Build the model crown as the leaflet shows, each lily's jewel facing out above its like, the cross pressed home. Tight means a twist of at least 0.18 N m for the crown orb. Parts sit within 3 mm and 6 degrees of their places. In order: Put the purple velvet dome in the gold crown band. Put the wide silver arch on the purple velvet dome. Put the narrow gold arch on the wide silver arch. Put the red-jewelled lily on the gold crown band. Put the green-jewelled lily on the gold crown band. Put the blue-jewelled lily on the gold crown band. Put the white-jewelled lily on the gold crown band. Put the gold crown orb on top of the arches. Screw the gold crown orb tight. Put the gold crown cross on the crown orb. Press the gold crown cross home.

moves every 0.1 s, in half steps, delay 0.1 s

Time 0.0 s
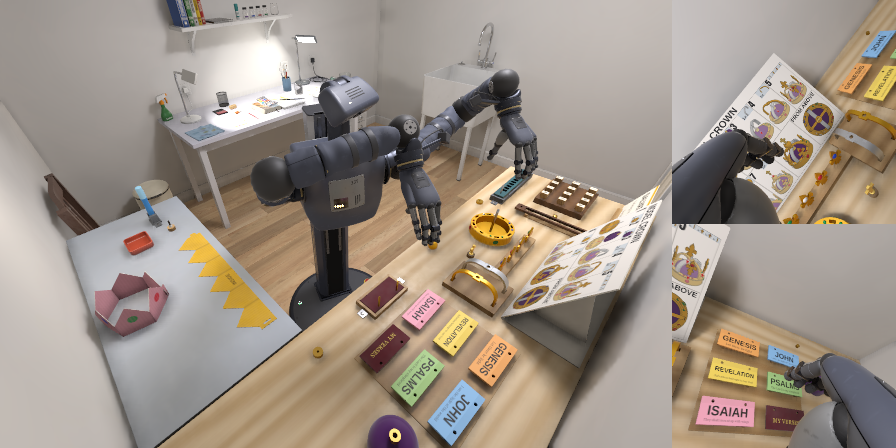C540 R548621395500600500534500406096t515488623i521606624m504606625r487607622l472604602e464585390 L617613448500600500466500594096t515512623i521394624m504394625r487393622l472396602e615605540

hold
R500496500 L500496500
R500484500e500484500 L500484500e500484500
R500466500e500466500 L500466500e500466500
R498452501e500454500 L498452501e500454500
R498446501e500452503 L498444501e499448498
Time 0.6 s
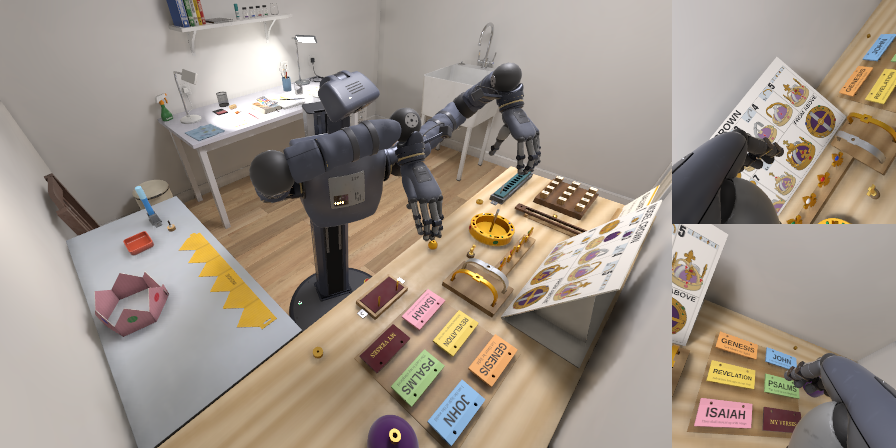C540 R548614395500600500534500406096t515488623i521606624m504606625r487607622l472604602e464578390 L617606448500600500466500594096t515512623i521394624m504394625r487393622l472396602e615599540

R500448500e500454503 L500448500e499450498
R499456498e500458500 L500456500e500458500
R500460500e500458500 L500460500e500460500
R500460500e500458500 L499460498e500460500
R500460500e500460500 L499462498e500460500
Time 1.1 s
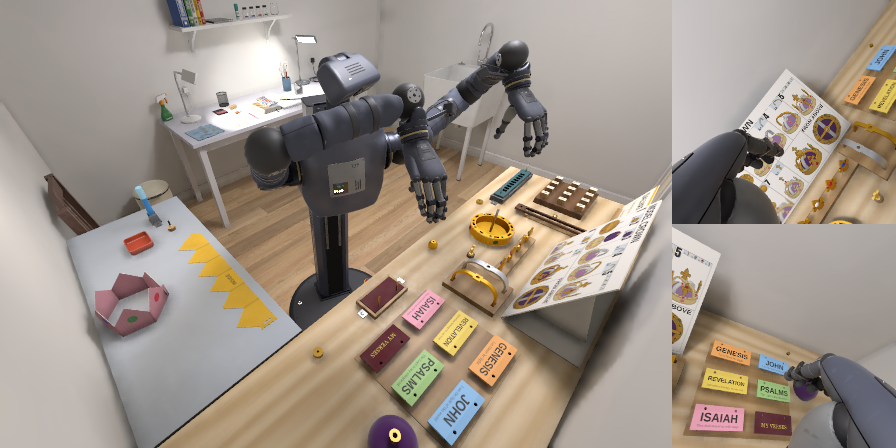C540 R548602395500600500534500406096t515488623i521606624m504606625r487607622l472604602e464567390 L617594448500600500466500594096t515512623i521394624m504394625r487393622l472396602e615586539

R497462500e499462498 L498462501e500462500
R500470500e499464496 L500470500e502468503
R500484500e499476496 L500484500e502480503
hold
hold
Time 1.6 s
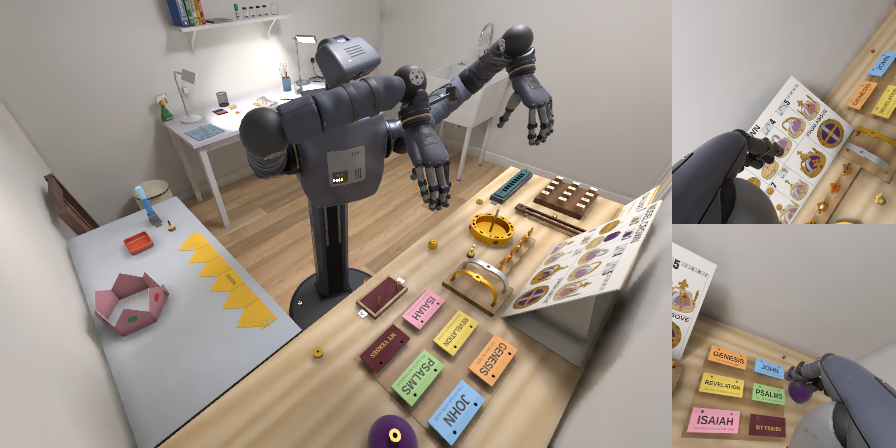C540 R548596395500600500534500406096t515488623i521606624m504606625r487607622l472604602e464559390 L617588448500600500466500594096t515512623i521394624m504394625r487393622l472396602e615580540

hold
hold
hold
B499500494
B498500482
B497500467
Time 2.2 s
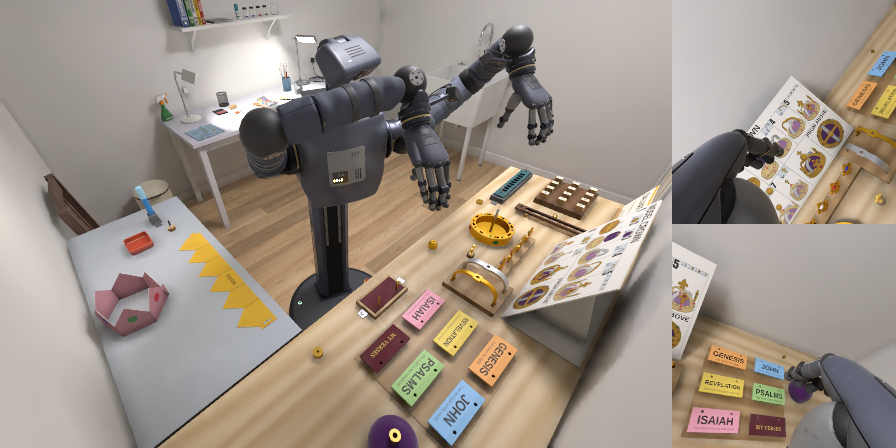C540 R547596394500600500533500406096t515488623i521606624m504606625r487607622l472604602e462559391 L617588447500600500467500594096t515512623i521394624m504394625r487393622l472396602e616580538

R496500498 L496498498 B496500453
R495500497 L496498495 B494500441
L496500496 B493500432
B493500427
B493501426
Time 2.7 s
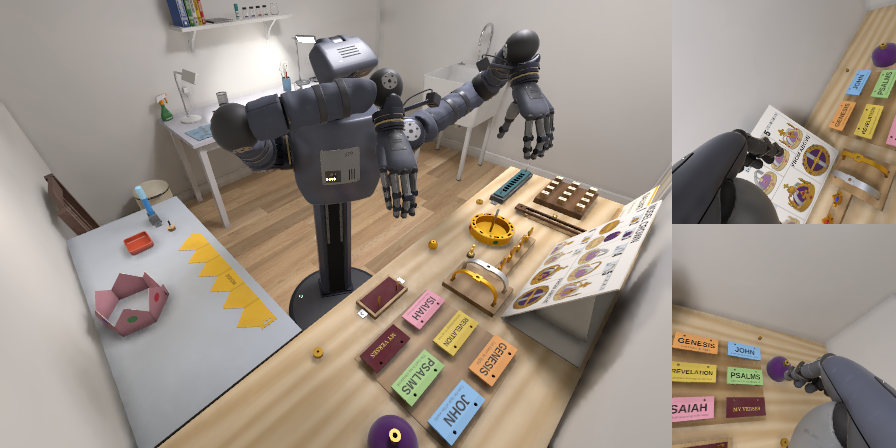C540 R525596388500600500513500401096t515488623i521606624m504606625r487607622l472604602e440560403 L605588425500600500486500599096t515512623i521394624m504394625r487393622l472396602e623580513

B493501427
B493500432
B494500439
B495500449
B496500461
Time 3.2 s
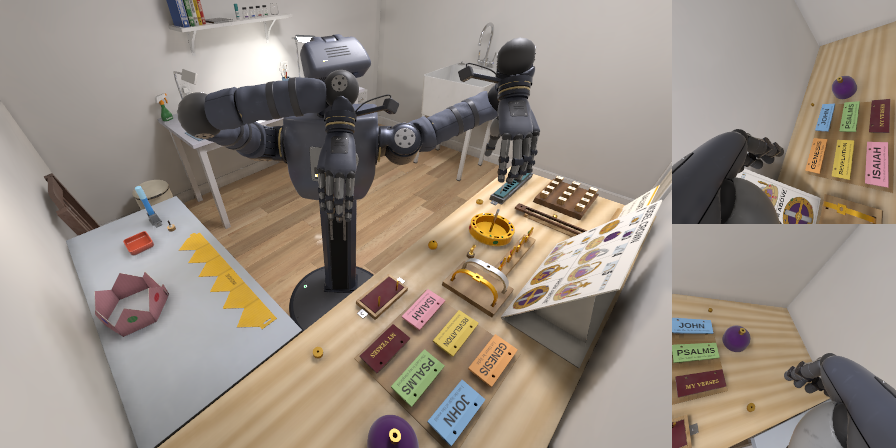C540 R498596387500600500488500401096t515488623i521606624m504606625r487607622l472604602e419560422 L584588403500600500512500599096t515512623i521394624m504394625r487393622l472396602e623579485

L502500501 B498500477
L504500502 B499500491
R504500500 L506500502
L504500502
hold
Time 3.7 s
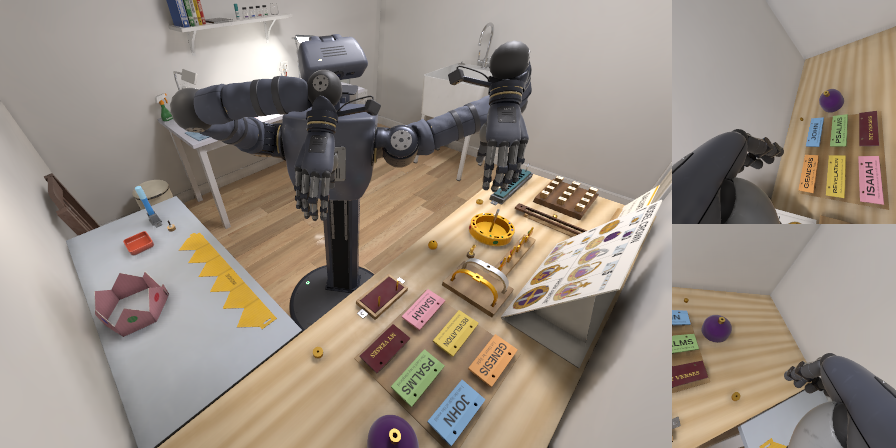C540 R492596388500600500483500402096t515488623i521606624m504606625r487607622l472604602e417560426 L579588399500600500517500598096t515512623i521394624m504394625r487393622l472396602e623580480

hold
hold
B503500494
B511500481
B519499468
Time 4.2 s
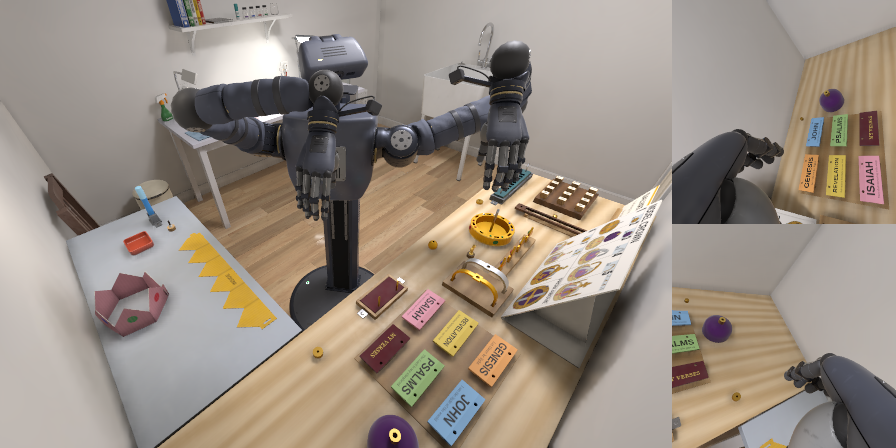C540 R491596387500600500482500402096t515488623i521606624m504606625r487607622l472604602e415559425 L578588398500600500518500598096t515512623i521394624m504394625r487393622l472396602e622580475

B520499466
B513500478
hold
hold
hold
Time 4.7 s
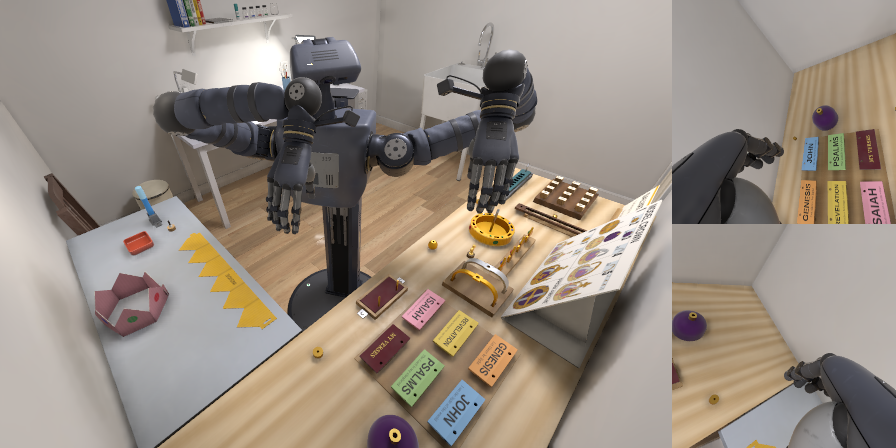C540 R479596380500600501474501404096t515488623i521606624m504606625r487607622l472604602e409560425 L567588383500600501526499596096t515512623i521394624m504394625r487393622l472396602e619580461

hold
hold
hold
hold
hold
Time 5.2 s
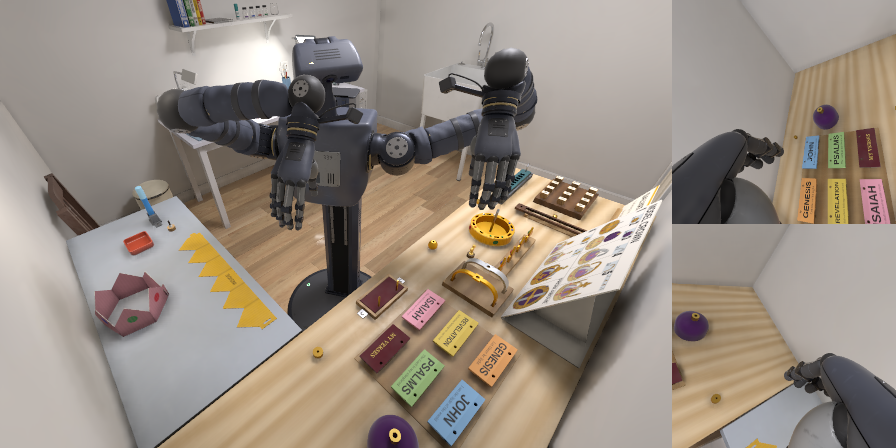C540 R480596380500600500474500403096t515488623i521606624m504606625r487607622l472604602e409560425 L568588384500600500526500597096t515512623i521394624m504394625r487393622l472396602e619580461

hold
hold
B500500494
B500500480
B500500461
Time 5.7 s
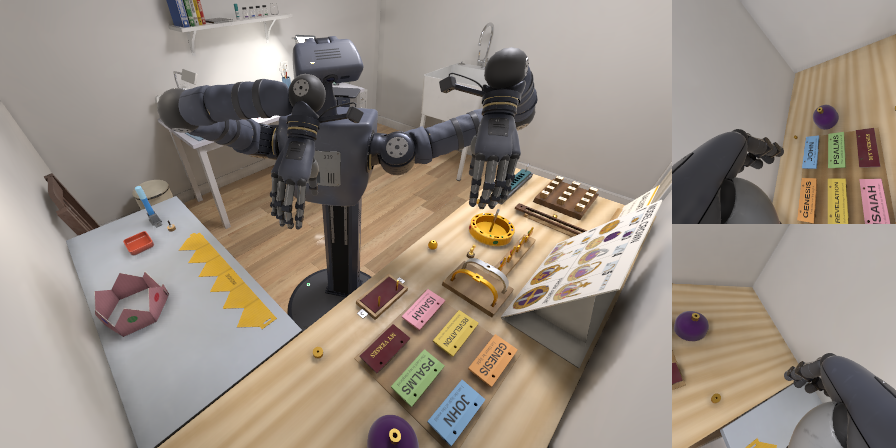C540 R479596381500600500473500404096t515488623i521606624m504606625r487607622l472604602e408559427 L567588384500600500527500596096t515512623i521394624m504394625r487393622l472396602e618580459

R496500501 L496500501 B500500447
L492500498 B500500439
B500500440
B500500448
B500500464
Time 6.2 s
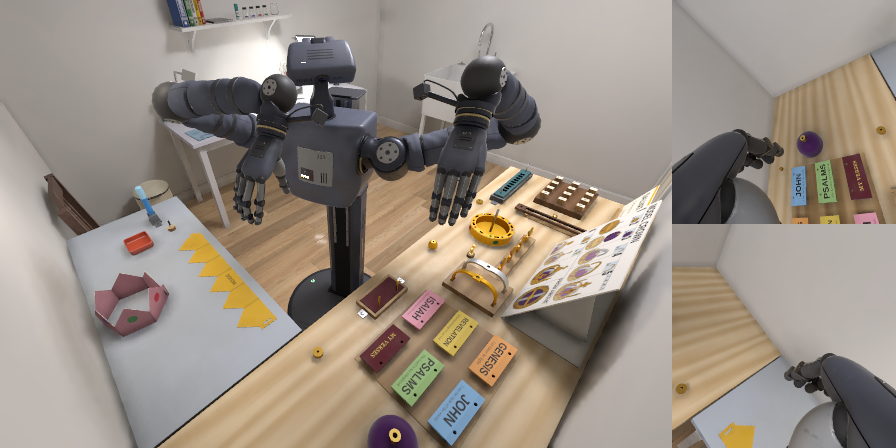C540 R457596386500600500454500411096t515488623i521606624m504606625r487607622l472604602e396560446 L544588371500600500546500589096t515512623i521394624m504394625r487393622l472396602e609580433

L506498502 B500500482
hold
R504500500 L504500500
hold
hold
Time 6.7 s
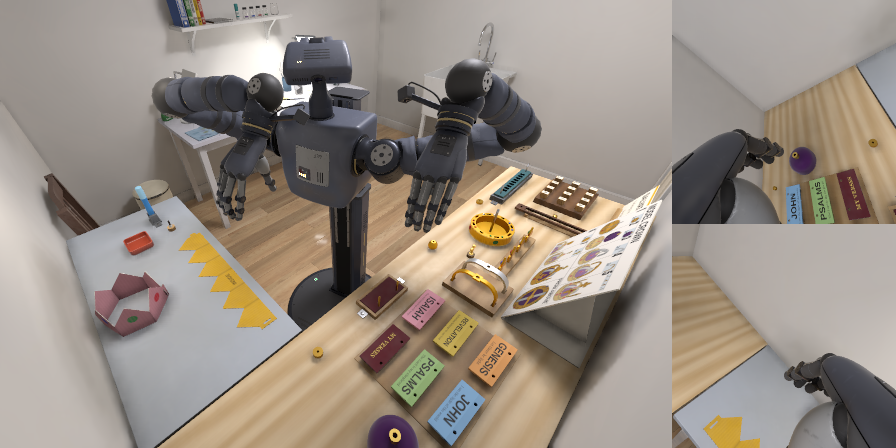C540 R453596388500600500450500413096t515488623i521606624m504606625r487607622l472604602e395560449 L539588369500600500550500587096t515512623i521394624m504394625r487393622l472396602e607580430

hold
hold
Li501500500r500505501
Lm501500500r500528499l501515506
Li502500500m502500500r501560478l505546502
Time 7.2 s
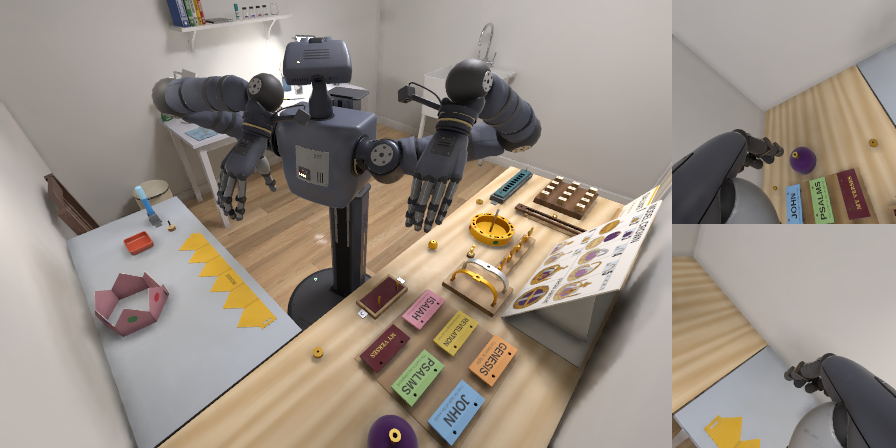C540 R453596388500600500450500413096t515488623i521606624m504606625r487607622l472604602e395560449 L538588369500600500550500587096t515512623i522394624m504394625r487397622l472396602e607580430

Lr502558452l507563477
Lr504533448l506546454
Lr502507467l504518458
Ll500500480
Lr500500498l501500496
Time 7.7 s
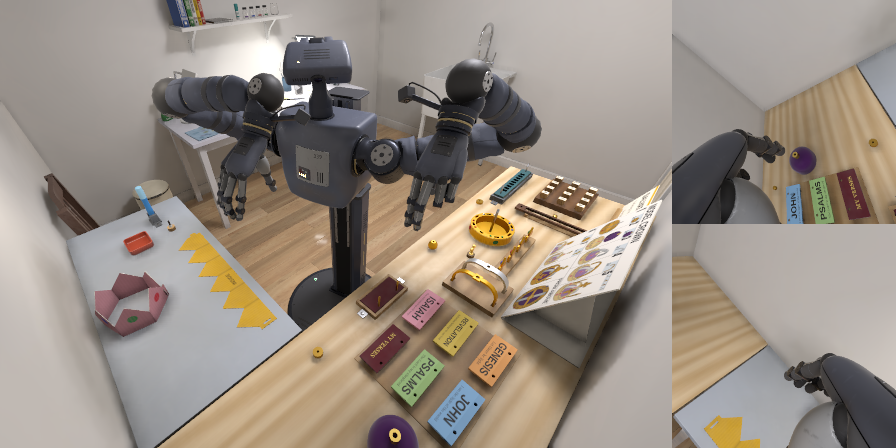C540 R453596388500600500450500413096t515488623i521606624m504606625r487607622l472604602e395560449 L538588369500600500550500587096t515512623i523394624m506394625r490460568l479462564e607580430

R492500508 L498506494t500494501i500510501m500507500r500500499l500500497
R471500525500498500500 L495524476t500488501i500515501m500512500
R446500543500496500500 L488544455500502500500t500488501i501513500m500512500
R421500562500494500500 L483562437t500487500i501511500m500512500
R406500576500494500500 L482572425500504500500t500488500i500512500m500512500
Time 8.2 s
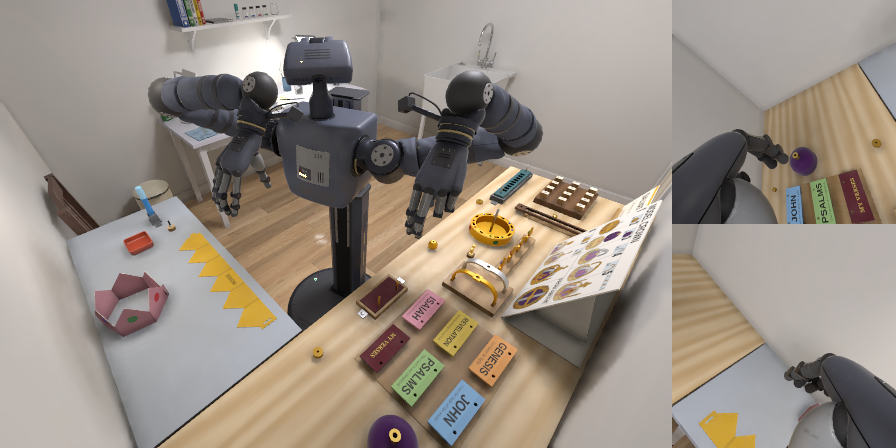C540 R445596394500600500452500412096t515488623i521606624m504606625r487607622l472604602e384561457 L537594362500600500551500586077t515500624i524410625m506406625r490460566l478461560e607583424

R402500581502494500500 L480576423t500487500i500513500m500512500
R402500581502494500500 L482576423498504500500t500488500i500511500m500512500
R404500582502492500500 L484578421t500490500i500505500m500510500
R406498580500492500500e435542611 L484574423498502500500t500497500i500503500m500505500e483542443
R412500572500494500500 L483568429498502500500t500498500m500503500e480530451
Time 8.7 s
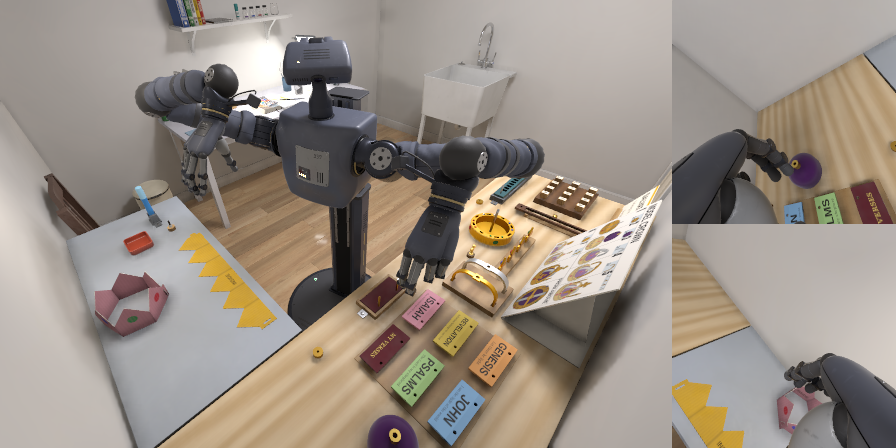C540 R420596416500600500458500409096t515488623i521606624m504606625r487607622l472604602e362571483 L532615341500600500553500585043t515482624i524425625m506424625r490460566l478461560e603593409

R419500566502496500500 L485564435498502500500e479488469
R417500570502494500500 L485566431498502500500t500493499i500505499m500504499r500500499l501499499e471438479
R408498578500494502500 L484570425498504500500t500499500i500501500m500501500r499500500l501500500e459430468
R404500581500494502500 L480574421t500499500i500499500r500500501e450452452
R406500578502494500500 L480576419498502500500r500500501e445470443
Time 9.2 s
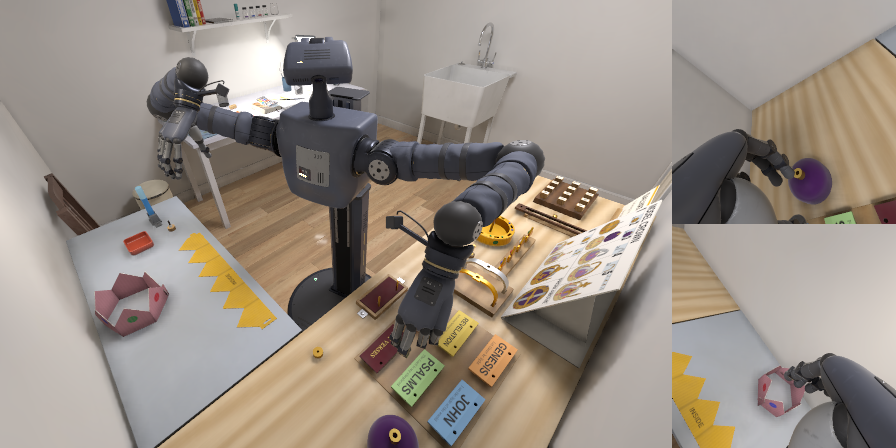C540 R396596436500600499462499407096t515488623i521606624m504606625r487607622l472604602e355586513 L528634323501600501556499583036t515479624i524428625m506427625r490460566l479461559e594582400

R425500560502494500500 L482576419498504502500
R446500543 L482576419498504502500
R471498523 L484578425
R490498508 L485580435498502502500
L490570455
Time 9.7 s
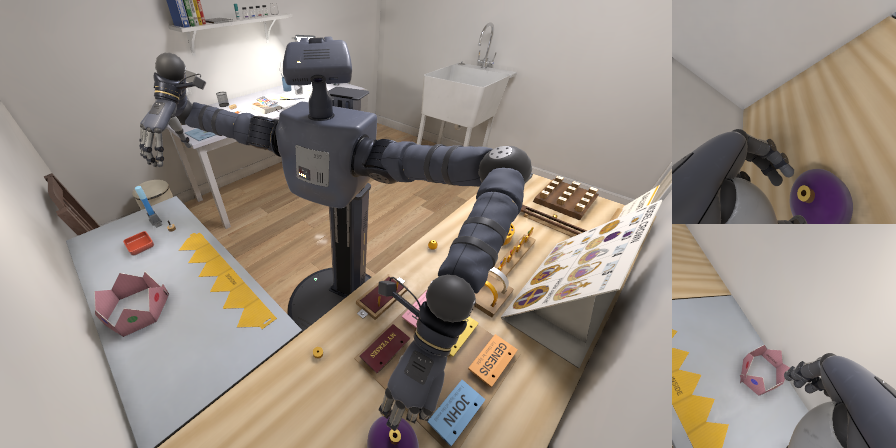C540 R381596448500600500465500406096t515488623i521606624m504606625r487607622l472604602e356595528 L523655303501600501558499582038t515480624i524426625m506427625r490460566l479461560e578584384

L493556478
L496532494
L498510500
R500500502
hold
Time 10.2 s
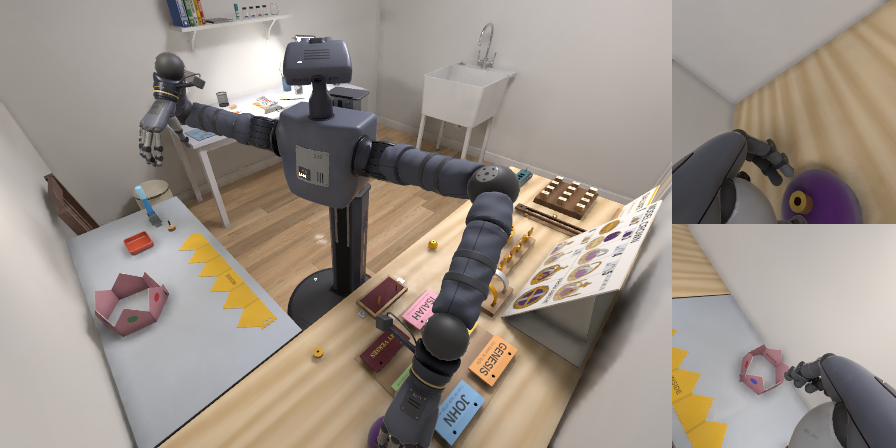C540 R381596448500600500465500406096t515488623i521606624m504606625r487607622l472604602e356594527 L522665298500600500558500581038t515480624i524426625m506427625r490460566l479461560e575587380

hold
hold
L502514500
L504526500
L504532500500500498500
L502528500
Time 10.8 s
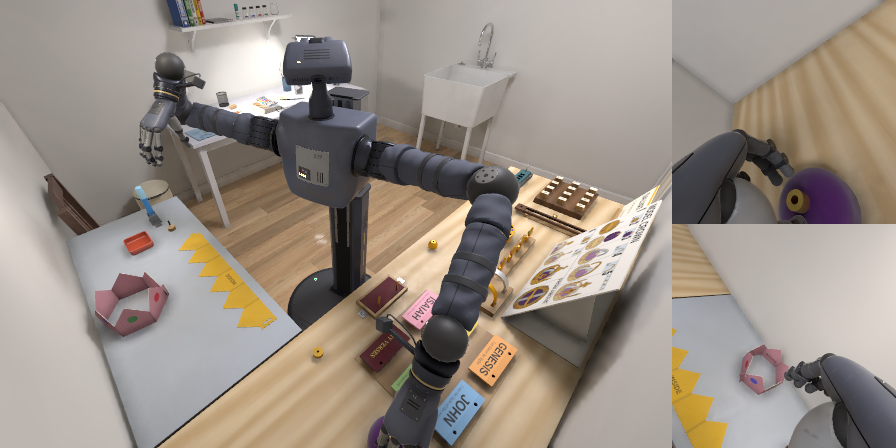C540 R381596448500600500465500406096t515488623i521606624m504606625r487607622l472604602e356594527 L523668298500600500558500581038t515480624i524426625m506427625r490460566l479461560e575589380

L500518500
hold
hold
hold
L500500500t501491501i498504501m498504501
Lt501487499i499509498m498509497
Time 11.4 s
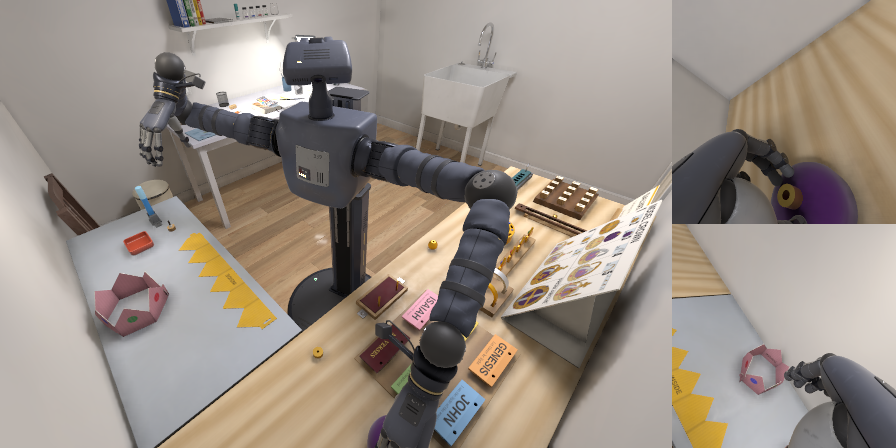C540 R381596448500600500465500406096t515488623i521606624m504606625r487607622l472604602e356594527 L523671298501600500558500581038t515479624i524426625m506427625r490460566l479461560e574589379

Lt501486499i499509498
Lt502484497i499509498m500509497
Lt502485497i499509497m500508496
Lt502483495m500508496
Lt501483495m500508496
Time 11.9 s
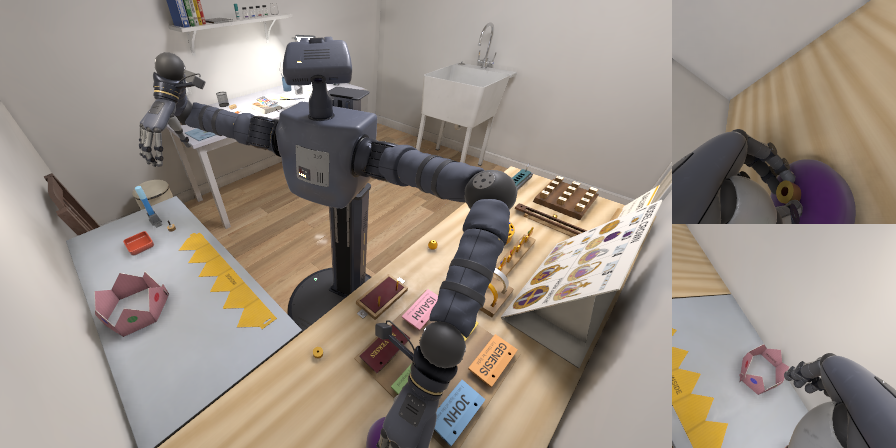C540 R381596448500600500465500406096t515488623i521606624m504606625r487607622l472604602e356594527 L523672298501600500558500581013t517465624i522435624m504438622r490460566l479461560e574589379

Lt500483495m501508496
Lt499483494
hold
Lt500483494
hold
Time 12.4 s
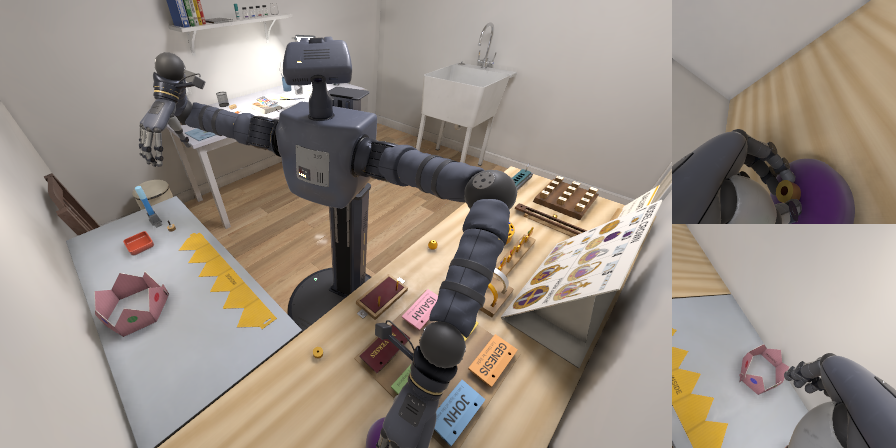C540 R381596448500600500465500406096t515488623i521606624m504606625r487607622l472604602e356594527 L523671298501600500558500581012t516464624i523435624m504438622r490460566l479461560e574589379

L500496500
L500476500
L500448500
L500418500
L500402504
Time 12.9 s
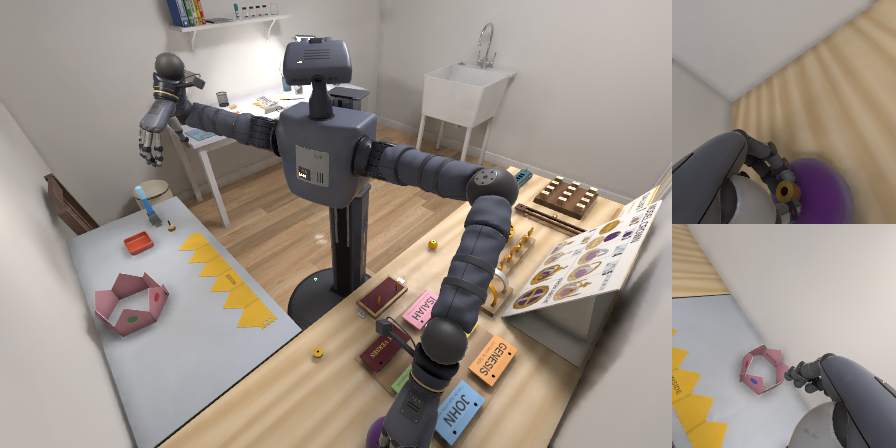C540 R381596448500600500465500406096t515488623i521606624m504606625r487607622l472604602e356594527 L523664298501600500558500581012t515464624i523435623m504438622r490460566l479461560e576586381

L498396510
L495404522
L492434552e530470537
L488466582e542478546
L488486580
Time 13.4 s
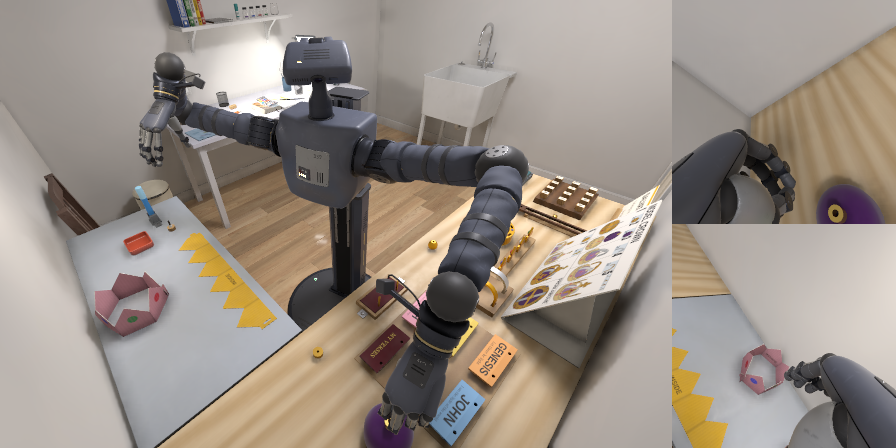C540 R381596448500600500465500406096t515488623i521606624m504606625r487607622l472604602e356594527 L521642306501600499558500581000t516451620i522441622m504445618r490460566l479461560e583578390

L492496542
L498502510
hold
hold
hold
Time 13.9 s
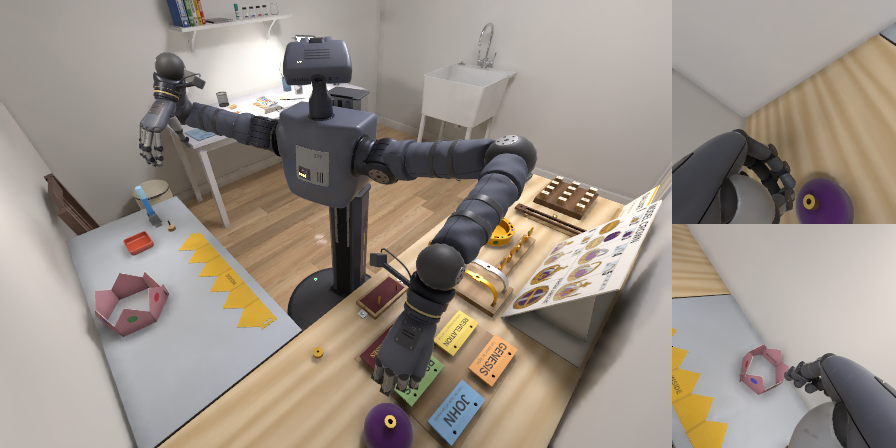C540 R381596448500600500465500406096t515488623i521606624m504606625r487607622l472604602e356594527 L520641314501600500558500581000t516451620i522441622m504445618r490460566l479461560e586578393

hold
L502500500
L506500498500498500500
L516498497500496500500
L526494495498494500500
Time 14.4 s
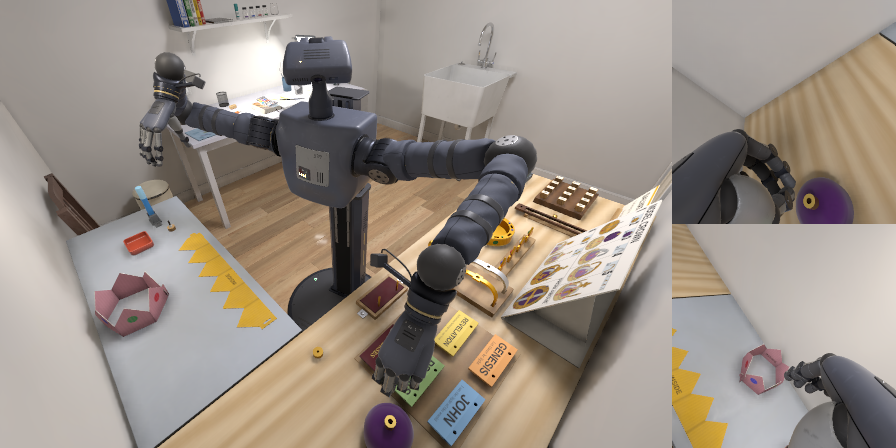C540 R381596448500600500465500406096t515488623i521606624m504606625r487607622l472604602e356594527 L521641314501600500557500582000t516451620i522441622m504445618r490460566l479461560e587578393

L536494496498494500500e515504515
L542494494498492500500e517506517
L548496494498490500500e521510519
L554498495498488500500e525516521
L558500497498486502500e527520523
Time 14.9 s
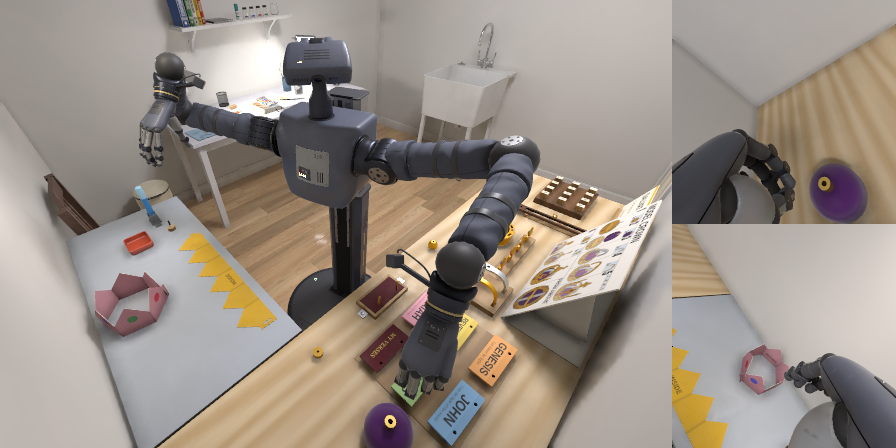C540 R381596448500600500465500406096t515488623i521606624m504606625r487607622l472604602e356594527 L532640312500600498551501586000t516451620i522441622m504445618r490460566l479461560e592581398

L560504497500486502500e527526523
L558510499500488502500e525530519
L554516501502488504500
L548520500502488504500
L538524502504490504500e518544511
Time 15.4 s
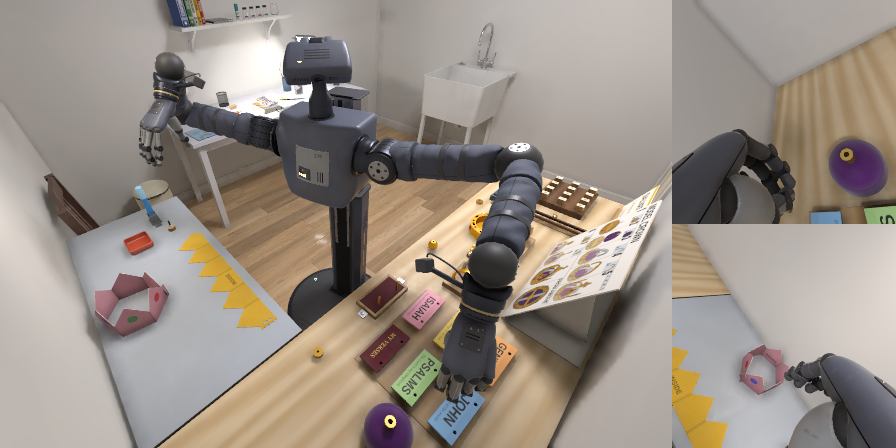C540 R381596448500600500465500406096t515488623i521606624m504606625r487607622l472604602e356594528 L547642311497600498540503592000t516451620i522441622m504445618r490460566l479461560e599590404

L528528501504492504500e516550509
L516534501504494504500e510550502
L506534498504496504500e504546496
L494534498504498504500e502548492
L482530495504500504500e495548484
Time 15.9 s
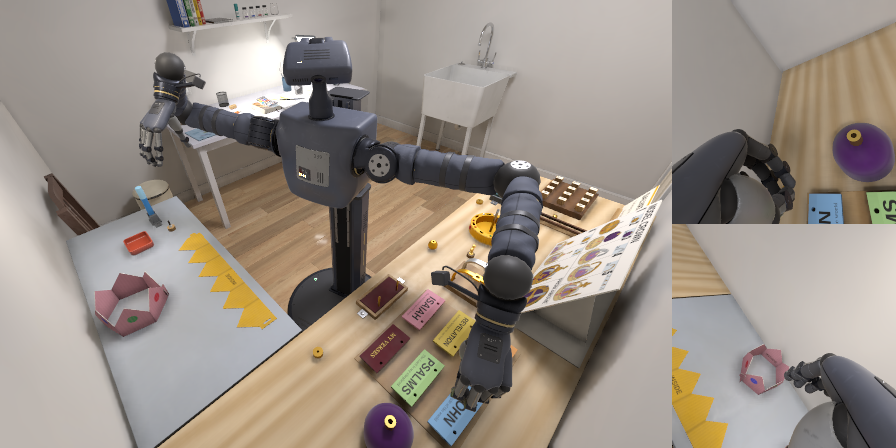C540 R381596448500600500465500406096t515488623i521606624m504606625r487607622l472604602e356594527 L552650311493600501535501594000t516451620i522441622m504445618r490460566l479461560e601602404

L470528495504502502500e491548480
Re502500500 L462524492504504502500e485540475
L454516490502506500500e481532471
L449508488500508498500e477526469
L449504488500510498500e475520469
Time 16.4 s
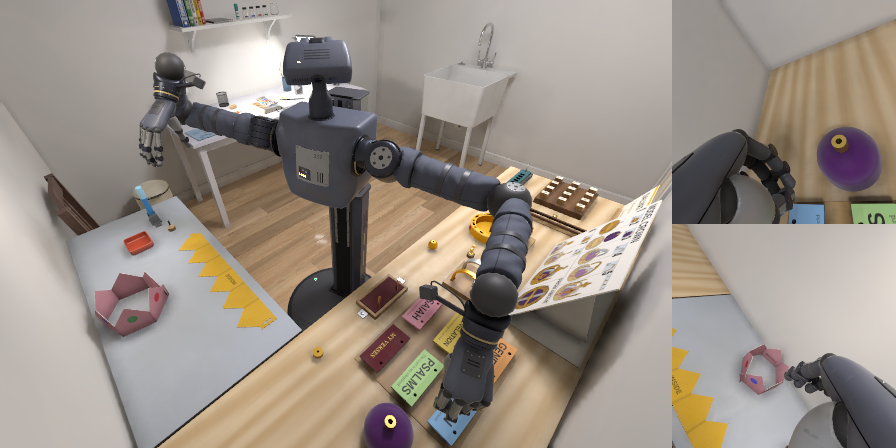C540 R381596448500600500465500406096t515488623i521606624m504606625r487607622l472604602e356594528 L543657310491600504538499593000t516451620i522441622m504445618r490460566l479461560e597613397

L449500488498510498500e473518469
L449494488498508496500e473508469
L452492490496508494500e475504473
L458486490496508496500e477500475
L462488490496508496500e479500479
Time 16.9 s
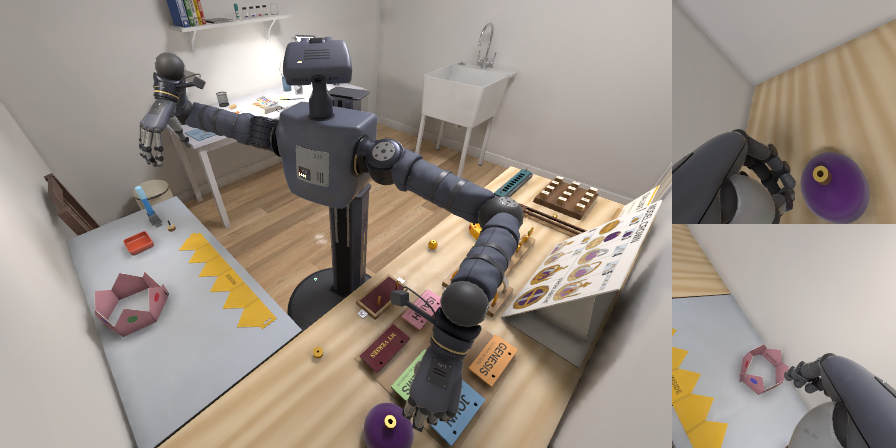C540 R381596448500600500465500406096t515488623i521606624m504606625r487607622l472604602e356594528 L529656306496600503545499589000t516451620i522441622m504445618r490460566l479461560e590615390

L468486490496506496500e481498481
L474488493496504496500e483492481
L478488495498504496500
L484490497498504496500
L490494498498502498500
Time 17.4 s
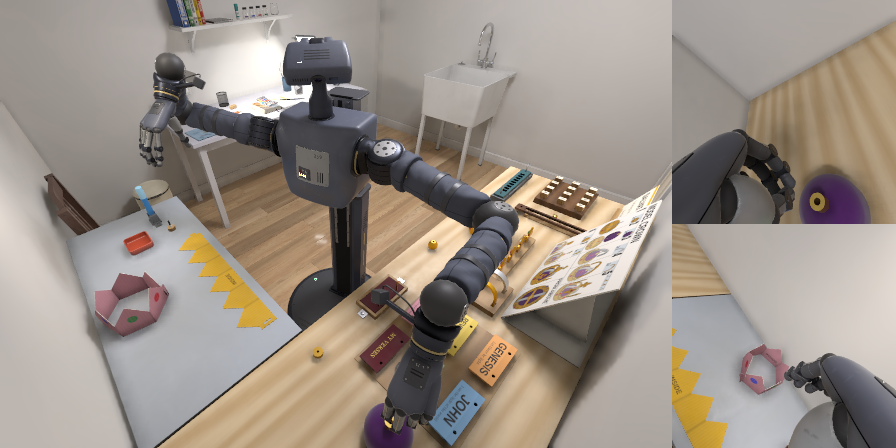C540 R381596448500600500465500406096t515488623i521606624m504606625r487607622l472604602e356595527 L522652304499600501550500587000t516451620i522441622m504445618r490460566l479461560e586614385

hold
hold
L500512502t500503501i501498502m501496504
L500524502t499528504i502487504m501483507
L500530500t499529504i502486503m502482506
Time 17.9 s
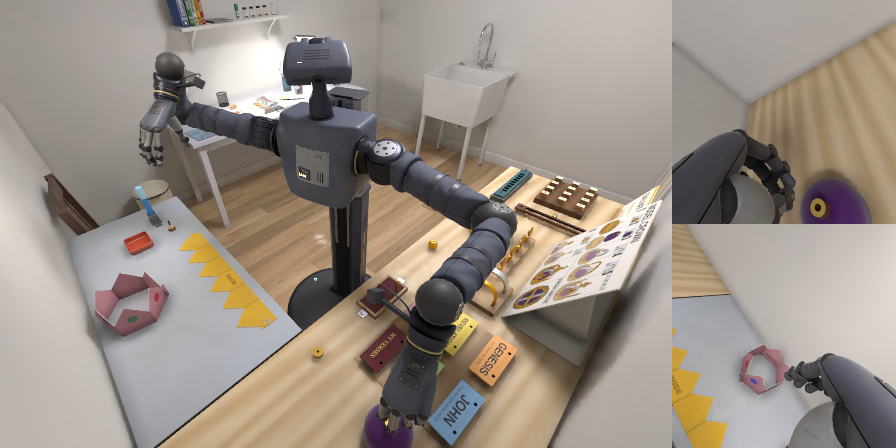C540 R381596448500600500465500406096t515488623i521606624m504606625r487607622l472604602e356595527 L521654304500600500550500587000t516453621i522439623m505442621r490460566l479461560e586615385

L500530500
L500532500i500496500
L500530500
L500528500
L500524502
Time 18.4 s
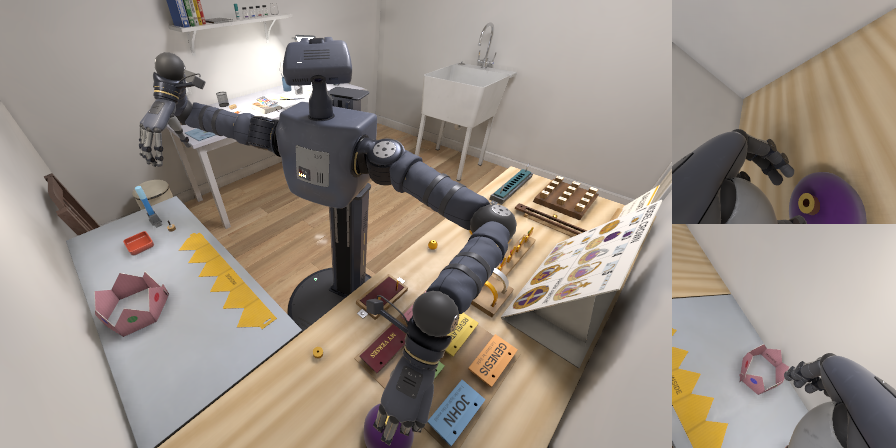C540 R381596448500600500465500406096t515488623i521606624m504606625r487607622l472604602e356595527 L521662304500600500550500587039t515480624i524426625m507426625r490460566l479461560e586616386

L502516502
hold
hold
hold
L498514498
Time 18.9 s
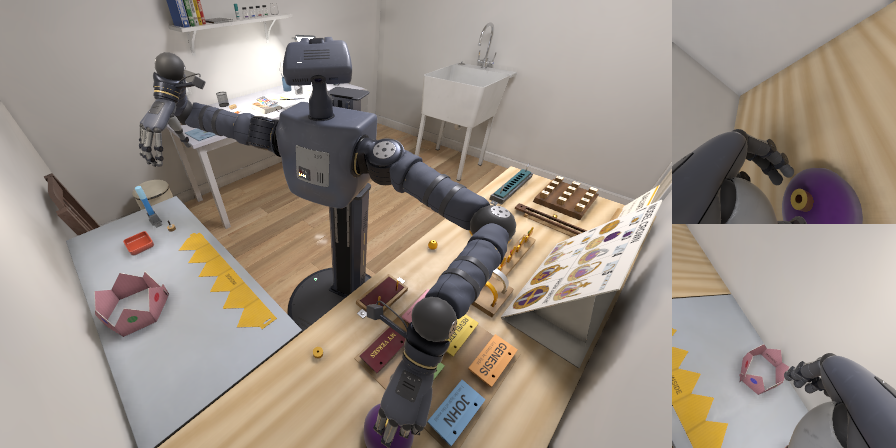C540 R381596448500600500465500406096t515488623i521606624m504606625r487607622l472604602e356595527 L522664304500600500550500587039t515481624i524426625m507426625r490460566l479461560e586617386

L498528498
L498534500
L500528500
L500516500
hold
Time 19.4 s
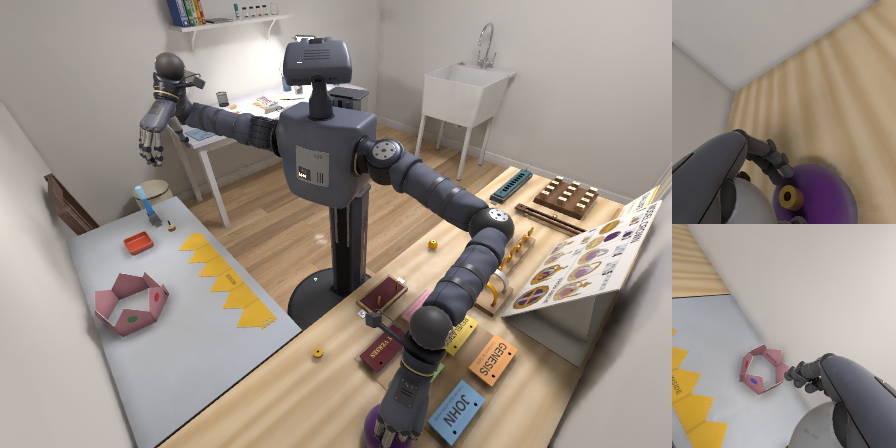C540 R381596448500600500465500406096t515488623i521606624m504606625r487607622l472604602e356595527 L521671304500600500550500587039t515481624i524426625m507426625r490460566l479461560e585619386

hold
Lt501491500i498504501m497505501
Lt501489500i499504500m497505500
Lt501486499i499509498m498509497
Lt502486498i500509498m500509497
Lt502485497i499509498m500509497
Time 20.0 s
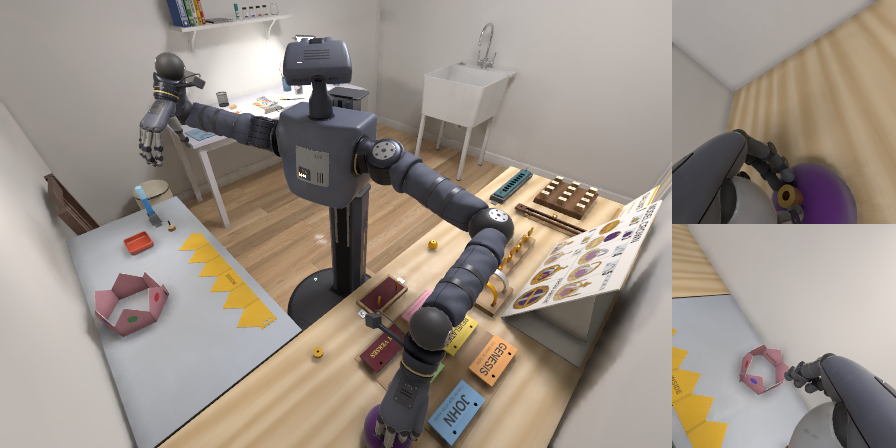C540 R381596448500600500465500406096t515488623i521606624m504606625r487607622l472604602e356595527 L521671304500600500550500587017t516467624i522435624m504435623r490460566l479461560e585619386

Lt502485496i499509497m500508496
Lt501483495m500508496
Lm501508496
Lt500483494m501507497
Lt499482494
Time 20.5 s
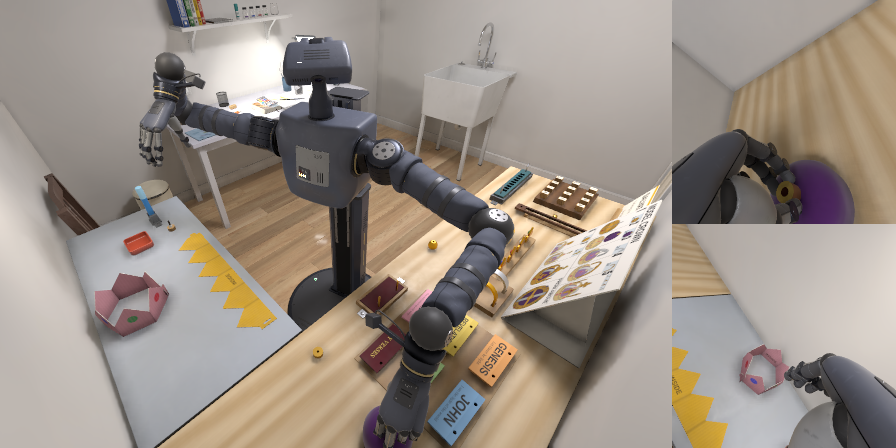C540 R381596448500600500465500406096t515488623i521606624m504606625r487607622l472604602e356595527 L521671304500600500550500587012t517464624i522435624m504438622r490460566l479461560e585619386

hold
hold
L502472502
L502440500e504476500
L500410500e502472498
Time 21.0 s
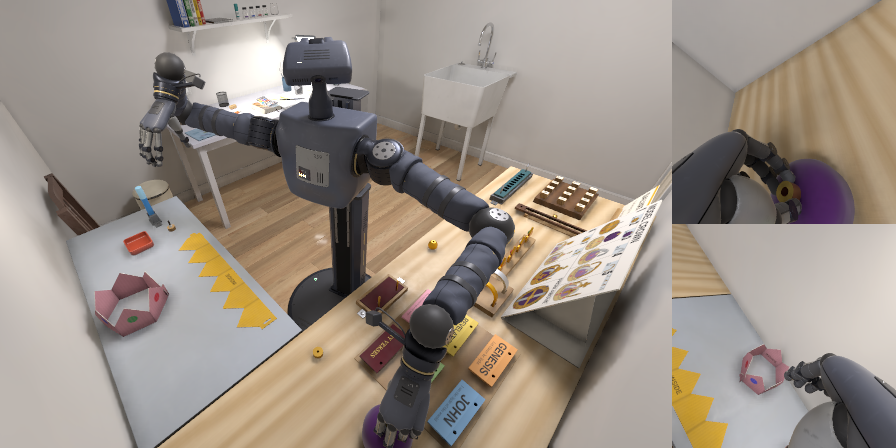C540 R381596448500600500465500406096t515488623i521606624m504606625r487607622l472604602e356594527 L522665304500600500550500587012t516463624i522435624m504438622r490460566l479461560e586616386

L498394504
L495394518
L492404536
L489440568
L486474593
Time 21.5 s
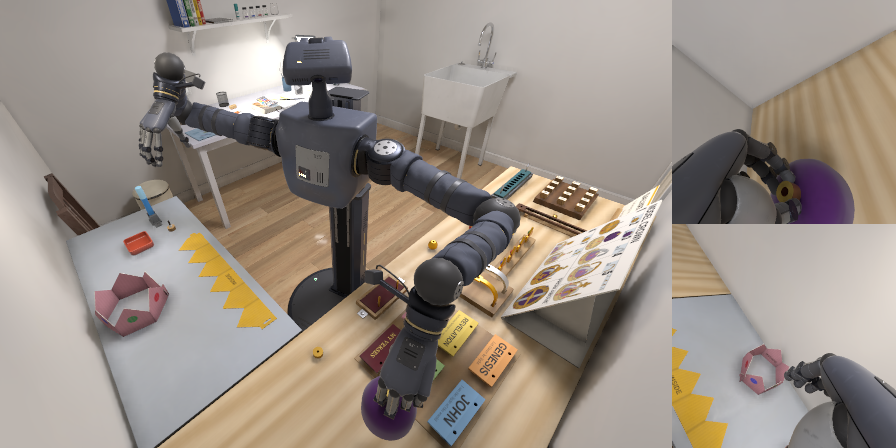C540 R381596448500600500465500406096t515488623i521606624m504606625r487607622l472604602e356594528 L520641312500600500550500587012t516463624i522435624m504438622r490460566l479461560e588611388

L485494609500500500500
L483498607
L486500587
L489502564
L492502534
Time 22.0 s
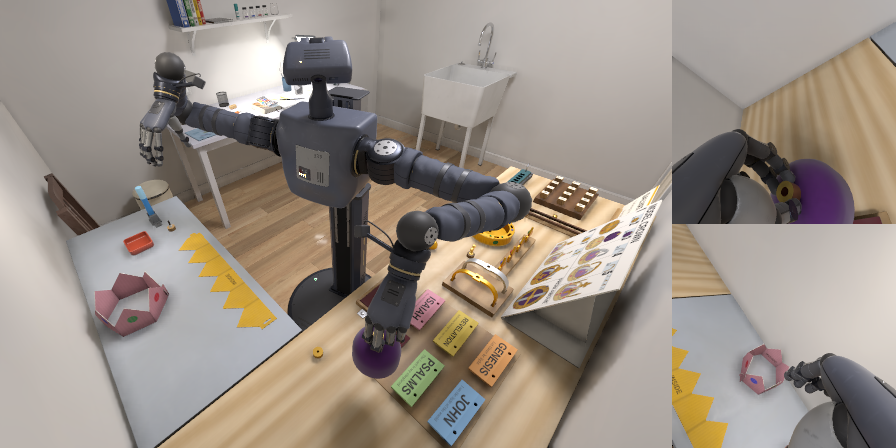C540 R381596448500600500465500406096t515488623i521606624m504606625r487607622l472604602e356594528 L517640336500600499550501587012t516463624i522435624m504438622r490460566l479461560e597608398

L498502510
hold
hold
hold
B500500504
B500500511
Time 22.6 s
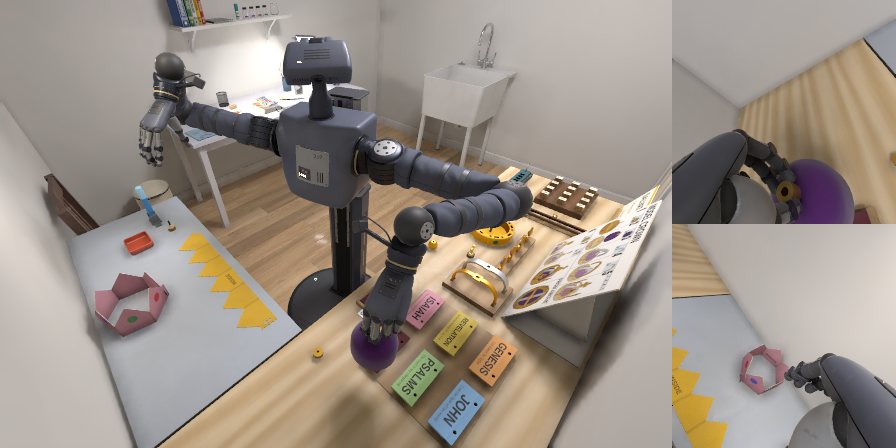C540 R381596448500600500465500406096t515488623i521606624m504606625r487607622l472604602e356594527 L516641338500600500550500587012t516463624i522435624m504438622r490460566l479461560e598608398

B499500520
R502500498 L502500500 B499500528
B498500536
B498500543
L502500500 B498500550
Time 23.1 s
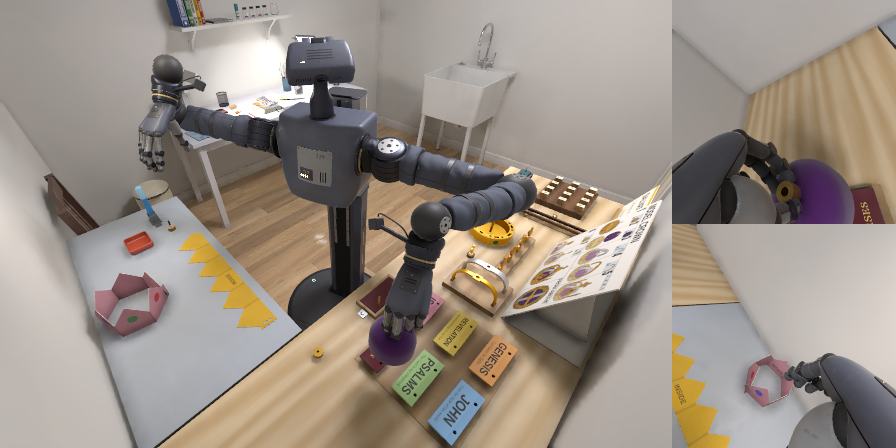C540 R386596438500600500475500403096t515488623i521606624m504606625r487607622l472604602e353594513 L531641341500600500542500591012t516463624i522435624m504438622r490460566l479461560e608608411

B498500556
L502500500 B498500562
R502498499 B498500567
B497500572
L502498501 B497500576
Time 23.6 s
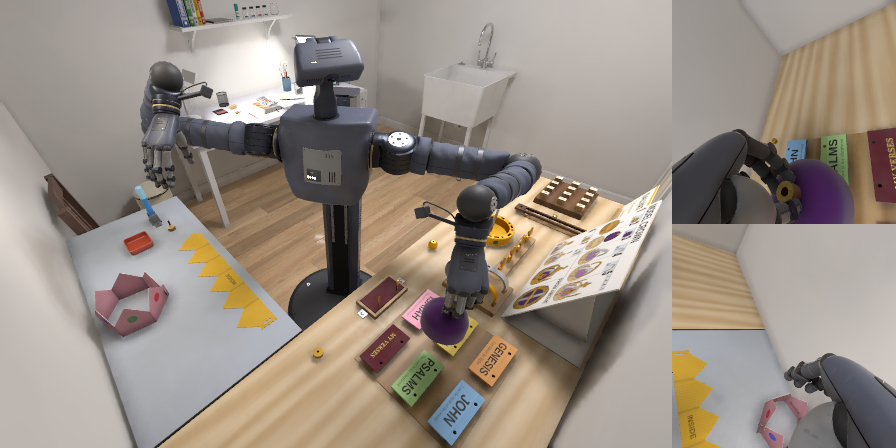C540 R401596417500600500497500400096t515488623i521606624m504606625r487607622l472604602e352594480 L564641355500600500520500598012t516463624i522435624m504438622r490460566l479461560e624608442

B497500579
B497500582
B496500584
R500500500 L499500502 B496500585
B497500585
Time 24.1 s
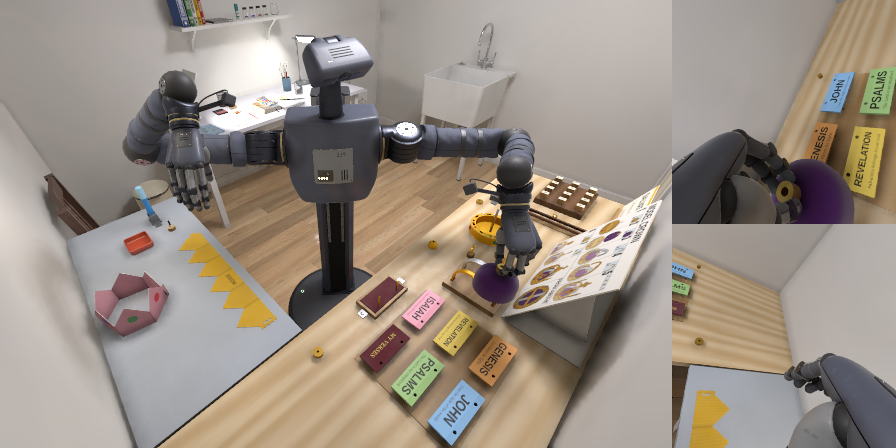C540 R428596395500600500527500404096t515488623i521606624m504606625r487607622l472604602e362594441 L602641384500600500490500600012t516463624i522435624m504438622r490460566l479461560e633608486

B497500585
L500500500 B497500584
B496500582
B497500578
B497500574
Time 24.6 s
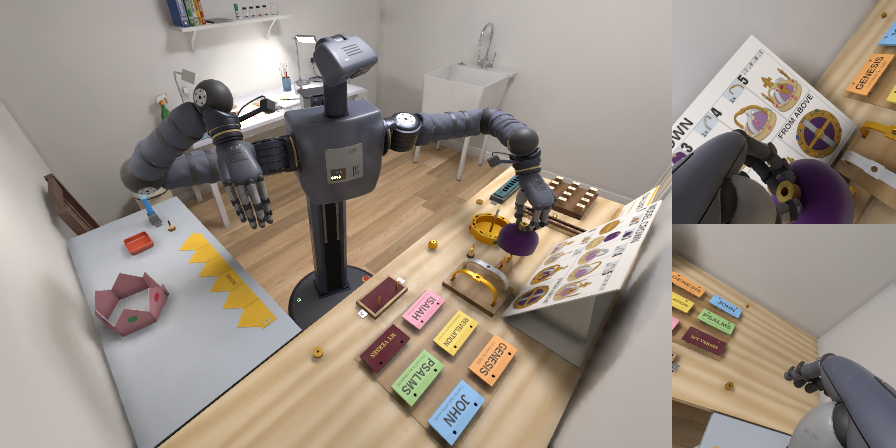C540 R461596382500600500555500416096t515488623i521606624m504606625r487607622l472604602e384594406 L630641425500600500460500592012t516463624i522435624m504438622r490460566l479461560e628608530

R498500501 B497500570
B497500565
B498500560
R498500501 L499498498 B498500553
B498500546
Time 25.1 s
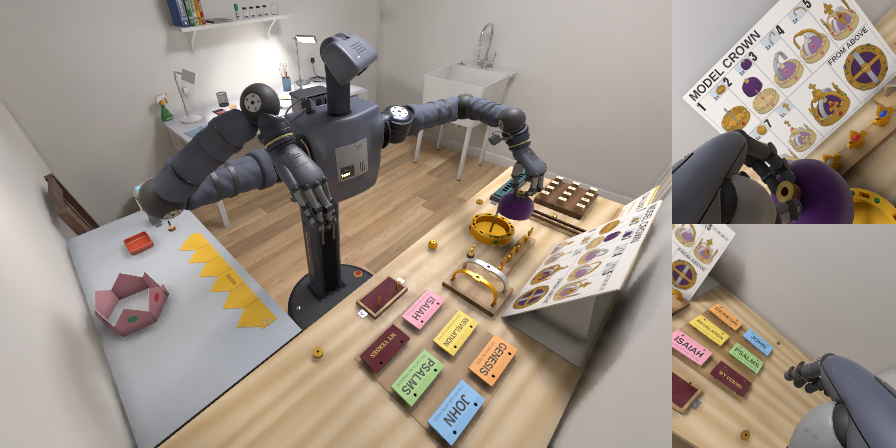C540 R489596379500600500573500432096t515488623i521606624m504606625r487607622l472604602e408594384 L642641462500600500439500579012t516463624i522435624m504438622r490460566l479461560e616608562

B498500539
R498500499 B499500532
B499500524
L500500498 B499500515
R498500499 L499500496 B499500507
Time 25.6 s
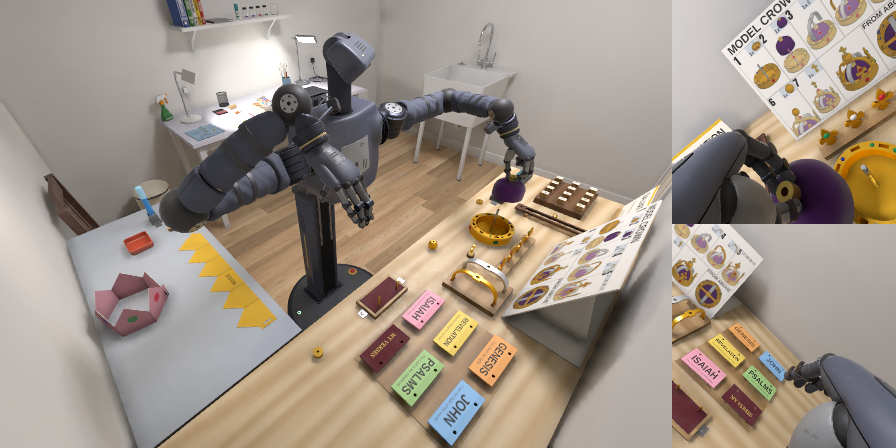C540 R503596380500600500581500442096t515488623i521606624m504606625r487607622l472604602e420594376 L645641481500600500430500571012t516463624i522435624m504438622r490460566l479461560e608608576

hold
hold
hold
hold
L487500478
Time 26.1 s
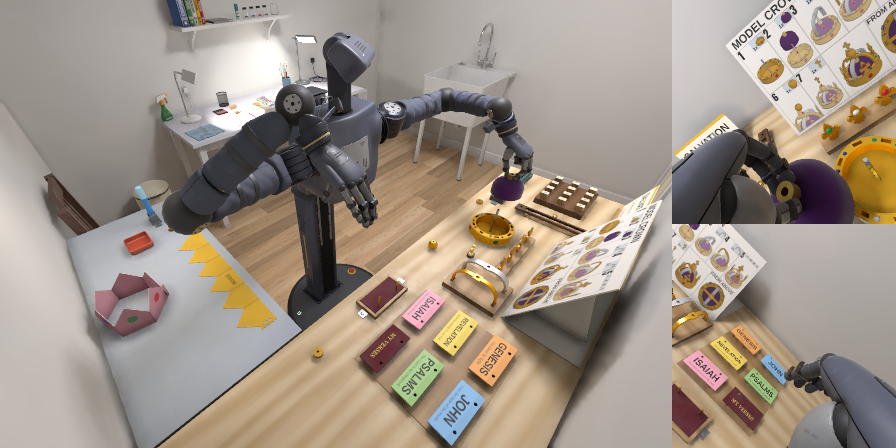C540 R503596380500600500582500442096t515488623i521606624m504606625r487607622l472604602e420594376 L645641482500600500429500571012t516463624i522435624m504438622r490460566l479461560e608608576

L473502453500500502500
L460504431502500502500
L456504422502500502500
L460502431502500502500
L471500451
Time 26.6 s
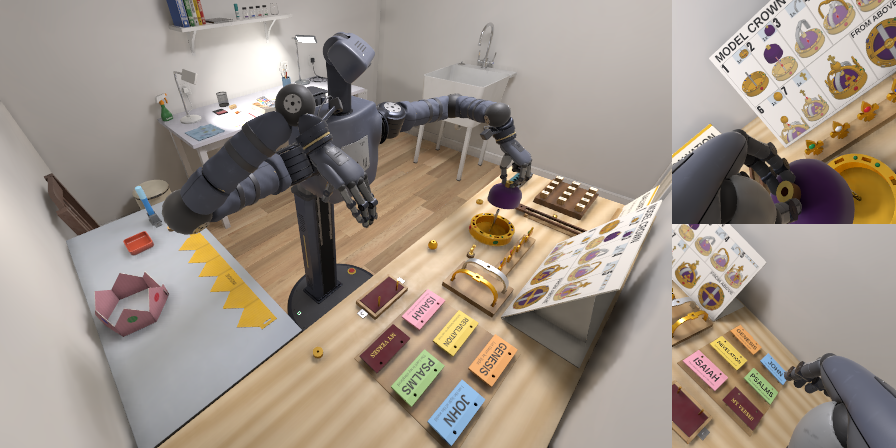C540 R503596380500600500582500442096t515488623i521606624m504606625r487607622l472604602e420594376 L636642467499600501429498571012t516463624i522435624m504438622r490460566l479461560e617612561

L485500477
L494500493
hold
hold
hold
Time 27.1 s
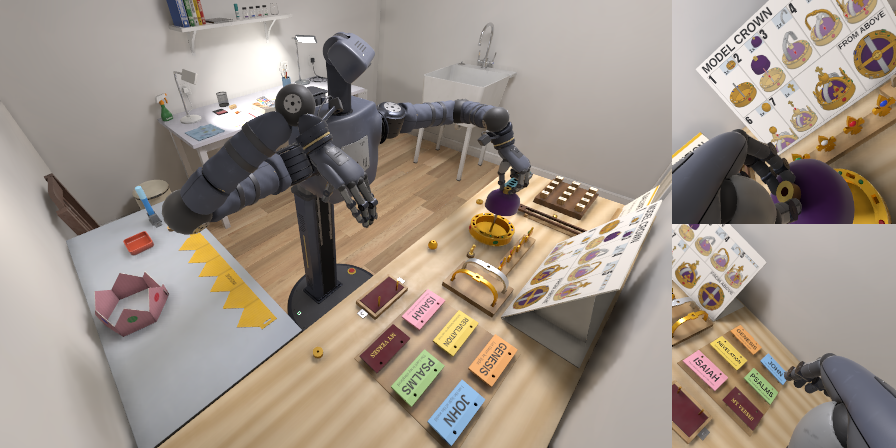C540 R503596380500600500582500442096t515488623i521606624m504606625r487607622l472604602e420594376 L633642462499600502429498571012t516463624i522435624m504438622r490460566l479461560e618613557

L500504500500500502500
L500508502
L498508502500500502500
L498508502502500502500
L498508500
L500508500
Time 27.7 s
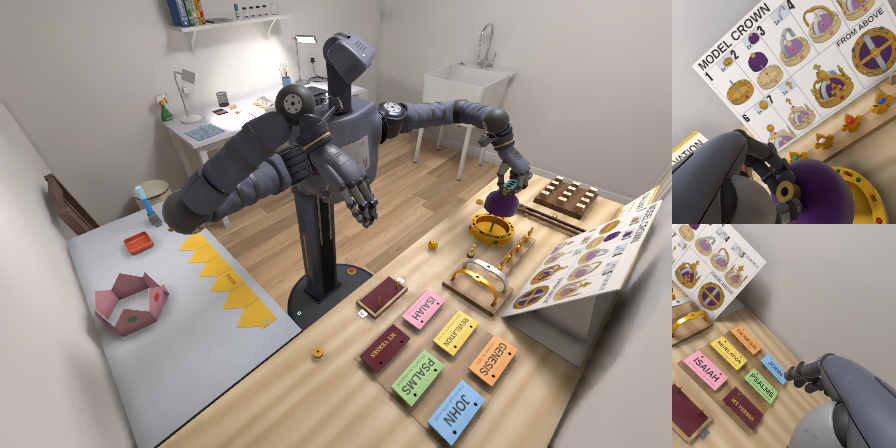C540 R503596380500600500582500442096t515488623i521606624m504606625r487607622l472604602e420594376 L633644463497600503429496571012t516463624i522435624m504438622r490460566l479461560e618614558

L500506500
L500504502
L500504500
L500504500
L500506500
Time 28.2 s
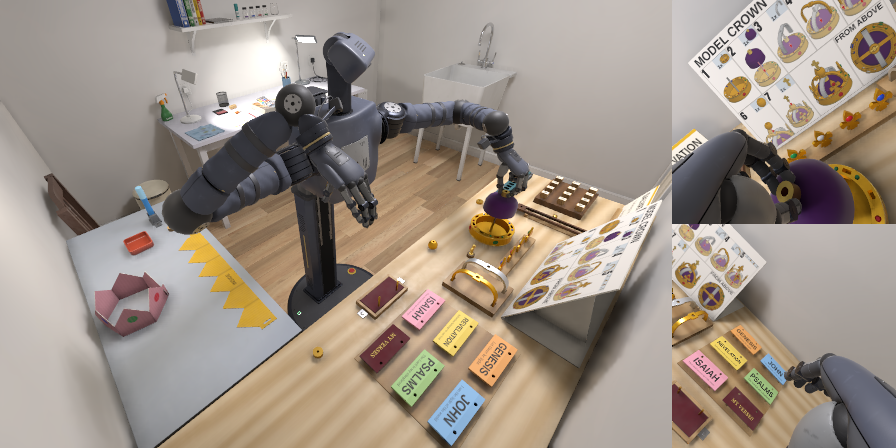C540 R503596380500600500582500442096t515488623i521606624m504606625r487607622l472604602e420594376 L633645463497600503429496571012t516463624i522435624m504438622r490460566l479461560e618614558

L500506500
L498506500
L498504500
L500502500
hold
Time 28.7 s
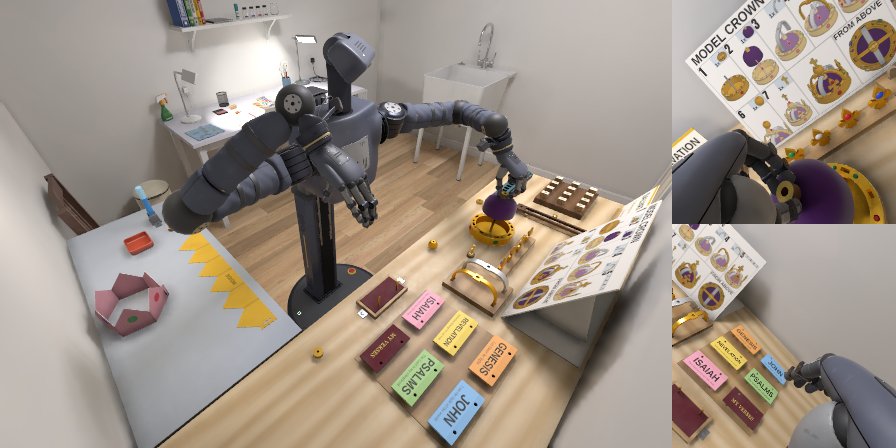C540 R503596380500600500582500442096t515488623i521606624m504606625r487607622l472604602e420594376 L633647463497600503429496571012t516463624i522435624m504438622r490460566l479461560e618614558

L500500500
hold
L500502500
L500520500
L500540500500500502500
L498556502
L500562502
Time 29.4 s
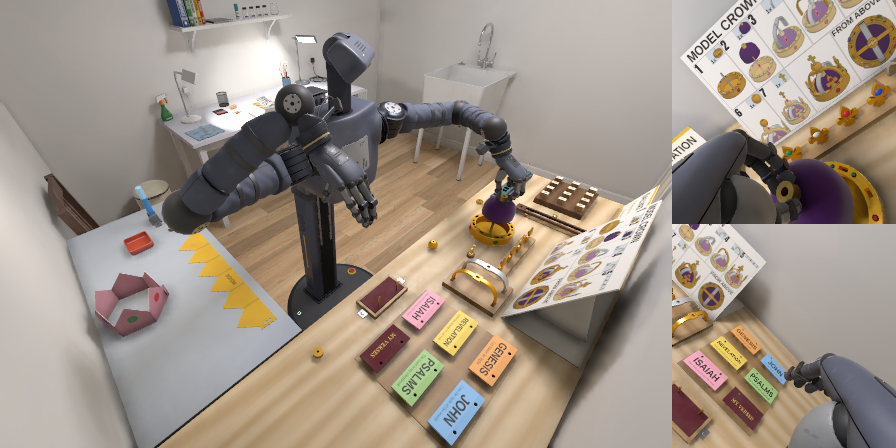C540 R503596380500600500582500442096t515488623i521606624m504606625r487607622l472604602e420594376 L633653462496600503429495571012t516463624i522435624m504438622r490460566l479461560e618616559

L500562500
L500560500
L500554500e498504502
L500542500e498504502
L500522500
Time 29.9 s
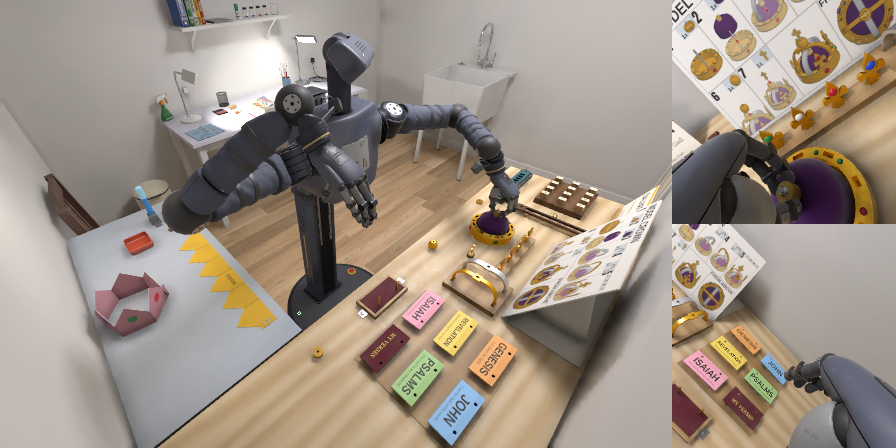C540 R503596380500600500582500442096t515488623i521606624m504606625r487607622l472604602e420594376 L633668463496600503430495571012t516463624i522435624m504438622r490460566l479461560e617619560

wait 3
Lt500487495i499506498m501506497
Lt500495498i500502499m500502499
Lt500501500i500499500m500499500
Lt500502500i500498500m500498500
Lt500503500i500497500m500497500
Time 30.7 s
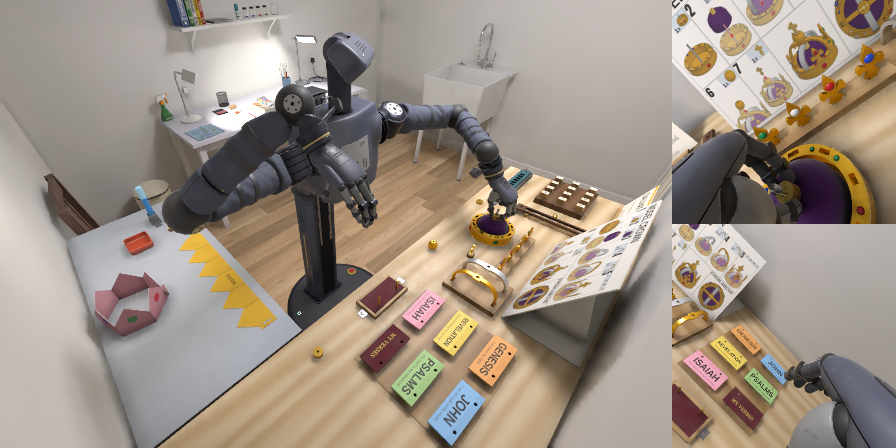C540 R503596380500600500582500442096t515488623i521606624m504606625r487607622l472604602e420594376 L633670463496600503429495571015t516465624i523434624m504437622r490460566l479461560e617619560

Lt500504500i500496500m500496500
Lt499513500i500490501m501489502
Li501492501
Li501496501m502495502
Li501502501m502501502
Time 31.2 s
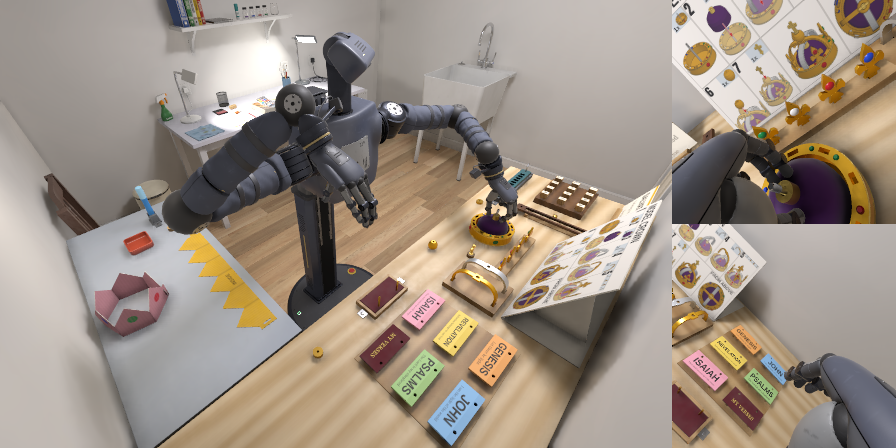C540 R503596380500600500582500442096t515488623i521606624m504606625r487607622l472604602e420594376 L633670463496600503429495571037t515477624i523424625m504426624r490460566l479461560e617619560

Li500504501m501502501
Li500503500
L500494500
L500474500
L500448500
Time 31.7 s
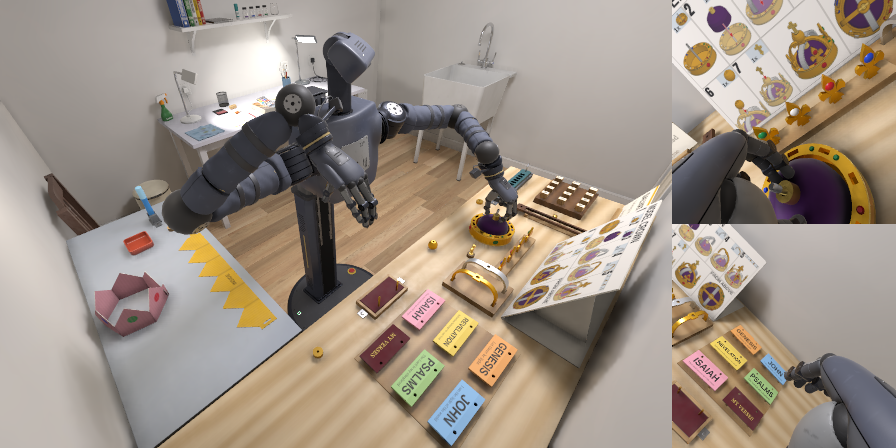C540 R503596380500600500582500442096t515488623i521606624m504606625r487607622l472604602e420594376 L633669463496600503429495571036t515479624i524427625m506427625r490460566l479461560e617619560

L499422496500498500500
L495412489500492500500
L481432461500472498500
L469462431500448498500e538508385
L460490410500434498500e537518351
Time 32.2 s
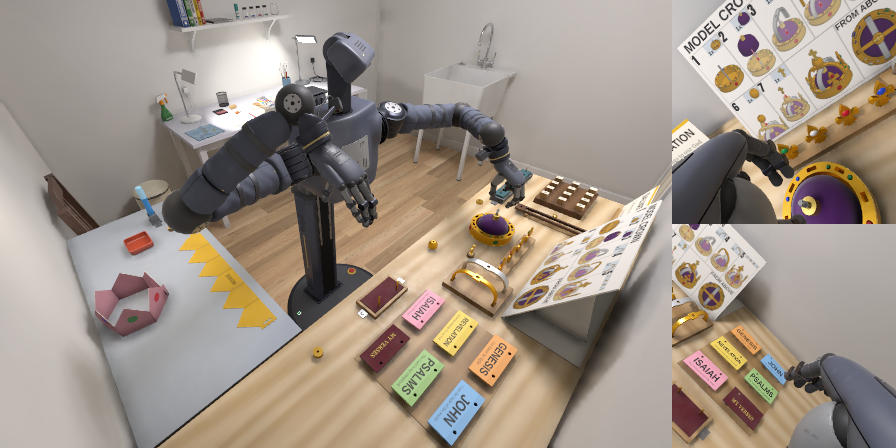C540 R503596381500600500582500442096t515488623i521606624m504606625r487607622l472604602e420594376 L630651457497600502420496560036t515479624i524427625m506427625r490460566l479461560e622617547

L459506405500430498500e523518331
L456514403500430498500e506510329
L457514405502430498500e492480334
L455514407502428498500e477456339
L457514407502428498500e462434347
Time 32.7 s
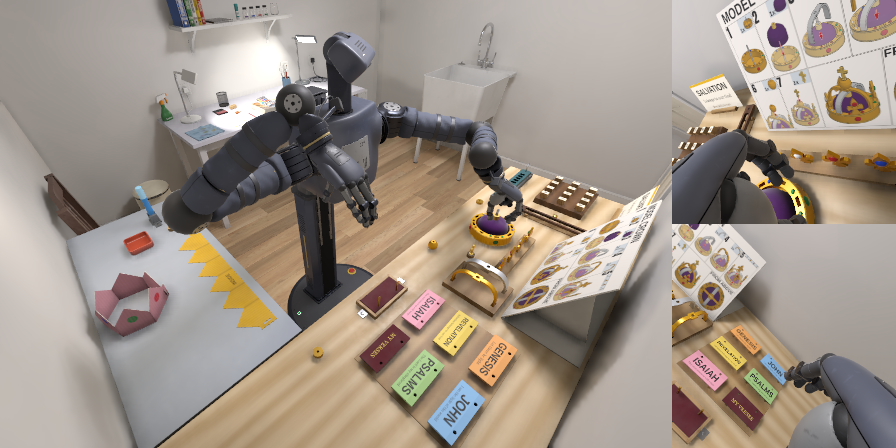C540 R503596380500600500582500442096t515488623i521606624m504606625r487607622l472604602e420594376 L619653432497600500400497500036t515479624i524427625m506427625r490460566l479461560e622615503

Re498502500 L457514405500430498500e446426354
L457514407499430496500e429436364
L461520414499434496500e420470378
L466530428500444498500e420498397
L480542453500464500500e440504433
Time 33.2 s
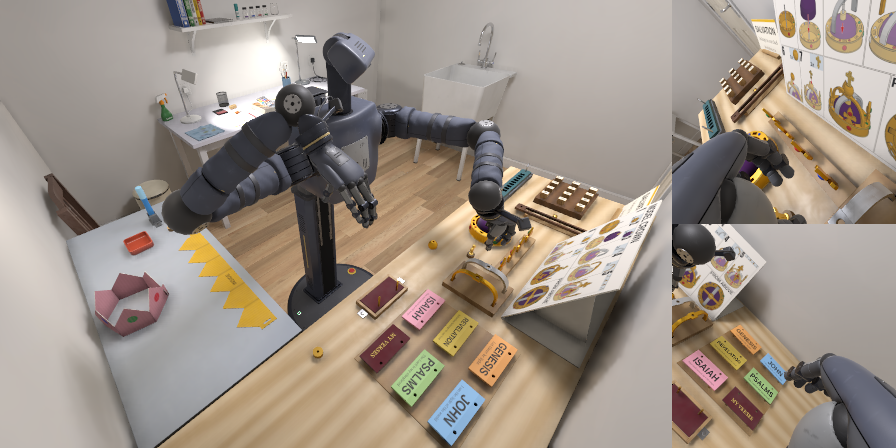C540 R503596380500600500582500442096t515488623i521606624m504606625r487607622l472604602e420594376 L608658409500600500419500441036t515479624i524427625m506427625r490460566l479461560e603604469

L493542479500484500500e468504468
L501526496e492506493
L500510502498500500500e500500498
Le502498502
hold
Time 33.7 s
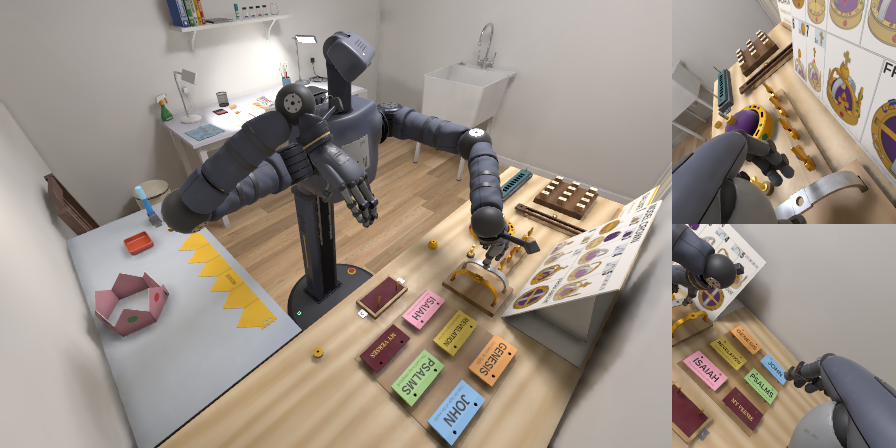C540 R503596380500600500582500442096t515488623i521606624m504606625r487607622l472604602e420594376 L606665404500600500427500432036t515479624i524427625m506427625r490460566l479461560e599604465

L500498498
L500504500t500498500i500502500m501502500
L500512498t500495499r500500499e495496497
L500522498t500498500m500502500e492494493
L500526498t500493499i500503500m500503499l500499499
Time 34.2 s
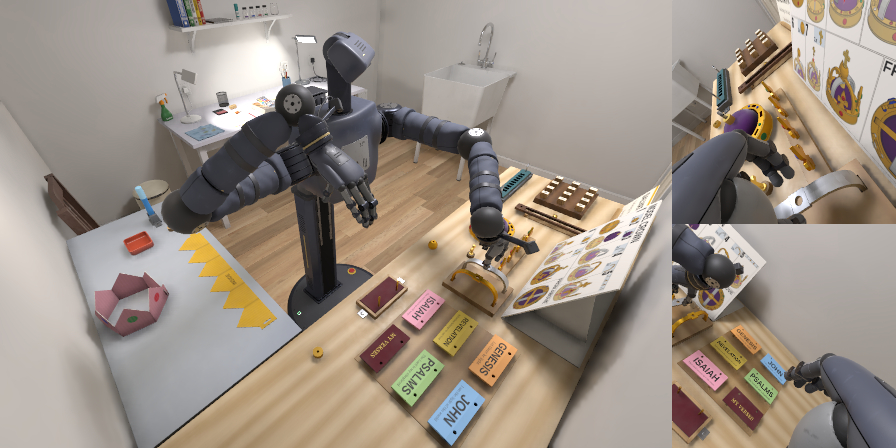C540 R503596380500600500582500442096t515488623i521606624m504606625r487607622l472604602e420594376 L606667404500600500427500432032t515476624i524429625m507429625r490460566l479461560e598604464

L500524498t500501500i500501500m499500500l500499500
Lm500499500
L500504502r500500501l500500501
Li500499500
L500500500
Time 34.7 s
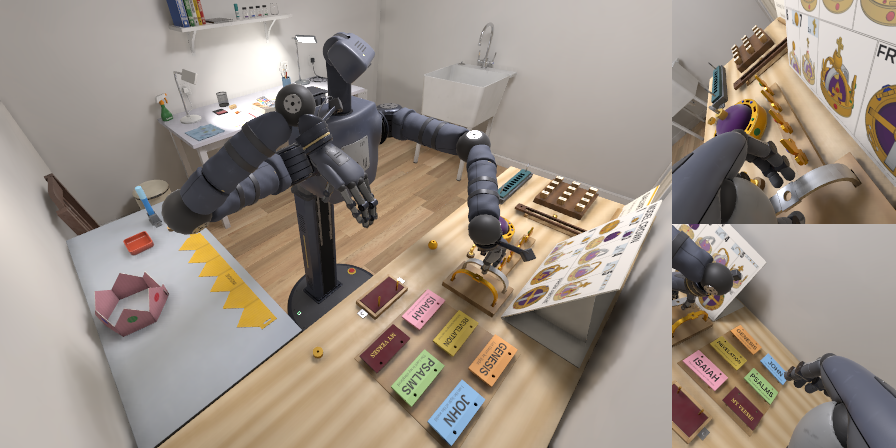C540 R503596380500600500582500442096t515488623i521606624m504606625r487607622l472604602e420594376 L606671404500600500427500432031t515476624i524430625m506429625r490460566l479461560e598605464

hold
Lt501494501i498504501m498505501
Lt501490500i498508498m498508497
Lt501487499i499509498m498509497
Lt502485497i500509497m499509496
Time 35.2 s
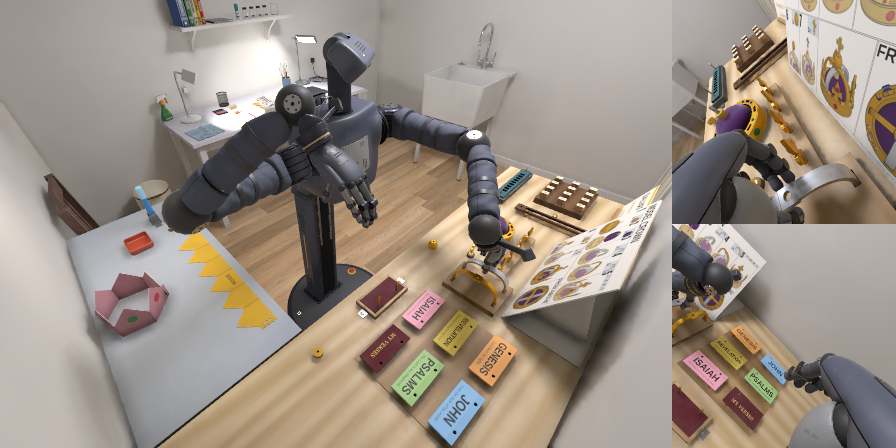C540 R503596380500600500582500442096t515488623i521606624m504606625r487607622l472604602e420594376 L606671404500600500427500432019t516470625i522436624m504436623r490460566l479461560e598605463

Lt502483495i500509497m500508496
Lt501483495m500508496
Lt500482495
Lt499482495
Lt498482495
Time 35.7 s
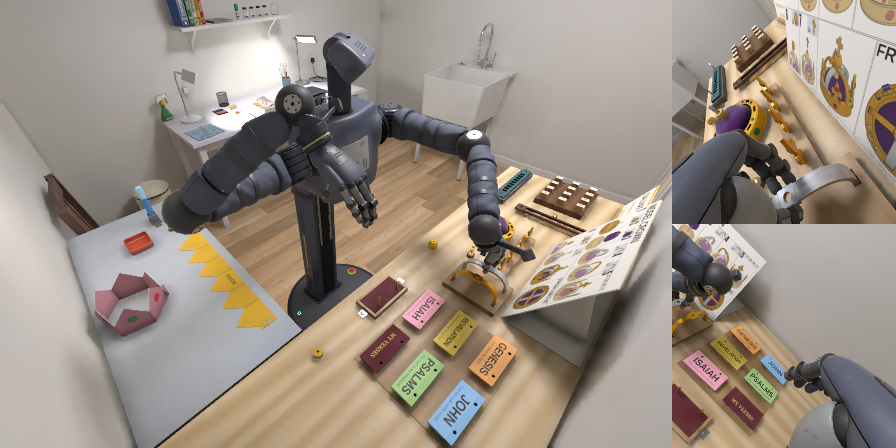C540 R503596380500600500582500442096t515488623i521606624m504606625r487607622l472604602e420594376 L606671404500600500427500432017t514469625i523437624m504437623r490460566l479461560e598605463

Lm501508497
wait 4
L500500502
hold
hold
hold
L502472502
L502442502
L500414502e497434503
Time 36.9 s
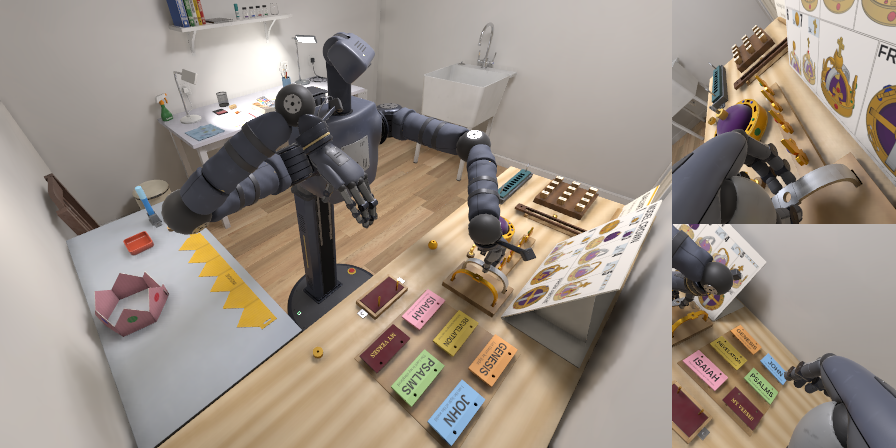C540 R503596380500600500582500442096t515488623i521606624m504606625r487607622l472604602e420594376 L606667404500600500427500432017t514469625i523437624m504437623r490460566l479461560e598602464

L501404506e492412508
L512408528e504406528
L524428554500502502500e524418554
L538458580500504502500e546442578
L545482593498506502500e550452589
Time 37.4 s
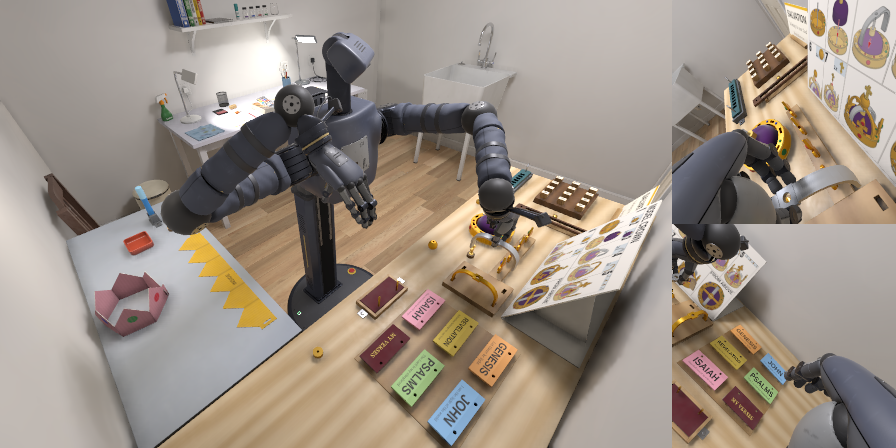C540 R503596380500600500582500442096t515488623i521606624m504606625r487607622l472604602e420594376 L609645411500600499426500433017t514469625i523437624m504437623r490460566l479461560e603581475

L546492598498506502500e545456595
L544492599500506502500e541468595
L544494597500506502500e538480598
L546492596500506500500
L546492596500506500500
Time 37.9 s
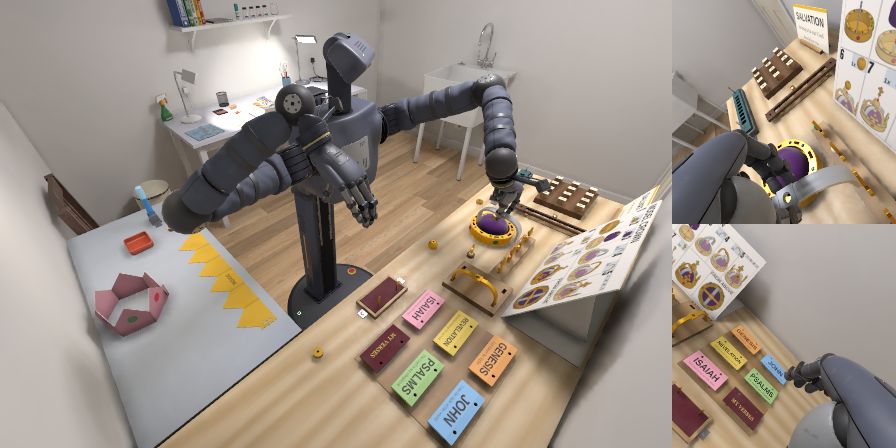C540 R503596380500600500582500442096t515488623i521606624m504606625r487607622l472604602e420594376 L622644437498600498422498437017t514469625i523437624m504437623r490460566l479461560e614574501

L544496597500506502500
L542506591500506502500
L536520580500506500500
L523544550
L511560522
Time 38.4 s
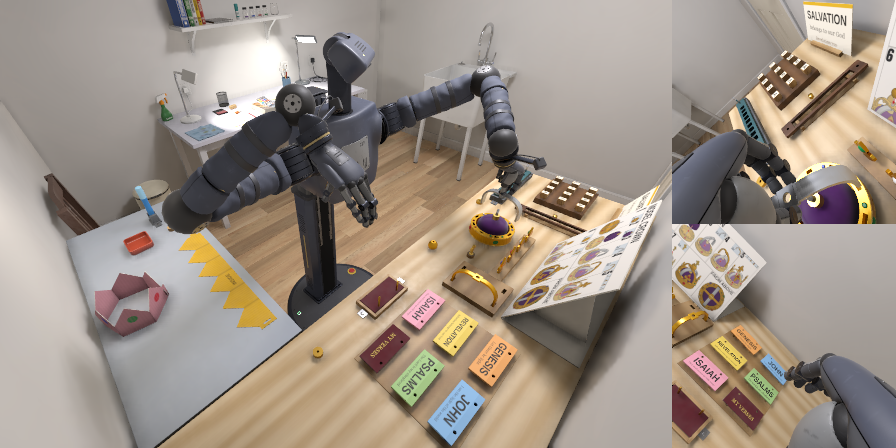C540 R503596380500600500582500442096t515488623i521606624m504606625r487607622l472604602e420594376 L633646461498600497419496442017t514469625i523437624m504437623r490460566l479461560e620578525

L503562503
L500550498
L498528500
L498510502
hold
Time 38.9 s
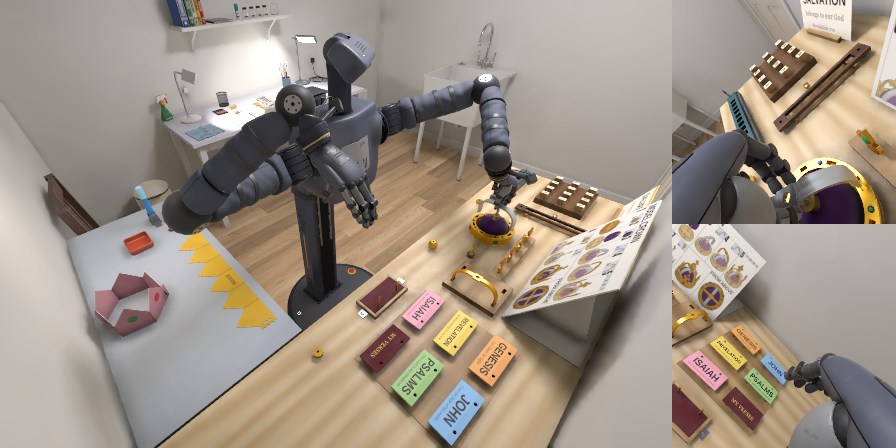C540 R503596380500600500582500442096t515488623i521606624m504606625r487607622l472604602e420594376 L633658462498600498419497442017t514469625i523437624m504437623r490460566l479461560e621583523

hold
hold
hold
L502500500500498502500
L503504497499496504500
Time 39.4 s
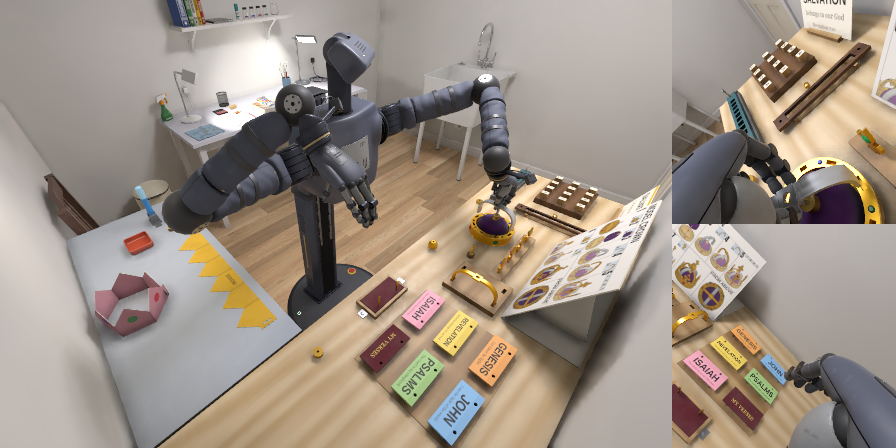C540 R503596380500600500582500442096t515488623i521606624m504606625r487607622l472604602e420594376 L633658462497600498419497441017t514469625i523437624m504437623r490460566l479461560e621583523

L503508497497494507500
L503510497495494507500
L502510500497496507500
L500508500
L500506500
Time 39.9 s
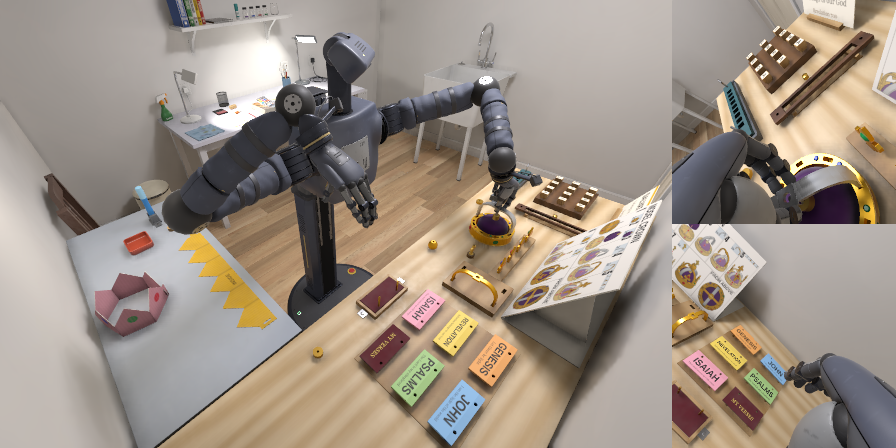C540 R503596380500600500582500442096t515488623i521606624m504606625r487607622l472604602e420594376 L634661461492600496422491438017t514469625i523437624m504437623r490460566l479461560e622585523

L500504500
L500506500
L500506500
L500508500
L500508502
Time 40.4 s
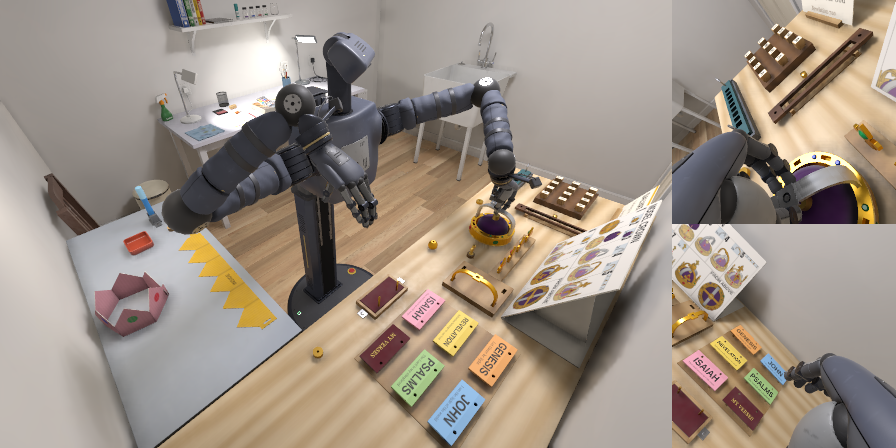C540 R503596380500600500582500442096t515488623i521606624m504606625r487607622l472604602e420594376 L634663461492600496422491438017t514469625i523437624m504437623r490460566l479461560e622585523

L500508500
L500508500
L500510500
L500510500
L500510500
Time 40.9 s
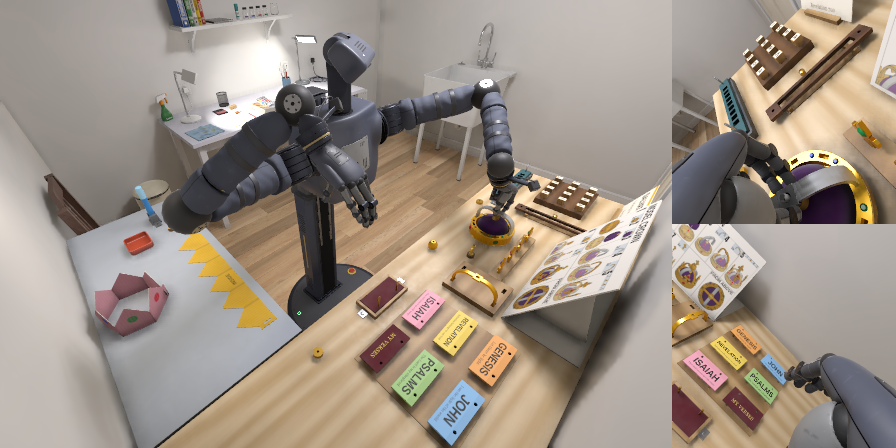C540 R503596380500600500582500442096t515488623i521606624m504606625r487607622l472604602e420594376 L634665461492600496422491438017t513469625i523437624m504437623r490460566l479461560e623587522

L498512500
L500500500
hold
hold
hold
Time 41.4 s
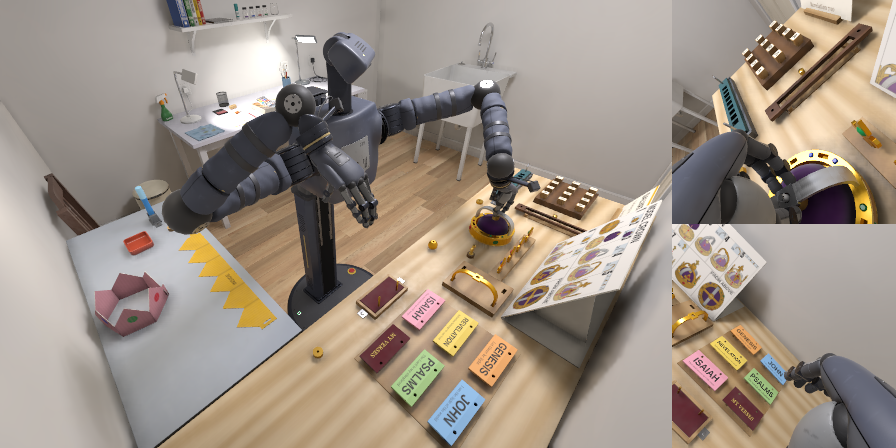C540 R503596380500600500582500442096t515488623i521606624m504606625r487607622l472604602e420594376 L634665461492600496422491438017t513469625i523437624m504437623r490460566l479461560e623587522

hold
hold
hold
L498502502500498500500
L498506500
L498508500
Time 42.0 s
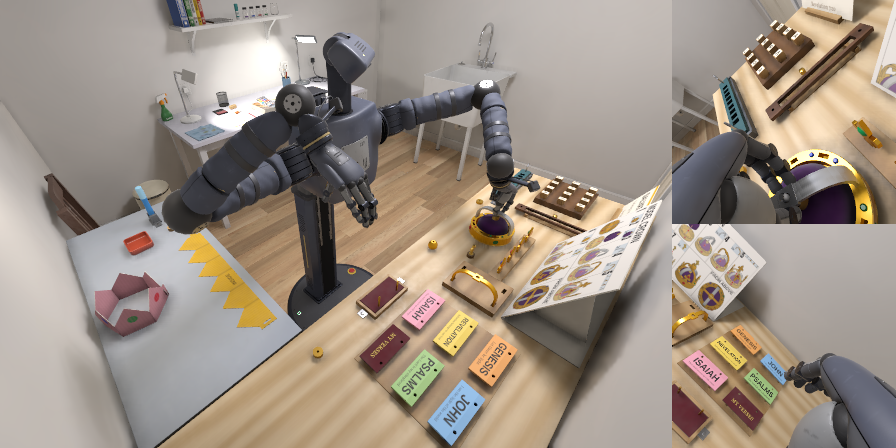C540 R503596380500600500582500442096t515488623i521606624m504606625r487607622l472604602e420594376 L634666461492600496422491438017t513469625i523438624m504437623r490460566l479461560e623587522

L500508500
L500506500
L500506500
hold
hold
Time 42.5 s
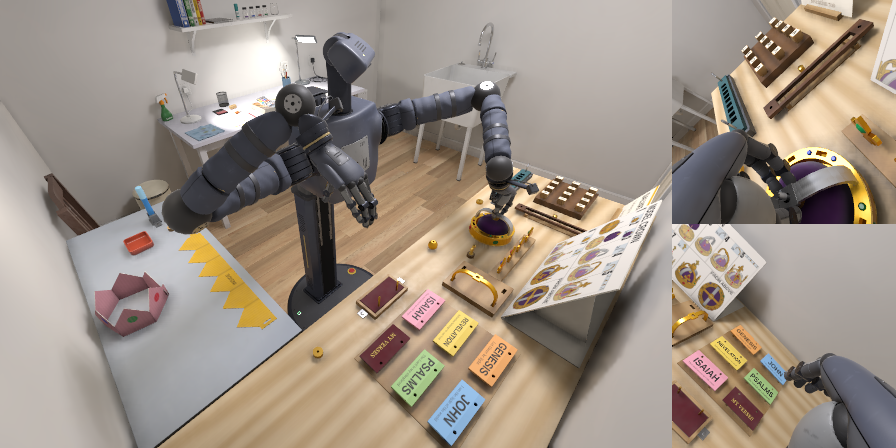C540 R503596380500600500582500442096t515488623i521606624m504606625r487607622l472604602e420594376 L634667461492600496422491438017t513469625i523438624m504437623r490460566l479461560e623588522

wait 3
L498500498
hold
hold
Lt500485496i499506498m500507497
Lt500494499i500502499m500503499
Lt500501500i500499500m500499500
Lt500502500i500498500m500498500
Lt500503499i500497500m500497500
Lt500504499i500496500m500497500
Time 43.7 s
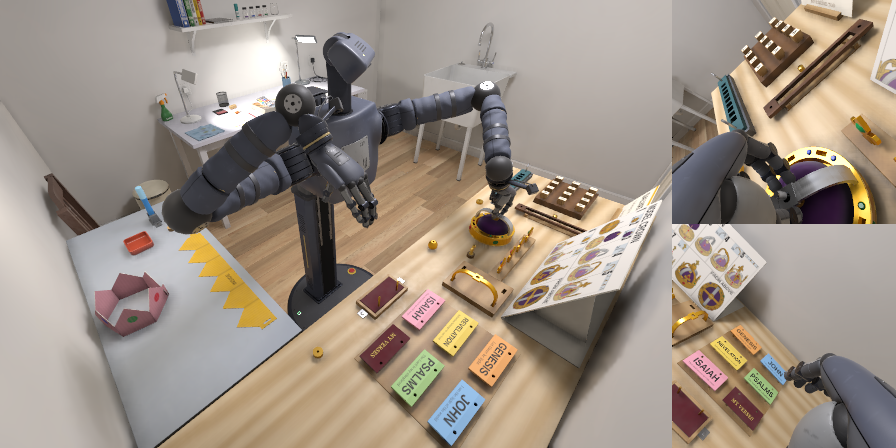C540 R503596380500600500582500442096t515488623i521606624m504606625r487607622l472604602e420594376 L634667461492600496422491438021t513471625i523435624m504434623r490460566l479461560e623588522

Lt501507499i501494501m501494501
Lt501505500m502494502
Lt501503500i501499501m502497502
Lt501500500m502501501
L500496500
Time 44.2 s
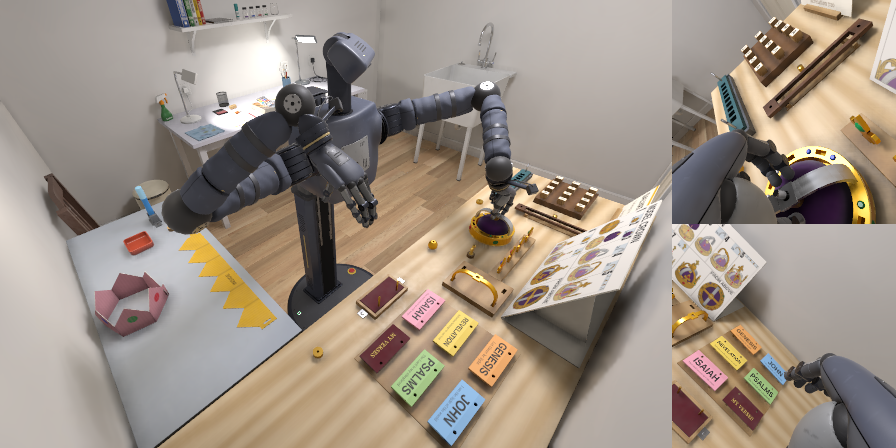C540 R503596380500600500582500442096t515488623i521606624m504606625r487607622l472604602e420594376 L633667461492600496422491438033t514477624i524430625m506428625r490460566l479461560e623588522

L500474500m500502500
L500448500m500501500
L492424492498498498500
L480414476e488458490
L462442447499498494500e485462452
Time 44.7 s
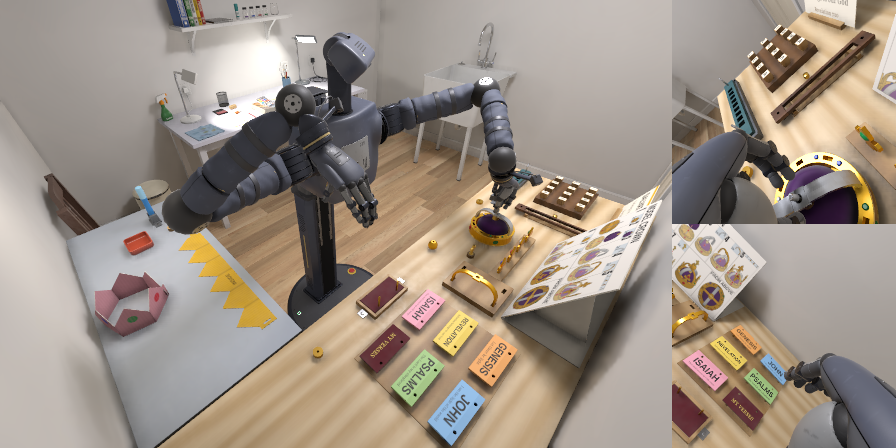C540 R503596380500600500582500442096t515488623i521606624m504606625r487607622l472604602e420594376 L632655460493600495423491437031t515477624i524430625m506430625r490460566l479461560e621582522

L446480422498498492500e486480417
L435506408496496493500e482494399
L434510406496496493500e477500396
L433514408496496493500e471506396
L433512408494498491500e463506397
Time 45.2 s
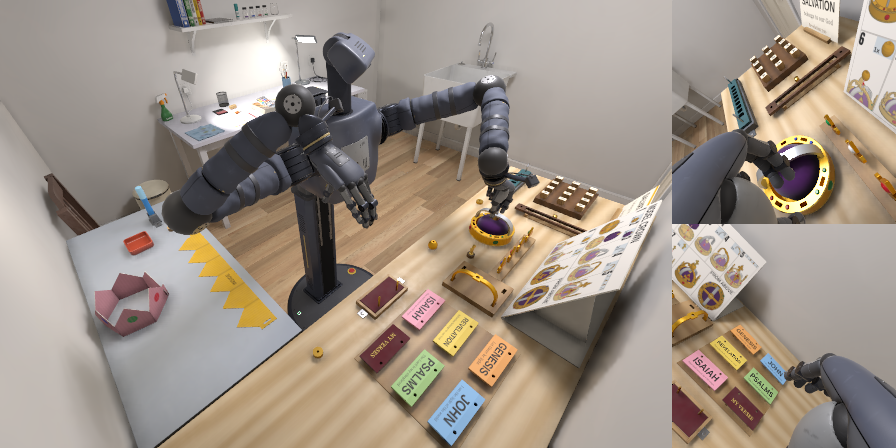C540 R503596380500600500582500442096t515488623i521606624m504606625r487607622l472604602e420594376 L618651438500600492424495435031t515477624i524430625m506430625r490460566l479461560e615580497

L433512408494498491500e455510399
L435512408494496491500e450516402
L435514408494496491500e442518404
L435514408496498493500e435522408
L436516412496498493500
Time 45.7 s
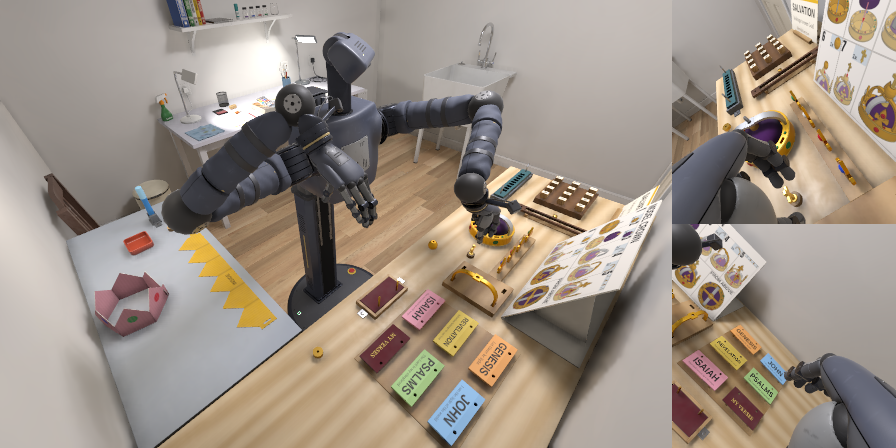C540 R503596380500600500582500442096t515488623i521606624m504606625r487607622l472604602e420594376 L600655414508599488426498433031t515477624i524430625m506430625r490460566l479461560e600584471

L439522417494498493500e439550425
L459532441495498495500e462562449
L479542472497498497500e484560473
L496530493e498538490
hold
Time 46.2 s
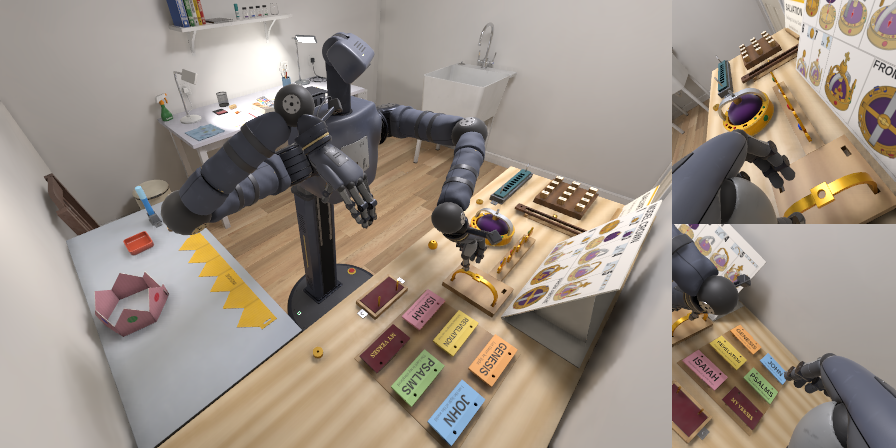C540 R503596380500600500582500442096t515488623i521606624m504606625r487607622l472604602e420594376 L588663398513598486427500431031t515477624i524430625m506430625r490460566l479461560e591597459

hold
hold
L498512498e502516500
L500524498e503536497
L500530502e503536497
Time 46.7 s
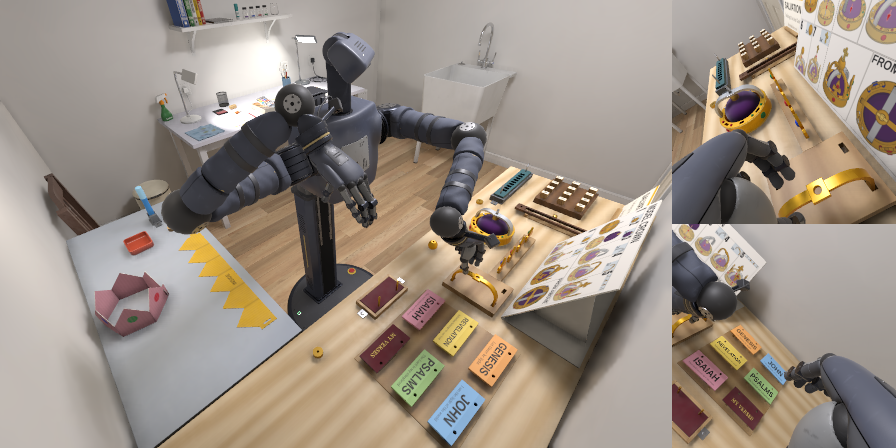C540 R503596380500600500582500442096t515488623i521606624m504606625r487607622l472604602e420594376 L588665398513598486427500432031t515477624i524430625m506430625r490460566l479461560e591601459

L500524502e504528501
L500514500
hold
L500500500
hold
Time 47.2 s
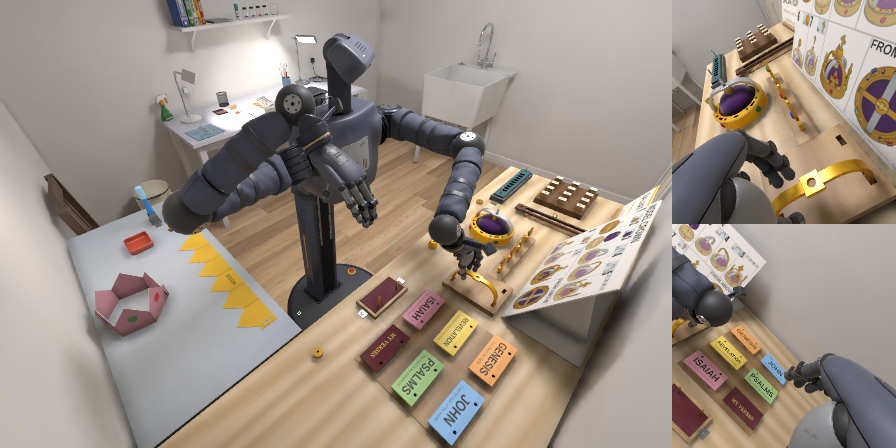C540 R503596380500600500582500442096t515488623i521606624m504606625r487607622l472604602e420594376 L588669398513598486427500432031t515477624i524430625m506430625r490460566l479461560e592604459

Lt501492500i498504500m498504501
Lt501488499i498509498m498509497
Lt502486499i499509498
Lt502486497i499509497m499509496
Lt502486497i499509497m500508496
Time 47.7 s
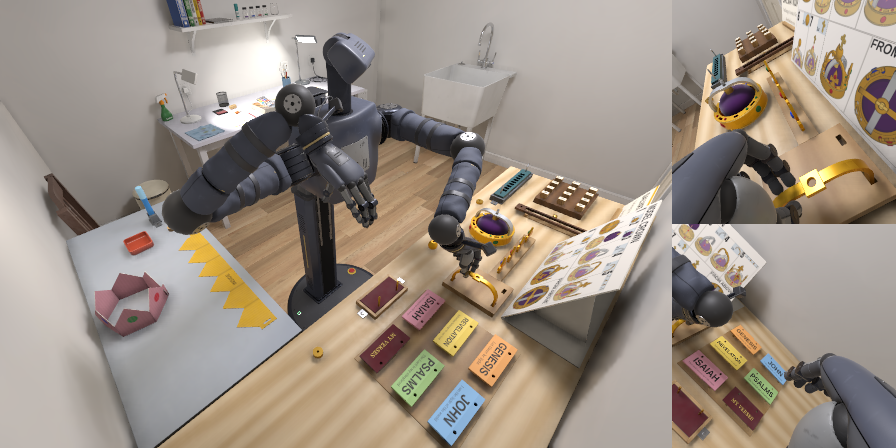C540 R503596380500600500582500442096t515488623i521606624m504606625r487607622l472604602e420594376 L588669398513598486427500432009t516463624i522439623m504439622r490460566l479461560e592604459

Lt502484495m500508496
Lt501482494i500508497m501508496
Lt501481493m501508496
hold
Lt501482493i499508497
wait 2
L500470500e505502503
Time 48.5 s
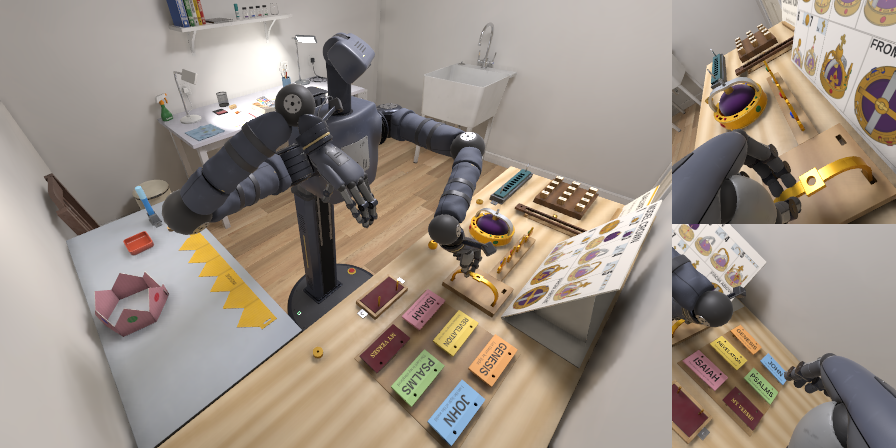C540 R503596380500600500582500442096t515488623i521606624m504606625r487607622l472604602e420594376 L588669398513598486427500432007t517462624i522440623m505441621r490460566l479461560e592604459

L500440500e508490507
L501412504e506460507
L504400509500504500500e507432515
L523410532498524498500e533406546
L546434562498544498500e560396587
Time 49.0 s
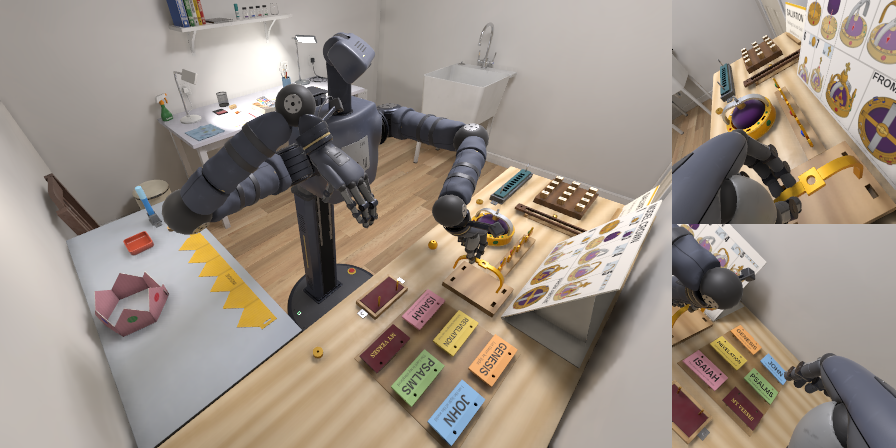C540 R503596380500600500582500442096t515488623i521606624m504606625r487607622l472604602e420594376 L589650399513598485425499434006t517462624i522440623m505441621r490460566l479461560e596591464

L566464588498558498500e583420625
L573486601498566500500e590458650
L574496603496570501500e586486669
L571496599496570501500e575514686
L571494599496570501500e556532701
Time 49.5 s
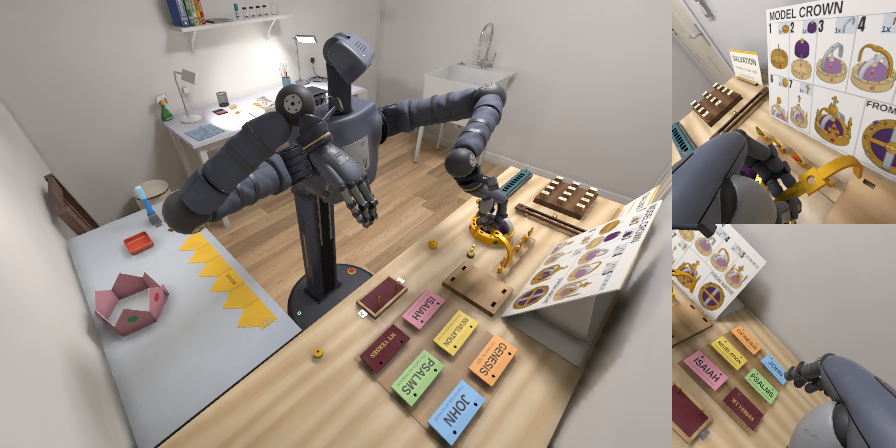C540 R503596380500600500582500442096t515488623i521606624m504606625r487607622l472604602e420594376 L607643422502597477401499485006t517462624i522440623m505442621r490460566l479461560e618581505

L573494601496570501500e529542709
L573494601497570503500e501548711
L573494601497568503500e476558691
L570494593498564502500e463554660
L565494584498562502500
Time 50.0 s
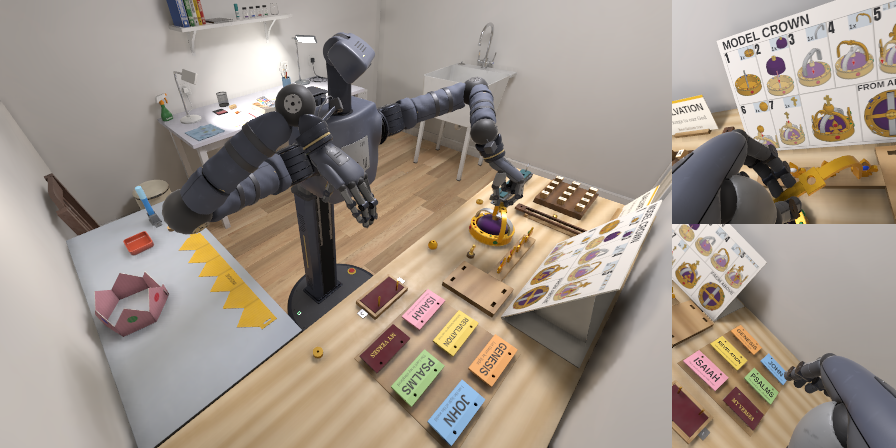C540 R503596380500600500582500442096t515488623i521606624m504606625r487607622l472604602e420594376 L626642448485596477412497547006t517462624i522440623m505442621r490460566l479461560e618594555

L562506577497558503500
L559522573497556503500
L543542556498542500500
L521562528
L504568507500506500500
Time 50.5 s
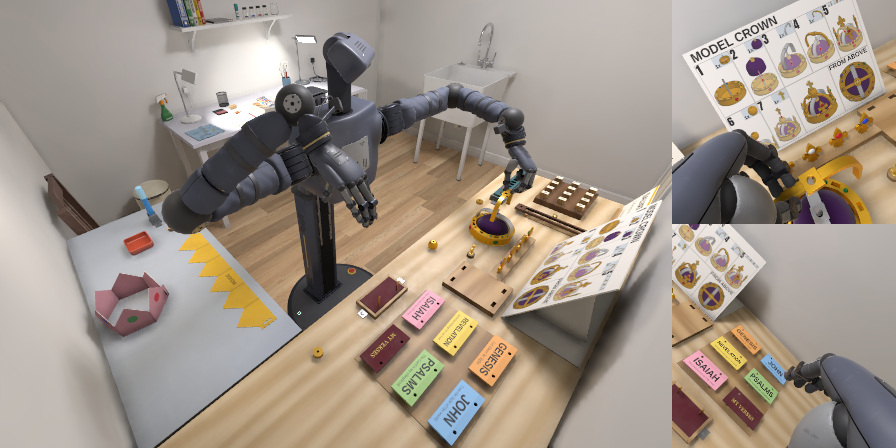C540 R503596380500600500582500442096t515488623i521606624m504606625r487607622l472604602e420594376 L639648466474595484441497581006t517462624i522440623m505442621r490460566l479461560e612603570

L500560500
L500540500
hold
hold
hold
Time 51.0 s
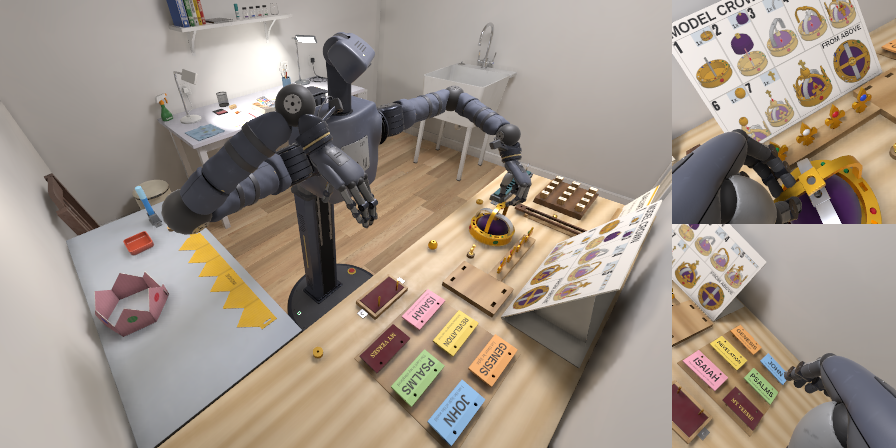C540 R503596380500600500582500442096t515488623i521606624m504606625r487607622l472604602e420594376 L640659467474595485442497581006t517462624i522440623m505442621r490460566l479461560e612604570

L498500498
hold
L500500500500502500500
L500502500502506500500
L502506498502512502500
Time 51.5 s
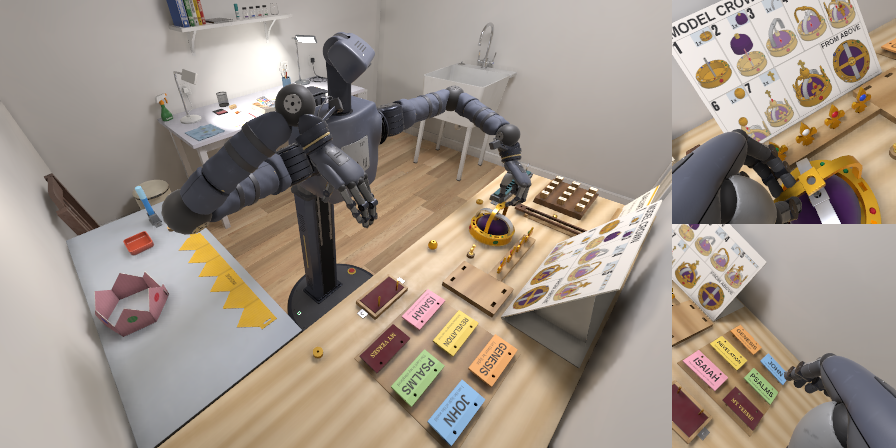C540 R503596380500600500582500442096t515488623i521606624m504606625r487607622l472604602e420594376 L639659467474595485443497582006t517462624i522440623m505442621r490460566l479461560e612604569

L502508498502514502500
L502508498502512502500
L500506498502510502500
L500506500502508502500
L498506500
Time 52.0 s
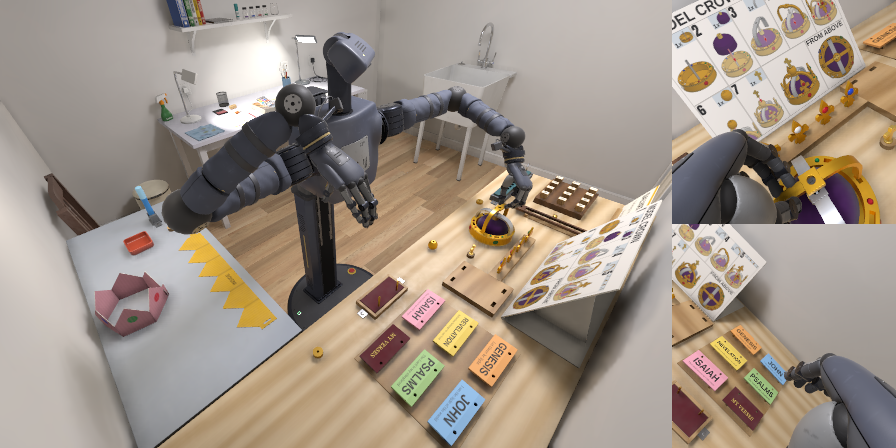C540 R503596380500600500582500442096t515488623i521606624m504606625r487607622l472604602e420594376 L639661466471595490452494588006t517462624i522440623m505442621r490460566l479461560e614604566

L500506500
L500506500
L500506502
L500508500
L500510500
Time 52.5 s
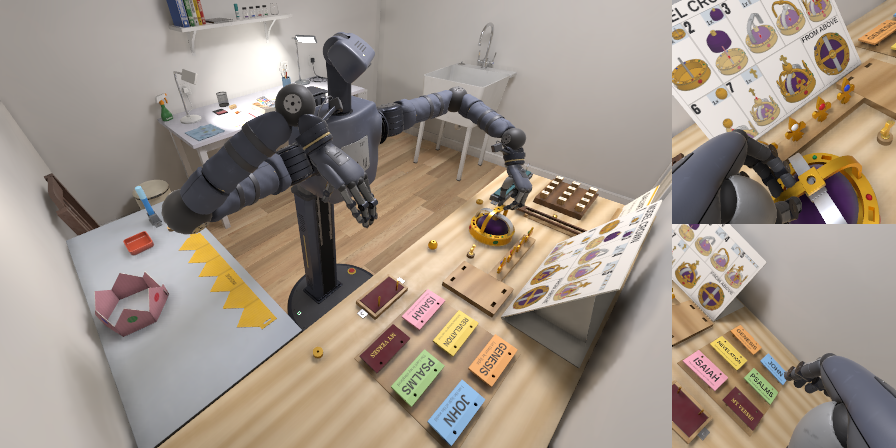C540 R503596380500600500582500442096t515488623i521606624m504606625r487607622l472604602e420594376 L639662466471595491453494588006t517462624i522440623m505442621r490460566l479461560e614604566

L500510500
L500510500
L500510500
L500510500
L500508500
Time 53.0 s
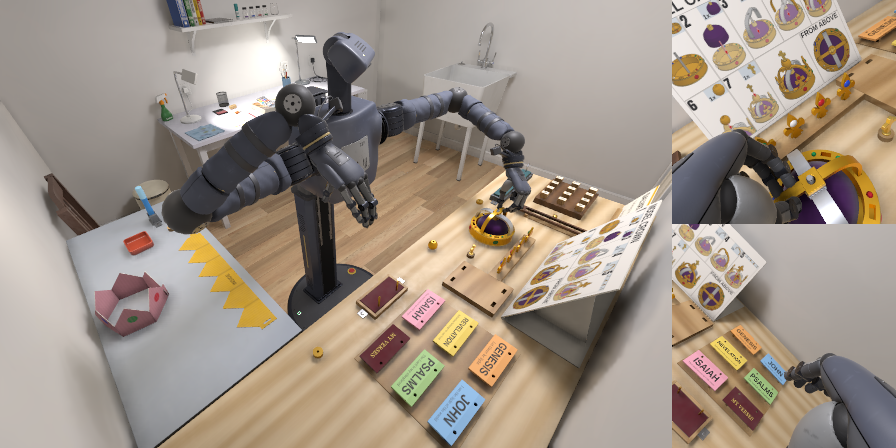C540 R503596380500600500582500442096t515488623i521606624m504606625r487607622l472604602e420594376 L639665466471595491453494588006t517462624i522440623m505442621r490460566l479461560e615605566

L500506500
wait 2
Lt500483493
Lt500492498i500504499m500503499
Lt500501500i500499500m500499500
Lt500502500i500498500m500498500
Lt500502499i500497500m500497500
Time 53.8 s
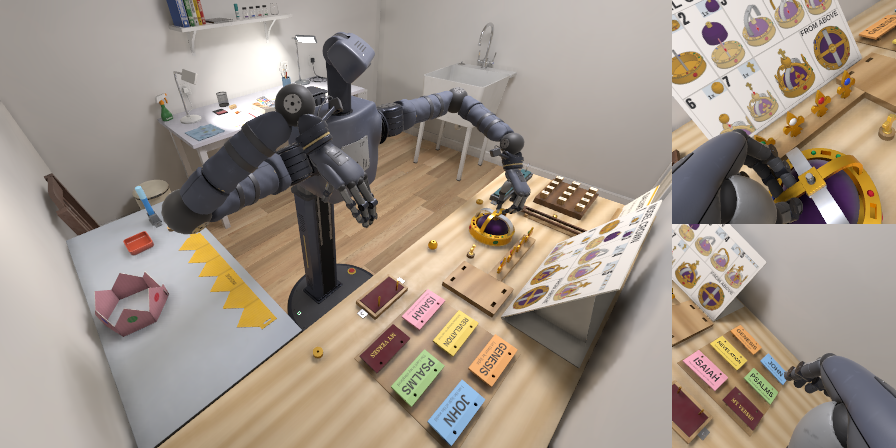C540 R503596380500600500582500442096t515488623i521606624m504606625r487607622l472604602e420594376 L640666466471595491453494588010t517464624i522439623m505441621r490460566l479461560e615605566

Lt500502499i500497500m500497500
Lt500502500
Lt499504501i500500501m500499501
Lt499506501i501499502m501499503
L500498500t498506500m501498503
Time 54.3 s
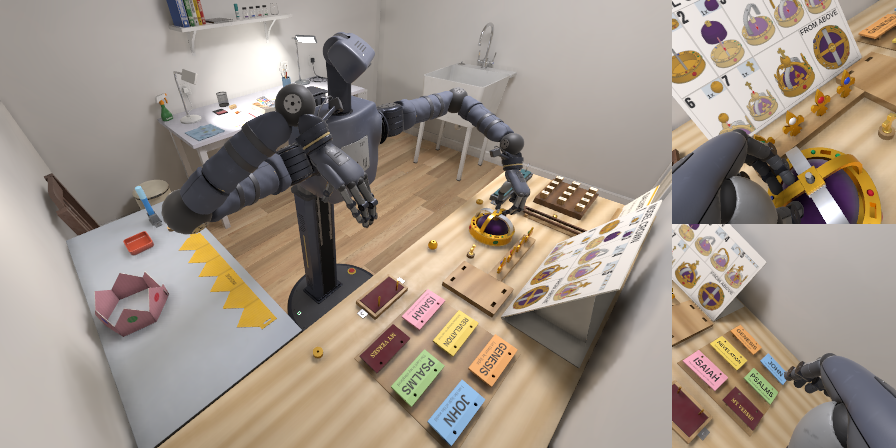C540 R503596380500600500582500442096t515488623i521606624m504606625r487607622l472604602e420594376 L639666466471595491453494588017t517469624i522436624m505437622r490460566l479461560e615605566

Li501499501m501497503
L500484500e498490500
L498462500i501499500m501498501
L496438493
L496422482502500498500i500499500
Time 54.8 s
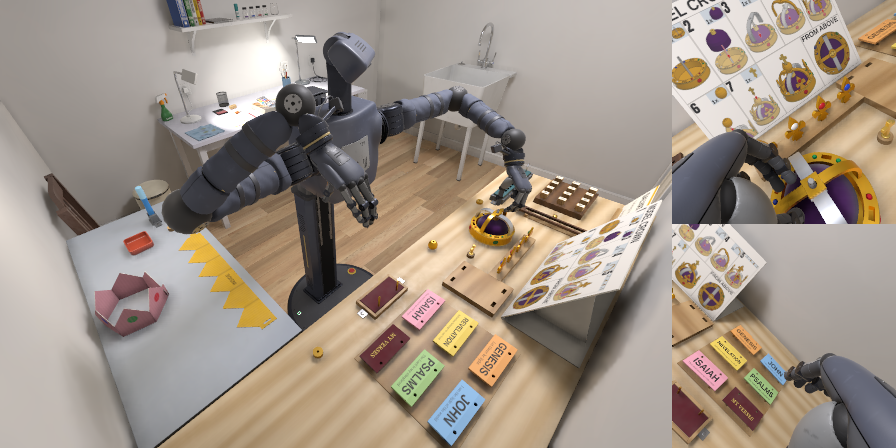C540 R503596380500600500582500442096t515488623i521606624m504606625r487607622l472604602e420594376 L639659466471595491453494588024t515473624i524434625m506434625r490460566l479461560e614603566

L493436457504498491500
L488472427505498485500
L484500407506498482500e532466421
L483514401506496482500
L485516403506496482500
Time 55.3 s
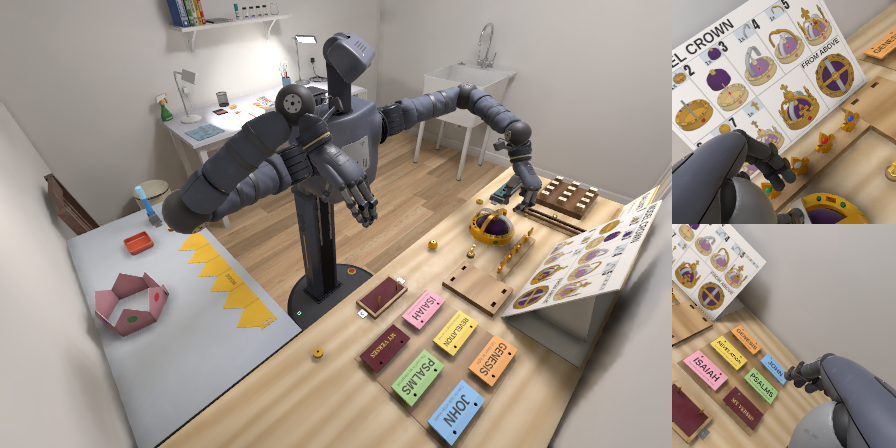C540 R503596380500600500582500442096t515488623i521606624m504606625r487607622l472604602e420594376 L636652447483598495450496587024t515473624i524434625m507434625r490460566l479461560e621596550

L483520403506496482500
L484522407506496482500
L483528414504498483500
L487534433503498485500e503496421
L492538463
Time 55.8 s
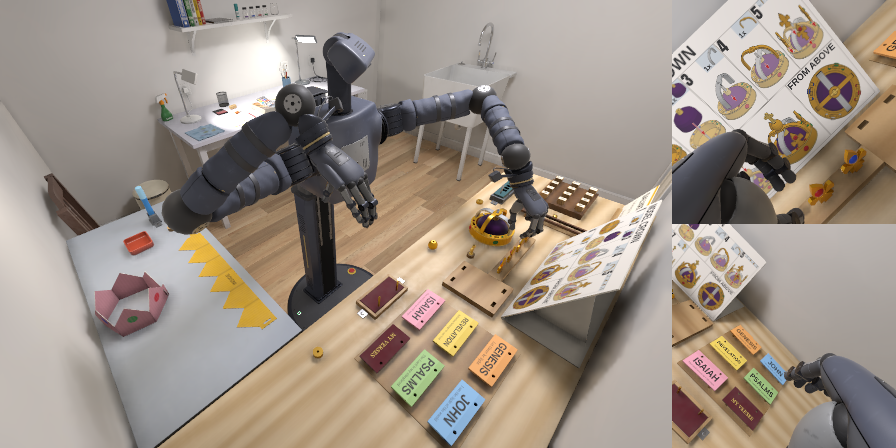C540 R503596380500600500582500442096t515488623i521606624m504606625r487607622l472604602e420594376 L633659424498600500448499585024t515473624i524434625m507434625r490460566l479461560e624593524

L499528488
L500514500
L500502502500500498500
hold
hold
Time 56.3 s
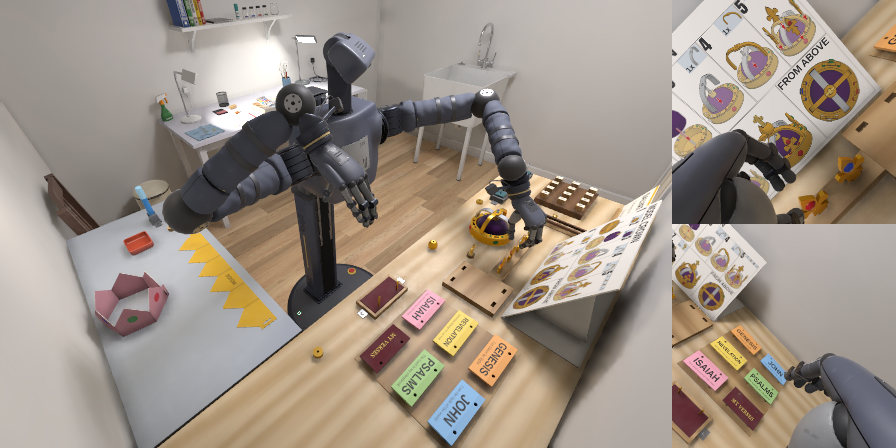C540 R503596380500600500582500442096t515488623i521606624m504606625r487607622l472604602e420594376 L632663423500600500448500585024t515473624i524434625m507434625r490460566l479461560e624594522

L500508500
L500522500
L500532500
L500534500
L500534500
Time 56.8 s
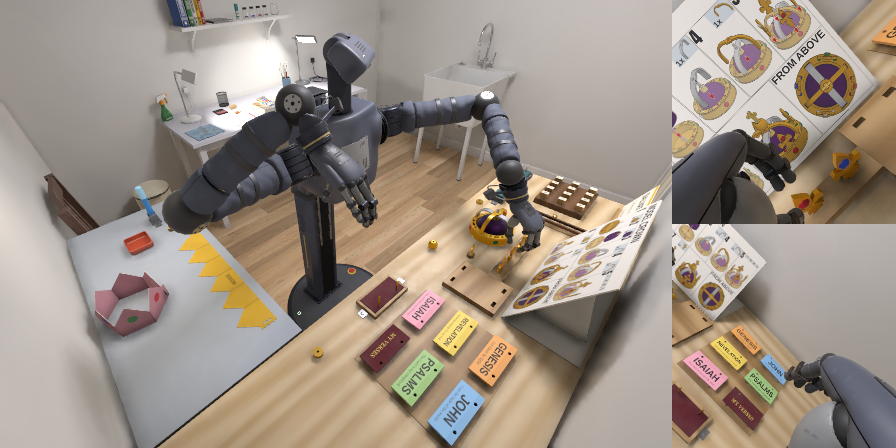C540 R503596380500600500582500442096t515488623i521606624m504606625r487607622l472604602e420594376 L632669422500600500448500585024t515473624i524434625m507434625r490460566l479461560e624597521

L500532500
L500522500
hold
hold
Li499500500m499500500
L500500502t500491500i498506499m498508497
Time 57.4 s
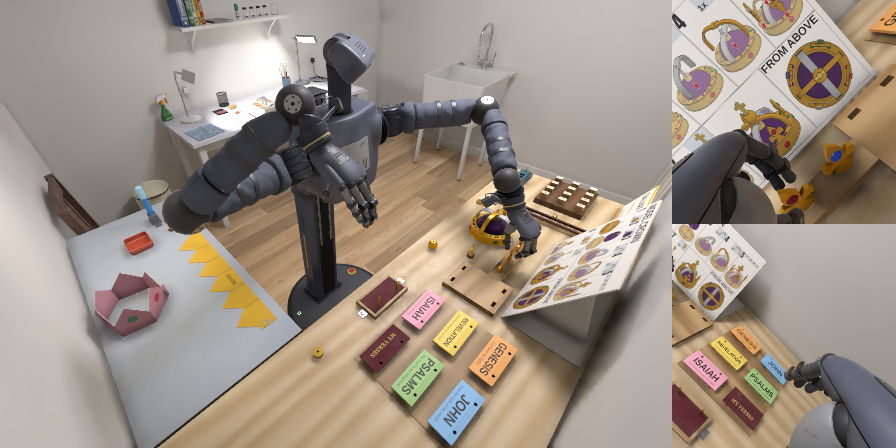C540 R503596380500600500582500442096t515488623i521606624m504606625r487607622l472604602e420594376 L632673422500600500448500585024t515473624i523434625m506434625r490460566l479461560e625599520

Lt501487498i498509497
Lt501487498i499509497m499508496
Lt502486497i499509497m500508496
Lt502487497i500508497m500508496
Lt502486496i500508497m500508496
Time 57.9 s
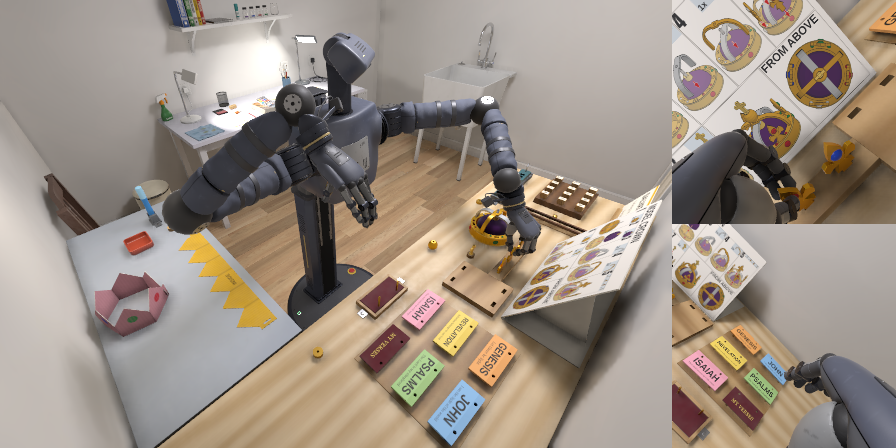C540 R503596380500600500582500442096t515488623i521606624m504606625r487607622l472604602e420594376 L632673423500600500448500585001t517460623i521443623m505445620r490460566l479461560e625599520

Lt502482493m500508495
hold
Li499508496
Lt501483493
hold
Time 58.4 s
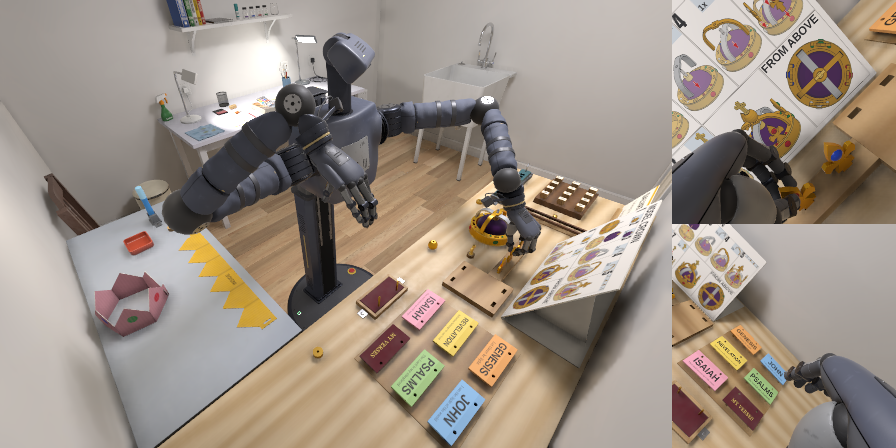C540 R503596380500600500582500442096t515488623i521606624m504606625r487607622l472604602e420594376 L632673423500600500448500585000t517459623i522442622m504446620r490460566l479461560e625599520

hold
L500476500e498482502
L500448500e497472505
L500420498e495460513
L497408503e493460516
L491408523500490502500e492458528
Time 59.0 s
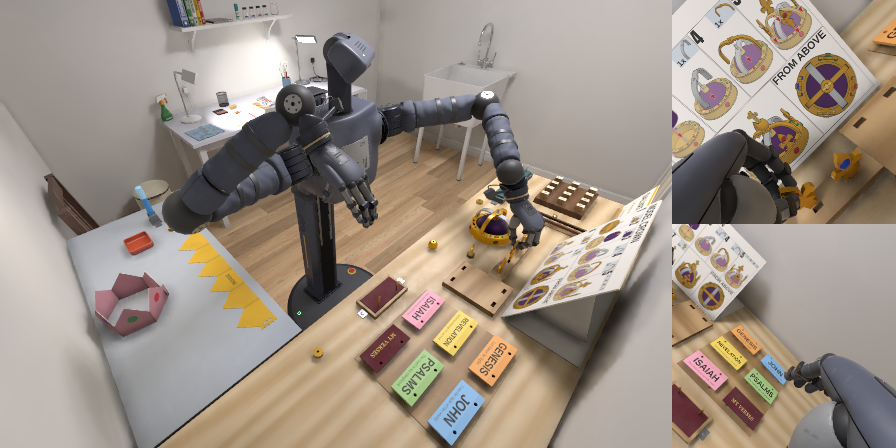C540 R503596380500600500582500442096t515488623i521606624m504606625r487607622l472604602e420594376 L632661422500600500447500585000t517459623i522442622m504446620r490460566l479461560e624592522

L484424547500480502500
L475450571502470502500
L468476587502462502500
L467490593502458502500
L466492596502456502500e489494562
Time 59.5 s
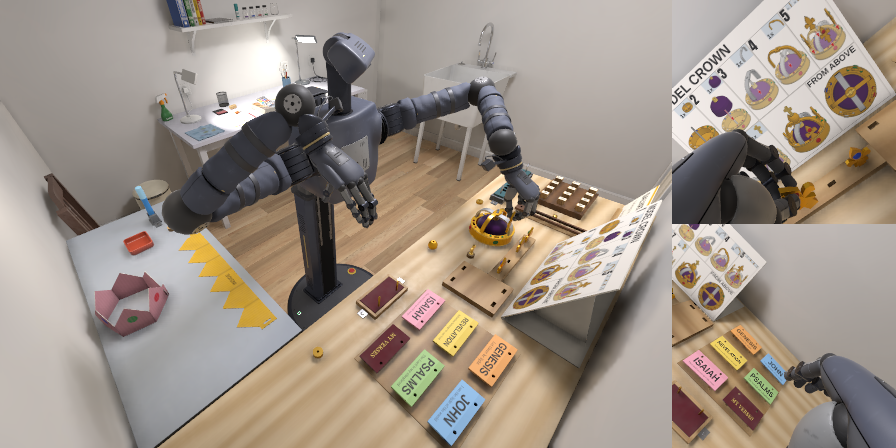C540 R503596380500600500582500442096t515488623i521606624m504606625r487607622l472604602e420594376 L627647439499600500428499570000t517459623i522442622m504446620r490460566l479461560e622587537

L466492596502456502500e488496556
L465496592503458503500e489504552
L470516580503464503500e491510541
L479538562502472502500
L489556535502484502500
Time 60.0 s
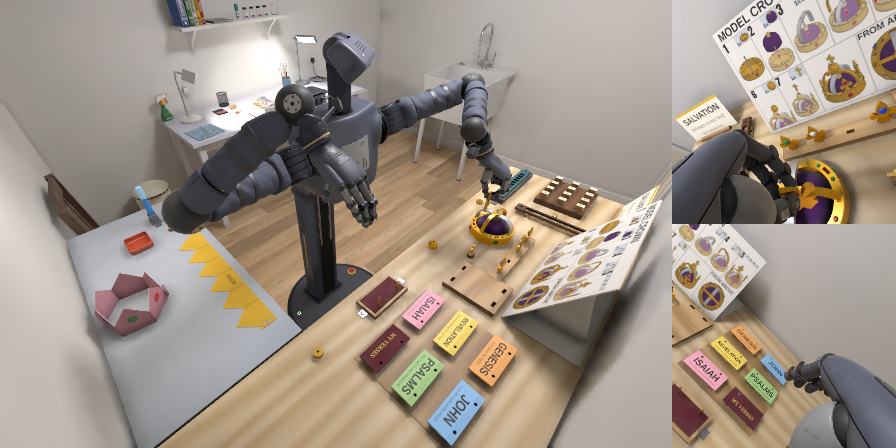C540 R503596380500600500582500442096t515488623i521606624m504606625r487607622l472604602e420594376 L618648462497600500408497540000t517459623i522442622m504446620r490460566l479461560e619589550

L497566513
L498560502
L500548500500500500500
L500526500
hold
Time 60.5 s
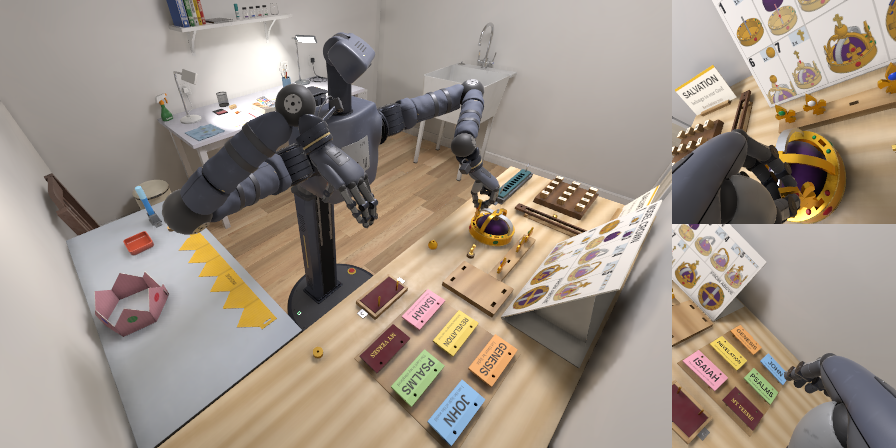C540 R503596380500600500582500442096t515488623i521606624m504606625r487607622l472604602e420594376 L617662465496600501407496535000t517459623i522442622m504446620r490460566l479461560e621594549

L498500498
hold
L500500500
hold
L502504502500496500500
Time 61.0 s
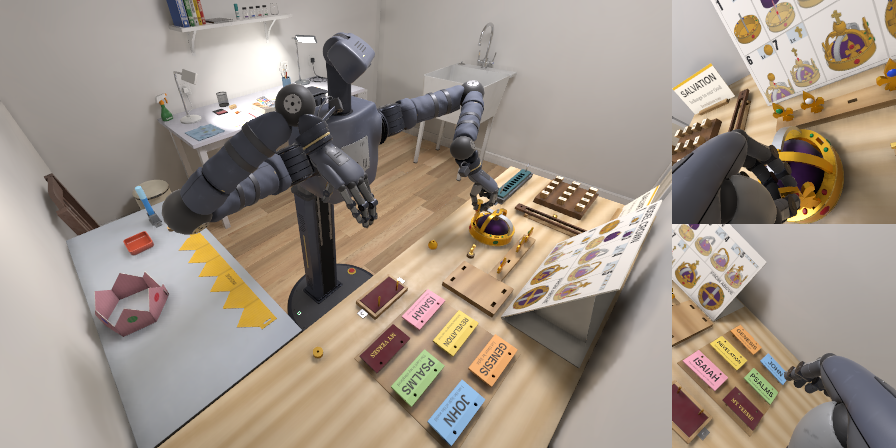C540 R503596380500600500582500442096t515488623i521606624m504606625r487607622l472604602e420594376 L617662465497600501407496535000t517459623i522442622m504446620r490460566l479461560e621594548

L502508500500494498500
L500510500500494498500
L500510500500494500500
L500508502
L500506502500498500500e501494496
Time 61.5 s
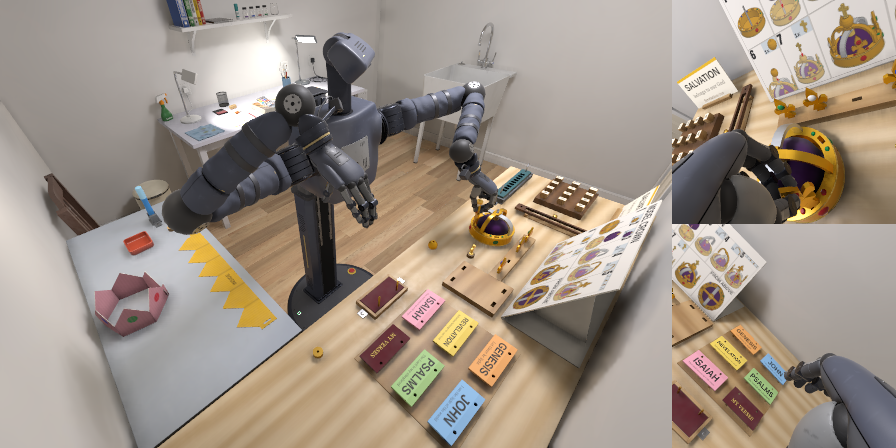C540 R503596380500600500582500442096t515488623i521606624m504606625r487607622l472604602e420594376 L618665465497600501405497531000t517459623i522442622m504446620r490460566l479461560e621595547

L500504500
L500504498
L500506500
L500508500
L500508502
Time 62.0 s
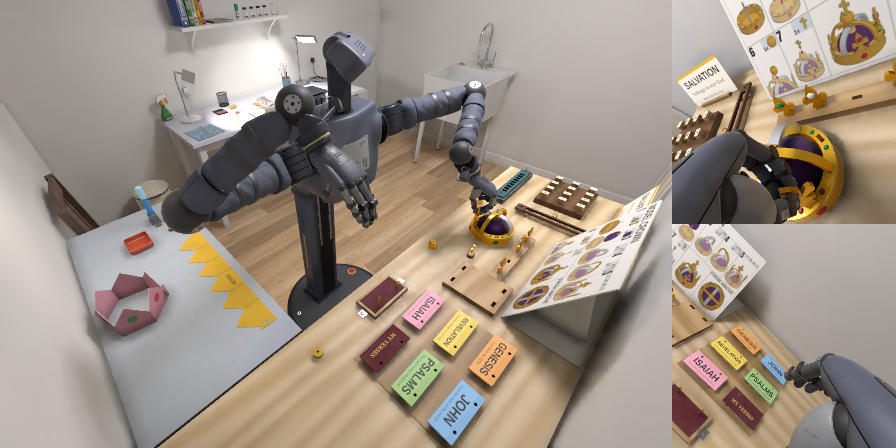C540 R503596380500600500582500442096t515488623i521606624m504606625r487607622l472604602e419594376 L618666465497600501405497530000t517459623i522442622m504446620r490460566l479461560e622595546

L500508500
L500510500
L500510500
L500510500
L500508500
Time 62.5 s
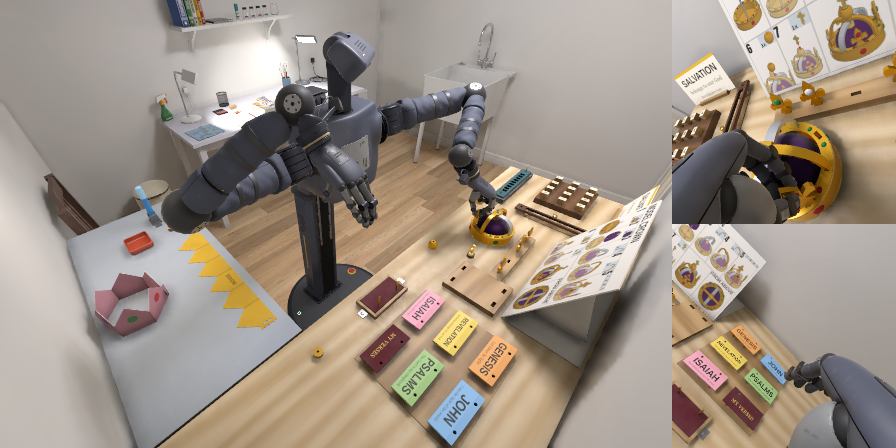C540 R503596380500600500582500442096t515488623i521606624m504606625r487607622l472604602e419594376 L618669465497600501405497530000t517459623i522442622m504446620r490460566l479461560e622596545

L500506500
L500506500
hold
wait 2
Lt500491497i499504498m500504498
Lt500499500i500500501m500501500
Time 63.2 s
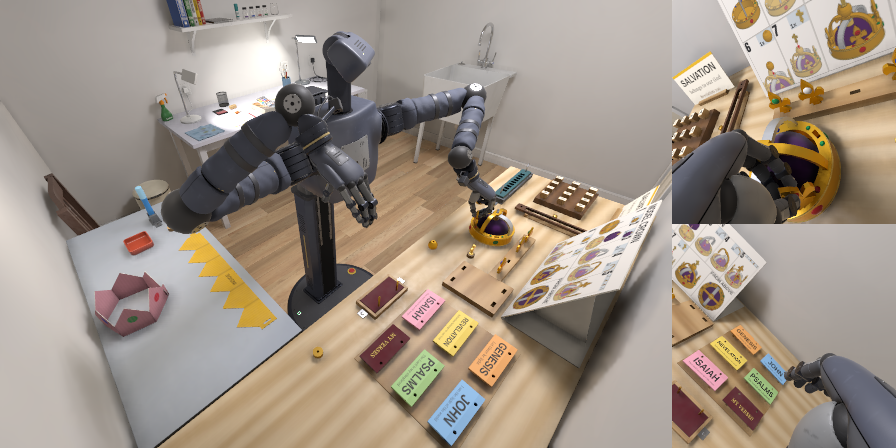C540 R503596380500600500582500442096t515488623i521606624m504606625r487607622l472604602e419594376 L618670465497600500405497530001t517460624i522442622m504446619r490460566l479461560e622596545

Lt500502500i500499500m500498500
L500498502t500503500i500498500m500497500
L500476502t500503500i500496500m500496501
L500448500t500503500m500496501
L502422498t499508500i501496501m500496502
L509412494500506498500t499508500i501497501m501496503e488470521
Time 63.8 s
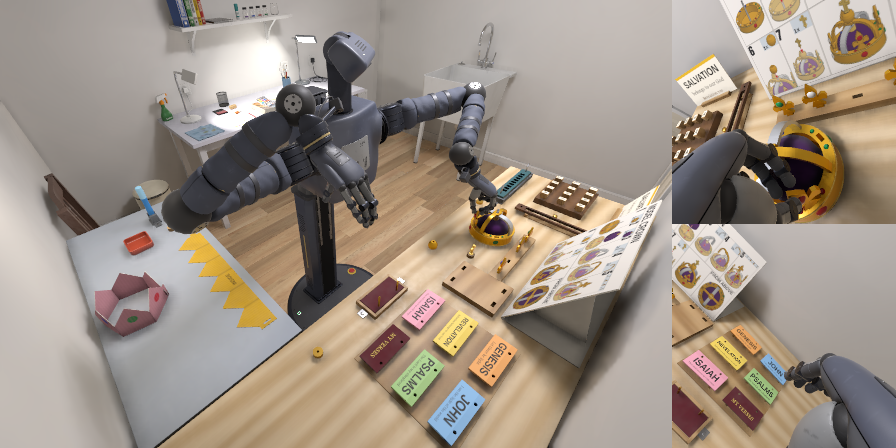C540 R503596380500600500582500442096t515488623i521606624m504606625r487607622l472604602e419594376 L618663465497600501405497530010t517464624i522438623m504441620r490460566l479461560e621593547

L539432481500522498500i501498502m502495504e487478523
L568464467500536500500t499504501i501498502m502496503
L585494459500544500500m501497502
L591514456498546498500m501498501
L593522455498548498500
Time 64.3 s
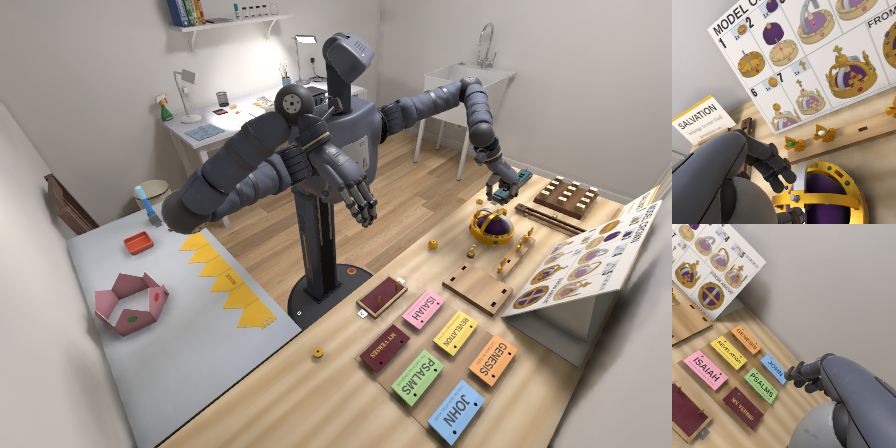C540 R503596380500600500582500442096t515488623i521606624m504606625r487607622l472604602e420594376 L632651458498600501416498555023t515473625i524434625m506435625r490460566l479461560e620592551

L591522456498548498500e509504476
L587526456497546497500m500499500
L579532460497542497500
L556540474498530498500
L528540488498516498500
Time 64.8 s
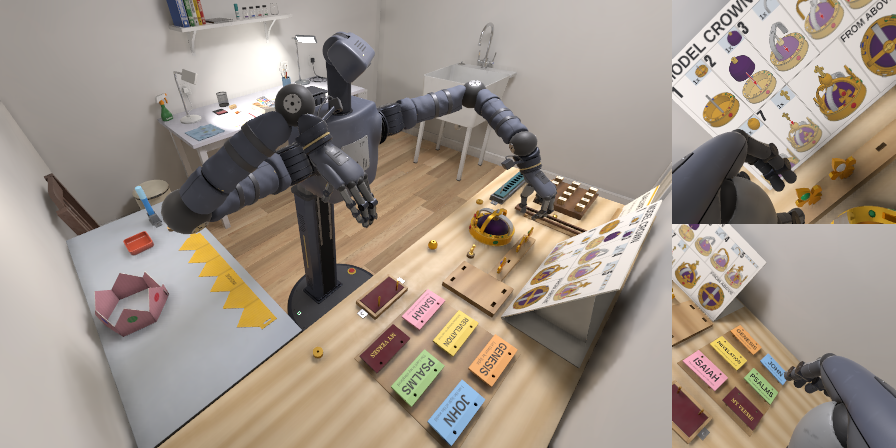C540 R503596380500600500582500442096t515488623i521606624m504606625r487607622l472604602e420594376 L655658446499600500445499583024t515473625i524434625m506433625r490460566l479461560e622595542

L509528496500506498500
hold
hold
hold
hold
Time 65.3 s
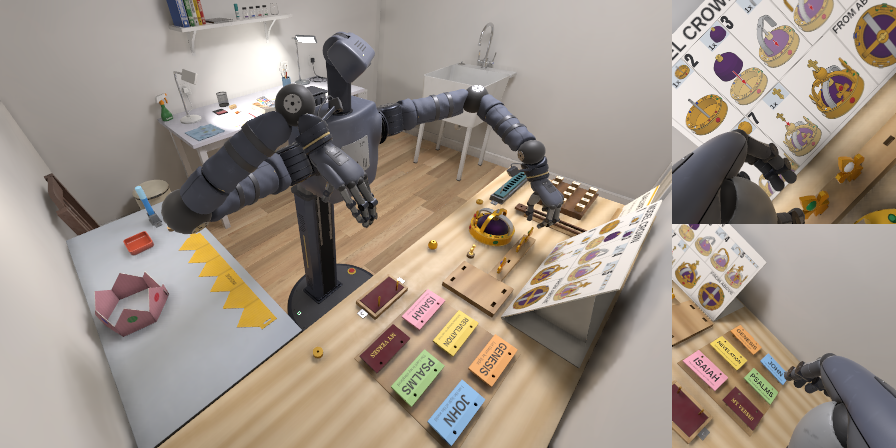C540 R503596380500600500582500442096t515488623i521606624m504606625r487607622l472604602e420594376 L657663445500600500449500586024t515473625i524434625m506433625r490460566l479461560e623596541

hold
hold
hold
L498514500
L498528500
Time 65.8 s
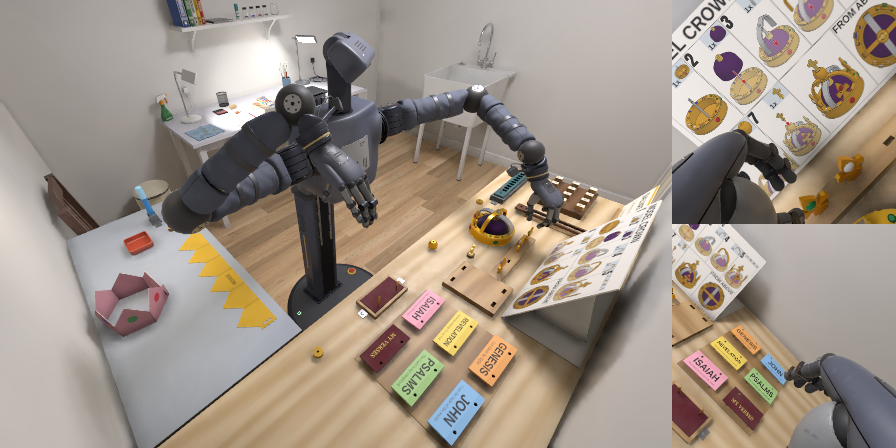C540 R503596380500600500582500442096t515488623i521606624m504606625r487607622l472604602e420594376 L657664445500600500449500586024t515473625i524434625m506433625r490460566l479461560e623597541

L498536500500500502500
L500536500
L500534500e502506491
L500528500
L500516500
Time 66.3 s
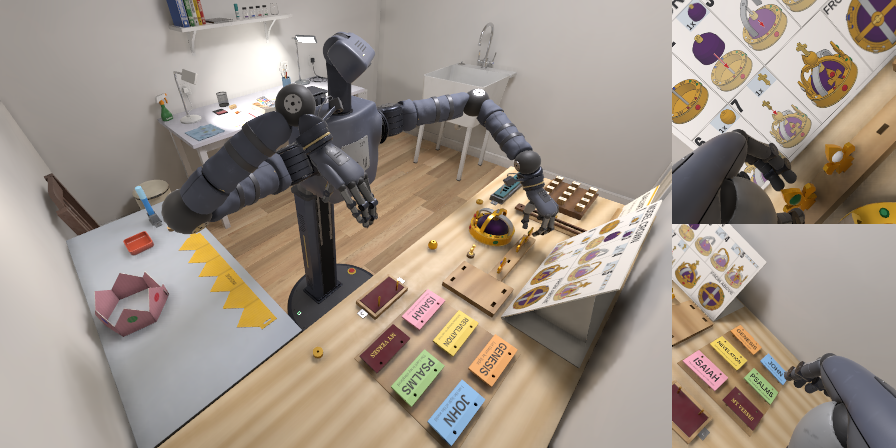C540 R503596380500600500582500442096t515488623i521606624m504606625r487607622l472604602e420594376 L656673445499600500449500586024t515473625i524434625m506433625r490460566l479461560e624599539

L500506500
hold
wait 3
Lt501488499i498504500m498505500
Lt501485497i498509497m498509496
Lt502484496
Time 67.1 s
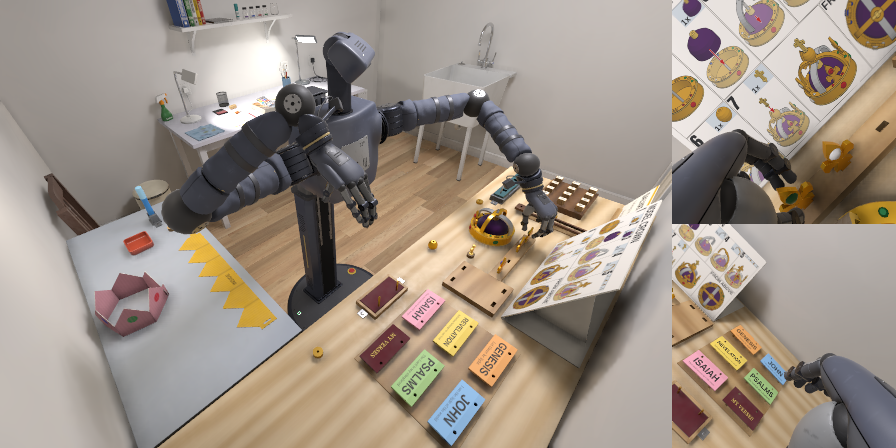C540 R503596380500600500582500442096t515488623i521606624m504606625r487607622l472604602e420594376 L656674445499600500449500586016t516467624i523436625m505436625r490460566l479461560e624600539

Lt502485496i499509497m500508496
Lt502486496i499508497m500508496
Lt501485495m500508496
Lt501482492m500508495
Lt501480491
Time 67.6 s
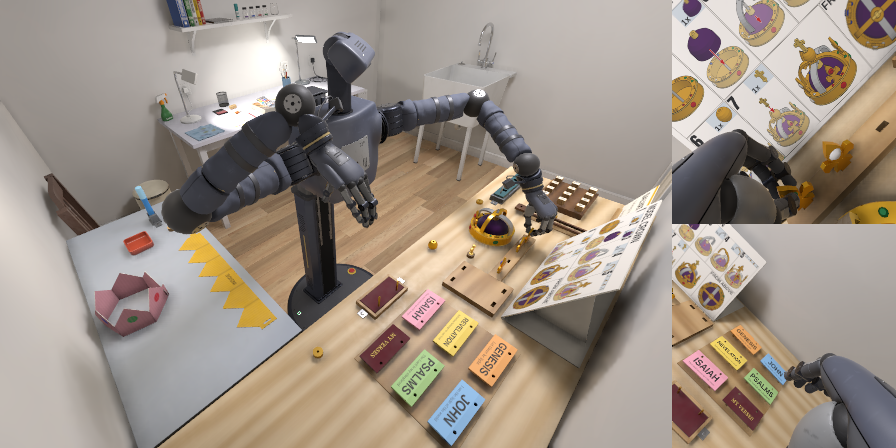C540 R503596380500600500582500442096t515488623i521606624m504606625r487607622l472604602e420594376 L656674445499600500449500586001t517458623i522441624m504444621r490460566l479461560e624600539

Lt501479490m501507496
Lt500479489
hold
hold
L500470500
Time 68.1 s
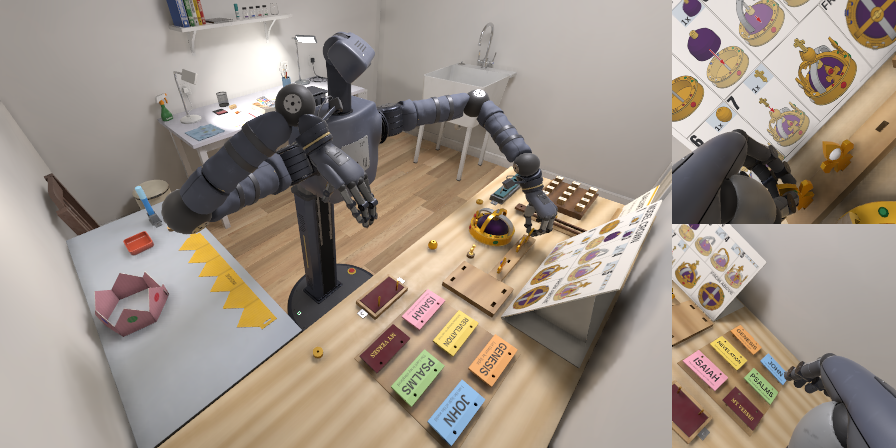C540 R503596380500600500582500442096t515488623i521606624m504606625r487607622l472604602e420594376 L656674445499600500449500586000t517456622i522439624m504443621r490460566l479461560e624600539

L500440500
L498410500500498500500
L496400501500494500500e491462514
L488410501500472500500
L478436501502446500500
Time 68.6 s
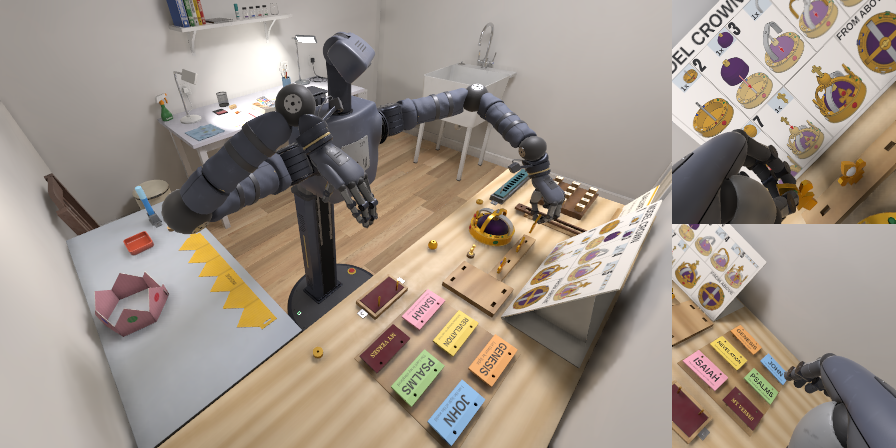C540 R503596380500600500582500442096t515488623i521606624m504606625r487607622l472604602e420594376 L656654445500600500445500583000t517456622i522439624m504443621r490460566l479461560e622592542

L471464498502430502500
L469484499500424502500
L469496499500422500500e501470449
L469498501502422500500e500470434
L467496501502422502500e497470431
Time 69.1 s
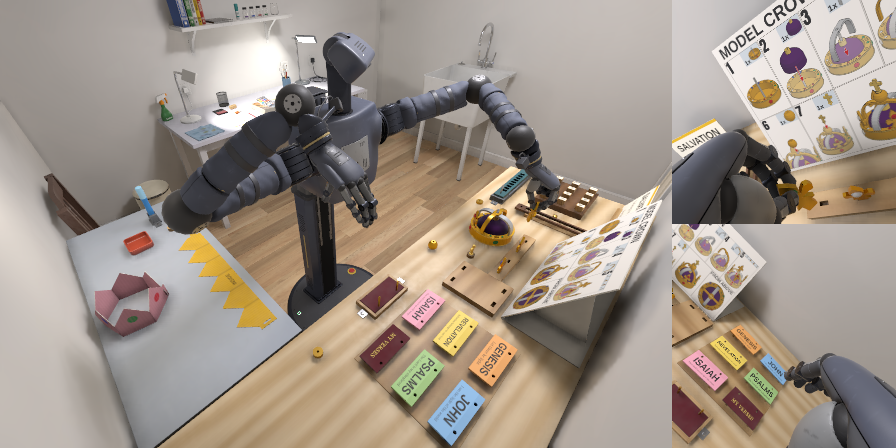C540 R503596380500600500582500442096t515488623i521606624m504606625r487607622l472604602e420594376 L648647445499600499405499533000t517456622i522439624m504443621r490460566l479461560e622584532

L467496499500422502500
L467496499500422502500
L467498501500420502500
L467498501500420502500e490492428
L467498499501422504500e489494433
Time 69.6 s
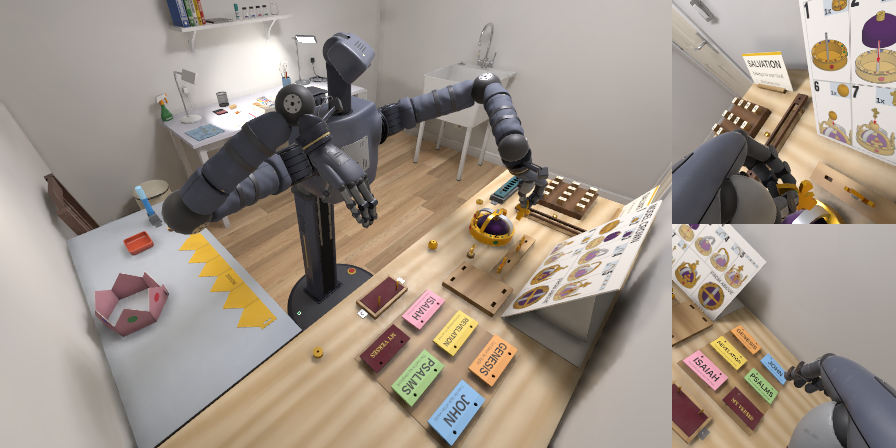C540 R503596380500600500582500442096t515488623i521606624m504606625r487607622l472604602e420594376 L640646446499600498408498462000t517456622i522439624m504443621r490460566l479461560e620580514

L467496499501422504500e489500439
L467500501500424502500e484490444
L472512502500428500500e485494452
L476528501500436500500e489500457
L484552500500458502500e493510467
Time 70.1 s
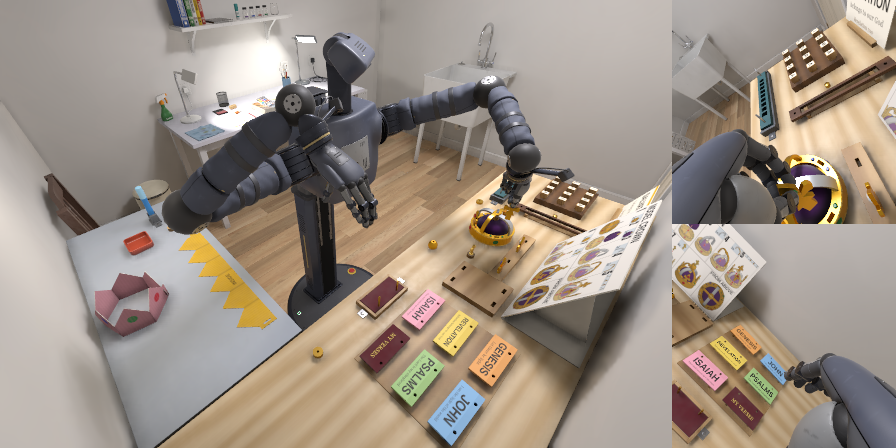C540 R503596380500600500582500442096t515488623i521606624m504606625r487607622l472604602e420594376 L632647446499600497453497412000t517456622i522439624m504443621r490460566l479461560e616579500

L494566499e499520478
L498566500500496500500e506530489
L500554502e505522493
L500530502e503514497
Le502506500
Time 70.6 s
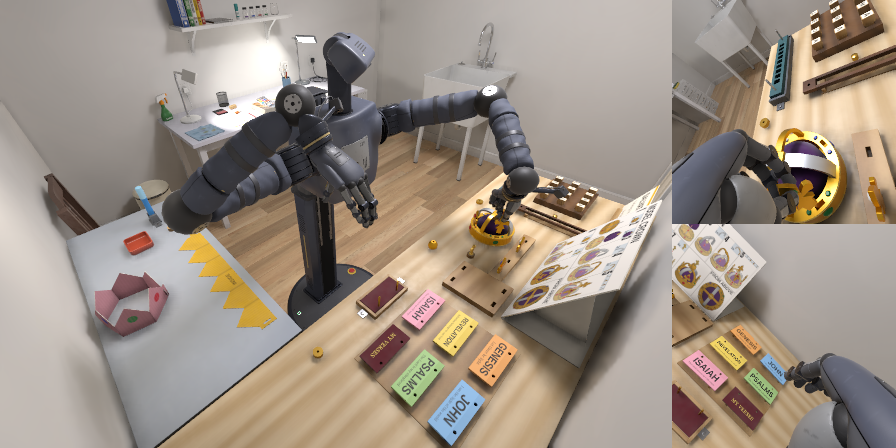C540 R503596380500600500582500442096t515488623i521606624m504606625r487607622l472604602e420594376 L630662446499600497466497406000t517456622i522439624m504443621r490460566l479461560e617585496

L500500500
hold
L500500500
L500502498502500500500
L499506496505500497500
L497510495509502496500
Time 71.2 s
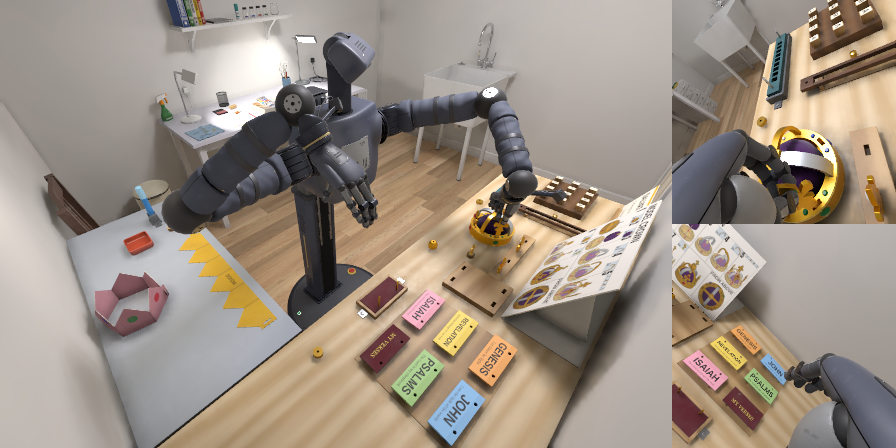C540 R503596380500600500582500442096t515488623i521606624m504606625r487607622l472604602e420594376 L630663446500600498465498406000t517456622i522439624m504443621r490460566l479461560e616585495

L497510495509500496500
L500508498505500497500
L500506500
L500506502
L500506500
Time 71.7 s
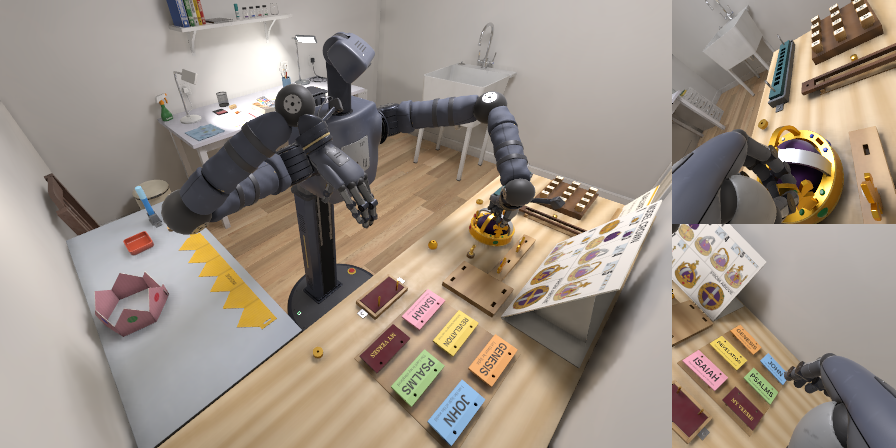C540 R503596380500600500582500442096t515488623i521606624m504606625r487607622l472604602e420594376 L630665445502600503465504406000t517456622i522439624m504443621r490460566l479461560e615587492

L500506500502500500500
L500506500
L500508500
L500510500
L500510500
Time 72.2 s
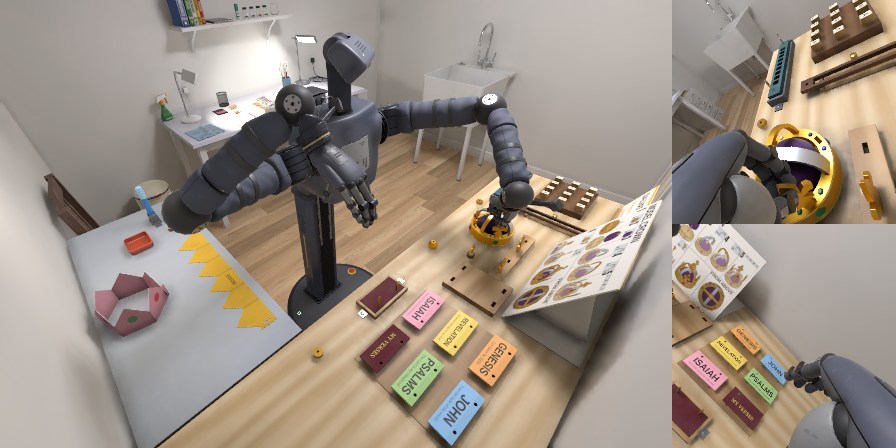C540 R503596380500600500582500442096t515488623i521606624m504606625r487607622l472604602e420594376 L630667445503600504465505406000t517456622i522439624m504443621r490460566l479461560e615588491

L500510500
L500510500
L500508500
L500506500
L500506500
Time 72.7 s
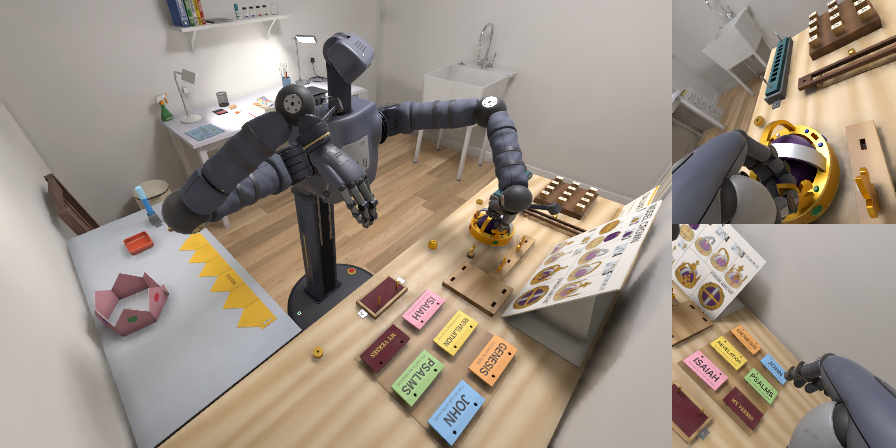C540 R503596380500600500582500442096t515488623i521606624m504606625r487607622l472604602e420594376 L630670445503600504465505406000t517456622i522439624m504443621r490460566l479461560e616590490

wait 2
Lt500485493i499507498m500506497
Lt500495498i500502499m500502499
Lt500501500i500499500m500499500
L500496500t500502500i500498500m500498500
L500474500t500503500i500497500m500497500
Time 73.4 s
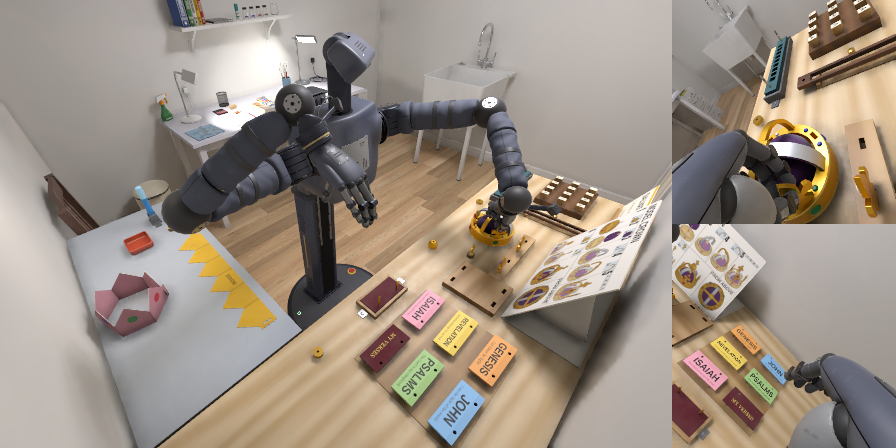C540 R503596380500600500582500442096t515488623i521606624m504606625r487607622l472604602e420594376 L630670445503600504465505406003t518458622i522438624m504442621r490460566l479461560e616590490

L500448500t500503500i500496500m500496500e494464511
L500420500498502500500t499506500m500496501
L497408497500508500500t499510501i501498501m501496503
L495426485500532500500t498510501i501501501m502497503
L492458471500556500500t498508502i501501501m502498503
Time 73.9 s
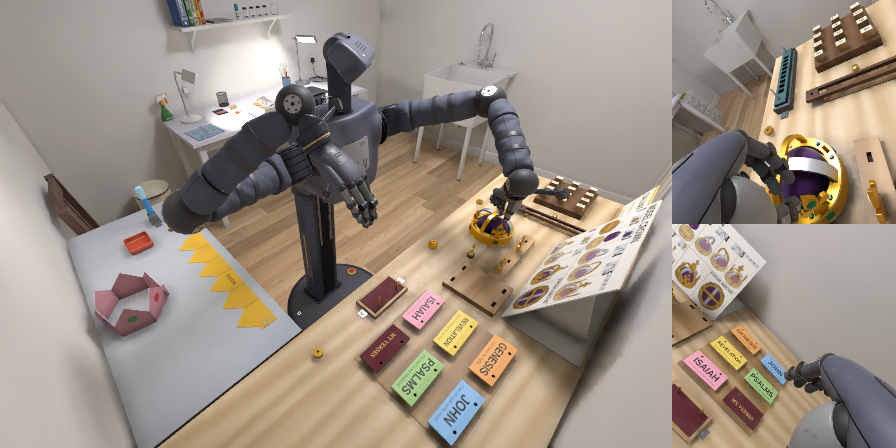C540 R503596380500600500582500442096t515488623i521606624m504606625r487607622l472604602e420594376 L630653444503600504460504408016t517466623i522433625m504436623r490460566l479461560e614579494

L490488463498570500500i501500500m502498501e493476506
L490504461498572502500i501499500m501499501e495484507
L490508463500572502500t500501500e500490510
L490510463500572500500m500499501e503494516
L490510461498572500500e506496519
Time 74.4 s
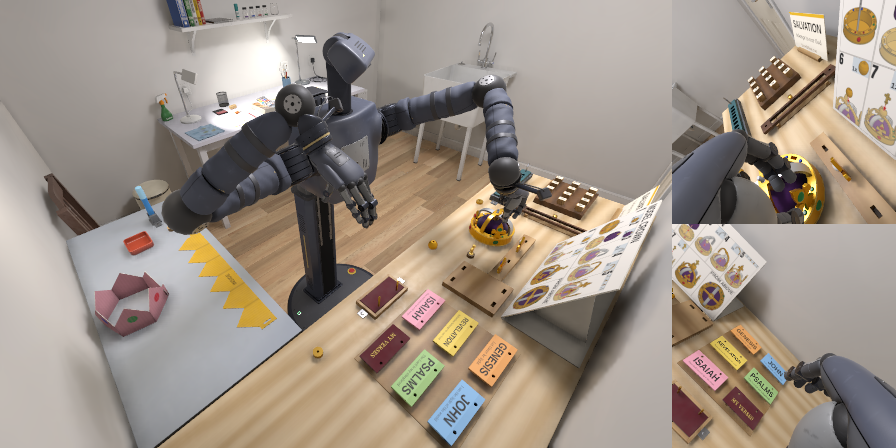C540 R503596380500600500582500442096t515488623i521606624m504606625r487607622l472604602e420594376 L627651434503600501413503451024t515473624i524434625m506434625r490460566l479461560e613575496

L490510463498572502500e507498523
L490508463498572502500
L490510463500574502500
L490510461500574502500
L490510461500572502500e512510526
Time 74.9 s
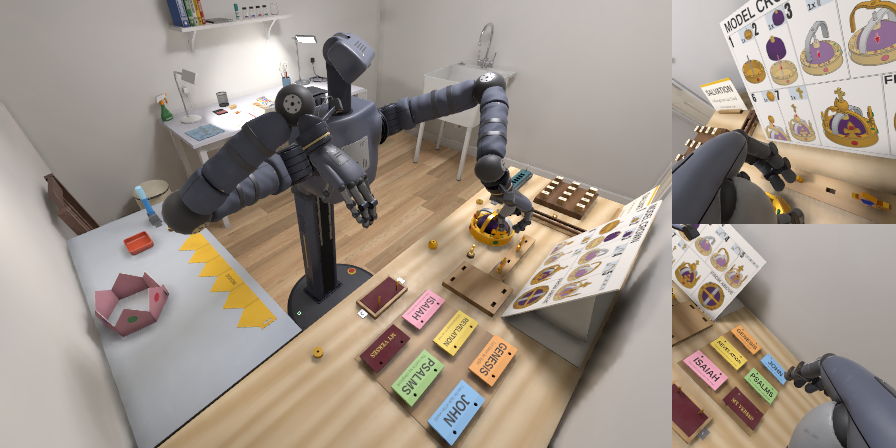C540 R503596380500600500582500442096t515488623i521606624m504606625r487607622l472604602e420594376 L624654424501600500401501516024t515473624i524434625m506433626r490460566l479461560e616577503

L490508463498572502500e509508525
L490510463498572500500
L490514463500572500500
L492520465500566502500
L496530474500546502500
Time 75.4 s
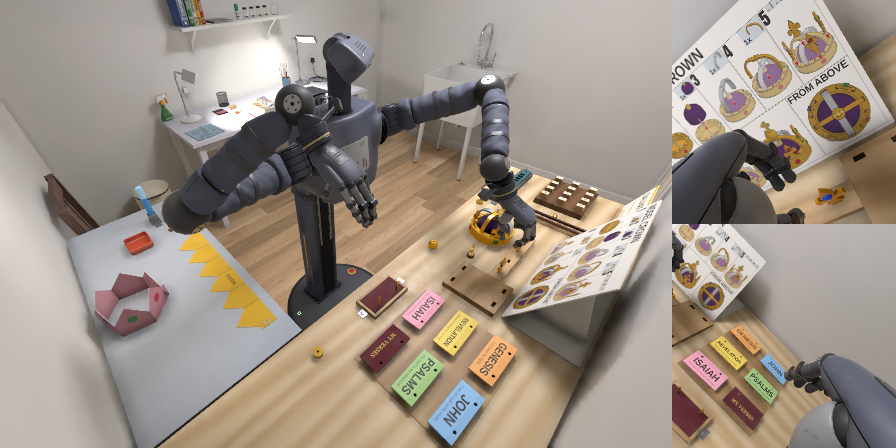C540 R503596380500600500582500442096t515488623i521606624m504606625r487607622l472604602e420594376 L621657414501600500433500574024t515473624i524434625m506433626r490460566l479461560e619581507

L497538486500526502500e505520495
L499528494500512500500
hold
hold
hold
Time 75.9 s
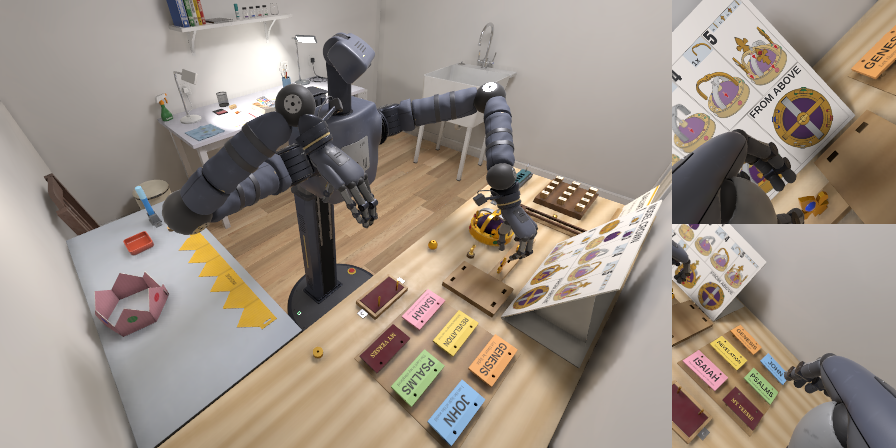C540 R503596380500600500582500442096t515488623i521606624m504606625r487607622l472604602e420594376 L620663411500600500447500585024t515473624i524434625m506433626r490460566l479461560e620584506

L500514502498500500500
L498528502
L498536502498498502500
L500534500
L502532500500500500500
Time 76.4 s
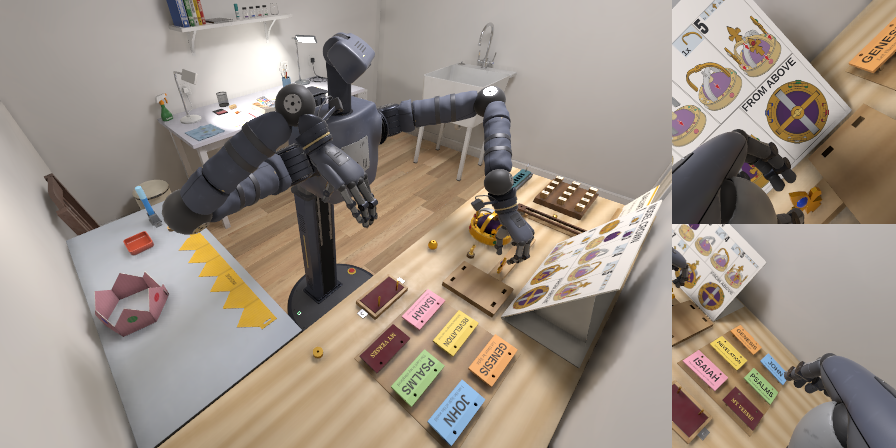C540 R503596380500600500582500442096t515488623i521606624m504606625r487607622l472604602e420594376 L620669411499600499446500584024t515473624i524434625m506433626r490460566l479461560e621588506

L500528500
L498518500
hold
hold
hold
hold
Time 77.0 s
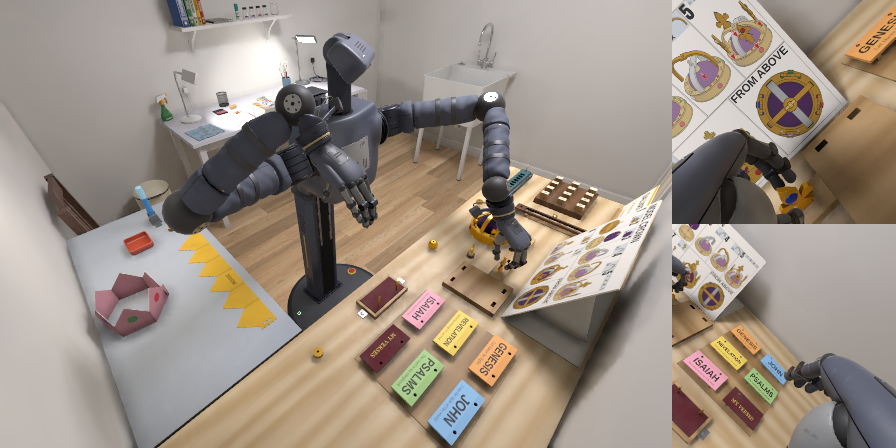C540 R503596380500600500582500442096t515488623i521606624m504606625r487607622l472604602e420594376 L620673411500600500447500585024t515473624i524434625m506433626r490460566l479461560e621591505

Lt501492500i497504500m498505500
Lt501486498i498509497m498509496
Lt502486497
Lt502485496i499509497m500508496
Lt502487497i499508497m500508496
Lt501487496m500508495
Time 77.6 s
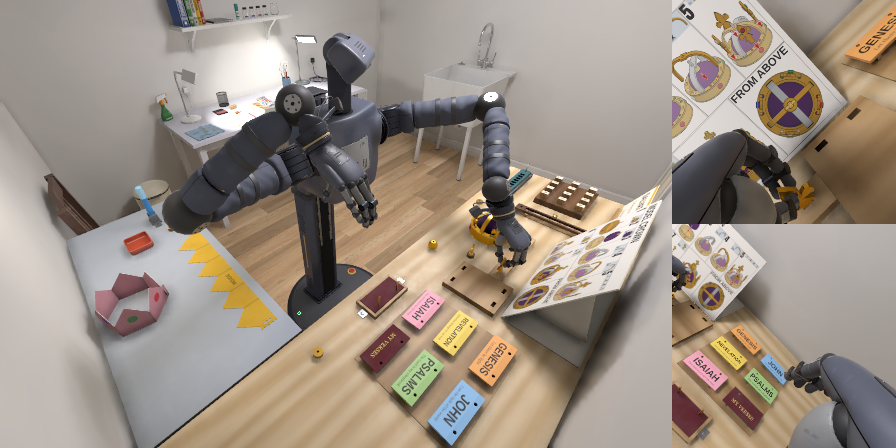C540 R503596380500600500582500442096t515488623i521606624m504606625r487607622l472604602e420594376 L620673411500600500447500585001t517459623i521442623m504444621r490460566l479461560e621591505

Lt501485495m500508496
Lt501483493m501508495
hold
Li500508496
hold
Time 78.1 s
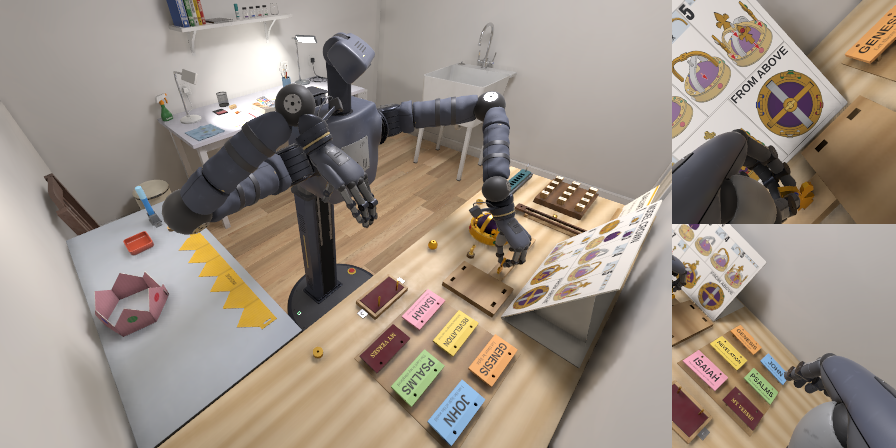C540 R503596380500600500582500442096t515488623i521606624m504606625r487607622l472604602e420594376 L620673411500600500447500585000t517458623i522441623m505445620r490460566l479461560e621591505

hold
L500472500e497478505
L500440500e494462511
L500410502e490448521
L501402506500506500500
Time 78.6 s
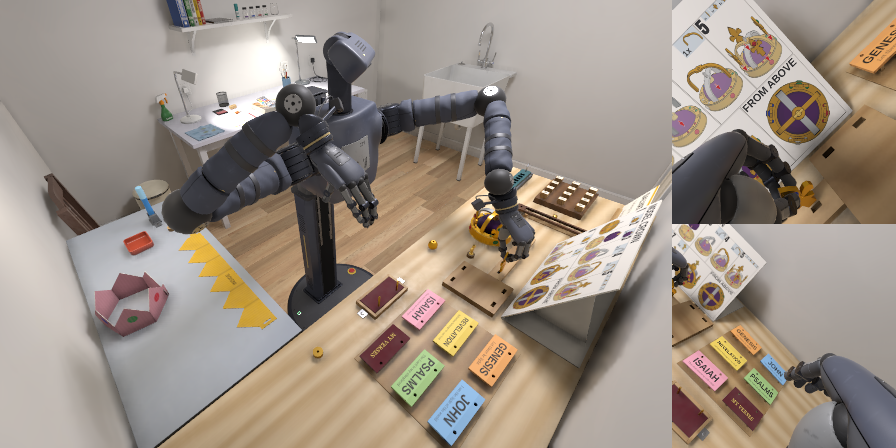C540 R503596380500600500582500442096t515488623i521606624m504606625r487607622l472604602e420594376 L620663412500600499447500585000t518458623i522441622m505445620r490460566l479461560e620584507

L512410518500528500500
L522434534502550502500
L528464543500562502500
L528486543500566500500e521562561
L528498545502568500500e521582551
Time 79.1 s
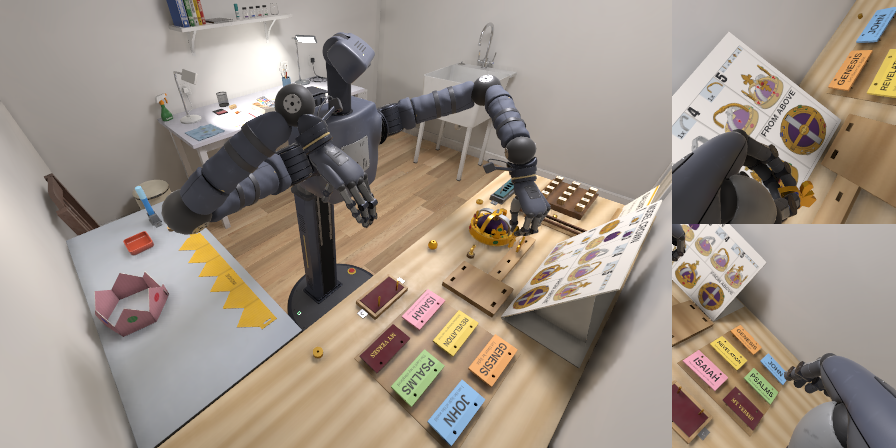C540 R503596380500600500582500442096t515488623i521606624m504606625r487607622l472604602e420594376 L625648420499600500487500599000t518458623i522441622m505445620r490460566l479461560e622586522

L529498547502570500500
L529496549502574500500
L530496551500578500500
L530496551500580500500
L531498550500578498500
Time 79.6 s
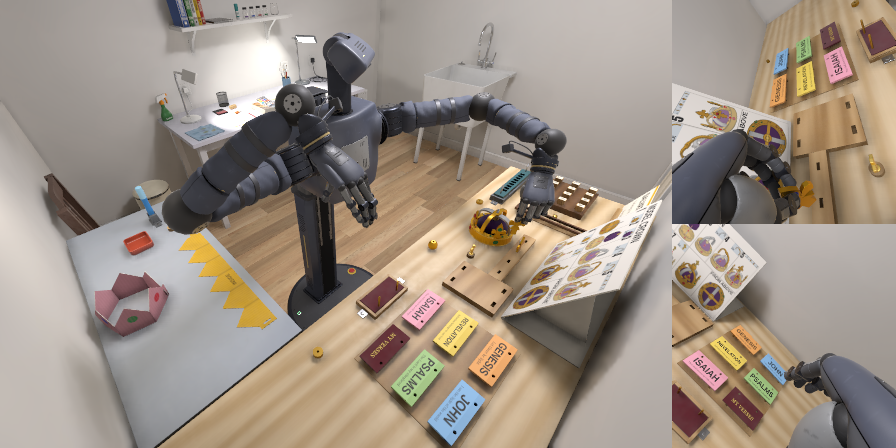C540 R503596380500600500582500442096t515488623i521606624m504606625r487607622l472604602e420594376 L633647433500600501552499586000t518458623i522441622m505445620r490460566l479461560e625600526

L529496549502578498500e499506467
L530496551502578498500e500500455
L530496551502578498500e499496449
L530498551502578498500e497490447
L531496550502578498500e493486450
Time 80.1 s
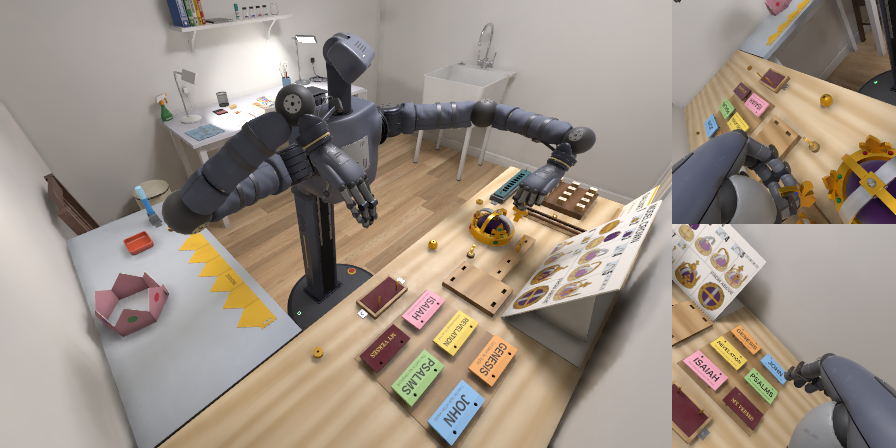C540 R503596380500600500582500442096t515488623i521606624m504606625r487607622l472604602e420595376 L642646446502600500595499531000t518458623i522441622m505445620r490460566l479461560e625601516

L531494550501578496500
L529504549503576495500
L527520547503570497500e494486471
L522542536503552497500e496486480
L512558518502528498500e498500490
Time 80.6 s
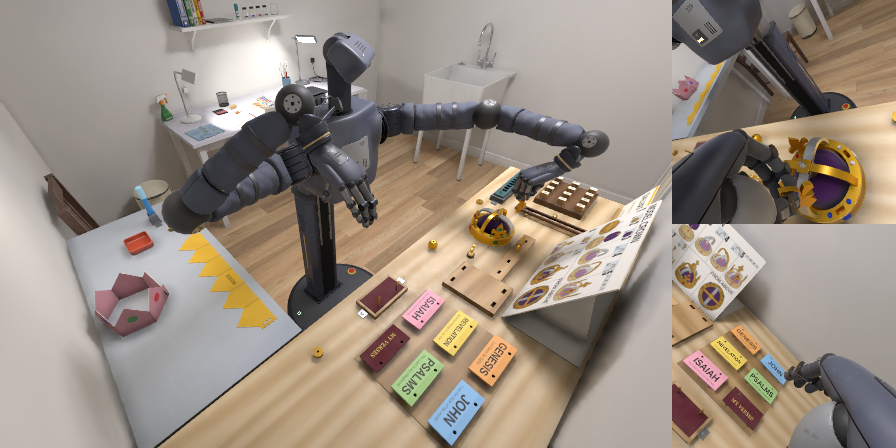C540 R503596380500600500582500442096t515488623i521606624m504606625r487607622l472604602e420594376 L649650458502600498595497470000t518458623i522441622m505445620r490460566l479461560e623598508

L503566505
L500560500
L500544500
hold
hold
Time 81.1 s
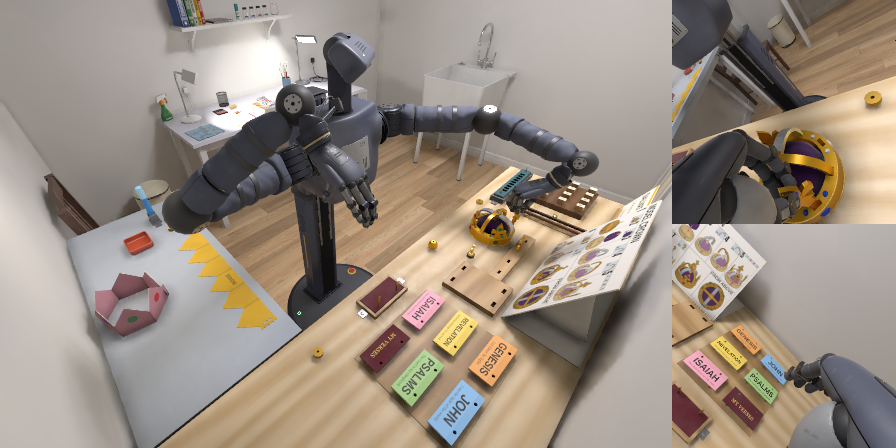C540 R503596380500600500582500442096t515488623i521606624m504606625r487607622l472604602e420594376 L650663459503600499594497466000t518458623i522441622m505445620r490460566l479461560e623603507

L500498500
hold
L500502500500500498500
L500506498502500498500
L500508498501500496500
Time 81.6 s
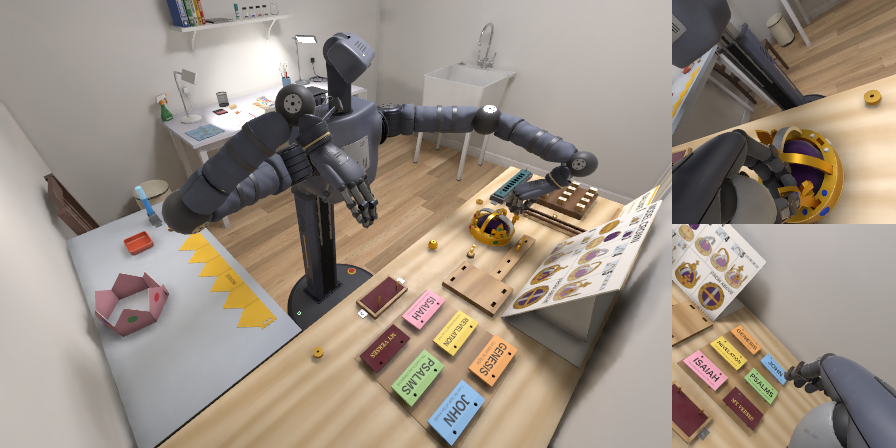C540 R503596380500600500582500442096t515488623i521606624m504606625r487607622l472604602e420594376 L650663459504600499594496466000t518458623i522441622m505445620r490460566l479461560e623603508

L500510498501500496500
L500508500502500498500
L500508500
L500506500
L500506500
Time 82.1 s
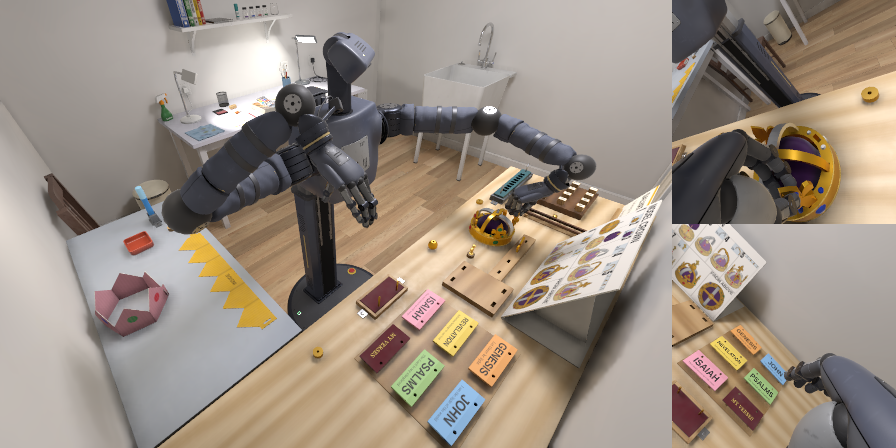C540 R503596380500600500582500442096t515488623i521606624m504606625r487607622l472604602e420594376 L650665459506600500594495466000t518458623i522441622m505445620r490460566l479461560e623604507

L500506500
L500506500
L500506500
L500508500
L500510500
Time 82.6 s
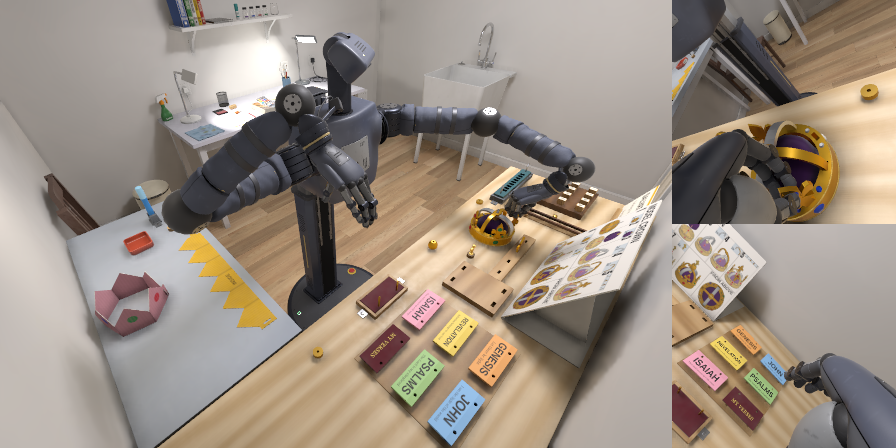C540 R503596380500600500582500442096t515488623i521606624m504606625r487607622l472604602e420594376 L650667459506600500594495466000t518458623i522441622m505445620r490460566l479461560e623605507

L500510500
L500508500
L500508500
L498508500
L498506500
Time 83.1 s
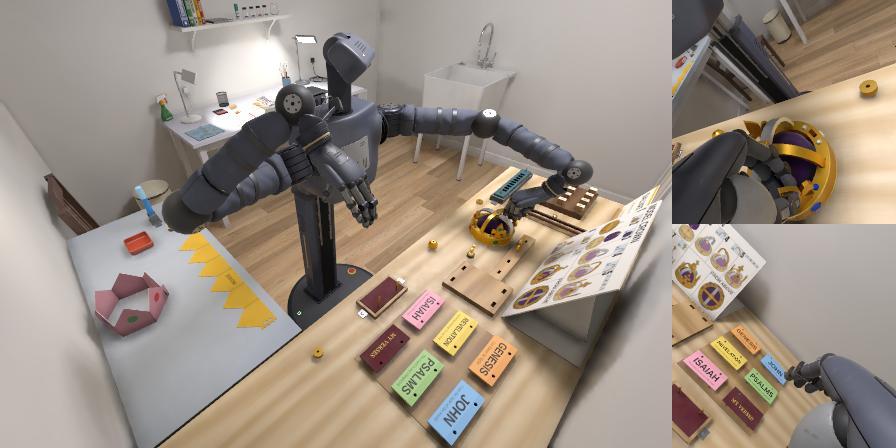C540 R503596380500600500582500442096t515488623i521606624m504606625r487607622l472604602e420594376 L650670458506600500594495466000t518458623i522442622m505445620r490460566l479461560e623606507

L500504502
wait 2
Lt500487495i499506498m500506497
L500502500t500496498i500502499m500502499
Lt500501500i500499500m500499500
L500498500t500502500i500498500m500498500
L500476500t500503500i500497500m500497500
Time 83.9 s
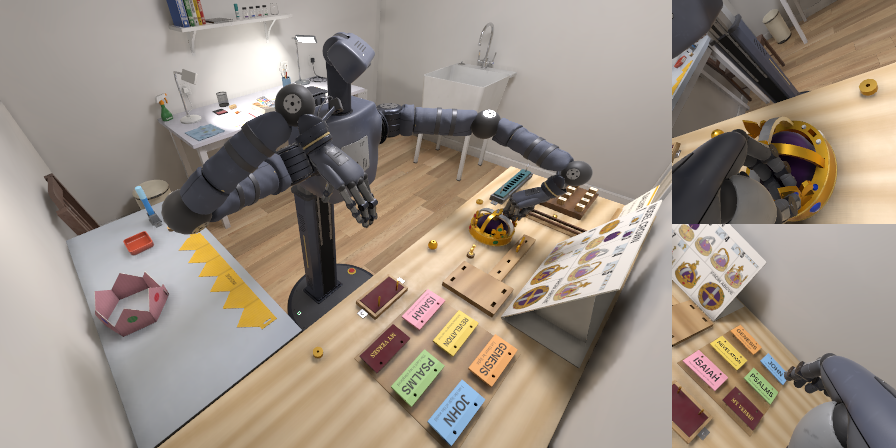C540 R503596380500600500582500442096t515488623i521606624m504606625r487607622l472604602e420594376 L650670459506600500594495466003t518460623i522440622m505444620r490460566l479461560e623606507

L500448500t500503500i500496500m500496500e499472506
L500420500500496498500t499506500i500496501m500496501e500456508
L499408496500490500500t498509501i501496502m501496503e497458505
L497426488500468502500t498508501i501498502m501496504e497470505
L496458480500444502500t498506501m501496503
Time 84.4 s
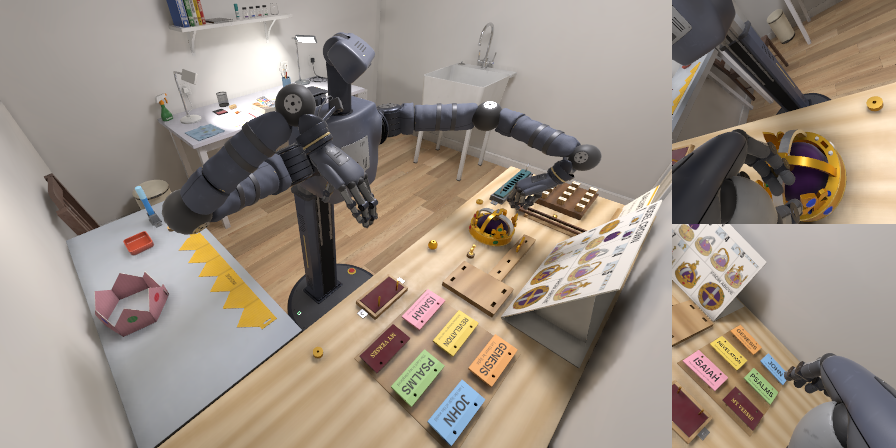C540 R503596380500600500582500442096t515488623i521606624m504606625r487607622l472604602e420594376 L649653458506600500596494471017t517468624i523434624m505438622r490460566l479461560e623598508

L497488476500432502500
L496502474500428502500i500500501m500498501
L496508474498428502500e505502542
L495508477498428500500e505498552
L495508477498428500500m500499500e504498556
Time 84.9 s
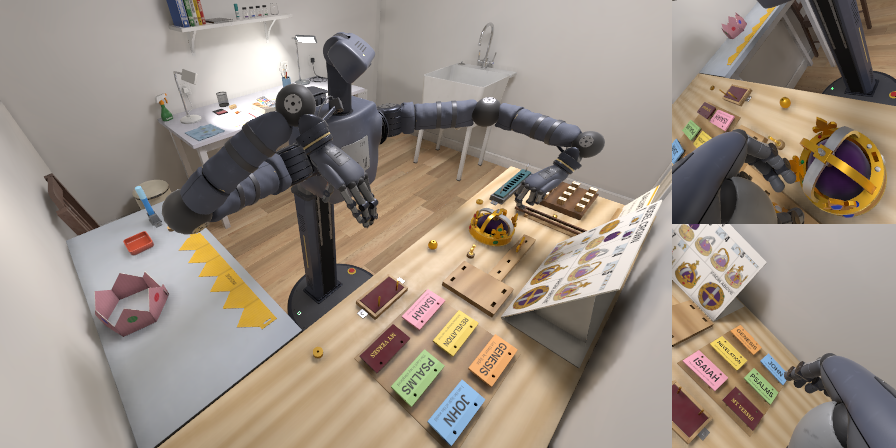C540 R503596380500600500582500442096t515488623i521606624m504606625r487607622l472604602e420594376 L648651452503600503594496533023t515472625i523434625m506434625r490460566l479461560e624598517

L494508475498428500500e501500559
L496508474496426501500e500496557
L497510476496426501500e498494556
L495508477498428500500e495488550
L495508477498428498500
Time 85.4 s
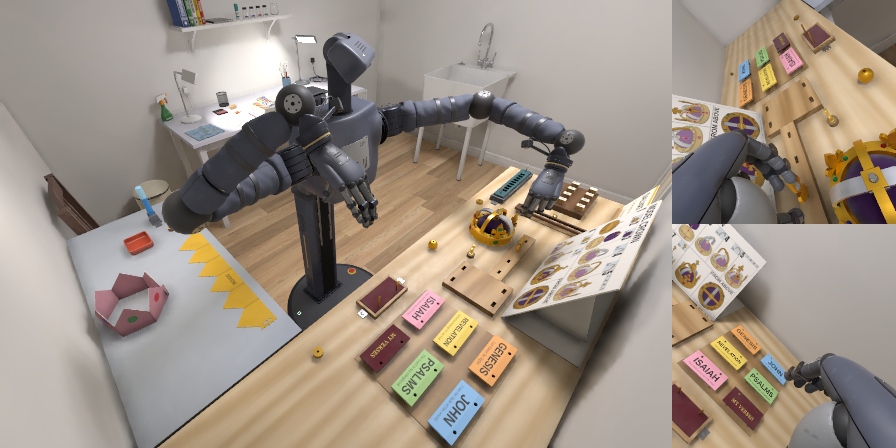C540 R503596380500600500582500442096t515488623i521606624m504606625r487607622l472604602e420594376 L647653445500600503553497585024t515473625i523434626m506434625r490460566l479461560e624596531

L495508477498428498500
L495510477498428498500
L494508475498428498500e492460508
L494508475498430498500e490448492
L495508477496434501500e489448480
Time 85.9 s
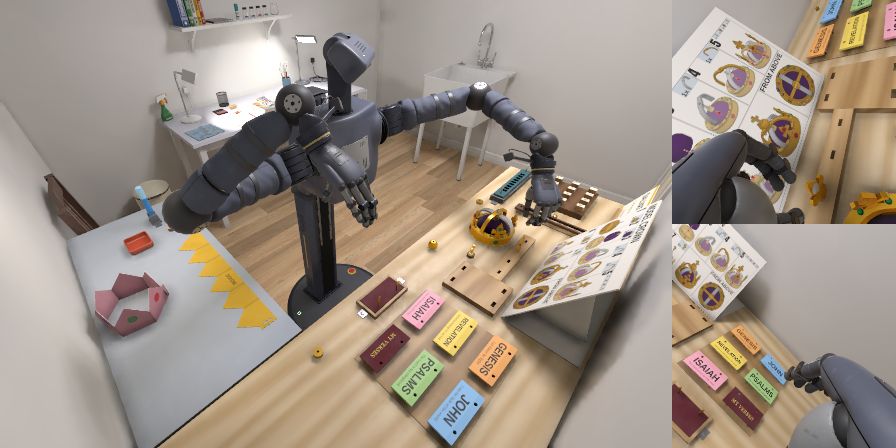C540 R503596380500600500582500442096t515488623i521606624m504606625r487607622l472604602e420594376 L646656438500600502490498599024t515473625i523434626m506434625r490460566l479461560e622588535

L493512479498438500500e492464475
L496522482498450498500e501492475
L499536488498466498500e506516482
L501534496500482500500e508524490
L500518500
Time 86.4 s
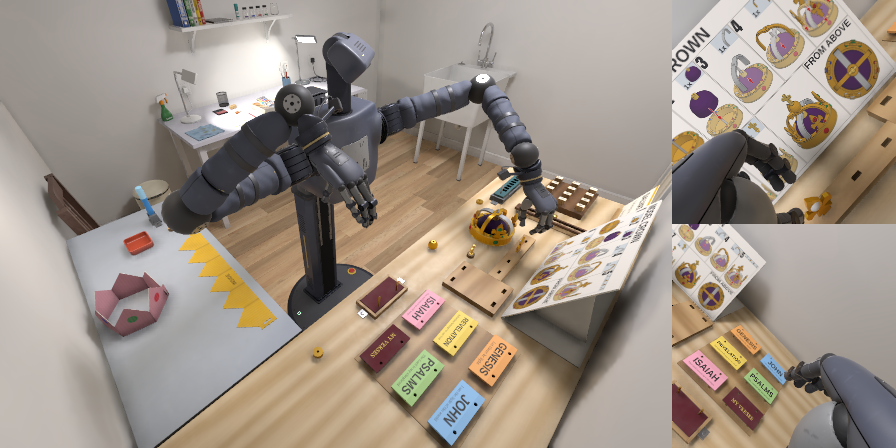C540 R503596380500600500582500442096t515488623i521606624m504606625r487607622l472604602e420594376 L644662434500600500449500586024t515473625i523434626m506433625r490460566l479461560e622587530

L500502500500498500500
hold
hold
hold
L500516502e503514503
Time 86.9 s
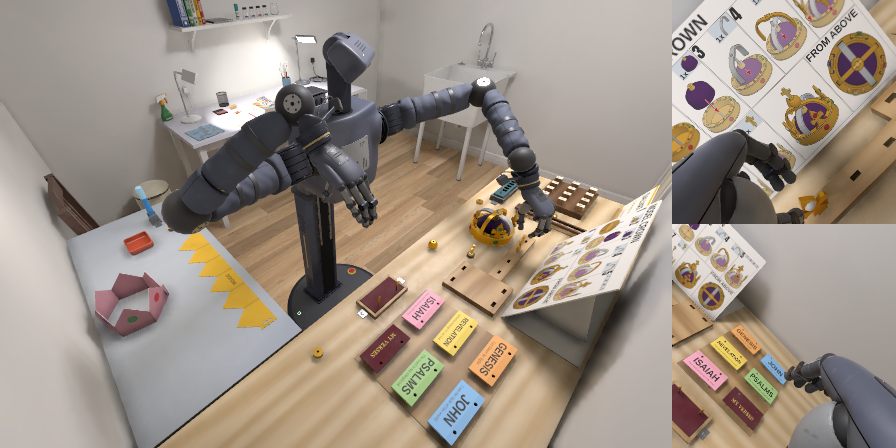C540 R503596380500600500582500442096t515488623i521606624m504606625r487607622l472604602e420594376 L644663434500600500447500585024t515473625i523434626m506433625r490460566l479461560e623587530

L500530502e507532503
L500536502e508540507
L500534500e507538503
L500534500
L500528500
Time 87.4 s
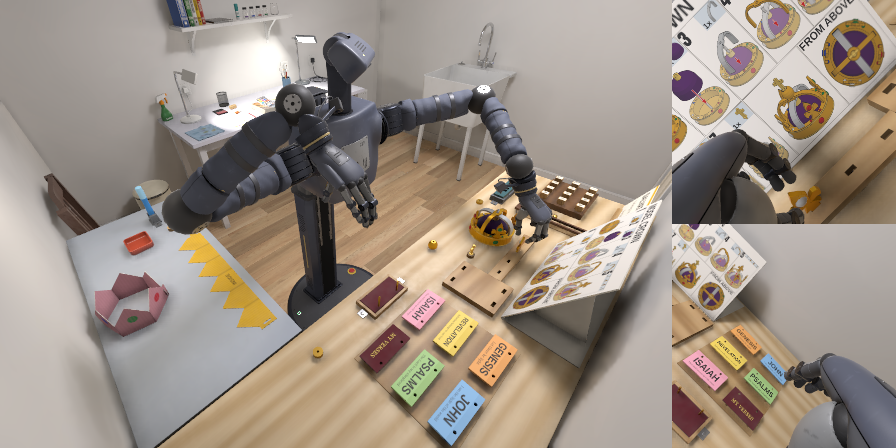C540 R503596380500600500582500442096t515488623i521606624m504606625r487607622l472604602e420594376 L644670434500600500447500585024t515473625i523434626m506433625r490460566l479461560e624596530

L500516500
hold
hold
hold
Lt501489499i498504500m498505500
Lt502485497i498509497m498509496
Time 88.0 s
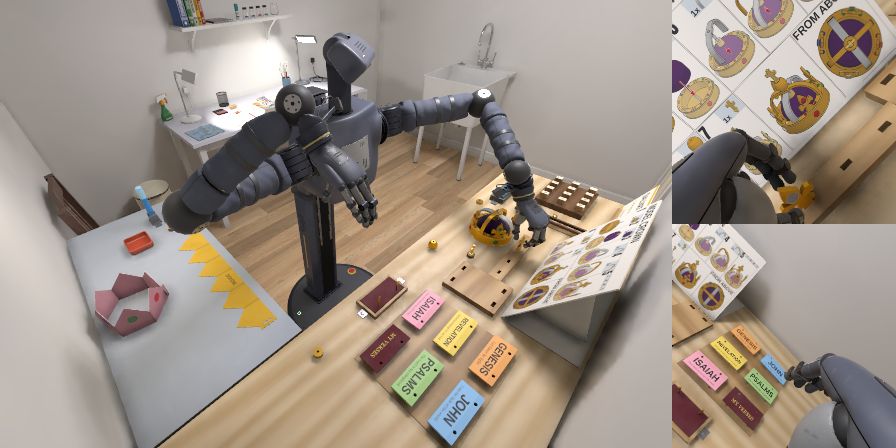C540 R503596380500600500582500442096t515488623i521606624m504606625r487607622l472604602e420594376 L645674434500600500447500585023t515472625i523434626m506434625r490460566l479461560e624597530

Lt502485497i499509497
Lt502486496i499509497m500508496
Lt502487497i499509497m501508496
Lt501485495m501508495
Lt501483493m500508495
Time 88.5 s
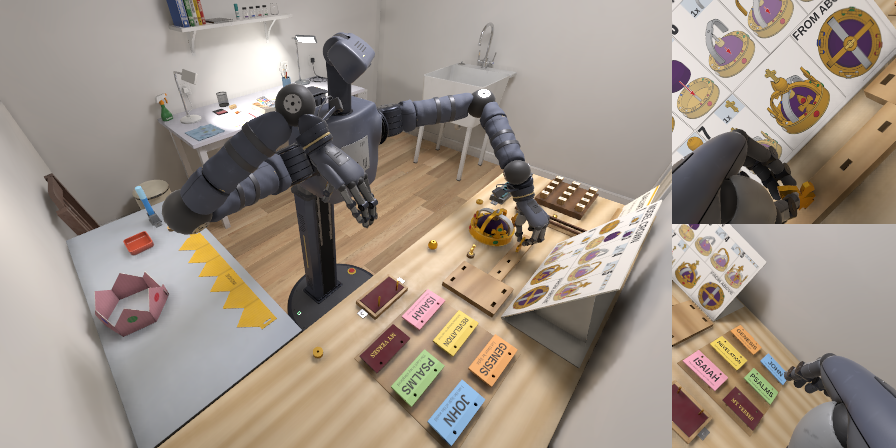C540 R503596380500600500582500442096t515488623i521606624m504606625r487607622l472604602e420594376 L645673434500600500447500585001t517459623i521442624m505444621r490460566l479461560e624597530

Lt501480491
Lt500479490
Lm501507497
hold
hold
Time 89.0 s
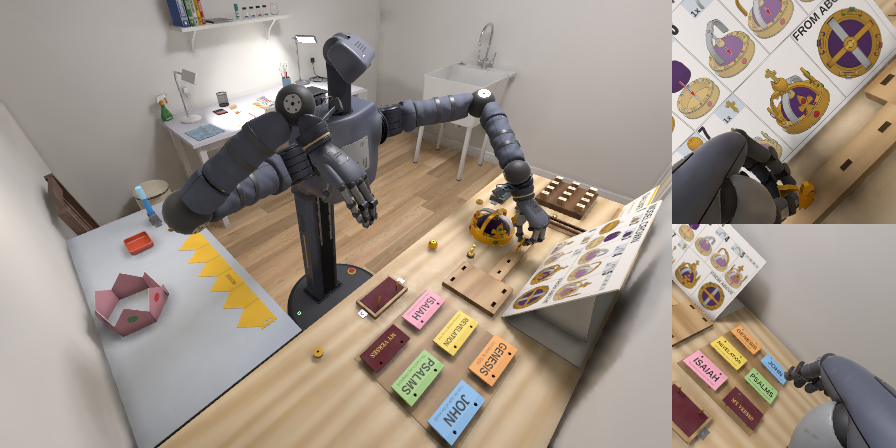C540 R503596380500600500582500442096t515488623i521606624m504606625r487607622l472604602e420594376 L645673434500600500447500585000t517457623i521441624m504444620r490460566l479461560e624597530

L500476500
L500448500
L498420500
L497408505500502500500
L495410524500514500500e490470537
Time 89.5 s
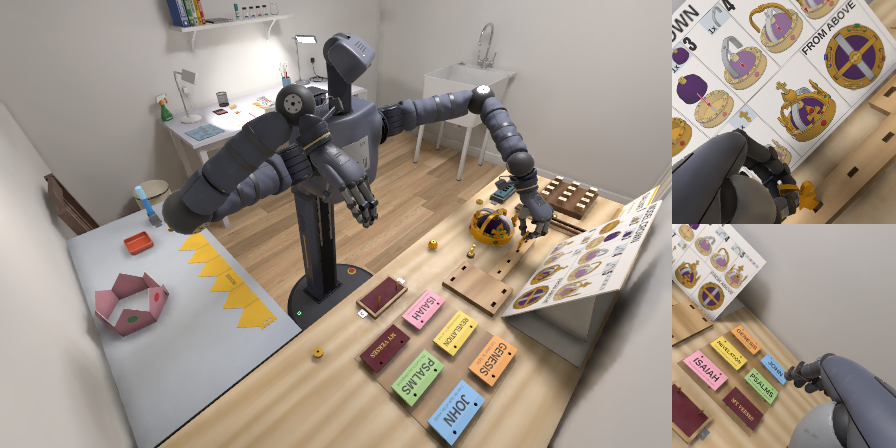C540 R503596380500600500582500442096t515488623i521606624m504606625r487607622l472604602e420594376 L644661434500600500447500585000t517457623i521441624m504444621r490460566l479461560e623592533

L492422547502528502500
L487450572502542502500
L483476592502554502500
L483490600502560502500
L483492600503560503500
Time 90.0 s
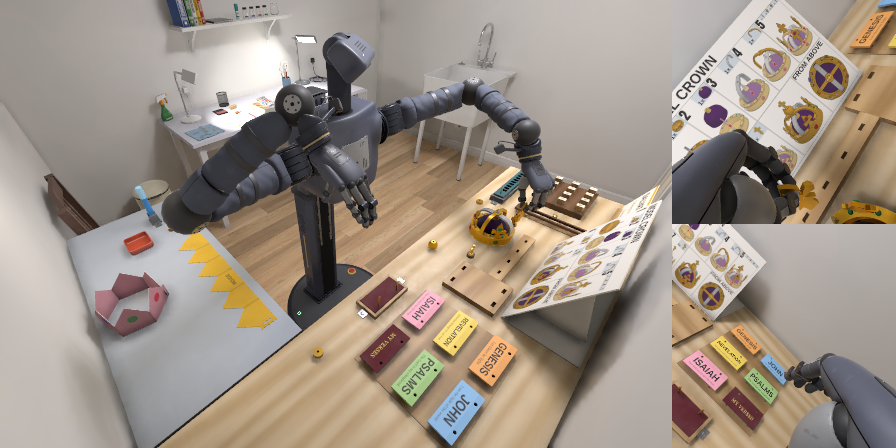C540 R503596380500600500582500442096t515488623i521606624m504606625r487607622l472604602e420594376 L641647451500600501479499598000t517457623i521441624m504444621r490460566l479461560e619594554

L481494598503560503500
L480498596504558501500
L483516583504550499500
L489538564502540502500
L496558536502522502500
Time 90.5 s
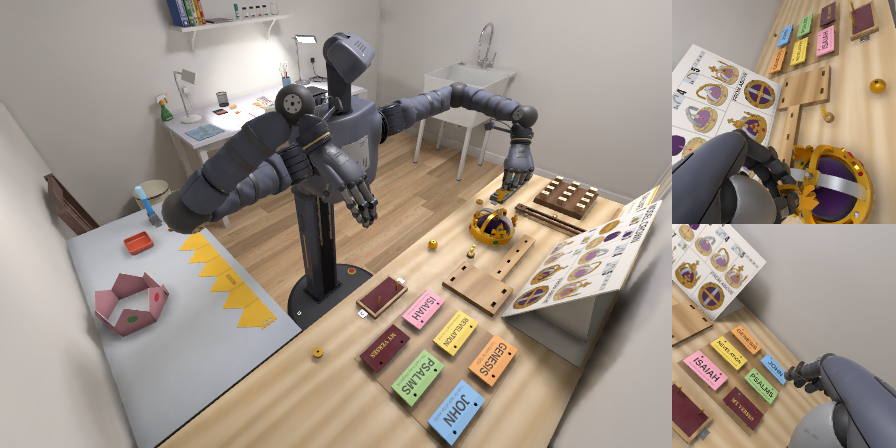C540 R503596380500600500582500442096t515488623i521606624m504606625r487607622l472604602e420594376 L637648475501600503529497596000t517457623i521441624m504444621r490460566l479461560e613601567

L499566513502508502500
L498560502
L500548500e503500493
L500526500
hold
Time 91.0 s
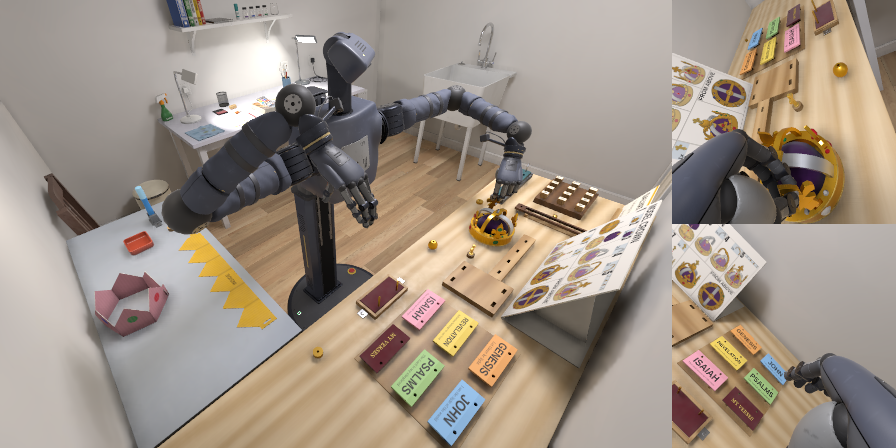C540 R503596380500600500582500442096t515488623i521606624m504606625r487607622l472604602e420594376 L637662478500600504535496593000t517457623i521441624m504444621r490460566l479461560e614603567

L500500500
hold
hold
L500504502496498501500
L500508502490498502500
L501510504488498503500
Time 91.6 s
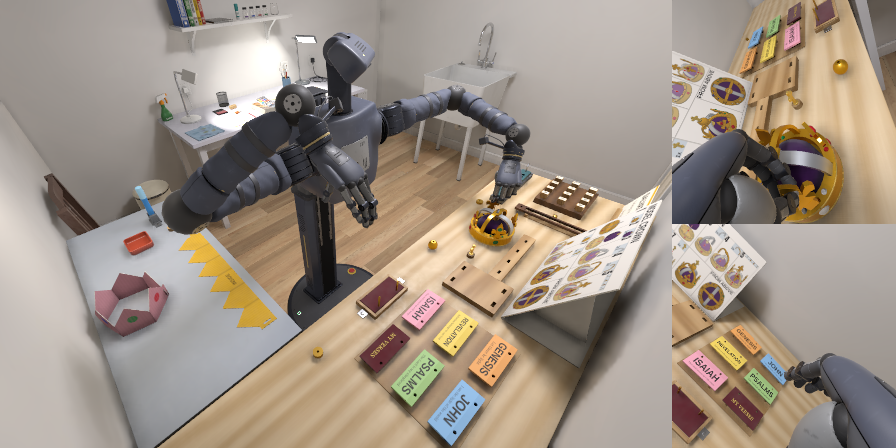C540 R503596380500600500582500442096t515488623i521606624m504606625r487607622l472604602e420594376 L637664478499600501534499594000t517457623i521441624m504444621r490460566l479461560e613604568

L503508503490498500500
L502508502494498501500
L500506500496498501500
L500506498
L498506500
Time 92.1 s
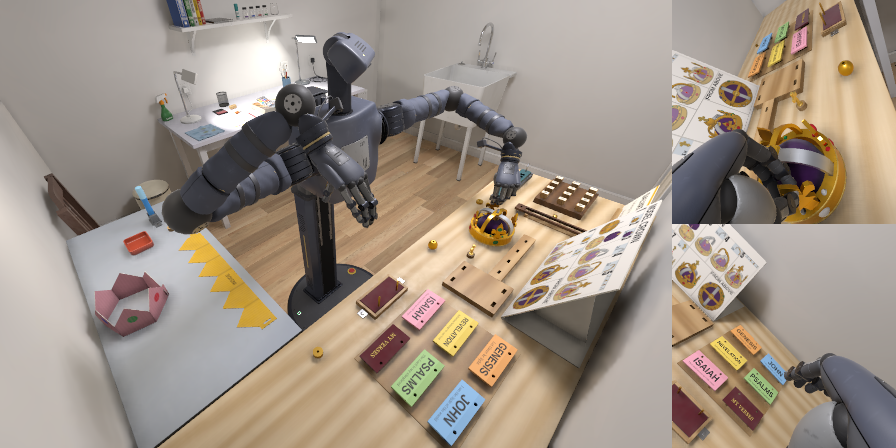C540 R503596380500600500582500442096t515488623i521606624m504606625r487607622l472604602e420594376 L637666478499600495533505594000t517457623i521441624m504444621r490460566l479461560e612605570

L498506500
L500506500
L500508500
L500510500
L500510500
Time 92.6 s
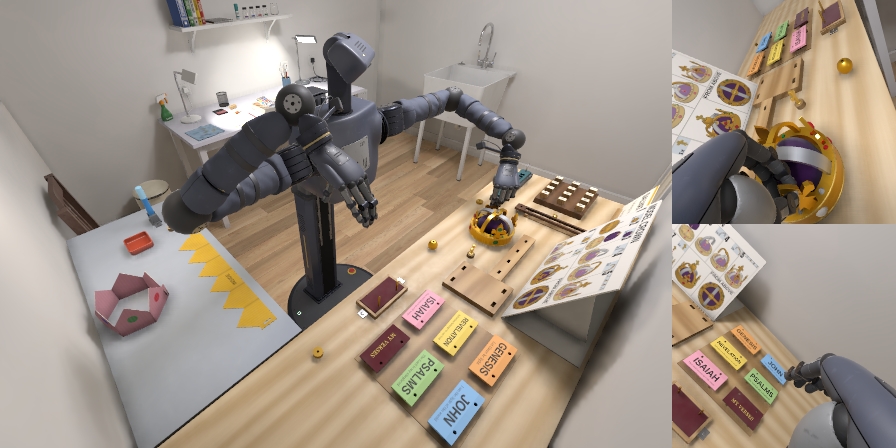C540 R503596380500600500582500442096t515488623i521606624m504606625r487607622l472604602e420594376 L637668478499600496533505594000t517457623i521441624m504444621r490460566l479461560e612605570

L500508500
L500508500
L500508500
L500508500
L500506500
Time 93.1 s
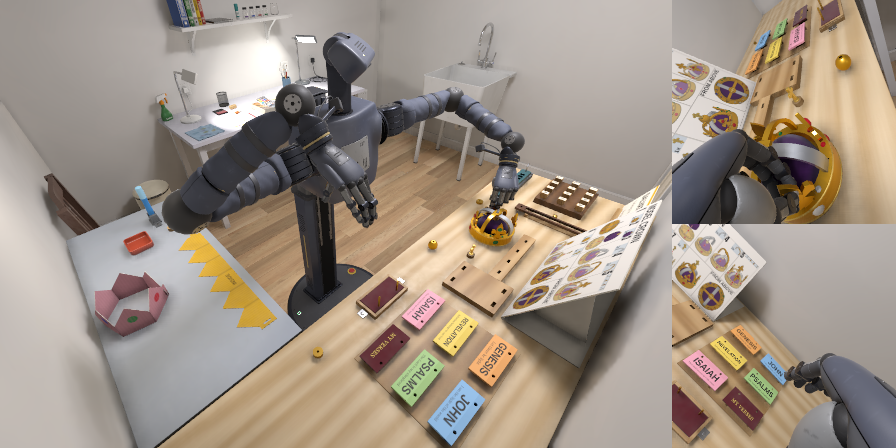C540 R503596380500600500582500442096t515488623i521606624m504606625r487607622l472604602e420594376 L637670478499600496533505594000t517457623i521441624m504444621r490460566l479461560e612606570

hold
hold
Lt500490496i500505498m500504498
Lt500501500i500501500m500501500
Lt500502500i500499500m500499500
Lt500502500i500497500m500497500
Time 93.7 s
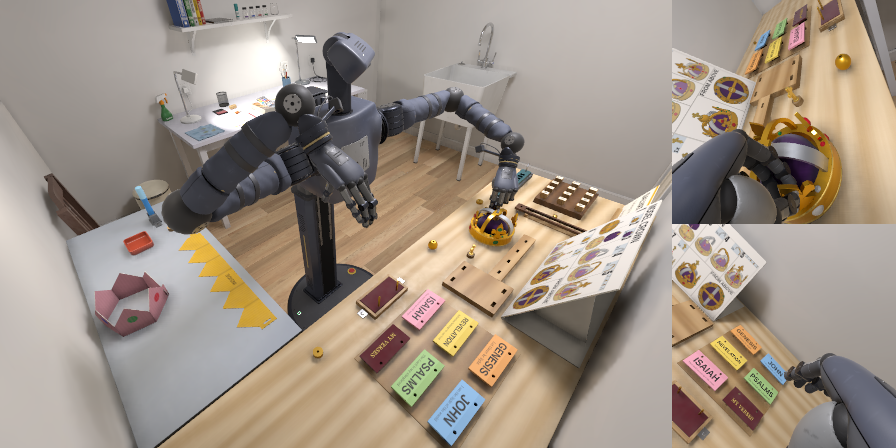C540 R503596380500600500582500442096t515488623i521606624m504606625r487607622l472604602e420594376 L637670478499600495533505594002t518459623i521440624m504444621r490460566l479461560e612606570

Lt499503500i500496500m500495500
Lt499513501i500491501m500489502
Lt498522501i501483501m501481503
Lt499519501i501487501m501484504
Lt499512500i502493500
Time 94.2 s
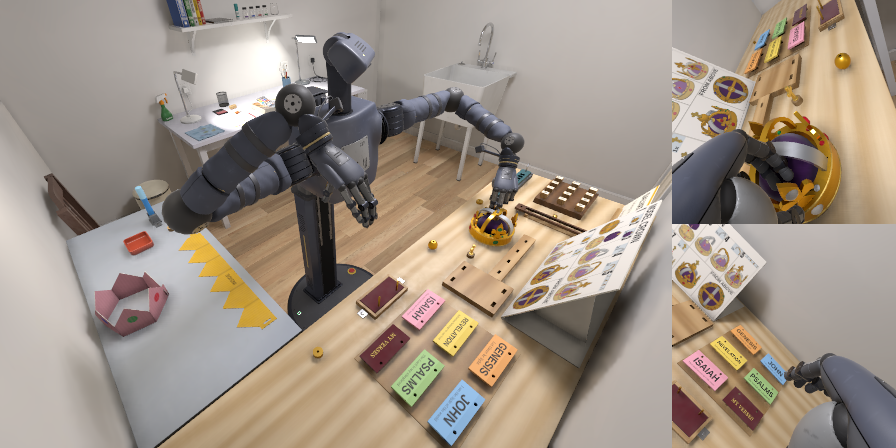C540 R503596380500600500582500442096t515488623i521606624m504606625r487607622l472604602e420594376 L637670479499600496533505594038t516478624i522424625m505427624r490460566l479461560e612606570

Lt499505500m501492502
Lm502494501
Lt500502500m501493501
Lt500501500i501498500
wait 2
Li501498501
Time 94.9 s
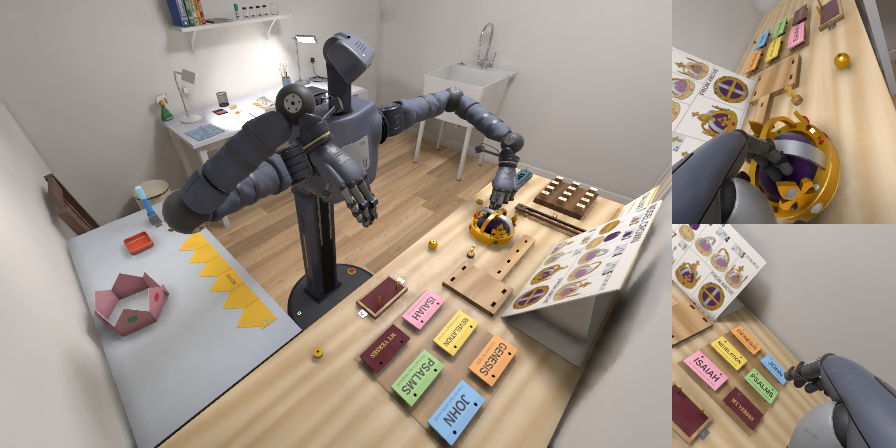C540 R503596380500600500582500442096t515488623i521606624m504606625r487607622l472604602e420594376 L637670479499600495533505594047t515484624i524423625m507421626r490460566l479461560e612606570

L499484496
L499458496
L497430495
L494408493502496500500i499501499m500501499
L484416475504482499500m500504499
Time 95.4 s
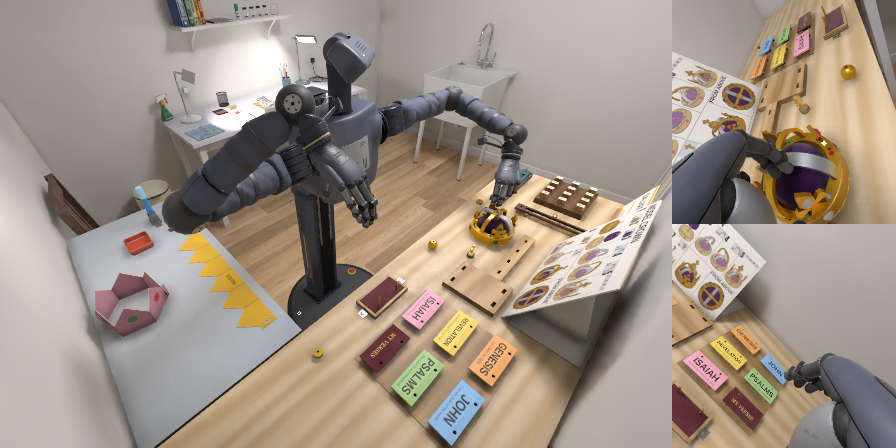C540 R503596380500600500582500442096t515488623i521606624m504606625r487607622l472604602e420594376 L637657478499600496532504595049t515484624i524422626m507418626r490460566l479461560e611604571

L467446442506460501500
L455478418508444500500m500503500e519470465
L452498410508440500500
L449506417506440501500
L445510426506440501500
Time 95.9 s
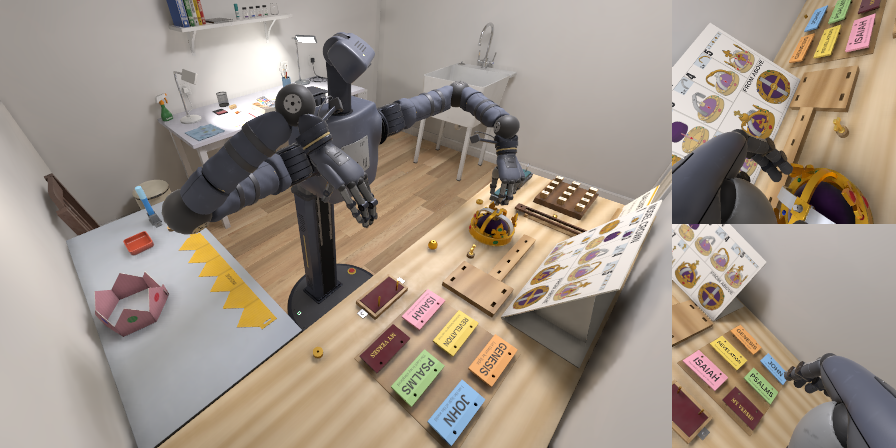C540 R503596380500600500582500442096t515488623i521606624m504606625r487607622l472604602e420594376 L626651459500600503487497599047t515484624i523422625m507422625r490460566l479461560e616597561

L443510435506440501500e531476417
L434512443507438503500e531490407
L421512450505432505500e528494394
L409512460505430505500e521486383
L400510475506430507500e509476373
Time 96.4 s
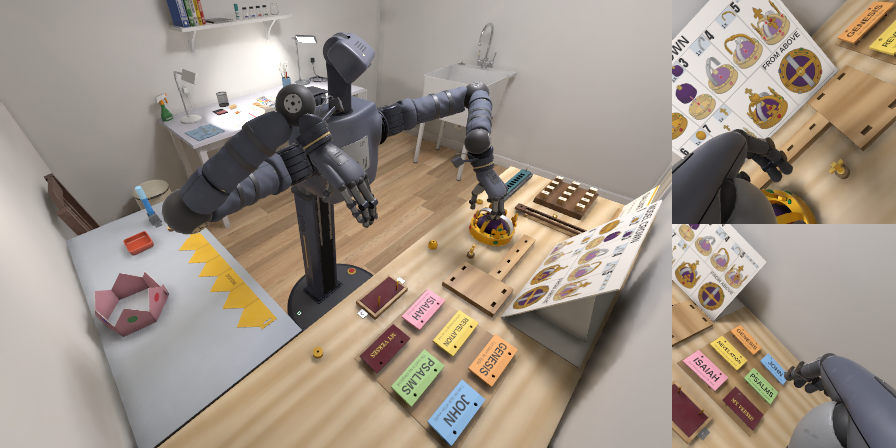C540 R503596380500600500582500442096t515488623i521606624m504606625r487607622l472604602e420594376 L606654445494600507434490575047t515484624i523422625m507422625r490460566l479461560e623592535

L395512488504430507500e499474371
L392510495504430507500
L403524499504438507500
L426544500504452507500
L453560502501470506500
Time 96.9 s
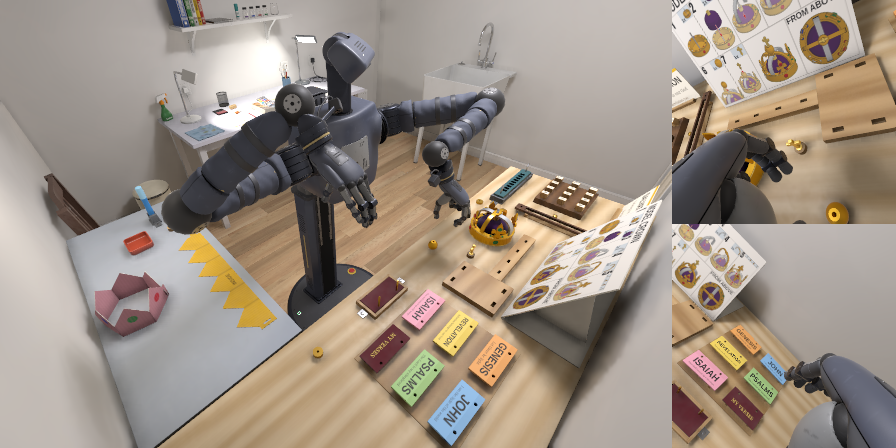C540 R503596380500600500582500442096t515488623i521606624m504606625r487607622l472604602e420594376 L580660443484599504405484528047t515484624i523422625m507422625r490460566l479461560e620591503

L480568502500486502500e496532462
L496566501
L500558500
L500540500
L500518500
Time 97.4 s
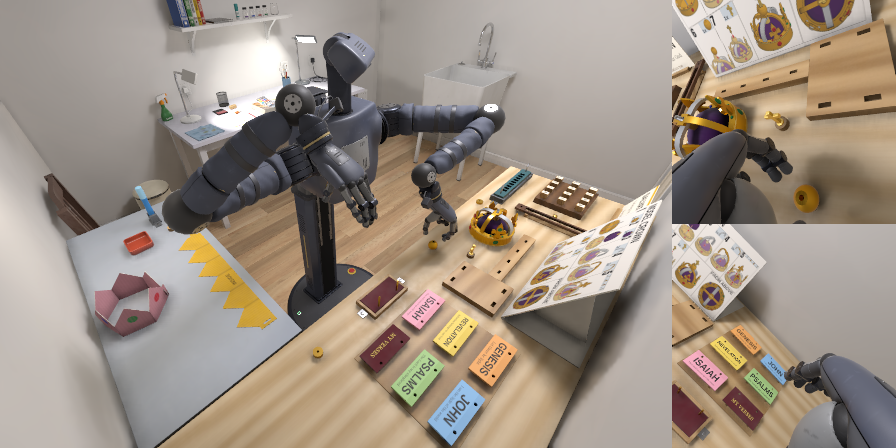C540 R503596380500600500582500442096t515488623i521606624m504606625r487607622l472604602e420594376 L577676443483599504404483522047t515484624i523422625m507422625r490460566l479461560e620599496

hold
hold
L500516502500500502500t500497500i500503500m500503500
L500532502t500495500i500502500m500502500r500500499l500500499
L500538500t500498500i500502500m500502500
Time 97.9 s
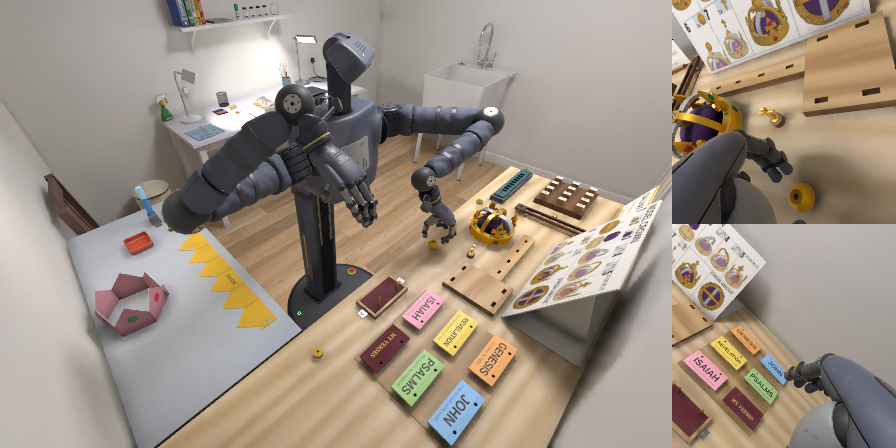C540 R503596380500600500582500442096t515488623i521606624m504606625r487607622l472604602e420594376 L577679444483598504404482522042t515482624i523424625m507424625r490460566l479461560e620602496

L500532500t500495500i500502500m500503500
L500518500t501488498i500506500m499507499r500500497l501500498
Lt500497500i500501500m500502500r500500501l501500500
Lt500504500i500499500m500498500r500500501l500500501
L500500500t499508501
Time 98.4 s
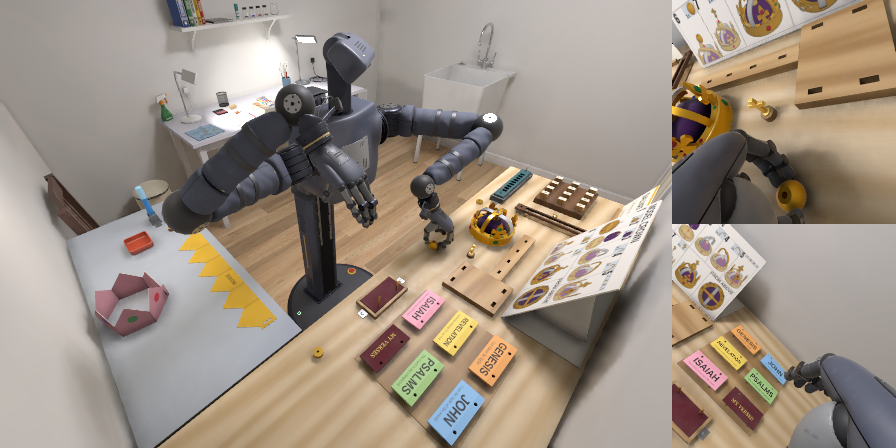C540 R503596380500600500582500442096t515488623i521606624m504606625r487607622l472604602e420594376 L577684444483598504404482522034t515476624i523427625m506428625r490460566l479461559e620605495

Lt501494501i498504501m498504501
Lt501489500i499505500m498507498
Lt501486499i499509498m498509497
Lt501485498i500509498m499509497
Lt501483496i500509498m499508497
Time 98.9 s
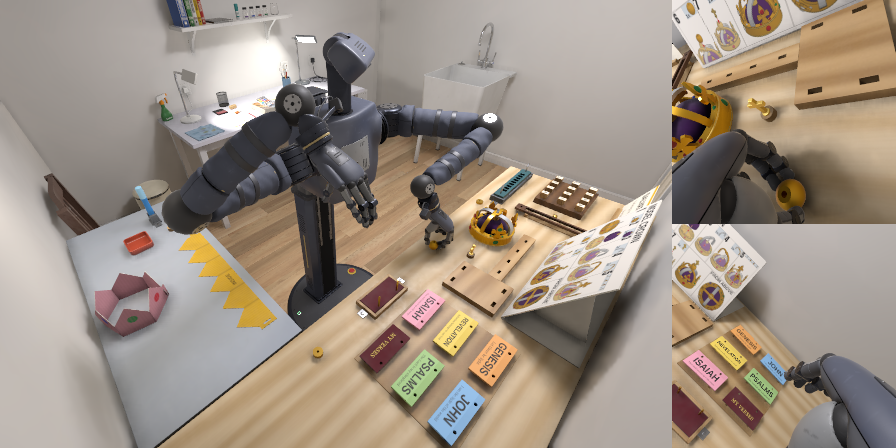C540 R503596380500600500582500442096t515488623i521606624m504606625r487607622l472604602e420594376 L577684443483598504404482522023t516471625i522431625m504434623r490460566l478461560e620605495

Lt500483496i500509498m500508497
Lt499482496m500508497
Lm501508497
Lt498482495
hold
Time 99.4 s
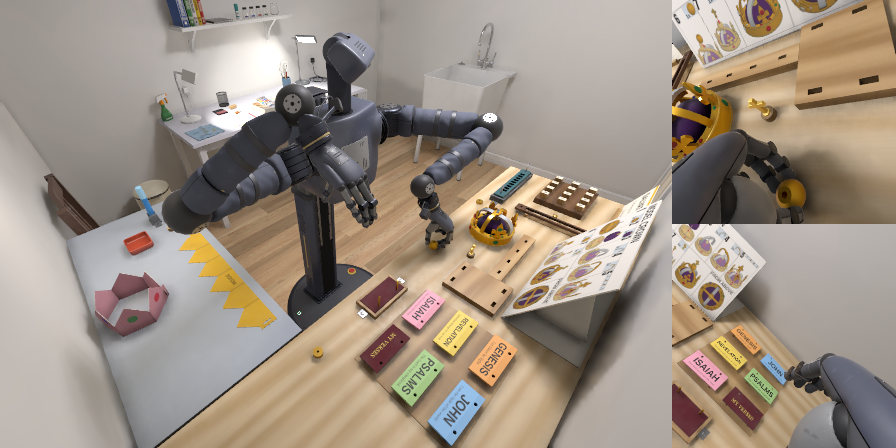C540 R503596380500600500582500442096t515488623i521606624m504606625r487607622l472604602e420594376 L577684443482598504404482522022t515470626i523432625m503435623r490460566l478461560e620605495

hold
L500478500
L500450500e502462508
L500422500
L502406502500496500500
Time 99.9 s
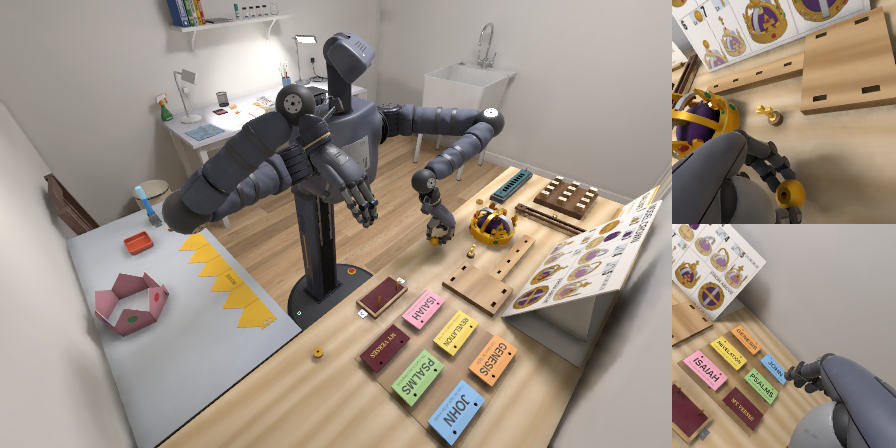C540 R503596380500600500582500442096t515488623i521606624m504606625r487607622l472604602e420594376 L577674443483598504404482522021t513470626i524432625m503434623r490460566l478461560e620598497

L518406508500484500500
L540420516500468500500
L564450523500450502500e507472550
L580476530500436502500
L587490532500430502500
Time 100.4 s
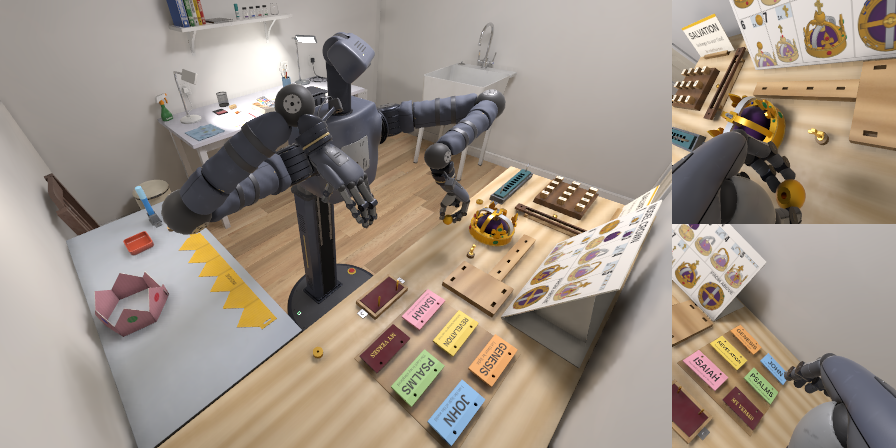C540 R503596380500600500582500442096t515488623i521606624m504606625r487607622l472604602e420595376 L590657448481598497403481488021t513470626i524432625m503434623r490460566l478461560e622590508

L589494532500430500500
L587496532502430500500e507502541
L587496532502428500500e499480533
L586494530500428500500e499482533
L584492531498430500500e499486531
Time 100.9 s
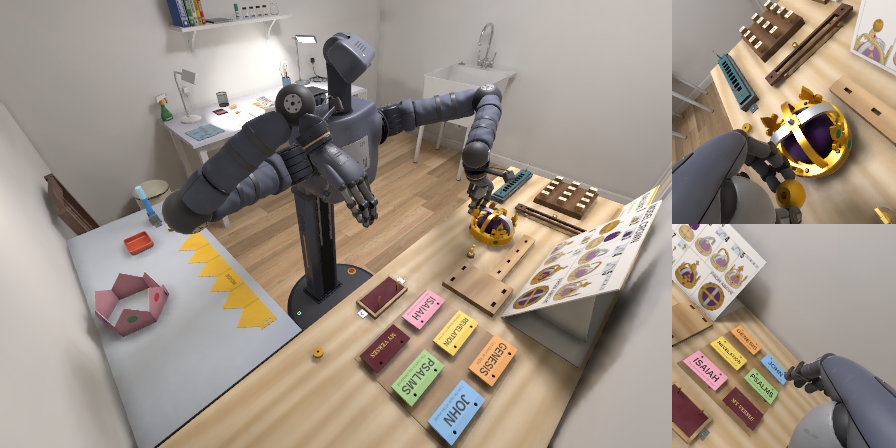C540 R503596380500600500582500442096t515488623i521606624m504606625r487607622l472604602e420594376 L613656455486598486431481430021t513470626i524432625m503434623r490460566l478461560e623588519

L585494533500432500500e497484525
L580494530500434500500e498490519
L564496523500446500500
L547496516500462500500
L523498509500480500500
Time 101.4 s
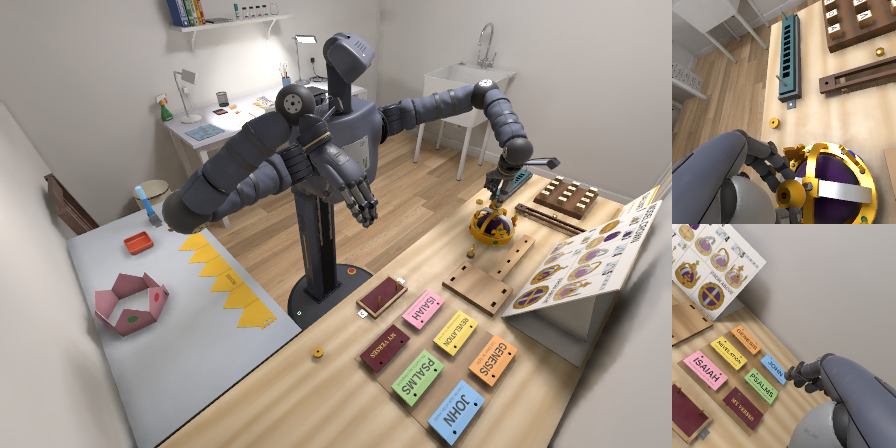C540 R503596380500600500582500442096t515488623i521606624m504606625r487607622l472604602e420594376 L632654462494598481476480405021t513470626i524432625m503434623r490460566l478461560e623587524

L507498503
hold
hold
hold
L500504500500500502500
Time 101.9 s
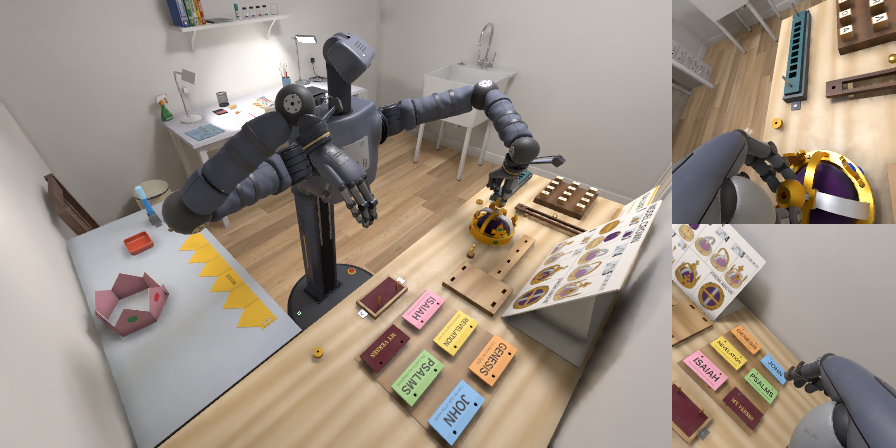C540 R503596380500600500582500442096t515488623i521606624m504606625r487607622l472604602e420594376 L633654462495598480479480404021t513470626i524432625m503434623r490460566l478461560e623588524

L500508500501500504500
L502510498501502506500
L502510498501502506500
L500508498501500506500
L500506500
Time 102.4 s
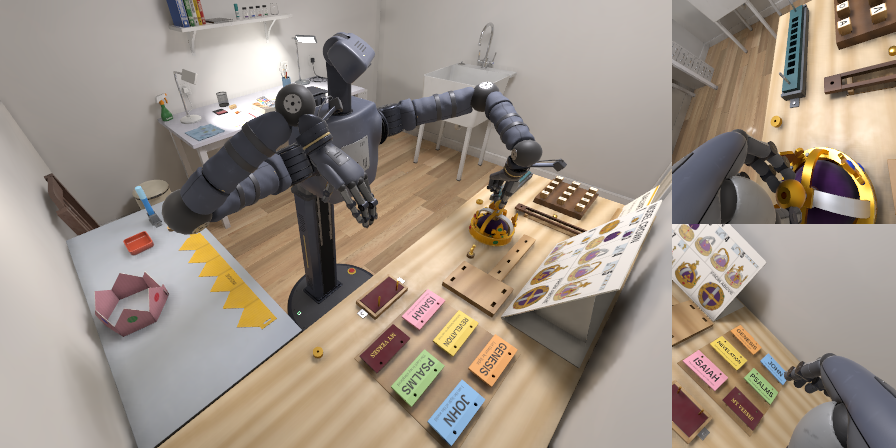C540 R503596380500600500582500442096t515488623i521606624m504606625r487607622l472604602e420594376 L633657462490598481479480404021t513470626i524432625m503434623r490460566l478461560e623589523

L500504500
L500504500
L500506500
L500508500
L500508500
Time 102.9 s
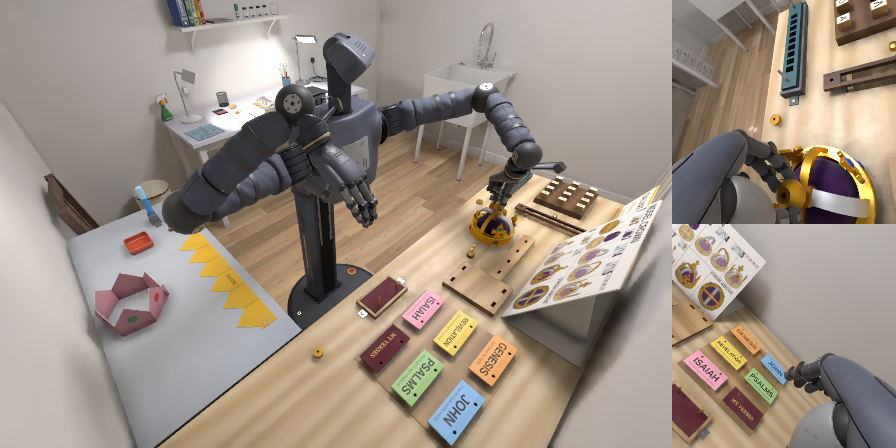C540 R503596380500600500582500442096t515488623i521606624m504606625r487607622l472604602e420594376 L633658462490598481479480404021t513470626i524432625m503434623r490460566l478461560e623590522

L498506500
L498506500
L500506502
L500500500
hold
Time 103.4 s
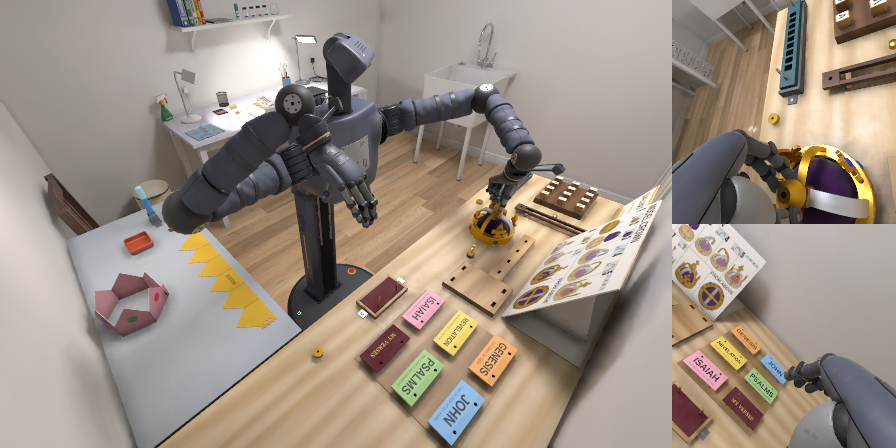C540 R503596380500600500582500442096t515488623i521606624m504606625r487607622l472604602e420594376 L633659462490598481479480404021t513469625i524432625m503434623r490460566l478461560e623590522

hold
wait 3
L500500500500546500500
L500500500500592500500
L502500500500610500500e497492535
L502500498500610500500
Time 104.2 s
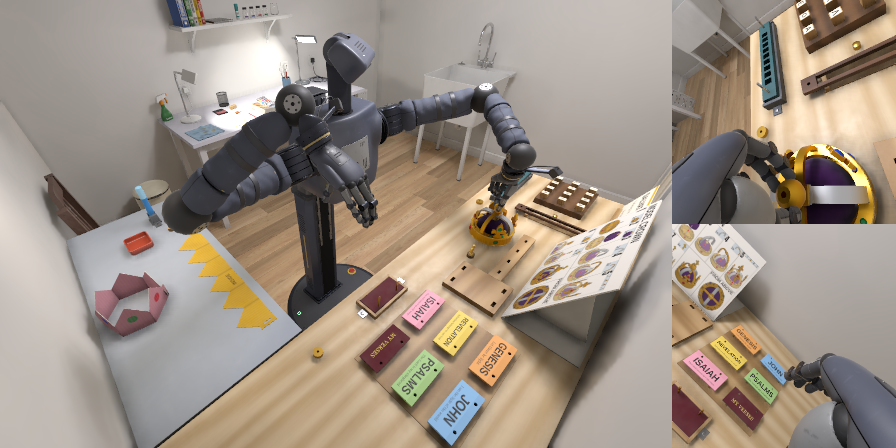C540 R503596380500600500582500442096t515488623i521606624m504606625r487607622l472604602e420594376 L633659462483598487442479421021t513469625i524432625m503434623r490460566l478461560e623590527

L502500498500612500500
L500500498500612500500e495502561
L500500498500612500500
L500500498500610500500
L498500498500610500500e489516562
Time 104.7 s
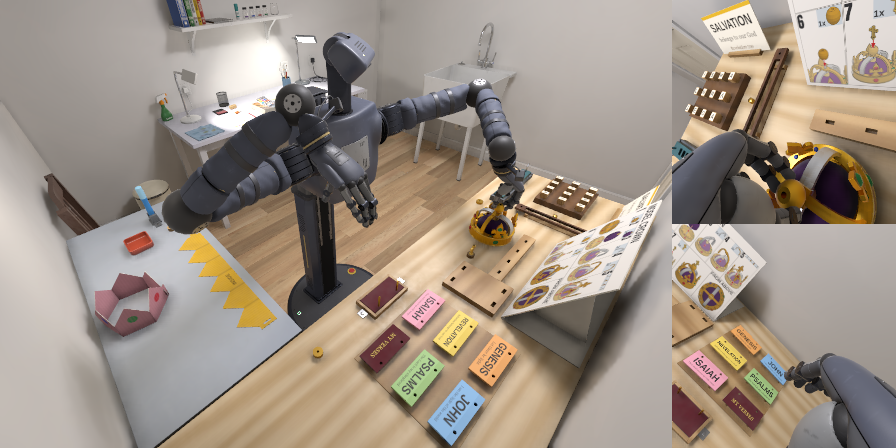C540 R503596380500600500582500442096t515488623i521606624m504606625r487607622l472604602e420594376 L633659462480598508403479509021t513469625i524432625m503434623r490460566l478461560e622592542

L498500498498612500500
L498500498498610500500
L498500498500606498500e490514539
L498500498500602498500
L498500498500600500500
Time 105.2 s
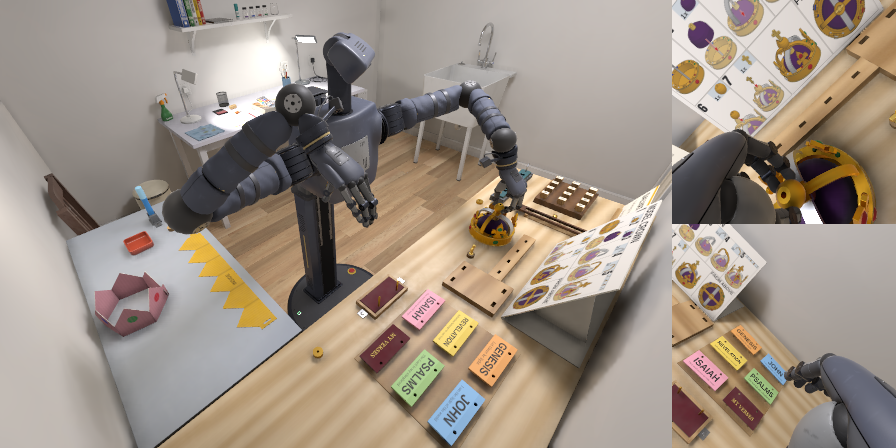C540 R503596380500600500582500442096t515488623i521606624m504606625r487607622l472604602e420594376 L633659462496598521455479587021t513469625i524432625m503434623r490460566l478461560e620596553

L498500498500600500500
L498500500500600500500e504504491
L496500501500604500500
L496500501500608500500
L498500502498612500500
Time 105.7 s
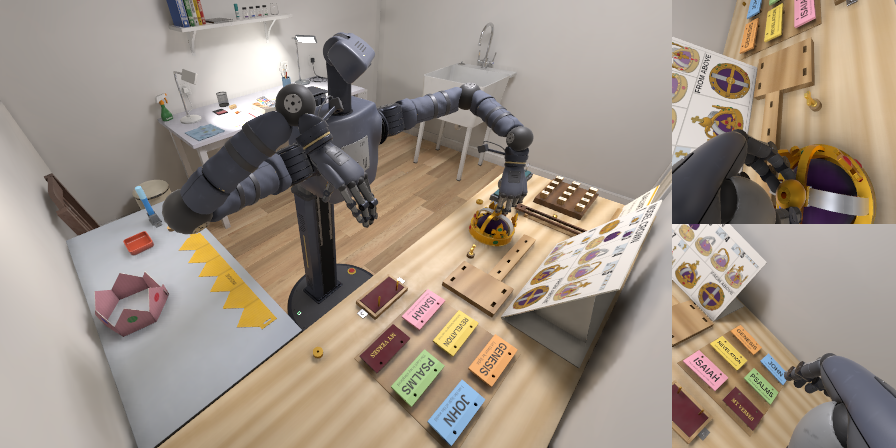C540 R503596380500600500582500442096t515488623i521606624m504606625r487607622l472604602e420594376 L633659462514598517542479588021t513470625i524432625m503435623r490460566l478461560e621598549

L498500502500612500500e515500446
L498500502500612500500
L498500502500612500500
L498500502500612500500e510498441
L498500502502614500500
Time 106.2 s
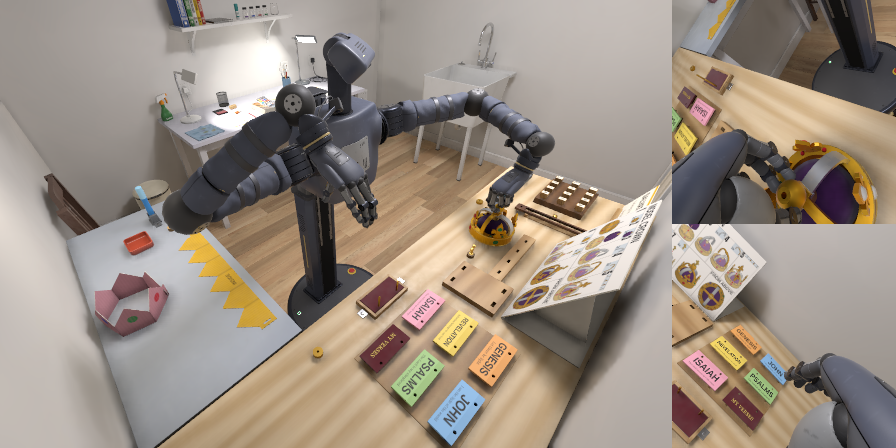C540 R503596380500600500582500442096t515488623i521606624m504606625r487607622l472604602e420594376 L634659462521598496597480511021t513470626i524432625m503435623r490460566l478461560e624599535

L500500502502614500500
L500500502502612500500e502494452
L500500502502592500500
L498500500502550498500
L498500500
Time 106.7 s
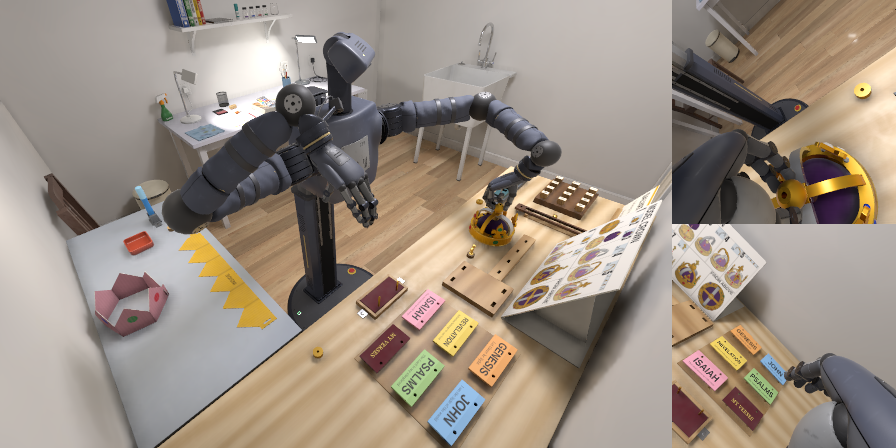C540 R503596380500600500582500442096t515488623i521606624m504606625r487607622l472604602e420594376 L634659462509598481568480430021t513470626i524432625m503435623r490460566l478461560e625598525

hold
hold
L498500500502498500500t500490497i499504499m500504498
L498500500502490500500t500499500i500501500m500501500
L498500500504450499500t500501500i500499500m500499500
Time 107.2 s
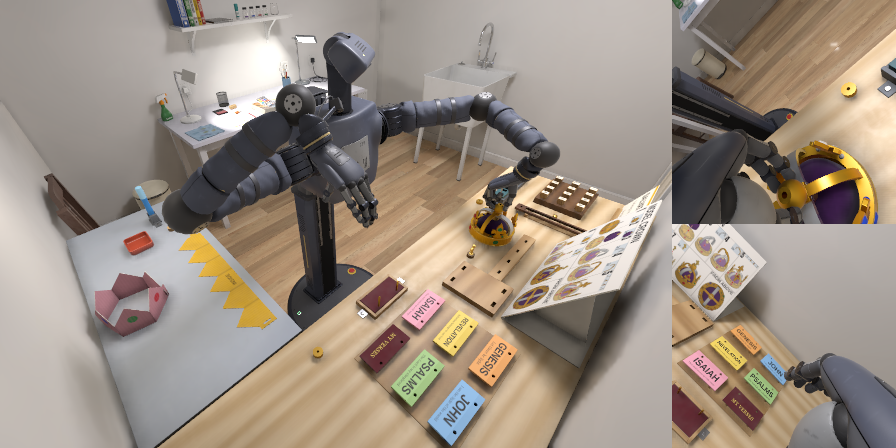C540 R503596380500600500582500442096t515488623i521606624m504606625r487607622l472604602e420594376 L633659462509598481568480430022t514471626i524432625m503435623r490460566l478461560e625598525

L498500498506408499500t500502500i500497500m500497500e499500523
L498500498508388500500t500503500i500496500m500496500
L500500500506382501500t502508499i500492500m500492501
L502500500507382503500t502511498i500493500m501491501e495502552
L502498500505382503500t501507499i500497500m502495501
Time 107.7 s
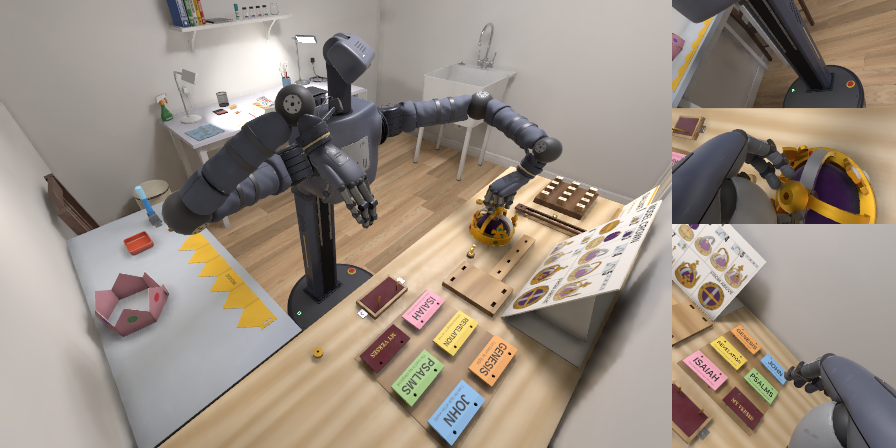C540 R503596380500600500582500442096t515488623i521606624m504606625r487607622l472604602e420594376 L633659462518598502597482515039t514479625i524424625m503427624r490460566l478461560e624599534

L502498500502382502500t501502499i500502500m502499501e489496564
L502500500500384500500m502501501
L502500500498386500500
L502500500498390500500e482492557
L502500500500394500500
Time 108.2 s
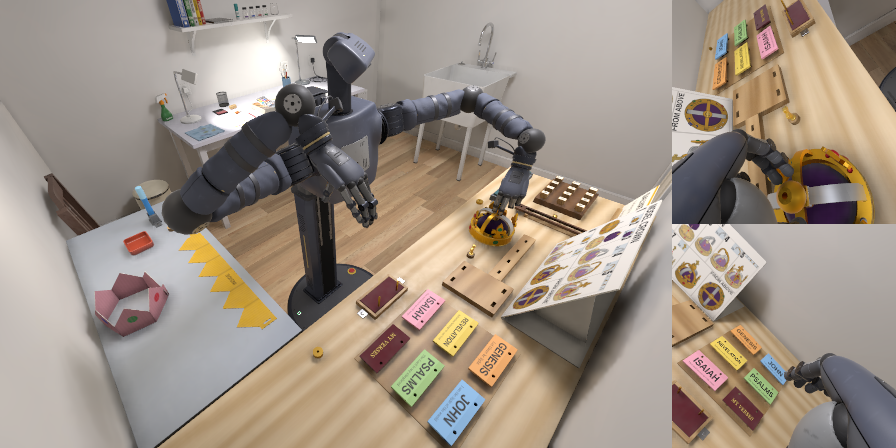C540 R503596380500600500582500442096t515488623i521606624m504606625r487607622l472604602e420594376 L634659462506598517535483592041t515481624i524426625m506426625r490460566l478461560e621598550

L502498500500400500500
L500498500500404500500
L500500500500404500500
L502500500500404500500
L502500502500402500500
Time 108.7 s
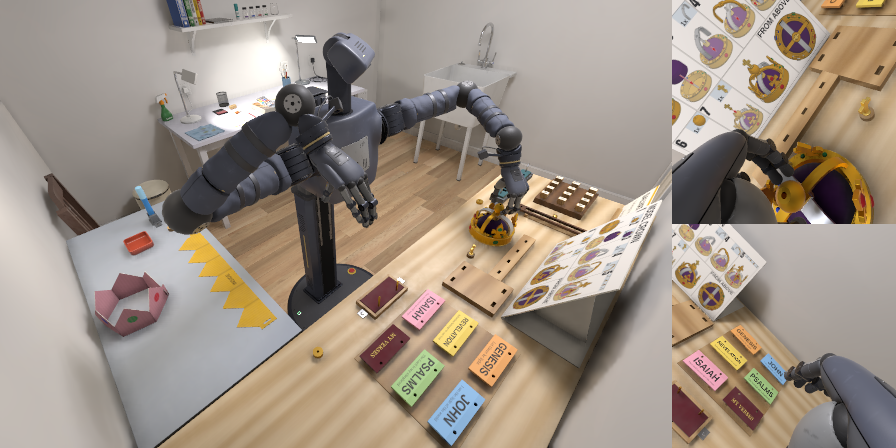C540 R503596380500600500582500442096t515488623i521606624m504606625r487607622l472604602e420594376 L633659462491598515450482585040t515481624i524426625m506426625r490460566l478461560e619596555

L502500502500400500500
L502500502500394500500e513482454
L500500502500388500500
L500500502500384500500e515476429
L500500502502382500500
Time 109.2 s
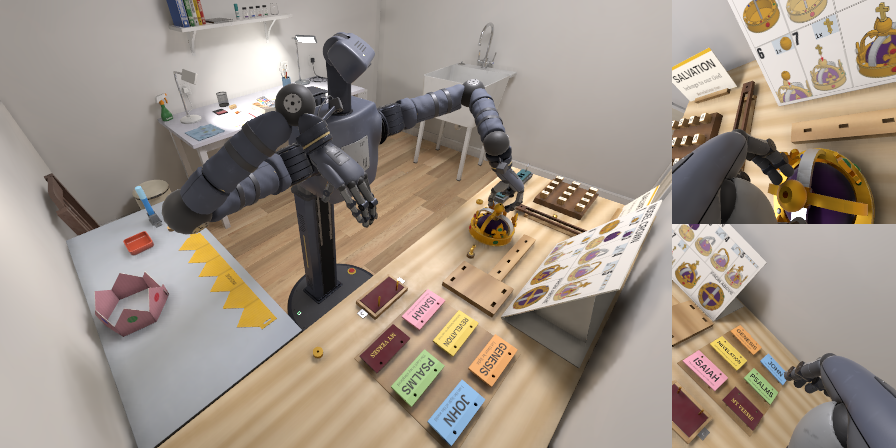C540 R503596380500600500582500442096t515488623i521606624m504606625r487607622l472604602e420594376 L633659462482598500402482506040t515481624i524426625m506426625r490460566l478461560e622592543

L500500502502382500500
L498500502502384500500e508492423
L497500503500384502500
L497500503500384502500e502498444
L498500500500416500500
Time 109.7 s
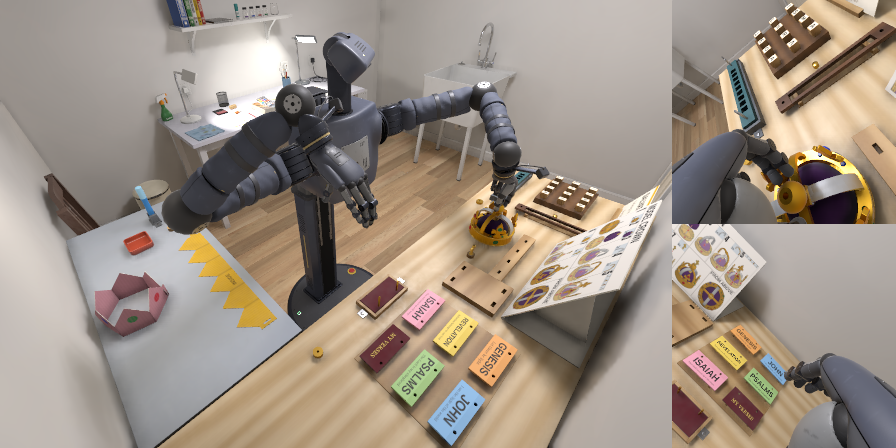C540 R503596380500600500582500442096t515488623i521606624m504606625r487607622l472604602e420594376 L633659462491598485448482417040t515481624i524426625m506426625r490460566l478461560e623590526

L500500500502464500500
hold
L498500500500500500500
hold
hold
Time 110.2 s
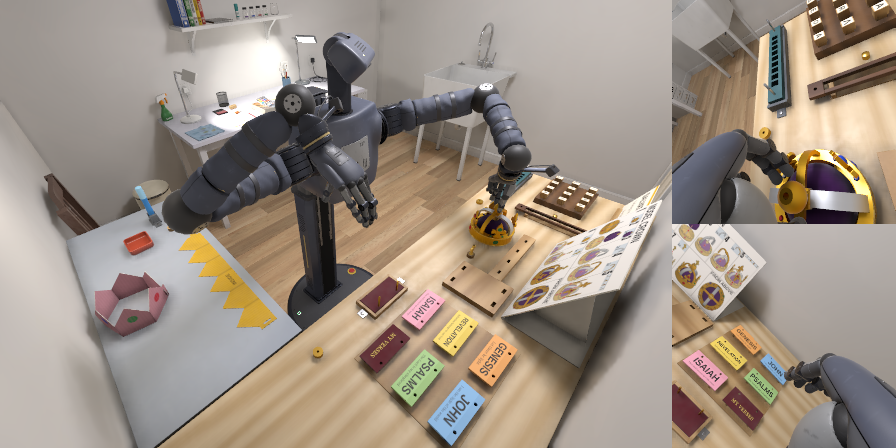C540 R503596380500600500582500442096t515488623i521606624m504606625r487607622l472604602e420594376 L633659462494599484462483409040t515481624i524426625m506426625r490460566l478461560e623590523

Li500501500m500502500
L500500500500502500500t500496500i500504500m500505500
Lm500505500
L500500502498510500500t500496500i500504500m500505500
L502500500498548500500t500497500i500504500m500505500
L504500499500590500500t500497500i500504500m500505500
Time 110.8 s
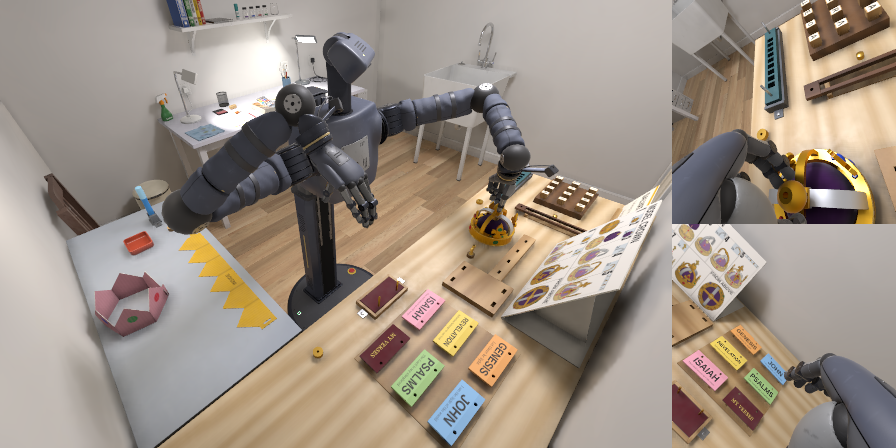C540 R503596380500600500582500442096t515488623i521606624m504606625r487607622l472604602e420594376 L633659462491598485449482416030t515477624i524431625m506432625r490460566l478461560e623590525

L504500499500612500500t500497500i500504500m500499500e495496554
L502500498500618500500t500497500i500504500m500499499
L499498496500618500500t500496500i500499500
L499500496500618500500e488512576
L500500498500618500500t499500500i500502500
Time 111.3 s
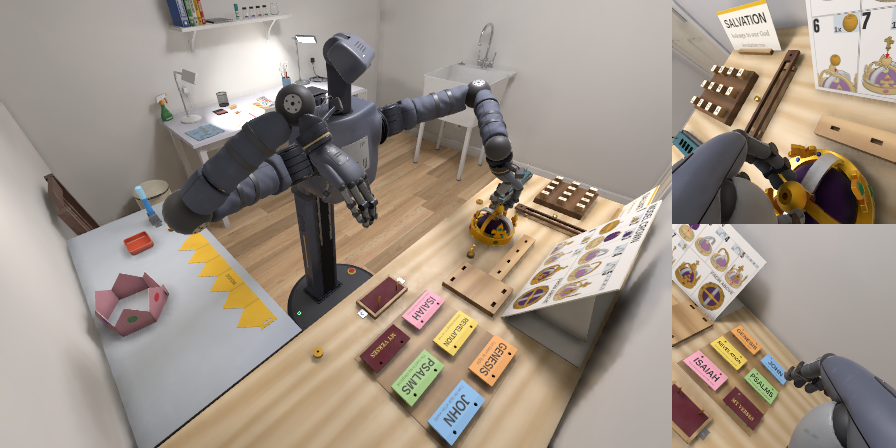C540 R503596380500600500582500442096t515488623i521606624m504606625r487607622l472604602e420594376 L634659462482598500402482504026t516473624i524432625m506432625r490460566l478461560e622592542

L500500498500618500500t500495498i499506499m500503499r500500499l501500499
L498500498500612500500t501488497i499509498m500506498r500500497l501500497
L498502498498604500500t501484496i499509498m500508498e488514539
L498500498498598500500r500500497l501500497
L498500500500594500500i499509498r500500497l500500498
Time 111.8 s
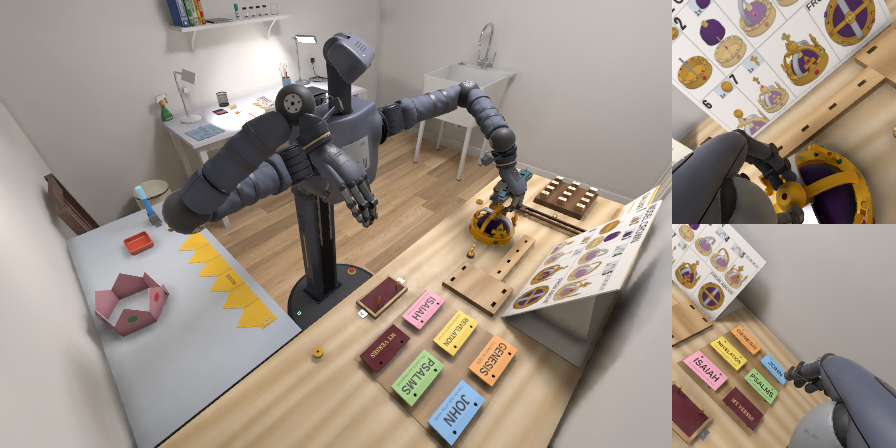C540 R503596380500600500582500442096t515488623i521606624m504606625r487607622l472604602e420594376 L633659462491598515450483585022t516471624i524435625m506434625r490460563l479461557e619596555

L500502500500594500500l500500498
L500502500500596500500r500500497l500500498
L498502500500596500500l500499498
L498502500500600500500t499485496r500499497l500499498
L498502500500608502500
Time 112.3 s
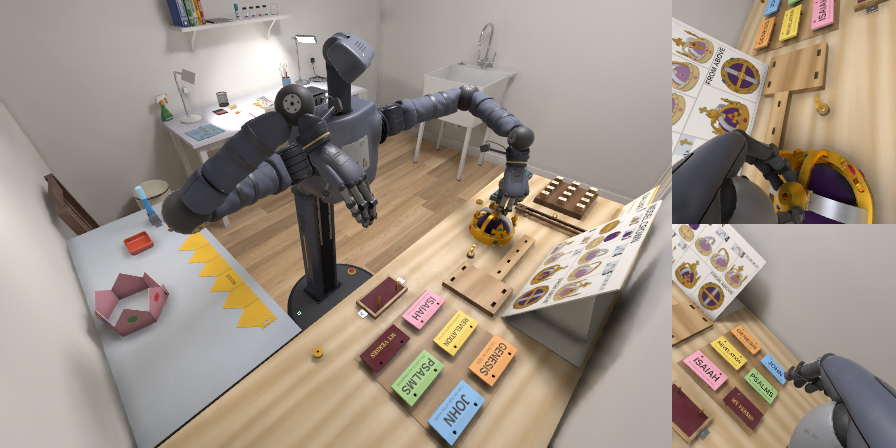C540 R503596380500600500582500442096t515488623i521606624m504606625r487607622l472604602e420594376 L633659462506598516533483593022t516471624i524435626m506434625r490460559l479460553e621599551

L498502500500614502500l500499498e517502439
L498502502500618500500r499499498
L498502502502620500500
L498502502502620500500e512498424
L500502502502620500500r500498499
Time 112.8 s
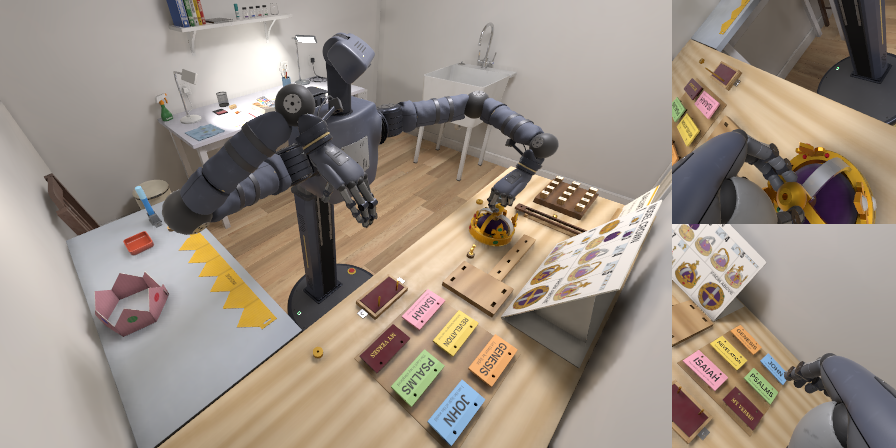C540 R503596380500600500582500442096t515488623i521606624m504606625r487607622l472604602e420594376 L633659462517599503597483516022t516471624i524435626m506434625r490458556l478459551e624600534

L500502502502620500500e504492434
L500502502502620500500
L500502502502620500500
L500502500502594500500e498492474
L500500500502548500500
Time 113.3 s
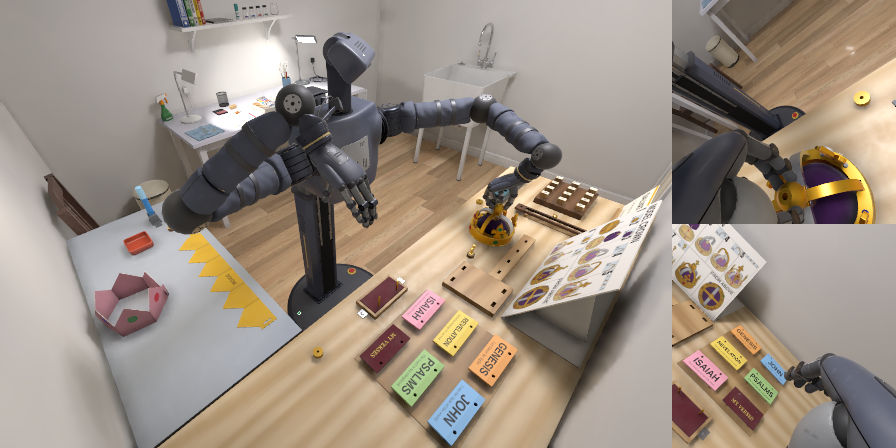C540 R503596380500600500582500442096t515488623i521606624m504606625r487607622l472604602e420594376 L633659462511598486564482426022t516471624i524435626m506434625r490457556l478459551e625598522

hold
hold
Lt498489496i499506498m500505498
L498502498502490498500t499496499i500502499m500502499
L498502498502452498500t500501500i500499500m500499500
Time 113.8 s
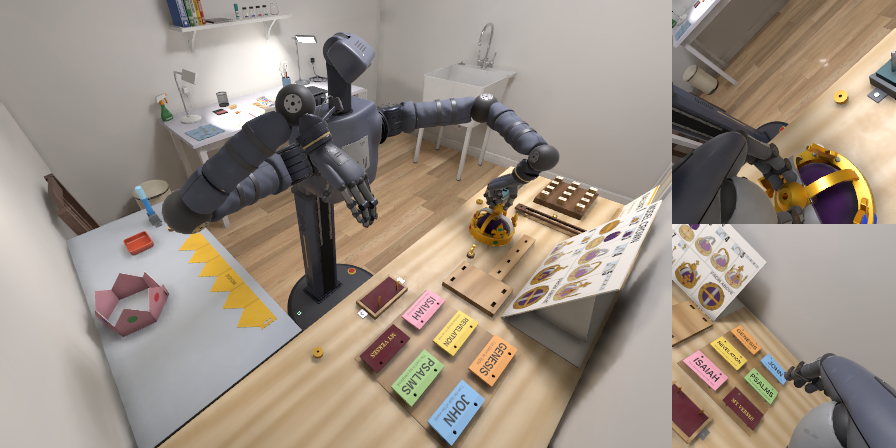C540 R503596380500600500582500442096t515488623i521606624m504606625r487607622l472604602e420594376 L633659462511598486562483423022t516472624i525435625m506434625r490457556l478459551e625598521

L497500497502410500500t500502500i500498500m500498500
L499502496500386500500t500503500i500497500m500497500e500504537
L499500496500382500500t501504500i500496500m500496500
L500498498500384500500t500507500i499492500m500494500r500502504l500501502
L500500500500384500500i499494500r500501504l501502505e493502569
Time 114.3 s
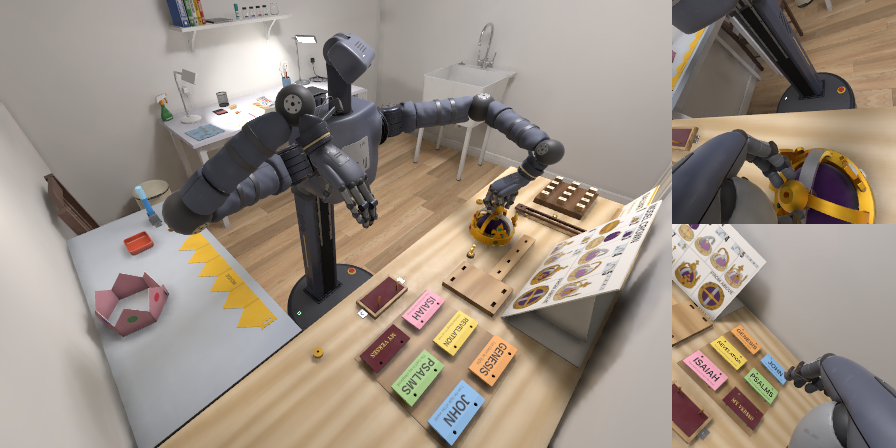C540 R503596380500600500582500442096t515488623i521606624m504606625r487607622l472604602e420594376 L633659461517598502598483506034t516477624i525429626m506428625r490457557l478459552e625600531

L502500500500384500500t499504500r500502507l500501504
L502500500500384500500r500500504
L502500500500384498500r500500503l500500502e483496571
L502500500500386498500r500500502
L502498500498392500500r500500502
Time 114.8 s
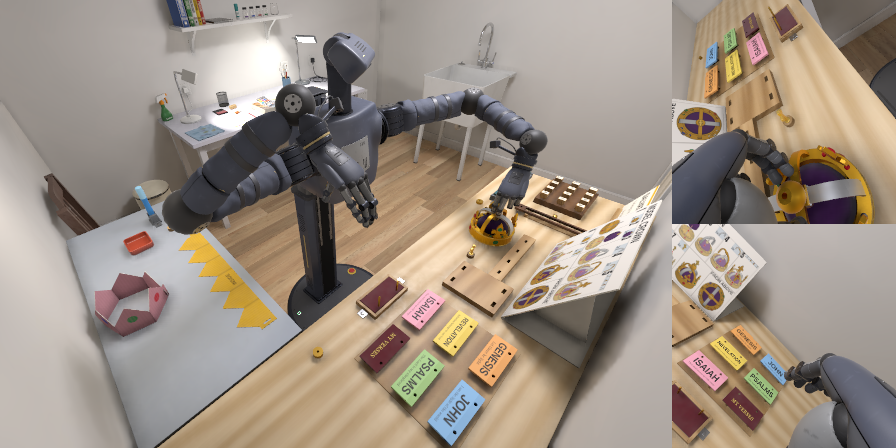C540 R503596380500600500582500442096t515488623i521606624m504606625r487607622l472604602e420594376 L633660462507598517542482589041t515481624i524425625m506426625r490459563l478460557e621599549

L502498500498398500500r500500502l500500502e485488536
L502500500500402500500r500500502
L502500500500404500500r500501501
L502500500500402500500r500501501l501500501
L502500502500400500500
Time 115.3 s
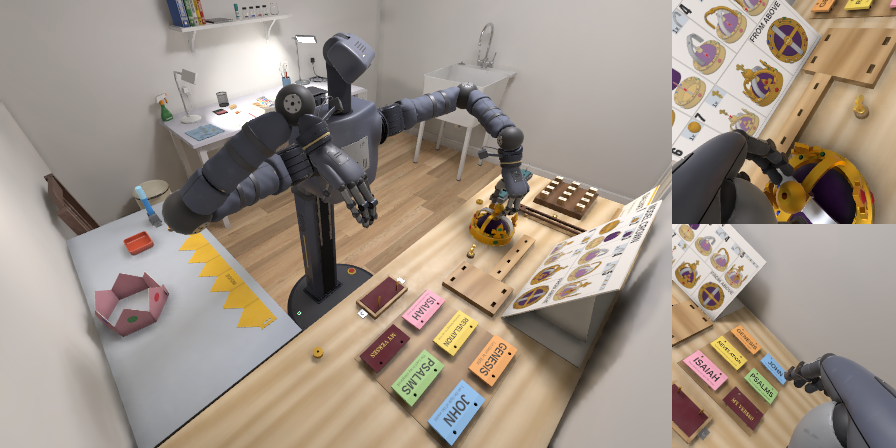C540 R503596380500600500582500442096t515488623i521606624m504606625r487607622l472604602e420594376 L633659462492598516456482588041t515481624i524425625m506426625r490460566l478460559e619597555

L502500502500398500500e509500476
L502500502500392500500
L500500502500386500500
L500498502500384500500e516482435
L500500502500382500500
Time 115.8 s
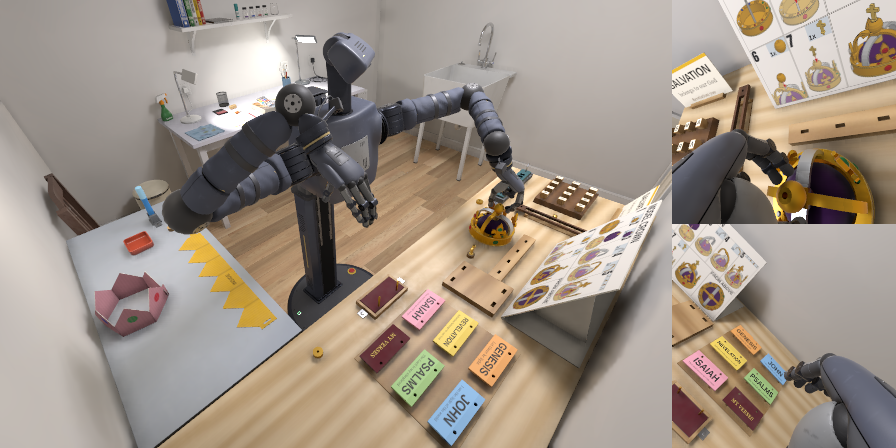C540 R503596380500600500582500442096t515488623i521606624m504606625r487607622l472604602e420594376 L633659462482598501402482511041t515481624i524425625m506426625r490460566l479460559e622595545

L498500502502382500500e512476422
L498502502502382502500
L498500502502382502500e505488429
L497502503500388502500
L498498500500428500500
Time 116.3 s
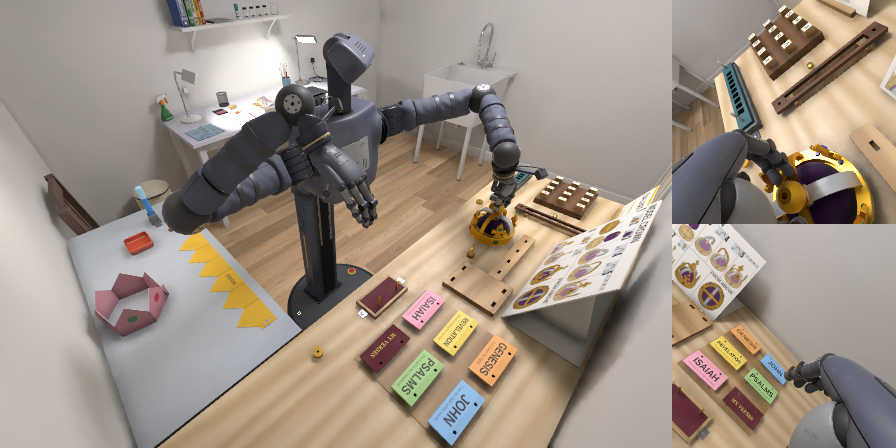C540 R503596380500600500582500442096t515488623i521606624m504606625r487607622l472604602e420594376 L633659462491598485443482419041t515481624i524425625m506426625r490460566l479460559e624592527

L498500500502472500500
hold
hold
Lt500497500i500504500m500502500
Lt500495500i500505500m500504500
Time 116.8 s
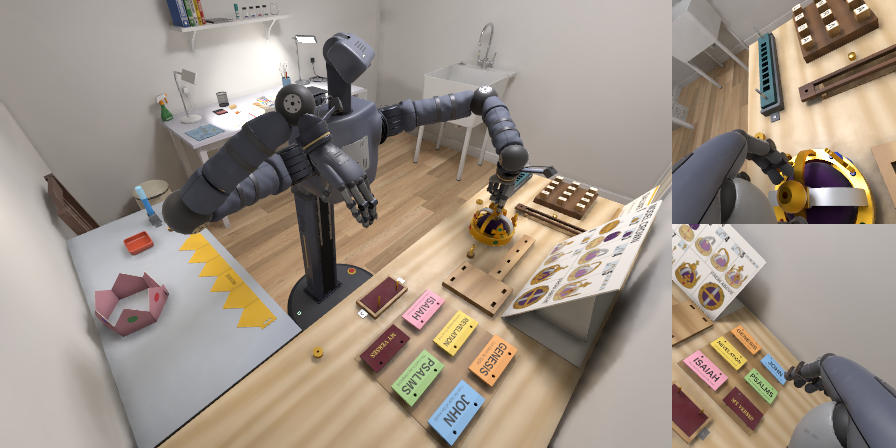C540 R503596380500600500582500442096t515488623i521606624m504606625r487607622l472604602e420594376 L633660462493599485454483413040t515480624i524426625m506426625r490460566l479460559e624593525

L500498500498502500500i500505500
L500498500498510500500t499496500i500505500m500504501
L502500500500548500500t499497500i500505500m500504500
L502500500500590500500t500497500i500501500m500505500
L502500498500612500500t500496500m500499500e495494561
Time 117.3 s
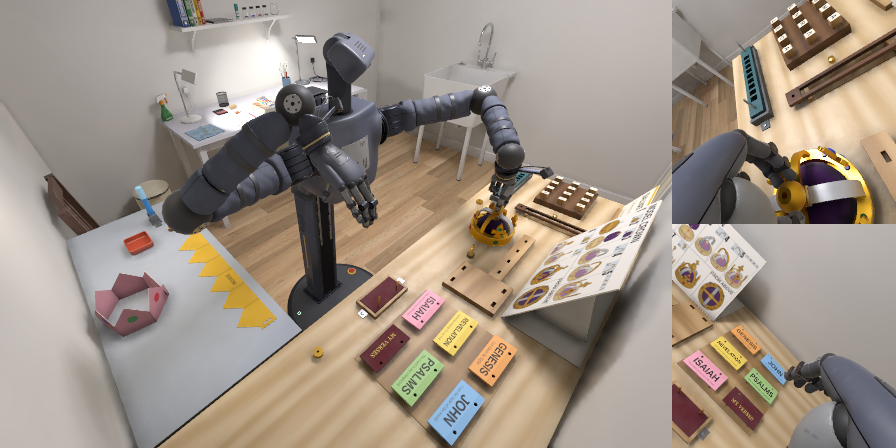C540 R503596380500600500582500442096t515488623i521606624m504606625r487607622l472604602e420594376 L634659462487598488427482434027t515474624i524432626m506432625r490460566l479460559e624593529

L502500498500618500500t500496500m500498500
L502500498500618500500t500501500i500502500m500501500
L500500498500618500500t500495499i499505499m500505499r500500499e486514577
L500500498500616500500t501489497i499508498m500508498r500500497l500500497
L500500498500614500500t501483495i499509497m500508497
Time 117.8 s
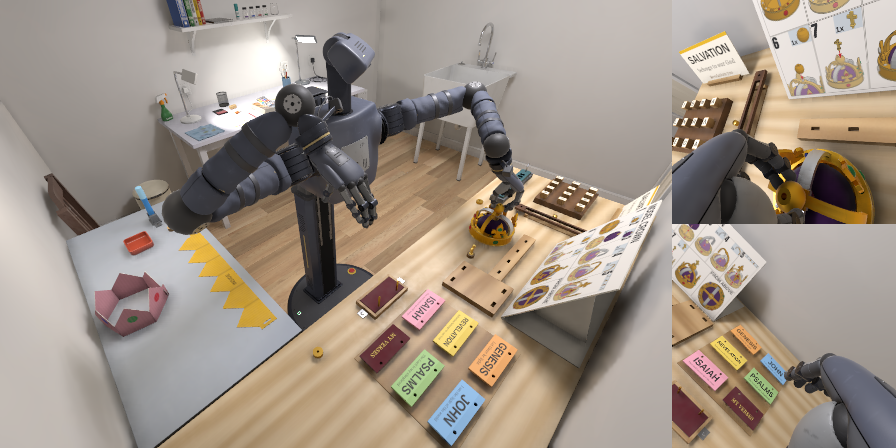C540 R503596380500600500582500442096t515488623i521606624m504606625r487607622l472604602e420595376 L633660462483598506407482533024t516473624i524434625m506433625r490460565l479460559e621595548

L498500498498608500500i499508498r500500497
L498500498498602500500i499508498m499508497r500500497l501499498e489510533
L500500498498598500500r500500497l501499498
L500500498500596500500r500500497l501499498
L498500500500596500500r500500497l500500498
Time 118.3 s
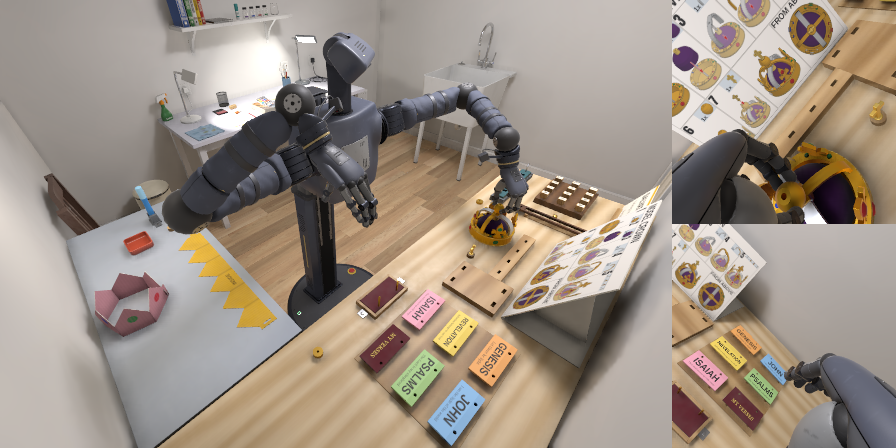C540 R503596380500600500582500442096t515488623i521606624m504606625r487607622l472604602e420594376 L633660462495598517472482594022t516472624i524434625m506434625r490460560l479459555e619598555

L498500500500596502500
L500500500500598502500t499484496r500499497l500500498
L498500500500604502500
L498500500500612500500
L498500500500618502500r499499499l500499499
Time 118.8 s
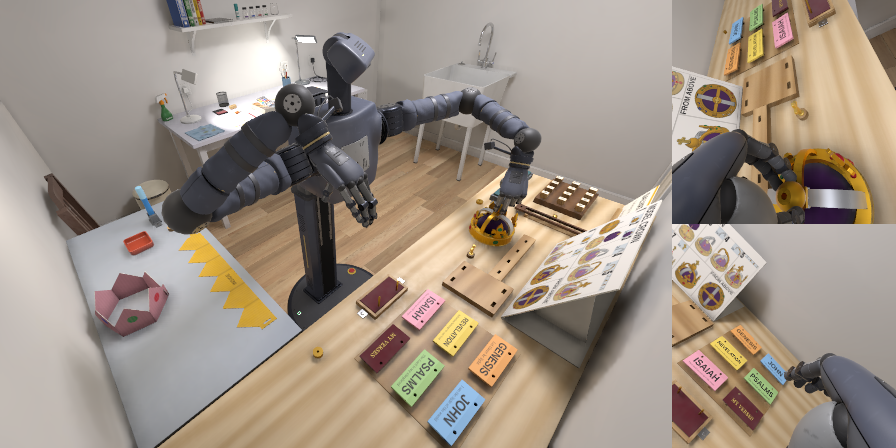C540 R503596380500600500582500442096t515488623i521606624m504606625r487607622l472604602e420594376 L633660462511598514559482579022t516471624i524434625m506434625r490459557l479459552e622601547

L498500500500620502500
L498500500500620502500e514500423
L498500502502620502500r500498499e509488426
L500500502502620500500
L500500500502620500500e503492438
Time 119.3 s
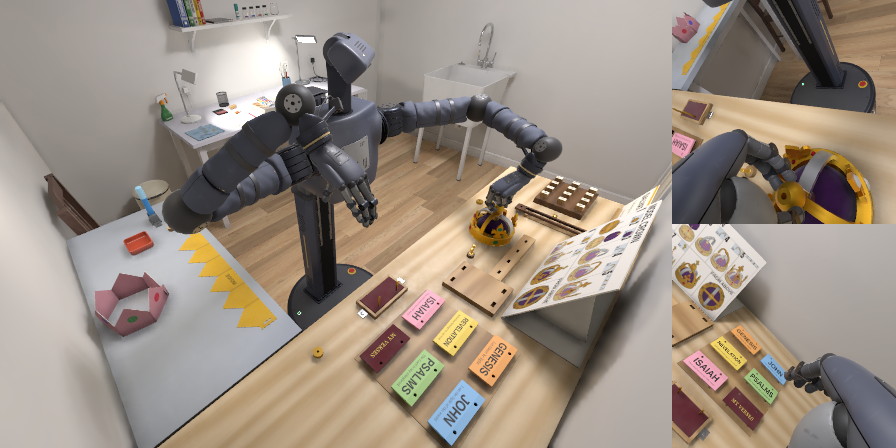C540 R503596380500600500582500442096t515488623i521606624m504606625r487607622l472604602e420594376 L633660462518598497597482484022t516471624i524434625m506434625r490457556l478458551e625601529

L500500500502620502500
L500500502502620502500t498485495m501508498e499488459
L500500500502590500500
L498500498502542500500
hold
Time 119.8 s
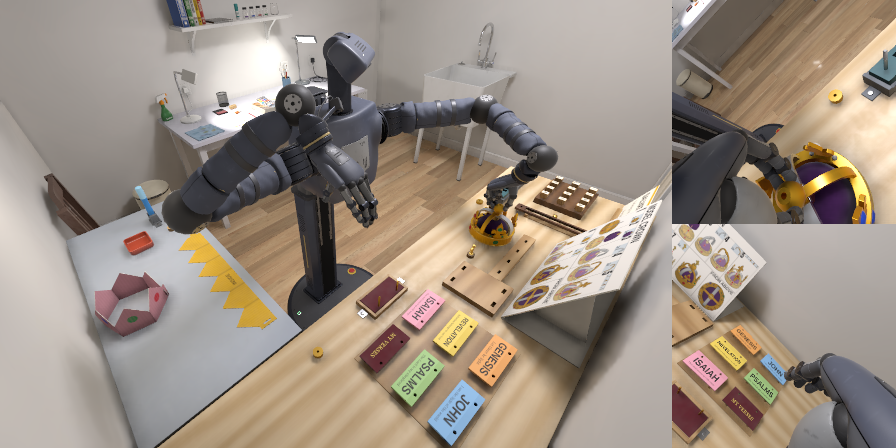C540 R503596380500600500582500442096t515488623i521606624m504606625r487607622l472604602e420594376 L634660462510598485553482417023t515471624i524434625m507433625r490457556l478458551e625599522

L498500498502502500500
hold
hold
Lt499493498i499504499m500504499
L498500498500498500500t500501500i500499500m500499500
L498500498500470500500t500502500i500498500m500498500
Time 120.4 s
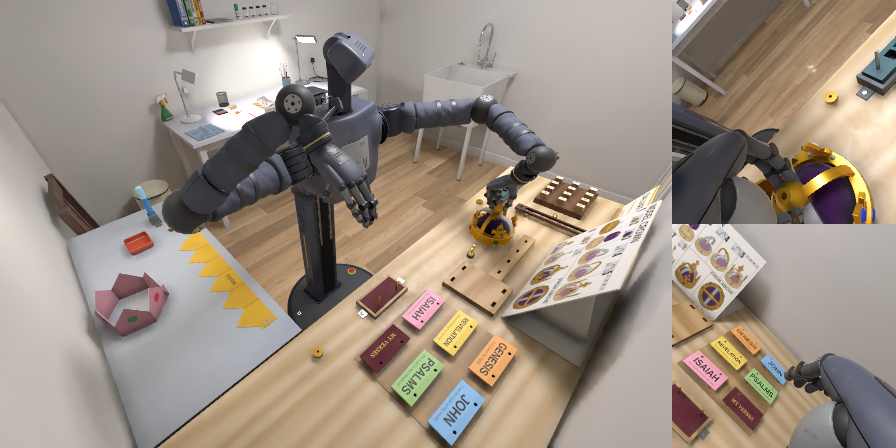C540 R503596380500600500582500442096t515488623i521606624m504606625r487607622l472604602e420594376 L634660462510598485552482417023t515472624i524434625m507433625r490457556l478458551e625599521

L497500497500426500500t500503500i500497500m500497500
L497500497500398500500t500503500i500497500m500497500e501508524
L498500498500390502500t500507500i500494500m500494500r500502502l500501501
L500498498500388502500i499494500r500501504l501503503e499502543
L500500498500388500500i499496500m499497500r500503504l500502505
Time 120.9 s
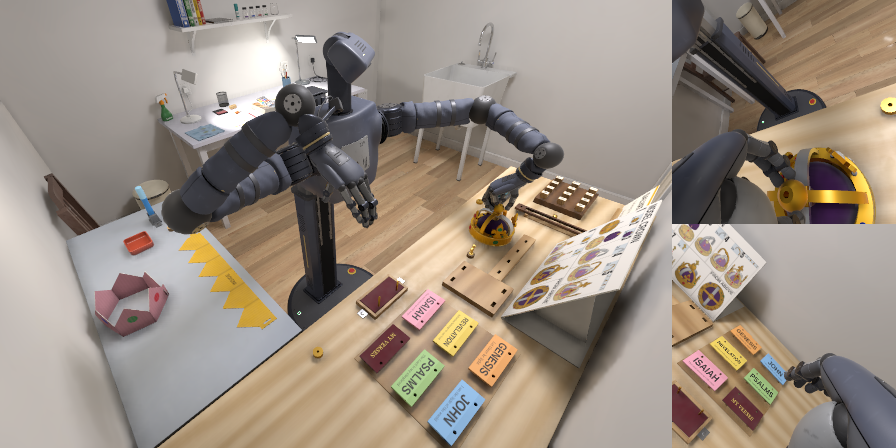C540 R503596380500600500582500442096t515488623i521606624m504606625r487607622l472604602e420594376 L633660461517599496595483475036t515478624i524428625m507427626r490458557l478459552e625601528

L502500498500390500500r500501506l500501503
L502500500500390500500r500501503l500500502e490498568
L502500500500388500500r500500502l501500502
L502498500500388498500r500500502
L502498500500392500500e482494565
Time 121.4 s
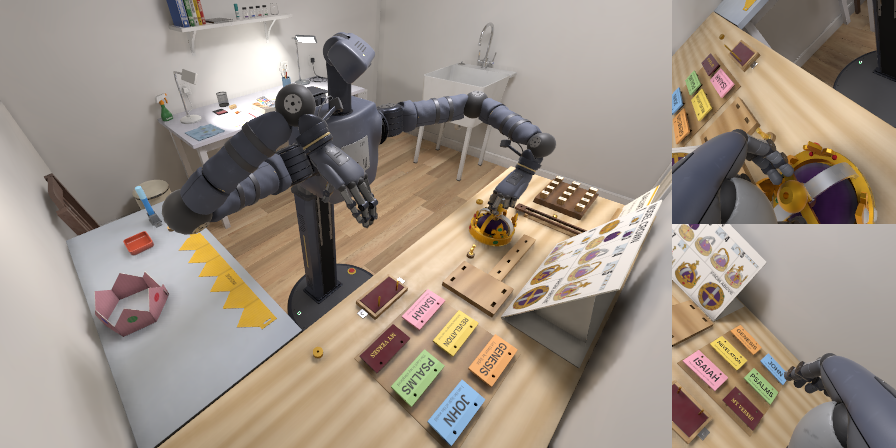C540 R503596380500600500582500442096t515488623i521606624m504606625r487607622l472604602e420594376 L634660461512598513570482569041t515481624i524425625m506425626r490460563l479461557e623601545

L502498500498394500500r500500502l500500502
L502500500498396500500r500500502
L502500502500400500500l500500502
L502500502500402500500e492488518
L500500500500402500500
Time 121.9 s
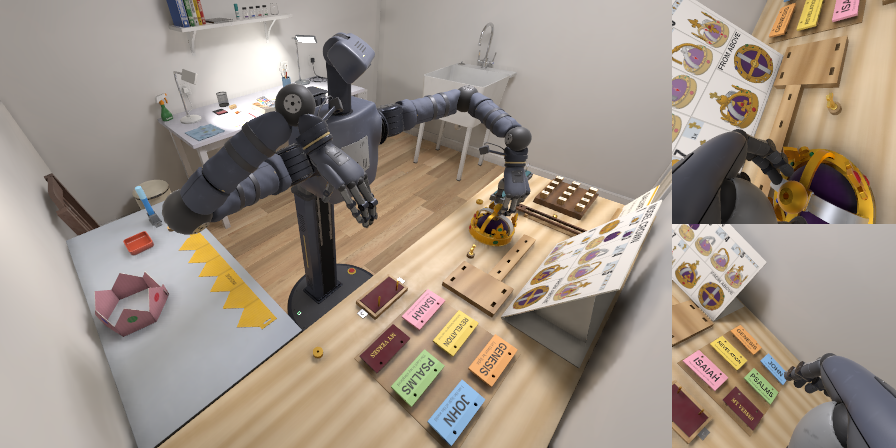C540 R503596380500600500582500442096t515488623i521606624m504606625r487607622l472604602e420594376 L634660462497598518485482597041t515481624i524425625m506425626r490460566l478461559e619599555

L500500500500402500500
L502500502500400500500
L502500502500396500500e511484465
L500500502500392500500
L500498502500390500500
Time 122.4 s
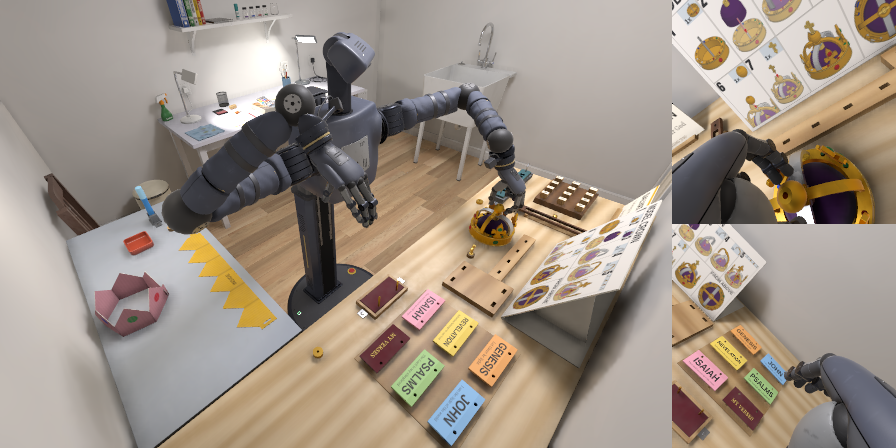C540 R503596380500600500582500442096t515488623i521606624m504606625r487607622l472604602e420594376 L634660462484598508413482547041t515481624i524425625m506425626r490460566l478461560e621596549

L499500504500388500500e514482433
L499500504502388500500
L497500503502388502500
L494500501500388502500e509496426
L494502501500388502500
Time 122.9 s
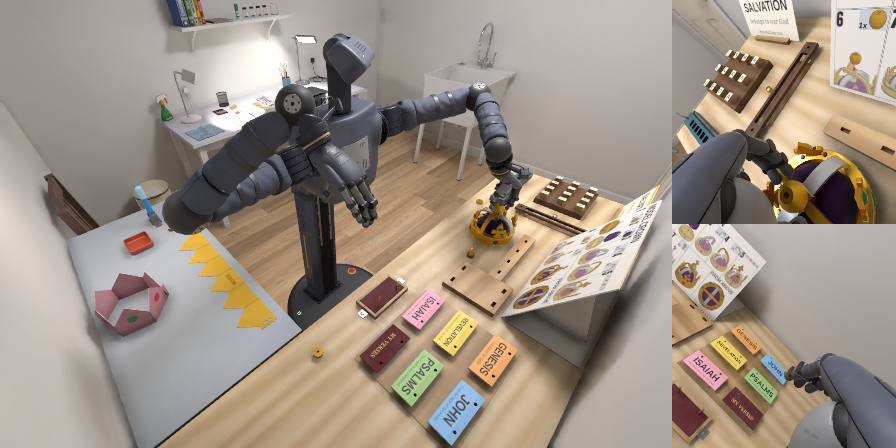C540 R503596380500600500582500442096t515488623i521606624m504606625r487607622l472604602e420594376 L633660462485598490415482451041t515481624i524425625m506425626r490460566l478461560e624593532

L494500501502392500500e502494444
L494500501502426500500
L498498500500468500500
hold
hold
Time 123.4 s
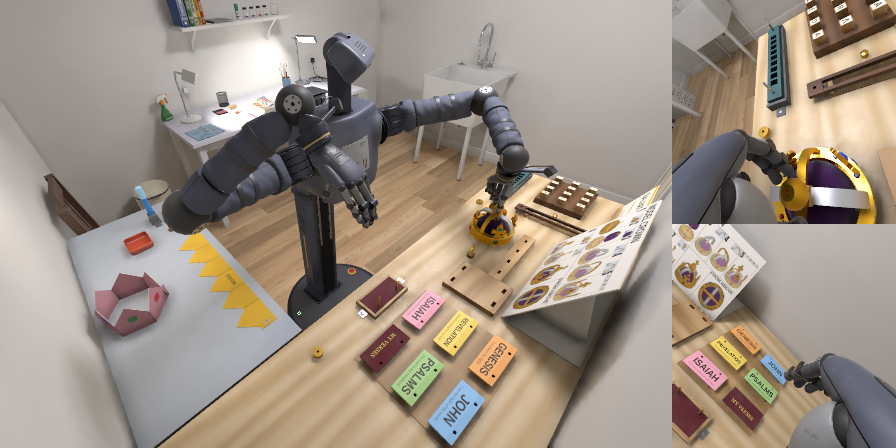C540 R503596380500600500582500442096t515488623i521606624m504606625r487607622l472604602e420594376 L632660462494599484462483409041t515481624i524425625m506425626r490460566l478461560e624593524

Lt501489500i498509500m498511499
Lt502478499i498514498m498515496
Lt503475497i499517496m499516494
Lt503474494i499516495m500515493
Lt504468489i499516495m501515492
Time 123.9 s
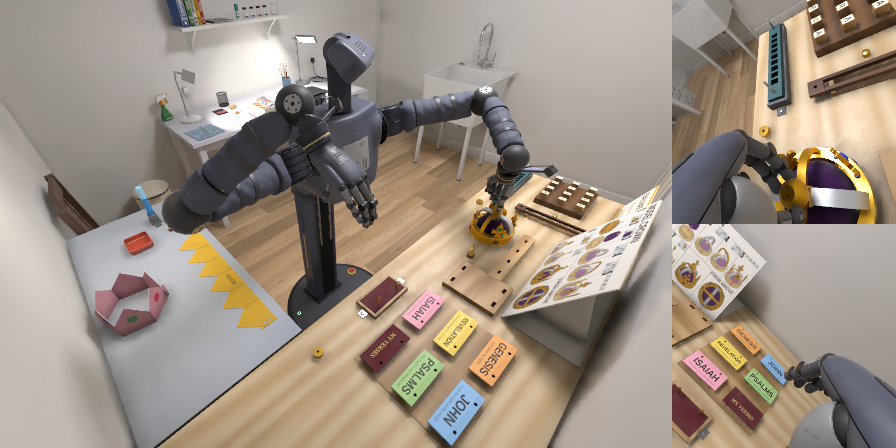C540 R503596380500600500582500442096t515488623i521606624m504606625r487607622l472604602e420594376 L632659462494598484462483409020t516470625i523432625m504437623r490460566l478461560e624593524

Lt503466488
Lt502465487i499516495
Lm500515492
hold
hold
hold
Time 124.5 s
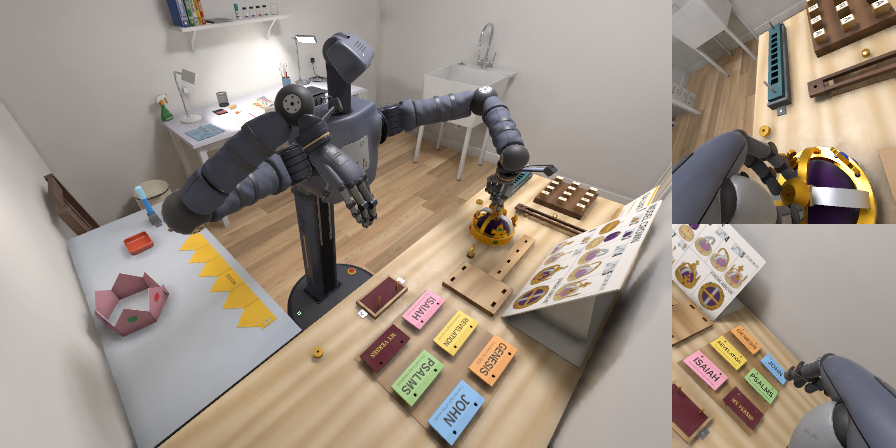C540 R503596380500600500582500442096t515488623i521606624m504606625r487607622l472604602e420594376 L632659462494598483462482409019t516469626i524432625m502438622r490460566l478461560e624593524

hold
L502502502502544500500e499494513
L507504503502588500500
L509504502500608500500e495494554
L509504502500610500500e493498563
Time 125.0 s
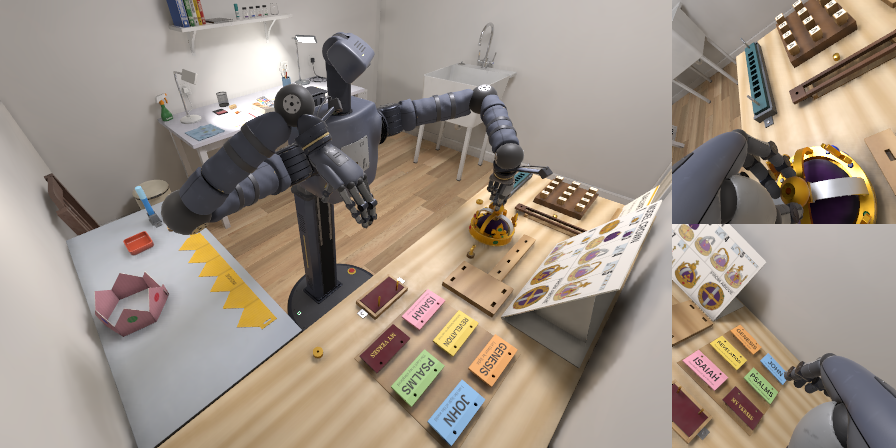C540 R503596380500600500582500442096t515488623i521606624m504606625r487607622l472604602e420594376 L632659462488598488429483432016t516467626i524431625m502441621r490460566l478461560e624592531

L510504500500610500500e492506567
L510504498500610500500e490514568
L507504496500610498500e487516570
L507504494500610498500e485518563
L505504493500610500500e485518554
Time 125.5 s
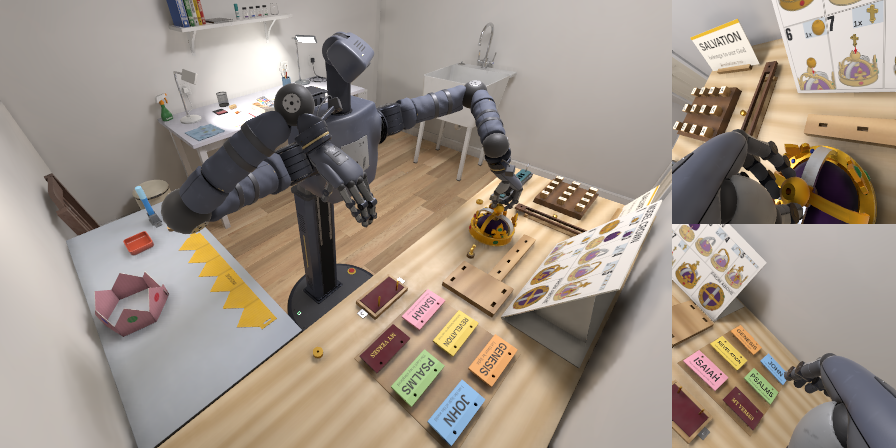C540 R503596380500600500582500442096t515488623i521606624m504606625r487607622l472604602e420594376 L633659463483598504404482523016t516467626i524431625m502441621r490460566l478461560e621594548

L505504493498610500500
L502504491498604500500
L500504492498598498500
L498504492498596500500
L498504492498596500500e504504491
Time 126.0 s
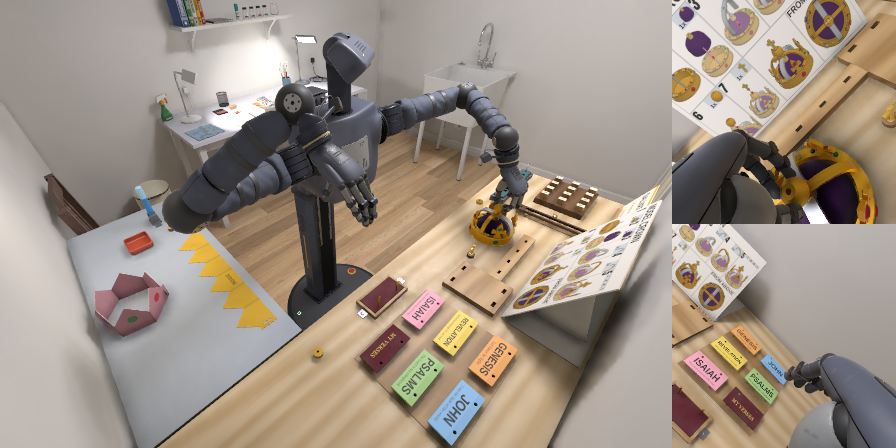C540 R503596380500600500582500442096t515488623i521606624m504606625r487607622l472604602e420594376 L634659463493598516462482591016t516467626i524431625m502441621r490460566l478461560e619599556

L496504491498598500500e509502477
L494504493500602500500e513506466
L494504493500606500500e516506453
L492504493500608502500e517504445
L491504496498610502500e517502437
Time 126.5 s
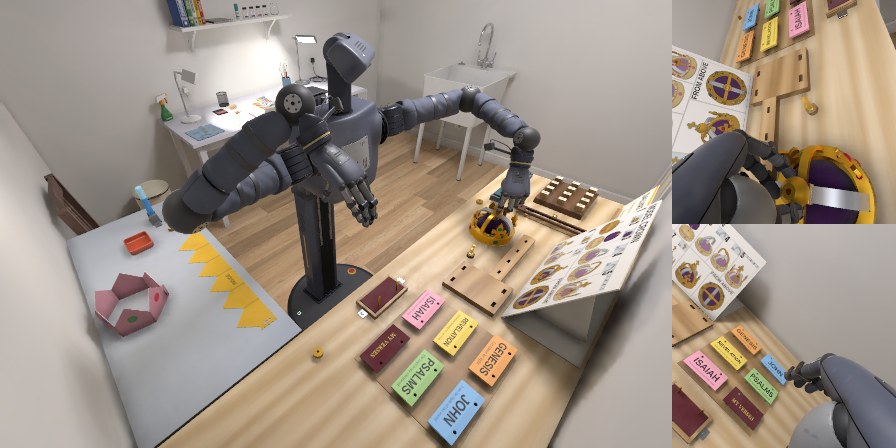C540 R503596380500600500582500442096t515488623i521606624m504606625r487607622l472604602e420594376 L635659462509598516549482585016t516467626i525431625m502442621r490460566l478461560e622599546

L489504498500610502500
L489502498500594502500
L492502500500554502500
hold
hold
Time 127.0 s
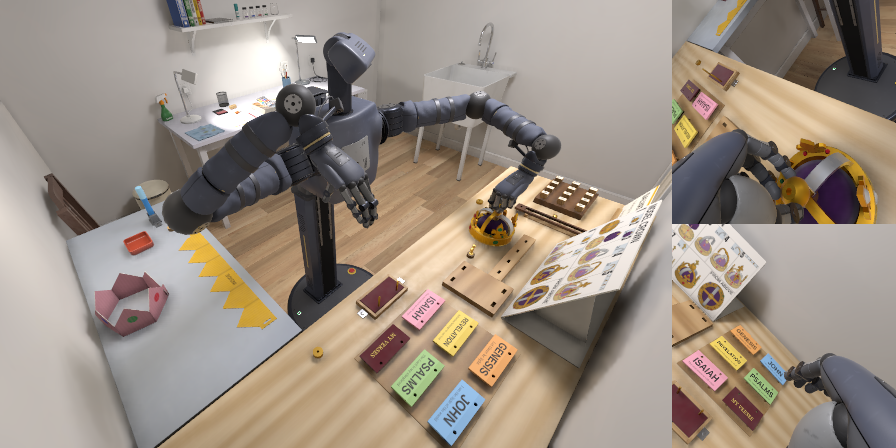C540 R503596380500600500582500442096t515488623i521606624m504606625r487607622l472604602e420594376 L634659461517598506593482531016t516467626i525431625m502442621r490460566l478461560e624600535

hold
L494504501500506502500
L494510501500520502500
L494512501500532502500
L492512502502538502500
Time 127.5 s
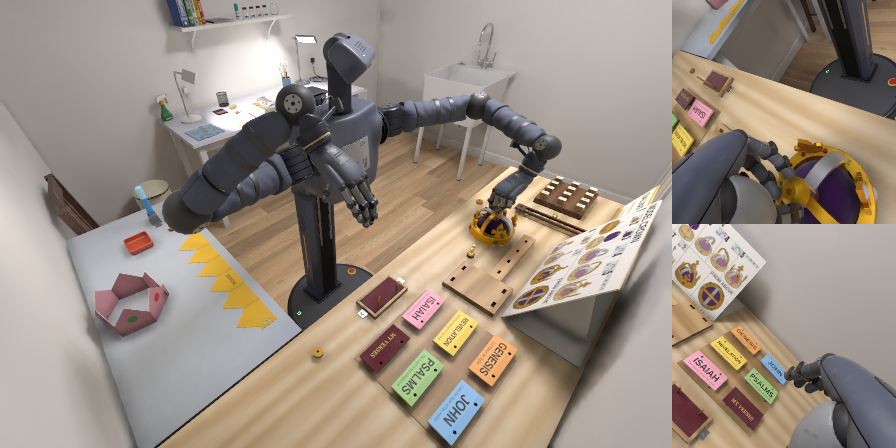C540 R503596380500600500582500442096t515488623i521606624m504606625r487607622l472604602e420594376 L634660461517598504596482523016t516467626i525431625m502442620r490460566l478461560e625600533

L494514501502538502500
L495514503502538502500
L495514503500538502500
L495516503500538502500
L495516503502538502500
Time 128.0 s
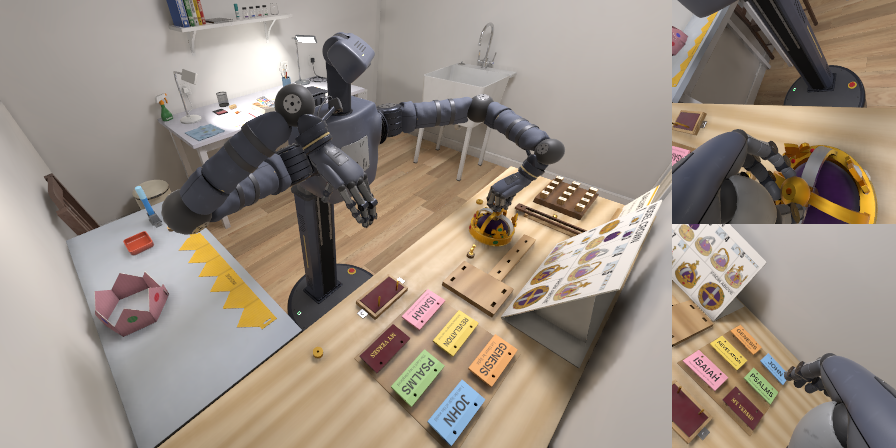C540 R503596380500600500582500442096t515488623i521606624m504606625r487607622l472604602e420594376 L634660460518598498598482490016t516468626i525431625m502443620r490460566l478461560e625601528

L495514505502538502500
L497514505502538502500
L497516505502538502500
L497516505502538502500
L497516505502538502500
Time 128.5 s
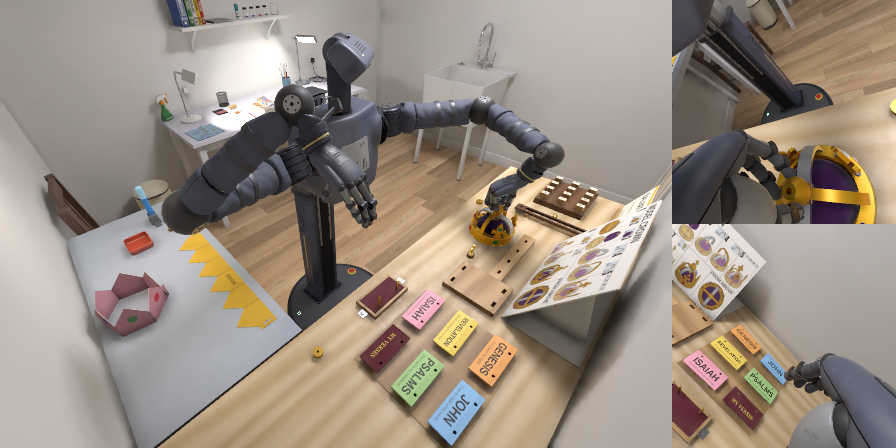C540 R503596380500600500582500442096t515488623i521606624m504606625r487607622l472604602e420594376 L633660460517598492588481457016t517468626i525431625m502443620r490460566l478461560e625601524

L497516505502536502500
L497516507503536503500
L499516506501532504500
L499516504500520502500
hold
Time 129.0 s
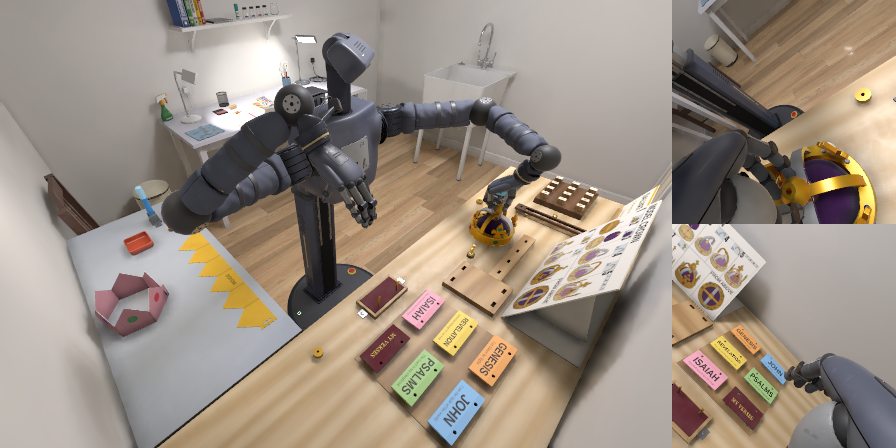C540 R503596380500600500582500442096t515488623i521606624m504606625r487607622l472604602e420594376 L633660460513598487572482433015t517468626i525431625m502443620r490460566l478461560e625601522

L499516504502500502500
hold
hold
L499516504502506502500
L499514504502518502500
L499516506502530502500
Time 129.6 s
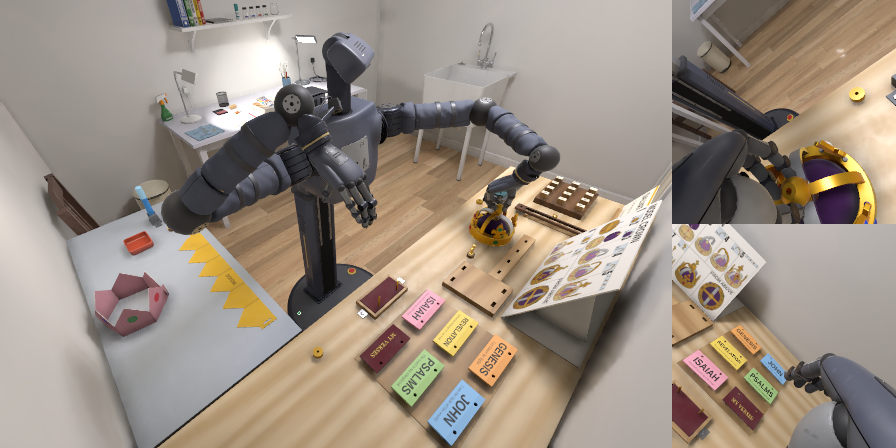C540 R503596380500600500582500442096t515488623i521606624m504606625r487607622l472604602e420594376 L633660460514598487569481430015t517468626i525431625m502443620r490460566l478461560e625601521

L499516506500534502500
L499516506502536502500
L499516506503536503500
L499516506503534503500
L499514506502534502500
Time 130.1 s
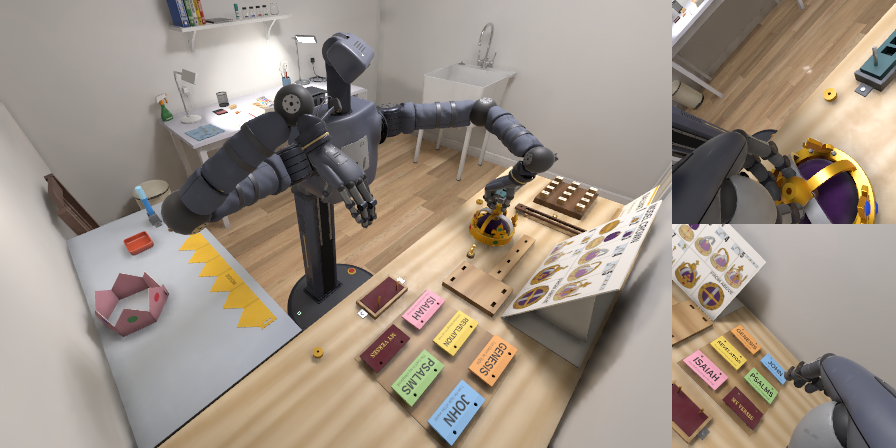C540 R503596380500600500582500442096t515488623i521606624m504606625r487607622l472604602e420594376 L632660461509598484544482412015t517468626i525431625m502443620r490460566l478461560e625601521

L499514506502530502500
L499516506502518502500
hold
L501514504
hold
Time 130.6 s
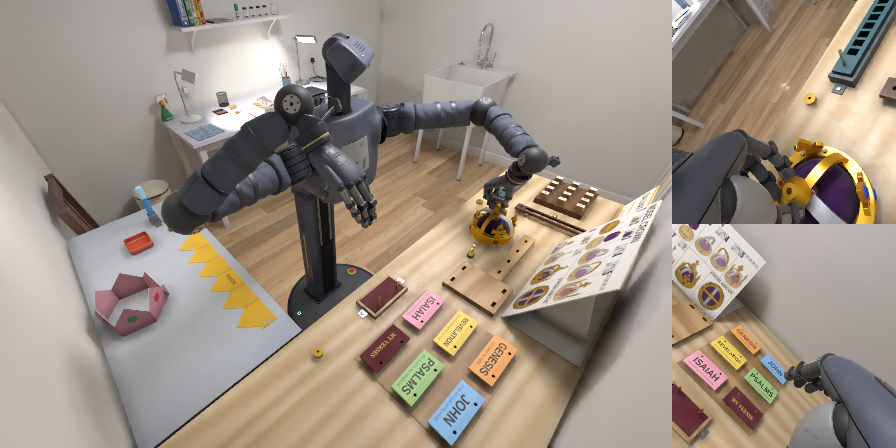C540 R503596380500600500582500442096t515488623i521606624m504606625r487607622l472604602e420594376 L632660461506598483529482406015t517468626i525431625m502443620r490460566l478461560e625601521

L501514504502496502500t501479493i498511497m501506497
L501508504500484502500t500497499i500502499m500501499e499486496
L501504504500474502500t500501500i500499500m500499500e498480500
L500502502502472502500t500502500i500497500m500497500
L500500502502458502500t501502499i500496500m500496500
L502502500500426502500t501506499i500494500m499492502
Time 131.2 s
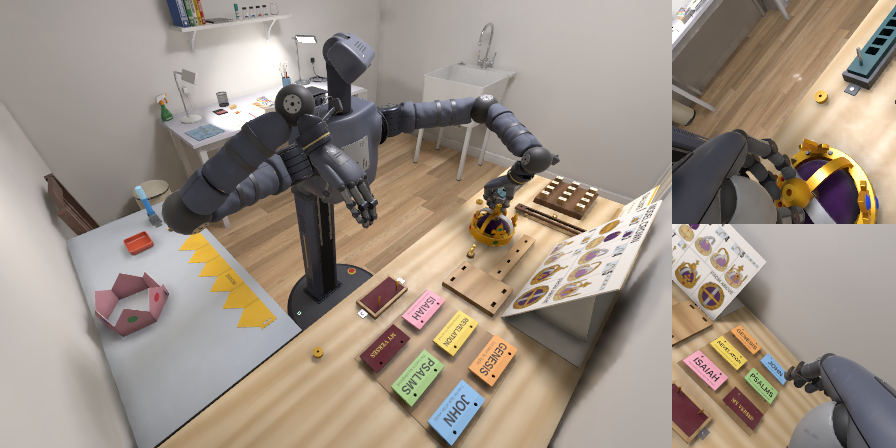C540 R503596380500600500582500442096t515488623i521606624m504606625r487607622l472604602e420594376 L632660461509598485545483413021t515471626i525429625m502442620r490460566l478461560e625599520

L504504501498398502500t501514498i499491500m501485504e501508524
L504504501498388502500i499495500m502487504
L504502501500386502500t499506499i499500500m503493503
L500502502498386502500t499499500i500504500m503498502
L500502502498386500500i500504500
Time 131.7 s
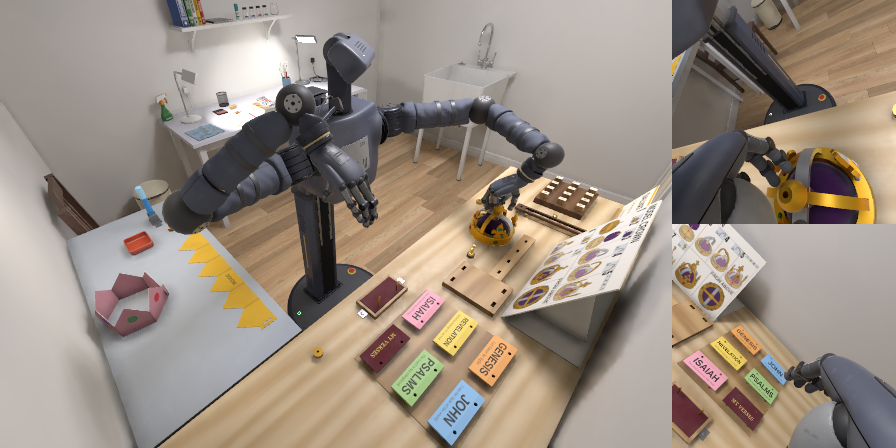C540 R503596380500600500582500442096t515488623i521606624m504606625r487607622l472604602e420594376 L633660462516599498598484485045t516484624i524422625m504426625r490460566l478461560e625602530

L500502500498386500500m501499500e491502572
L502500500500386500500t500499500
L504498499500386500500
L504500499500388500500e482492565
L502500500498392500500
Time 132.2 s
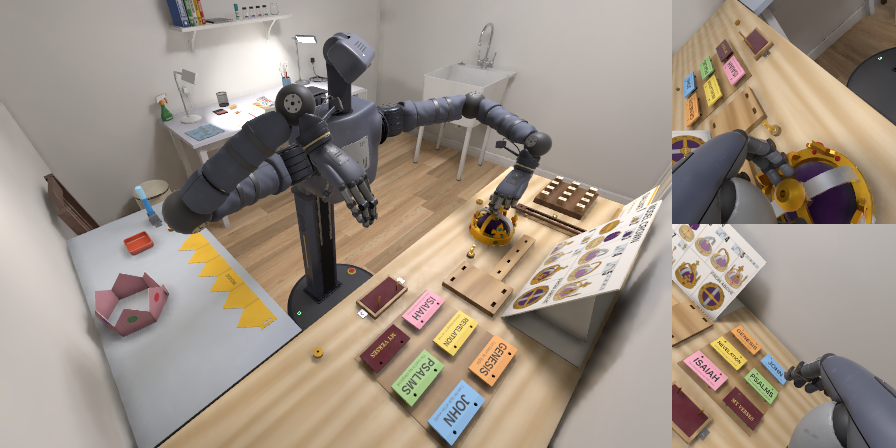C540 R503596380500600500582500442096t515488623i521606624m504606625r487607622l472604602e420594376 L634661462511599513561483577041t515482624i524425625m506425625r490460566l478461560e622602548

L502500500498396498500
L502500502500400500500
L505500503500406500500
L502498502498432500500
hold
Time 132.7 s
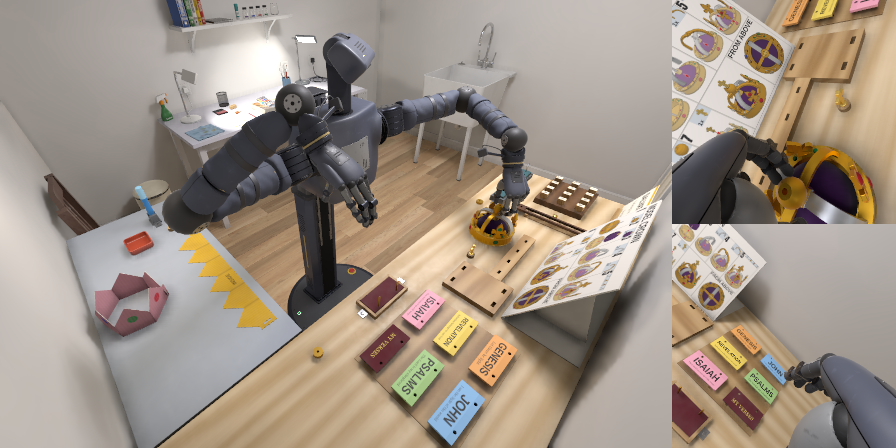C540 R503596380500600500582500442096t515488623i521606624m504606625r487607622l472604602e420594376 L635661463497599516477484596041t515482624i524425625m506425625r490460566l478461560e619601557

L500500500
hold
Lt500497500i497502500m499502500
Lt501482500i498508501m498508502
Lt503474497i498516496m499516494
Lt503474496i500517496m499516494
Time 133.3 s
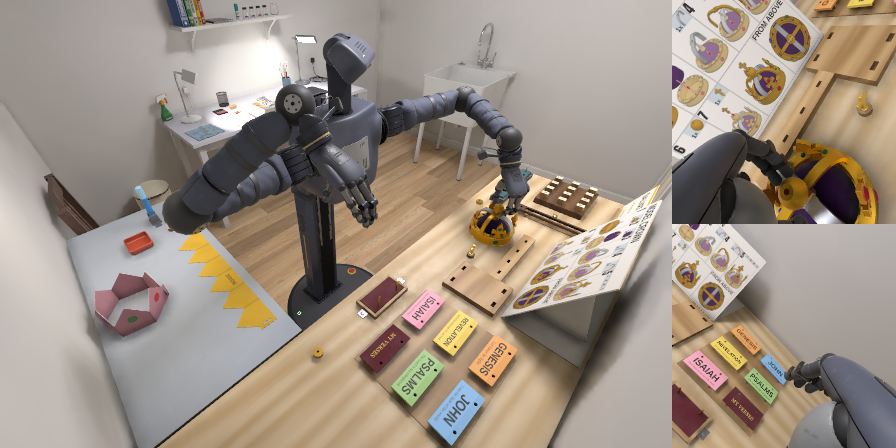C540 R503596380500600500582500442096t515488623i521606624m504606625r487607622l472604602e420594376 L634660462496599515471484594027t516472625i522429626m504430626r490460566l478461560e619601557

L500502500500498500500t504470491i500517495m500515493
Lt504466487i499516495m501515492
L498502498500500500500t503465487m501514492
L498502498t503465486i498517495m501514492
Lm501514492
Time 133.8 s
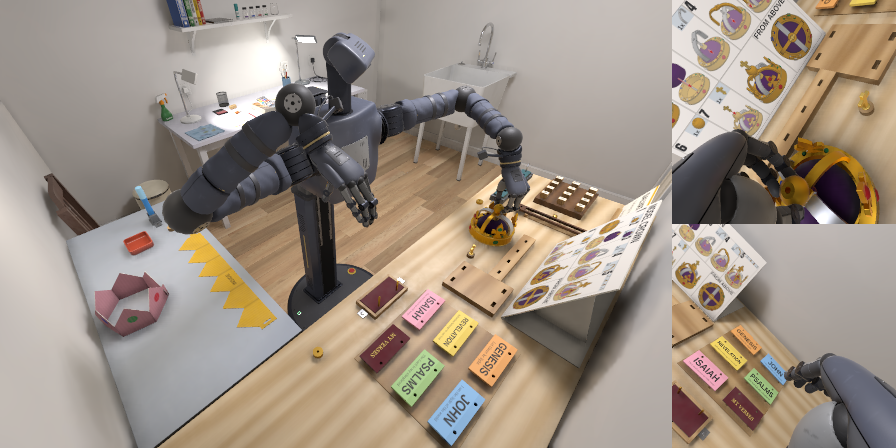C540 R503596380500600500582500442096t515488623i521606624m504606625r487607622l472604602e420594376 L635660463496599516470484594017t516468626i524430625m503441621r490460566l478461560e619601557

hold
hold
L497504497500506500500
L497508495500520500500
L497510495500532500500
L497512495500538500500
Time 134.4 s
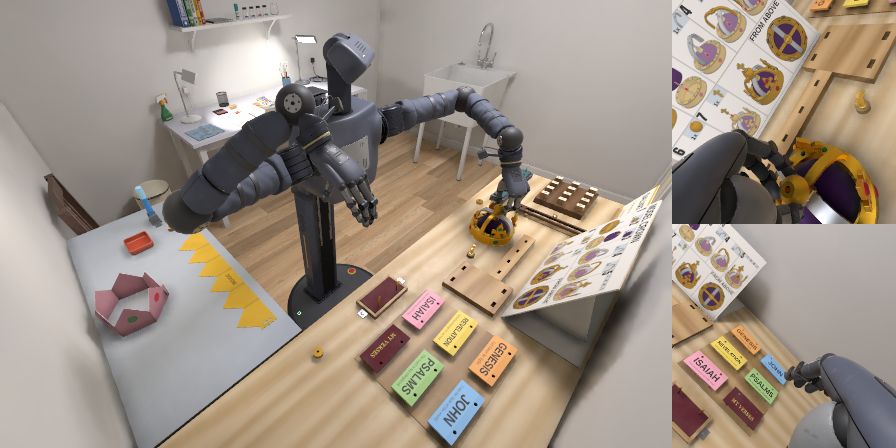C540 R503596380500600500582500442096t515488623i521606624m504606625r487607622l472604602e420594376 L635660463498599516479484596016t517467626i525430625m503443620r490460566l478461560e619601556

L497514495500540502500
L497514495500542502500
L495514497500540502500
L495514497500540500500
L495514497500536502500
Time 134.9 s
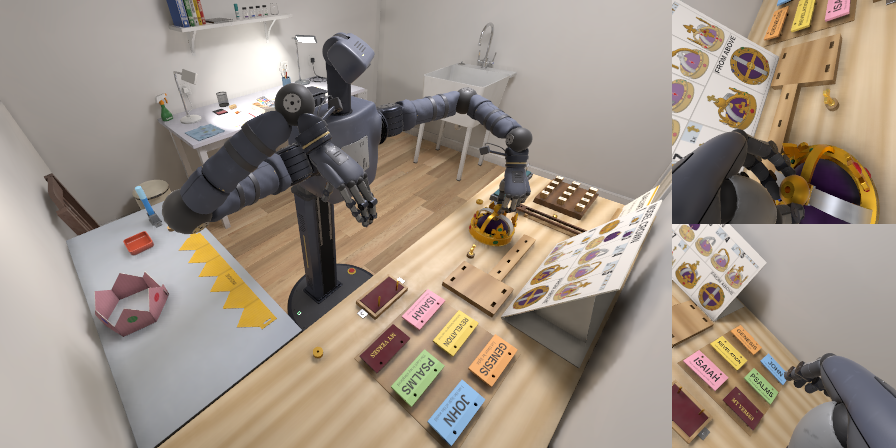C540 R503596380500600500582500442096t515488623i521606624m504606625r487607622l472604602e420595376 L635660462504599516514484598016t517468626i525430625m503443620r490460566l478461560e620602553

L495514497500522502500
hold
hold
L496514499500506502500
L495516497500520502500
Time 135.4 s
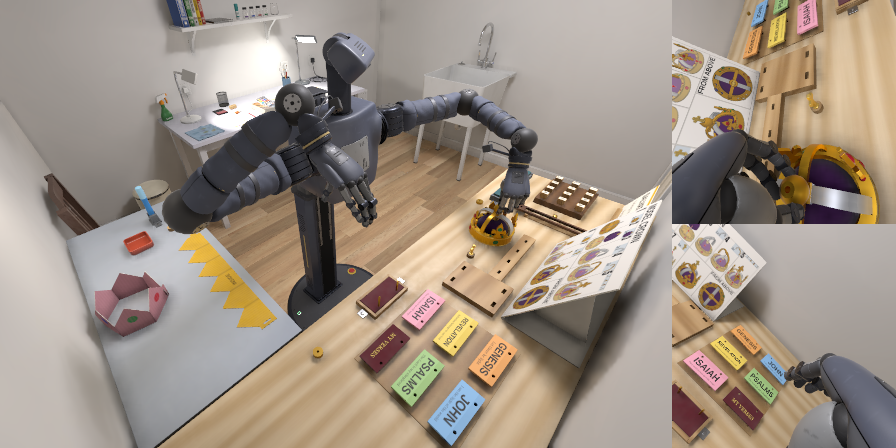C540 R503596380500600500582500442096t515488623i521606624m504606625r487607622l472604602e420595376 L635661462505599515527484595016t517468626i525430625m503443620r490460566l478461560e621603552

L495516497502534500500
L495516497502540500500
L495514497502540502500
L493516497500540502500
L493516497500542502500
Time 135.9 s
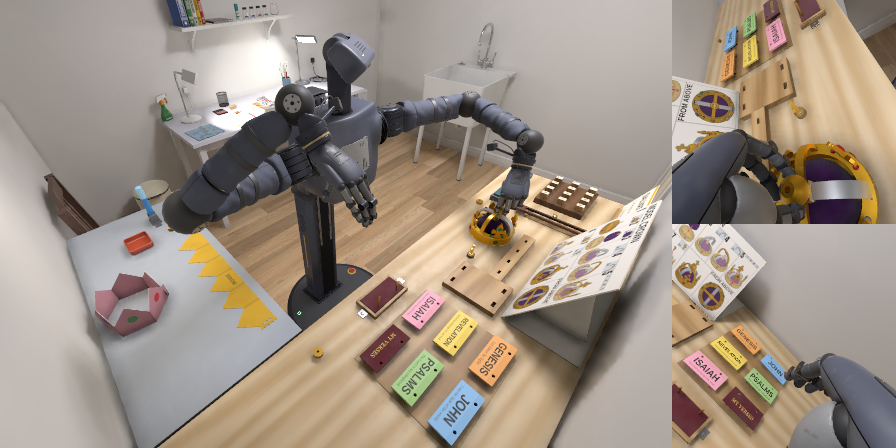C540 R503596380500600500582500442096t515488623i521606624m504606625r487607622l472604602e420595376 L635661461510599513554484583016t517468626i525430625m503445619r490460566l478461560e622604547

L493514497502542502500
L493514497502542500500
L493516497502542500500
L493514497502542502500
L494514499502540502500
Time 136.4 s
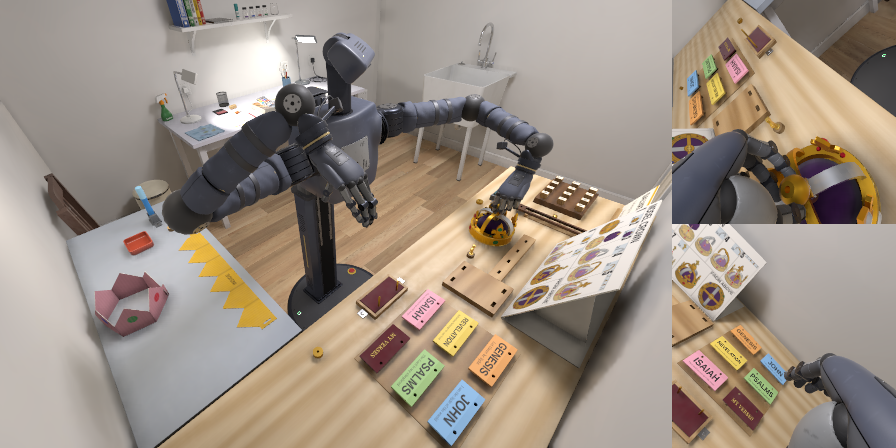C540 R503596380500600500582500442096t515488623i521606624m504606625r487607622l472604602e420595376 L635661461514599509580483558015t518469626i524431625m504446618r490460566l478461560e624605540

L494514499500536502500
L494514499500522500500
Lm501506496
hold
Lm500505496
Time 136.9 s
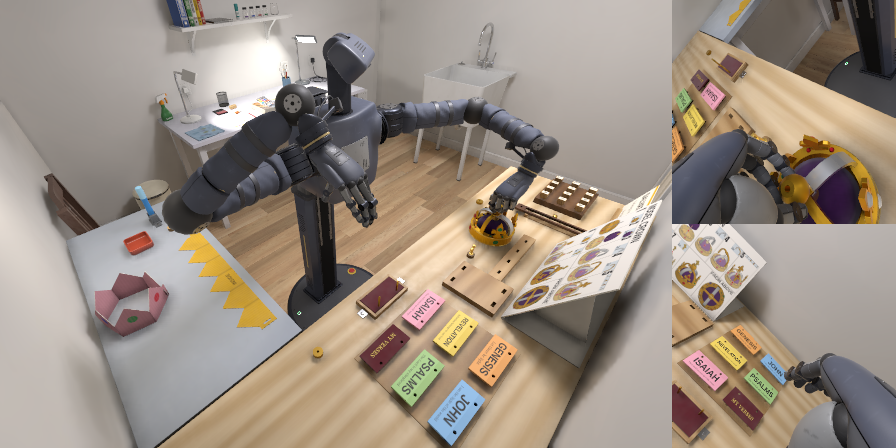C540 R503596380500600500582500442096t515488623i521606624m504606625r487607622l472604602e420595376 L635661460516599505589483542012t520469626i524430625m505452614r490460566l478461560e624605537

L494514501502506502500
L493514504502518502500t498464485m499504497
L493512504500530502500t497464485m499502499
L492512502500534502500
L492514500500536502500t499465485m500503497
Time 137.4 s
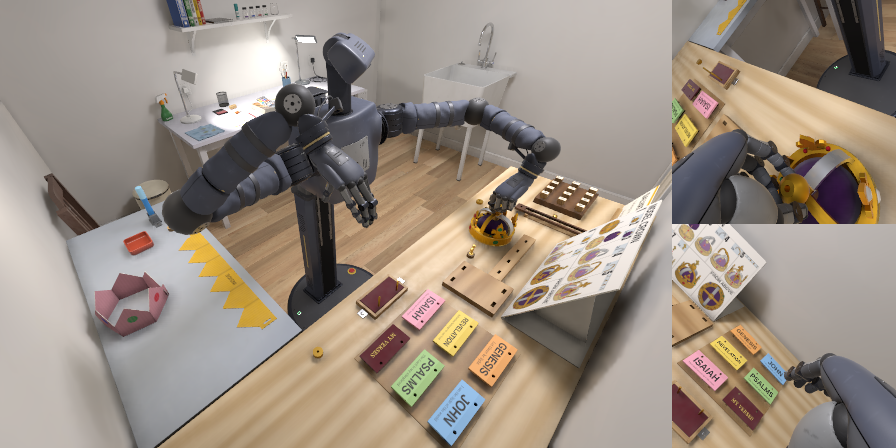C540 R503596380500600500582500442096t515488623i521606624m504606625r487607622l472604602e420595376 L635661460516599504594483529010t520468626i524430625m505456612r490460566l478461560e625606534

L492514500500536502500m500505495
L492514500500536502500m500506494
L492514502502536502500
L492514502502536502500m500501500
L490514500500536502500t495466486m500502498
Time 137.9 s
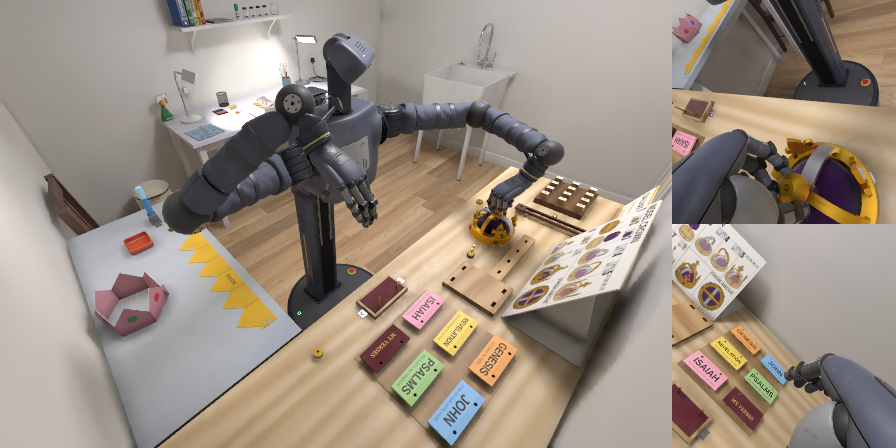C540 R503596380500600500582500442096t515488623i521606624m504606625r487607622l472604602e420594376 L634662460517599499599483500007t523468626i523430625m505461606r490460566l478461560e625606529

L490514502500532502500
L492514502500520502500
hold
hold
L494506501502492502500t495477493i500512498
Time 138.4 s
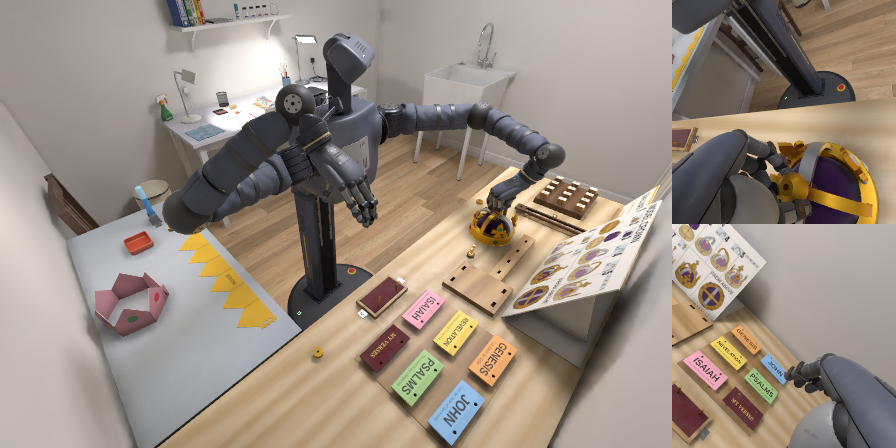C540 R503596380500600500582500442096t515488623i521606624m504606625r487607622l472604602e420595376 L634662460516599496597483484007t525468626i523430625m505463604r490460566l478461560e625607527

L494502501502480502500t499495499i500503500
L496500501500476502500t500501500i500499500m500499500
L496494501500476500500t500502500i500497500m500497501
L496472501500484500500t501502499i500496499m500496501e499486513
L496446499498496500500t500504499i500494500m500493505e499472504
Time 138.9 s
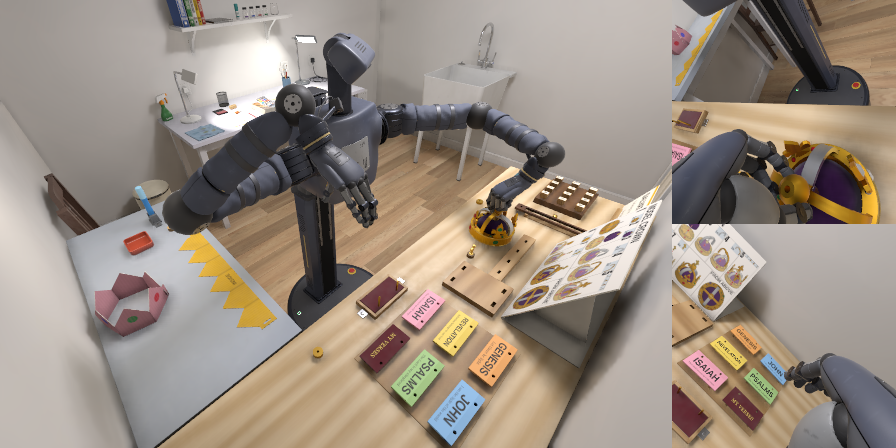C540 R503596380500600500582500442096t515488623i521606624m504606625r487607622l472604602e420594376 L634661460517599500599483501013t524473627i523428626m505461605r490460566l478461560e625606530

L489428488498512502500t495510498i500492500m500481513
L476428476501528506500t493508499i501495501m501479514
L460458456502548508500t493504499i501500500m501478513
L444496443504564509500t495500500i501504500m501485508
L439516436506570509500t497499500i500506500m501490505e490492396
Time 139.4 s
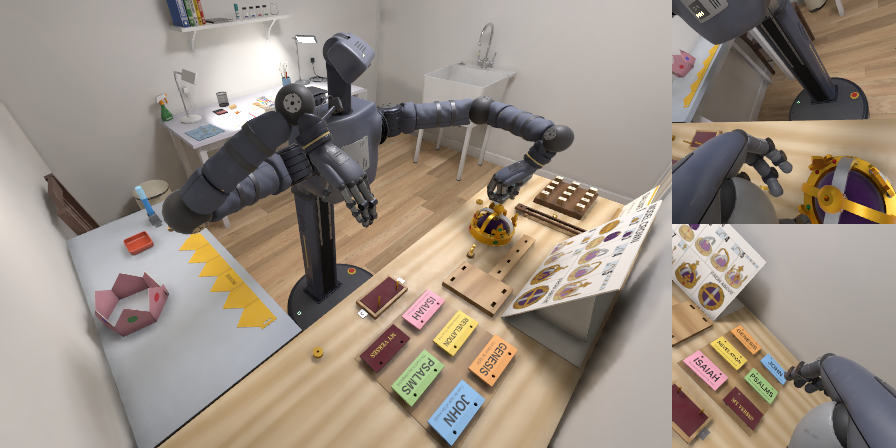C540 R503596380500600500582500442096t515488623i521606624m504606625r487607622l472604602e420594376 L627647453512599496596488476037t517481625i524422626m506435622r490460566l478461560e625601517

L438520434506572509500e479474396
L437520436506572509500e469462388
L437522438508570508500m500499500e458460391
L450536448508558507500m500499500e459480405
L462554459505544505500e468510427
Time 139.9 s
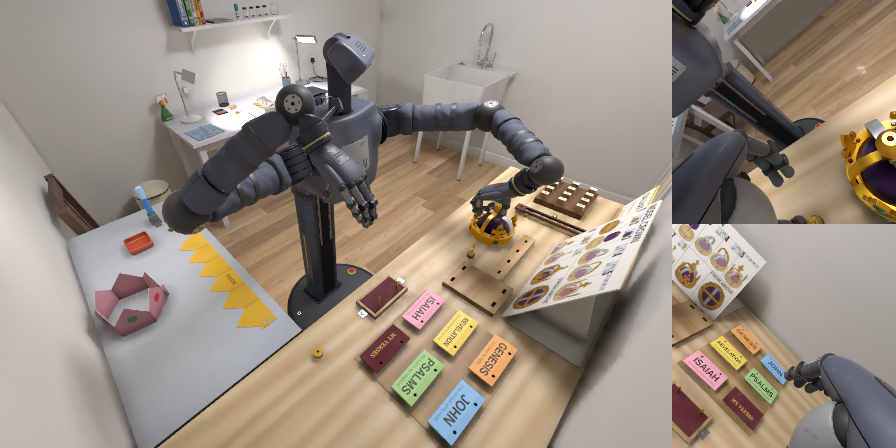C540 R503596380500600500582500442096t515488623i521606624m504606625r487607622l472604602e420594376 L610652436502600499563498422037t515480625i524427626m507428625r490460566l478461560e616594489

L479566478503526503500e483530459
L494568493e494534481
L500560500
L500548502
L500528500
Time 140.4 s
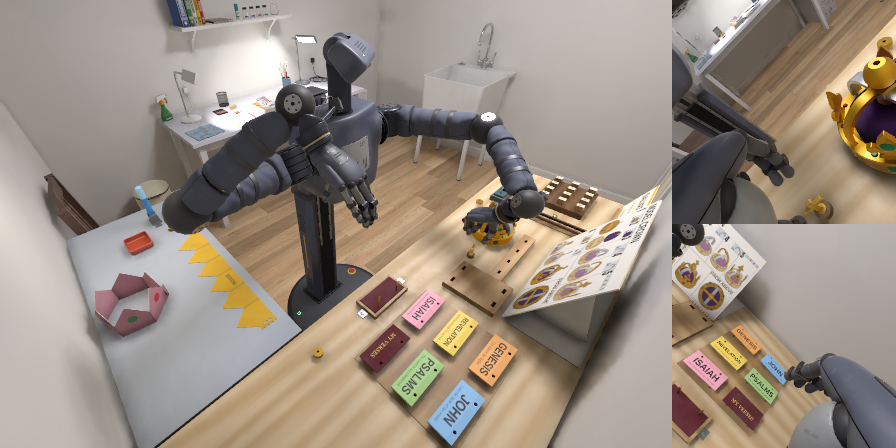C540 R503596380500600500582500442096t515488623i521606624m504606625r487607622l472604602e420594376 L606669432499600501549501413038t515480625i524427626m507427625r490460566l478461560e613602483

hold
hold
hold
hold
L502514500498498498500t500496500i500504500m500503500
L504530499498496498500t500493499i500504499m500503499l500500499
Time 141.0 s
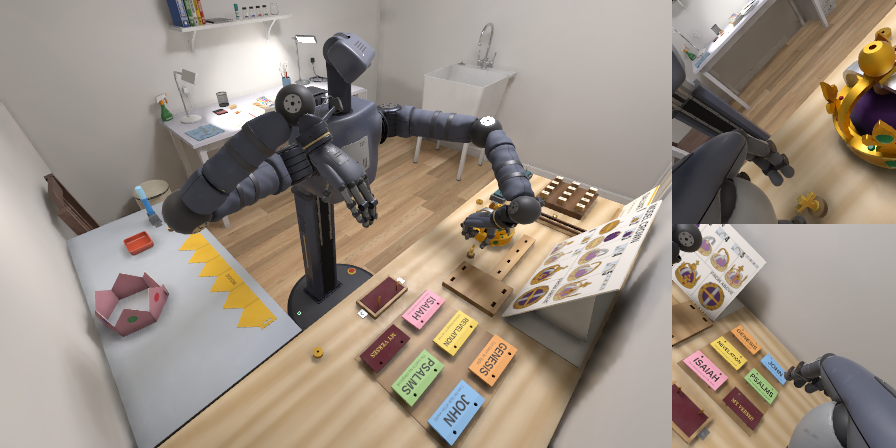C540 R503596380500600500582500442096t515488623i521606624m504606625r487607622l472604602e420594376 L606672432500600500550500413036t515479625i524428626m507428625r490460566l478461560e614603483

L504536501t500497500i500503500m500502500l501500500
L502532500m500501500
L500520500
hold
L500500500
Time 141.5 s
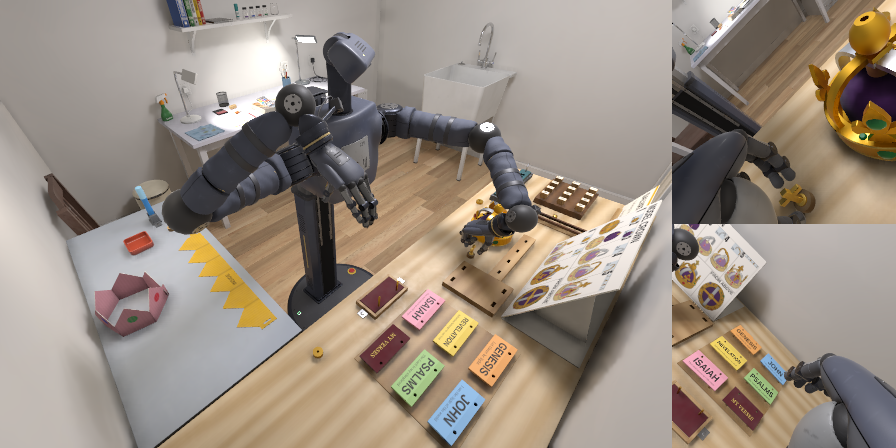C540 R503596380500600500582500442096t515488623i521606624m504606625r487607622l472604602e420594376 L607678432500600500551500414030t515476625i524431626m507430625r490460566l479461560e613607482

hold
Lt501491500i497505500m498504501
Lt501485498i498509498m498509497
Lt501485498i499509498
Lt502485496i500509497m499509496
Lt502486496i500509497m500508496
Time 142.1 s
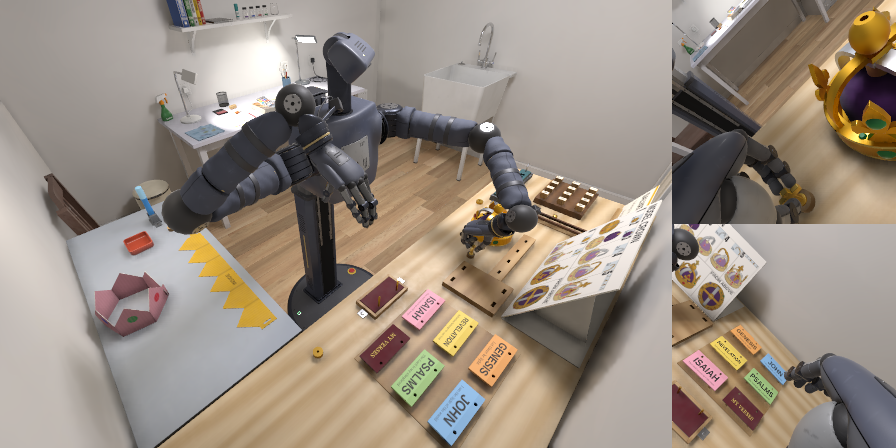C540 R503596380500600500582500442096t515488623i521606624m504606625r487607622l472604602e420594376 L607678432500600500551500414005t517460623i522441624m504440622r490460566l479461560e613607482

Lt502487496i499509497m500508496
Lt501486496m500508496
Lt501484494m500508495
Lt501482492
Lt501479489i500509496m501507496
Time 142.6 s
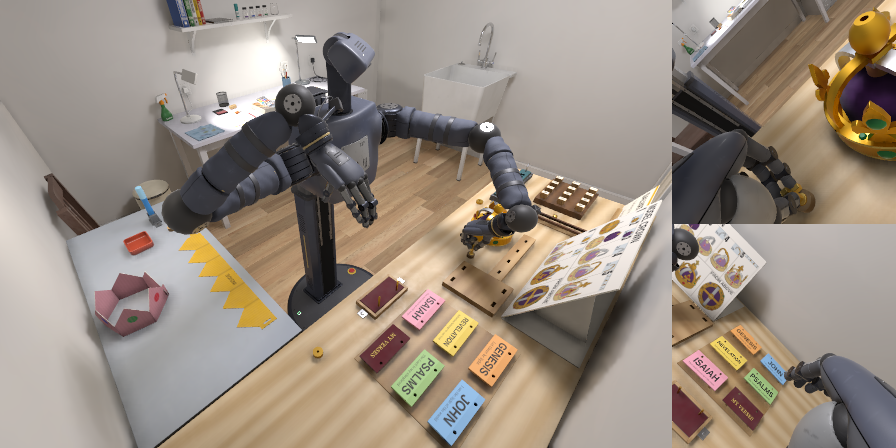C540 R503596380500600500582500442096t515488623i521606624m504606625r487607622l472604602e420594376 L607678432500600500551500414000t518458623i521441624m504445619r490460566l479461560e613607482

Lt500479490m501506497
Lt500480490i499510496
hold
L500496502
L500476502e500478502
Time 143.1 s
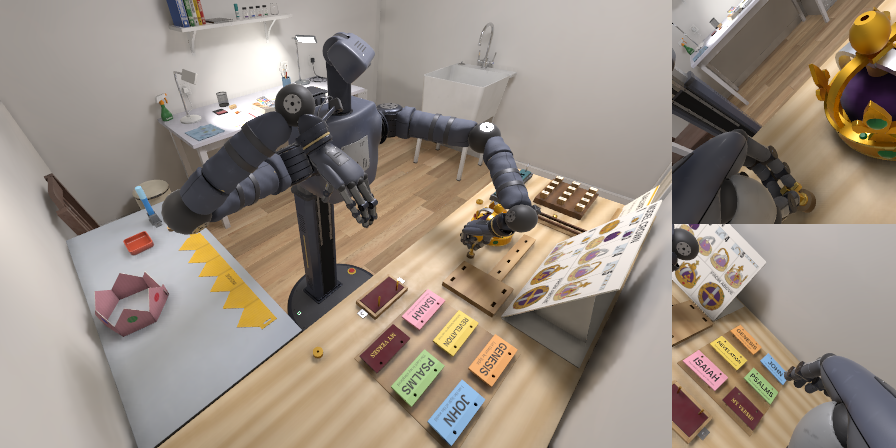C540 R503596380500600500582500442096t515488623i521606624m504606625r487607622l472604602e420594376 L606678432500600500551500414000t518456622i521440624m504444620r490460566l479461560e613607482

L502448500
L502422500
L500406502
L506400507e501446516
L514406517500502500500e503446522
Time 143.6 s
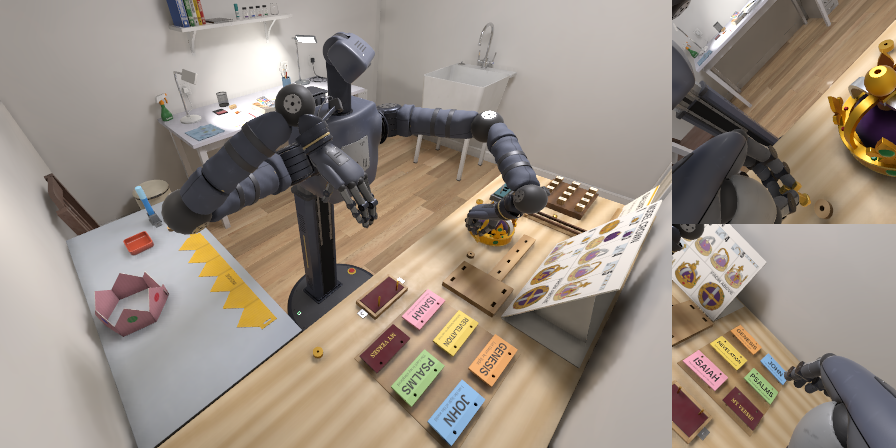C540 R503596380500600500582500442096t515488623i521606624m504606625r487607622l472604602e420594376 L607658433500600500551499414000t518456622i521439624m504444620r490460566l479461560e614596485

L535432539500504500500e511456541
L556460559500508500500e516462556
L567480573500508500500e520472563
L570488577498508498500e521482569
L568490575498510498500e519492569
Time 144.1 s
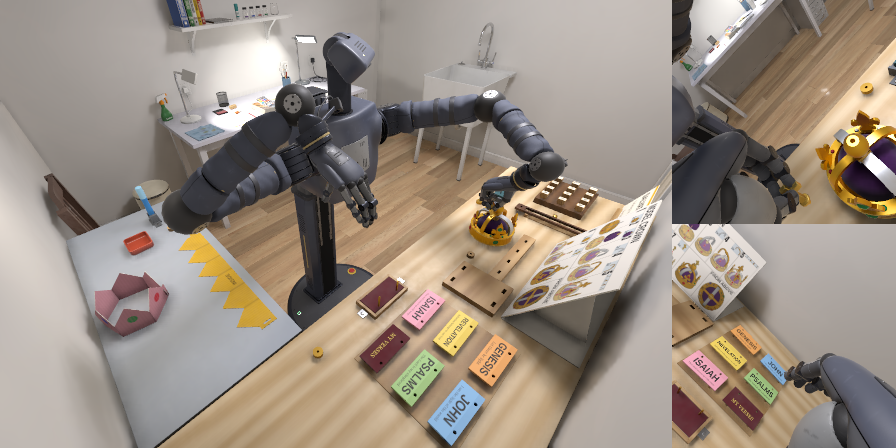C540 R503596380500600500582500442096t515488623i521606624m504606625r487607622l472604602e420594376 L621647448501600498546498411000t518456622i521439624m504444620r490460566l479461560e619587500

L565490572500510498500e514490563
L552494558500508500500e509492543
L537494539e505494532
L519498520500502500500e501496516
hold
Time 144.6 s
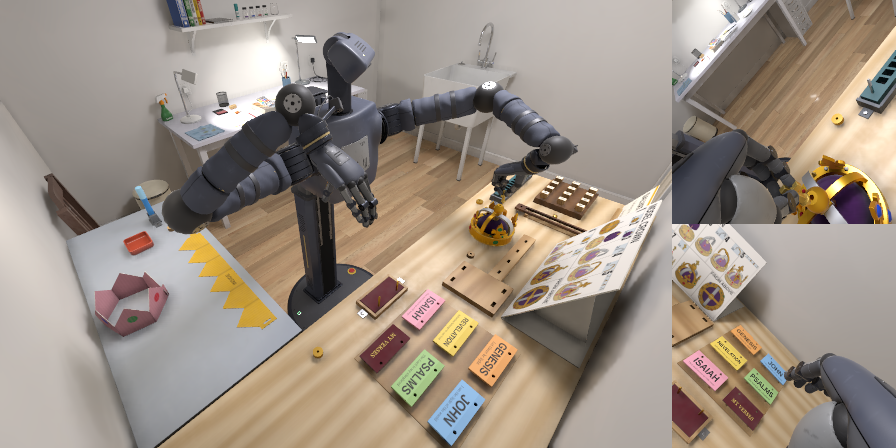C540 R503596380500600500582500442096t515488623i521606624m504606625r487607622l472604602e420594376 L634645461500600497540497409000t518456622i521439624m504444620r490460566l479461560e621585511

L500500500
hold
L500500498
L499500496 B500500502
R504500501 L498500492502502500500 B500500506
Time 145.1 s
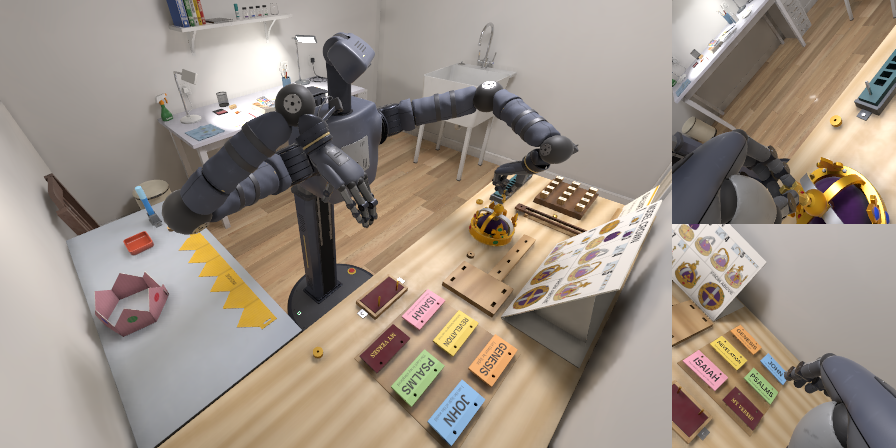C540 R503596380500600500582500442096t515488623i521606624m504606625r487607622l472604602e420594376 L634645461501600497540497409000t518456622i521439624m504444620r490460566l479461560e621585511

R511500502500498500500 L498500490 B500500511
R515500503500496500500 L498500488500502500500 B500500515
R517500503500496500500 L497500484498504500500 B500500518
R515500503500496500500 L496500478498506500500 B500500520
R511500502 L493500473500506500500e493494471 B500500521
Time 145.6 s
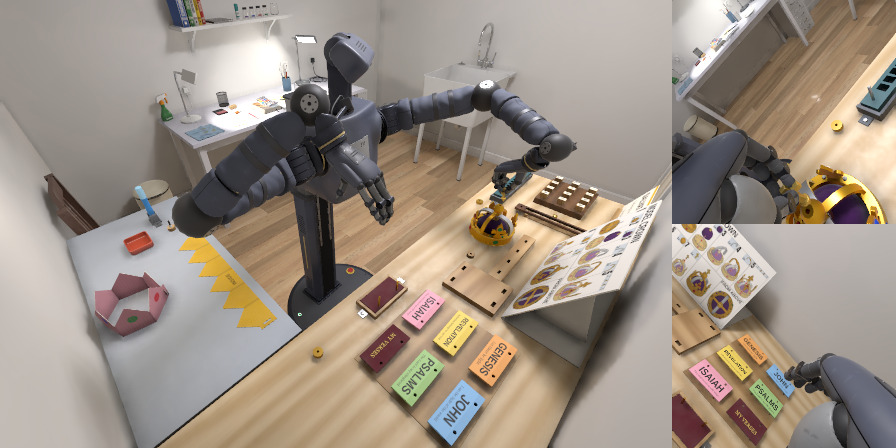C540 R513596382500600500586500449096t515488623i521606624m504606625r487607622l472604602e429593371 L635645465501600497542497409000t518456622i521439624m504444620r490460566l479461560e619585514

L491500467500506500500e492494465 B500500521
L491498463500506498500e493496463 B500500520
L491500463500508500500e491498463 B500500518
R496500500 L492500465500508500500e492500465 B500500515
R492498499500502500500 L493500469500506500500e493500469 B500500512
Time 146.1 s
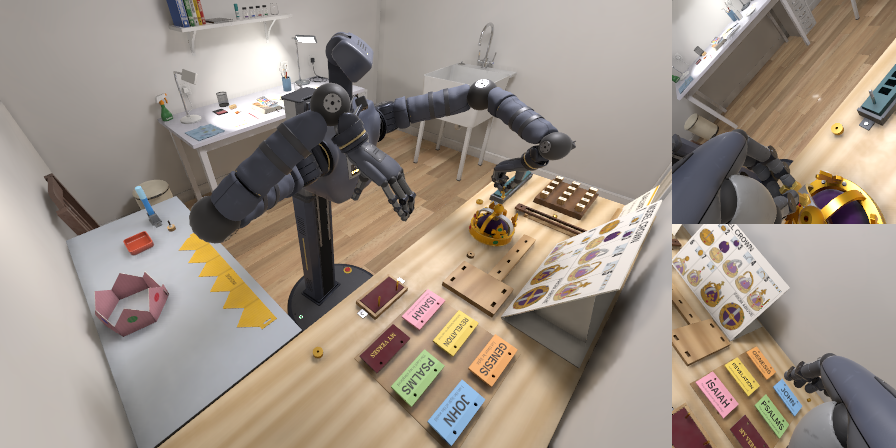C540 R521596384500600500590500456096t515488623i521606624m504606625r487607622l472604602e439593367 L635645465501600498543498410000t518456622i521439624m504444620r490460566l479461560e616584514

R488498497 L494498472500506500500 B500500508
R486500495500504500500 L494498478
R486500495 L493500481500504500500
R486500497500504500500 L495500484
R490500499 L497500488500502500500
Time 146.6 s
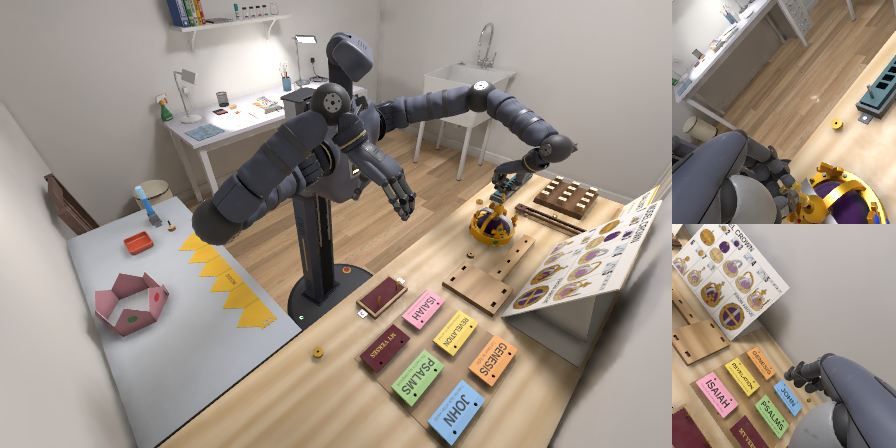C540 R520596383500600500589500454096t515488623i521606624m504606625r487607622l472604602e438594367 L634645462501600498541498409000t518456622i521439624m504444620r490460566l479461560e614585510

L500500496
hold
hold
L500500498
B500500501
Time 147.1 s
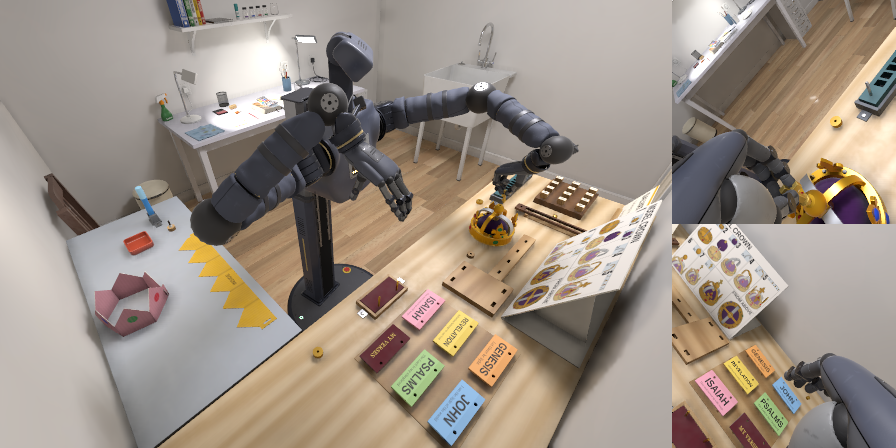C540 R519596383500600500589500454096t515488623i521606624m504606625r487607622l472604602e437594368 L634645461501600498540498409000t518456622i521439624m504444620r490460566l479461560e614585509

R502500500 B500500503
R504500502 L498500498 B500500504
R506500504500498500500 B500500505
L498500498 B500500505
L498500496500502500500
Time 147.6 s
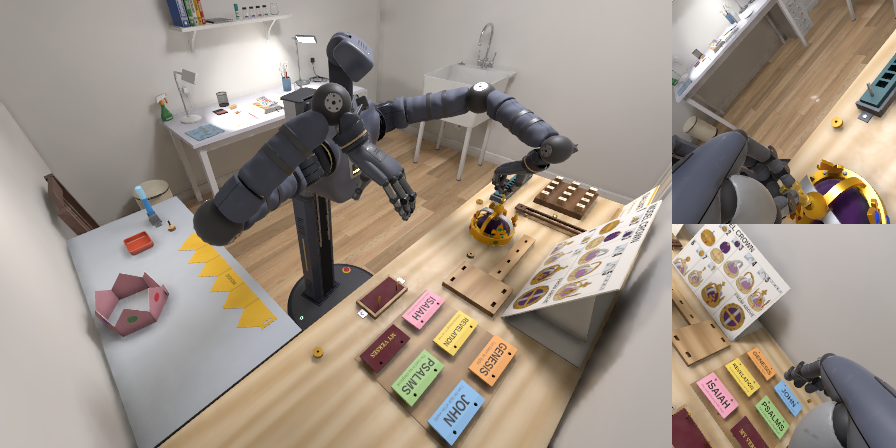C540 R522596384500600500590500456096t515488623i521606624m504606625r487607622l472604602e440594367 L634645462501600498542498409000t518456622i521439624m504444620r490460566l479461560e614585510

R498500498 L498500494 B500500502
R494500498500502500500 L498498494
L498498494
R496498500 L498500494
L500500498500502500500
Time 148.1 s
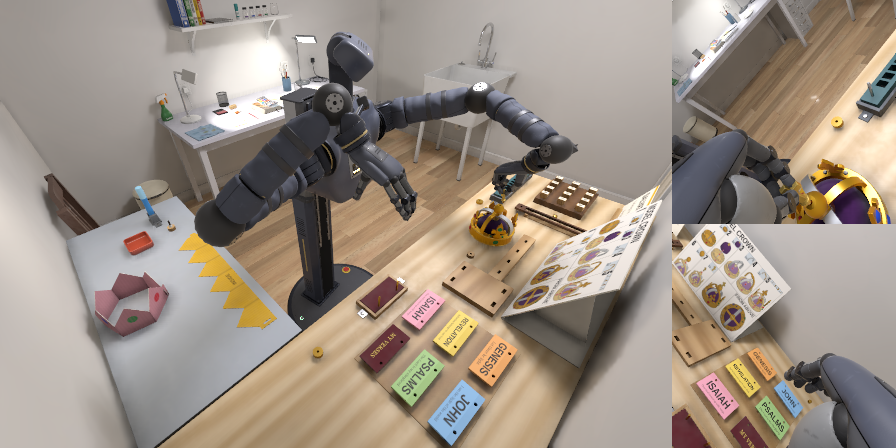C540 R521596384500600500590500456096t515488623i521606624m504606625r487607622l472604602e440594367 L633645461501600498541498409000t518456622i521439624m504444620r490460566l479461560e614585509

hold
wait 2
L498500500
hold
R500502500
R500504500
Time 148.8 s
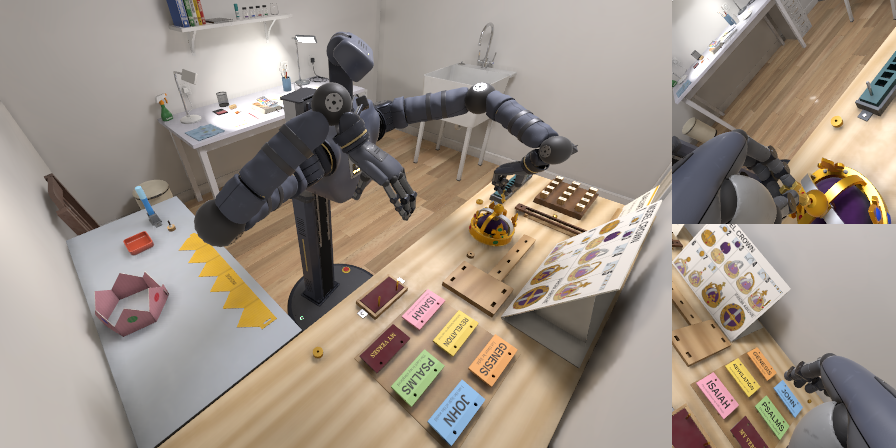C540 R521596383500600500590500456096t515488623i521606624m504606625r487607622l472604602e440594367 L633645461501600498540498408000t518456622i521439624m504444620r490460566l479461560e614585509

R500504500
R500504500e502506500 Le496494498
hold
R500502500
hold
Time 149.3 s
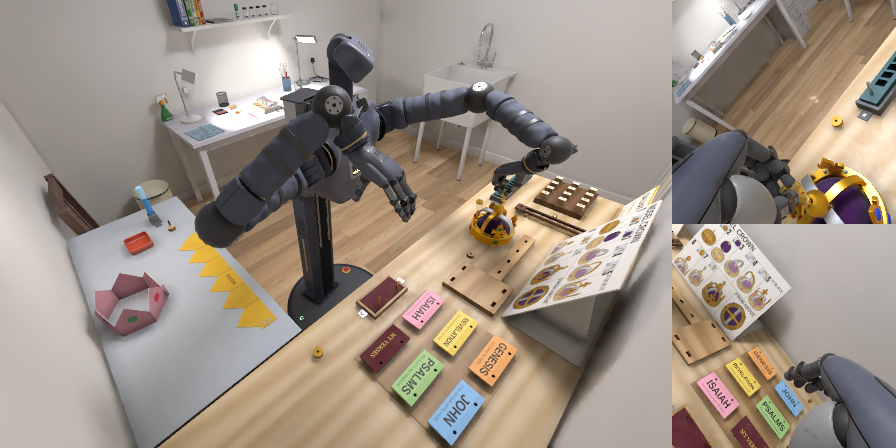C540 R521597383500600500590500456096t515488623i521606624m504606625r487607622l472604602e440595367 L633645461501600498540498408000t518456622i521439624m504444620r490460566l479461560e613584509

hold
hold
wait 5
L500500502500480500500
L500500502500460502500e500504498
R500500502 L500500502502442504500
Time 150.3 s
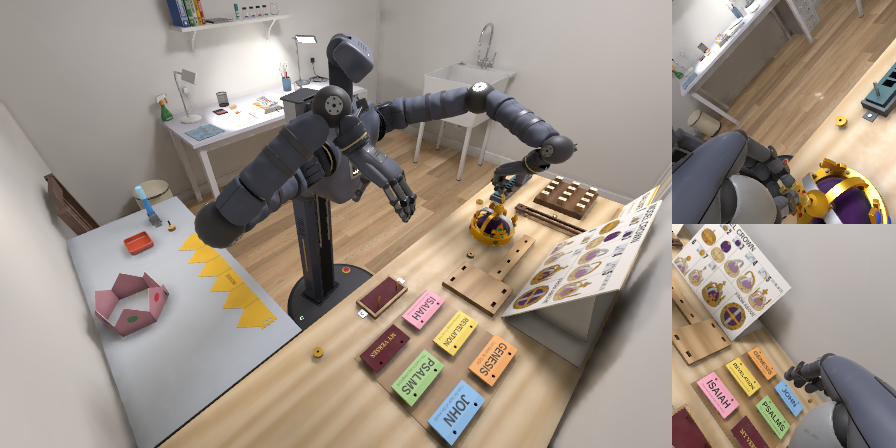C540 R521597383500600500590500456096t515488623i521606624m504606625r487607622l472604602e440596367 L633645461501600498553498415000t518456622i521439624m504444620r490460566l479461560e613585509

L500500502502430504500
L500500502500424506500e509514523
L502500504500424506500
L500498504500426504500
L500500504498424504500
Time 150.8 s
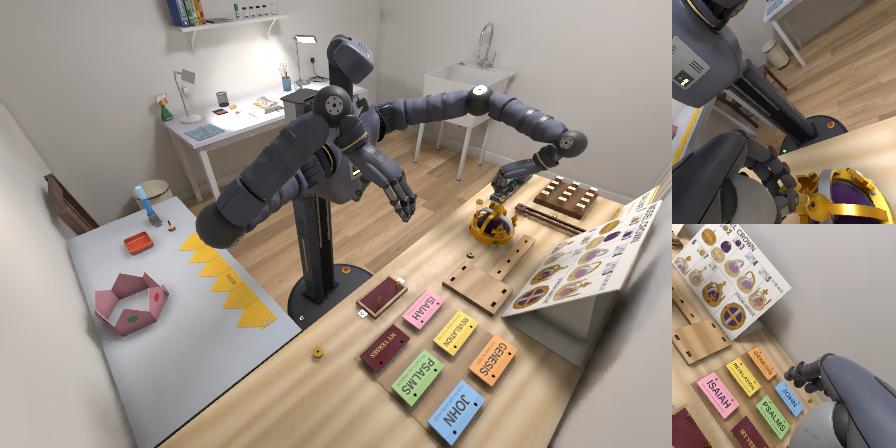C540 R521597384500600500590500456096t515488623i521606624m504606625r487607622l472604602e440596367 L633645461497600499594502467000t518456622i521439624m504444620r490460566l479461560e616589515

L500500504496424504500
L500500504496424506500e513516579
L500500504496424504500
L498500504496424504500e505524594
L498498504496424504500
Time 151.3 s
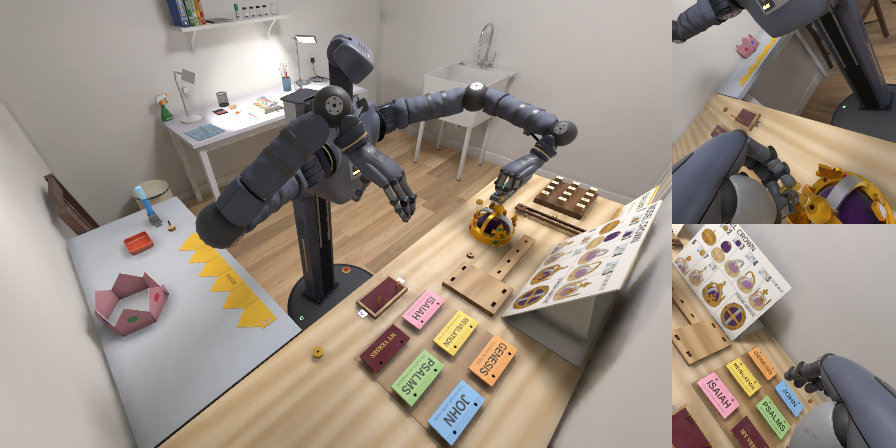C540 R521597384500600500590500456096t515488623i521606624m504606625r487607622l472604602e440596367 L633645462496600494593506536000t518456622i521439624m504444620r490460566l479461560e619593536

L500500504496424502500
L498498502494424500500
L498498502494424500500e479494583
L498500504494424500500
L498500504494426500500
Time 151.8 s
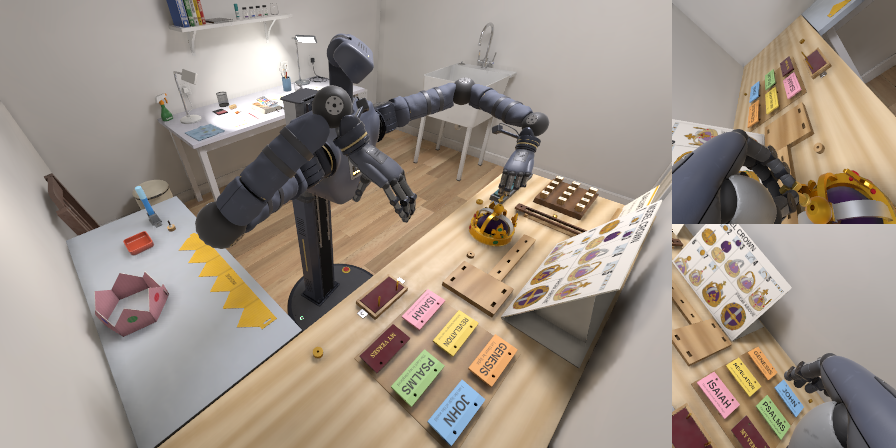C540 R521597384500600500590500456096t515488623i521606624m504606625r487607622l472604602e440596367 L633645463501599488548510587000t518456622i521439624m504444620r490460566l479461560e615593559

L498498502494428498500e473478554
L498498500494430498500
L498500500496436498500
L498500500496442498500
L498500500496446498500e488470503
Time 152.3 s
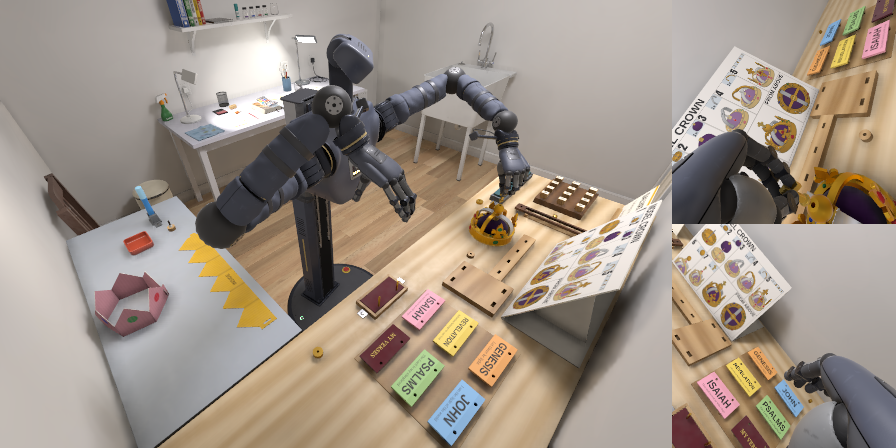C540 R521597384500600500590500456096t515488623i521606624m504606625r487607622l472604602e440596367 L633645463511599487490514599000t518456622i521439624m504444620r490460566l479461560e608585569

L498500500498454498500e496494502
L500498500498462498500e504514500
R500500500 L502498500498476500500
L502500500500490500500
L500500500
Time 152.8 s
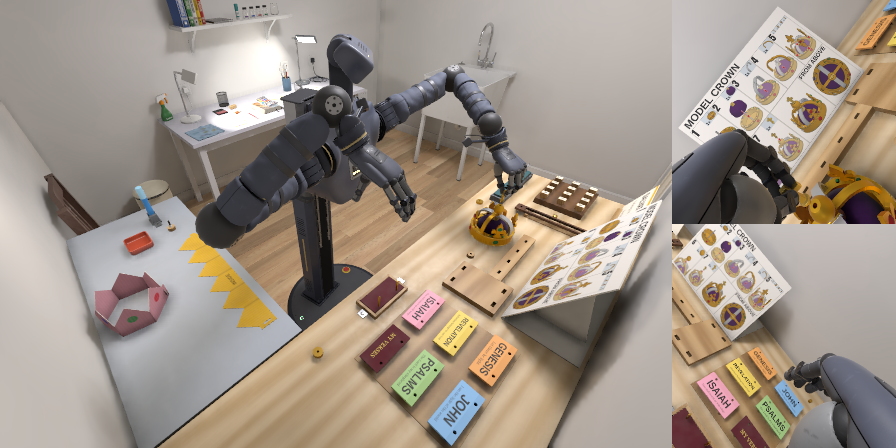C540 R521597384500600500590500456096t515488623i521606624m504606625r487607622l472604602e440596367 L633645463514598489463515592000t518456622i521439624m504444620r490460566l479461560e608585569

hold
L500500500
L500504500
L502508502e502512504
L500510502e504520504
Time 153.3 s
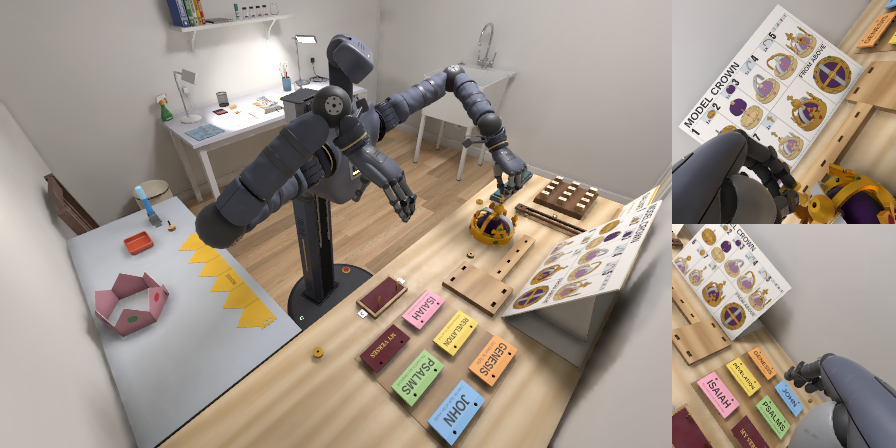C540 R521597384500600500590500456096t515488623i521606624m504606625r487607622l472604602e440596367 L633646463515598490464515592000t518456622i521439624m504444620r490460566l479461560e609586569

L500510500e504520504
L500508500e504516500
L500508500e502512504
L500506500e502512502
L500506500e502512502
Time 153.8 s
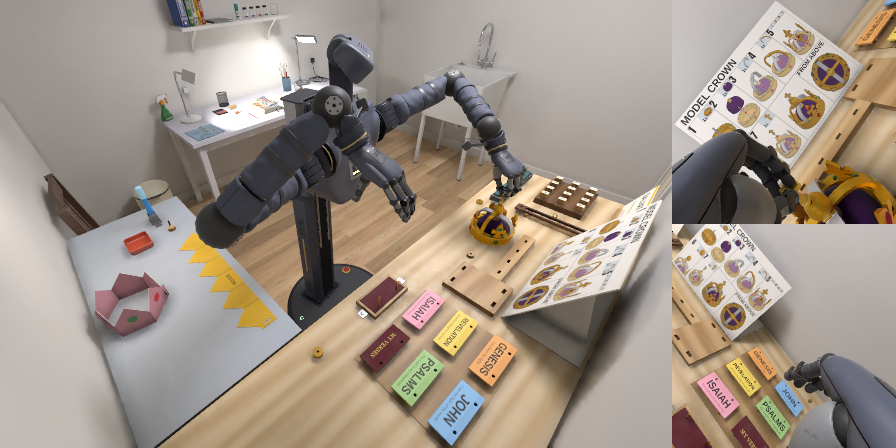C540 R521597384500600500590500456096t515488623i521606624m504606625r487607622l472604602e440596367 L633648463515598490463515592000t518456622i521439624m504444620r490460566l479461560e610591569

L500506500
L500508500
L500508500
L500506500
hold
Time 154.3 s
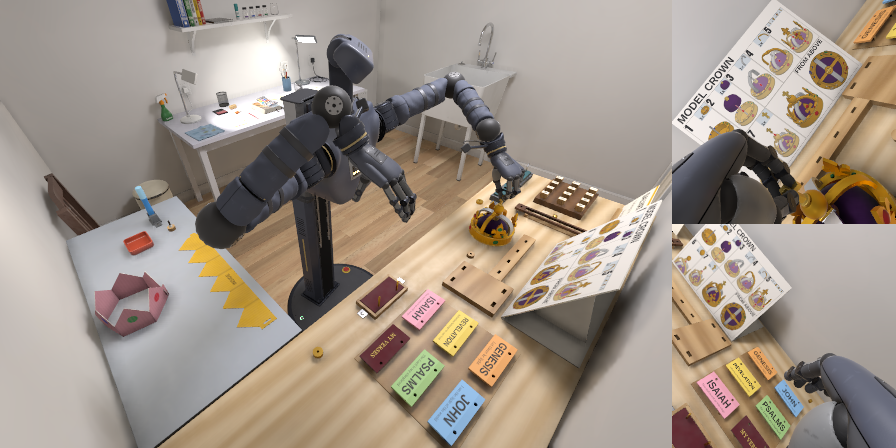C540 R521597384500600500590500456096t515488623i521606624m504606625r487607622l472604602e440596367 L633650463515598490463515592000t518456622i521439624m504444620r490460566l479461560e610592569

hold
Lt500490496i500506498m500504498
Lt499500500i500501500m500501500
Lt500502500i500499500m500498500
Lt500502500i500497500m500497500
Lt500503500i500496500m500496501
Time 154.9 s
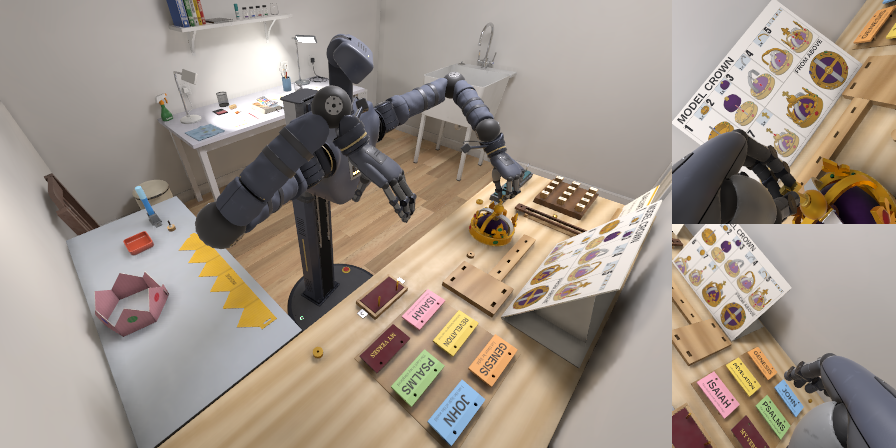C540 R521597384500600500590500456096t515488623i521606624m504606625r487607622l472604602e440596367 L633650463515598490463515592003t518458623i521438624m504443620r490460566l479461560e610592569

Lt499514501i500491501m500490503
Lt498517502i501491501m501487504
Lt498514501i502495500
Lt498508501i502499500m502496502
Lt499504500
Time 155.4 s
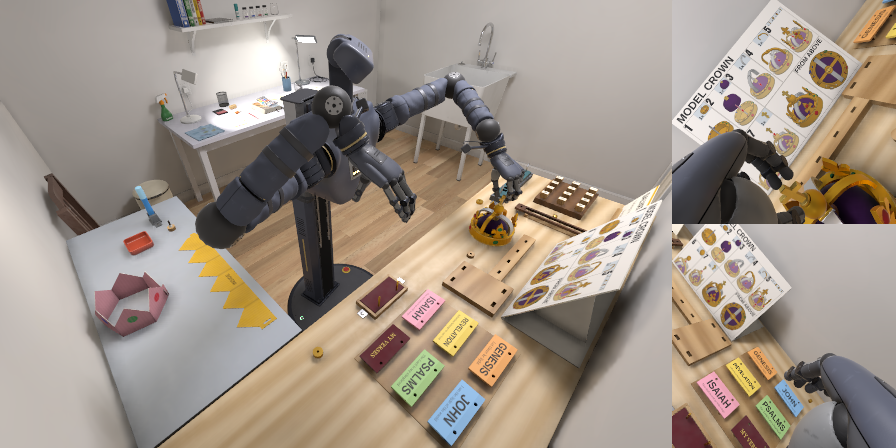C540 R521597384500600500590500456096t515488623i521606624m504606625r487607622l472604602e440596367 L633650463515598490463515592031t516475624i523429625m505429624r490460566l479461560e610592569

Lm501500501
hold
L500484500
L500458500
L501448486486502499500
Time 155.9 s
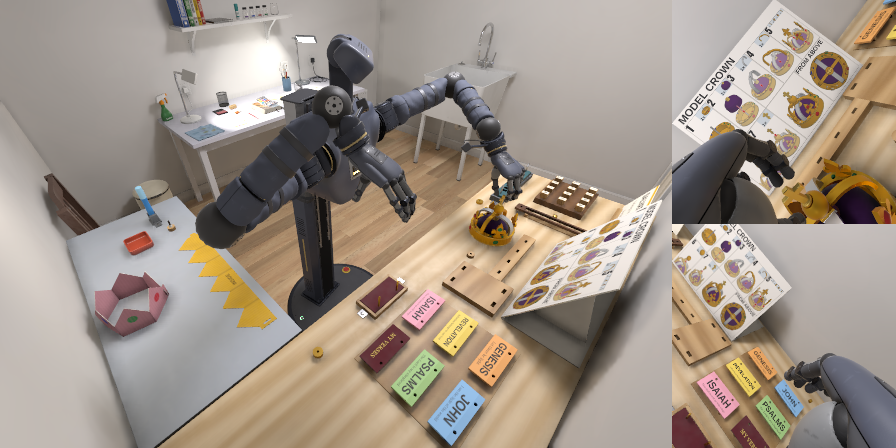C540 R521597384500600500590500456096t515488623i521606624m504606625r487607622l472604602e440596367 L633646463515598490463515592034t515477624i523429625m506429625r490460566l479461560e609591570

L504460462464502496500
L505480450454502495500
L505500454456504495500
L502506468468504496500
L499504486
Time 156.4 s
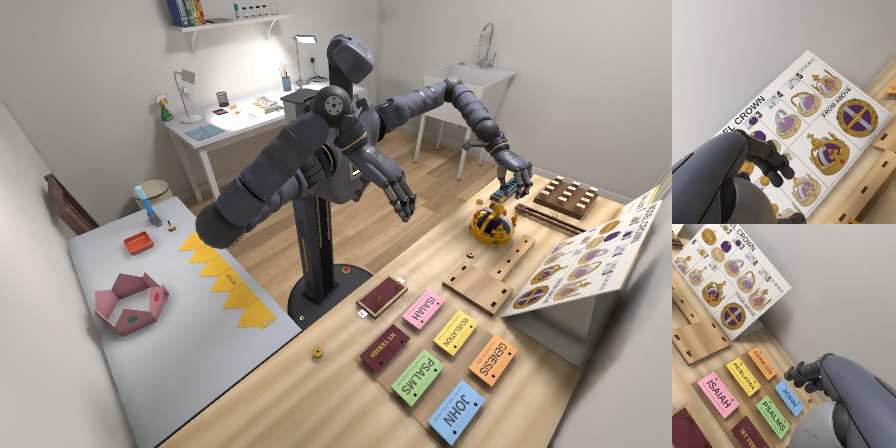C540 R521597384500600500590500456096t515488623i521606624m504606625r487607622l472604602e440596367 L634641451517589458467546583034t515477624i523429625m506429625r490460566l479461560e610598571

L500500498496500500500
hold
L500500500
Lt504499501i501495501m500499500
Lt528485498i501481500m500487503r500501505l500500501
Lt548464485i503453491m500459502r498491535l499500514
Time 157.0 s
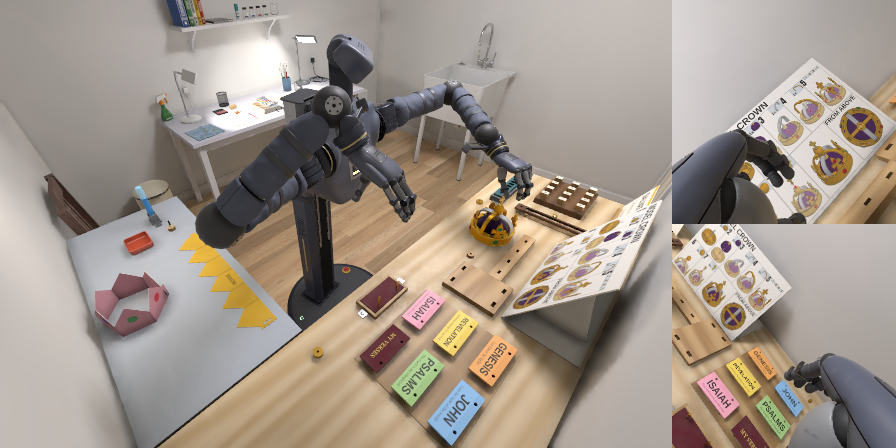C540 R521597384500600500590500456096t515488623i521606624m504606625r487607622l472604602e440596367 L634641451517588456467547582035t518477625i524426626m506428625r490460566l479461560e610599571

Lt546446468i502444480m499441492r494449554l492480539
Lt520439457i501455477m498440478r493405531l483438538
Lt492450463i500478485m498463480r495411500l478421510
Lt489474479i500490492m499484489l487439487
Lt488489493i501493493m500491492l496473483
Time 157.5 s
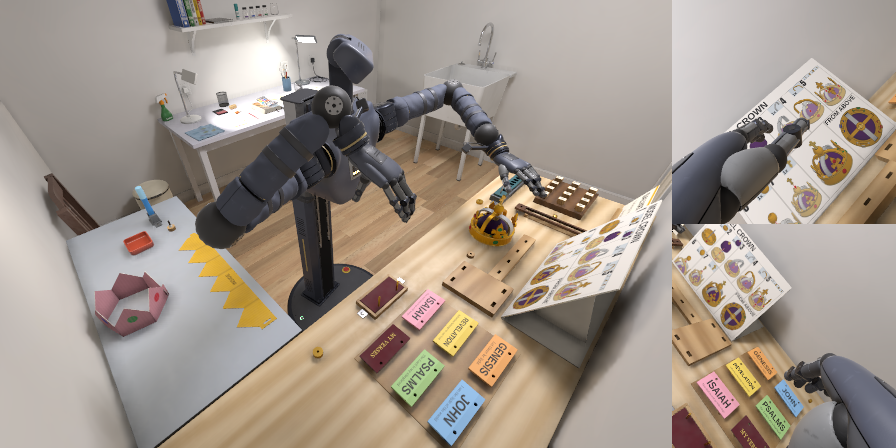C540 R521597384500600500590500456096t515488623i521606624m504606625r487607622l472604602e440596367 L634641451517588456467547582029t564402577i526363603m505354609r483368609l459393598e610599571

Lt494497499m500494494r499492492l502491492
L500512500t498499500i500497496r499493493
L500536500t498499500
L500562502
L500584502
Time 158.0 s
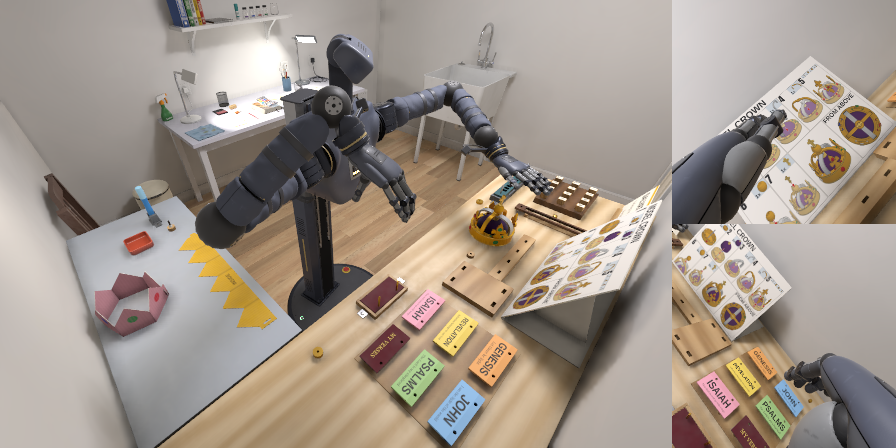C540 R521597384500600500590500456096t515488623i521606624m504606625r487607622l472604602e440596367 L634646451517588456467547582030t557396574i527357597m505347602r482355597l460377585e611603571

L500588500t501500500
L500580500
L500560500e502536494
L498538500t499500500e502520494
L500522500
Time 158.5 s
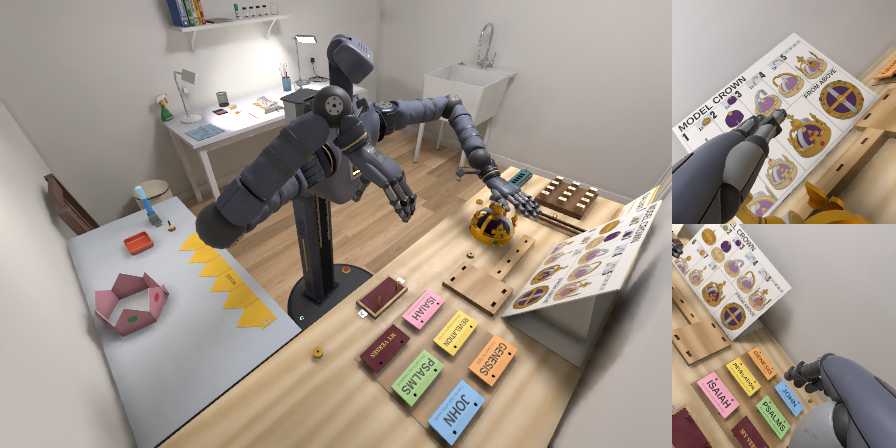C540 R521597384500600500590500456096t515488623i521606624m504606625r487607622l472604602e440596367 L634666451517588456467547582030t558397574i527356597m505347602r482355597l460377585e612614569

L500518500
L500520502
L500526502t497499500
L502532502t499500500
L504536502t501500500
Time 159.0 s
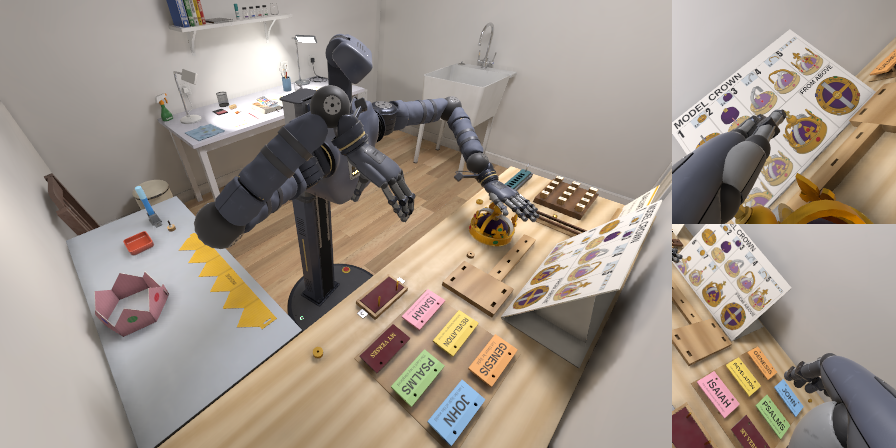C540 R520597384500600500590500456096t515488623i521606624m504606625r487607622l472604602e440596367 L634668451518588456467547582029t555396574i527356597m505347602r482355597l460377585e612615569

L504538502t501500500
hold
L504538500
hold
hold
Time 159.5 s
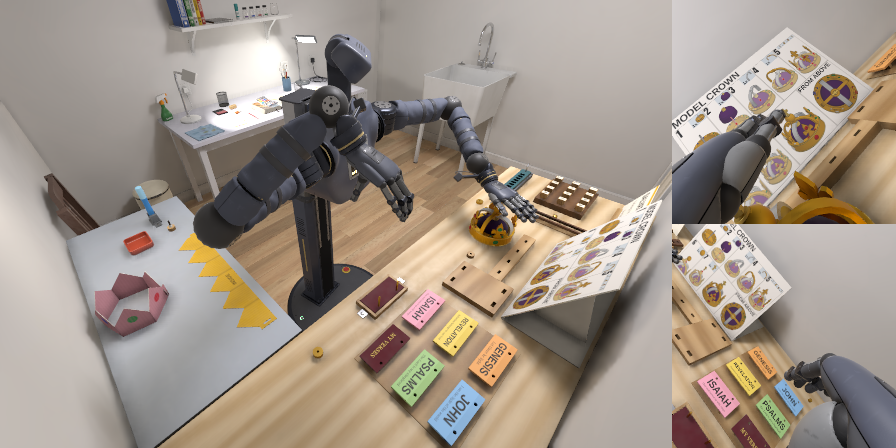C540 R520597384500600500590500456096t515488623i521606624m504606625r487607622l472604602e440596367 L634668451518589458468546583029t556396574i527356597m505347602r482355597l460377585e612614568

L504512500
L504484500
L504452498
L496424504
L477418517
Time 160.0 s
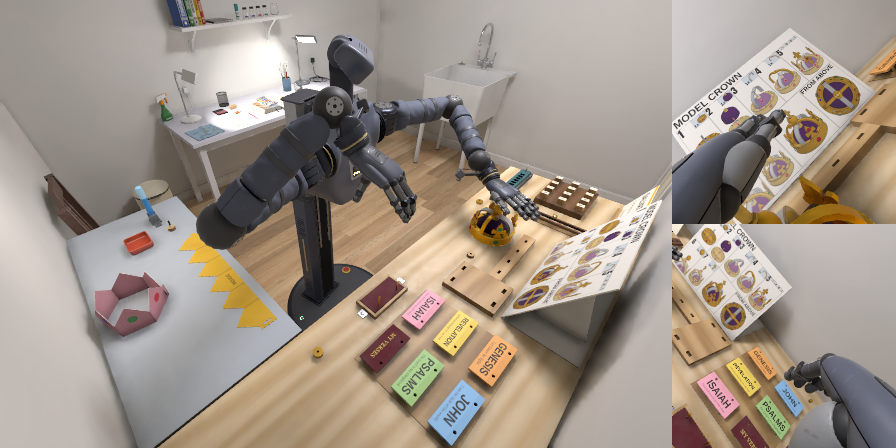C540 R522597383500600500590500456096t515488623i521606624m504606625r487607622l472604602e440596367 L634662451517589457467546582029t556396574i527356597m505347602r482355597l460377585e612609570

L463426526e478462537
L463442526e480472531
L471460522e482484529
L483480513
hold
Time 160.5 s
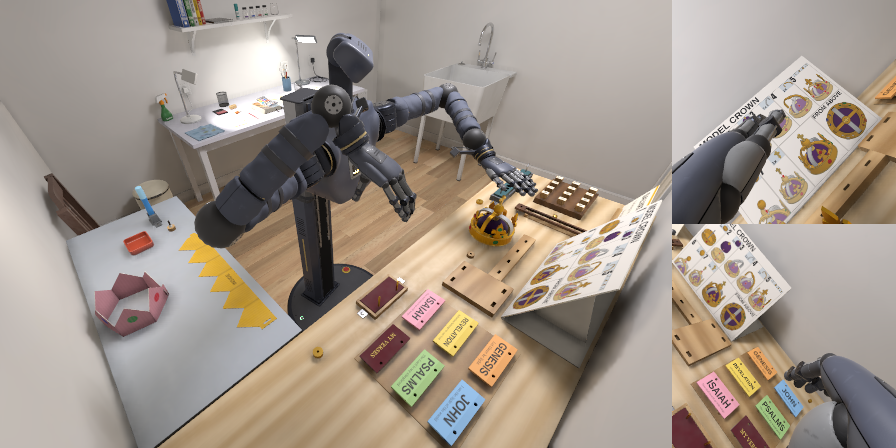C540 R521597384500600500590500456096t515488623i521606624m504606625r487607622l472604602e440596367 L626646457517588456467547582029t556396574i527356597m505347602r482355597l460377585e607604578

hold
hold
hold
L500500500
hold
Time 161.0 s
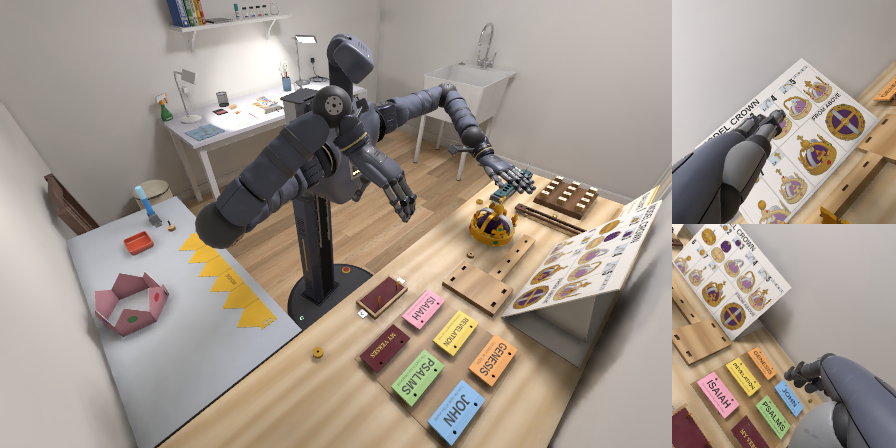C540 R521597384500600500590500456096t515488623i521606624m504606625r487607622l472604602e440596367 L626646457517588456467547582029t556396574i527356597m505347602r482355597l460377585e607603578

hold
hold
hold
hold
hold
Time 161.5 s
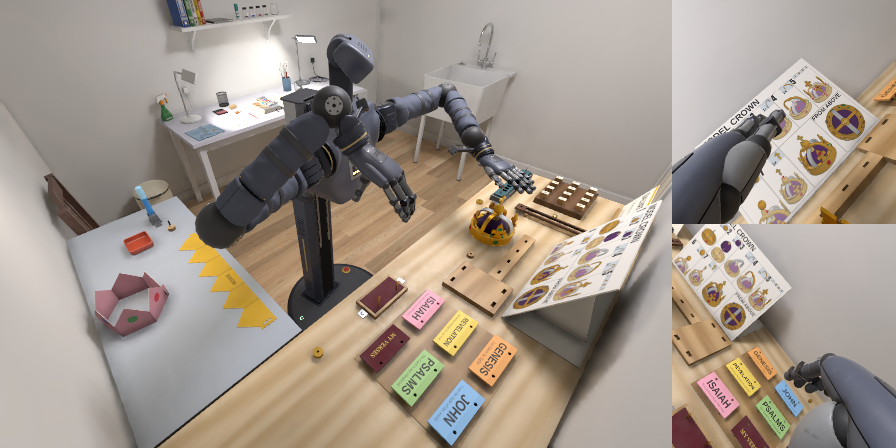C540 R521597384500600500590500456096t515488623i521606624m504606625r487607622l472604602e440596367 L626646457517588456467547582029t556396574i527356597m505347602r482355597l460377585e607603578

done
